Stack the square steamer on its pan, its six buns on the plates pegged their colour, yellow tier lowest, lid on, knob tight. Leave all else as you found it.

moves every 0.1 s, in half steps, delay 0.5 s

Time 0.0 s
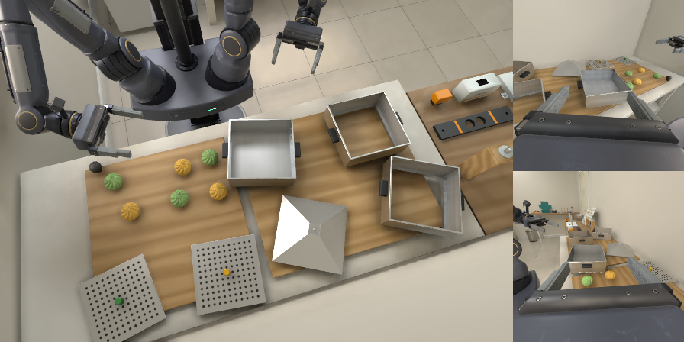C569 R426667343598516493495487401110e364613411 L528678406473523407404498527110e489610470

hold
R499496502 L499496502
R499484502e500484500 L499484502e500484500
R500468500e501468498 L499468502e502468499
R500454500e500456500 L500456500e500456500
R500446500e498456506 L500446500e493458504
R499448502e498456506 L499446502e491458503
R499452502e499456502 L499452502e498456501
R499454502e500456500 L500456500e502456501
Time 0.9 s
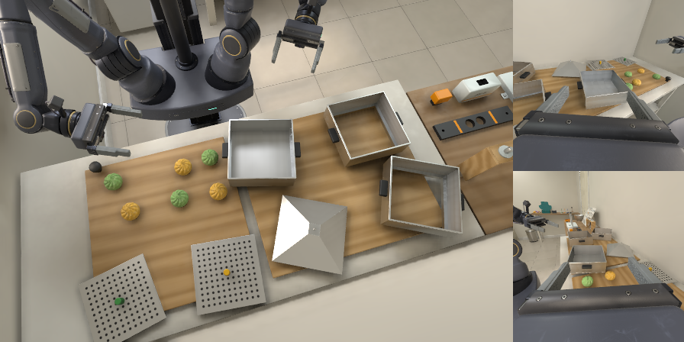C569 R426664343598516493495487401110e364610412 L528674406473523407404498527110e488607470

R500456500e500456500 L500458500e502456499
R499456502e500456500 L499456502e500456500
R499456502e501456498 L499456502e502456499
R499456502e500456500 L499454502e500456500
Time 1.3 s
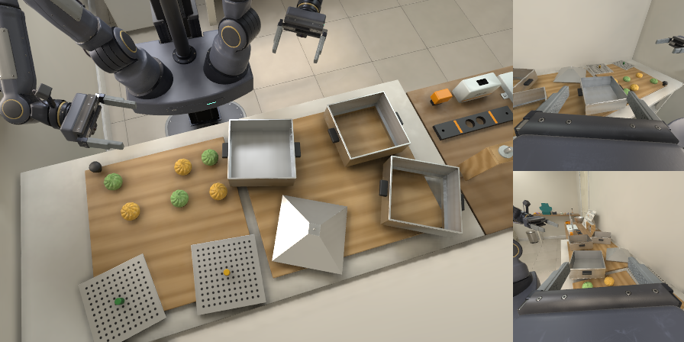C569 R426653343598517493495487401110e363600412 L528664406473523407404498527110e487598471

R500458500e501458498 L500458500e502458499
R500464500e502458494 L500464500e509456497
R499480502e503468490 L499480502e514466494
hold
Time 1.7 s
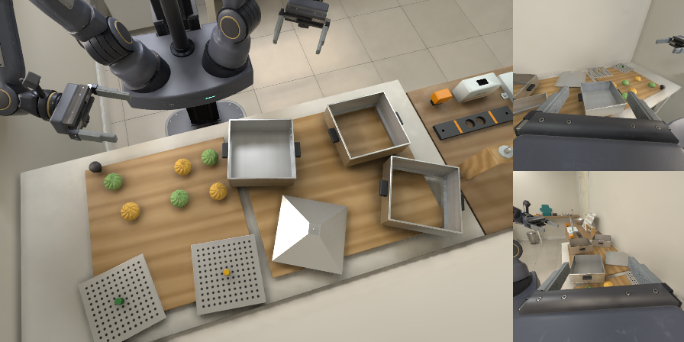C569 R426644343598517493495487401110e363591413 L528655406473523407404498527110e487589471

hold
L500500500
hold
hold
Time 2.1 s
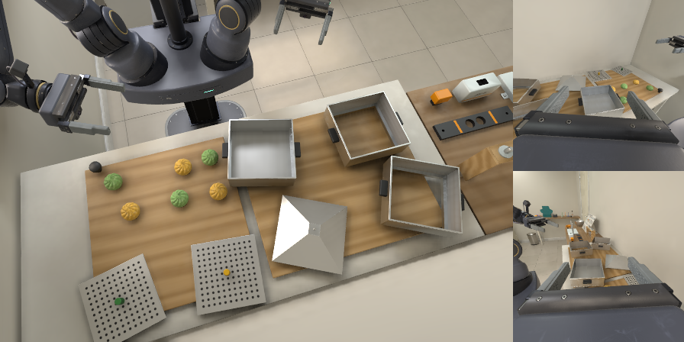C569 R426637343598516493495487401110e364583412 L528648406473523407404498527110e488580470

hold
L504502499502500499500
L510508493505498497500
L517516484507496496500e512498487
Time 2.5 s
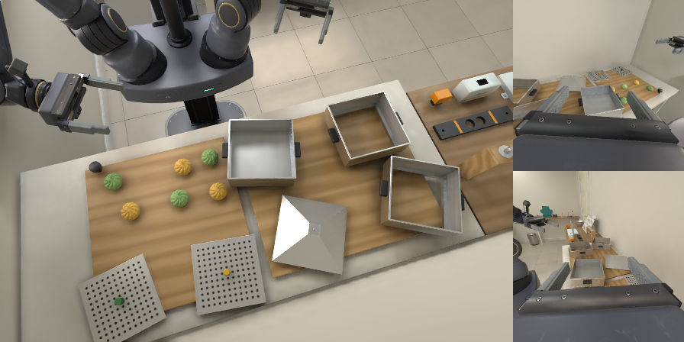C569 R426637343598517493495487401110e364583411 L528648406473523407404498527110e489580470

L525524478510494495500e518496480
L533532472512492493500e523496478
L537540467515490492500e528496477
L542546462515488490500e533498474
L547552462518488489500e540500472
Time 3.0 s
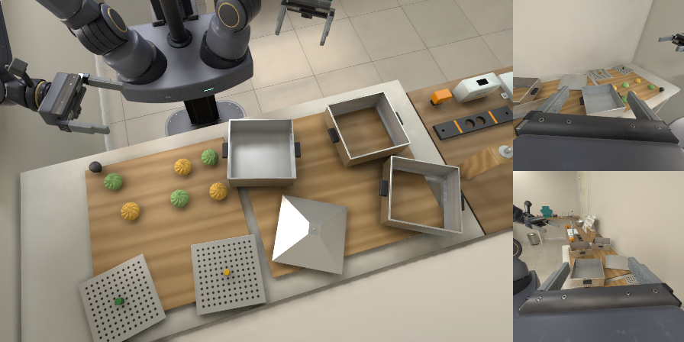C569 R426637343598516493495487401110e364583411 L530650404474527407404499526110e490580469

L549556460520488489500e544502471
L550560456520486489500e550504473
L549566454519486491500e555508475
L547568455519484491500e559512476
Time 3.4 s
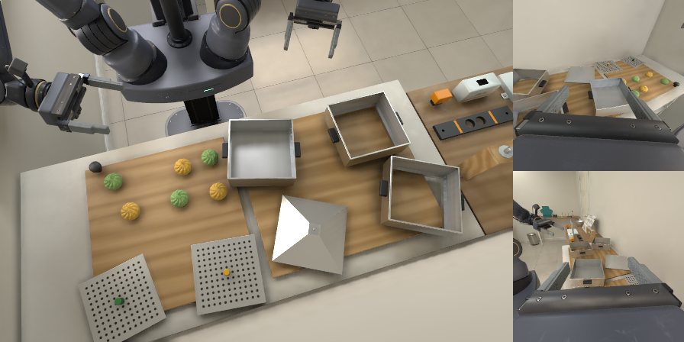C569 R426637343598516493495487401110e364583411 L538658397482537409402502520110e496579464

L543566459519484493500
L541566460519482493500
L536562463518484495500e563524491
L529560465517482499500e565528500
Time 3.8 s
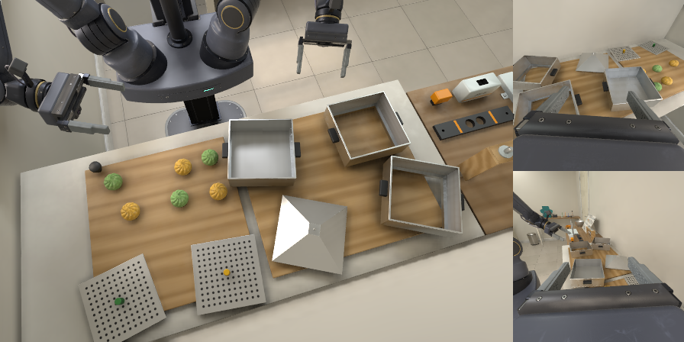C569 R426637343598517493495487401110e364583411 L548671388493551414401507512110e507580458

L526552470515482500500e562532508
R499498502 L519544472514482502500e560534509
L514536479512482503500e554534514
L511528483511482505500e551536519
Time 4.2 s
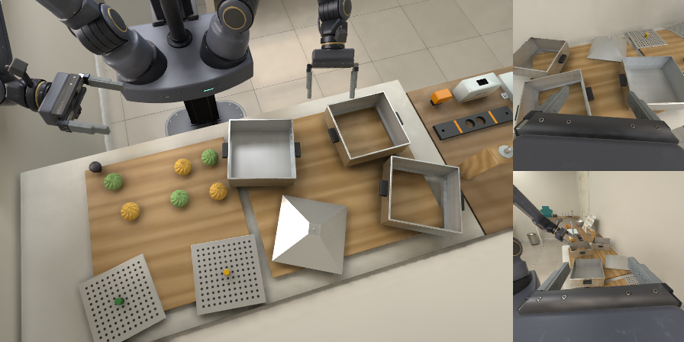C569 R426637343598517493495487401110e364583411 L556683380503561420401510503110e517583455

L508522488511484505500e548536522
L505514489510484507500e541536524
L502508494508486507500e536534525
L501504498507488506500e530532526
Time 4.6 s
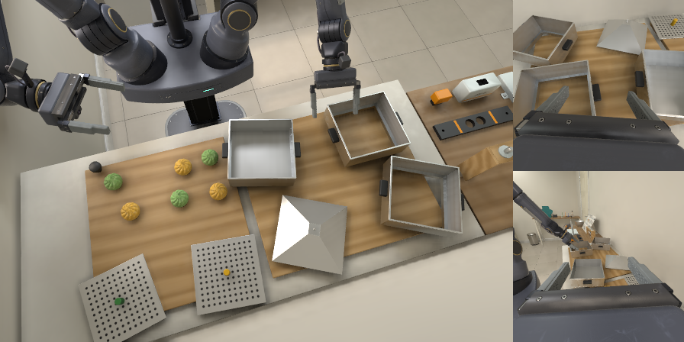C569 R426637343598517493495487401110e364583411 L561695373513569429401508490110e533591457

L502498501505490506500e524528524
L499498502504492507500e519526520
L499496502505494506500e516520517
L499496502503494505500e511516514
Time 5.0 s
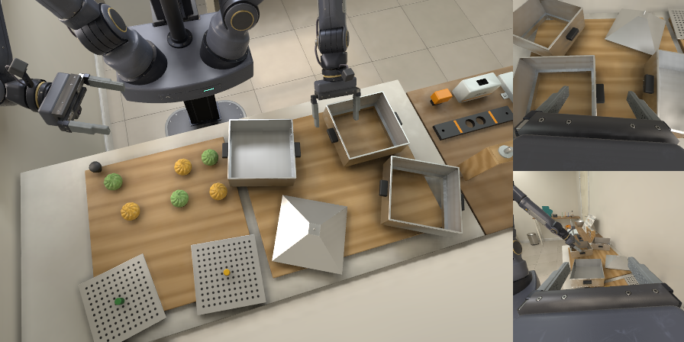C569 R426637343598517493495487401110e364583411 L563699371517575436402504480110e542599462

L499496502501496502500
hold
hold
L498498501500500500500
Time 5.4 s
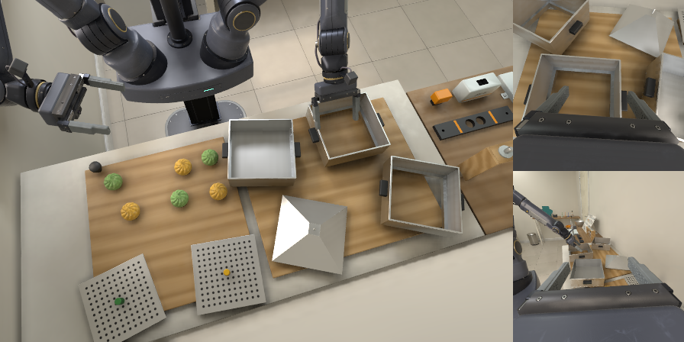C569 R426637343598517493495487401110e364583411 L563699371517578440403501474110e546604467

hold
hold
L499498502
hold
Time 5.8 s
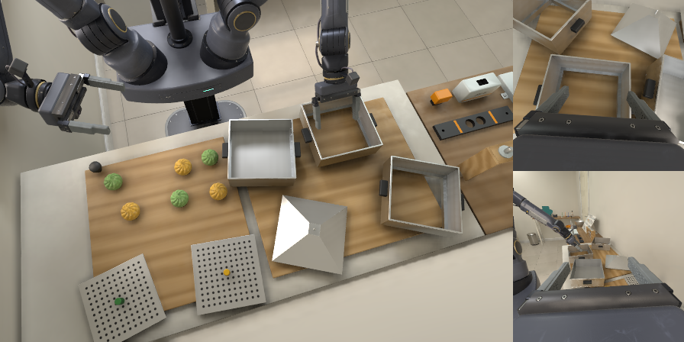C569 R426637343598517493495487401110e364583411 L563698371517579441404500472110e547605468

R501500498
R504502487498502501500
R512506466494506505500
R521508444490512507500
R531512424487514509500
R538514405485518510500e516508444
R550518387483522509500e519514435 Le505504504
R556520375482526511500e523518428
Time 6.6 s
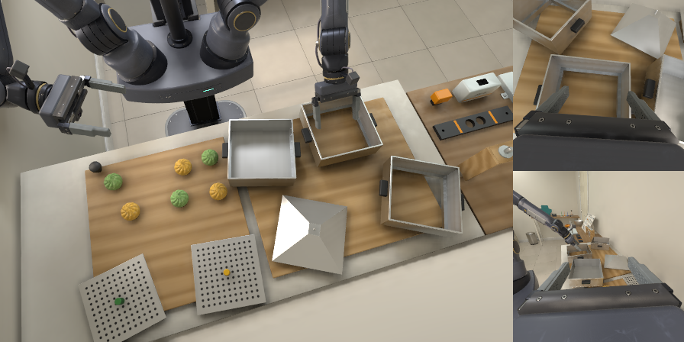C569 R427638340598518491494485401110e364583409 L563698371517579441404500472110e547605468

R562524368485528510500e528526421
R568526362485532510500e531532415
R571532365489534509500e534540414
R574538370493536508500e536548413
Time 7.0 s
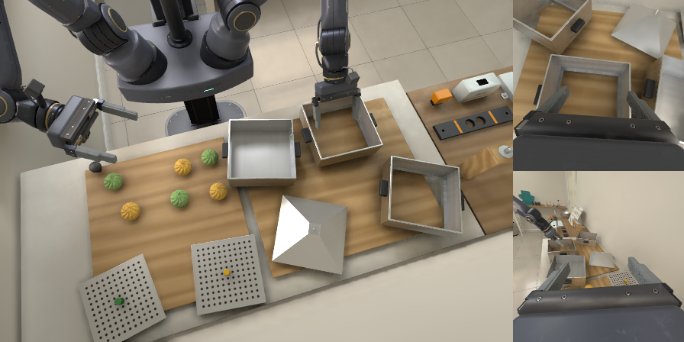C569 R436641320595522477483474405110e368585398 L563698371517579441404500472110e547605468

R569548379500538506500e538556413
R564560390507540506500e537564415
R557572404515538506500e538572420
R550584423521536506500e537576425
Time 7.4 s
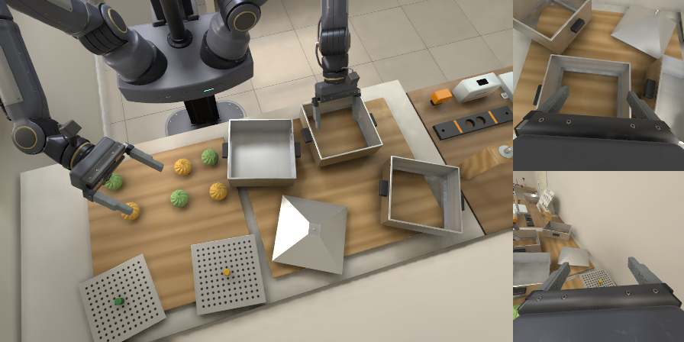C569 R451647293586526456467463413110e375591381 L563698371517579441404500472110e547605468

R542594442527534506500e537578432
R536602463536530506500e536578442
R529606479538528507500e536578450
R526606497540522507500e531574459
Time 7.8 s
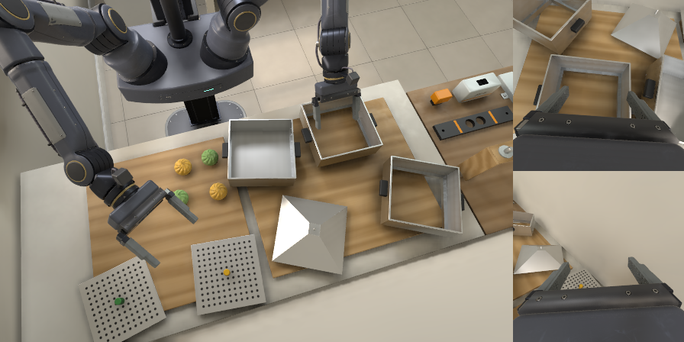C569 R465659270571533437448465423110e383604364 L563698371517579441404500472110e547605468

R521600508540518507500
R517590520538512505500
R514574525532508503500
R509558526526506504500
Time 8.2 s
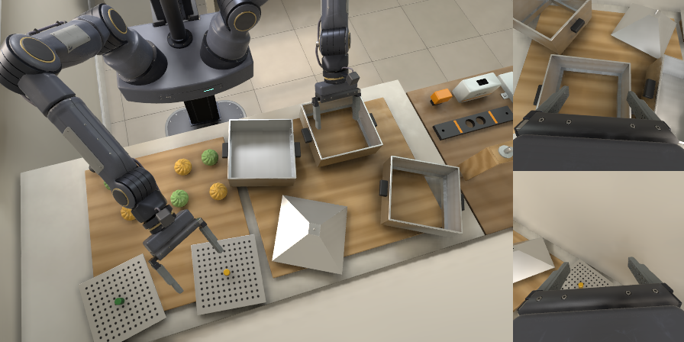C569 R474680261554551433433479429110e390620351 L563698371517579441404500472110e547605468

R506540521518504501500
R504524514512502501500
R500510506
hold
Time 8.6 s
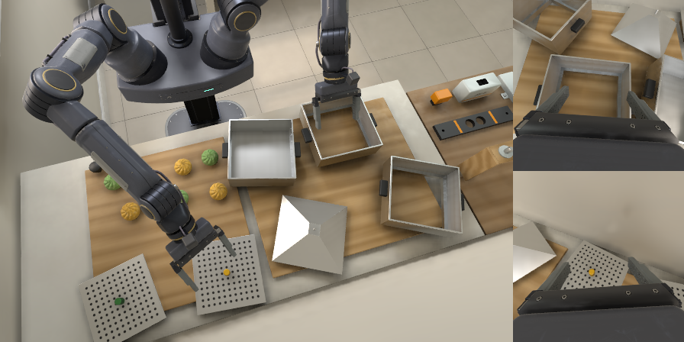C569 R478699264546570445427494432110e395633346 L563698371517579441404500472110e547605468

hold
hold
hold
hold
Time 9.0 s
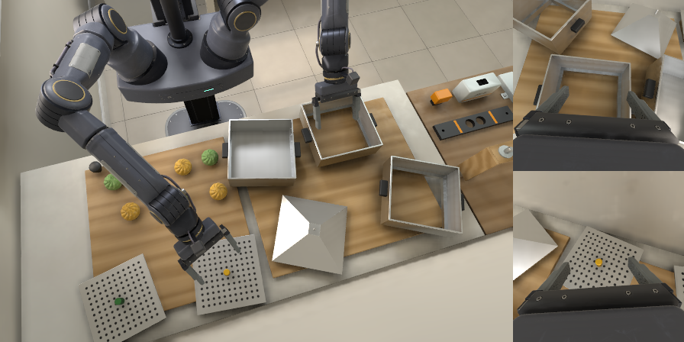C569 R479706266543576451425500433110e397637344 L563698371517579441404500472110e547605468

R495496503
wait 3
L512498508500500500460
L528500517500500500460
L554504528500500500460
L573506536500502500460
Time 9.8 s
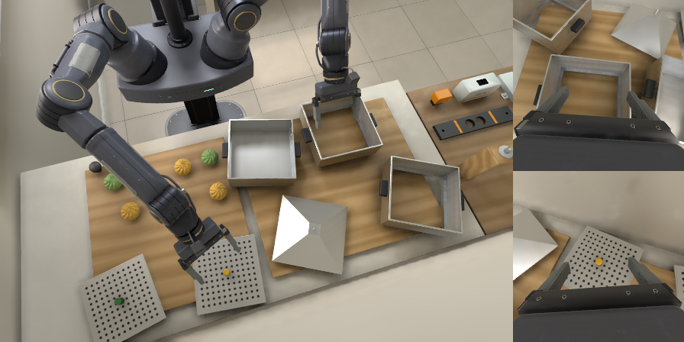C569 R479705267543576451425500433110e397636345 L563698371517579441404500472110e547605468

L589506543500502500464
L591508544500502500500
L583512537
L571518527500502500500
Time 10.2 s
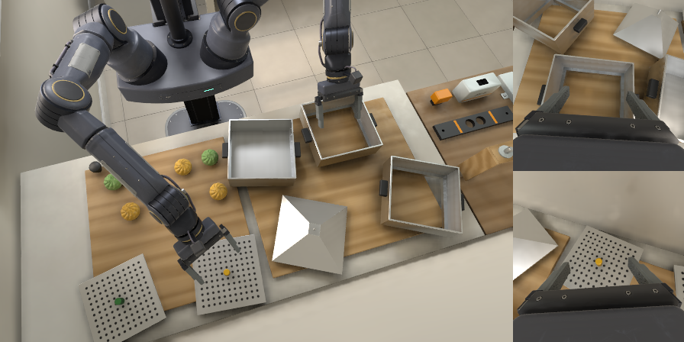C569 R479705267543576451425500433110e397636345 L567699373517579441404500472093e549609473

L547528510
L526540495
L510546486501500498500
L505544485501500498460
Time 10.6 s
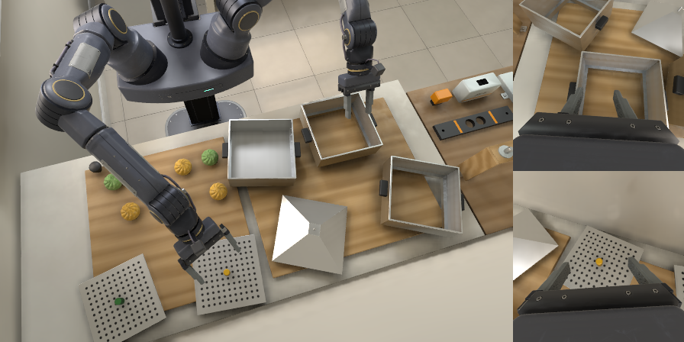C569 R479705267543576451425500433110e397636345 L586700381516579441404499473050e554626486

L501534488501500498460
L500522492500500500460
hold
L498500499500500500460
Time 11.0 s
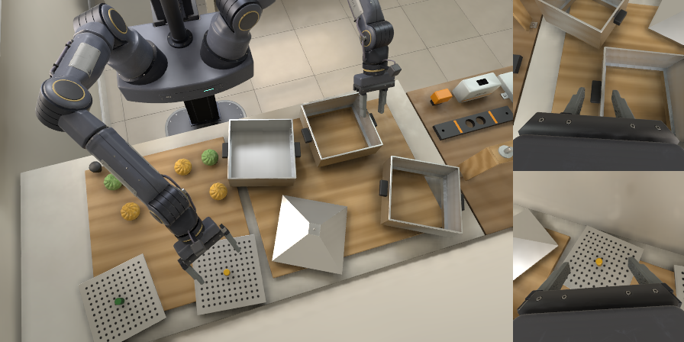C569 R479705267543576451425500433110e397636345 L594706383515579441403499474050e558633486

L498498501501500498472
hold
hold
hold
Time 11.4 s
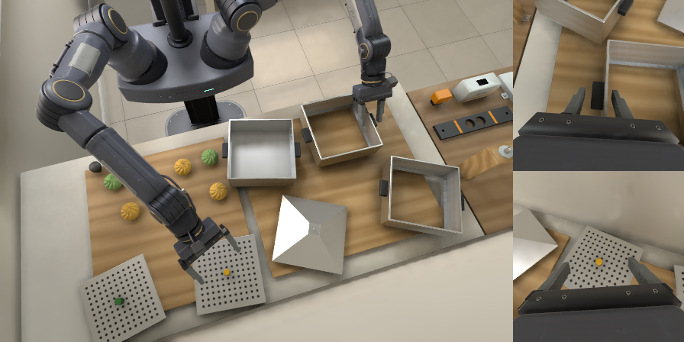C569 R479705267543576451425500433110e397636345 L596714380515579441403499474035e561638483

hold
L498496501
L498490501
L498480501
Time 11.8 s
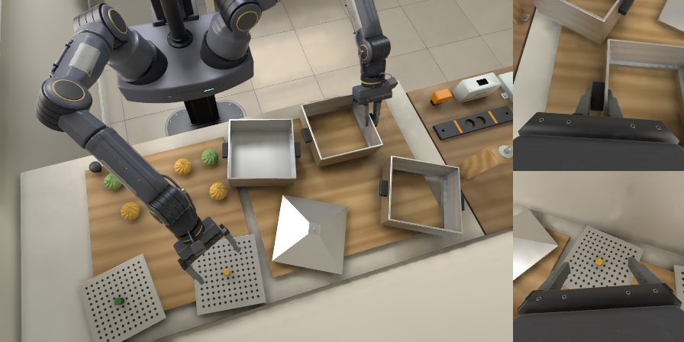C569 R479705267543576451425500433110e397636345 L596714380516579441403500474025e561637482

L498466501
L498454501
L498446501497500503500
L497448503
L498460501
L498472501
L498484501
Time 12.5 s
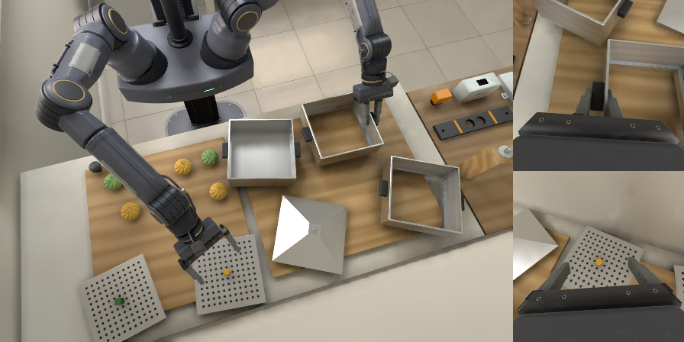C569 R479705267543576451425500433110e397636345 L596710380516579441403501475025e560634483

hold
hold
hold
hold
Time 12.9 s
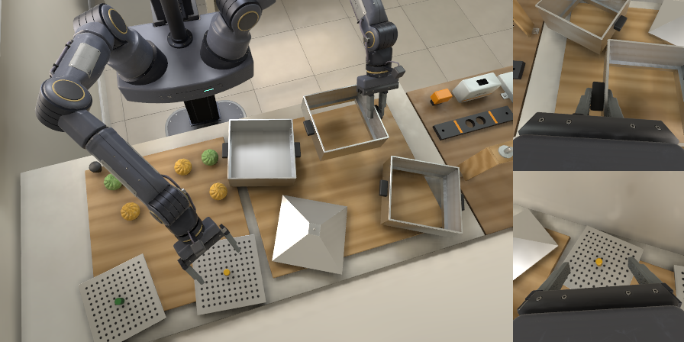C569 R479705267543576451425500433110e397636345 L596702380516579441403500475025e558631484

L495496503
L493494502
L495494503499500504500
hold
L498496501
hold
L492488500
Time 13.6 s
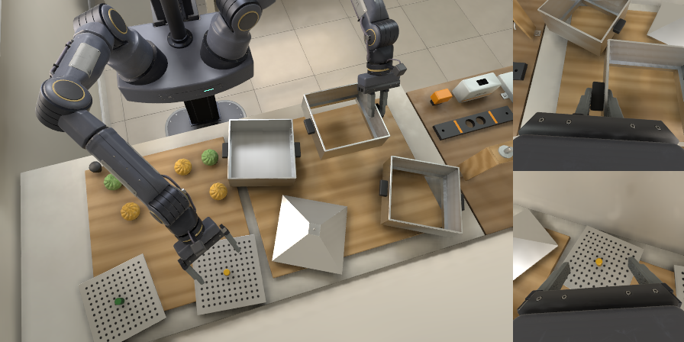C569 R479705267543576451425500433110e397636345 L595701380516579441403500474025e557631484

L485476495
L471458492499504502500
L458438486499508502500
L442432479499508502500
L429442471498508501500
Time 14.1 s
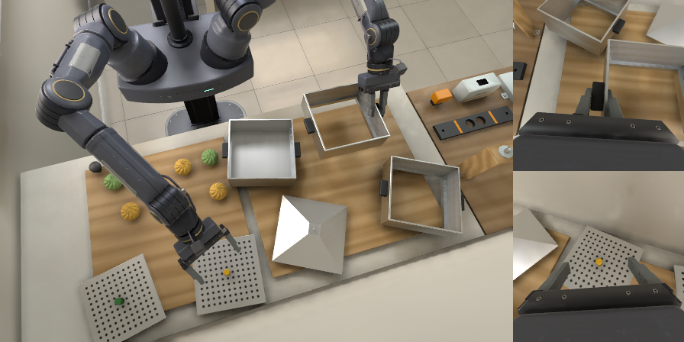C569 R479705267543576451425500433110e397636345 L595700380515579441403500474025e557631484

L412464466499510502500
L405488462499510502500
L399502460499510502500
L397506459499512502500
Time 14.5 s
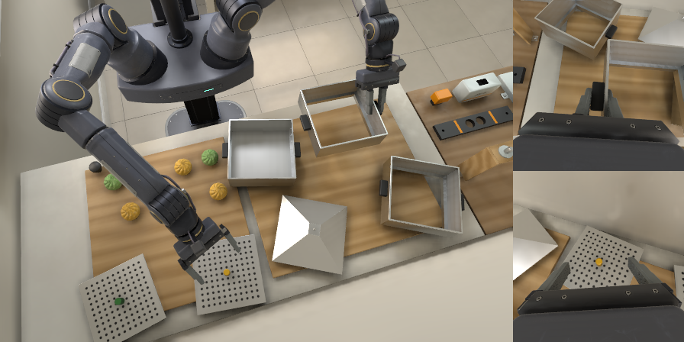C569 R479705267543576451425500433110e397636345 L589691378513579440402500478025e555624484

L395504459499512504500
L395504459499510504500
L395506459499510504500e490468435
L399506462499512502500e489474430
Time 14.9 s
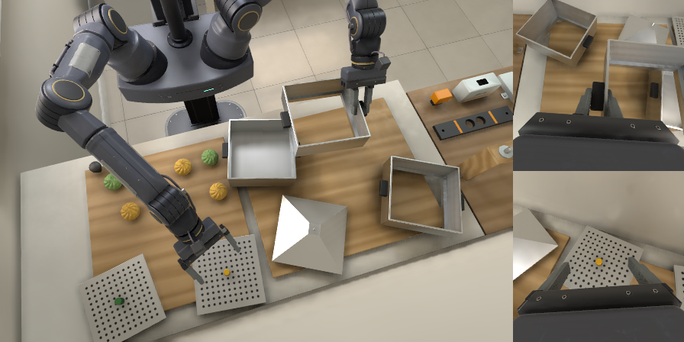C569 R479705267543576451425500433110e397636345 L572686370510579440401500484025e552615478

L410510467499510502500e494482436
L425514472499508502500e500492442
L449518481e509504457
L475516493
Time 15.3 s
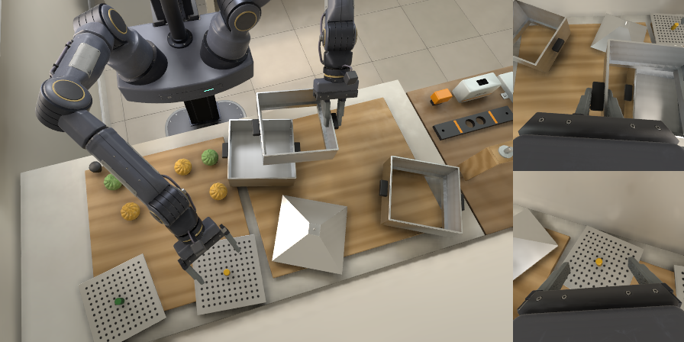C569 R479705267543576451425500433110e397636345 L554687362506579439401500490025e550608469

L489510501
L495504503
hold
hold
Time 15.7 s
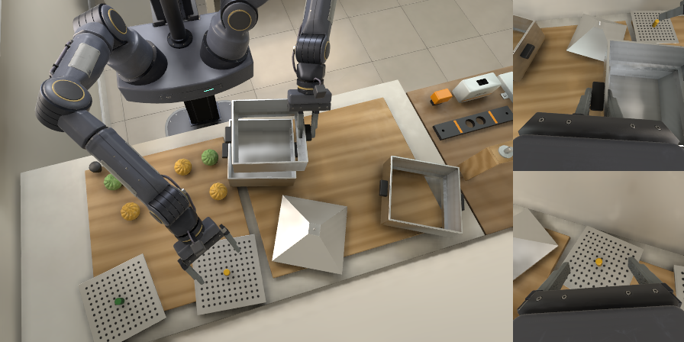C569 R479705267543576451425500433110e397636345 L535691353502579439400500497025e547602453

hold
L498498501
L498500501
L498504501501502504500
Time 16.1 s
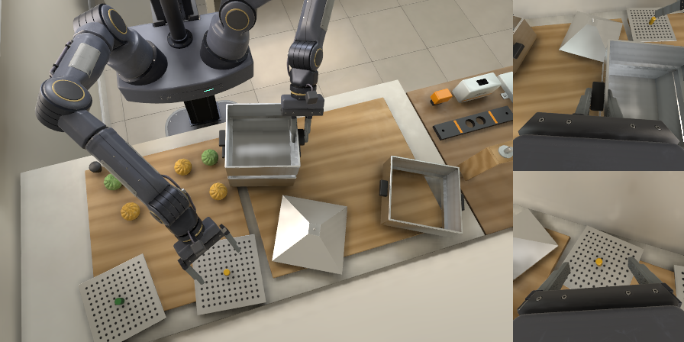C569 R479705267543576451425500433110e397636345 L533693353502579439400500497025e548603452

L496508501
L498510501
L496512501
L496514501
L496514501
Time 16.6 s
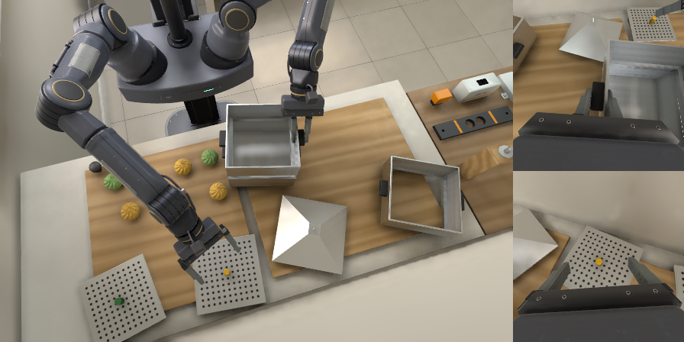C569 R479705267543576451425500433110e397636345 L533693352502579439400500497025e548603452

L498510501
L497506503
hold
hold
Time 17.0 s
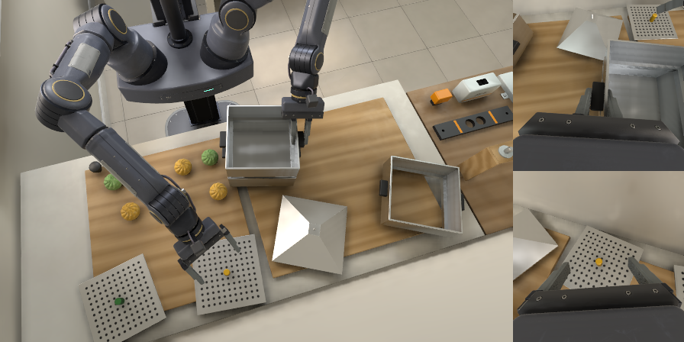C569 R479705267543576451425500433110e397636345 L533697352500579439400499498025e550605450

hold
hold
hold
L498500501500500500519
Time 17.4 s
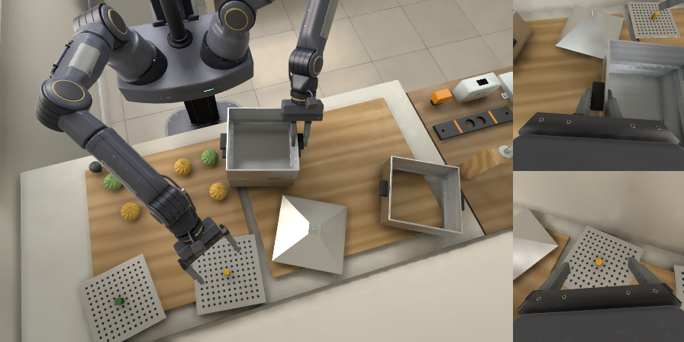C569 R479705267543576451425500433110e397636345 L533698352500579439400499498025e551606449

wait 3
L497500503
L497500503500500500500
R498500501500500500460 L497492503
R500506500500500500460 L496478505
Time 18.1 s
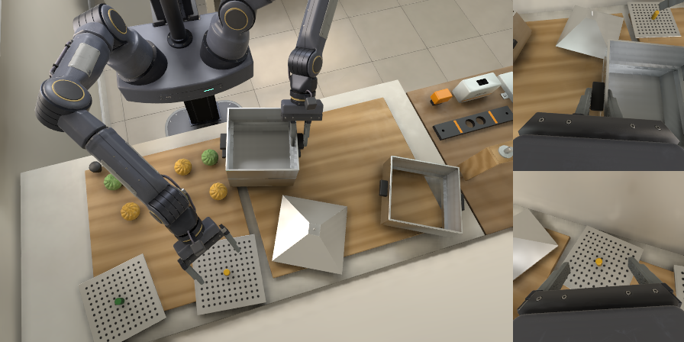C569 R479705267543576451425500433110e397636345 L533698352501579439400500498034e551606449

R502514499502500501460 L502462507500500500506
R503522497 L511450505
R504528495502500501460 L530454496498502499500e508512536
R506532493502500501460 L555472485496506499500e539548530
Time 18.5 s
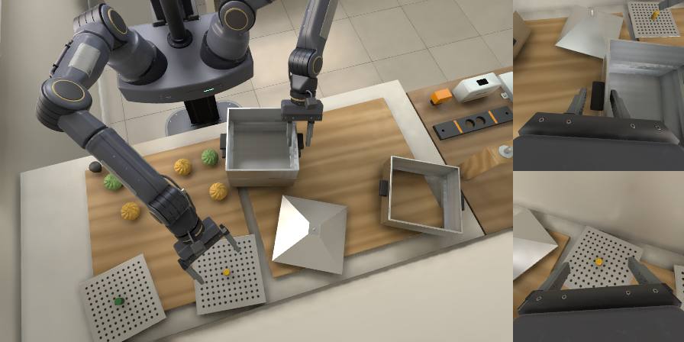C569 R479705267543576451425500433110e397636345 L533699352500579439400499498044e551606449

R509534492503500503472 L579494471496508501500e561576518
R509532492 L599506460494508500500e567592505
R506532493502500501500 L602516459494508500500
R504530493502500501500 L604520460494508498500
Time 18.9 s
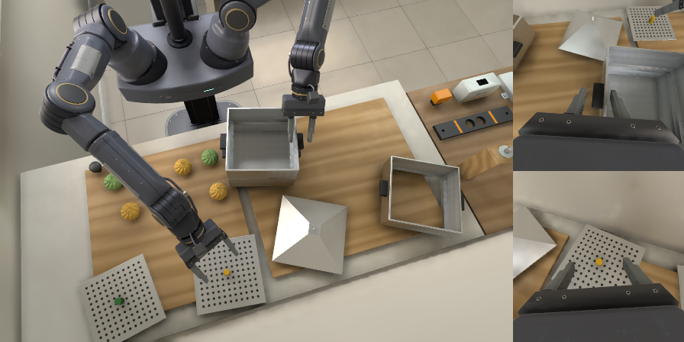C569 R480709266543576452426500433076e399640344 L535691353500579439400499498044e548604455

R504526495502500501460 L606520458494508498500
R505518497501500502460 L607522454494508498500
R502510499499500502472 L607522456494506498500
R500504500500500500500 L602522457495506496500
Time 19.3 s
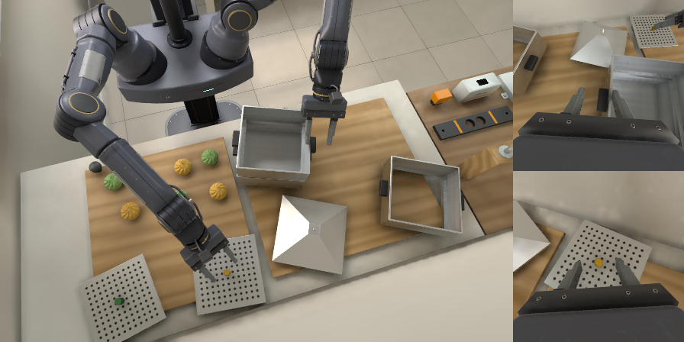C569 R481716264542578453426500433049e403647343 L550690347496577437400498504050e561621458

L604524458493506496500
L598522458495508496500
L583520466497506497500
L559516476497504497500
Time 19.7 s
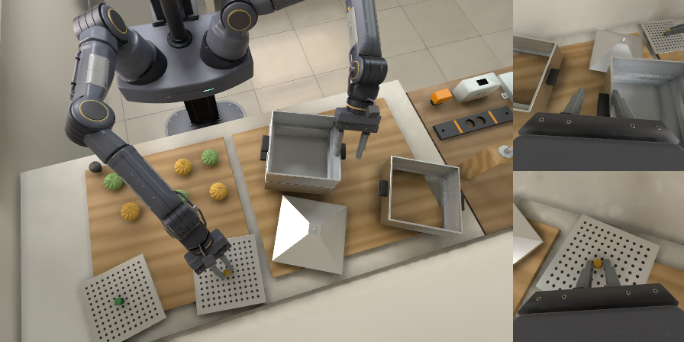C569 R482721263541579454426500433018e405651342 L571693338491574434401498511051e569641453

L535512487
L516506494
R500500500
R500492500
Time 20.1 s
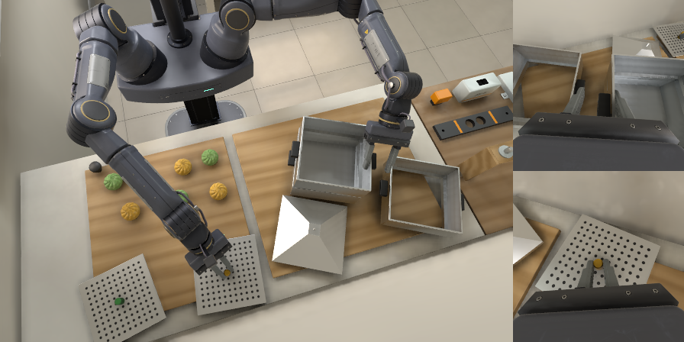C569 R482721263541579454426500433017e405651342 L591697330487572432402498517050e571655442

R499478502
R499460502 L504502499
R499448502
R498444501
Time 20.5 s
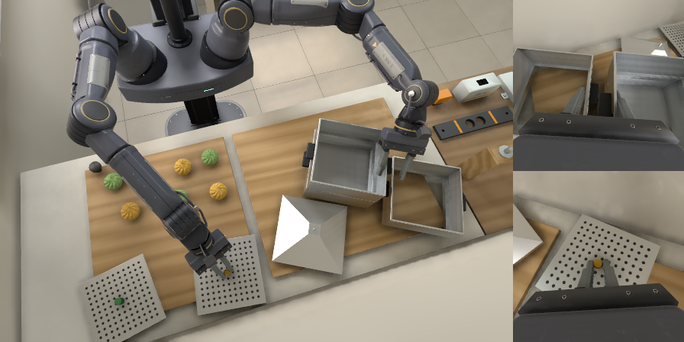C569 R482721263541579454426500433017e405651342 L597698328486571431402499519051e571657439

R497454503
R498466501
R499482502
hold
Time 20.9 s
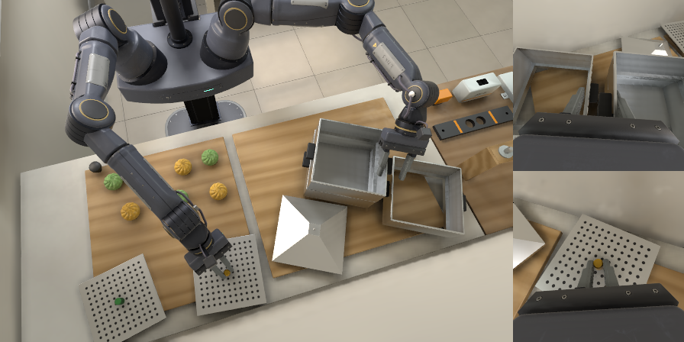C569 R483716263541579455426501433017e405648343 L597698328486571431402499519051e571657439

R498494501
hold
hold
R500486513
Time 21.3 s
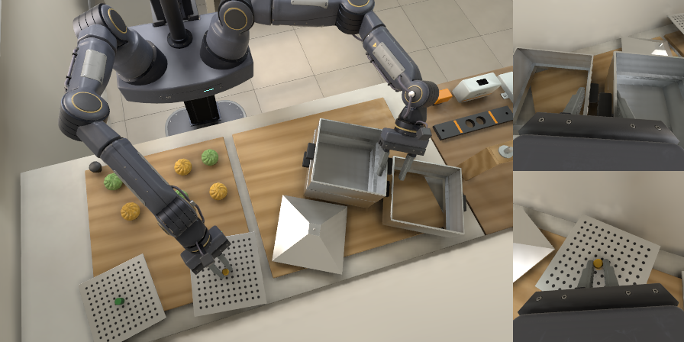C569 R483708263541579455426500433017e404644343 L597698328486571431402499519051e571657439

R505472526500502500500
R511450547500504500500
R516434565500504500500
R519422577500504500500
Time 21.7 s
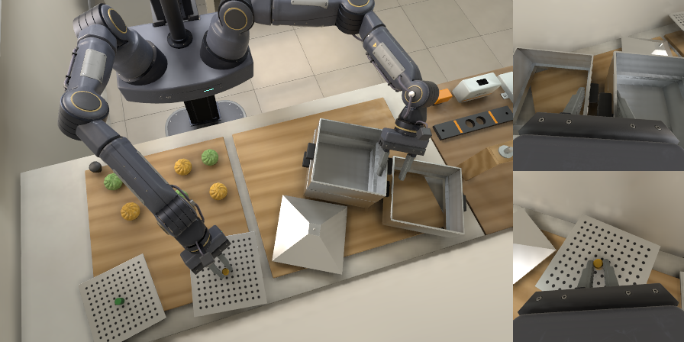C569 R482708263541579455426500433017e404644343 L597698328486571431402499519051e571657439

R521420579500504500500
R521422583500504500500
R522430588500506500500
R524450595500506500500
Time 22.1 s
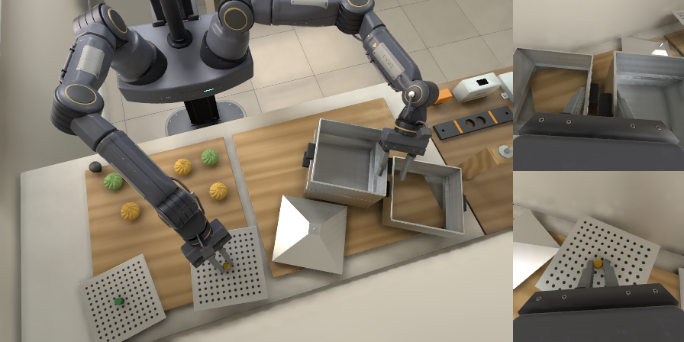C569 R484701269540579454424501435017e402633346 L597698328486571431402499519051e571657439

R527470600500504500500
R527486608500504500500
R527494608500504500500
R529498615501504498500
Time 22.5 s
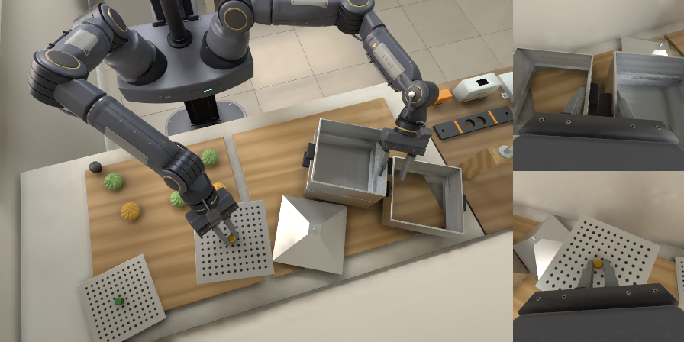C569 R488685286539579452422500437017e401616354 L597698328486571431402499519051e571657439

R528498610501506498500
R529498615502506501500
R529498613502506501500
R528500610500504500500
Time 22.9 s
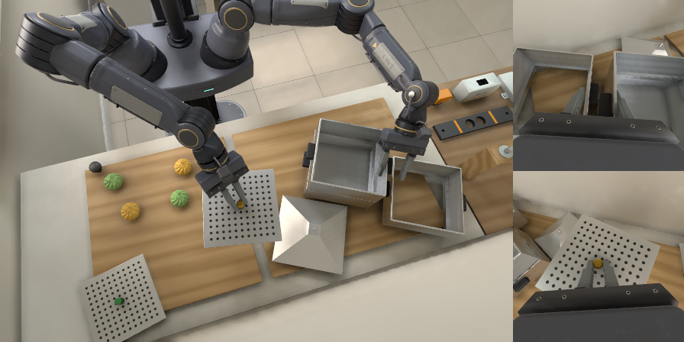C569 R493680303537579451420500440017e403608361 L597698328486571431402499519051e571657439

R525500605500504500500
R522504588500504500500
R518512568
R507516540
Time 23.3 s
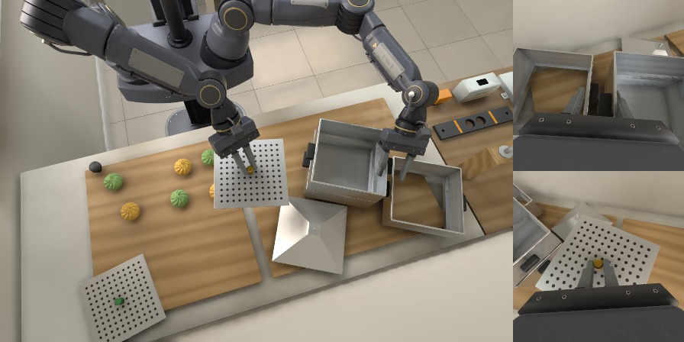C569 R500680330535579450418501443017e411598373 L597698328486571431402499519051e571657439

R501514517
R499506504
hold
hold
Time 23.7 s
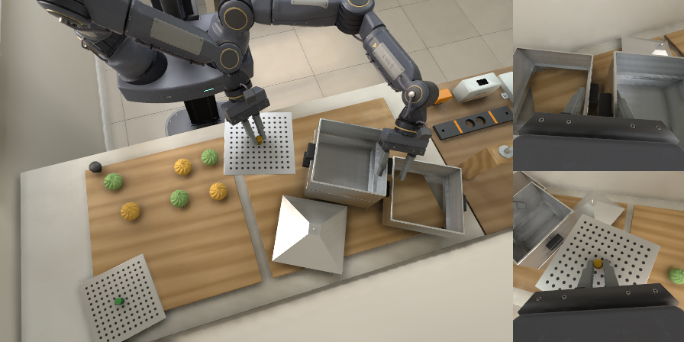C569 R505681350534579448416500446017e417596380 L597698328486571431402499519051e571657438

hold
R489496501 L503498503
R479492502 L500496506
R462488501 L496490513
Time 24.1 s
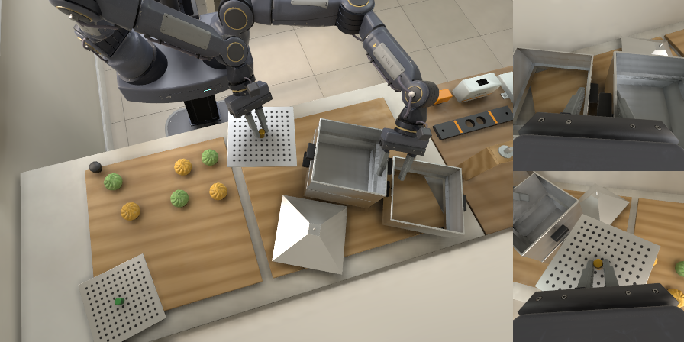C569 R506683353534579449416501446017e419596381 L597698328486571431402499519051e571657439

R449484504 L490486520
R439480503 L485484523500500500500
R435480502 L484484520500502500460
R437482500 L487488515500502500460
R441484501 L491492510500500500460
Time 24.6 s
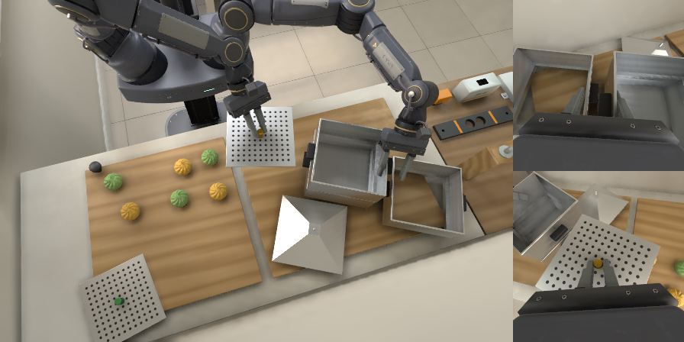C569 R503683353534579449416501446017e416594381 L597698328486571431402499519050e571656440

R456486502 L494496507
R470490502 L497496503
R485494502 L498496501500500500464
hold
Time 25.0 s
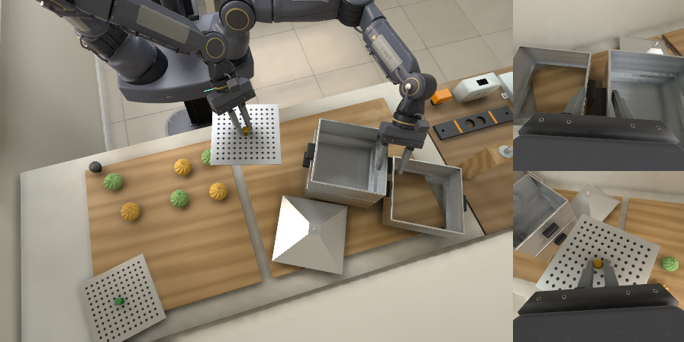C569 R491679353534579449416501446017e404589384 L595695332487571431402500519050e572654445

hold
hold
hold
hold
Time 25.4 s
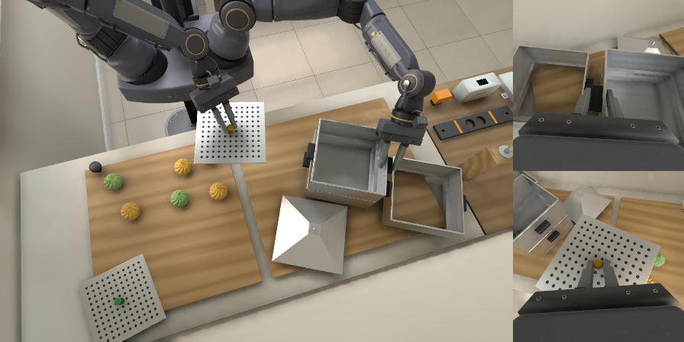C569 R484677353534579449416501446017e398587386 L595695333487571431402500519025e572654446

hold
L498498501500500500500
L495498503
L490498505
L485498510
L472498517
L462498524500498500500
L454498528
L452498530
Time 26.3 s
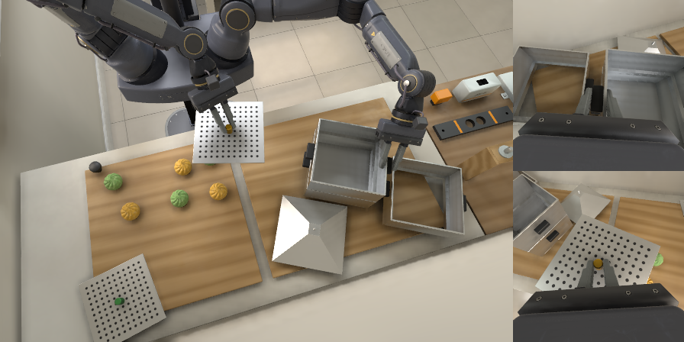C569 R483677353534579449416501446017e398587386 L594695333487571431402500519024e572653446

L450496529501498502500
L445496530501496502500
L440496528501496502500
L436498527501494502500
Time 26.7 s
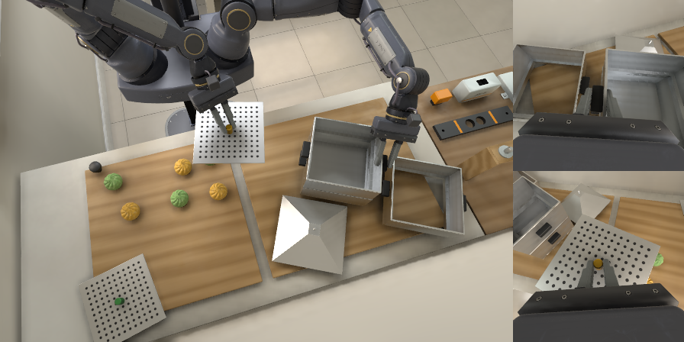C569 R483677353534579449416501446017e398587386 L591695335488571430401500517024e571652450

L432498526501492502500
L430496525501492502500
L433496524501492502500
L431496523501492502500
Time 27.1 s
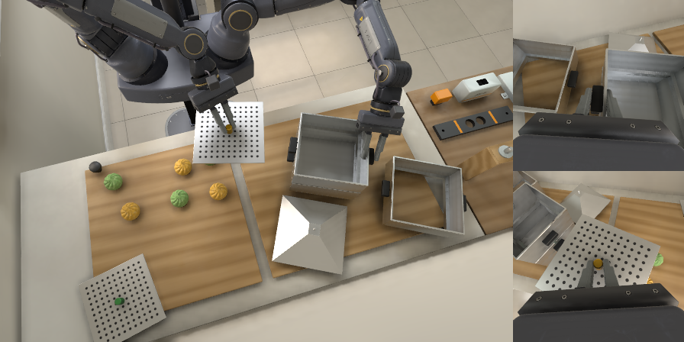C569 R483677353534579449416501446017e398587386 L580695341491571430401501513024e569644460

L431498523501492502500
L431498521501492502500
L436498521502492501500
L438498519502492501500
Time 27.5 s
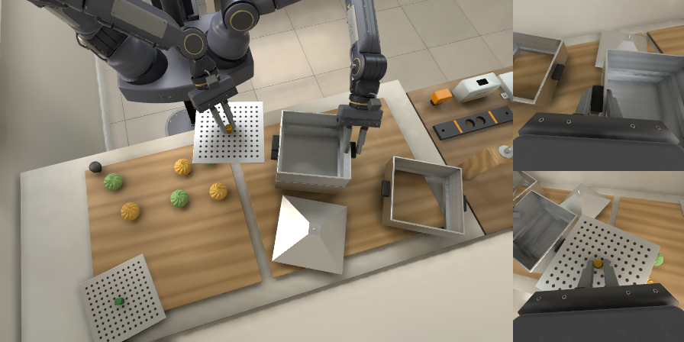C569 R483677353534579449416501446017e398587386 L567695346496571429400501507024e565632463

L445498517501494502500e448432466
L450498514501496502500e473470486
L455502512501496504500e507508506
L459504511499496504500e519522512
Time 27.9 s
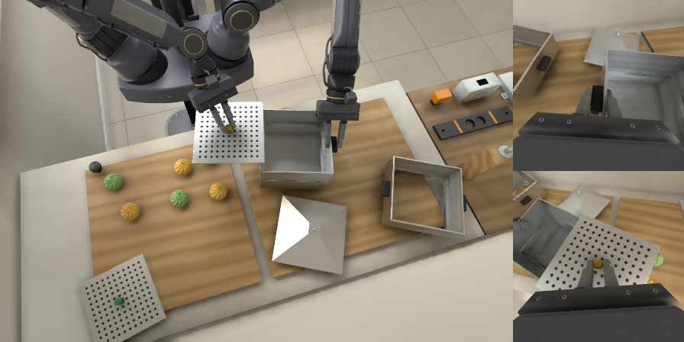C569 R483677353534579449416501446017e398587386 L554695350501571429400501500024e556613459

L466504509e516518509
L473500507499500504500e509510505
Le504504501
hold
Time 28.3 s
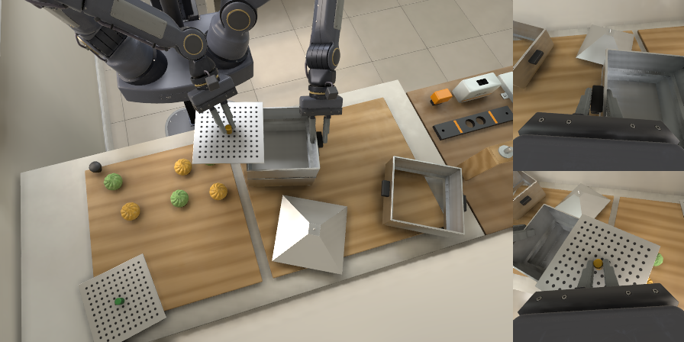C569 R483677353534579449416501446017e398588386 L545694353505571430400502495024e549604456

hold
L492500506501498502500
L488500511501496502500
L484500518501492502500
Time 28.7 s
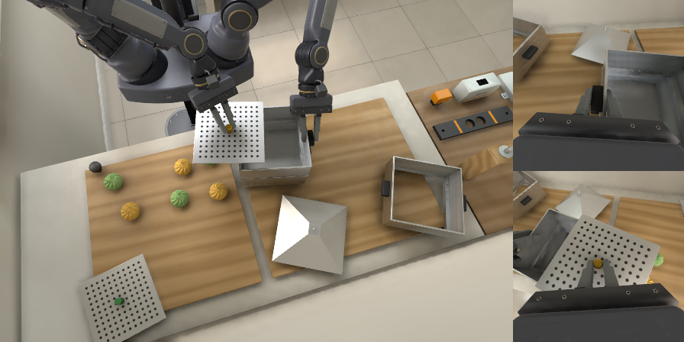C569 R483677353534579449416501446017e398587386 L540695354506571430400501493024e551607457

L481500522499490502500
L480500525499490502500
L480498525499490502500
L484496520499492502500
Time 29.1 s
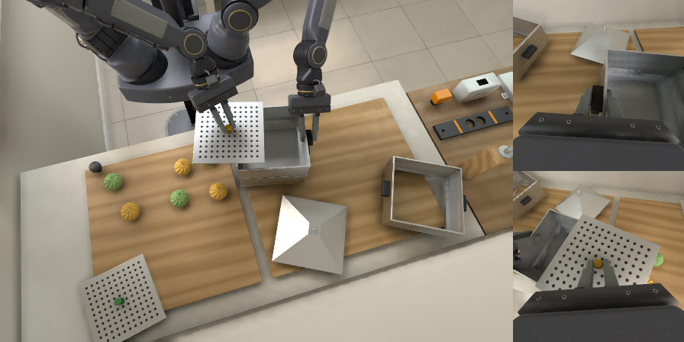C569 R483677353534579449416501446017e398587386 L539695355507571430400501491024e551608458

L488496513
L491498508
hold
hold
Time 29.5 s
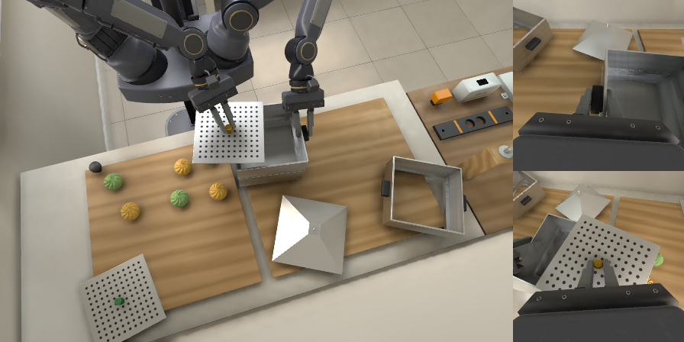C569 R483677353534579449416501446017e398587386 L536695359513571430401501483024e553610460

hold
L495498503499502502519
hold
hold
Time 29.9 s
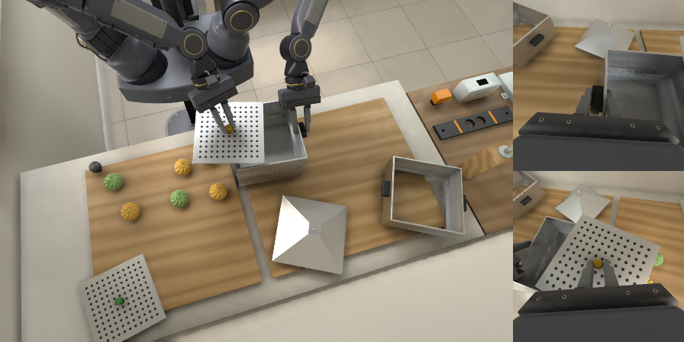C569 R483677353534579449416501446017e398587386 L535695361514571431402501481024e553611461

hold
hold
hold
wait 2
L497492503
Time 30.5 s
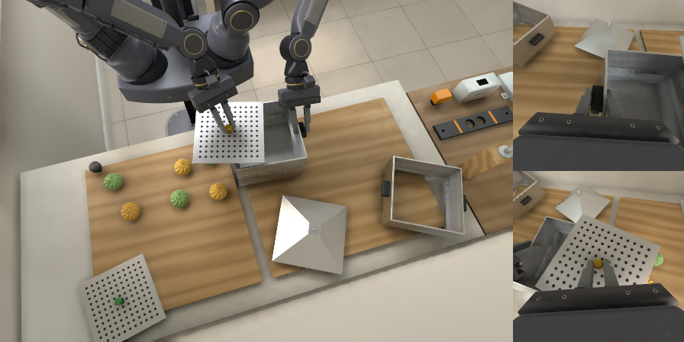C569 R483677353534579449416501446017e398587386 L535695361514570430402500481026e553611461

L496480505
L498460508500498500484e447442511
L499440510e400408512
L507434510502496501500e365390500
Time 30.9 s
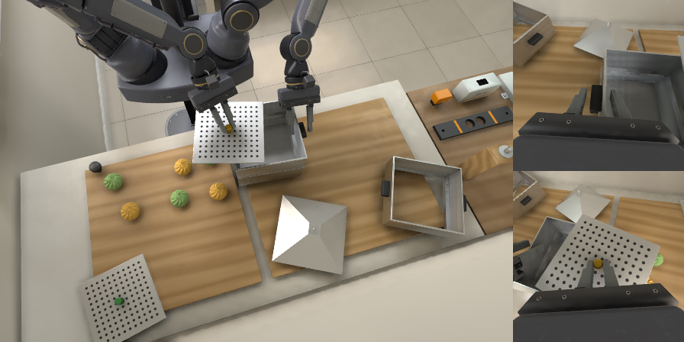C569 R483677353534579449416501446017e398587386 L535695361513571430402500481043e553611462

L524448503502490501500e374410482
L546468493500482500500e435458479
L565490486499476502500e519510493
L571506485501474502500e571542500
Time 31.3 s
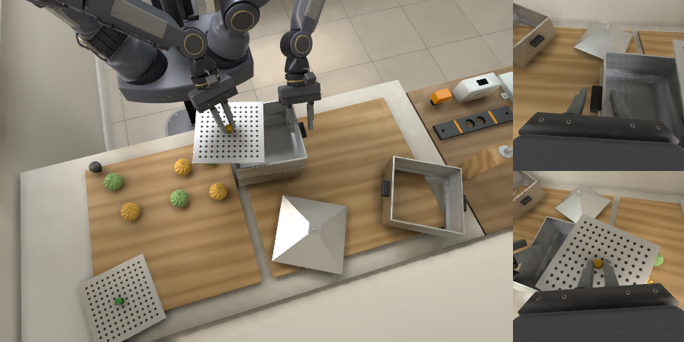C569 R483677353534579449416501446017e398588386 L535689362513571430402499481043e542599464

L582516483503470503500e580550490
L594522480504466501500
L598524479504464501500
L600522479501462502500
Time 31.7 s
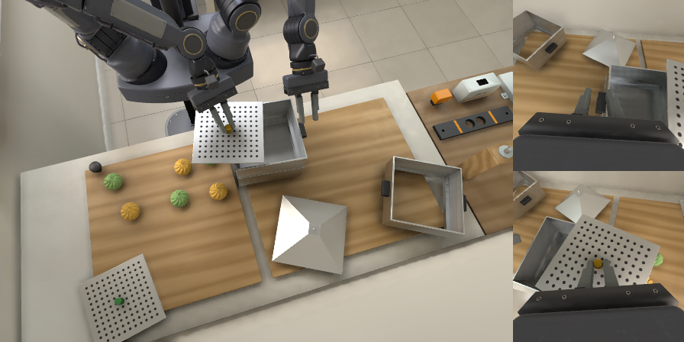C569 R483677353534579449416501446017e398588386 L542681361520571433404500472027e528589461

L598520479501462502500
L600522477504462501500e552556459
L600522477504462501500e547556455
L600520479502462501500e541556454
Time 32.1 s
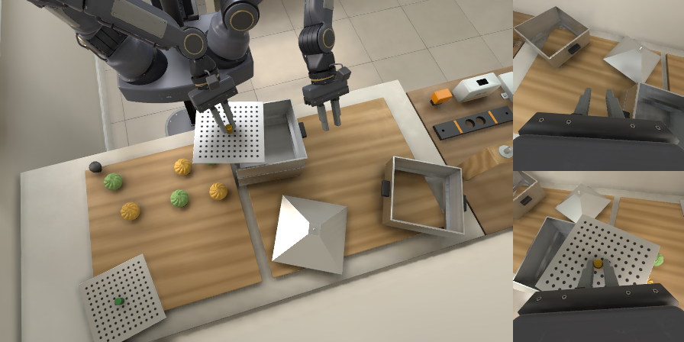C569 R483677353534579449416501446017e398587386 L560685357532573440413498452027e544600457

L600520479502460501500
L598520479501462502500
L598520479501462502500
L597520481504462501500
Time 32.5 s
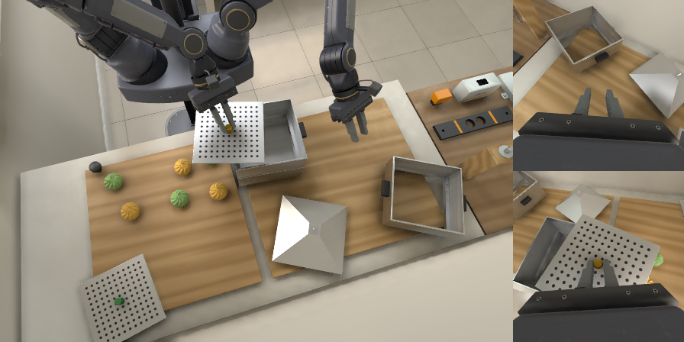C569 R483677353534579449416501446017e398588386 L581690353545575452429498430027e555611449

L595520480504462501500
L591518481502464501500
L573514486500472500500
L550508492500480500500
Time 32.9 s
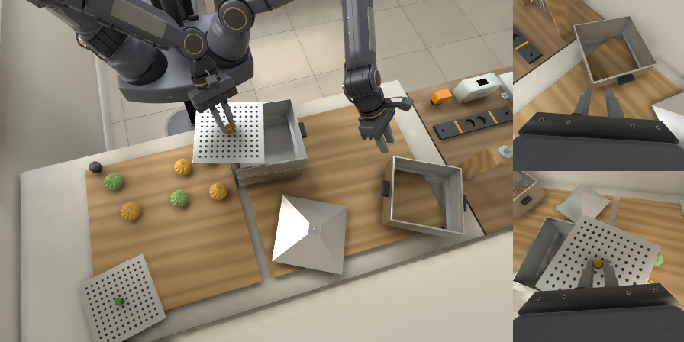C569 R483677353534579449416501446017e398587386 L602695348554577467450498413027e561622438

L528500498500488500500
hold
hold
L498496501
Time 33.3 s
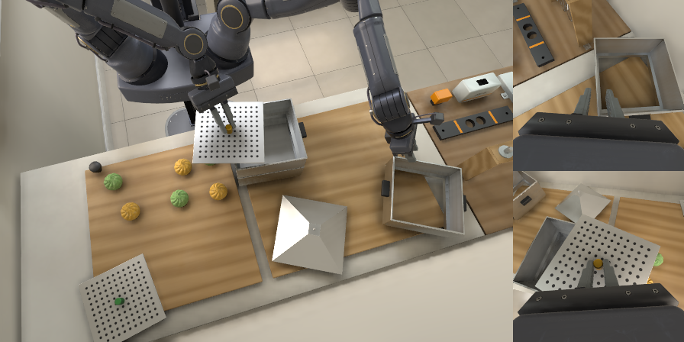C569 R483677353534579449416501446017e398587386 L622700344559579484474500403027e563634425

R508498502
R519500506500496500500
R543502511500490500500
R564504515499486498500
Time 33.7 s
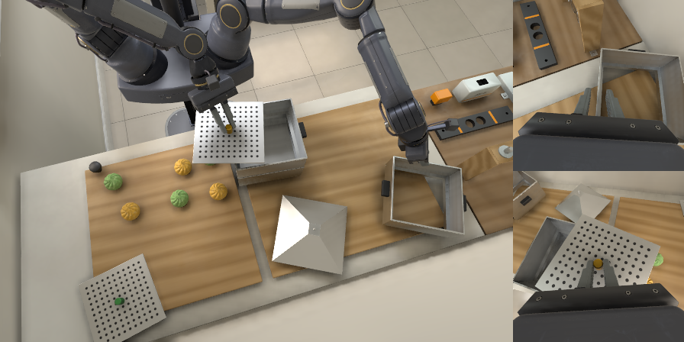C569 R483677353534579449416501446017e398587386 L627701343560579488481500402027e563637421

R580508517499484498500
R584508519499482498500
R571510515500484500500
R551514511500488500500
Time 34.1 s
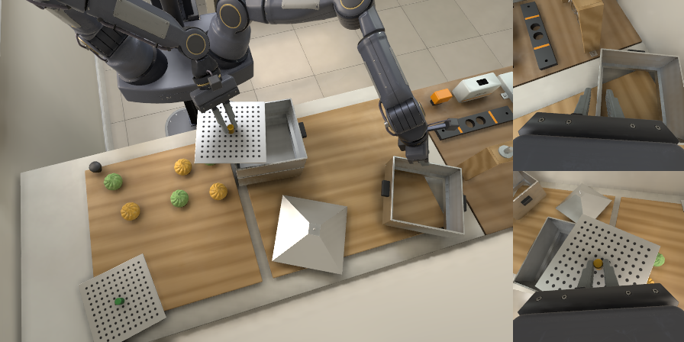C569 R486677353534579449417500444017e401589385 L627701343560579488481500402027e563637421

R527516508
R511514505
R499508502
hold
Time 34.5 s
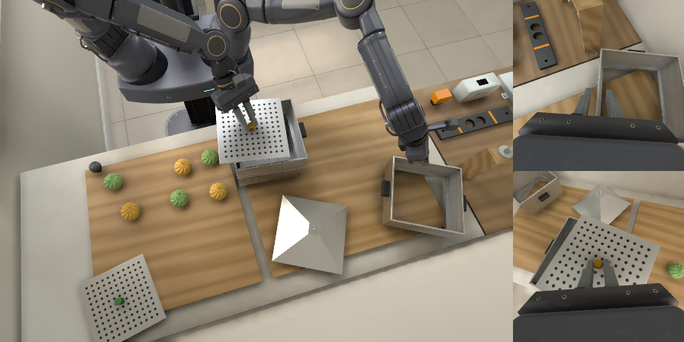C569 R503680357541579453424501435017e413594381 L627701343560579488481500402027e563637421

hold
hold
hold
R498500501
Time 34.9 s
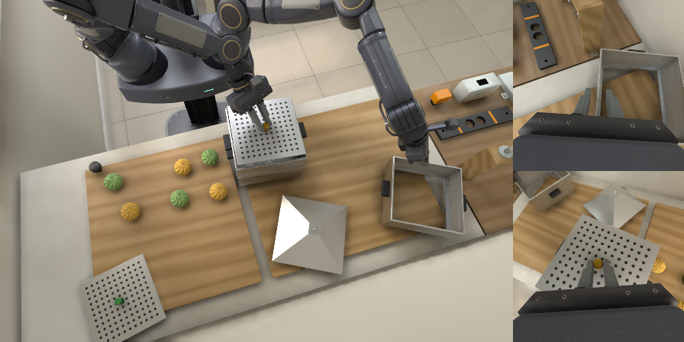C569 R508683358542579455426501432017e417596380 L627701343560579488481500402027e563637421

R498502499
R498506499
R498514499500498500500
R496524501
R496532501
R497536503
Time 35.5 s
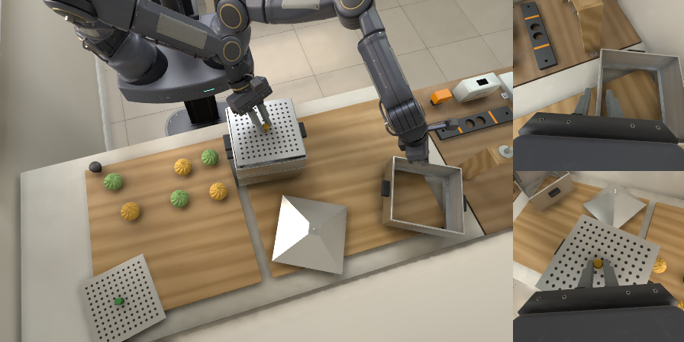C569 R508684357542579455426501432017e417596380 L627701343560579488481500402027e563637421

R497538503
R498538501
R498536501
R497534503
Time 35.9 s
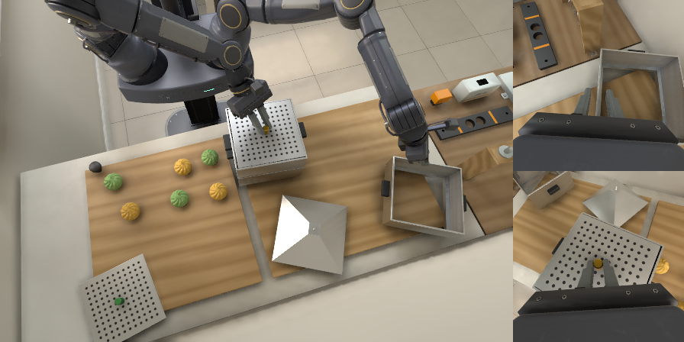C569 R508688357542579456427501432017e419597379 L627701343560579488481500402027e563637421

R497526503
R497516503
R498506501
hold
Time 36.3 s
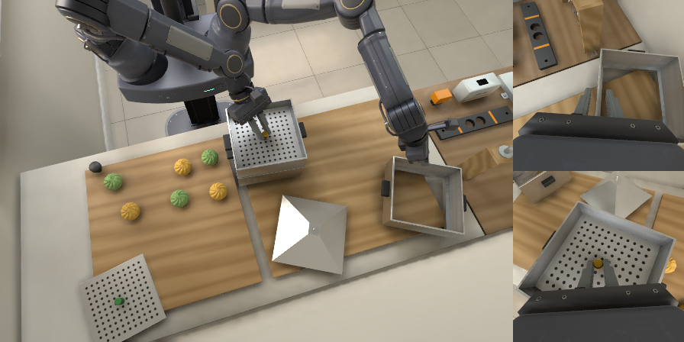C569 R508696357542579456427501432017e423600378 L627701343560579488481500402027e563637421

hold
R498500501501500498515 L498498501
hold
hold
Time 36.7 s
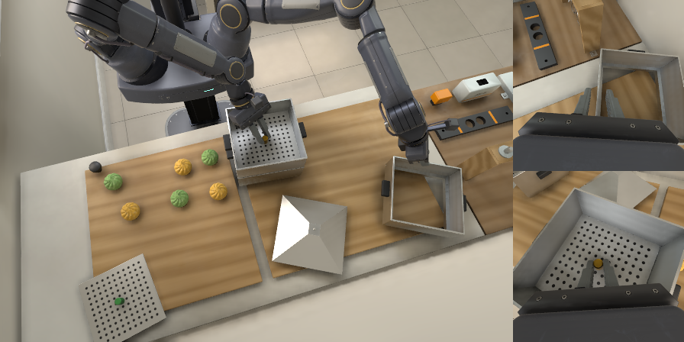C569 R508701357542579455427501432017e426602377 L627701343560579488481500402027e563637421

hold
hold
hold
R498490501
R498478501
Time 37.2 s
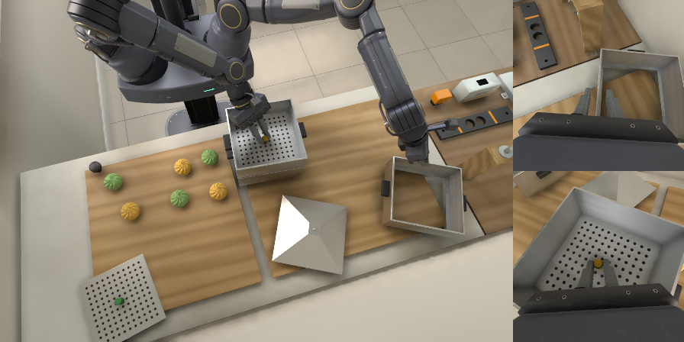C569 R508701357543579455427501432031e426602377 L627701343560579488481500402027e563637421

R498458501500500500539
R496438501
R484430491
R467434476498502499500
R447454459
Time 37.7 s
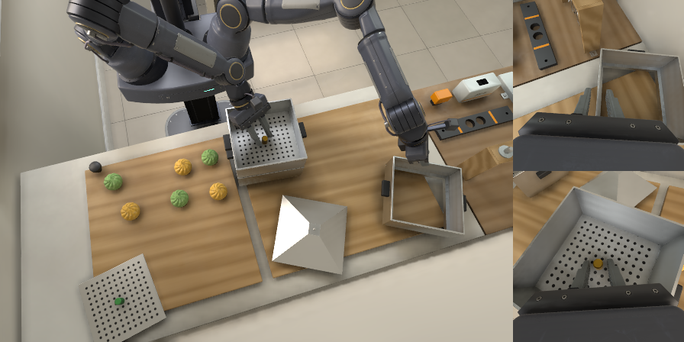C569 R508701357543579456427501432032e425602377 L627701343560579488481500402027e563637421

R428472446500502500500
R414484437500502500500
R409488434500504500500
R410488432
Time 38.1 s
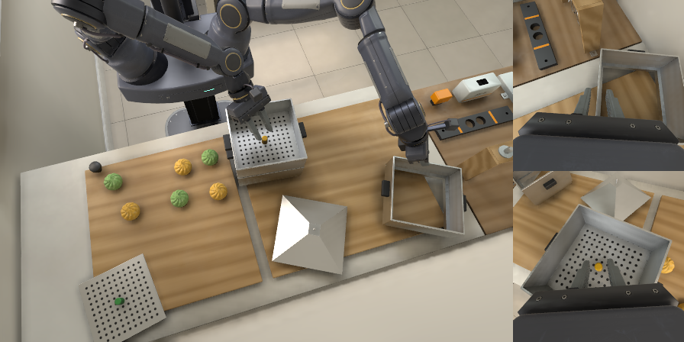C569 R507688356543579455427501432034e416596379 L627701343560579488481500402027e563637421

R413488433498504499500
R418496438
R428514448500504500500
R451542463
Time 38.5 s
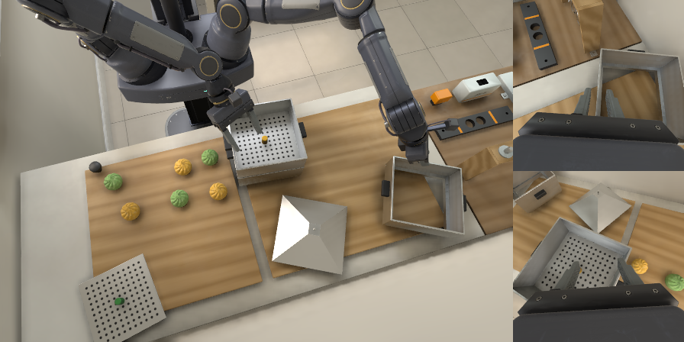C569 R494683346542578455426501433071e404593378 L627701343560579488481500402027e563637421

R471572479498502499500
R487592494498504499500
R496600501
R498584501
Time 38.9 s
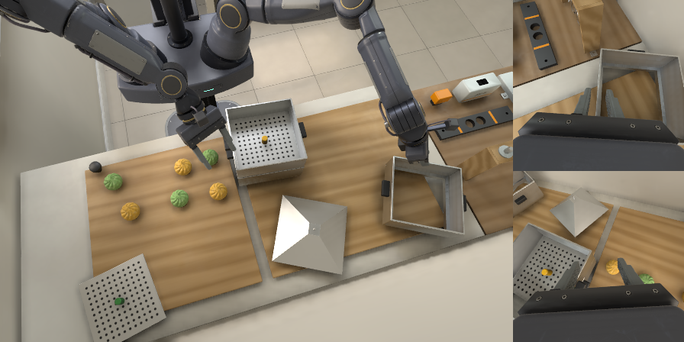C569 R475682330541578453424501435071e388592377 L627701343560579488481500402027e563637421

R496564501500502500500
R498532501498502499500
R499514504
hold
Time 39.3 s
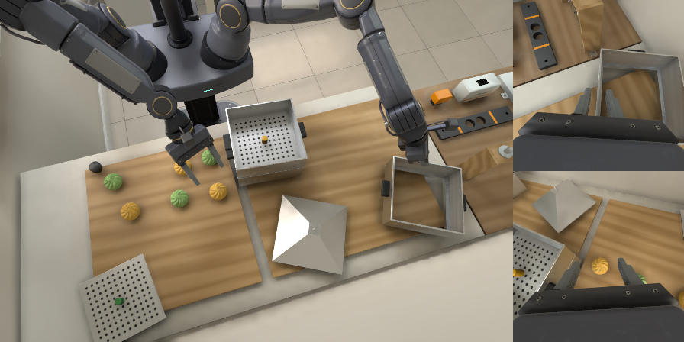C569 R470697326540578452423501436071e394598370 L627701343560579488481500402027e563637421

R498498501
hold
R498502499
R501510498
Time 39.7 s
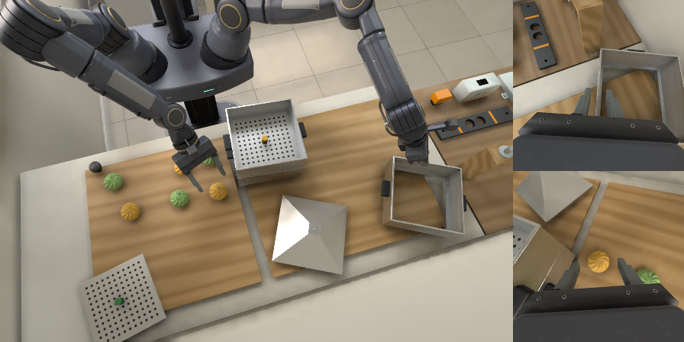C569 R470709326540578451422500437071e396604364 L627701343560579488481500402027e563637422

R502522492
R505534489
R508540486
R510542486
R508538488500500500475
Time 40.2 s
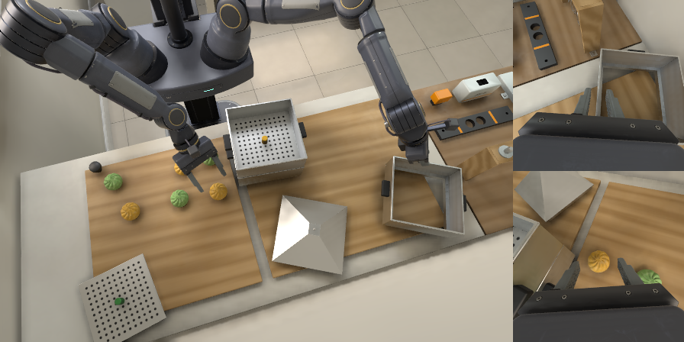C569 R470710326540578451422500437071e396605363 L627701343560579488481500402027e563637422

R504526493
R501514496
R500506500
hold
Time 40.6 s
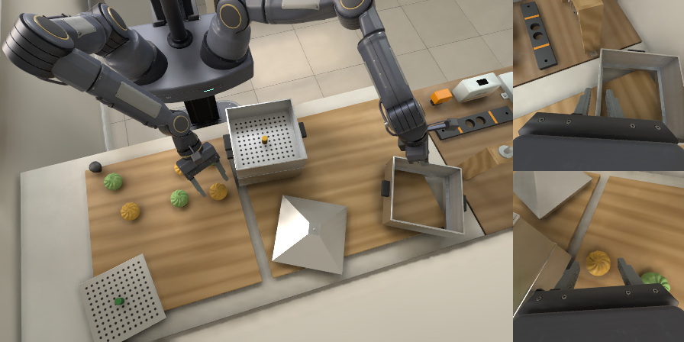C569 R472717323540578451422500437071e399612357 L627701343560579488481500402027e563637421

hold
hold
hold
hold
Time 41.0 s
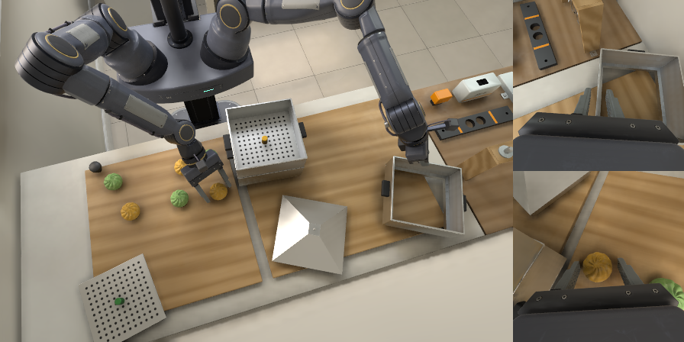C569 R473722321539578451422500437056e400616355 L627701343560579488481500402027e563637422

hold
R498494501
R498486501
R498474501
R498462501500500500497
R498454501500500500496
R499450502500500500509
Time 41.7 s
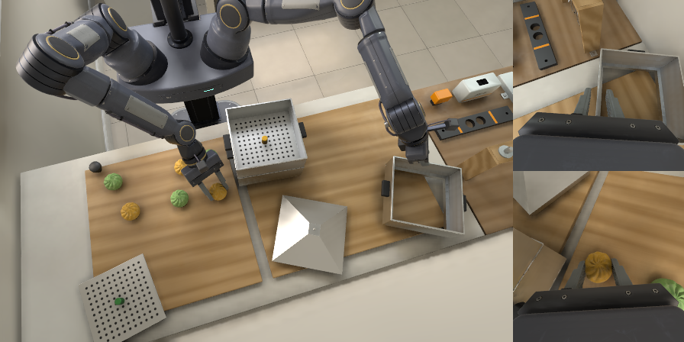C569 R473722321540578451422500437047e400616355 L627701343560579488481500402027e563637422

R499458502
R498470501
R498480501
hold
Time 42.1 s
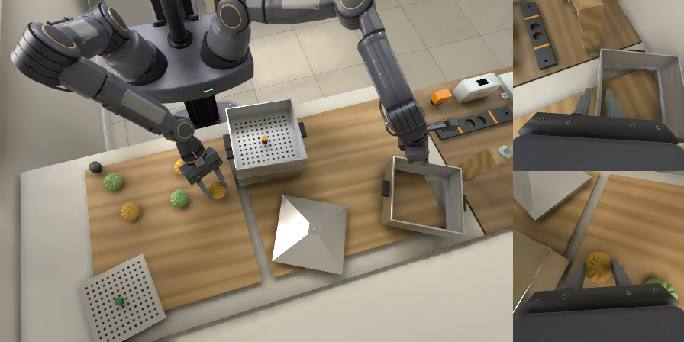C569 R473715321540578451422500437047e400610359 L627701343560579488481500402027e563637422

hold
hold
hold
hold
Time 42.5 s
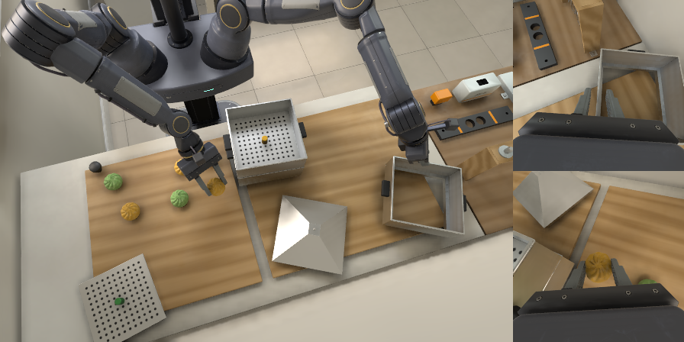C569 R473709321539578451422500437046e399605364 L627701343560579488481500402027e563637421

R498482501500494500500
R499464504500488500500
R499446504500482500500
R501436504500478500500e477466535
R501426502498476499500e442484514
R502420507500472500500e410510488
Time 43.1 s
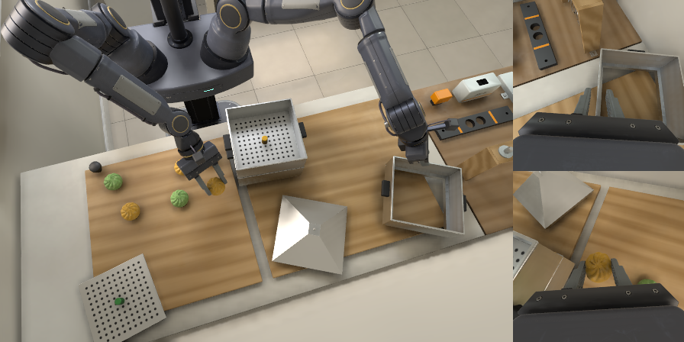C569 R473709321539578451422500437046e399604364 L627701343560579488481500402027e563637422

R507412510500466500500
R525424528500460500500
R545448547500460500500
R567476563500460500500
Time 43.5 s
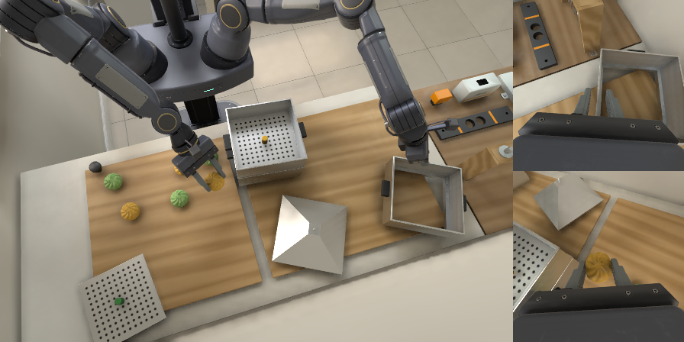C569 R474697322545578457431500427046e396598370 L627701343560579488481500402027e563637422

R579496573501460498500
R586508582501460498500
R584510583500460500500
R586508584500460500500
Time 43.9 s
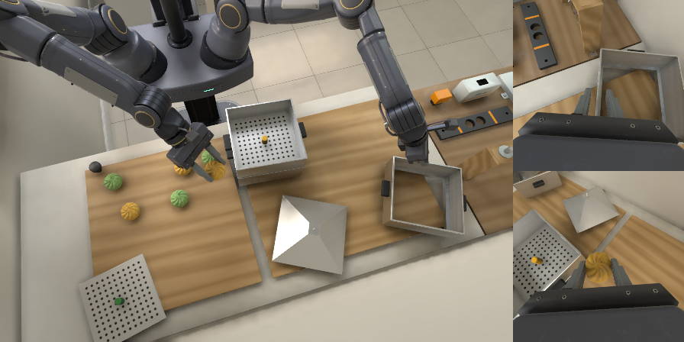C569 R479681327555578471454500411046e379602367 L627701343560579488481500402027e563637421

R586508584500460500500
R581506580501462498500
R579508579501462498500
R568520568501468498500
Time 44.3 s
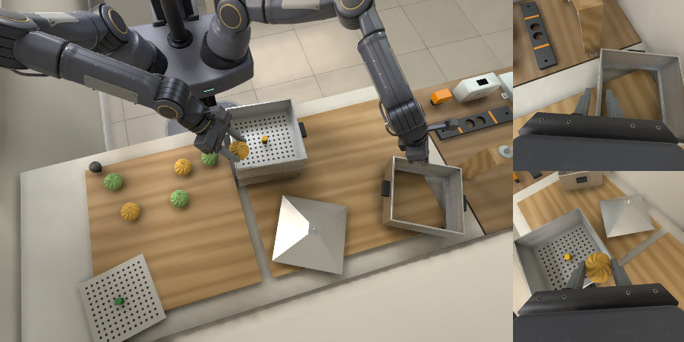C569 R496681343561578488480500402046e387608359 L627701343560579488481500402027e563637421

R553534555500476500500
R530552534500486500500
R512566516
R501566504501498498500
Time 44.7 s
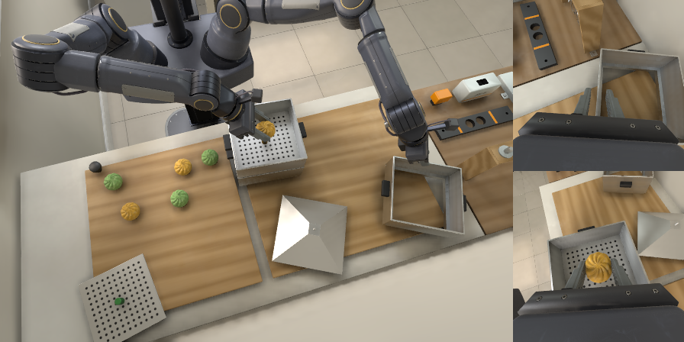C569 R514683360562578506508501400046e401618353 L627701343560579488481500402027e563637422

R498552501
R496534501
R498520501
R498506501
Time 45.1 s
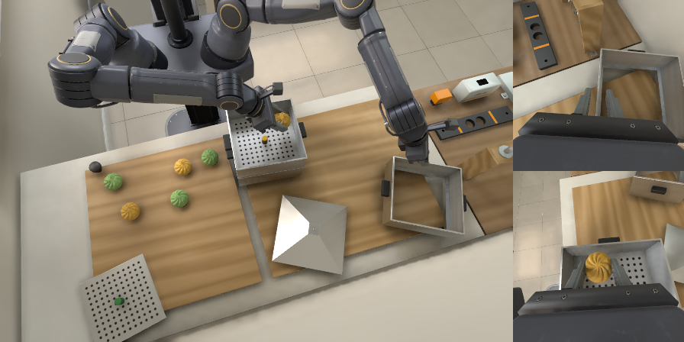C569 R522694367561578513520501402046e411626351 L627701343560579488481500402027e563637422

hold
hold
hold
R498500501500500500514
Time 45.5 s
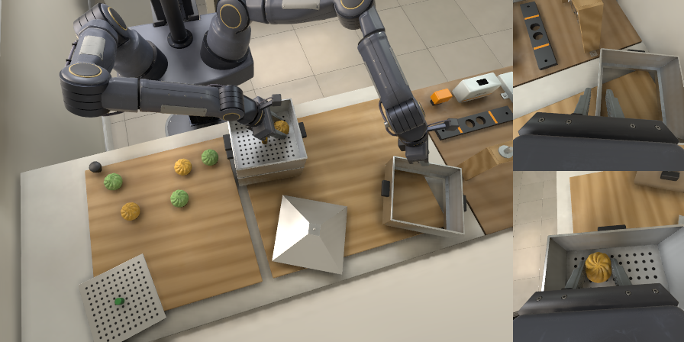C569 R522702367561578514521501402046e412630350 L627701343560579488481500402027e563636422

hold
hold
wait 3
R498494499
R498482499
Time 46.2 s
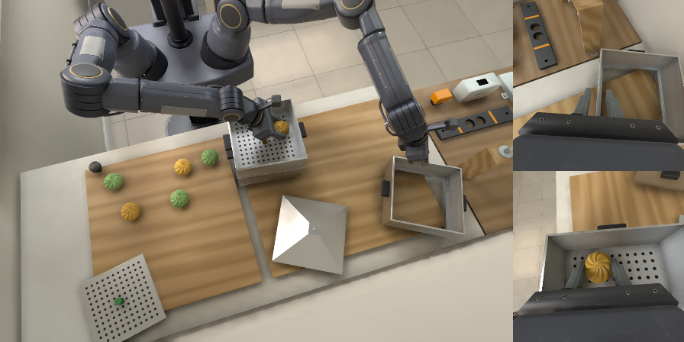C569 R522702367562578514521501402051e412630350 L627701343560579488481500402027e563637422

R498460501500500500511e496480507
R496436501
R486426498498504499500
R467430486498512499500
R445442475499522498500
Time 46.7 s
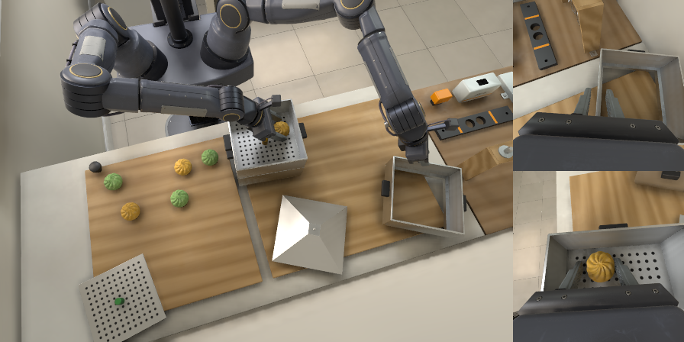C569 R521702367561578514521501402060e412630350 L627701343560579488481500402027e563637421

R425458465499530498500
R411466457499536498500
R405470453499538498500
R405474455499538498500
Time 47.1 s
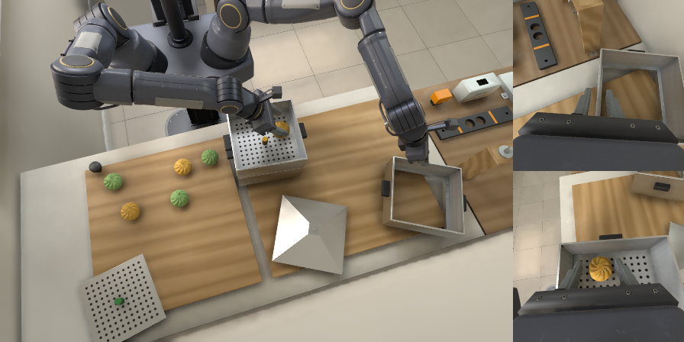C569 R520689367562578512519500402071e407621353 L627701343560579488481500402027e563636422

R407482456497538497500
R403494455497538497500
R405510455497538497500
R411524457499536498500
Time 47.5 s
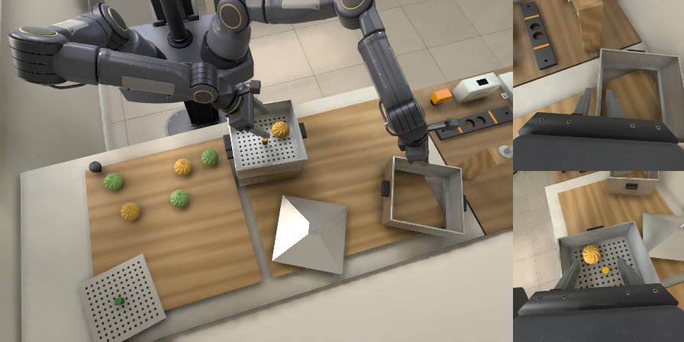C569 R504681358564577497496499400071e391607360 L627701343560579488481500402027e563636421

R418528461499534498500
R423530465498532499500
R429526471498528499500
R439524474499524498500
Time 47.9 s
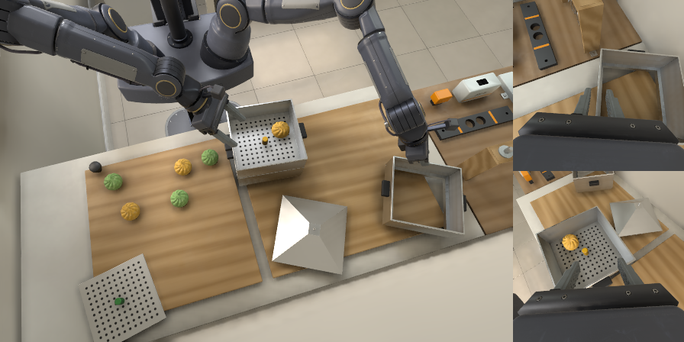C569 R485678348563575478469498405071e380595374 L627701343560579488481500402027e563637421

R439524474499524498500
R430528469499528498500
R419530464497532497500
R408536458497538497500
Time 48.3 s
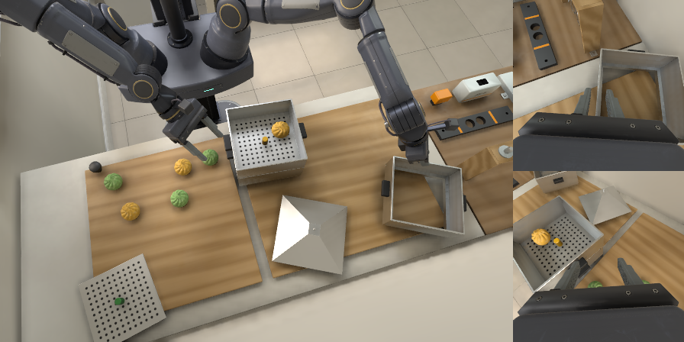C569 R469684340557574463448497415071e381588384 L627701343560579488481500402027e563637421

R404538457497540497500
R404538459499538498500
R402538459499538498500
R400538458497538497500
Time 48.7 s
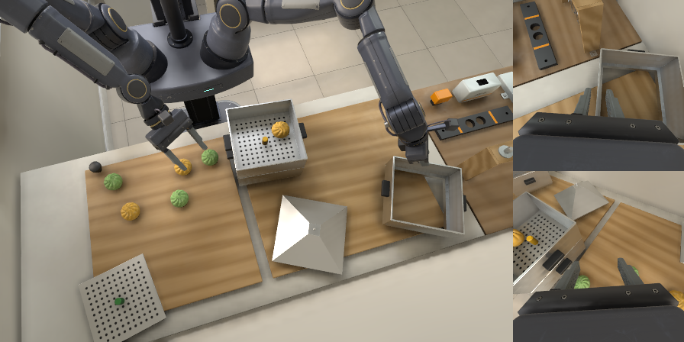C569 R456690334550573453433498425071e373592380 L627701343560579488481500402027e563637421

R402538459497538497500
R401538460497538497500
R407536462499538498500
R421530471499532498500
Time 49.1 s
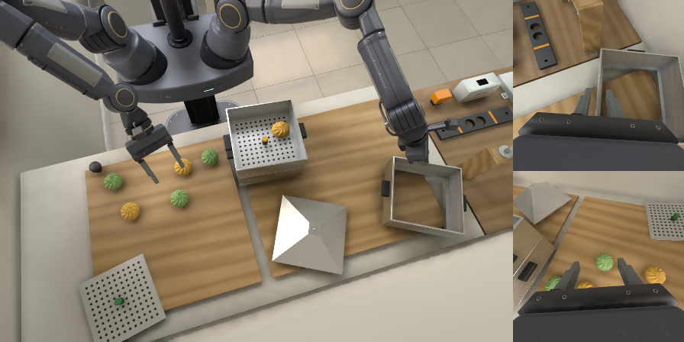C569 R437698324537571440416498446071e364598375 L627701343560579488481500402027e563637421

R442522479498522499500
R466512488498514499500
R485504495
hold
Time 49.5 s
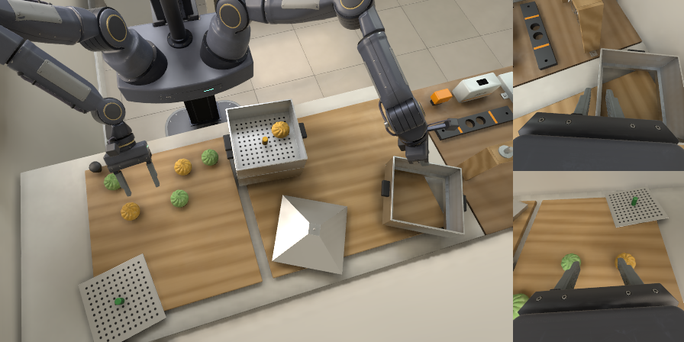C569 R417706316521569431404500471071e357605372 L627701343560579488481500402027e563637421

hold
hold
hold
hold
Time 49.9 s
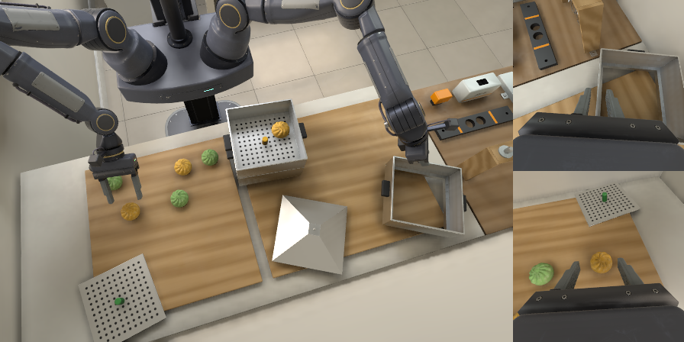C569 R407710311512568428401500484071e354608370 L627701343560579488481500402027e563637421

R501500502
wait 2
R498498501
hold
R498500501
R499506498
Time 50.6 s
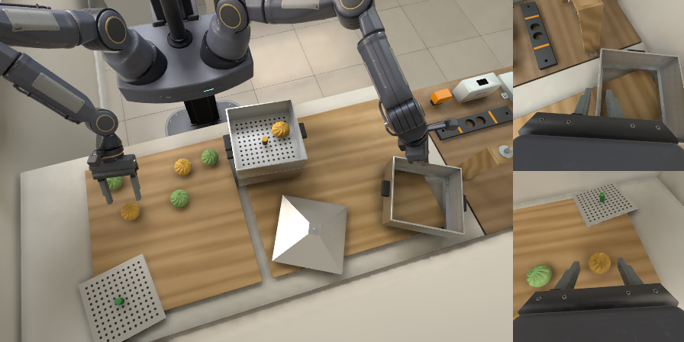C569 R407710311511568428401500485071e354608370 L627701343560579488481500402027e563637421

R500514494
R500526487
R501536482
R500542479
R502540480499500502475
R500530485
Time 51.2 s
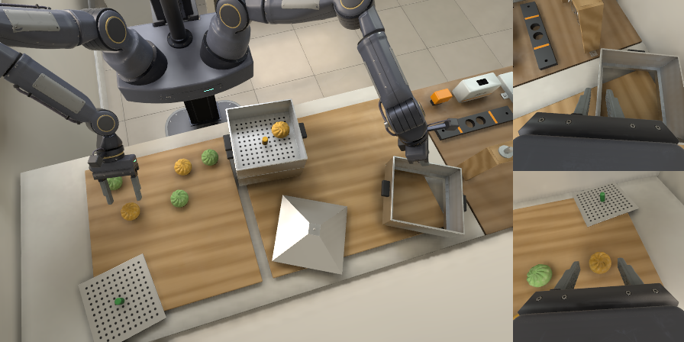C569 R407711311511568428401500485071e354610368 L627701343560579488481500402027e563637421

R500520492
hold
R500502500
R499500502
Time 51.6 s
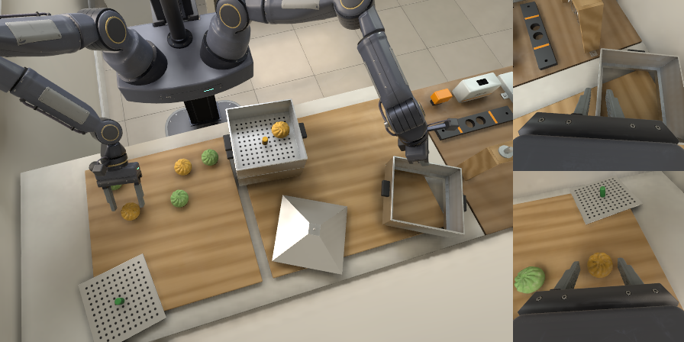C569 R407718307511568428401500485071e354618362 L627701343560579488481500402027e563637421

hold
hold
hold
hold
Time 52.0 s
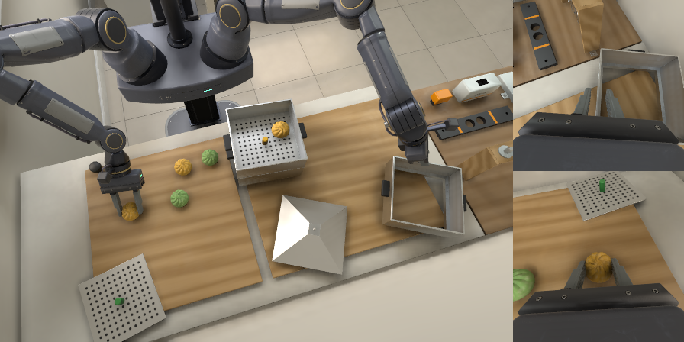C569 R408722305510568428401499485047e354621360 L627701343560579488481500402027e563637421

R499498502
R499492502
R499482502
R500468500
R498456501
R498450501
R498452501
R500462500
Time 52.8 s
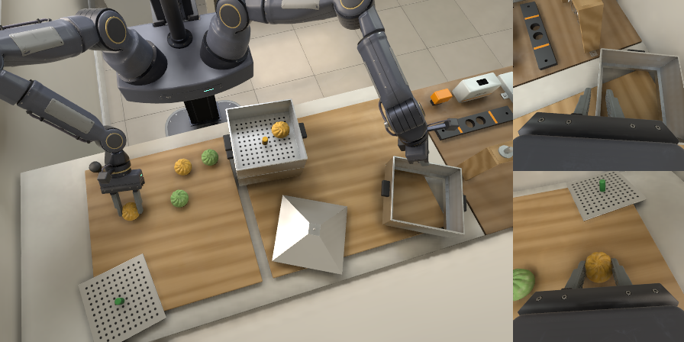C569 R408722305510568428401499485046e354620360 L627701343560579488481500402027e563637421

R499474502
R498488501
hold
hold
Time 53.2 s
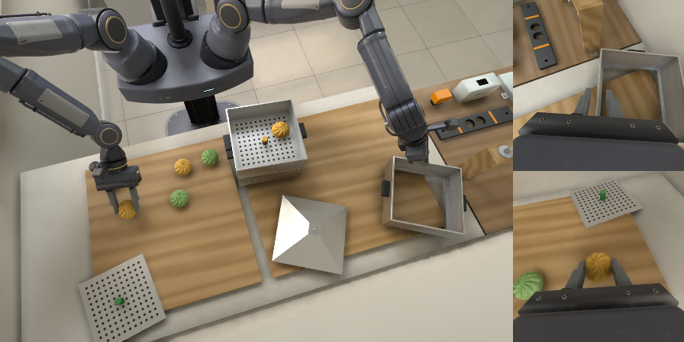C569 R408713305510568428401500485046e356611367 L627701343560579488481500402027e563637421

hold
hold
R512494508500498500500
R530486513500496500500
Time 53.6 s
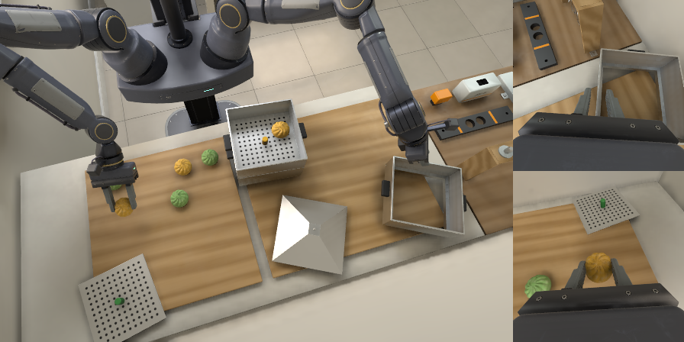C569 R408708305511568428401500485046e356608369 L627701343560579488481500402027e563637421

R556476521500494500500
R576468526500492500500
R590462533501490498500
R596460535500490500500
R596462535500490500500
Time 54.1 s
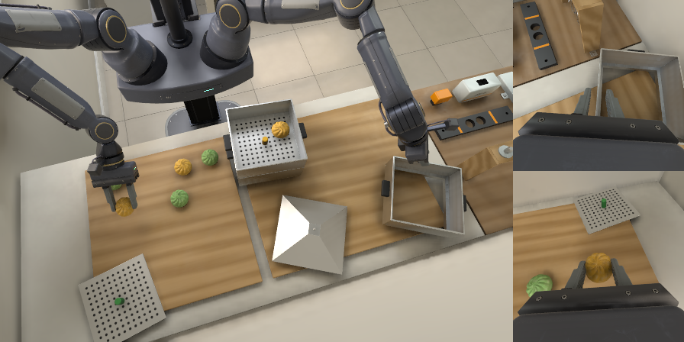C569 R411707306511568428401500484046e358607369 L627701343560579488481500402027e563637421

R598462535500490500500
R598460537501490498500
R596460535498490499500
R596460535498488499500
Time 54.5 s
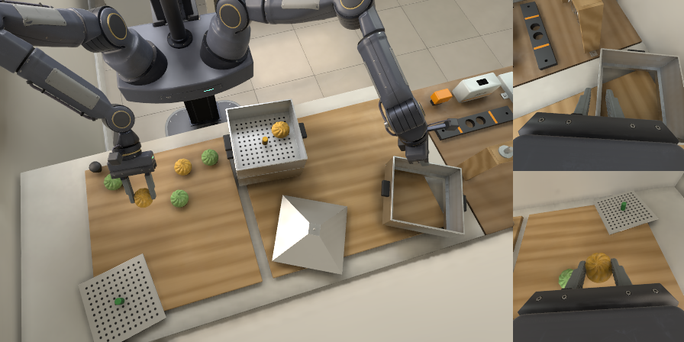C569 R428700312516568429402500478046e367603368 L627701343560579488481500402027e563637421

R596460535500488500500
R594460536501490498500
R596460536501490498500
R594462534500490500500
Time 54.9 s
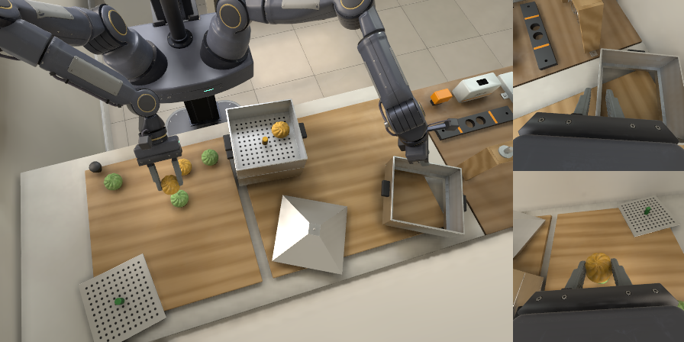C569 R448693319521568430404500471046e378600368 L627701343560579488481500402027e563637421

R594466534500490500500
R598474537500488500500
R596486536498490499500e569522487
R600498536498490499500
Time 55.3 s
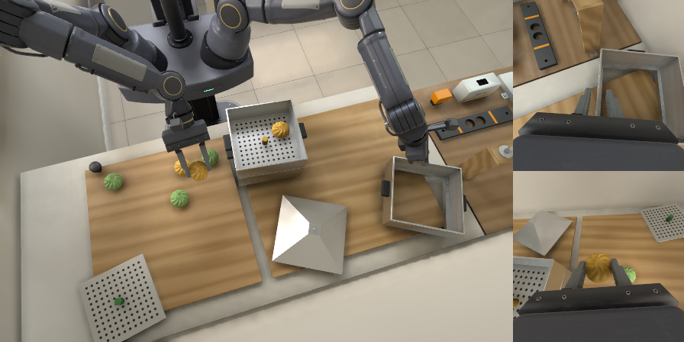C569 R469685327527568432407500464046e389599368 L627701343560579488481500402027e563637421

R600508536501490498500
R599514538501488498500
R594518536499490498500
R577528529498492499500
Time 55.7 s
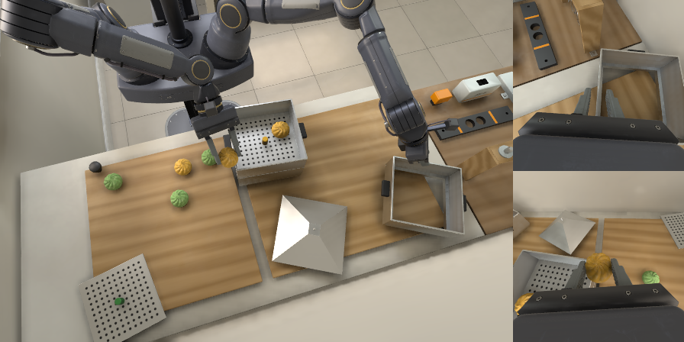C569 R489680334531568434410499457046e402601367 L627701343560579488481500402027e563636421

R554542522500494500500
R530558513
R511566505
R499558502
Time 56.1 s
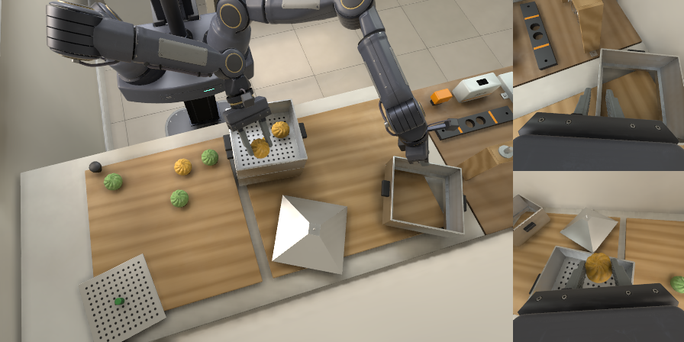C569 R508682341536569436413500451046e415606366 L627701343560579488481500402027e563636421

R497548503
R497530503
R498518501
R498506501
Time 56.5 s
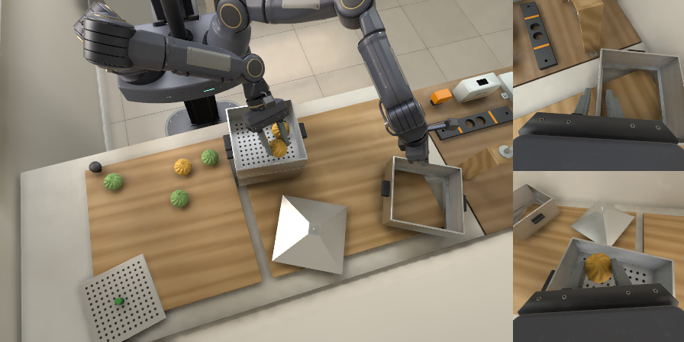C569 R518694344537569437414500448046e429615366 L627701343560579488481500402027e563636421

hold
hold
R498500501500498500514
hold
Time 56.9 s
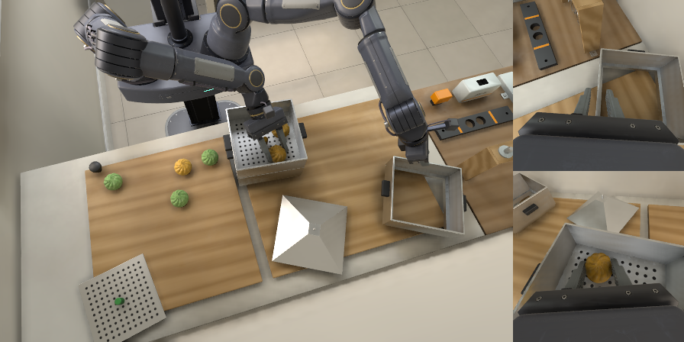C569 R518701344538568438414500448046e432619365 L627701343560579488481500402027e563636421

hold
hold
hold
hold
R498490501
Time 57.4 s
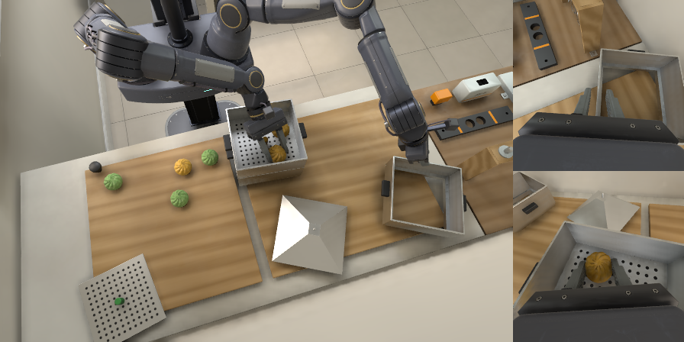C569 R518702345538568438415500448046e432619365 L627701343560579488481500402027e563636421

R498478501
R498458501500500500511
R495438503
R483428501
R462432501504498501500
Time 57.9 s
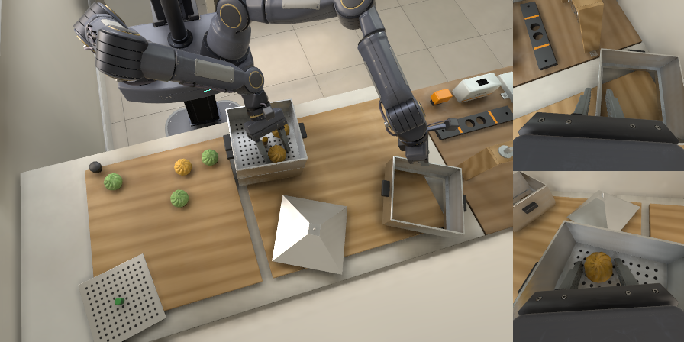C569 R518702344538569438415500447060e431619365 L627701343560579488481500402027e563636421

R435446502507496504500e426462495
R412460501508494507500e410462494
R398470501510492509500e401462498
R391472503510492509500e392460506
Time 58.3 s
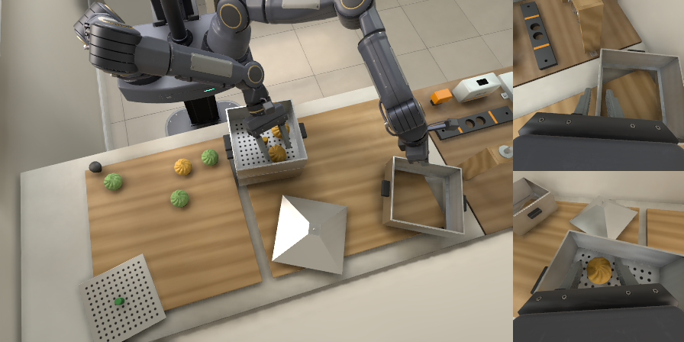C569 R518692345538569438415500447070e427613367 L627701343560579488481500402027e563636421

R393480504512492508500
R395490502512492508500
R399510502512492508500
R405534503510492509500
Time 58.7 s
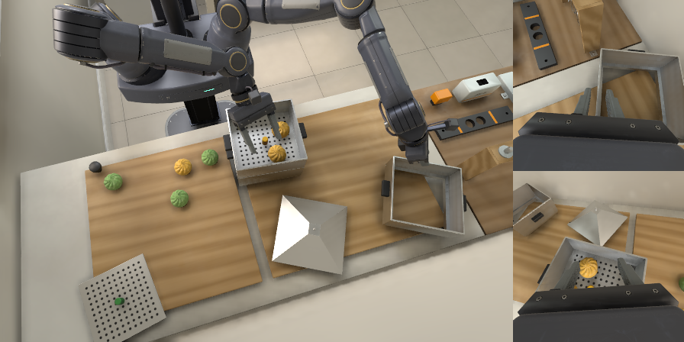C569 R504682344538573443417499445071e409604366 L627701343560579488481500402027e563637421

R409554504510492509500
R410566503512492510500
R412568503512492508500
R412572503512492508500e450518494
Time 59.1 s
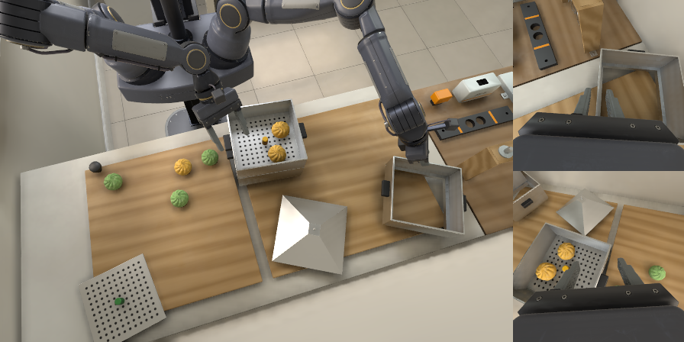C569 R482679344537579451420499440071e388598369 L627701343560579488481500402027e563637421

R413568504510492507500e455522491
R418566503510494509500e459522492
R430556502508494507500e468518495
R449542502507496504500e478514496
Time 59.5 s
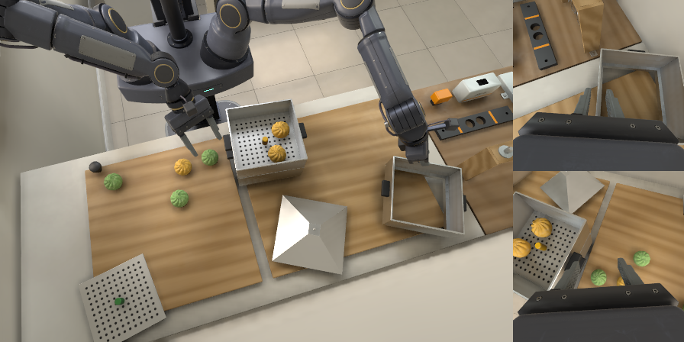C569 R466689344534584458424499435071e379598370 L627701343560579488481500402027e563637421

R470522502503498503500e487508496
hold
R497500503
hold
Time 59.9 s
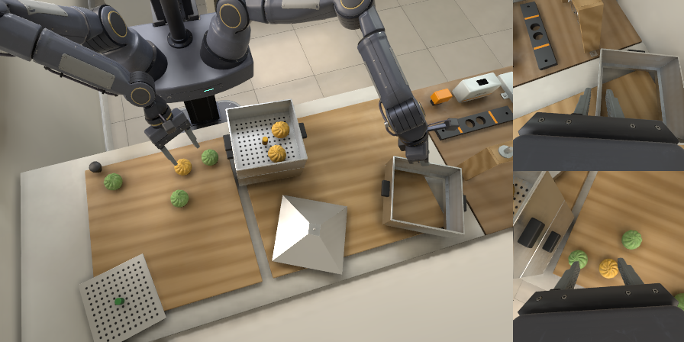C569 R446705345531589468428500431071e367603369 L627701343560579488481500402027e563637421

hold
R498506499
R501516498
R504530495
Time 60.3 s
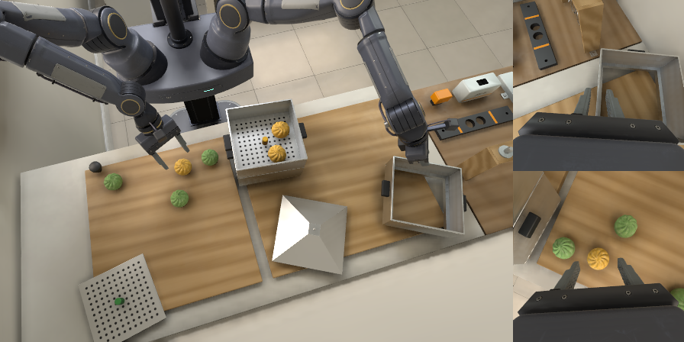C569 R441709345530591470429500430071e365604369 L627701343560579488481500402027e563637421

R504540493
R506548493500498500500
R506546493500498500475
R504536493
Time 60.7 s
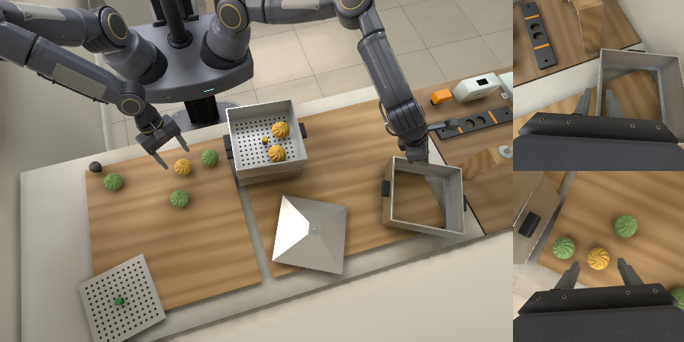C569 R441710344530591470429500430071e366605367 L627701343560579488481500402027e563637421

R501522496
R500510500
R499504502
hold
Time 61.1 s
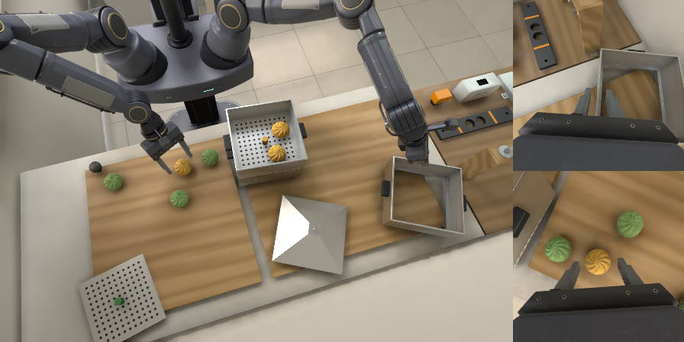C569 R443719343530591470429500429071e369612360 L627701343560579488481500402027e563637421

hold
hold
hold
hold
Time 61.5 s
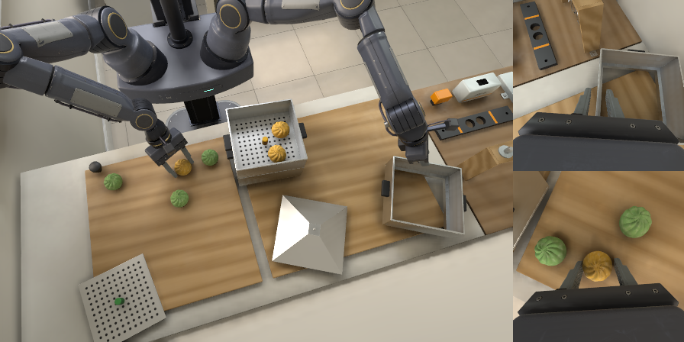C569 R444723342530591471429500429047e370615357 L627701343560579488481500402027e563637422

R498498501
R498492501
R498482501
R498468501
R499456502
R499450502500500500497
R498454501500500500496
R498464501500500500490
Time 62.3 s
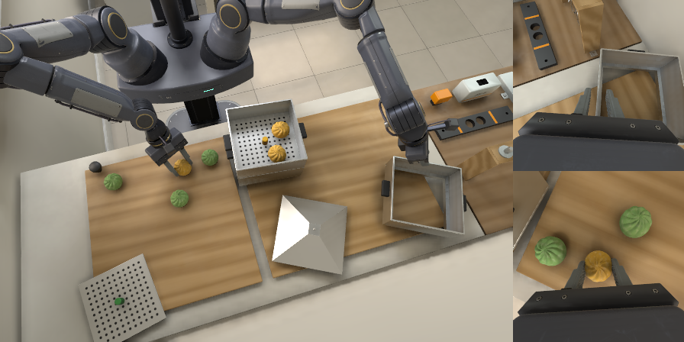C569 R444723342530591470429500429047e370615358 L627701343560579488481500402027e563637421

R498474501
hold
R498496501500500500508
hold
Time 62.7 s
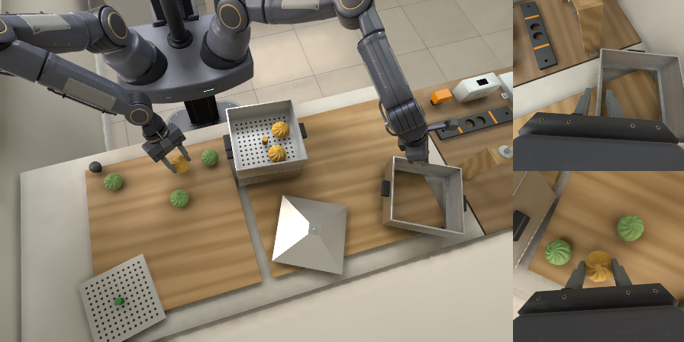C569 R444715342530591470429500429047e369608363 L627701343560579488481500402027e563637421

R499498502
hold
hold
hold
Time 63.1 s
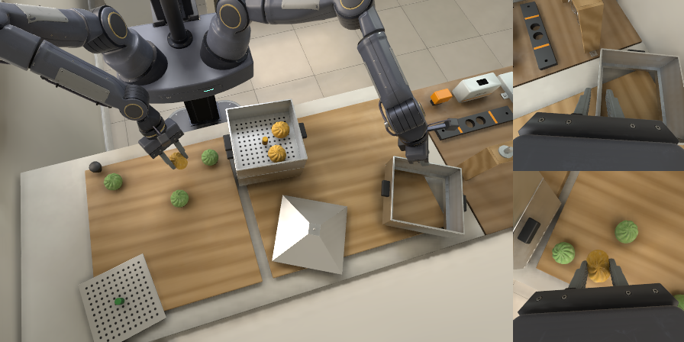C569 R443709342530591470429500429038e368604367 L627701343560579488481500402027e563637421

hold
hold
R496500501
hold
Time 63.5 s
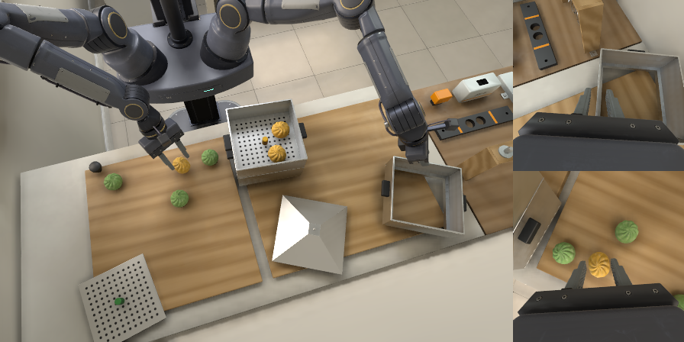C569 R444709342530591471429500429046e368604367 L627701343560579488481500402027e563637421

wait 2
R498498501500494500525
R498498501498488499500
R498498499498478499500e480510496
R498500501500470500500
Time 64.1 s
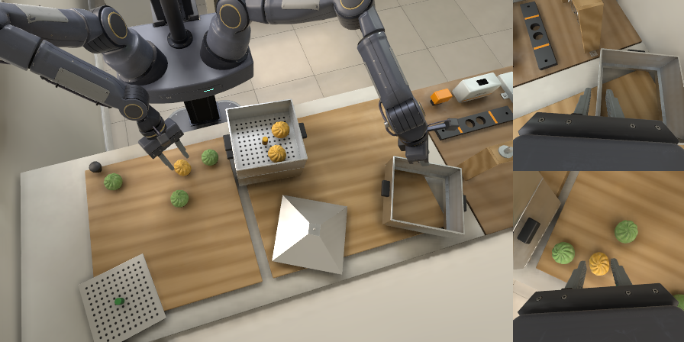C569 R443709342530591471429500429046e368604367 L627701343560579488481500402027e563637421

R496500499500466500500
R496498501501462498500
R496498501501460498500
R496498501500460500500
R496500501500460500500
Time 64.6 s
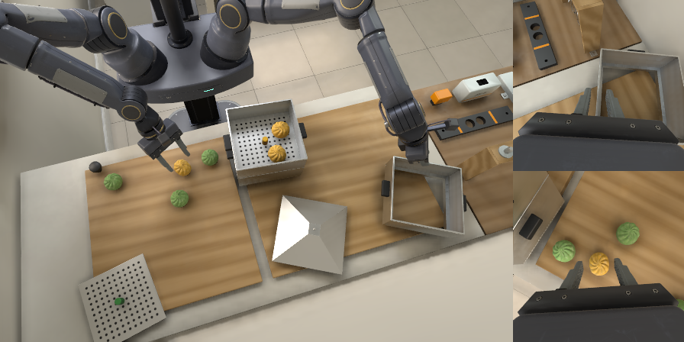C569 R443709342532591472436500424065e366605367 L627701343560579488481500402027e563637421

R496500501500460500500
R495500503500460500500
R495498503498460499500
R494498500498462499500
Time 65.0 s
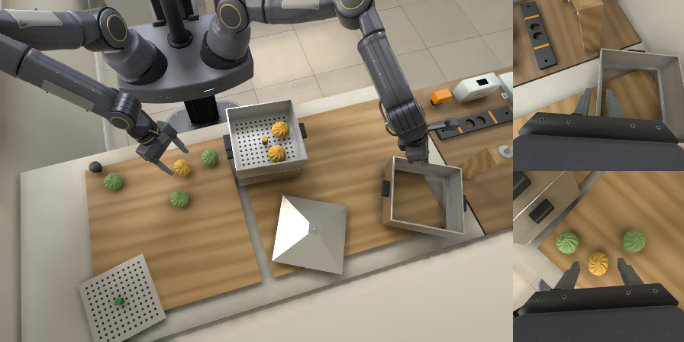C569 R443709342539591484461500408071e357611366 L627701343560579488481500402027e563637421

R494498500500462500500
R496498501500462500500
R495500503500466500500
R495500503500474500500
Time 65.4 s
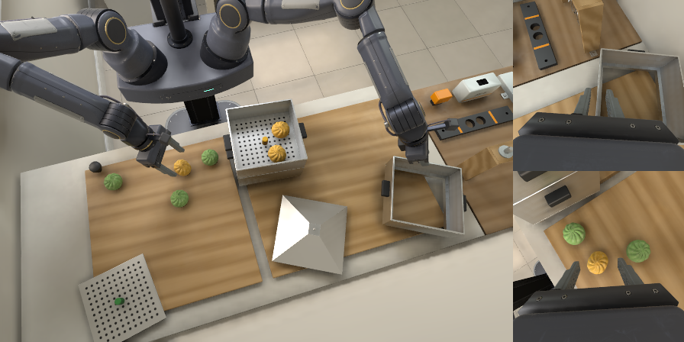C569 R442709342542591495487500401071e350620363 L627701343560579488481500402027e563637421

R496500501500482500500
R498498501
hold
hold
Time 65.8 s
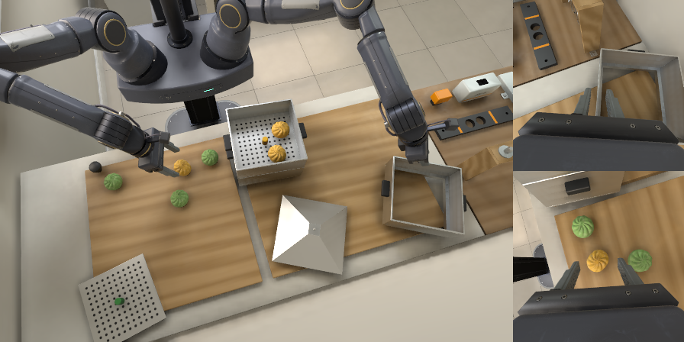C569 R442709341542591506515500401071e347628360 L627701343560579488481500402027e563637421

R499506502
R503516503
R507532504
R510542503
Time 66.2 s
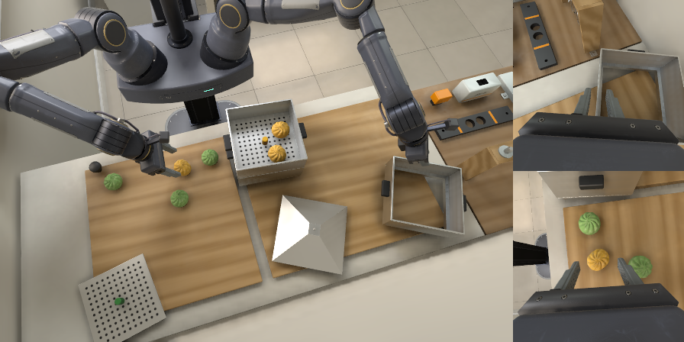C569 R441709341541591511525500403071e347631359 L627701343560579488481500402027e563637421

R511548505
R511546505498498499475
R507536504
R504524501
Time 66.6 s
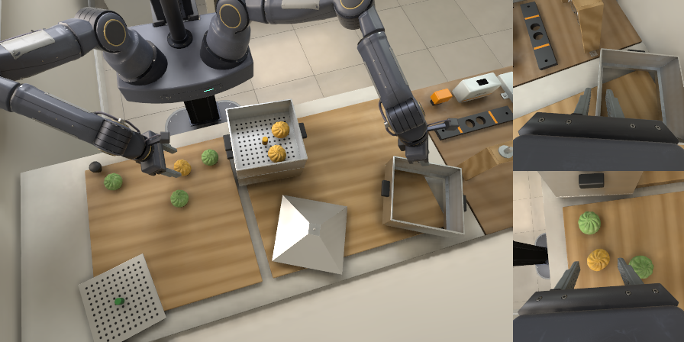C569 R442711342541591511525500403071e348632358 L627701343560579488481500402027e563637421

R502510501
R499502502
hold
R499500502500502500497
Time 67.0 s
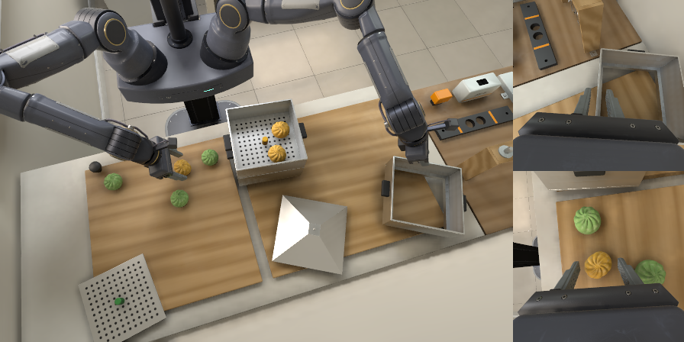C569 R444720342541591511526500403071e350636355 L627701343560579488481500402027e563637421

hold
R499500502500500500500
hold
hold
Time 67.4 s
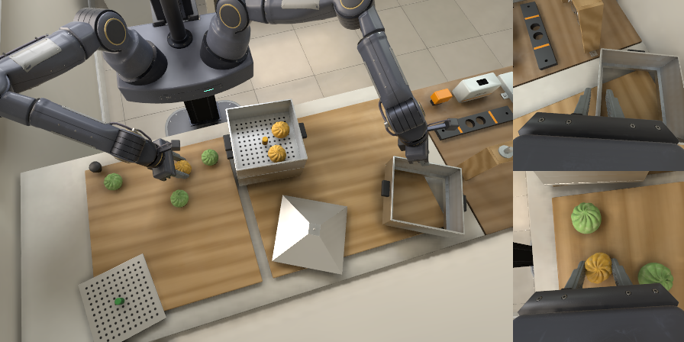C569 R445723342541591511526500403047e351638354 L627701343560579488481500402027e563637421

R498492499
R498482499
R499468502
R499458504
R498452501
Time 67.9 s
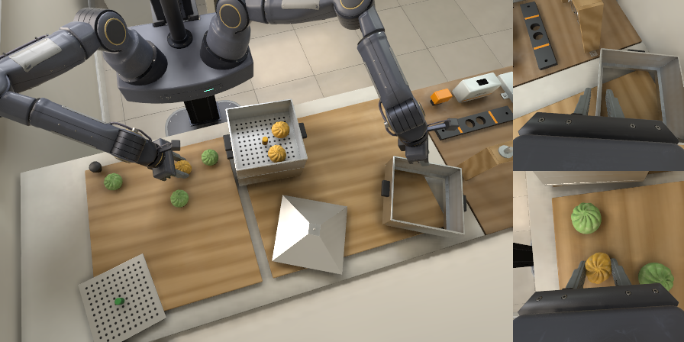C569 R445723342541591511526500403044e351638354 L627701343560579488481500402027e563637421

R498452501
R499462502
R499476502
R499486502
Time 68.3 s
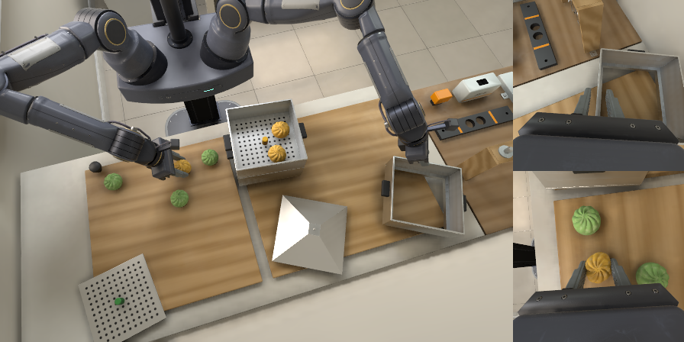C569 R445719342541591511526500403044e351635355 L627701343560579488481500402027e563637421

R498496501
hold
hold
R509488505
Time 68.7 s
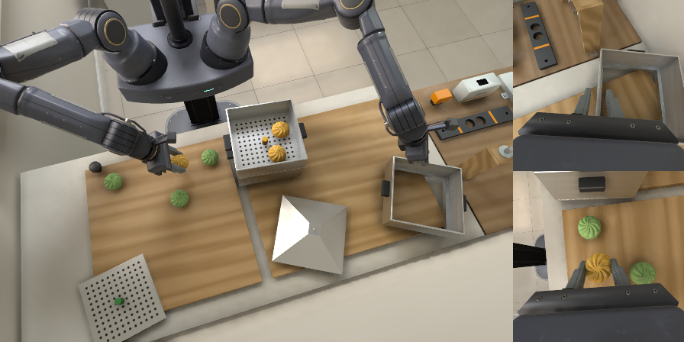C569 R445710342541591511526500403044e350631357 L627701343560579488481500402027e563637421

R524474511500502500500
R545454517500504500500
R560440524500506500500
R571430527498508499500
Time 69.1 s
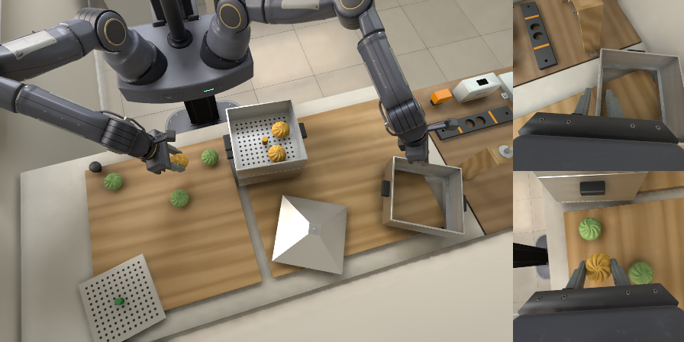C569 R445710342541591511526500403044e350631357 L627701343560579488481500402027e563637421

R577428529500508500500
R579430529500508500500
R580436532501508498500
R586454534501508498500
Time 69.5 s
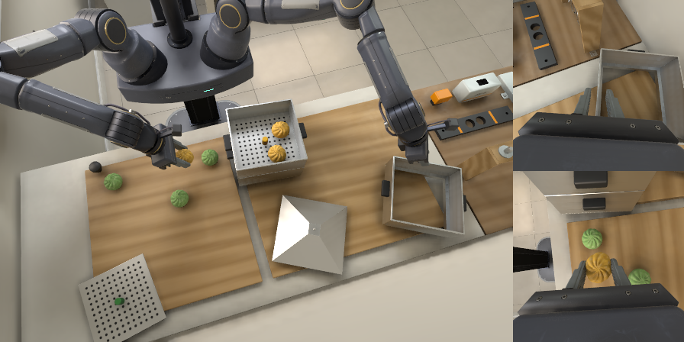C569 R453702345541591510523500403044e356626357 L627701343560579488481500402027e563637421

R590472535500508500500
R596488536498506499500
R596500536499506498500
R582518533501506498500
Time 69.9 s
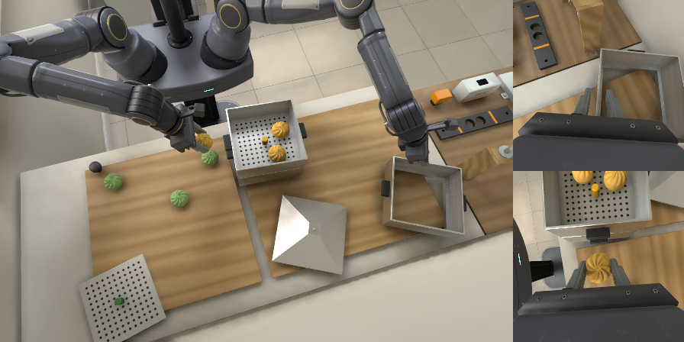C569 R469688352541591507518500402044e369617356 L627701343560579488481500402027e563637421

R558532523500506500500
R533552514
R510562507
R499562504
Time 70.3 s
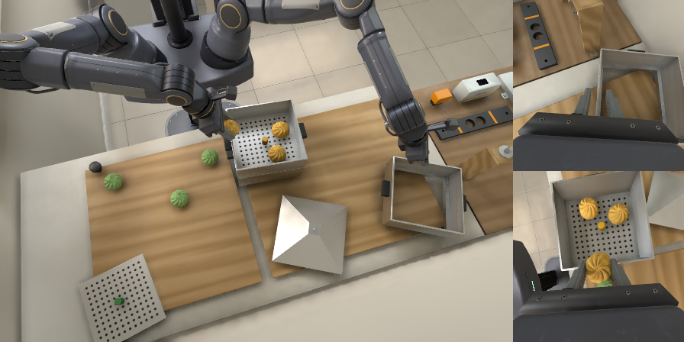C569 R489685359542591505513500401044e388615355 L627701343560579488481500402027e563637421

R498548501
R498532501
R498518501
hold
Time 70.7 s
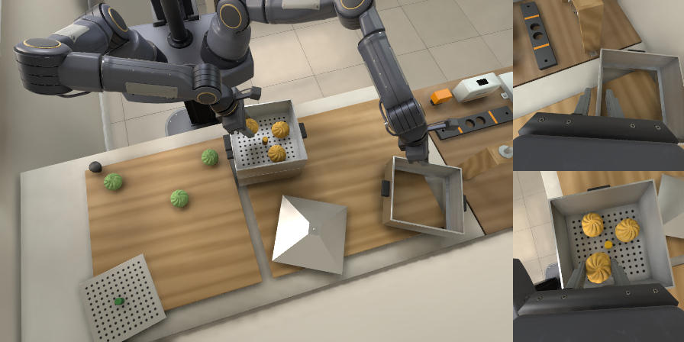C569 R498695362541591504510500401044e399618353 L627701343560579488481500402027e563637421

hold
hold
R498500501500500500516
hold
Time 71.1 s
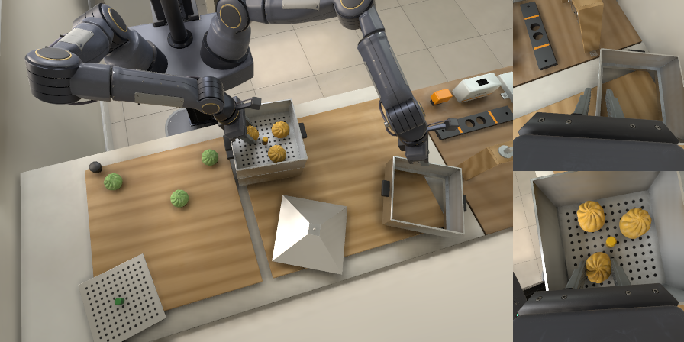C569 R498703362542591504510500401044e401621352 L627701343560579488481500402027e563637422

hold
hold
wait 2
R498490501 L499500502
R498478501 L502508501
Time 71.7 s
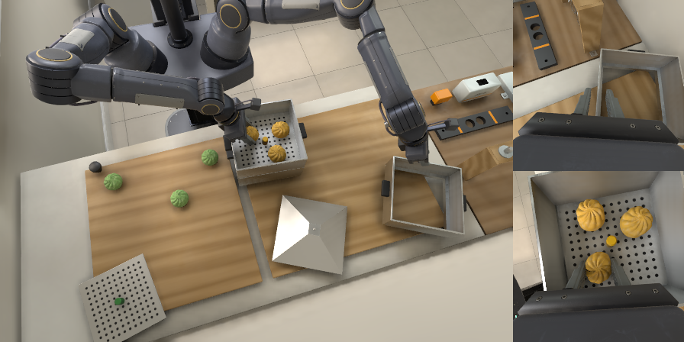C569 R498703362542591504510500401044e401621351 L627701343560579488481500402027e563637422

R498458499500500500482 L506520500
R496438499 L511534497
R489428488499506498500 L516542496501500498500
R475430472499514498500 L518544497
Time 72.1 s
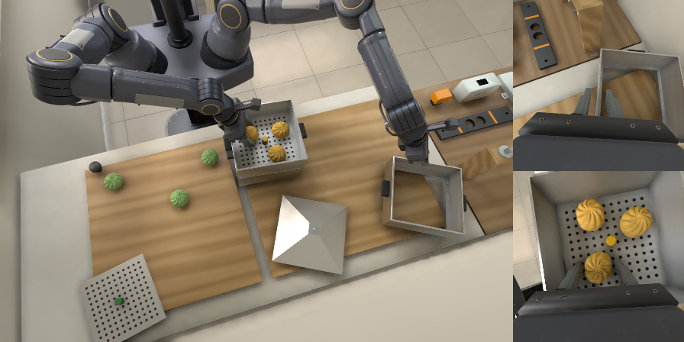C569 R498702362542591504510500401060e400621352 L627701343560579488481500402027e563637421

R460448451497522497500 L513536498501500498472
R447462432497530497500 L509526498
R436478419497536497500 L504516499
R431492415497538497500
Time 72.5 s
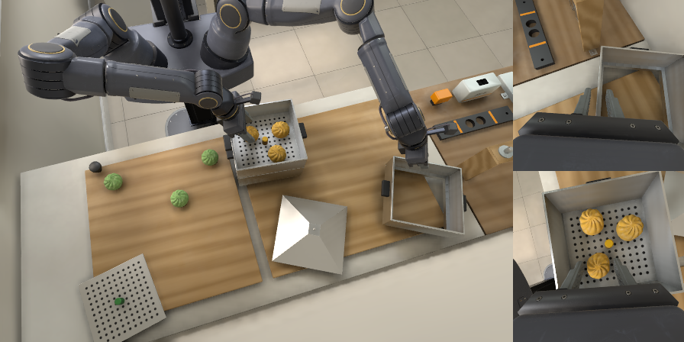C569 R498693362542591504510500400049e399619353 L629706343560579488481500402027e564640420

R433504416495538496500 L498498501
R434514414495540496500
R433520416495538494500
R433522416495538494500
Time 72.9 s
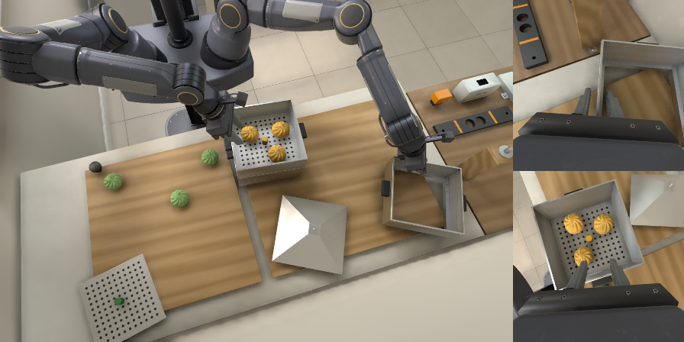C569 R490683350544590495492498400042e389612357 L632714342561579489481501402027e564646417

R431522415495538496500
R433522418495538496500
R431522417495538496500 L498492501
R429522415495538496500 L498484501
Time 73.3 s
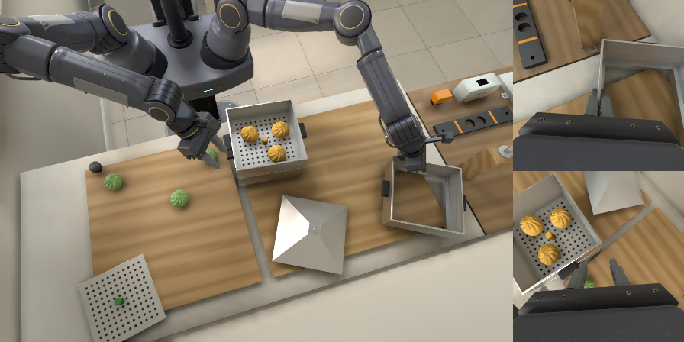C569 R475686330542588479462496408042e378608361 L633714342561579488481500402003e564647417

R429522415495538496500 L498472501
R429522416495540496500 L498458501
R430520419495538496500 L498448501
R430522419495538496500 L496446501e500484508
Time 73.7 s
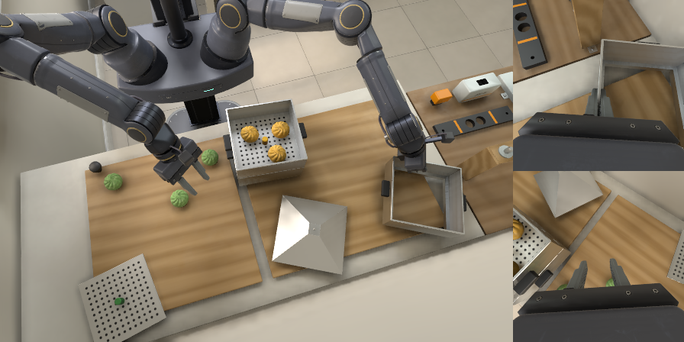C569 R463690314538586467441495419042e374608362 L633714342561579488481500402003e564647417

R427524416495538494500 L496450501496500501500
R431522417495538494500 L498466501
R430522419497538497500 L499478502
R430522419497538497500
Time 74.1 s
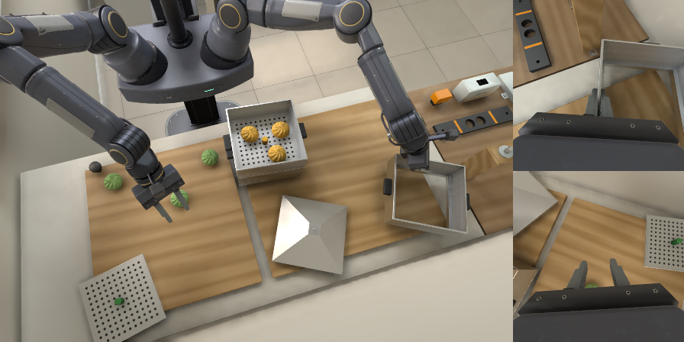C569 R448695294528584453419494441042e373609361 L633708342561579489481501402003e564643417

R428522418495538496500
R428522420495538496500
R429520423495538496500
R430520425495538496500
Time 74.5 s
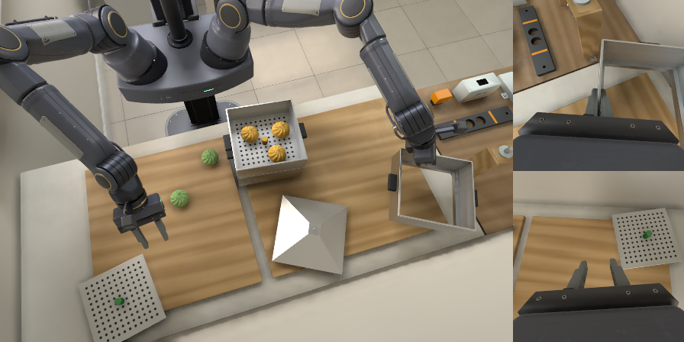C569 R434700276517582445406496466042e374614357 L632701342560579489481501402003e564641419

R443516437495530496500
R459512457496522499500
R474506476498514499500
hold
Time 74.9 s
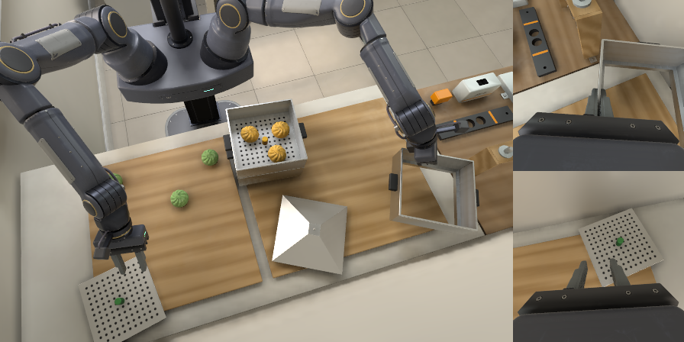C569 R419705259503580440400498492042e377622351 L633700342560579489481501402003e564641419

R496498499
hold
hold
L484486504496504499500
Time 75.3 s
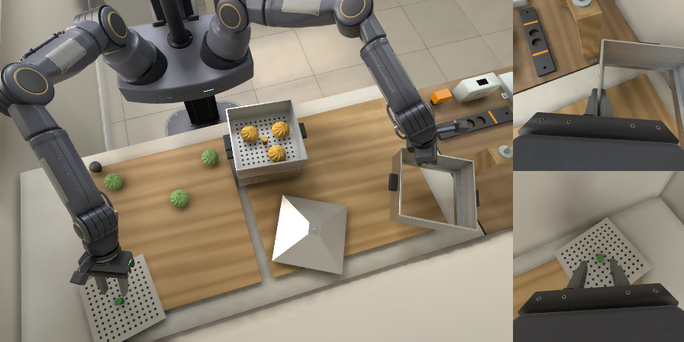C569 R411708249494579439400500510042e379629347 L633701342560579489481501402003e564641419

L469476506496510499500
L447458511498520499500
L430448513498526501500
L418440516498530501500
L412438516498532501500
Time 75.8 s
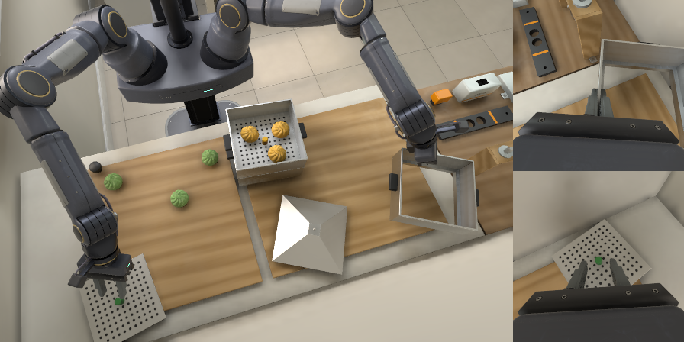C569 R410708248493579439401500510042e379630347 L632700342560579489481501402003e564640420

L409436517498532501500
L408436517498534501500
L407440518499534502500
R499498502 L405446518499534502500e473454550
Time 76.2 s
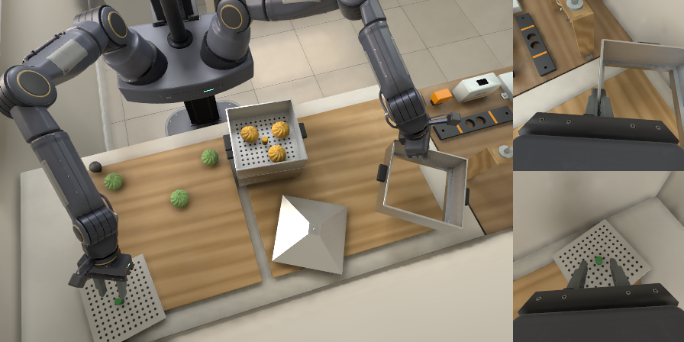C569 R410708248494579439401500510042e379630347 L621692344558579479466500406003e563628431

L403458519498532501500e471462548
L398474520498532501500e470464545
L392486520498534501500e469464541
L389492522498534501500e468466537
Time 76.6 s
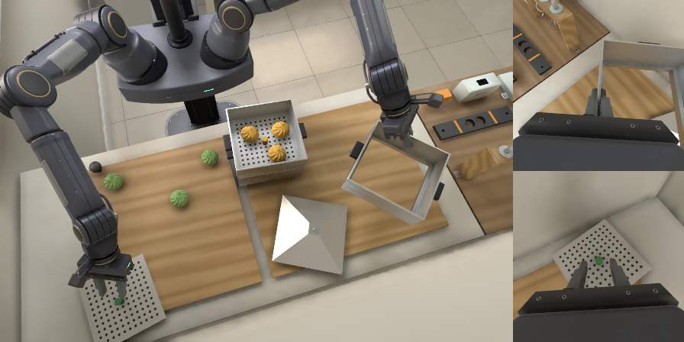C569 R410708248494579439401500510042e379630347 L605682347552579467447500415003e559617441

L391496522498532501500e470472533
L389496524499534502500
L391496524499534502500
L391496524497534503500
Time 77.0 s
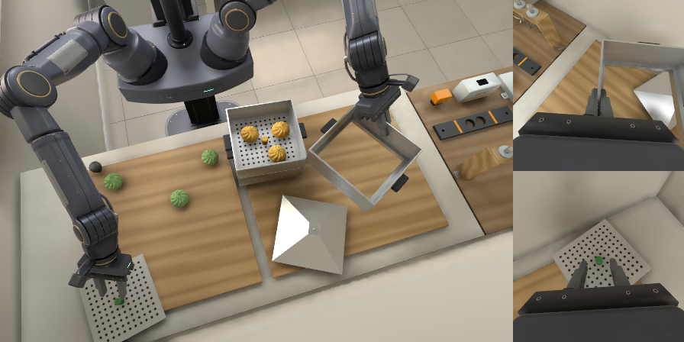C569 R411708248494579439401500510042e380630347 L583674351542579454426500433003e550606454

L393498523497532503500e490500528
L393498523499532502500
L413504520499526502500
L435510514497518503500
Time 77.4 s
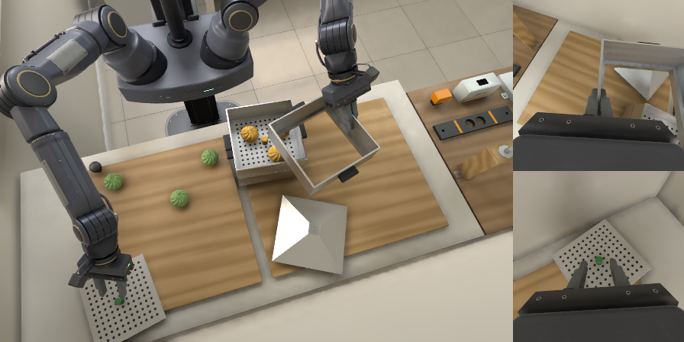C569 R410708248494579439401500510042e380630347 L560673355529579446412501453003e543599461

L464512508497510503500
L484510506
L495504503
hold
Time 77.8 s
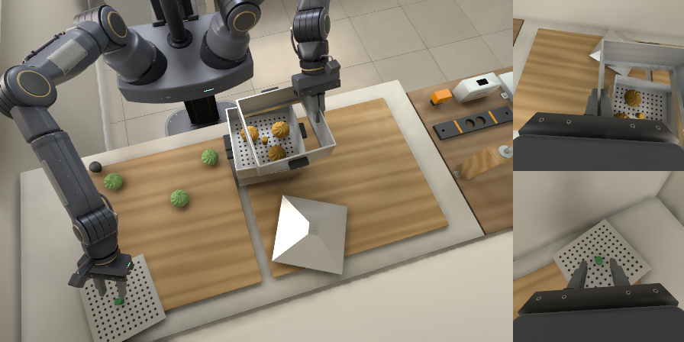C569 R410708248494579439401500510042e380630347 L539674359516579440403501474003e541599466

L498496501501500504500
hold
hold
hold
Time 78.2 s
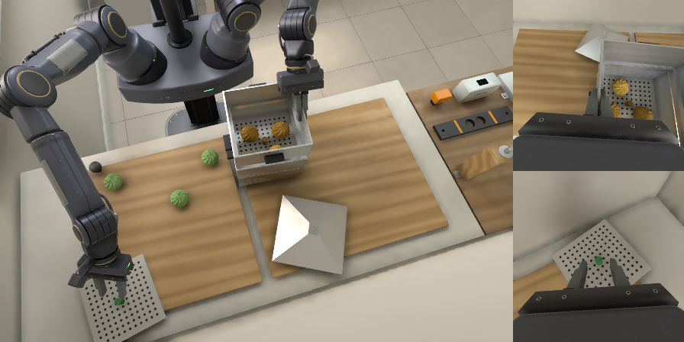C569 R410708248494579439401500510042e380630347 L532677360512578439402500481003e540598466

hold
L499498502
L501498502
hold
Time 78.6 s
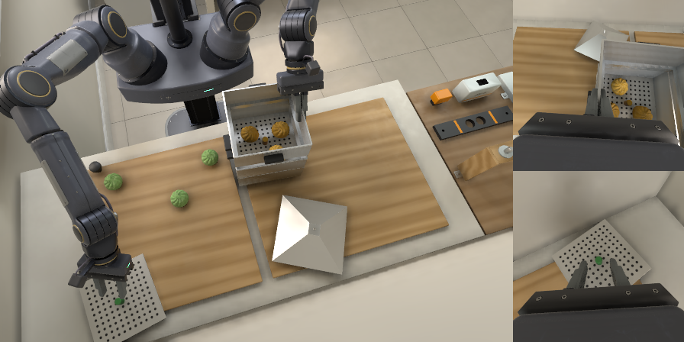C569 R410708248494579439401500510042e380630347 L532677360511579439402499480003e541599466

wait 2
L497498503
L497500503
L499504504
L499506502499502502500
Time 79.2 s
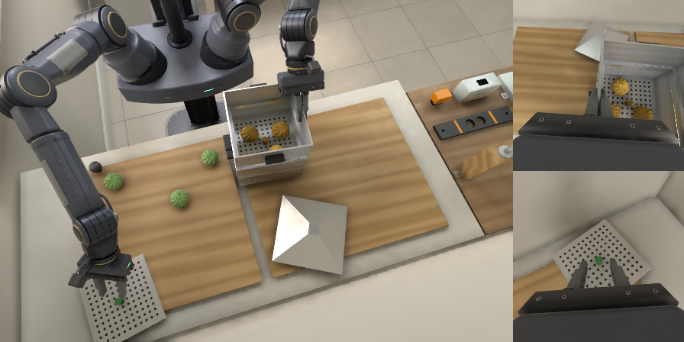C569 R410708248494579439401500510042e380630347 L533677360511579439402499480003e541599466

L499508502
L498510501
L497514503
L497514503
L497510503
L498506501
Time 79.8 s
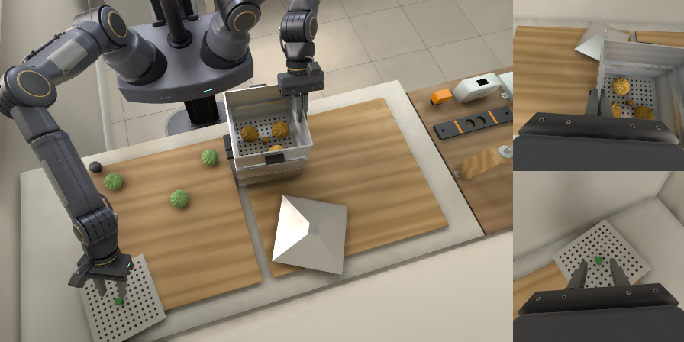C569 R410708248494579439401500510042e380630347 L533678360511579440402499481003e541599466

hold
hold
L499502502500500500519
hold
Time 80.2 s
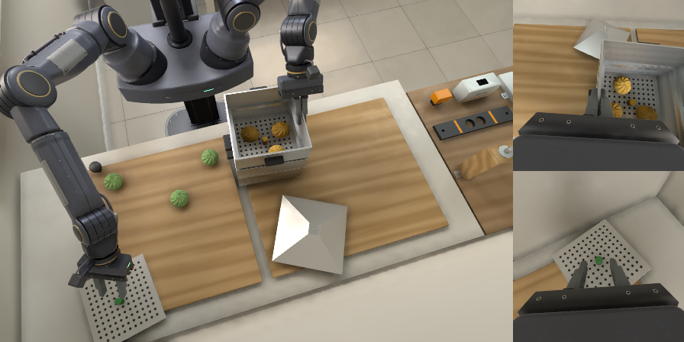C569 R410708248494579439401500510042e380630347 L533681360511579439402499481003e541598464

hold
L499500502
hold
hold
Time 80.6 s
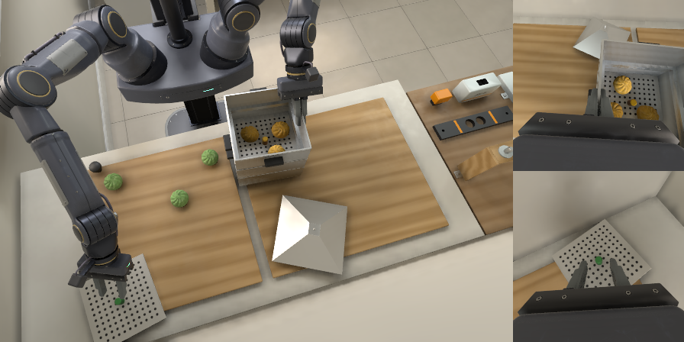C569 R410708248494579439401500510042e380630347 L533682360511579439402499481003e541598463

L499496504
R498506499 L498484506
R499514496 L498470506500500500503
R497528491 L500448508
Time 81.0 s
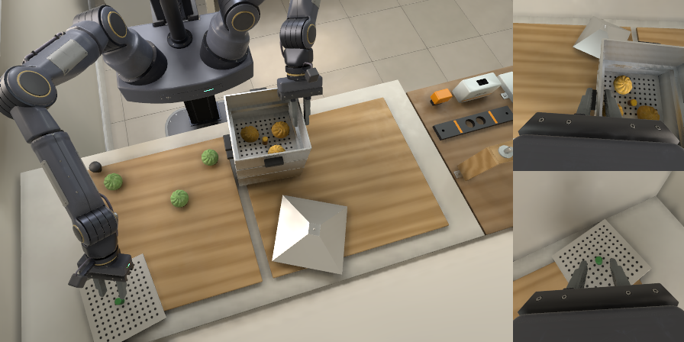C569 R410708248494579439401500510042e380630347 L533682360511579439402499481022e541598463

R498536487 L502432507
R496542484 L514430494496500499500
R498540485500498500460 L531442474494502498500
R497532489500500500460 L553462449492502498500
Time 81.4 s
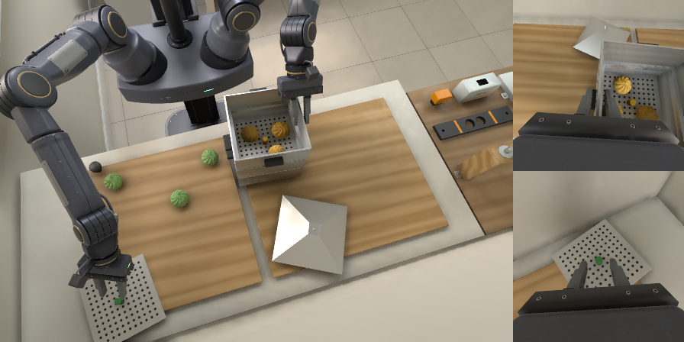C569 R410710248494579439401500510042e380631347 L533679361511579439402499481022e541598465

R498520493500500500460 L568478430490502499500
R499508498 L575484422486502498500
R500500500498500499460 L577488423487502496500
L576488425487502496500
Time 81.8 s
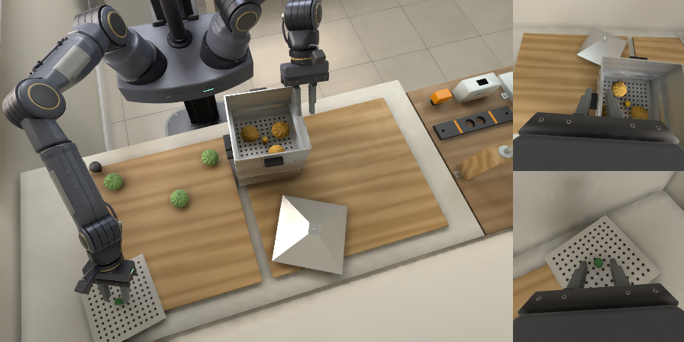C569 R410718244494579439400500510042e381639344 L536667359511577438402500482025e544603470

L571490429488502497500
L553492447490502497500
L535492465
L517494484496500499500
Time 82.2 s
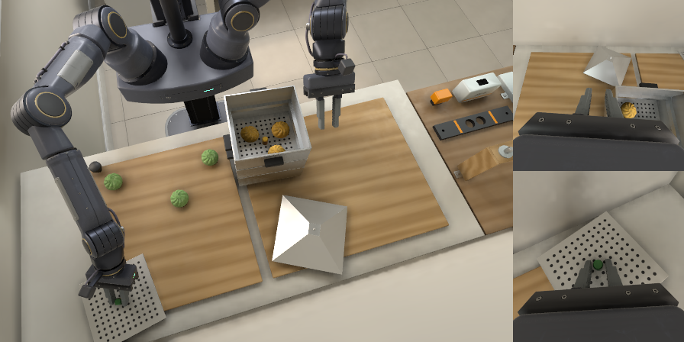C569 R410721243494579439400500510018e382642343 L551663344511572432401499483025e551608461

R498496501 L506496495
R498490501
R498480501
R499466502
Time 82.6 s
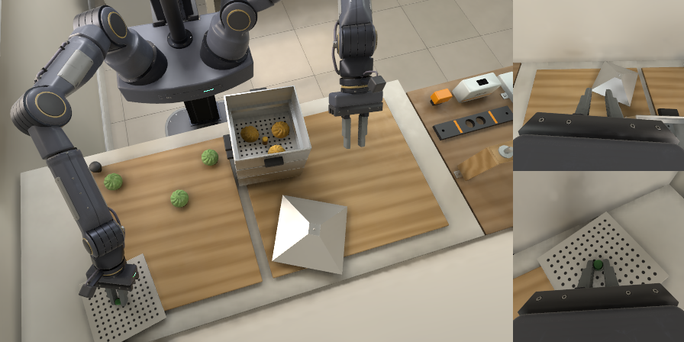C569 R410721243494579439400500510017e382641343 L563662332511568428401500485025e558616453

R499454502
R499448504
R499450504
R499464504 L498498501
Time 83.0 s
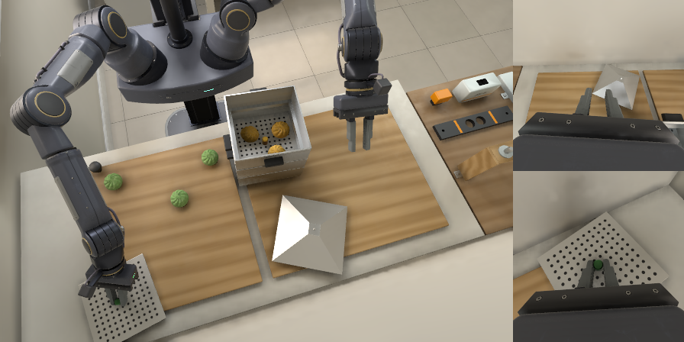C569 R410720243494579439400500510017e382641343 L564661331511567427401500485025e559617452

R499474502
R499486502
hold
hold
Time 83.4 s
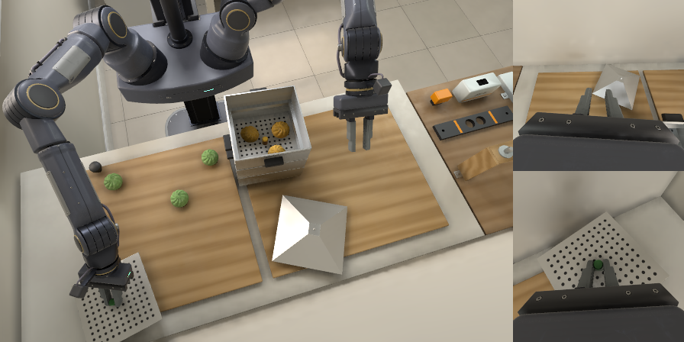C569 R410710243494579439400500510017e381636345 L564661331511567427401500485025e559617452

R507490512500496500500
R520480525500492500500
R536462542500486500500
R552452557500480500500
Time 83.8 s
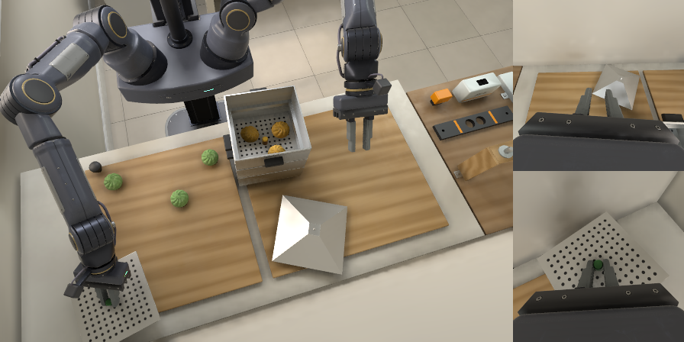C569 R410707243494579439400500510017e380634345 L564661331511567427401500485025e559617452

R559446568500476500500
R566444574500474500500
R566442574500474500500
R566442574501474498500
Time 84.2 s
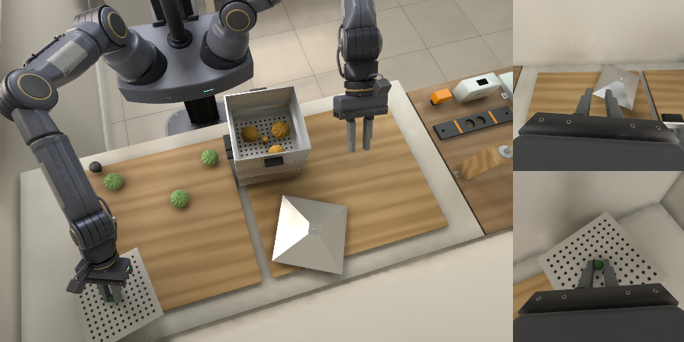C569 R413705246496579439400500506017e380632347 L564661331511567427401500485025e559617452

R567440576501474498500
R564442573500476500500
R564442573500474500500
R565442576500474500500
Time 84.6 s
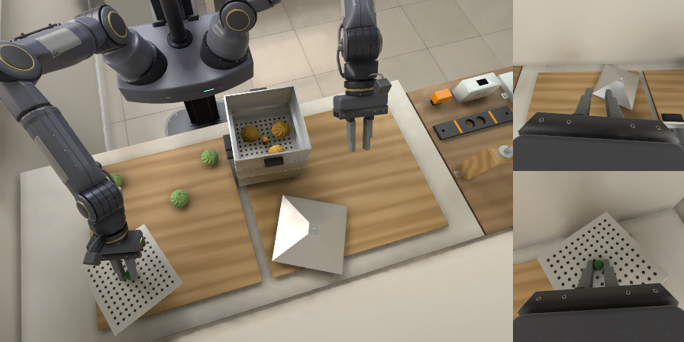C569 R427693262508579439401499487017e377617355 L564661331511567427401500485025e559617452

R565442576500474500500
R567440576500474500500
R564446573500474500500
R567448578501474498500
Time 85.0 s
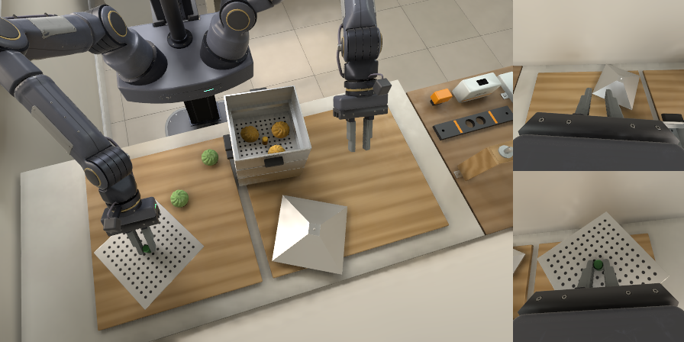C569 R441681277519579441405500469017e375608362 L564661331511567427401500485025e559617452

R568462580501474498500
R569476583500474500500
R571488584500474500500
R575494587500474500500
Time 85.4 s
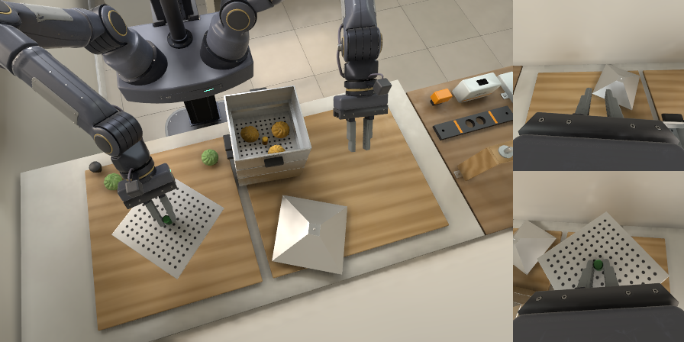C569 R454670293529579446412499452017e375602367 L564661331511567427401500485025e559617452

R573498586500476500500
R574498589500474500500
R572496588500474500500
R572498588501474498500
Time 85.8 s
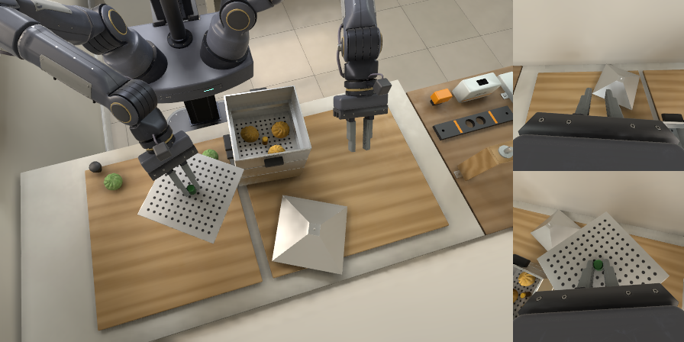C569 R469664310539579452423500436017e377599370 L564661331511567427401500485025e559617452

R573498590501474498500
R572498588500474500500
R571498585500474500500
R569498583501476498500
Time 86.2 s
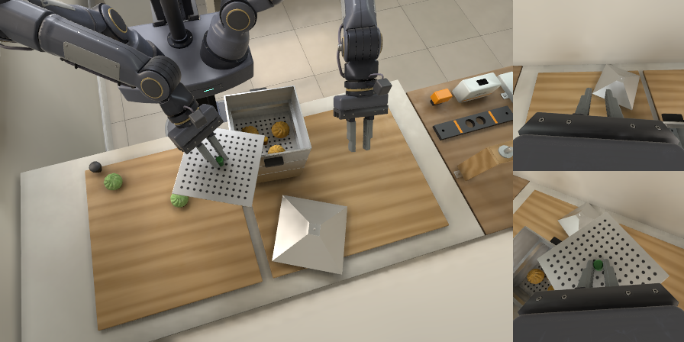C569 R484664327547579460436499423017e383598370 L564661331511567427401500485025e559617452

R556504571501480498500
R541512554500484500500
R520514531
R506512514
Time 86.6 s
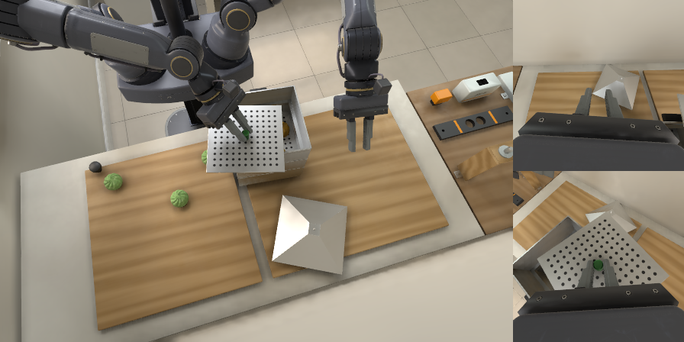C569 R499664345553579469451499413017e392599368 L564661331511567427401500485025e559617452

R499506504
hold
hold
hold
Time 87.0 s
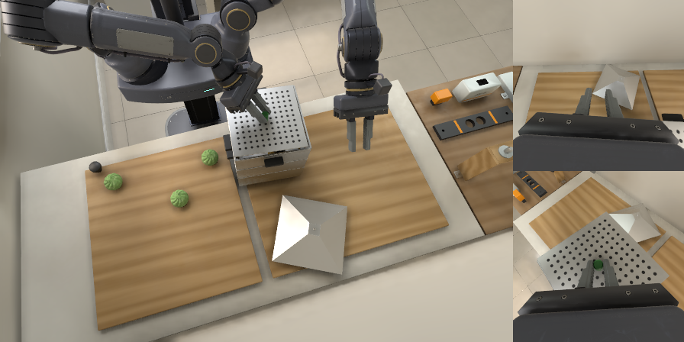C569 R509667357556579476461500408017e400601368 L564662331511567427401500485025e559617452

R496498501
R496500501501498498500
R496502501
R496506501
R498512501
R498520501
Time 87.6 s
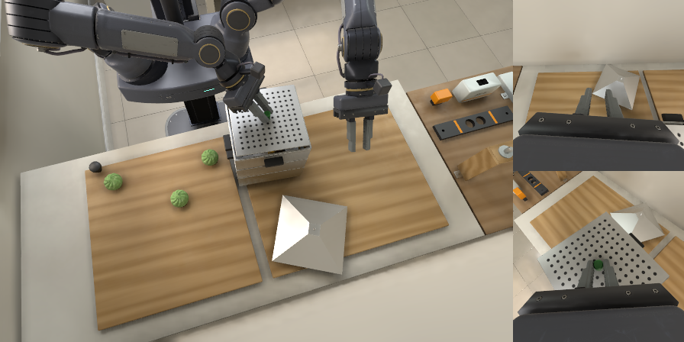C569 R509668357556579476461500408017e400601368 L564661331511567427401500485025e559617452

R498528501
R498536501
R498540501
R497540503
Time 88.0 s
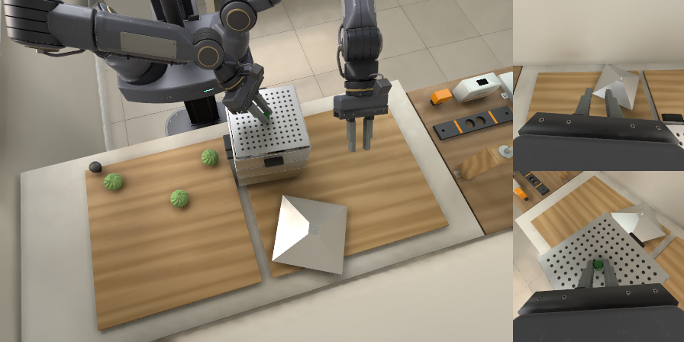C569 R509669357557579477462500408017e400601367 L564661331511567427401500485025e559617452

R495538503
R497532503
R498524501
R498516501
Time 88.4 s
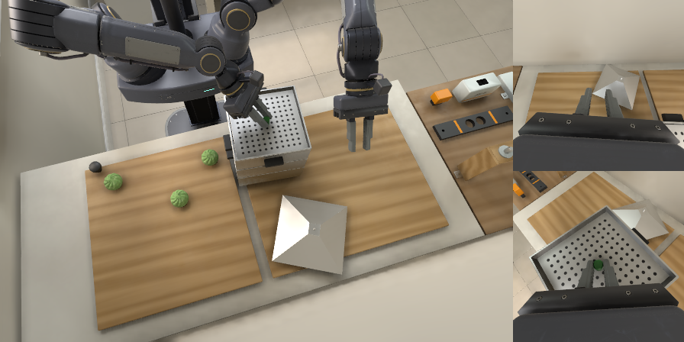C569 R509676357557579477462500407017e402603366 L564661331511567427401500485025e559617452

hold
hold
hold
R498498501501500498500
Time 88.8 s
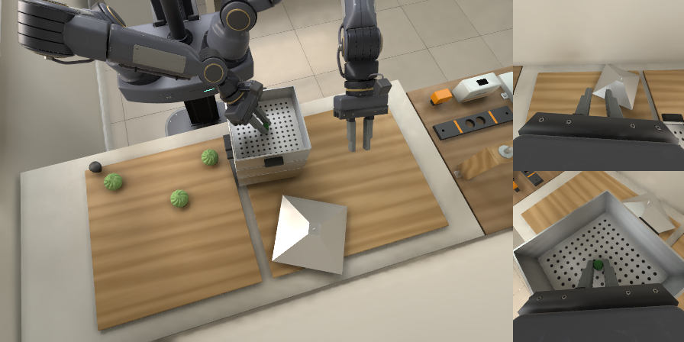C569 R509684357557579477462500407017e405604365 L564661331511567427401500485025e559617452

hold
hold
R498500501500500500515
hold
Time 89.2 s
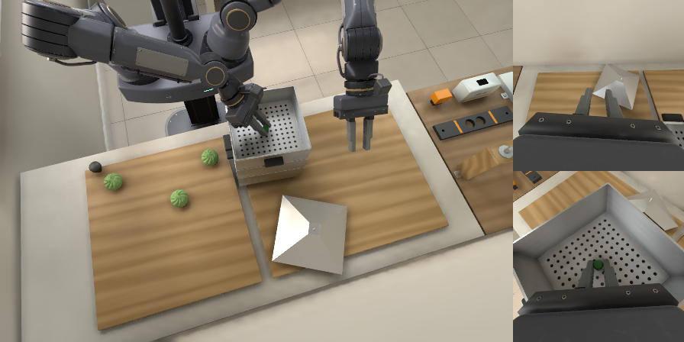C569 R509685357557579477462500407017e405604365 L564661331511567427401500485025e559617452

hold
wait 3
R498496501
R498484501
R498470501500500500539
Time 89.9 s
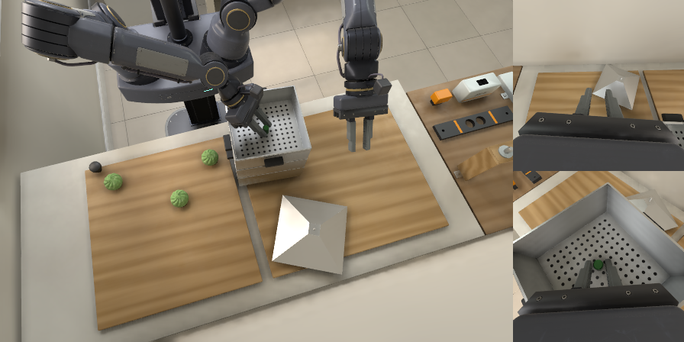C569 R509686357557579477462500407032e405605365 L564662331511567427401500485025e559617452

R495448503
R491434502
R475430501501502498500
R452444500
R423460498500504500500
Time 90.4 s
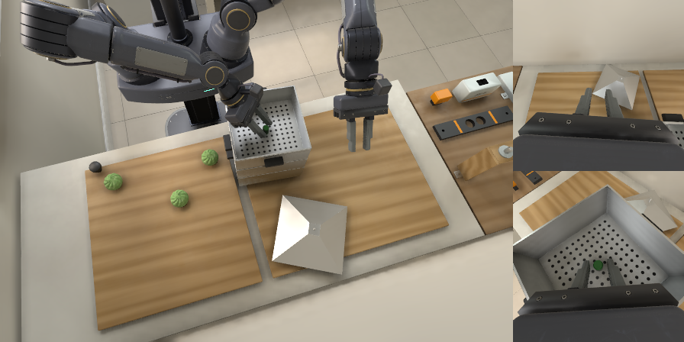C569 R509683357557579477462500407032e404604365 L564662331511567427401500485025e559617452

R403476496500506500500
R393484496500508500500
R392488497500506500500
R394492498498506499500
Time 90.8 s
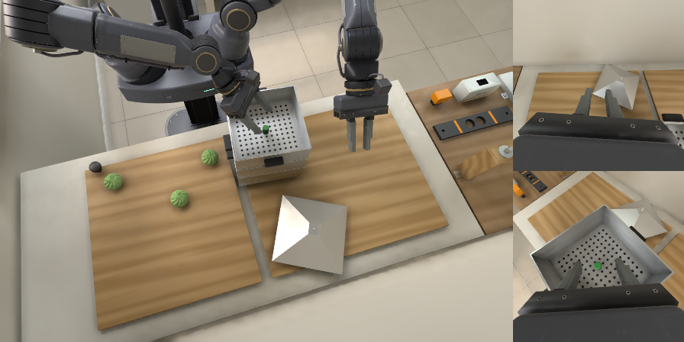C569 R504670357558578476461501408071e396600368 L564662331511567427401500485025e559617452

R399502497498506499500
R421528498500506500500
R444556498500506500500e481500513
R463582498500508500500
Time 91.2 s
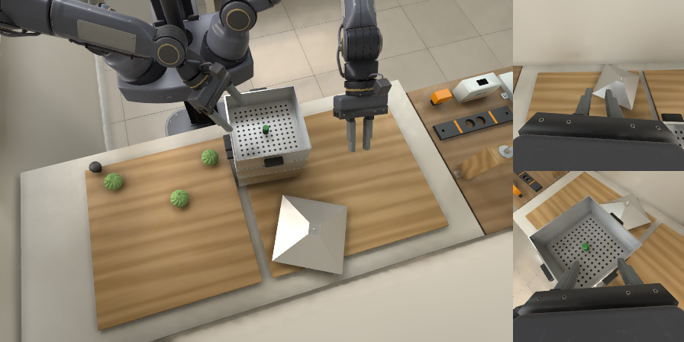C569 R484666355556578474457501410071e377594376 L564661331511567427401500485025e559617452

R476596497500508500500
R483594501500506500500
R482586503499504502500e532524449
R482584503499504502500e509554419
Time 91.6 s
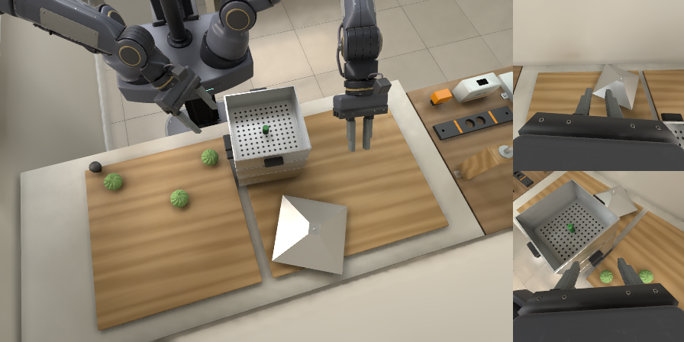C569 R468671354556578471453500412071e366591385 L564661331511567427401500485025e559617452

R482588499500506500500
R485580500499506498500
R489558501499504498500
R494532500
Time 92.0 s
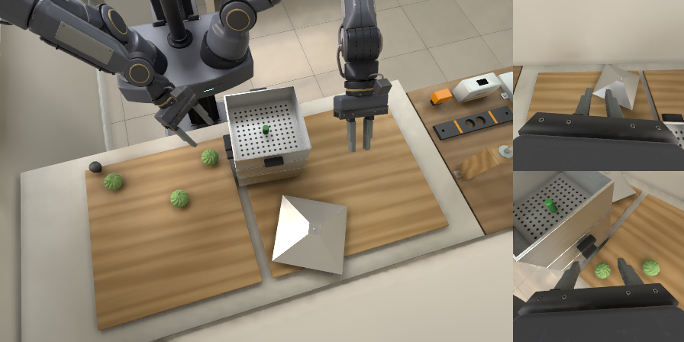C569 R463691354554578468449500414071e373593379 L564661331511567427401500485025e559617452

R496516501
R498504501
hold
hold
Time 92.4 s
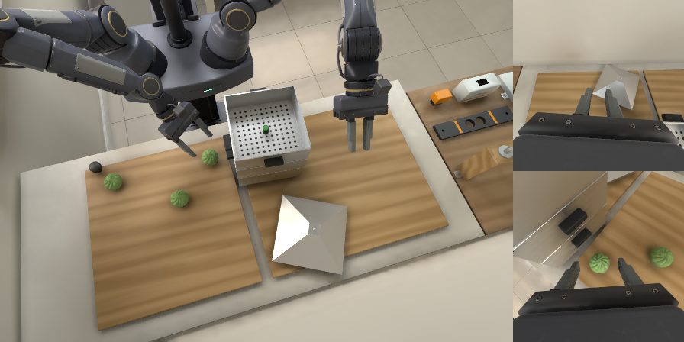C569 R461707354553578466446500416071e373609361 L564662331511567427401500485025e559617452

R500506500
R503516497
R508528494
R513538491
R515544492500502500500
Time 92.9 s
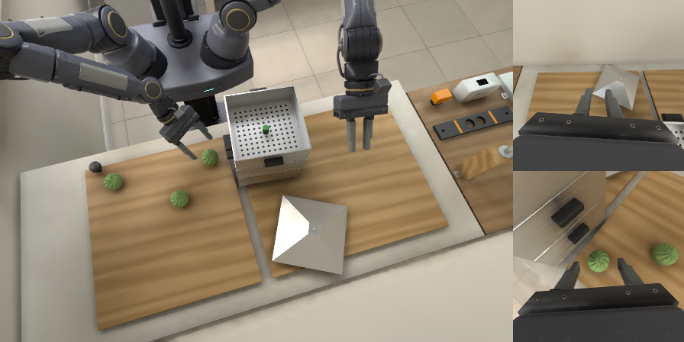C569 R460709354553578466446500416071e373611359 L564661331511567427401500485025e559617452

R515542492500502500475
R510532495
R507522496
R502510499
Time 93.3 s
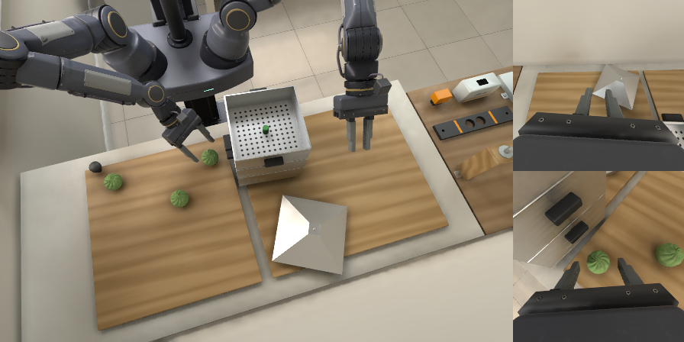C569 R462714352553578466446500416071e375618354 L564661331511567427401500485025e559617452

hold
hold
hold
hold
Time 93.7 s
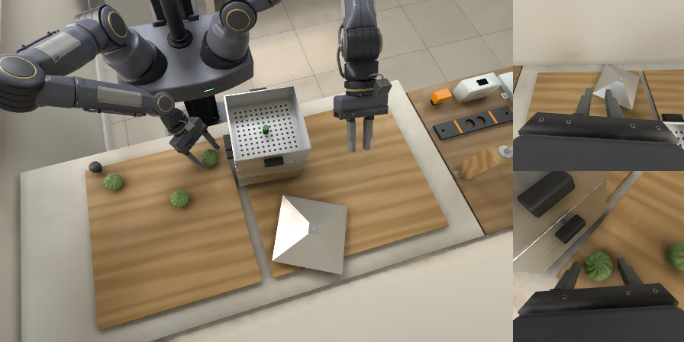C569 R465722351553578466445500416056e378626349 L564661331511567427401500485025e559617452

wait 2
R498498501
R498492501
R498482501
R499468502
R499456502500500500497
R498450501500500500496
R498454501498500499509
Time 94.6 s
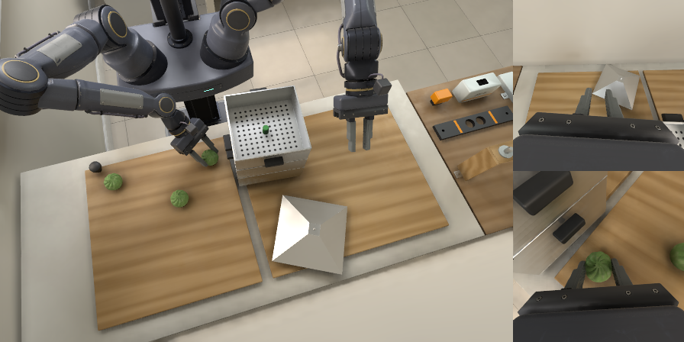C569 R465722351553578466445500416047e378627349 L564661331511567427401500485025e559617452

R498464501
R499474502
R499486502
hold
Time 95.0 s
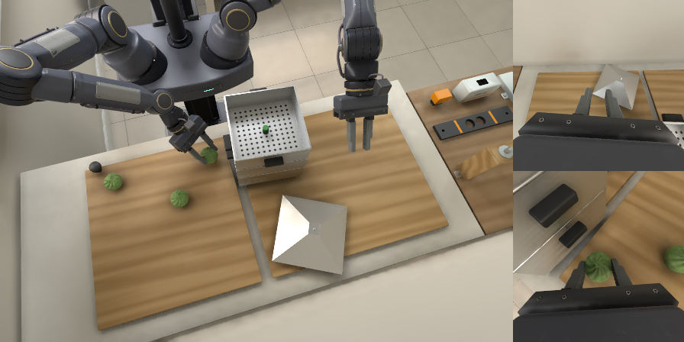C569 R465715351552578466445500416045e377617354 L564661331511567427401500485025e559617452

hold
hold
hold
R498482501500496500500
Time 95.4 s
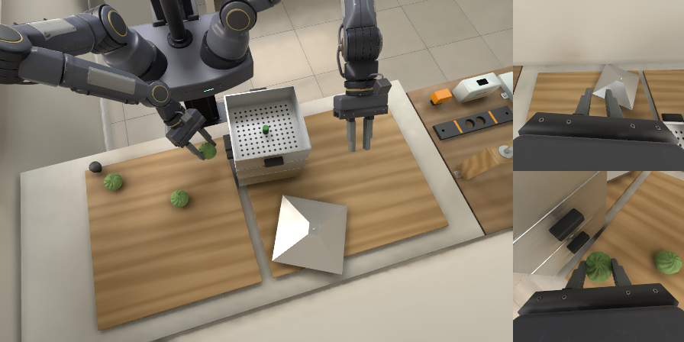C569 R465708351553578465445499416046e377611358 L564661331511567427401500485025e559617452

R498464501500492500500
R497440503500486500500
R498424506502482501500
R501420504500484500500
R504428501499488498500e485454566
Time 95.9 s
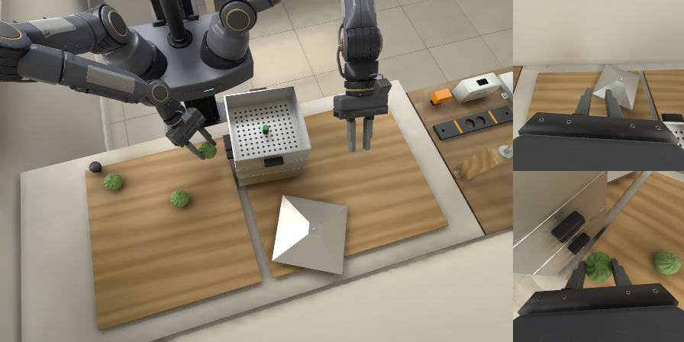C569 R465707351553578466446500416046e377610359 L564662331511567427401500485025e559617452

R500438500499488498500e457494525
R498446501500488500500
R497432503500484500500
R500408506500480500500
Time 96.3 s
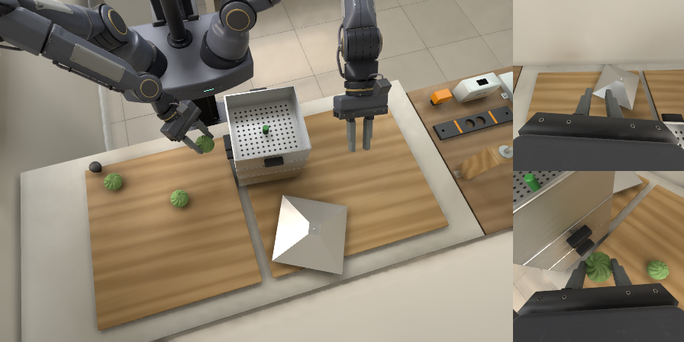C569 R465694351556578472455500410046e376594376 L564661331511567427401500485025e559617452

R509404511500476500500
R527418514500474500500
R555444518500474500500
R581476524500474500500
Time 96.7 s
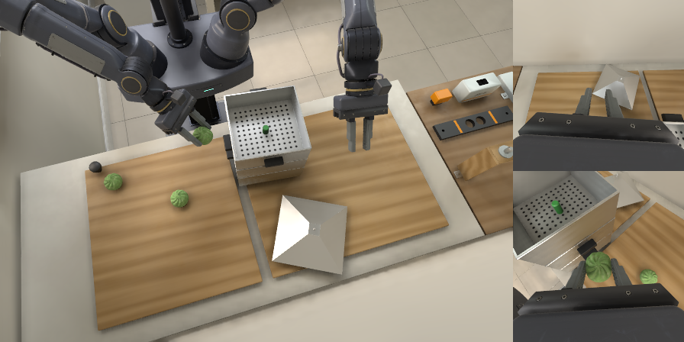C569 R466681351559577476463499407046e366594380 L564661331511567427401500485025e559617452

R598496527500474500500
R606506529501476498500
R608508530501476498500
R606508529498476499500
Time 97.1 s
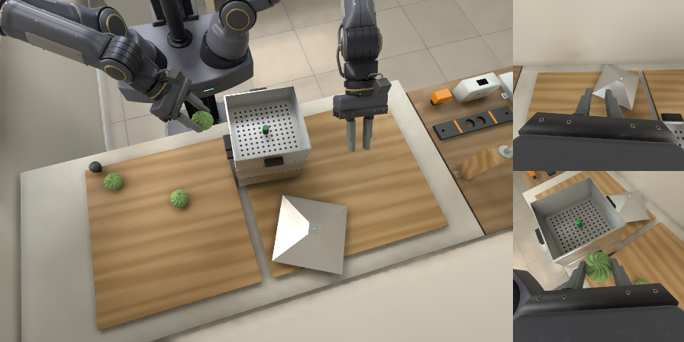C569 R471664353562578487480499402046e361599376 L564661331511567427401500485025e559617452

R606508529498476499500
R604508529499476498500
R593518525501480498500
R575530520500484500500
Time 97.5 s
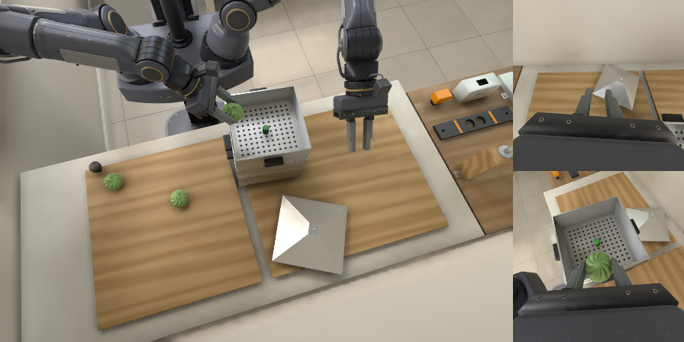C569 R493665359563578499498500400046e379606362 L564662331511567427401500485025e559617452

R550548515500488500500
R522562509
R503566503
R498556501
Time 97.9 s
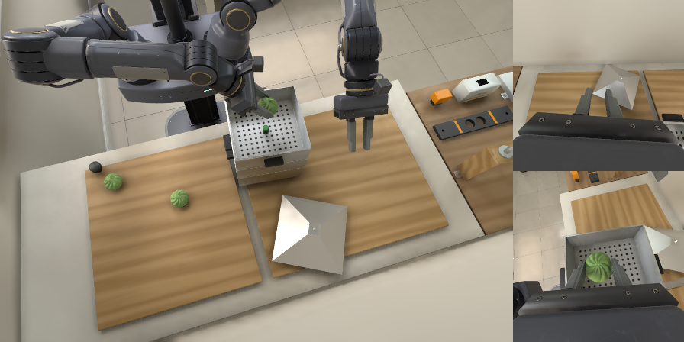C569 R515667365562578509515500401046e400615355 L564662331511567427401500485025e559617452

R498540501
R498524501
R498510501
hold
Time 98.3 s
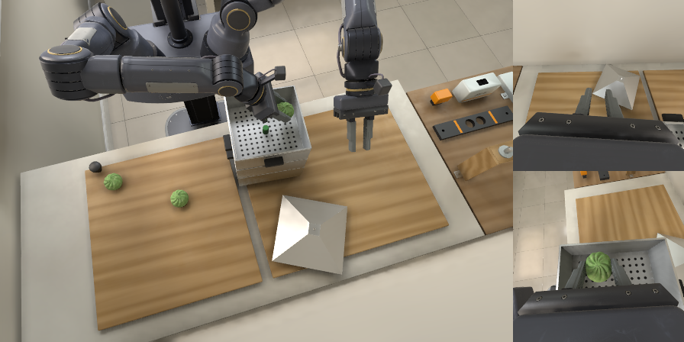C569 R522680367561578513520500402046e408622353 L564661331511567427401500485025e559617452

hold
R498500501500500500514
hold
hold
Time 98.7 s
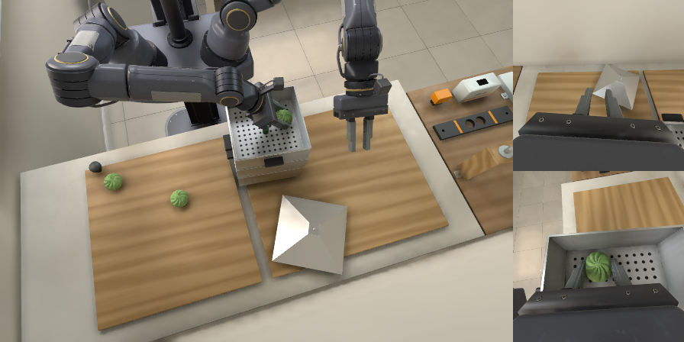C569 R522686367562578512520500402046e409624352 L564661331511567427401500485025e559617452

hold
hold
R498490501
R498476501498500499511
R496454501
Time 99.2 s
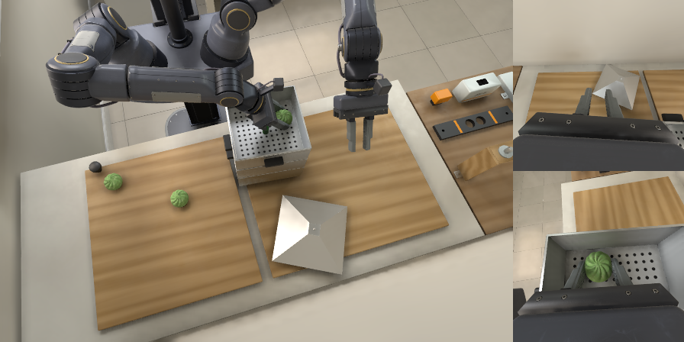C569 R522686367562578513520500402060e409624352 L564662331511567427401500485025e559617452

R494432500
R481430492501506498500
R463438483501516498500
R441458468499526498500
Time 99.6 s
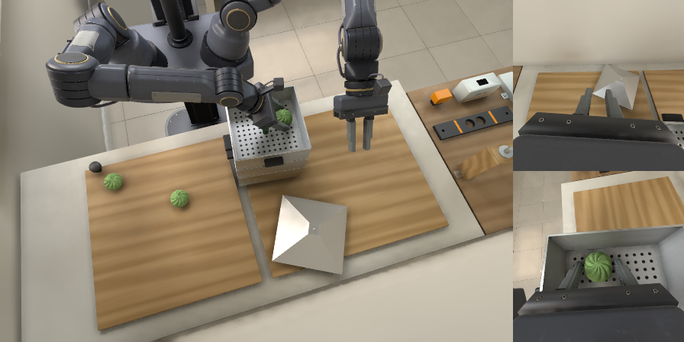C569 R522685367562578512520500402066e409624352 L564662331511567427401500485025e559617452

R424476459499532498500e428444533
R412486451499536498500
R408488450499538498500
R408490450497540497500
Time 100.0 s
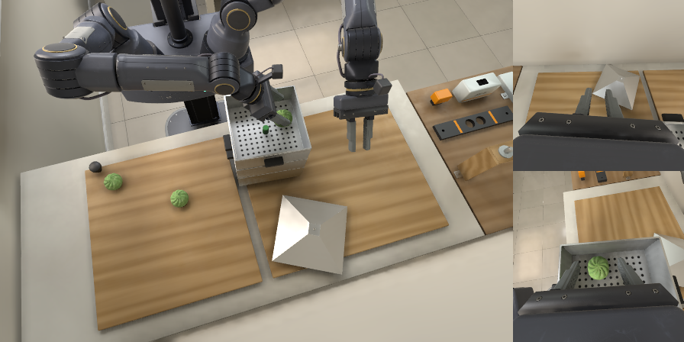C569 R518671365563577509515499401071e403617354 L564662331511567427401500485025e559617452

R408490450497540497500
R408490452497538497500
R406490450499538498500
R408494452499538498500
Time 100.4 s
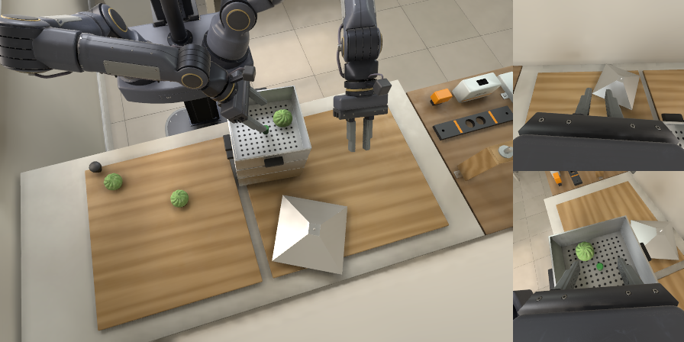C569 R502667355565576492490498400071e388606362 L564661331511567427401500485025e559617452

R410498453499538498500
R419514457497538497500
R426536461497540497500
R438556469497538497500
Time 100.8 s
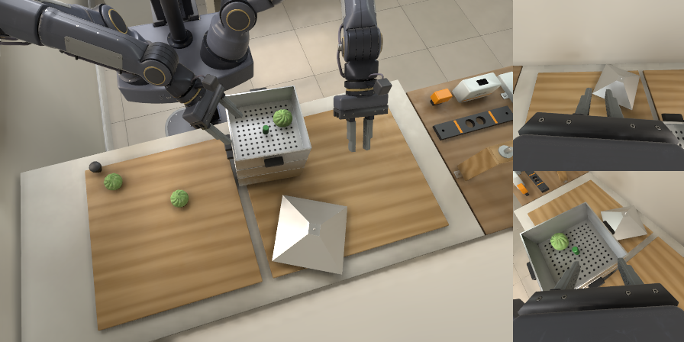C569 R483666344562574473463497407071e375596375 L564661331511567427401500485025e559617452

R449568475499536498500
R454576478499536498500
R453580476499538498500e520526445
R449584475497540495500e513542427
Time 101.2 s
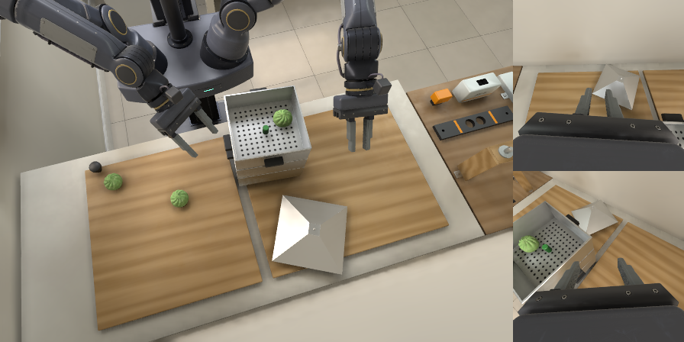C569 R467669334553572456439497421071e371590386 L564661331511567427401500485025e559617452

R449584475497540495500
R450582477497538495500
R452580480497536495500
R458568481497532497500
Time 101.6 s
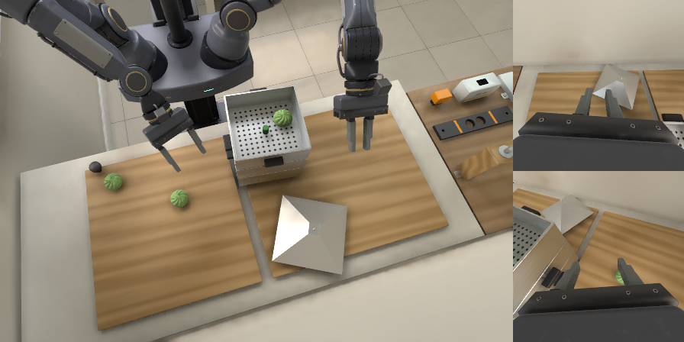C569 R457684329541571443421497439071e377591382 L564661331511567427401500485025e559617452

R467552486499524498500
R479530492498516499500
R488512499
R496502501500502500500
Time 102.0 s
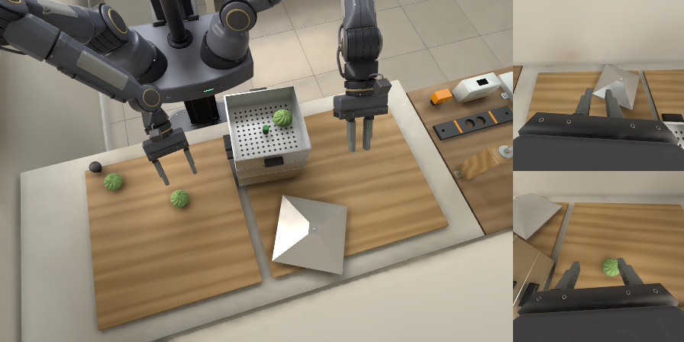C569 R447702324526569432407499463071e380602366 L564661331511567427401500485025e559617452

R498498501
hold
R498502501
R499508498
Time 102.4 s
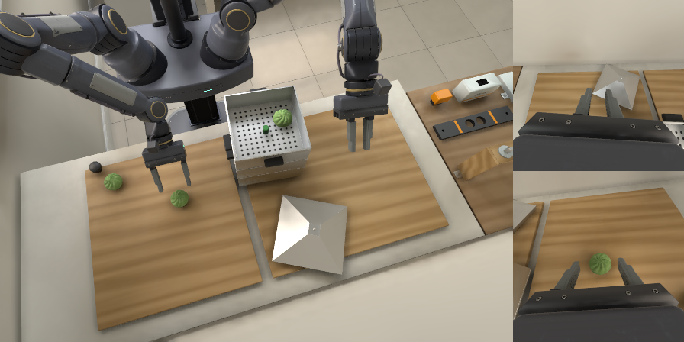C569 R442710321518568429403500475071e383609360 L564661331511567427401500485025e559617452

R500518492
R502530486
R503540482
R504542480
R503538482500500500475
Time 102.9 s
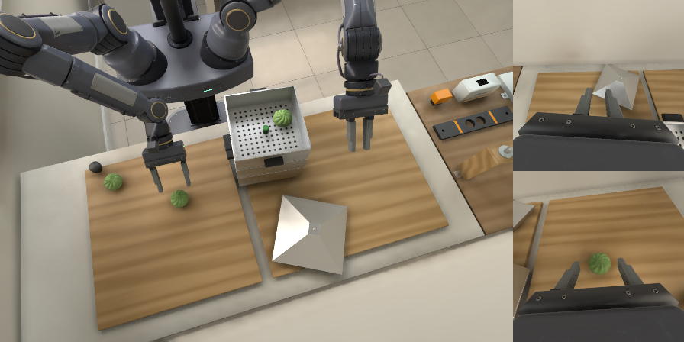C569 R442710321518568429403500475071e383609360 L564661331511567427401500485025e559617452

R500528487
R500516492
R499506498
hold
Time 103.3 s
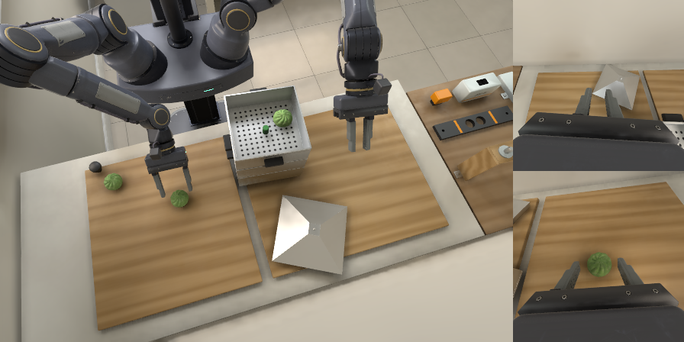C569 R443717318518568429403500475071e385616354 L564661331511567427401500485025e559617452

hold
hold
hold
hold
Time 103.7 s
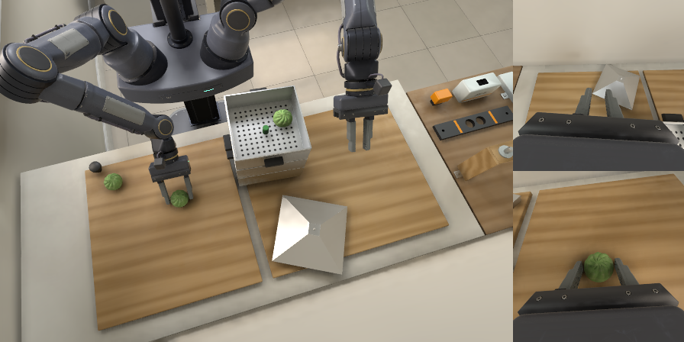C569 R444722315518568429403500475047e386620352 L564661331511567427401500485025e559617452

hold
R498496501
R498490501
R499478502
R499464502
R499454502
R498450499
R498456501
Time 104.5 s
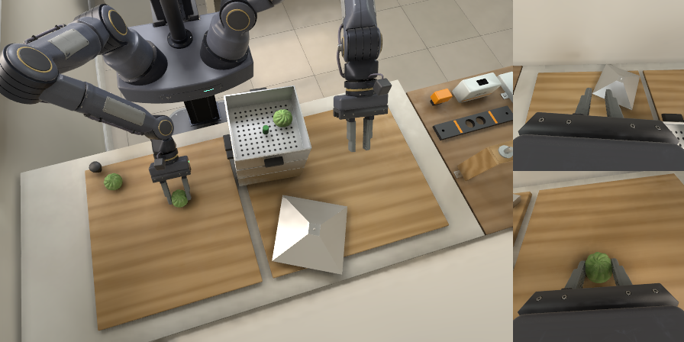C569 R444722315518568429403500475046e385619352 L564661331511567427401500485025e559617452

R498466501
R498478501
hold
hold
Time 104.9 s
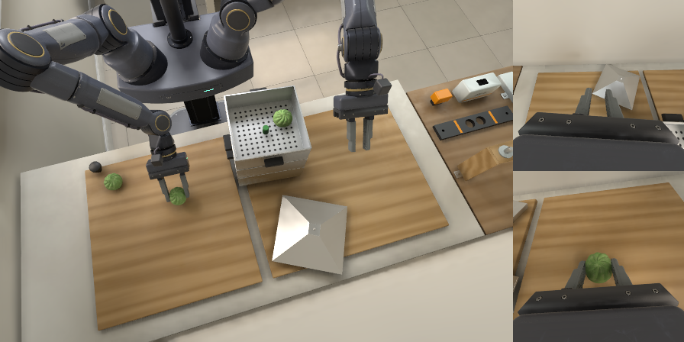C569 R444714315518568429403500475046e384614355 L564661331511567427401500485025e559617452

hold
R507486504
R520470510500498500500
R537444515500494500500
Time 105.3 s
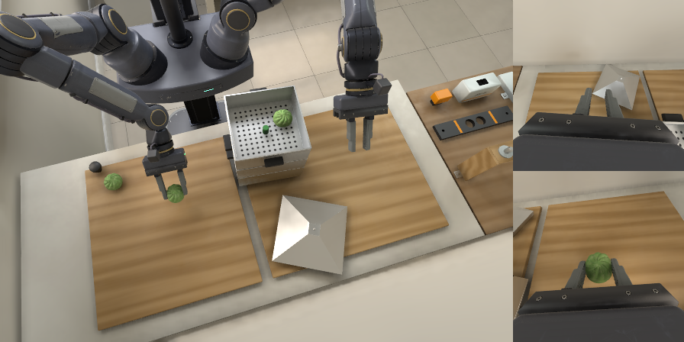C569 R444709315518568429403500475046e383608360 L564661331511567427401500485025e559617452

R550426521500492500500
R560412524500492500500
R564410525500492500500
R565408526500490500500
R564410525500490500500
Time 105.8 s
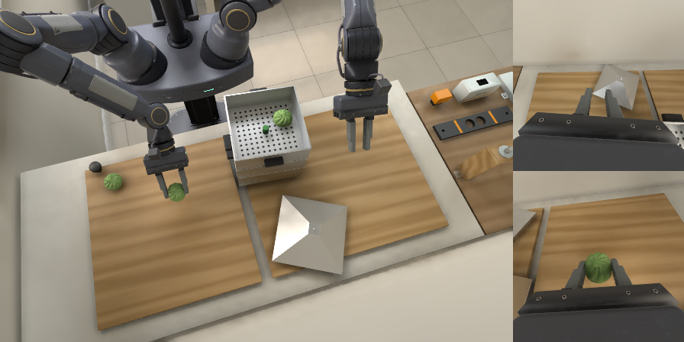C569 R447705316519568430403500474046e384605363 L564661331511567427401500485025e559617452

R565406527499490498500
R563408527499490498500
R565414526500490500500
R571420527500490500500
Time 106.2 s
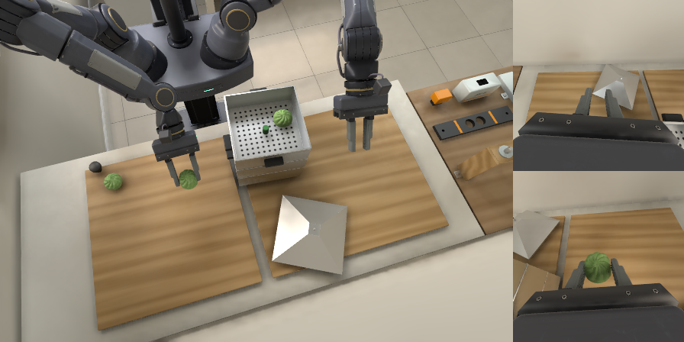C569 R459687321523568431405499468046e387596373 L564661331511567427401500485025e559617452

R576450531500492500500
R584478533500492500500
R593502538500490500500
R599518540498490499500
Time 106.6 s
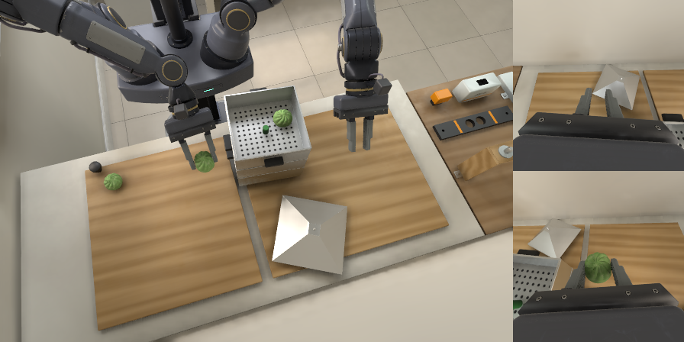C569 R471671326527568432407500462046e388592378 L564661331511567427401500485025e559617452

R602526543498490499500
R597530539498492499500e588536484
R584538535501492498500
R565548527501494498500
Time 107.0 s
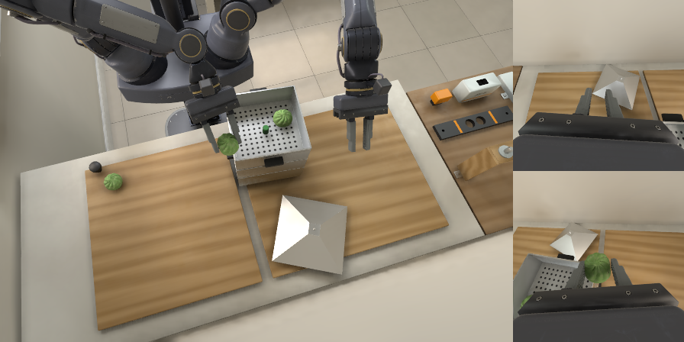C569 R488660332531569434410500456046e396592378 L564661331511567427401500485025e559617452

R537562517
R516570509
R501566502498498499500
R498550501
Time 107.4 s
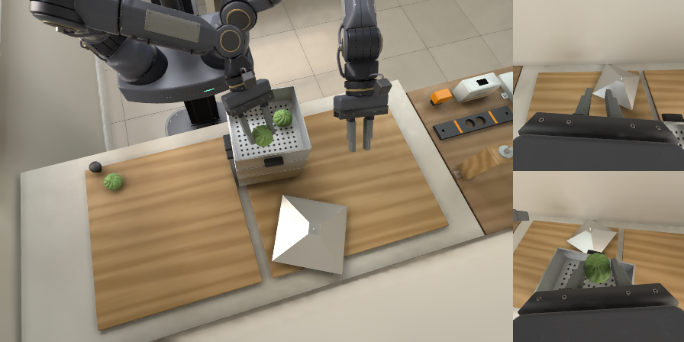C569 R511666341536568436413499450046e417600374 L564661331511567427401500485025e559617452

R497532503
R497518503
R498506501
hold
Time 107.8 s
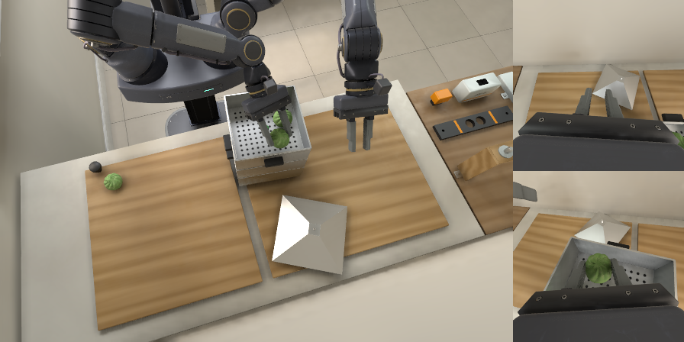C569 R518679344537568437414500449046e426606373 L564661331511567427401500485025e559617452

hold
hold
R498498501500500500514
hold
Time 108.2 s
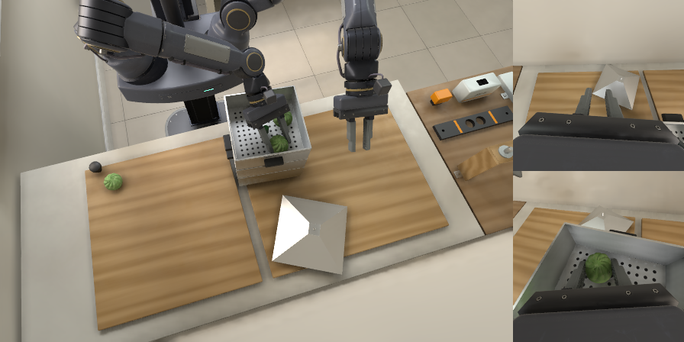C569 R518685344538568437415499448046e428608372 L564661331511567427401500485025e559617452

hold
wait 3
R498492501
R498478501
R496458501501500498511
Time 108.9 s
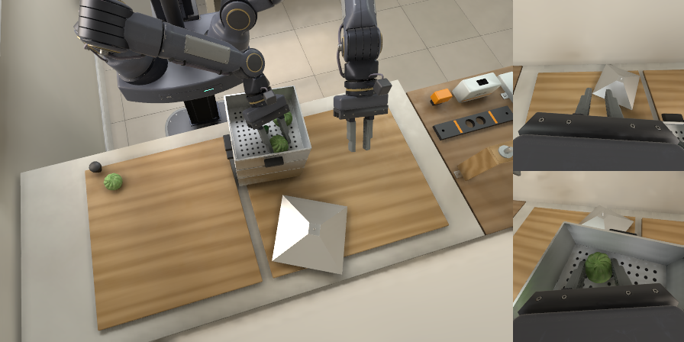C569 R518686344538568437415499448051e428608372 L564661331511567427401500485025e559617452

R493436502
R479426500502504501500
R459430498504506501500
R433446495508510502500
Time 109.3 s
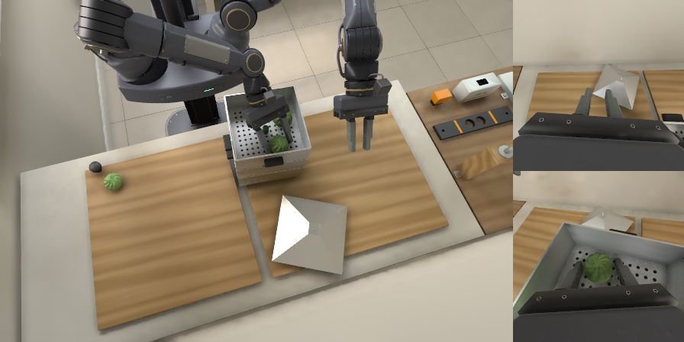C569 R518685344538568437415499448060e427607372 L564662331511567427401500485025e559617452

R407458491510514503500
R392468491510516501500
R386472491510518501500
R384478491512520501500
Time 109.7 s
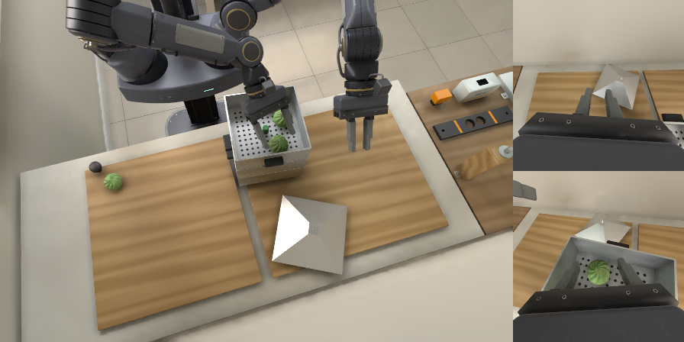C569 R516672344537569437414500449071e420601374 L564661331511567427401500485025e559617452

R390490493512518503500
R392508491512518503500
R392528491512518503500
R396544492512518501500
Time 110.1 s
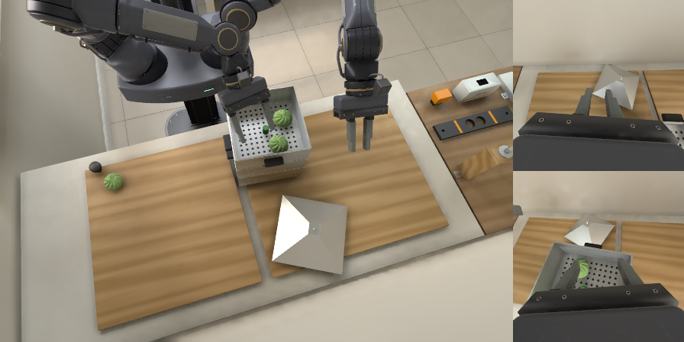C569 R497664342530573439409502458071e403593377 L564661331511567427401500485025e559617452

R396552492512518501500
R396554492510518501500e450500513
R395554494512518503500
R395554494512518503500
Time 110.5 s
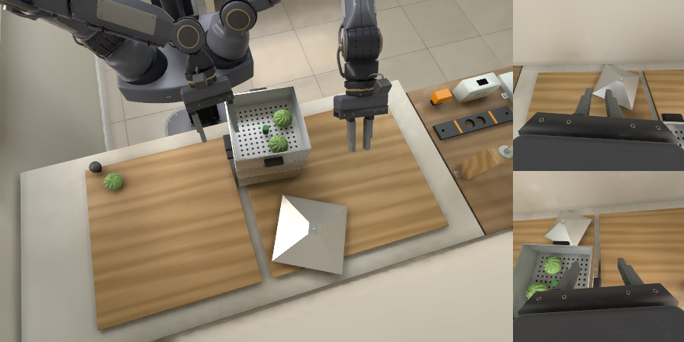C569 R474664339521578441405504470071e387589382 L564661331511567427401500485025e559617452

R394554492512518501500
R396554492510518501500
R398552493510516503500
R397554495512516503500
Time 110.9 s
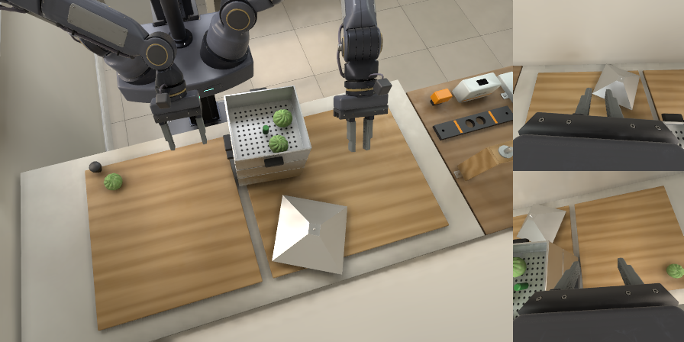C569 R453674337513583446402505483071e377589385 L564662331511567427401500485025e559617452

R397554495512518501500
R395554494512518501500
R395554494512518503500
R397552495510518503500
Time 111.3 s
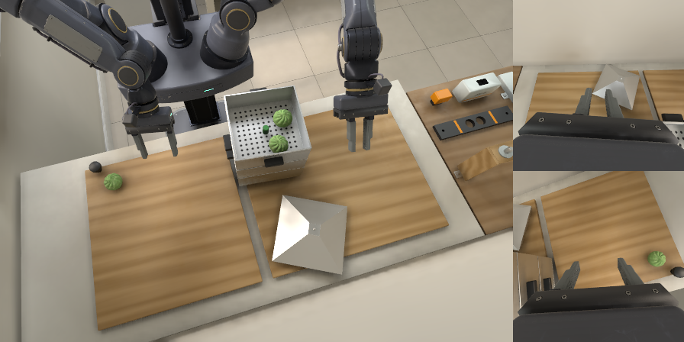C569 R432686335506587451400504496071e370588388 L564661331511567427401500485025e559617452

R406548495510518501500
R420540495508514500500
R440530497506510502500
R465516500
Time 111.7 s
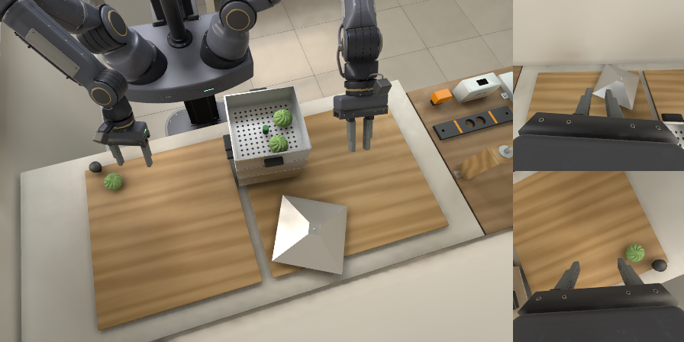C569 R411697333499591459400502508071e364590389 L564661331511567427401500485025e559617452

R485506500502502501500
hold
hold
hold
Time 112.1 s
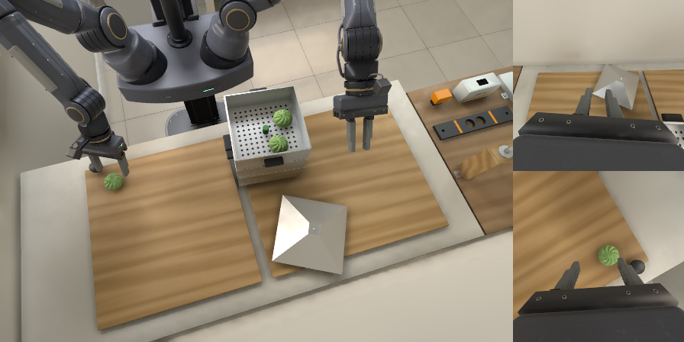C569 R393707332494594465402501519071e361592387 L564661331511567427401500485025e559617452

hold
hold
R501498502
hold
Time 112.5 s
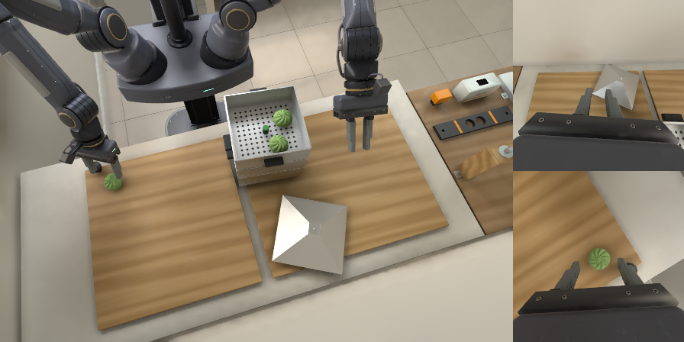C569 R390709331493594467402500521071e360592387 L564661331511567427401500485025e559617452

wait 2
R498506501
R498516499
R497530495
R496538493
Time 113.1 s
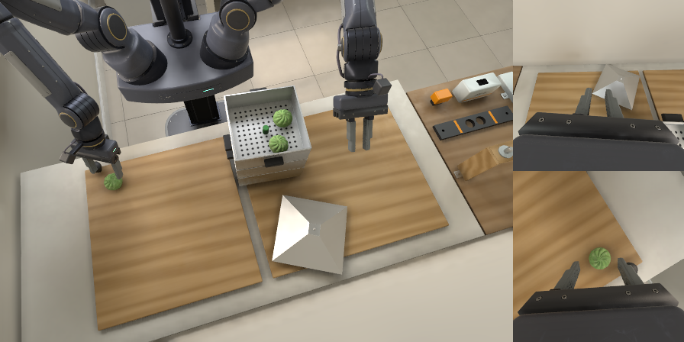C569 R391708332493594467402500521071e360592387 L564661331511567427401500485025e559617452

R496544493e498530458
R496542493500500500475e497530460
R495534494e499526468
R497522497e500516479
hold
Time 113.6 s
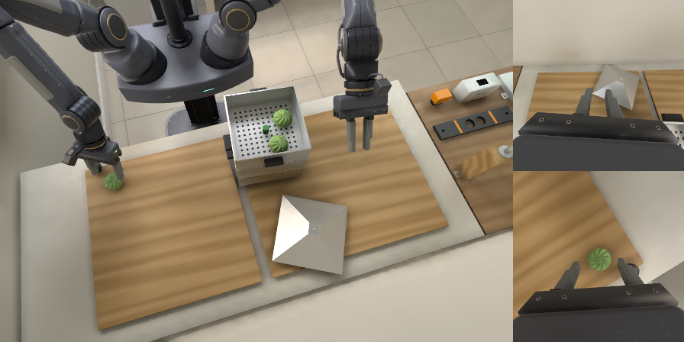C569 R390713331493594467402500521071e361595381 L564661331511567427401500485025e559617452

hold
hold
hold
hold
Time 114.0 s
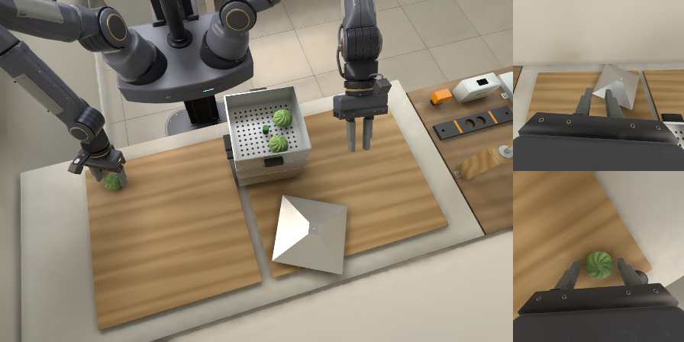C569 R390721329493594467402500521065e361600375 L564661331511567427401500485025e559617452

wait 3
R499492502
R499482502
R499468502
R499458502
R499452502
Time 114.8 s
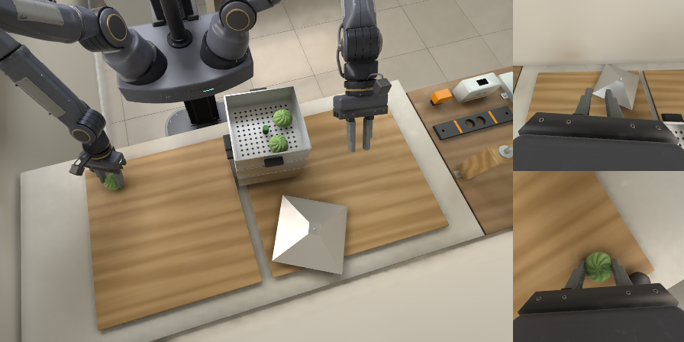C569 R390722329493594467402500521047e361600375 L564661331511567427401500485025e559617452

R498454501
R498464499
R498474499
hold
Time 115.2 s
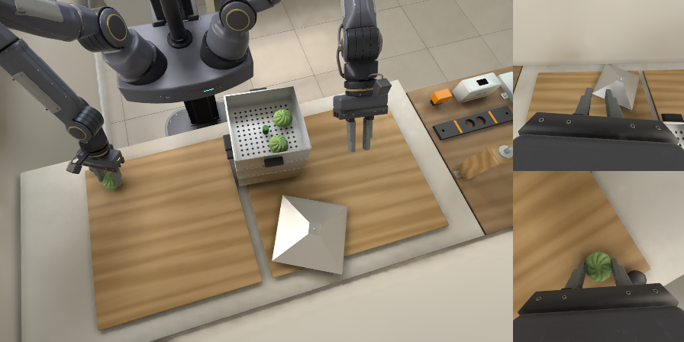C569 R390716329493594467402500521047e360597379 L564661331511567427401500485025e559617452

R499494502
hold
hold
R511492505498496499500
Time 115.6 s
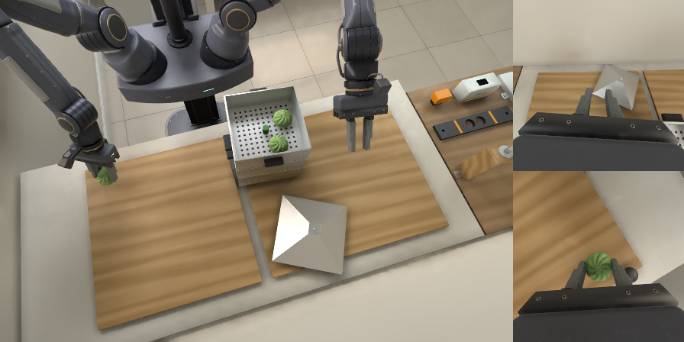C569 R390708329493594467402500521047e360593386 L564661331511567427401500485025e559617452

R528484510498488499500
R554470516500478500500
R573460521500470500500
R586452525500466500500
R590450527500464500500
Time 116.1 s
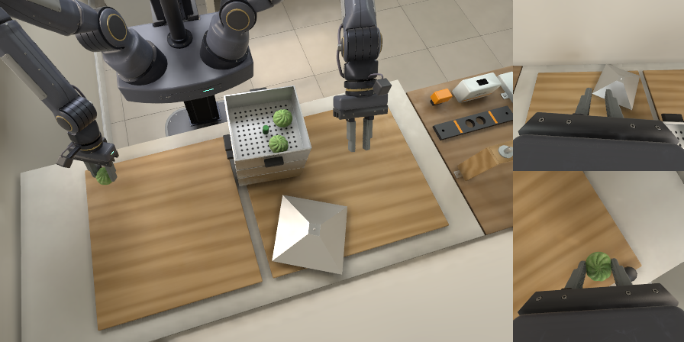C569 R390708329493594467402500521047e360593386 L564661331511567427401500485025e559617452

R592448527500464500500
R592448527500462500500
R596448528500462500500
R594450528500462500500
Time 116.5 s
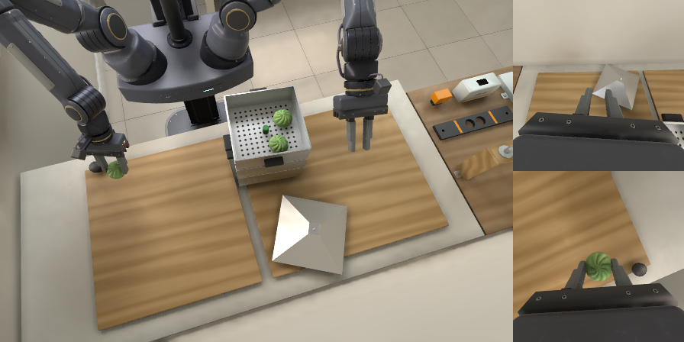C569 R405700333500594466400500500047e362590390 L564661331511567427401500485025e559617452

R594448528501462498500
R593448530501462498500
R593448530500462500500
R593448530500462500500
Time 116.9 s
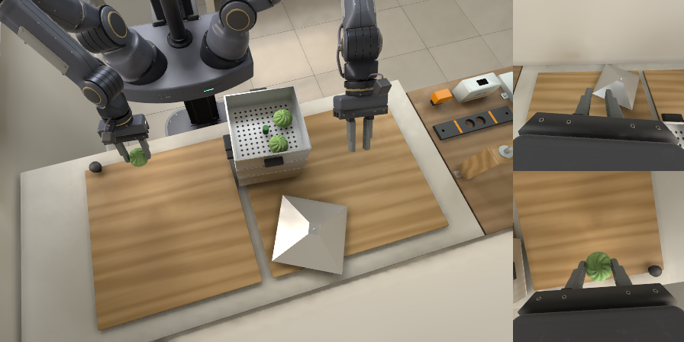C569 R424689339508594466403499474047e365589391 L564661331511567427401500485025e559617452

R593448530501462498500
R593450530501462498500e531516457
R595458530500462500500
R595470530500462500500
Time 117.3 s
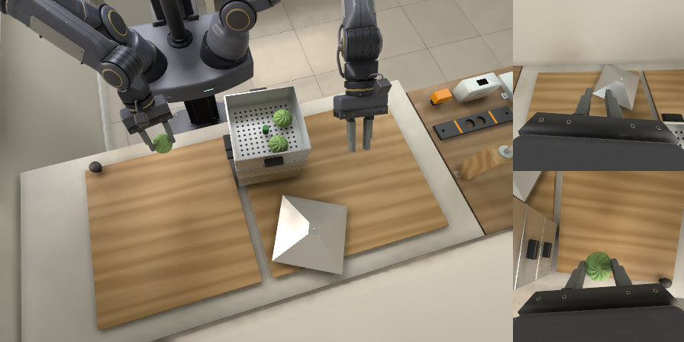C569 R441680344516594470412499452047e367589389 L564661331511567427401500485025e559617452

R599482533500462500500
R601490534501462498500
R601496534501464498500
R597502531501464498500
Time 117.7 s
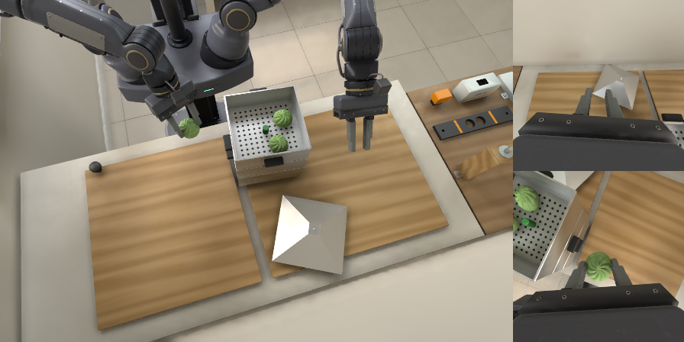C569 R463669351524594476431499428047e375592380 L564661331511567427401500485025e559617452

R581518528498470499500
R558534521498478499500
R531552513501488498500
R511564505501494498500
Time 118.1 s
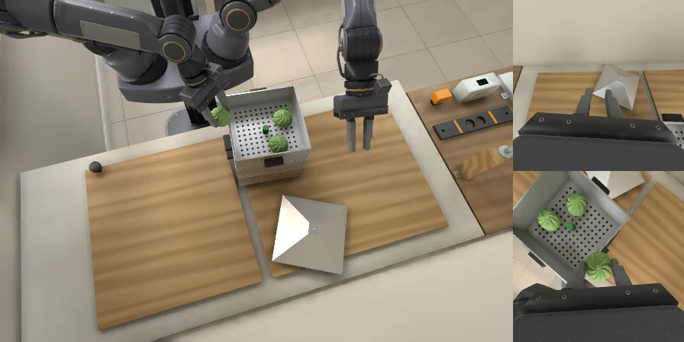C569 R482667357529594483450500413047e386596373 L564661331511567427401500485025e559617452

R500562500
R498550501
R498530501
R497518503
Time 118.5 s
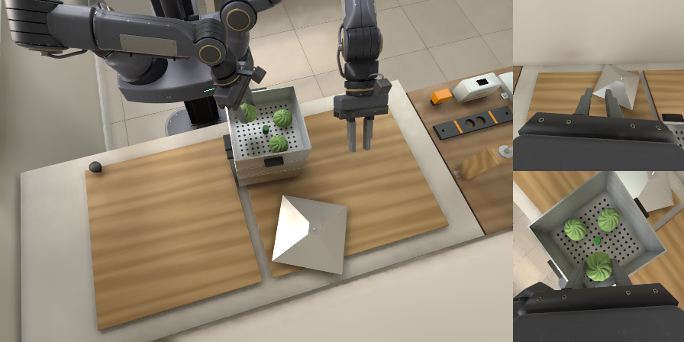C569 R498672362532594489468499405047e401602366 L564662331511567427401500485025e559617452

R498506501
R498502501
hold
hold
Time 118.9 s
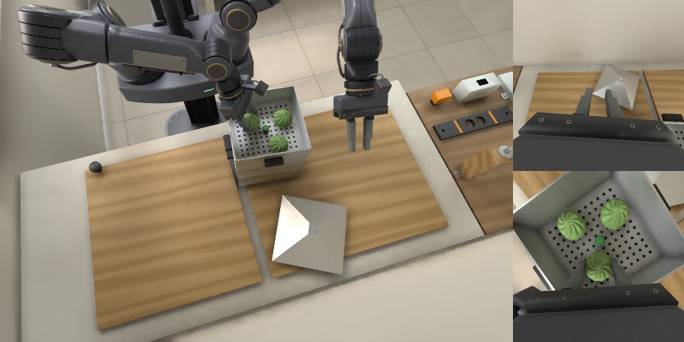C569 R498684362532594489469500405047e404606363 L564661331511567427401500485025e559617452

R498498501500500500513
hold
hold
hold
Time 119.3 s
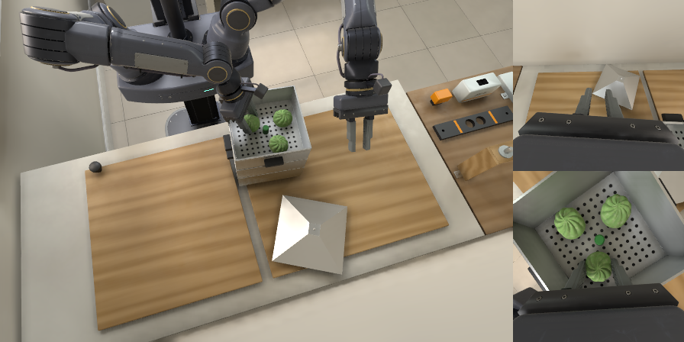C569 R498685362532594489469500405047e405607363 L564661331511567427401500485025e559617452

hold
hold
L496498501
R498486501 L490506491500504500500
R498470501500500500497 L483518478500508500500
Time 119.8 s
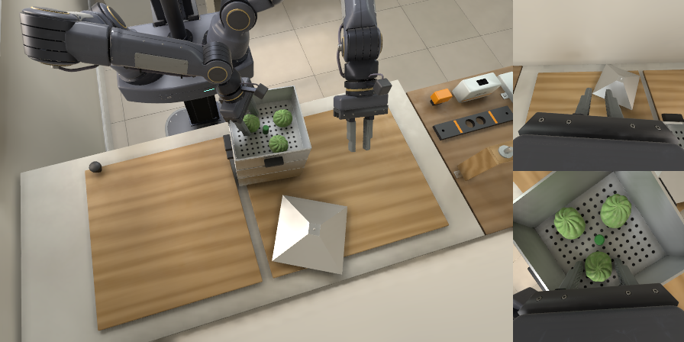C569 R498685362532594489469500405060e405607363 L564661331511567427401500485025e559617452

R496446501 L473536459500516500500
R489432501500498500500 L464550444502522499500
R473428498499492502500 L457560433502526499500
R451440496499484504500 L454562430502526499500
R426456491496476505500 L454562430502526501500
R407474489496468507500 L454562430502526501500
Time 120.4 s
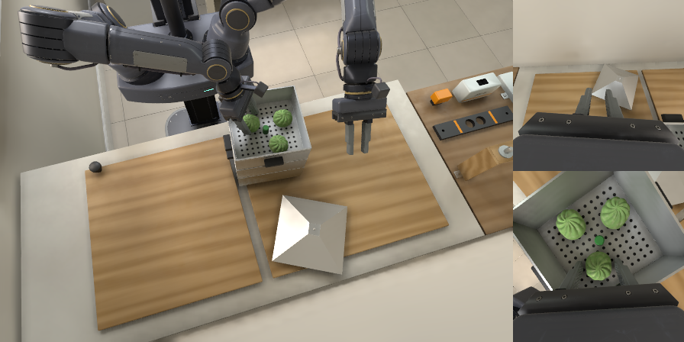C569 R498682362532594489469500405060e403605364 L562664328508567427401500488025e561621448

R400496487495464509500 L457560433502526499500
R395512488497462510500 L458558438502524499500
R395528488497464510500 L467544451500518500500
R397538488498464508500 L478526469500512500500
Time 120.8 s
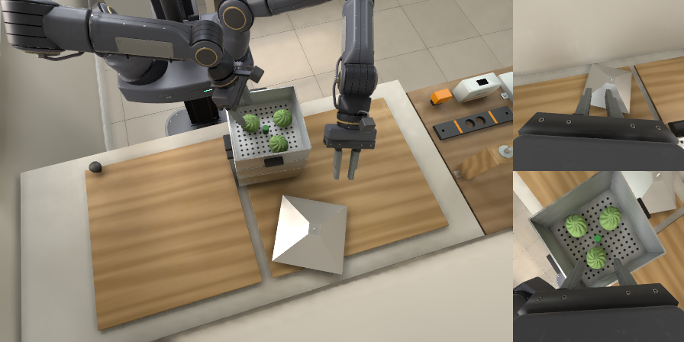C569 R492668361532594491477498403057e393601366 L554677313495569428400500507025e566635431

R399540489496464507500 L491510489
R398540487495464509500
R398542487495462509500 L499498502
R400542487497462510500
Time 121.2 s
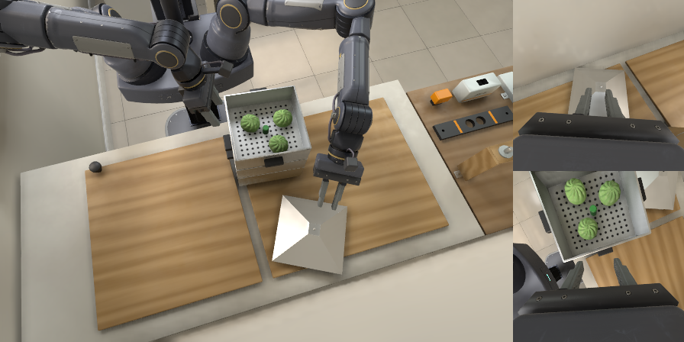C569 R471668358528596496502495400057e375601368 L546690299482570431403500525025e564648417

R396542486497462510500e433526516
R396542486495464509500
R398542487495464509500
R400540487495464509500
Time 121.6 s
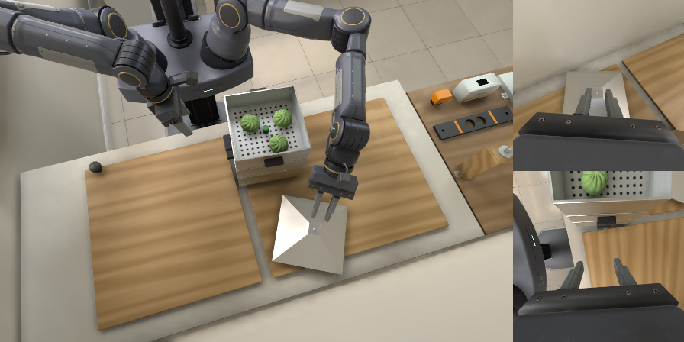C569 R451677355523597499528493404057e360604371 L544692296479570432404500528025e564650414

R398540487497464510500
R398542485497464510500
R400542485495462509500
R398542487495462509500
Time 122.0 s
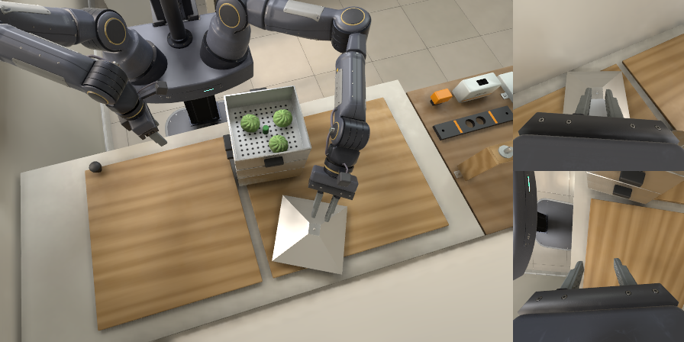C569 R430686351517598502552492415057e346609376 L544692296480570432404500528025e564650414

R398540487495462509500
R402538486495464509500e459530532
R402538486495466509500
R410536486498468508500
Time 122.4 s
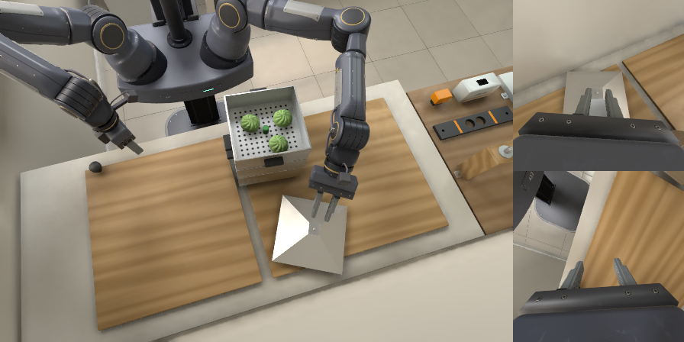C569 R409694347511599503573494432057e335613382 L544692296480570432404500528025e564650414

R428528489498474506500
R454518495499482504500
R478508498497492503500
R494502500
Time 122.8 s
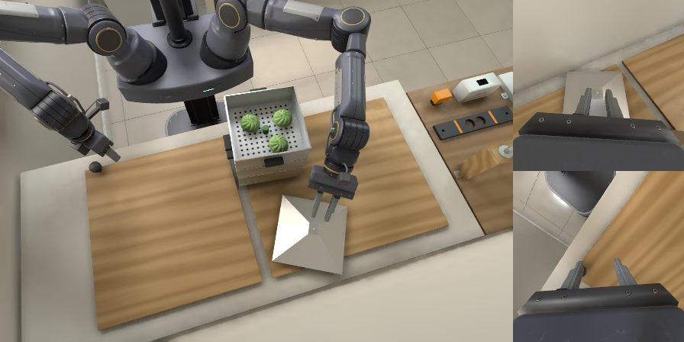C569 R388703344504600501588497453057e326619389 L544692296480570432404500528025e564650414

hold
hold
L498506499
L497514495
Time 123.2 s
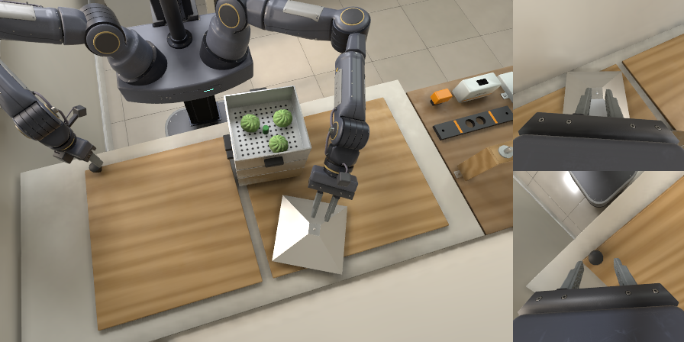C569 R375708342501600501595499468057e323622393 L544692296480570432404500528025e564650414

L497526489
L494536484
L493542481500502500500
L495542482500502500475
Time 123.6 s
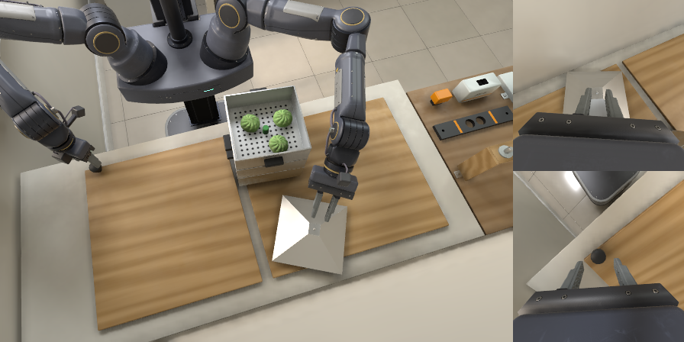C569 R375708341500600500595500469057e323621393 L544692296480570432404500528025e564650414

L496532486
L496520493
L497508497
hold
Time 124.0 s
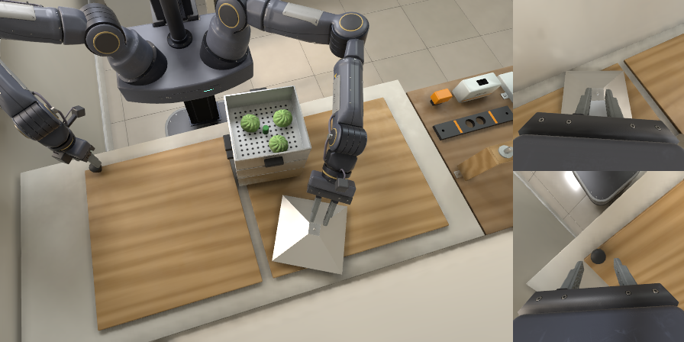C569 R375708341500600500595500468057e323621393 L543699293480570432404500528025e562655411

hold
hold
hold
hold
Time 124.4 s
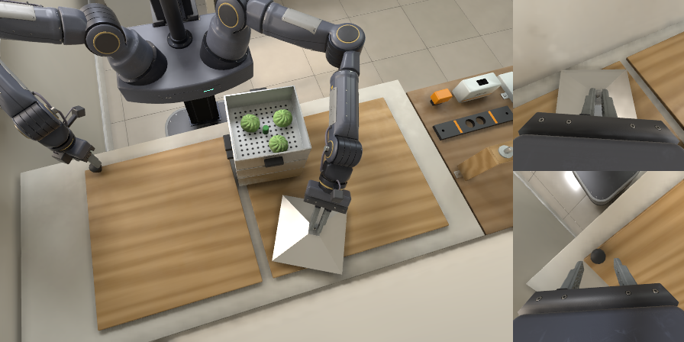C569 R375708341500600500595500468057e323621393 L542704290479570432404500529005e561658408

hold
L499502502
L499496502
L499486502
L499468502
L499452502498500499500
L499444502
L499448502
L499458502
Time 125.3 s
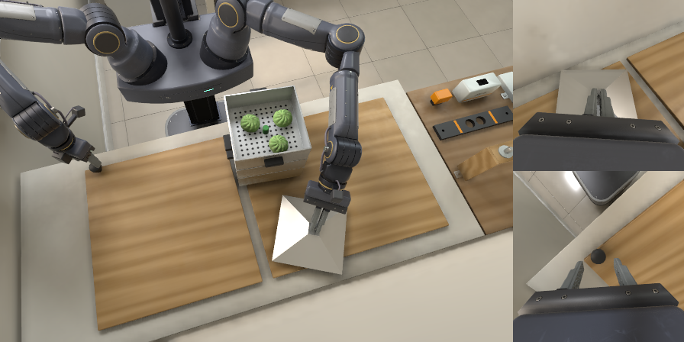C569 R375708341500600500595500468057e323621393 L542704290479570432404500529005e561658408

L499472502
hold
hold
hold
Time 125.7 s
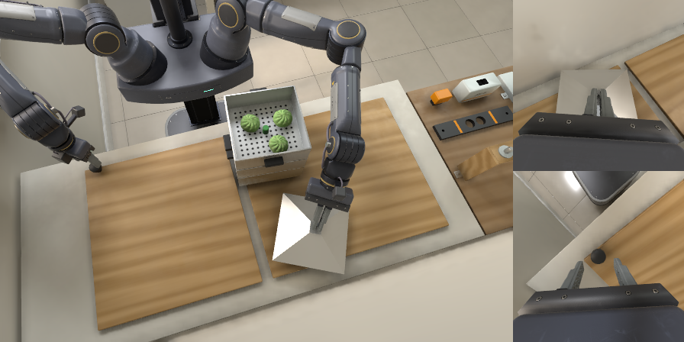C569 R375708341500600500595500468057e323621393 L542696290479570432404500529005e561652408

L498482508500498500500
L496462513500496500500
L492432519498494499500
L492408519498494499500
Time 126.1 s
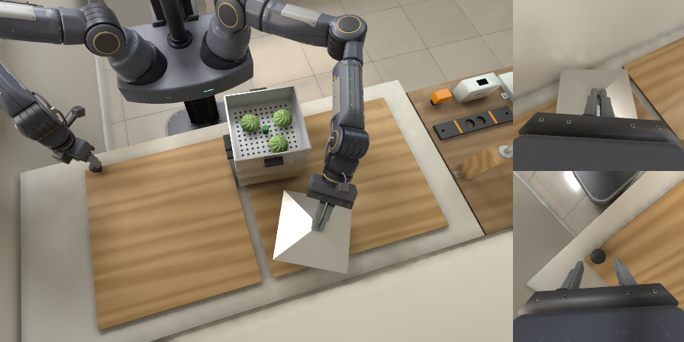C569 R375708341500600500595500468057e323621393 L542691290479570432404500529005e561651408

L492390512500492500500
L494384507500492500500
L493382508500490500500
L494382513500490500500
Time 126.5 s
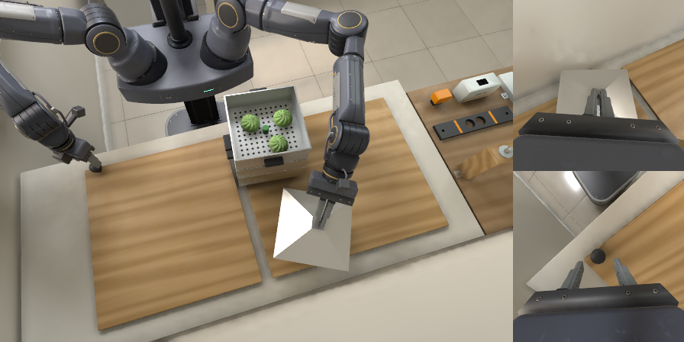C569 R375708341500600500595500468057e323621393 L542685292481570431404500527005e561646410

L492380519498490499500
L491386524498492501500
L488394534498490499500e483454516
L483412543500490500500e487456523
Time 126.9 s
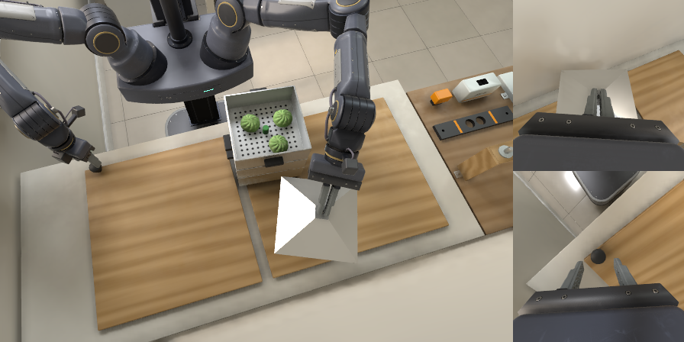C569 R375708341500600500595500468057e323621393 L540662294485571431402500521005e557633412

L474446559500490500500e495456546
L465480575500492500500
L456506591500492500500
L452520600500492500500
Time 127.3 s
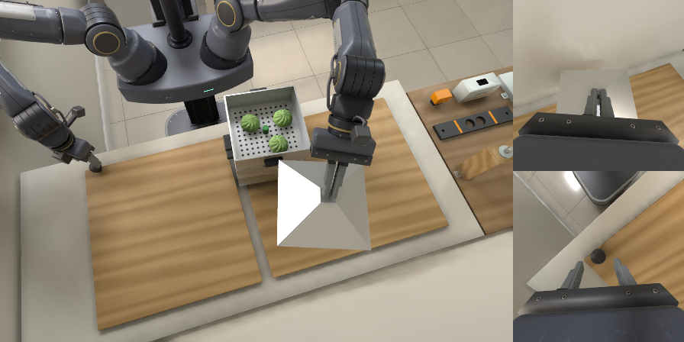C569 R375708341500600500595500468057e323621393 L538639298490570430401500514005e553621414

L449528604500490500500
L450528600500492500500
L450528600500492500500
L449530602502492501500e470468589
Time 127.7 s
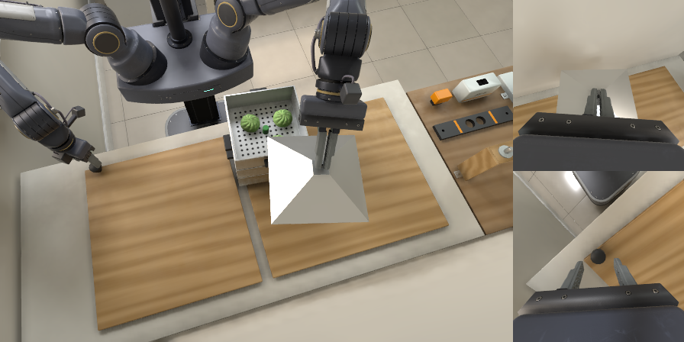C569 R375708341500600500595500468057e323621393 L531633312495570429400500508005e552612428

L450530600502490501500e479484577
L453530597500492500500e493500567
L462530580499494502500e504512551
L471528562499494502500
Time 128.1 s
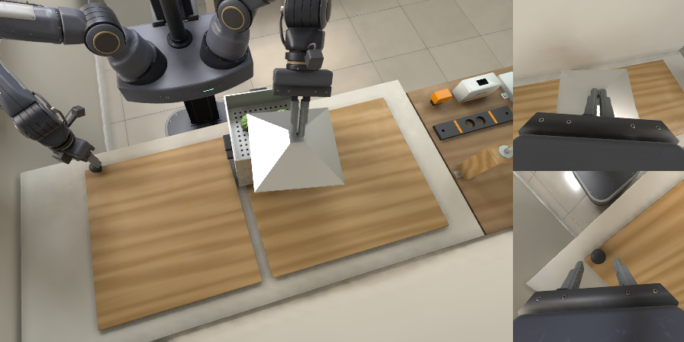C569 R375708341500600500595500468057e323621393 L522639330499570429400501502005e549604443

L483522537
L492514519
R499498502 L498506506
hold
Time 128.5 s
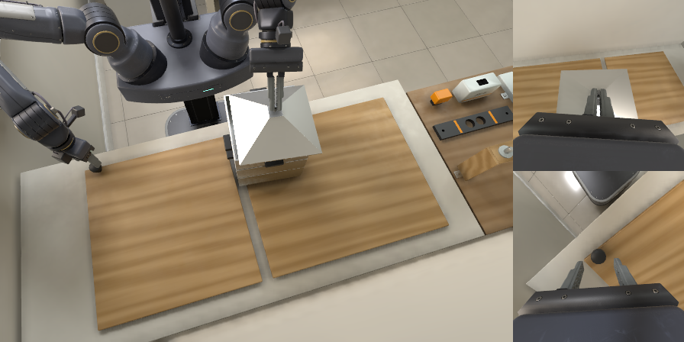C569 R375708342500600500595500468057e323621393 L511647352504571429400500495005e544601463

hold
hold
hold
hold
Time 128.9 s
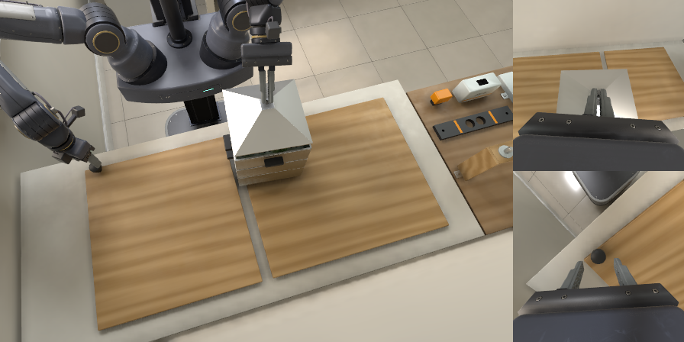C569 R375708341500600500595500468057e323621393 L508651356505571429400500493005e545602465

L501498504
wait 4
L501500502
L501504502
L499508502499502498500
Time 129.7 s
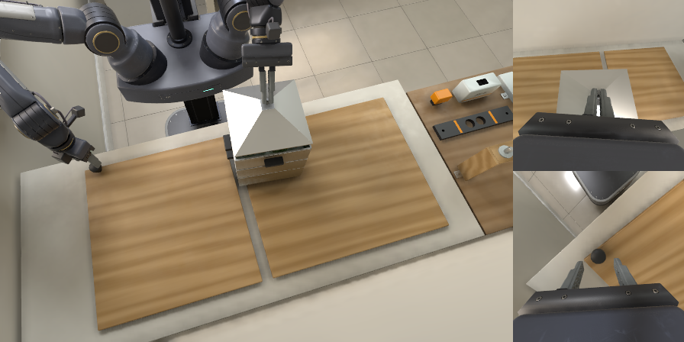C569 R375708341500600500595500468057e323621393 L508651356505571429400500493005e545602465

L499510502
L499512502
L501512502
L501512504
L499510504
L499506502
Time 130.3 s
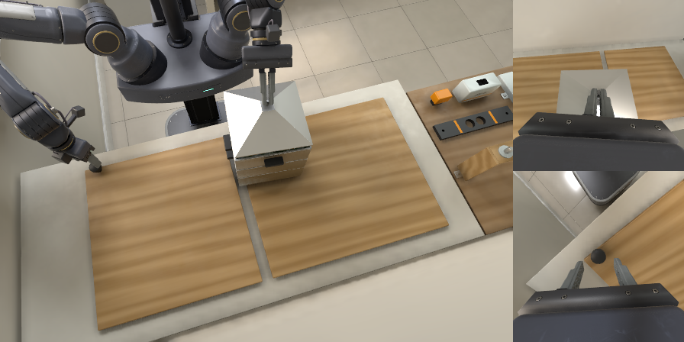C569 R375708341500600500595500468057e323621393 L508653356505570429400501494005e545602465

L499502502
hold
hold
L501502502500500500515
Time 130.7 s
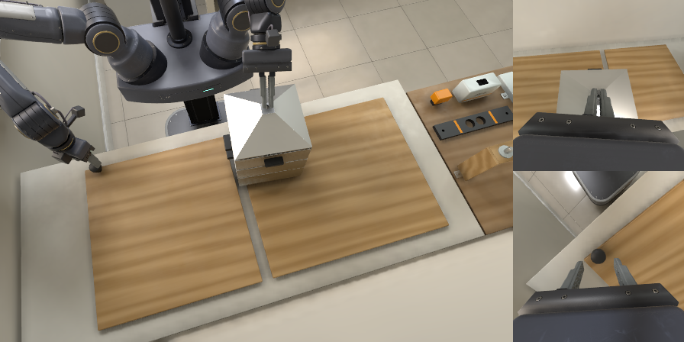C569 R375708341500600500595500468057e323621393 L509656356505570429400501494005e544601465

hold
hold
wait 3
R499502502 L499492504500500500540
R499510502 L500482508500500500540
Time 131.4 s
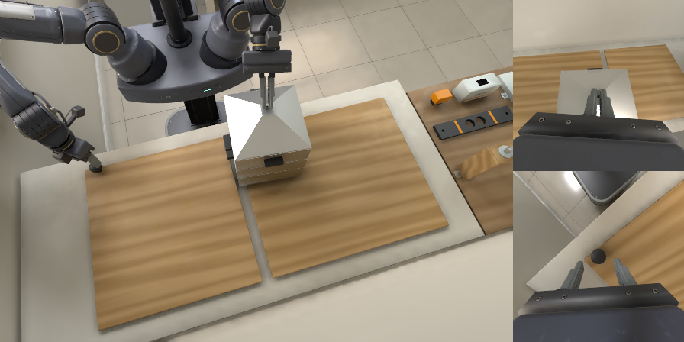C569 R375708342500600500595500468057e323621393 L509656356505570429400501494010e544601465

R499522502 L509472513500498500532
R501532502 L527468516500496500500
R502540501 L552478515500494500500e521530529
R500544500 L576496510498490499500
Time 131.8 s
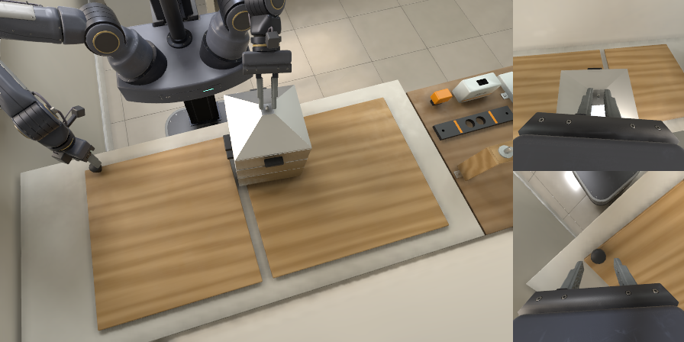C569 R375708341500600500595500468057e323621393 L509656356505570429400501494026e544601465

R499538502500498500460 L594510507498488499500
R499528502499498502460 L601518505498488501500
R500514500499500502460 L605522504498486501500
L605522504496486499500e509528528
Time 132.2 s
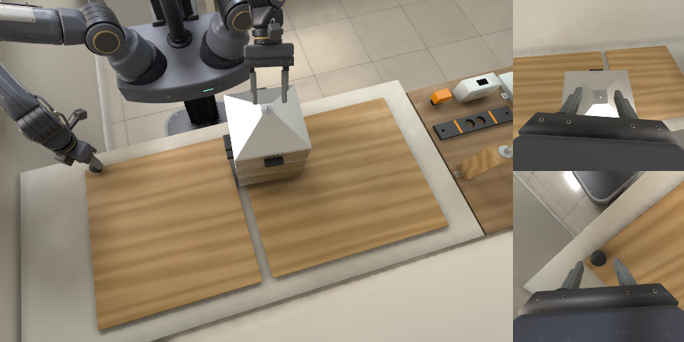C569 R375714341500600500595500468057e322625390 L512651358506570429400501493065e548606469

R499500502500500500460 L605520504496486499500e505524524
R499500504500500500464 L603520505498486499500
L603520505498486499500
L601520505498486499500
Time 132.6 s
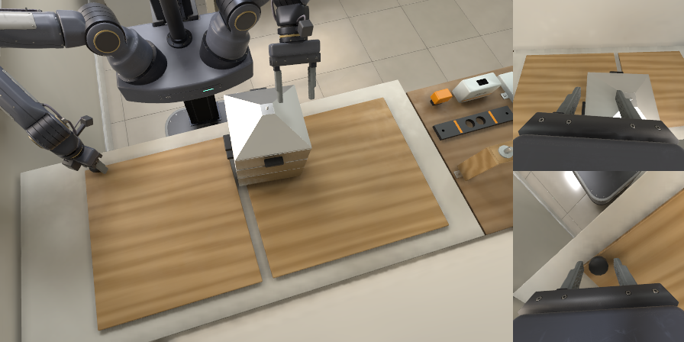C569 R375721341500600500595500469057e322629388 L528653359511570429401500486065e551613474

L582516505498488499500
L557510504498492499500
R499496502 L532504503
R499488502
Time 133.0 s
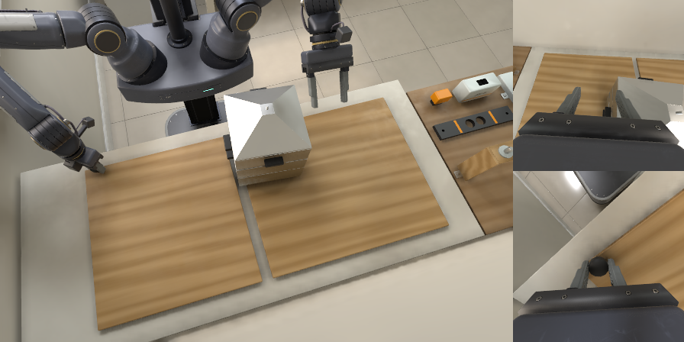C569 R375721341500600500595500469034e322629387 L553658360518568429403500475065e554620479

R500474500
R499462502e500484515
R499454502
R499452502
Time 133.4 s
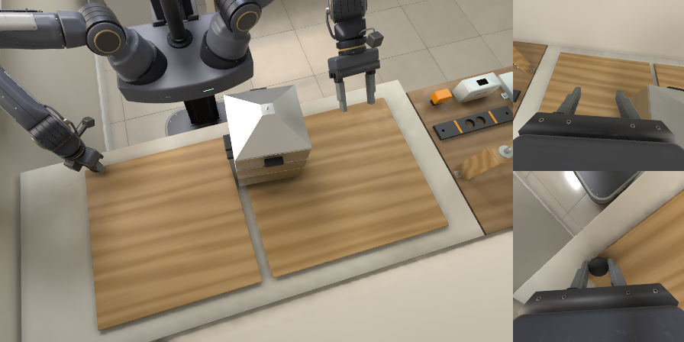C569 R375721341499600500595501469034e322629387 L568661361523567430405499468065e556624480

R499458502
R499468502
R499482502
hold
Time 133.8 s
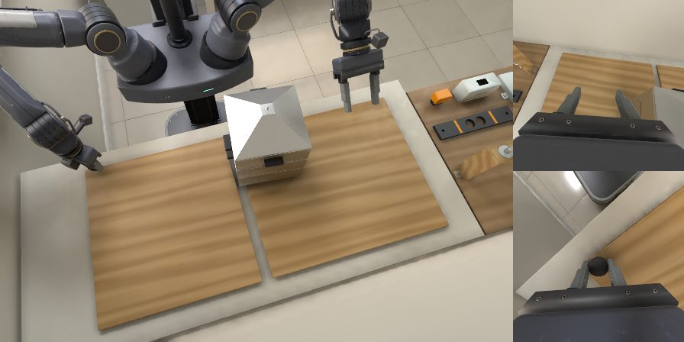C569 R375716341499600500595501469034e322625390 L569661361523567430405500468065e556624480

R498498501
hold
hold
hold
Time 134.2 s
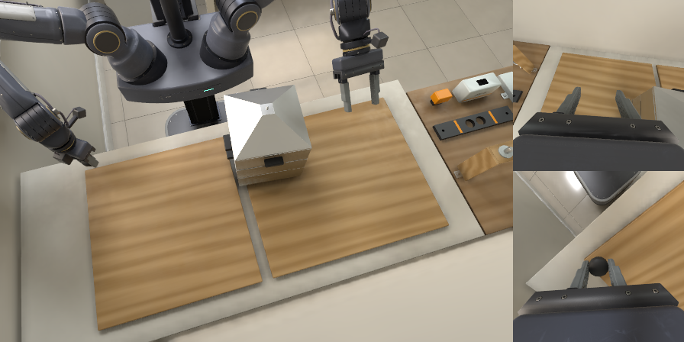C569 R375708341499600500595501469034e323621392 L569661361523567430405500468065e556624480

R514492502500498500500
R532484505500496500500
R558472509500492500500
R578462511501490498500
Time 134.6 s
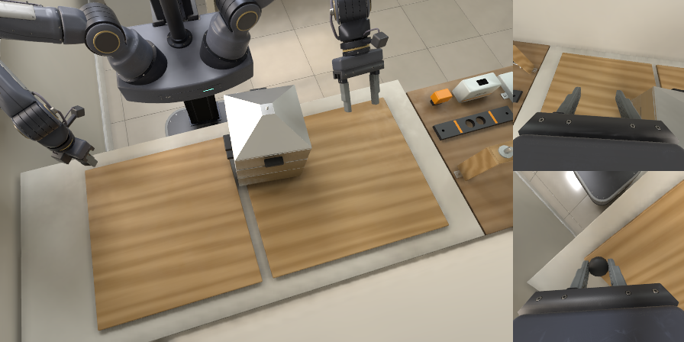C569 R375708341499600500595501469034e323621392 L569661361523567430405500468065e556624480

R595456511501488498500
R600454513500486500500
R600454513500486500500
R600452513501486498500e552494444
R600452513501488498500e554498443
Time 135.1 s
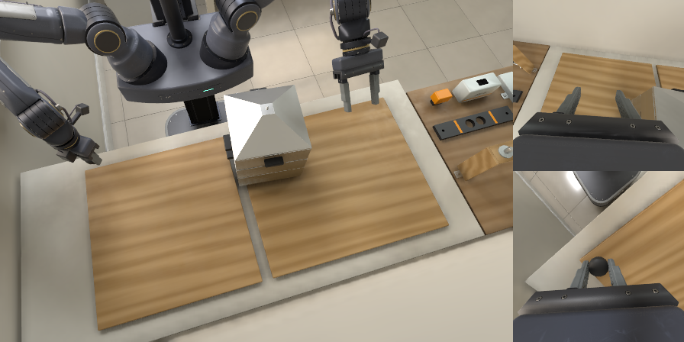C569 R381705342499600500596501472034e326620390 L569661361523567430405500468065e556624480

R600452513499488498500
R599454512498486499500
R600452513500486500500
R599454512500486500500
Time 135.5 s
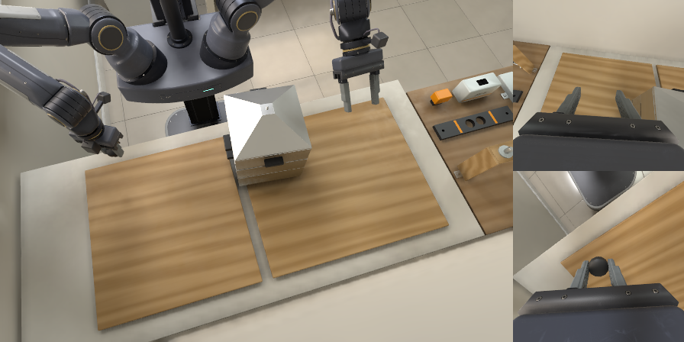C569 R401696344499600500598501481034e335616380 L569661361523567430405500468065e556624480

R600452513501486498500
R599454512501486498500
R601452511500488500500
R601454511500488500500
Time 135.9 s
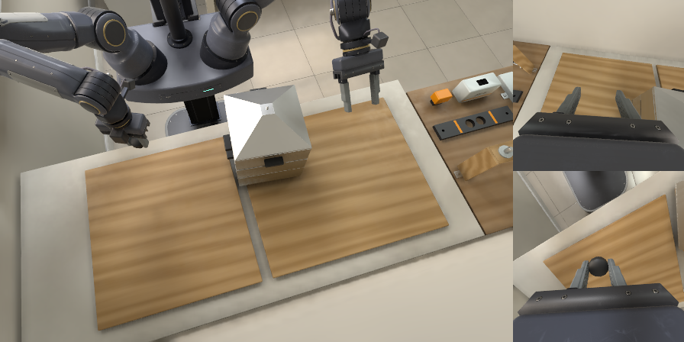C569 R422686347500600500599500490034e348615368 L569661361523567430405500468065e556624480

R599454512499486498500
R597454512499486498500
R597452512498488499500 L498498501
R600452513500486500500
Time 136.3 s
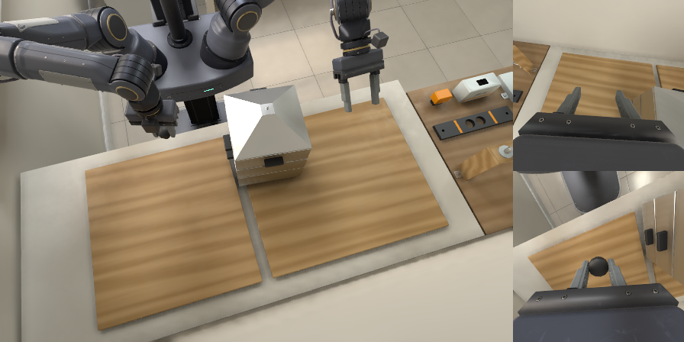C569 R446675350500600501600500501034e371614358 L569661361523567430405500468065e556624480

R600452513500486500500
R597454512499488498500
R597454512499488498500
R597454512499486498500
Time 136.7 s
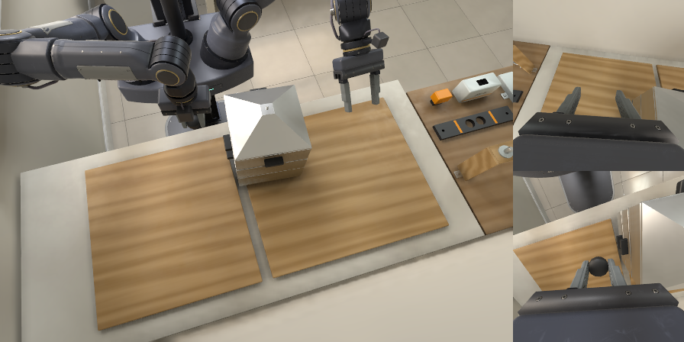C569 R466666352500600501599500510034e391613356 L569661361523567430405500468065e556624480

R594456513498486499500
R576470510498490499500
R556484508501494498500
R529500502501496498500
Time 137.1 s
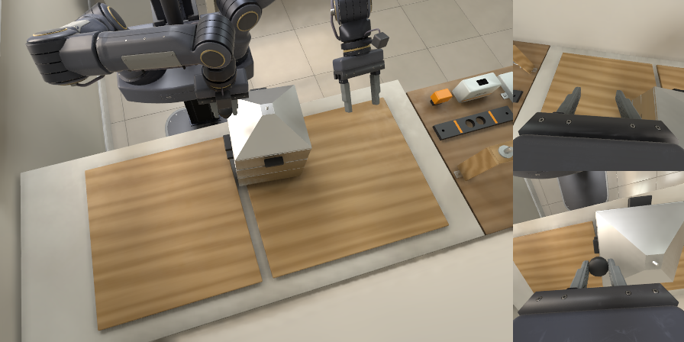C569 R487656354500600501598500519034e414614359 L569662361523567430405499468065e556624480

R510506501
R500506500
hold
hold
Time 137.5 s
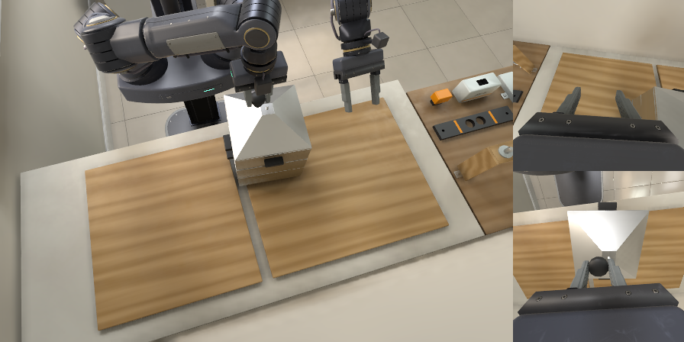C569 R506649357500600500596500528034e434616369 L569662361523567430405499468065e556624480

hold
hold
hold
hold
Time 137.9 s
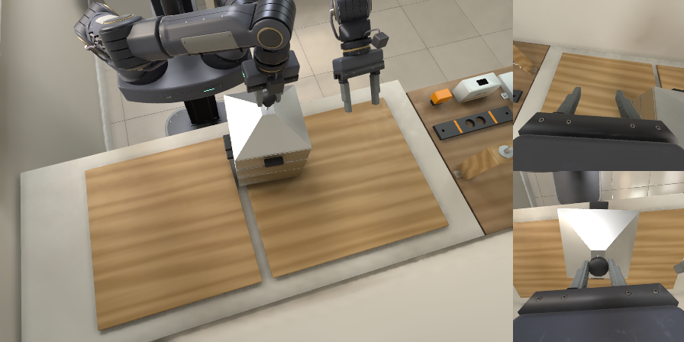C569 R509650357500600501596500529034e435617370 L569661361523567430405500468065e556624480

R495498503
hold
R495498503
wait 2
R496506501498500499500
R496514501
R496514501
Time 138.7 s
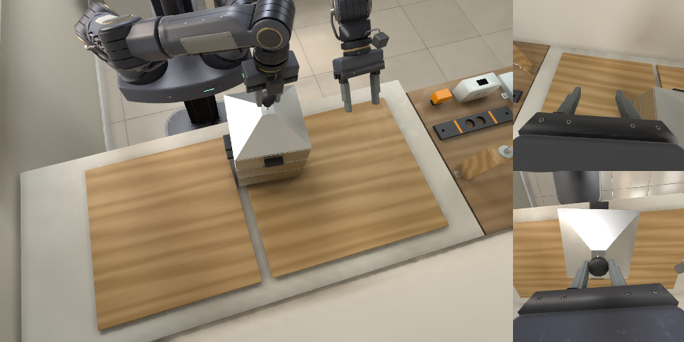C569 R508650357500600501596500529034e435617369 L569661361523567430405499468065e556624480

R498510501
R498506499
R499502498499500502500
R500502500
R501502502
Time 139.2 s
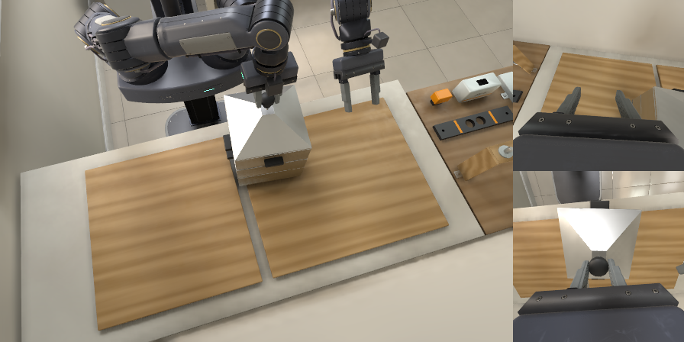C569 R508652357500600500596500529034e434617368 L569661361523567430405499468065e556624480

R498500506
R495498509
R492498506
R489498503
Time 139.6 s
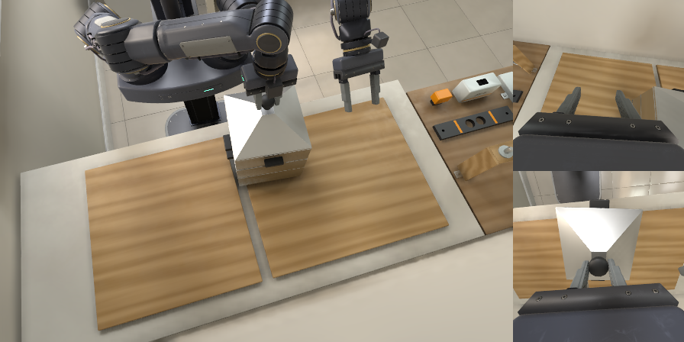C569 R508653357500600500596500529034e435618368 L569661361523567430405499468065e556624480

R490498497
R495498496
R497498495
R499500496
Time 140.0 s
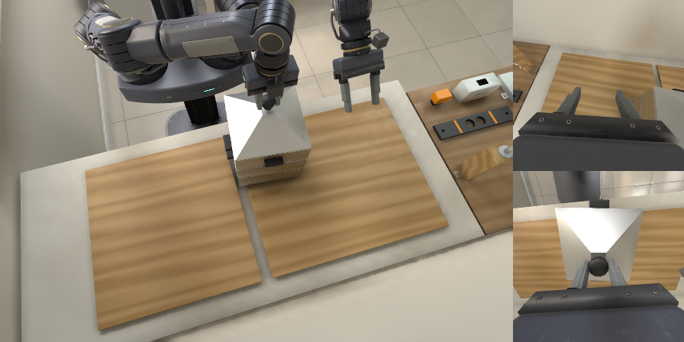C569 R508653358500600500596501529034e434618368 L569661361523567430405499468065e556624480

R500504500
R499506504
R497508503
R497506503
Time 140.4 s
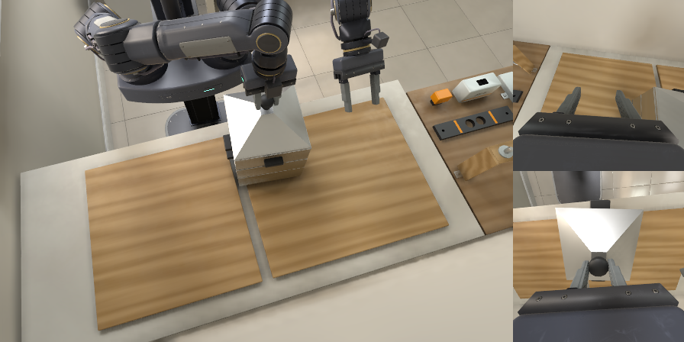C569 R508653357500600500596500529034e434618368 L569661361523567430405499468065e556624480

hold
hold
R497500503500542500500
R497500503500586500500
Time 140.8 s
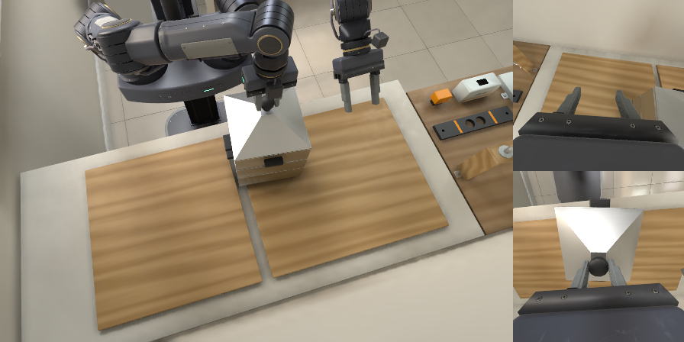C569 R508654357499600500596501529035e434618367 L569661361523567430405499468065e556624480

R497500503499610498500
R497500503499610498500
R498500501500612500500
R499500502501610498500
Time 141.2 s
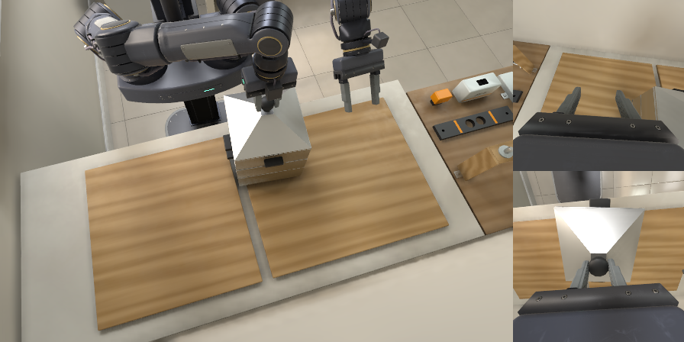C569 R508655357500600500596500527034e433618367 L569661361523567430405499468065e556624480

R499500502499610498500
R498500501499610498500
R498500501499608498500
R498500501498608499500
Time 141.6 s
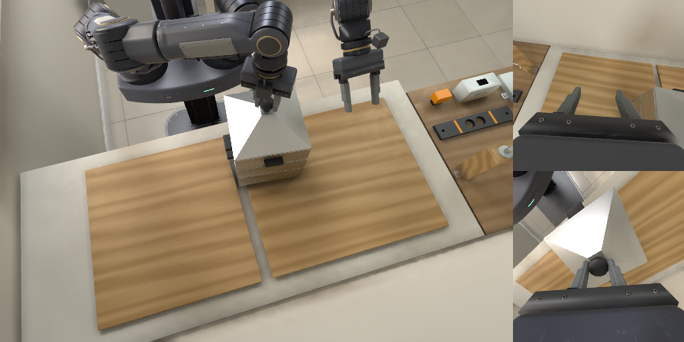C569 R508655357500600500589500454034e433616368 L569661361523567430405499468065e556624480

R498500501498610499500
R498500499498612499500
R498500499498610499500
R498500499496612499500
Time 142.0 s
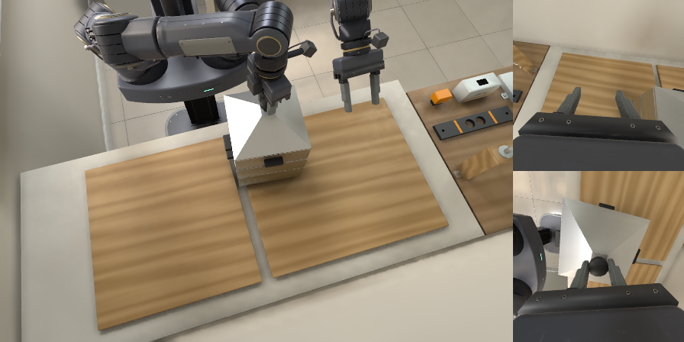C569 R508655357500600500531500405034e433614370 L569661361523567430405499468065e556624480

R498500499496612499500
R498500499498610499500
R498500499498610501500
R496500499498608501500
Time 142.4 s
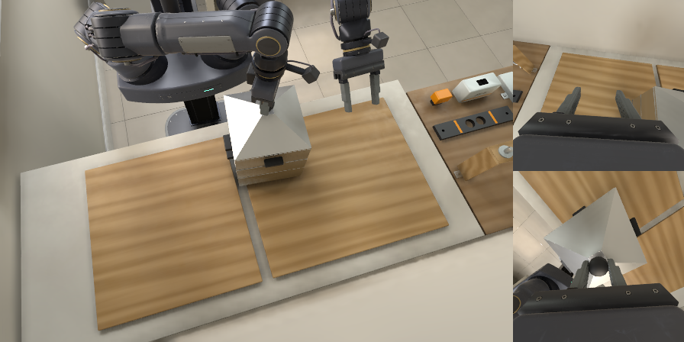C569 R508655357500600500456500410034e433613371 L569661361523567430405499468065e556624480

R496500499498610501500
R496500499498610501500
R496500499498612501500
R496500499498608499500
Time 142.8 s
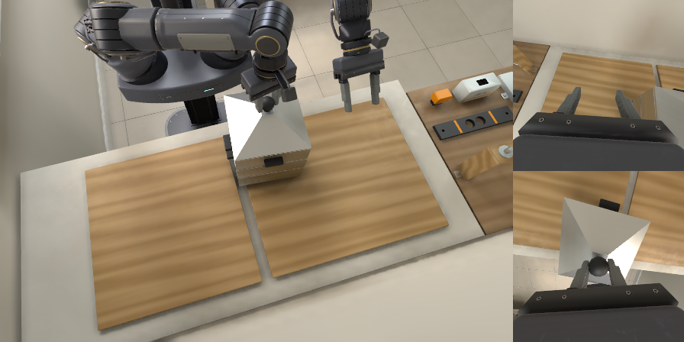C569 R508655357500600500409500459034e432611373 L569661361523567430405499468065e556624480

R494500500500610500500
R494500500500610500500
R496500501500612500500
R496500501500602500500
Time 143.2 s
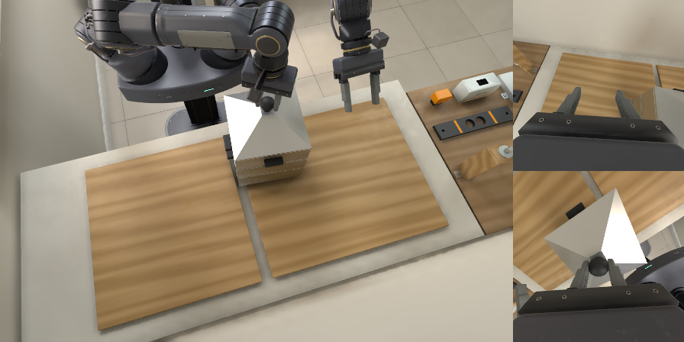C569 R508655357500600500410500544034e433609375 L569661361523567430405499468065e556624480

R496500501500566500500
R496500501500526500500
hold
hold
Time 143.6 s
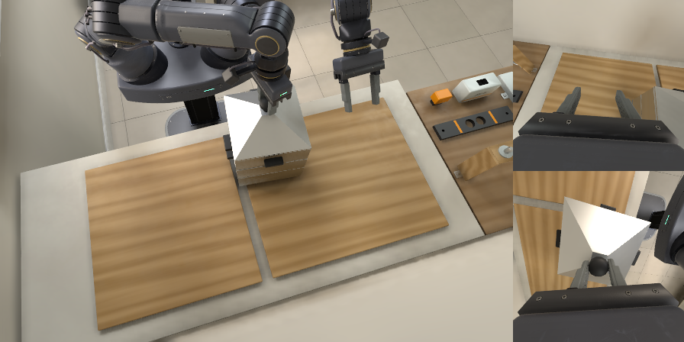C569 R508655357500600500467500594034e433607377 L569661361523567430405499468065e556624480

R496500501500498500512
hold
hold
hold
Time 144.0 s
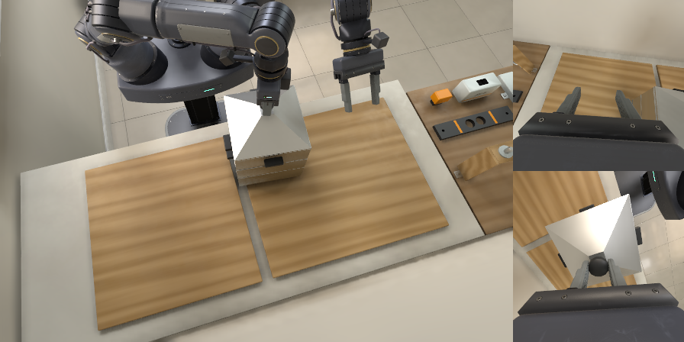C569 R508655357500600500506500600034e433606378 L569661361523567430405499468065e556624480

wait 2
R499498504498492499500
R499498504500456500500
R497498503500414500500
R496500501500392500500
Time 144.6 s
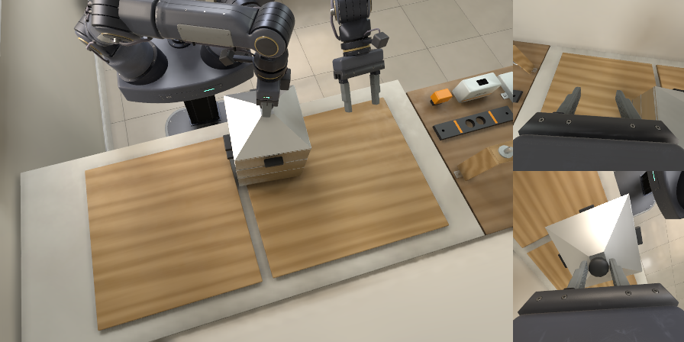C569 R508655357500600500506500600046e433606378 L569661361523567430405499468065e556624480

R496498501499388502500
R498498501499386502500
R498498501500388500500
R498500501500386500500
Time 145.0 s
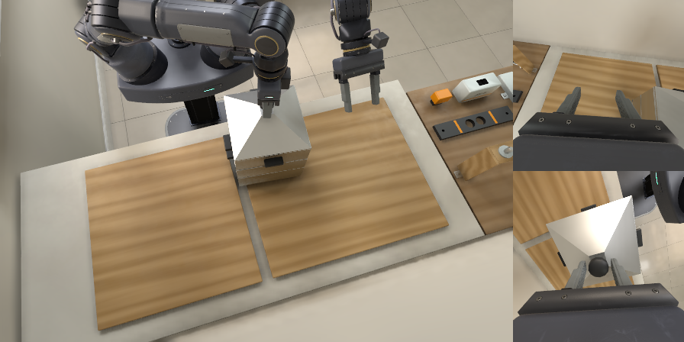C569 R508655357500600500485500599046e433607377 L569661361523567430405499468065e556624480

R496500501500386500500
R497498503500388500500
R497498503500388500500
R498498501500386500500
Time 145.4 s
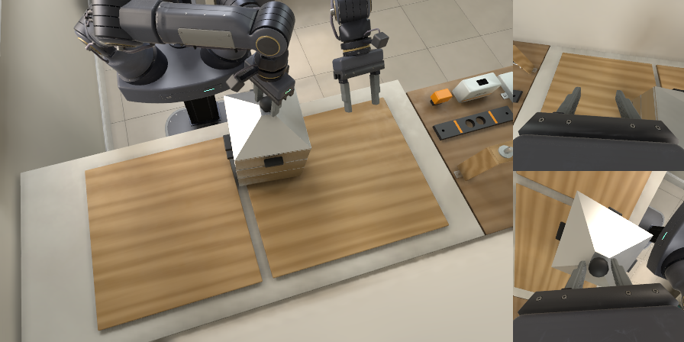C569 R508655357499600499419500559046e433609375 L569661361523567430405499468065e556624480

R498498501500388500500
R498498501500386500500
R498500501499388502500e503506497
R498500501499388502500
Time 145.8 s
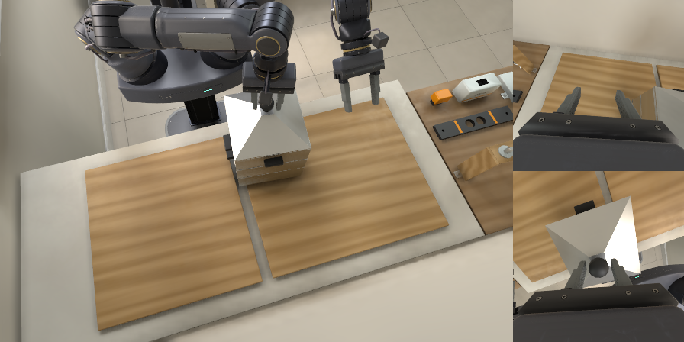C569 R508655357500600499402500482046e432611372 L569661361523567430405499468065e556624480

R497498503500388500500
R498498501500386500500
R498498501500384500500
R498498501502388501500
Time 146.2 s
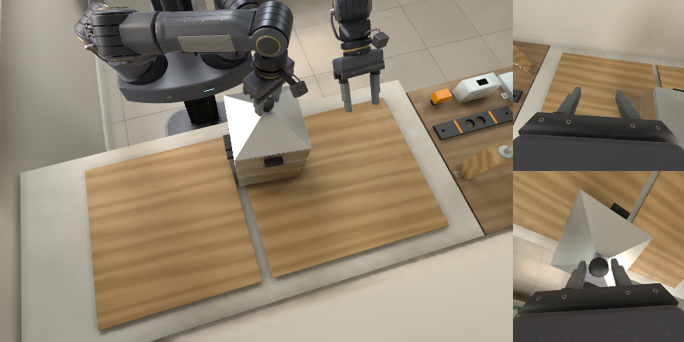C569 R508655357500600499445499416046e432613371 L569661361523567430405499468065e556624480

R495500503502388501500
R496500501500386500500
R498498501500388500500
R497498503499386502500
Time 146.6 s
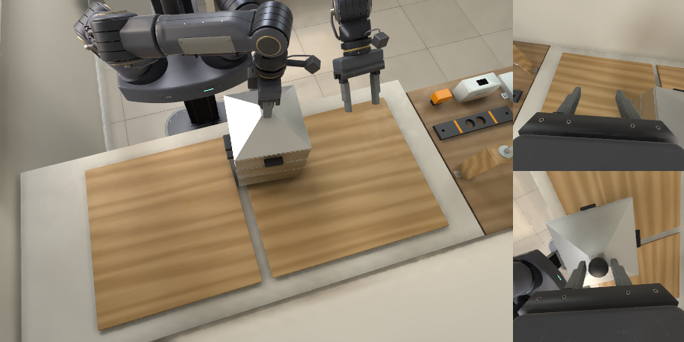C569 R508655357500600499522499403046e432615369 L569661361523567430405499468065e556623480

R497498503499388502500
R497498503500386500500
R498498501500396500500
R498500501500432500500
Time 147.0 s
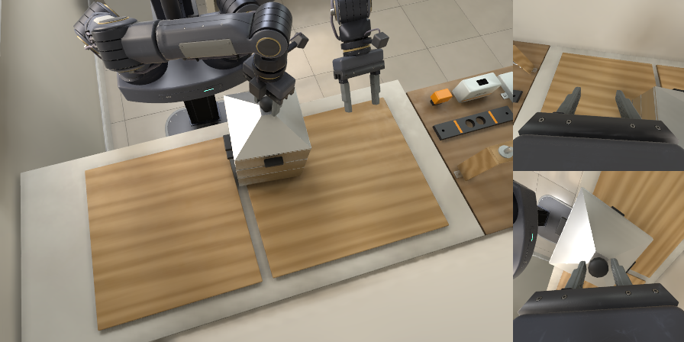C569 R508655357500600500580500440046e432617368 L569661361523567430405499468065e556623480

R498500501500472500500
hold
R498498501500500500460
R498498501500500500460
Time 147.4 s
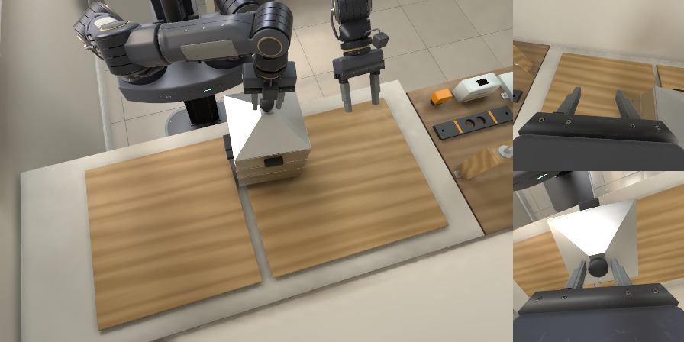C569 R508655357500600500597500526046e433619366 L569661361523567430405499468065e556623480

R497498503500500500460
R495498503500502500462
hold
R498498501500500500500
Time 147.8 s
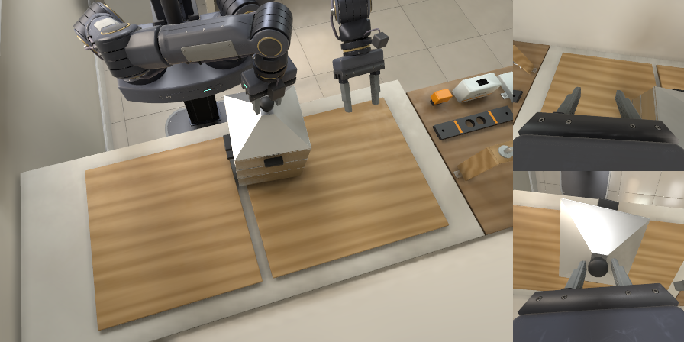C569 R508655357500600500589500545046e434619366 L569661361523567430405499468065e556623480

R498498501500506500500
R498498501500544500500
R497498503498586499500
R497498503498610499500
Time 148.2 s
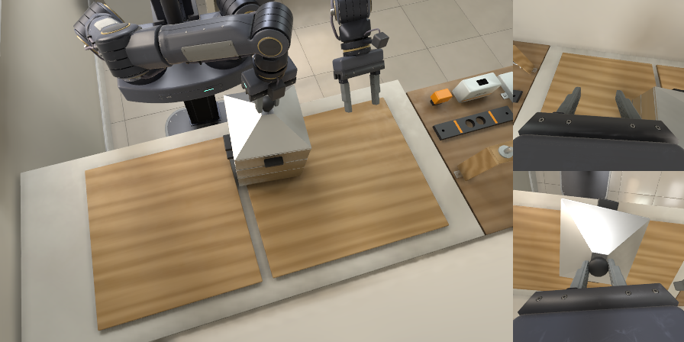C569 R508655357500600500589500545034e433619366 L569662361523567430405499468065e556623480

R498498501501610498500
R498498501499614498500
R498498501498614499500
R498498501499614498500
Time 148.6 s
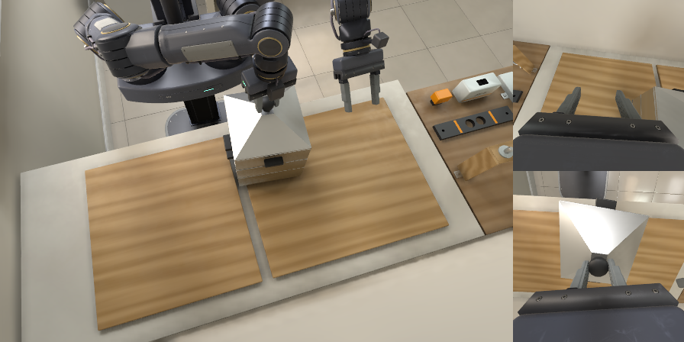C569 R508655357500600500597500526034e433619367 L569661361523567430405499468065e556623480

R498498501499614498500
R498498501499614498500
R498498501499614498500
R498498501498612499500
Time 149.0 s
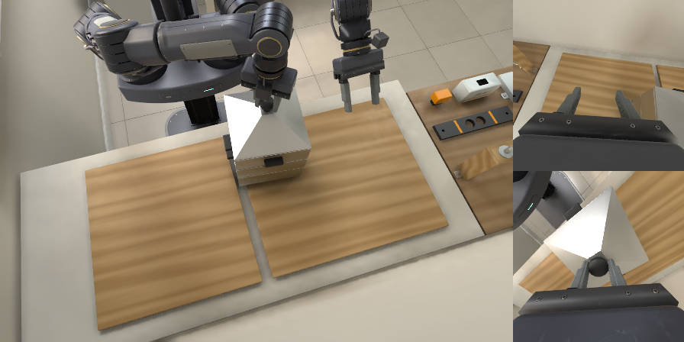C569 R508655357500600500591500459034e433617367 L569661361523567430405499468065e556623480

R498498499498614499500
R498498499496614499500
R498498499496614499500
R496498499498614499500
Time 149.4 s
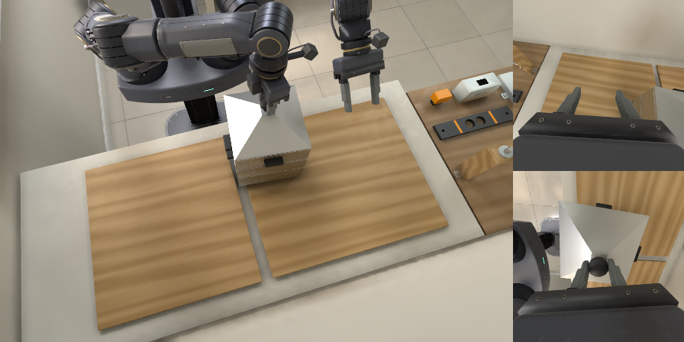C569 R508655357500600500523500403034e433615369 L569661361523567430405499468065e556623480

R496498499498614499500
R496498499498612501500
R496498501498612501500
R496498501498614501500
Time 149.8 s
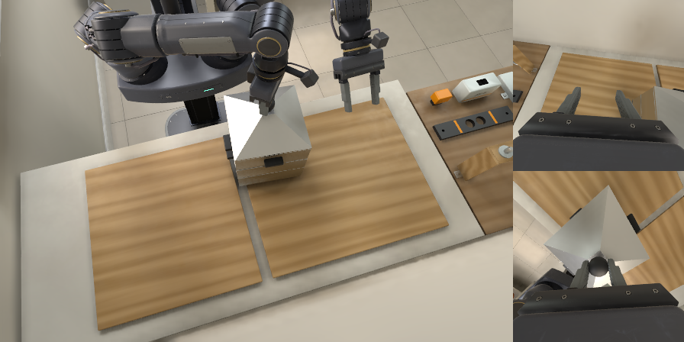C569 R508655357500600500446500416034e433613371 L569661361523567430405499468065e556623480

R496498501498614501500e507488519
R496498501498612501500
R496498501498614501500
R496498501500614500500
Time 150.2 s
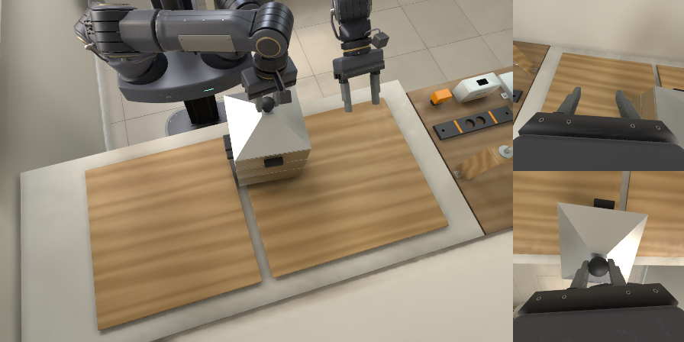C569 R508655357500600500402500481034e432611373 L569661361523567430405499468065e556623480

R496498501500614500500
R496498501500614500500
R495498503500604500500
R495498503500570500500
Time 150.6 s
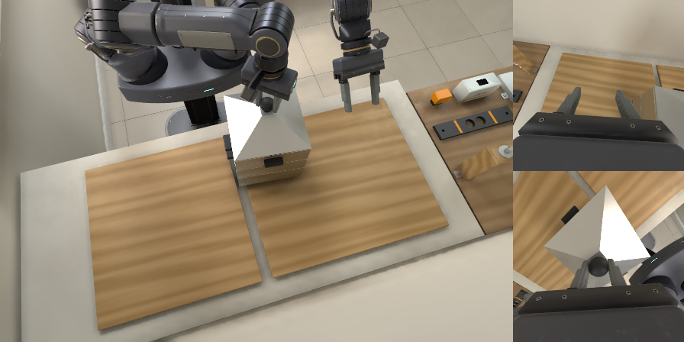C569 R508655357500600500418500558034e433608376 L569662361523567430405499468065e556624480

hold
hold
hold
R497498503500500500512
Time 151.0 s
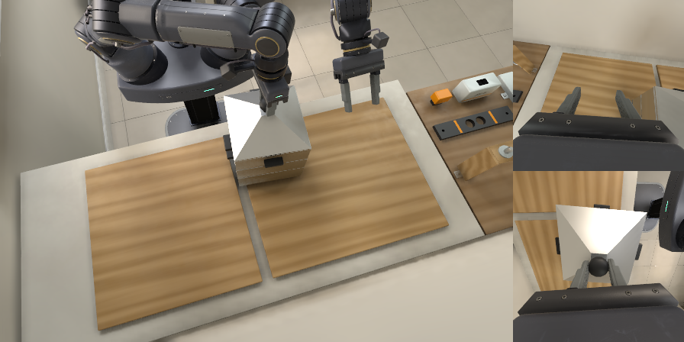C569 R508656357500600500484500599034e433607378 L569661361523567430405499468065e556624480

hold
hold
hold
R498500501
hold
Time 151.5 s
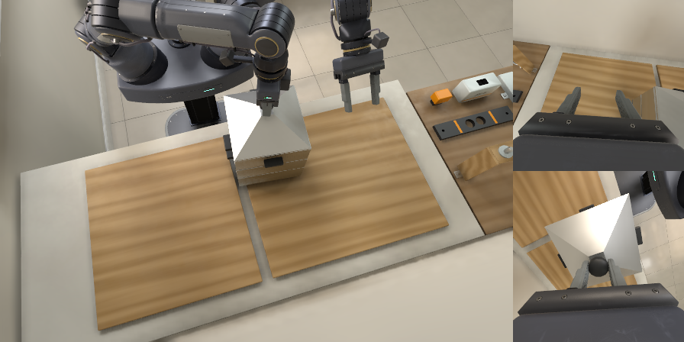C569 R508656357500600500506500600034e433606378 L569661361523567430405499468065e556624480

R498500501500476500500
R498498501500434500500
R496498501500402500500
R496498501500392500500
R497498503500390500500
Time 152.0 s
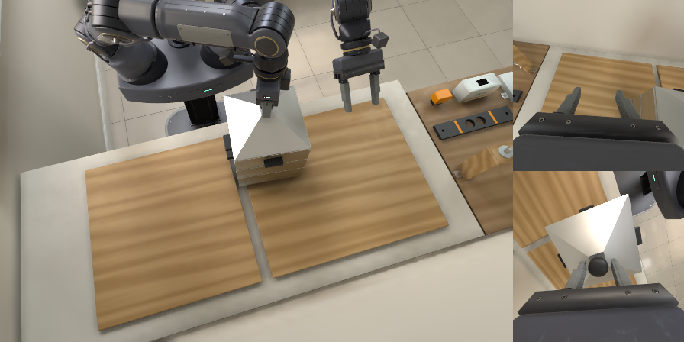C569 R508656357500600500506500600046e433606378 L569661361523567430405499468065e556624480

R497498503500390500500
R498500501500390500500
R498500501500388500500
R498498501500390500500
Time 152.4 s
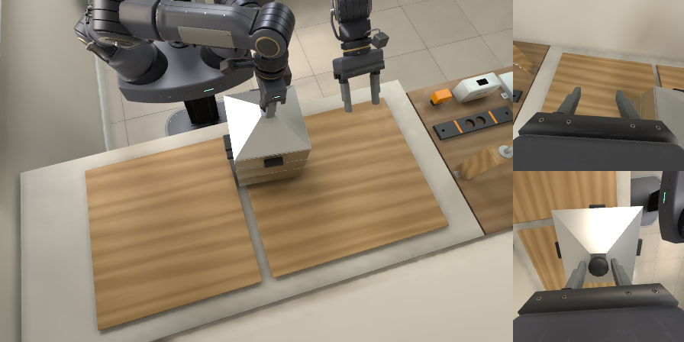C569 R508656357499600500458500591046e433608376 L569661361523567430405499468065e556624480

R498498501500388500500
R498498501500388500500
R497498503500392500500
R497498503500388500500
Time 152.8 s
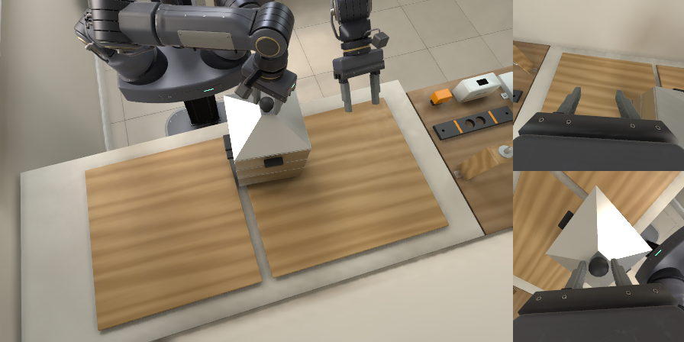C569 R508656357499600500406500535046e433610374 L569661361523567430405499468065e556624480

R498500501500392500500
R498500501500390500500
R496498501500390500500
R496498501500388500500
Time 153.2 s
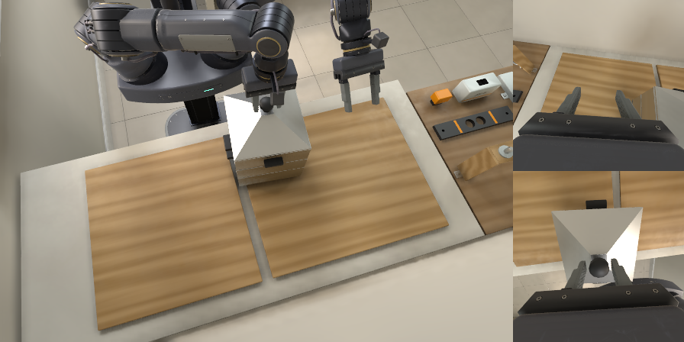C569 R508655357500600500409499458046e433612372 L569661361523567430405499468065e556624480

R497498503500390500500
R497498503500392500500
R498498501500392500500
R498500501500390500500
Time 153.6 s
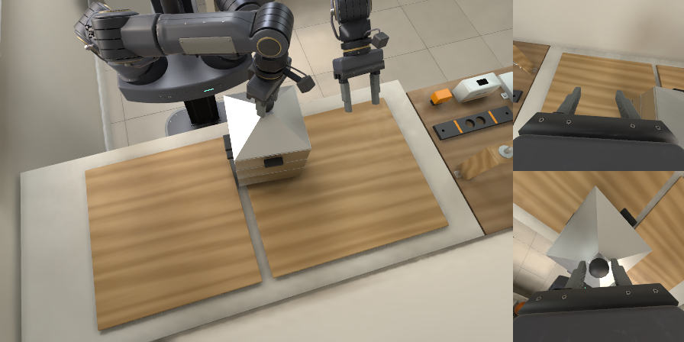C569 R508656357500600500456499410046e433614370 L569661361523567430405499468065e556624480

R498500501500392500500
R497498503500388500500
R498498501499390502500
R497498503499412502500
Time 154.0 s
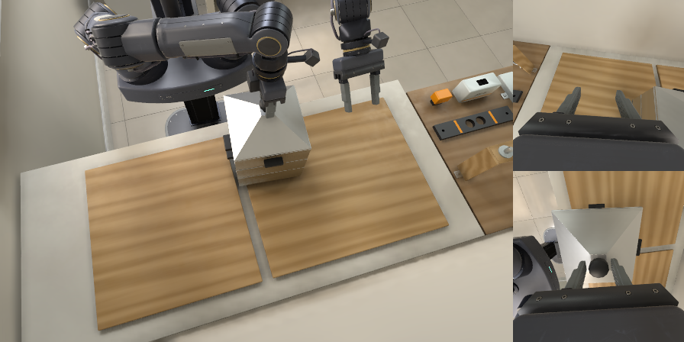C569 R508655357500600499542499409046e433616368 L569661361523567430405499468065e556624480

R498498501500454500500
hold
hold
R497498503500500500460
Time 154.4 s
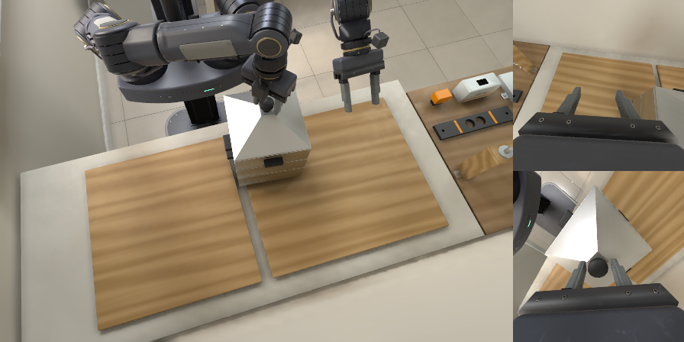C569 R508655357500600500594500465046e433618367 L569661361523567430405499468065e556624480

R497498503500500500460
R498500501500500500460
R498500501
hold
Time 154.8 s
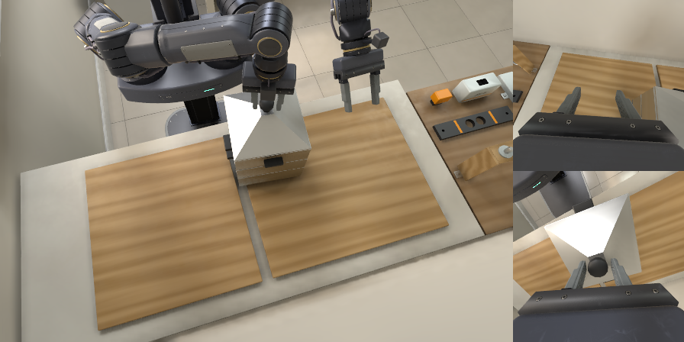C569 R508655357500600500600500495046e433619367 L569661361523567430405499468065e556624480

R497498503500500500465
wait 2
R498498501500524500500
R498498501500566500500
R498498501498596499500e497486510
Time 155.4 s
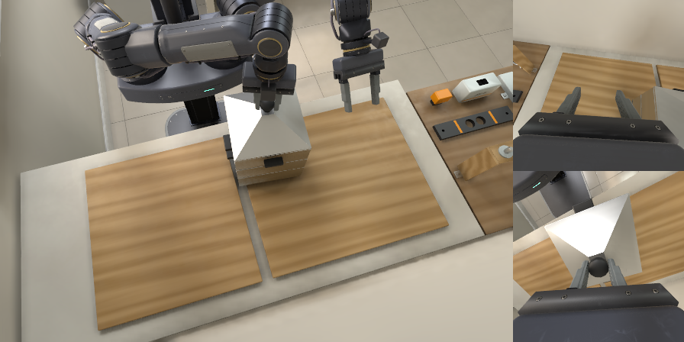C569 R508656357500600500600500495035e433619367 L569661361523567430405499468065e556624480

R496498501498610499500
R496498501499610498500
R498498501499610498500
R498498501499610498500
R498498501499608498500
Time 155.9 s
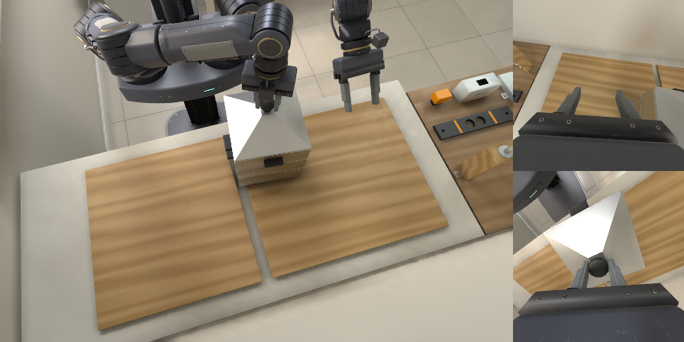C569 R508656357500600500594500465034e433618367 L569661361523567430405499468065e556624480

R498498501498610499500
R498498501498610499500
R498498501498610499500
R498498501498612499500
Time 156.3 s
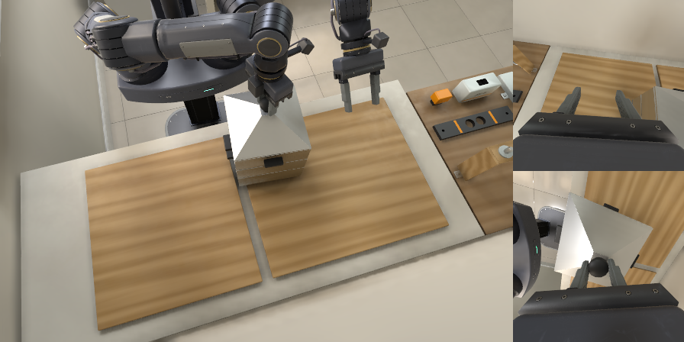C569 R508656357500600500542500409034e433615369 L569661361523567430405499468065e556623480

R498498501496612499500
R498498501498610499500
R496498501498610499500
R496498501498612501500
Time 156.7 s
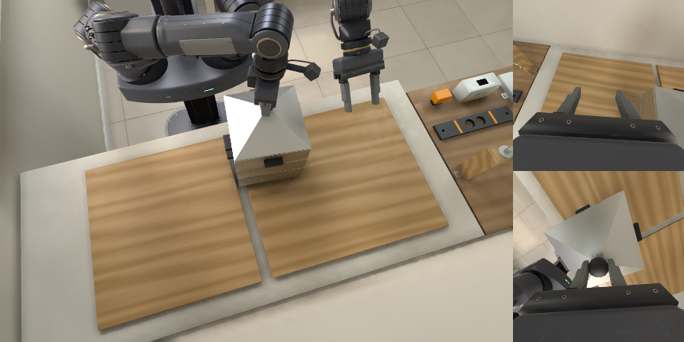C569 R508656357500600500467500406034e433614370 L569661361523567430405499468065e556623480

R496498501498610501500
R498498501498610499500
R498498501498610499500
R498498501500610500500
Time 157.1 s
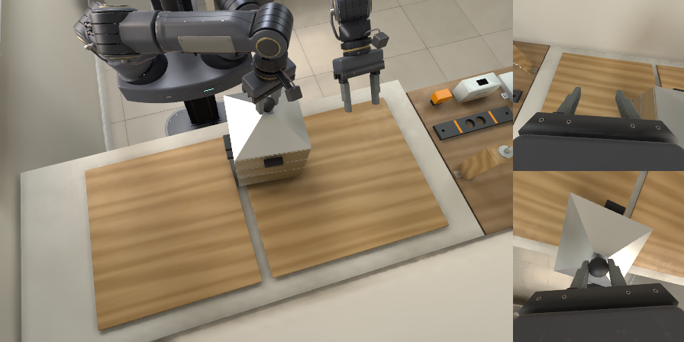C569 R508656357500600500409500458034e432611372 L569661361523567430405499468065e556623480

R498498501500610500500
R498498501500612500500
R496498501500610500500
R495498503500610500500
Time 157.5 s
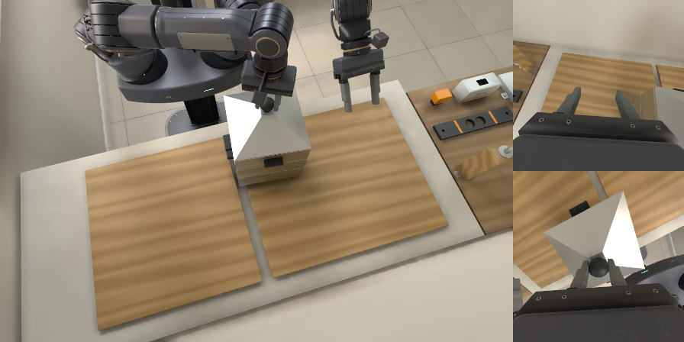C569 R508656357500600500406500534034e432609374 L569661361523567430405499468065e556623480

R497498503500586500500
R497498503500546500500
hold
hold
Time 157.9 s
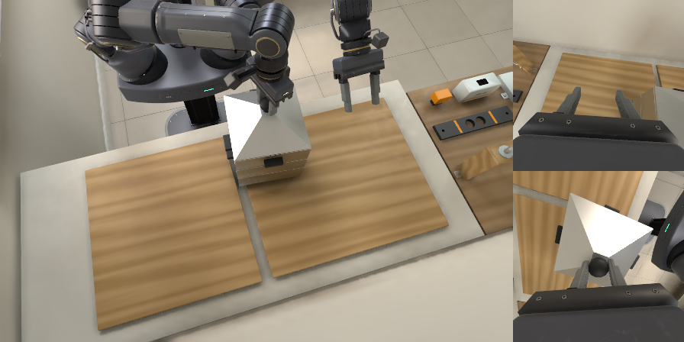C569 R508656357500600500449500586034e433608376 L569661361523567430405499468065e556623480

R498498501500500500512
hold
hold
hold
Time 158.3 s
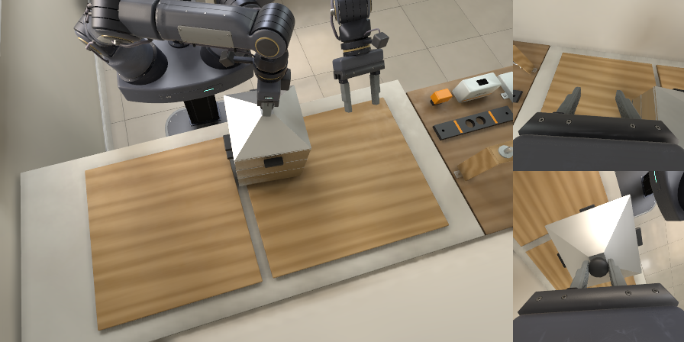C569 R508656357499600500506500600034e433607378 L569661361523567430405499468065e556623480

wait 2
R497498503500492500500
R495498503500456500500
R496498501500416500500e501504498
R496500501500396500500
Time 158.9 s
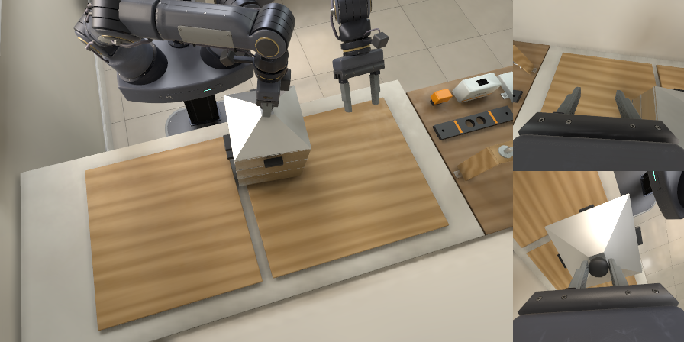C569 R508656357499600500506500600046e433607378 L569661361523567430405499468065e556623480

R498498501500390500500
R498498501500388500500
R498498501500390500500
R497500503500390500500
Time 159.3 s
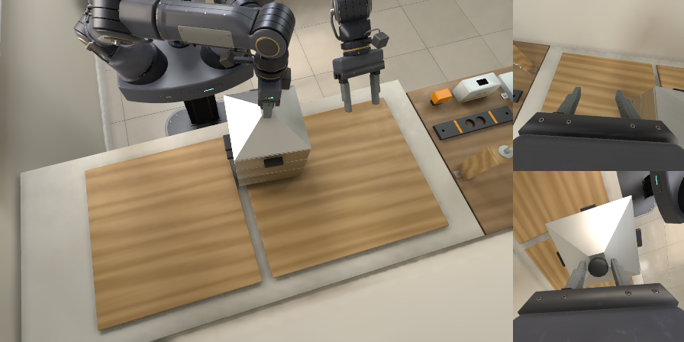C569 R508656357499600500485500599046e433607377 L569661361523567430405499468065e556624480

R497500503500390500500
R498498501500390500500
R498498501500390500500
R498498501500390500500
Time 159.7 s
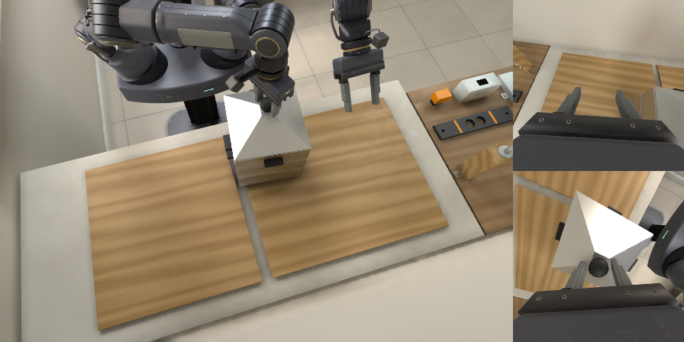C569 R508656357499600500420500560046e433609375 L569661361523567430405499468065e556624480

R498500501500390500500
R498500501500390500500
R498498501500388500500
R495498503500390500500
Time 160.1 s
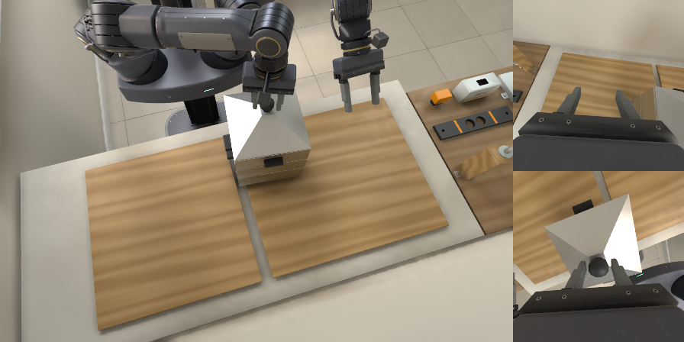C569 R508656357499600500401499486046e433611373 L569661361523567430405499468065e556624480

R496498501500390500500
R498498501500390500500
R499498502500392500500
R497500503500390500500
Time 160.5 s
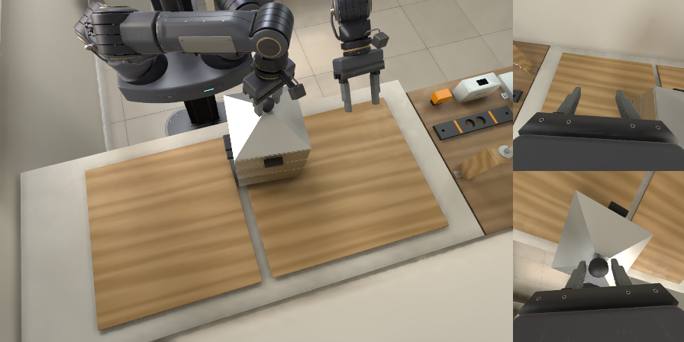C569 R508656357500600499432499426046e433613371 L569661361523567430405499468065e556624480

R495500503500388500500
R496498501500390500500
R498498501499388502500
R499498504499388502500
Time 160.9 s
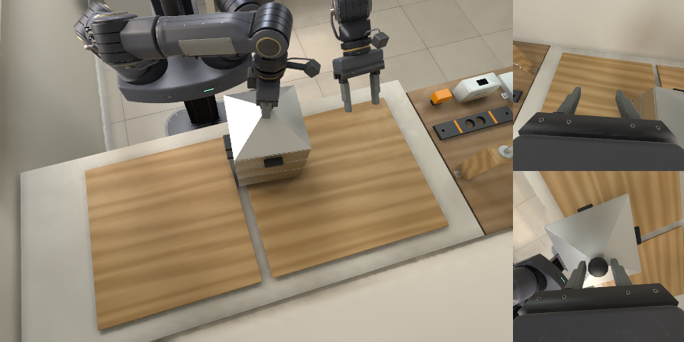C569 R508656357500600499513499401046e433615369 L569661361523567430405499468065e556624480

R497498503500398500500
R498498501500434500500
R496498501500474500500
hold
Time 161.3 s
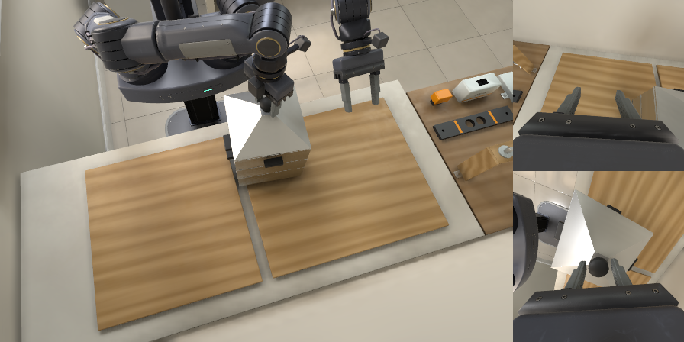C569 R508656357500600499573499432046e432617367 L569661361523567430405499468065e556624480

R498498501500500500460
R498500501500500500460
R498500501500500500460
hold
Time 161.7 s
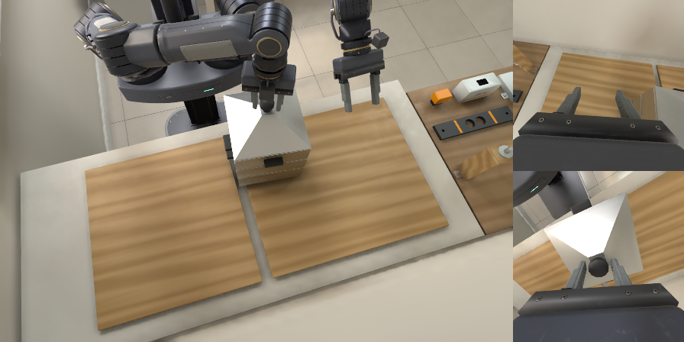C569 R508656357500600499600500494046e433619367 L569661361523567430405499468065e556624480

R498498501500500500465
hold
R498498501500508500500
R497498503501542498500
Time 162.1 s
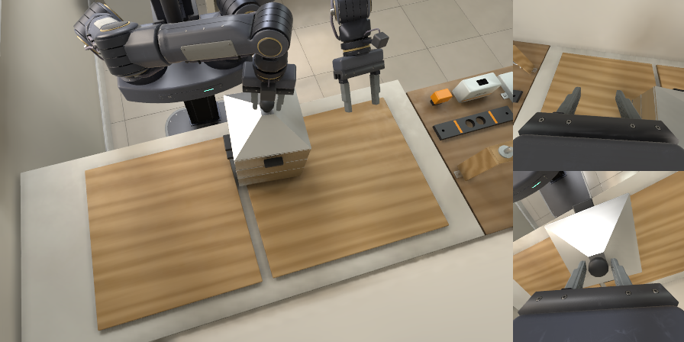C569 R508656357500600500600500495040e433619367 L569661361523567430405499468065e556624480

R497498503499580498500
R498498501500602500500
R498498501499606498500
R498498501499606498500
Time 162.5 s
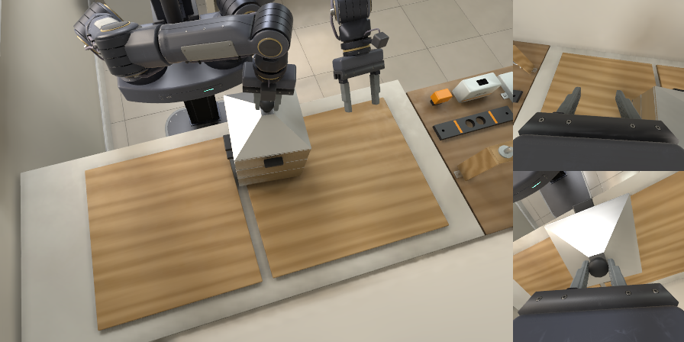C569 R508656357500600500600500493034e433619367 L569661361523567430405499468065e556624480

R498498501499604498500
R498498501499604498500
R498498501499606498500
R498498501498606499500
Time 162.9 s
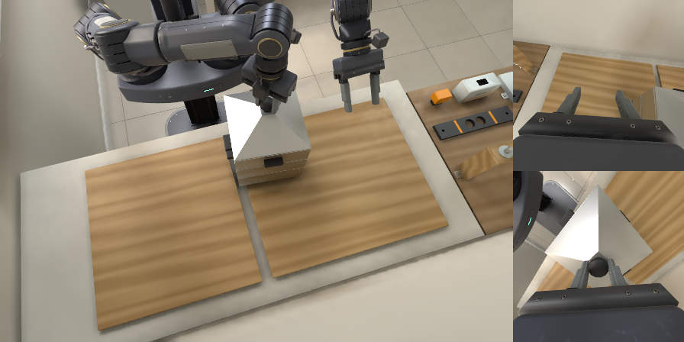C569 R508656357500600499575500434034e433617368 L569661361523567430405499468065e556624480

R498498501498606499500
R498498501498606499500
R498498501498606499500
R498498501496606499500
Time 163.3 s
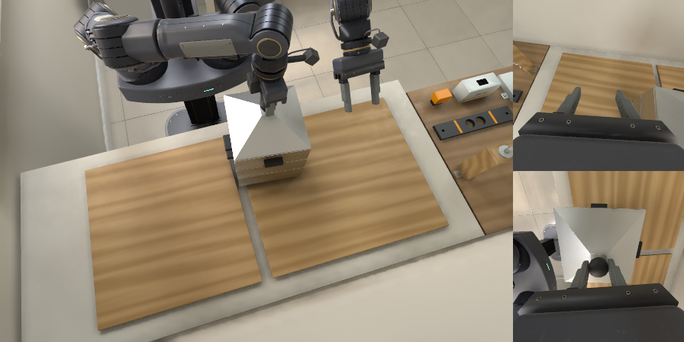C569 R508656357500600500521500402034e433616369 L569661361523567430405499468065e556624480

R498498501498606499500
R496498501498604499500
R496498501498608501500
R496498501498606501500e505486518
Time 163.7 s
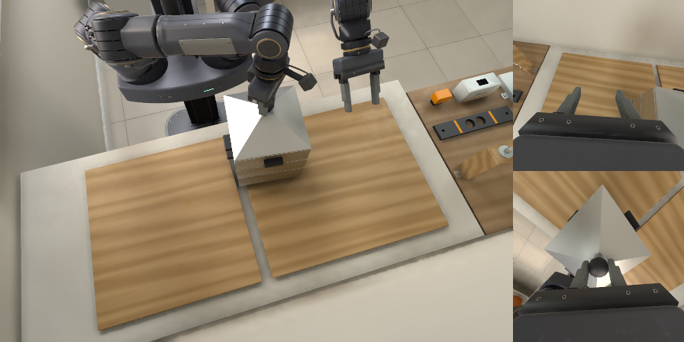C569 R508656357500600500440500420034e432614370 L569661361523567430405499468065e556624480

R498498501498604501500
R498498501500604500500
R498498501500606500500
R496498501500604500500
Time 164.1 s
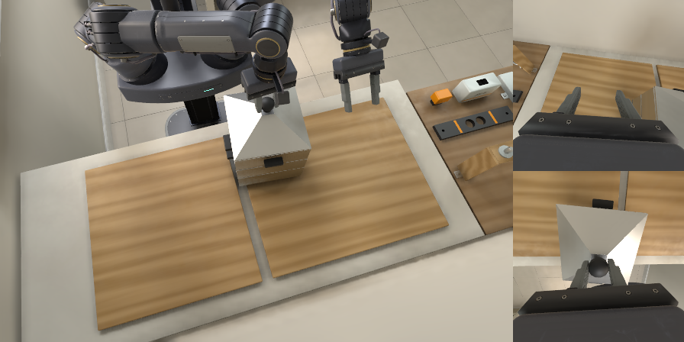C569 R508656357500600500401500483034e432611372 L569661361523567430405499468065e556624480

R496498501500600500500
R496498501500566500500
R498498501500528500500
hold
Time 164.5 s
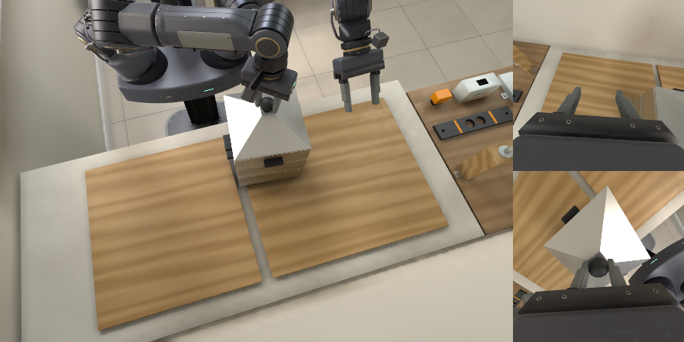C569 R508656357500600500416500554034e432609375 L569661361523567430405499468065e556624480

hold
R500498500498504499521
hold
hold
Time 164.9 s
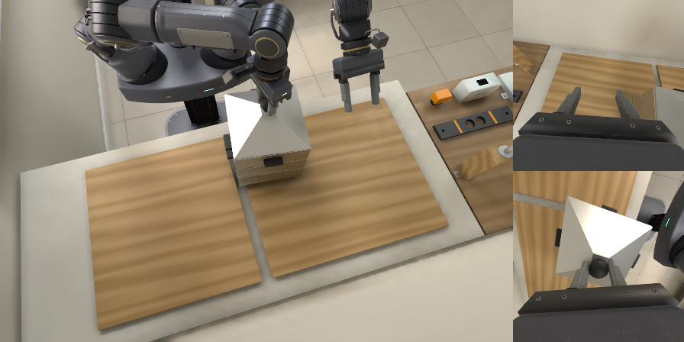C569 R508656357499600500448500586035e433608376 L569661361523567430405499468065e556624480

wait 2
R497498503500502500500
R495496503
R495488503
R495480503501500498540
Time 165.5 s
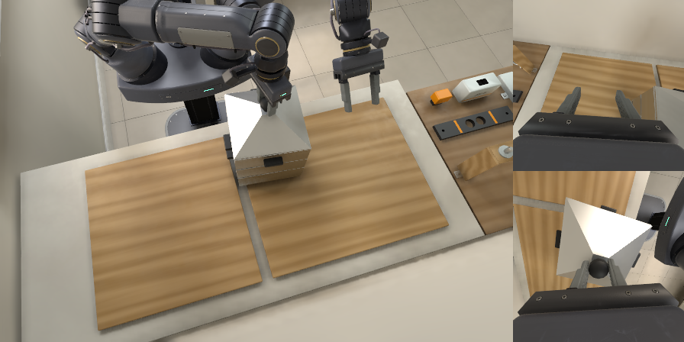C569 R508656357499600499449500586042e433608376 L569661361523567430405499468065e556624480

R494466505499500498540
R488456507497500495540
R475458515493500488540
R460468522489500480540
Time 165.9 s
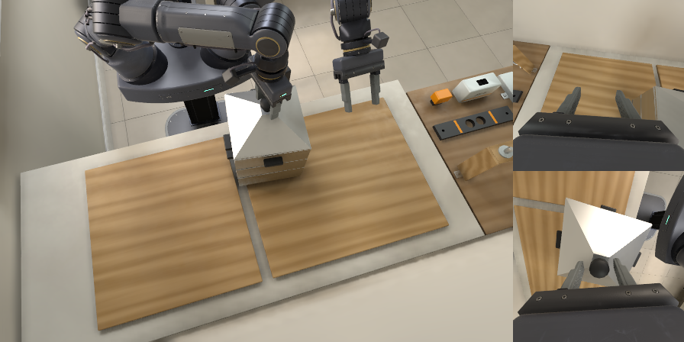C569 R508655357499600499450500587056e433608376 L569661361523567430405499468065e556624480

R447474530485500475528
R442478535483500472500
R441482537482500470500
R441484537484500470500
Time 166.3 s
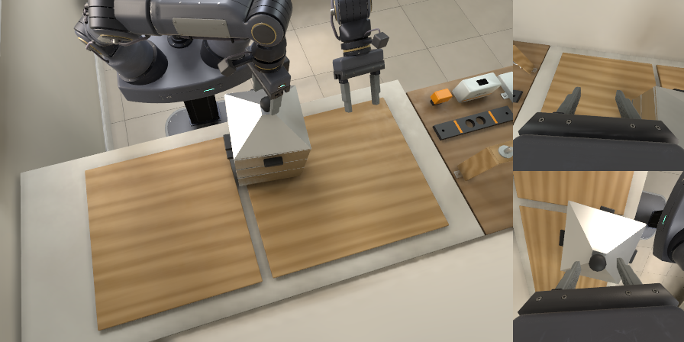C569 R506648358503600497450504587082e428603378 L569662361523567430405499468065e556624480

R442482535483500472500
R447484532485500475500
R457488525489500480500
R470492516493498488500
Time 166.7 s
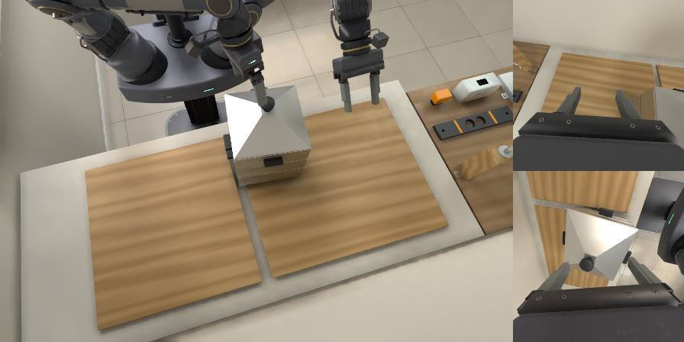C569 R495643364523596486453524585110e404591381 L569661361523567430405499468065e556624480

R485496508
R494498505499500498500
R497498503
hold
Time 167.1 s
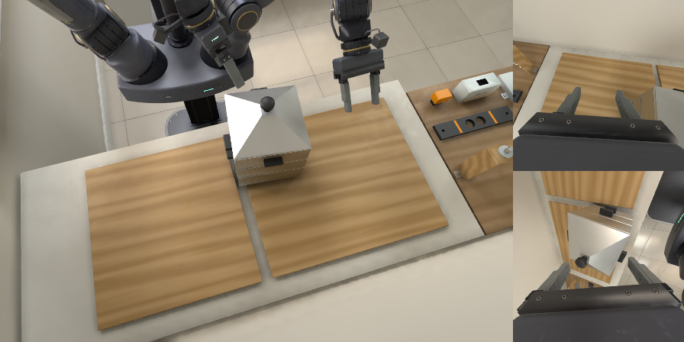C569 R485640370540588476460541582110e383584392 L569661361523567430405499468065e556624480

hold
hold
hold
hold
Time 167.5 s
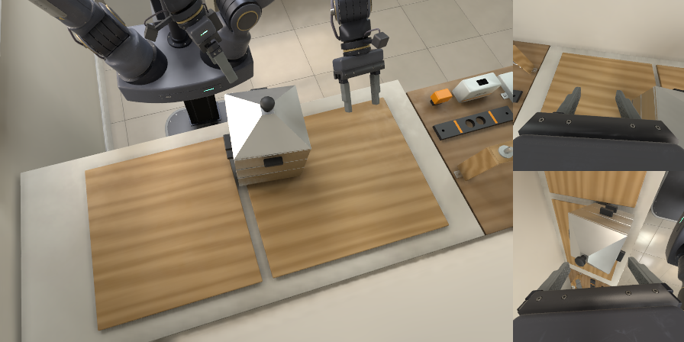C569 R483640371543587474461544581110e380584395 L569662361523567430405499468065e556624480

hold
hold
hold
hold
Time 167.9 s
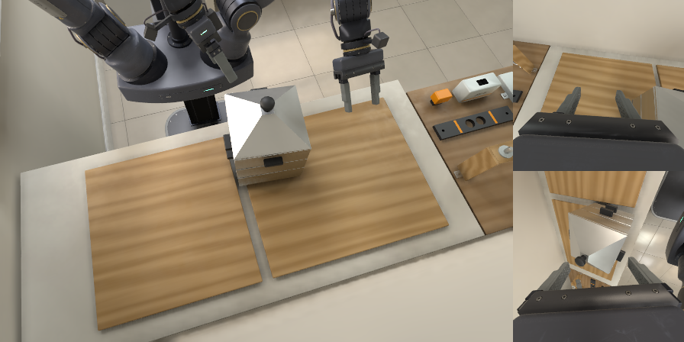C569 R483640371543587474460543581110e380584395 L569662361523567430405499468065e556624480

hold
hold
hold
hold
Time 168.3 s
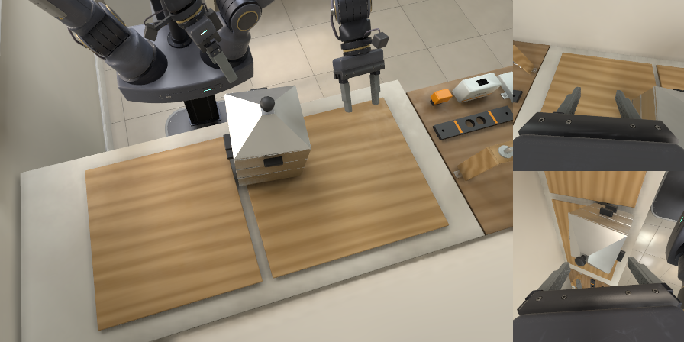C569 R483640371543587474460543581110e380584395 L569662361523567430405499468065e556624480

done
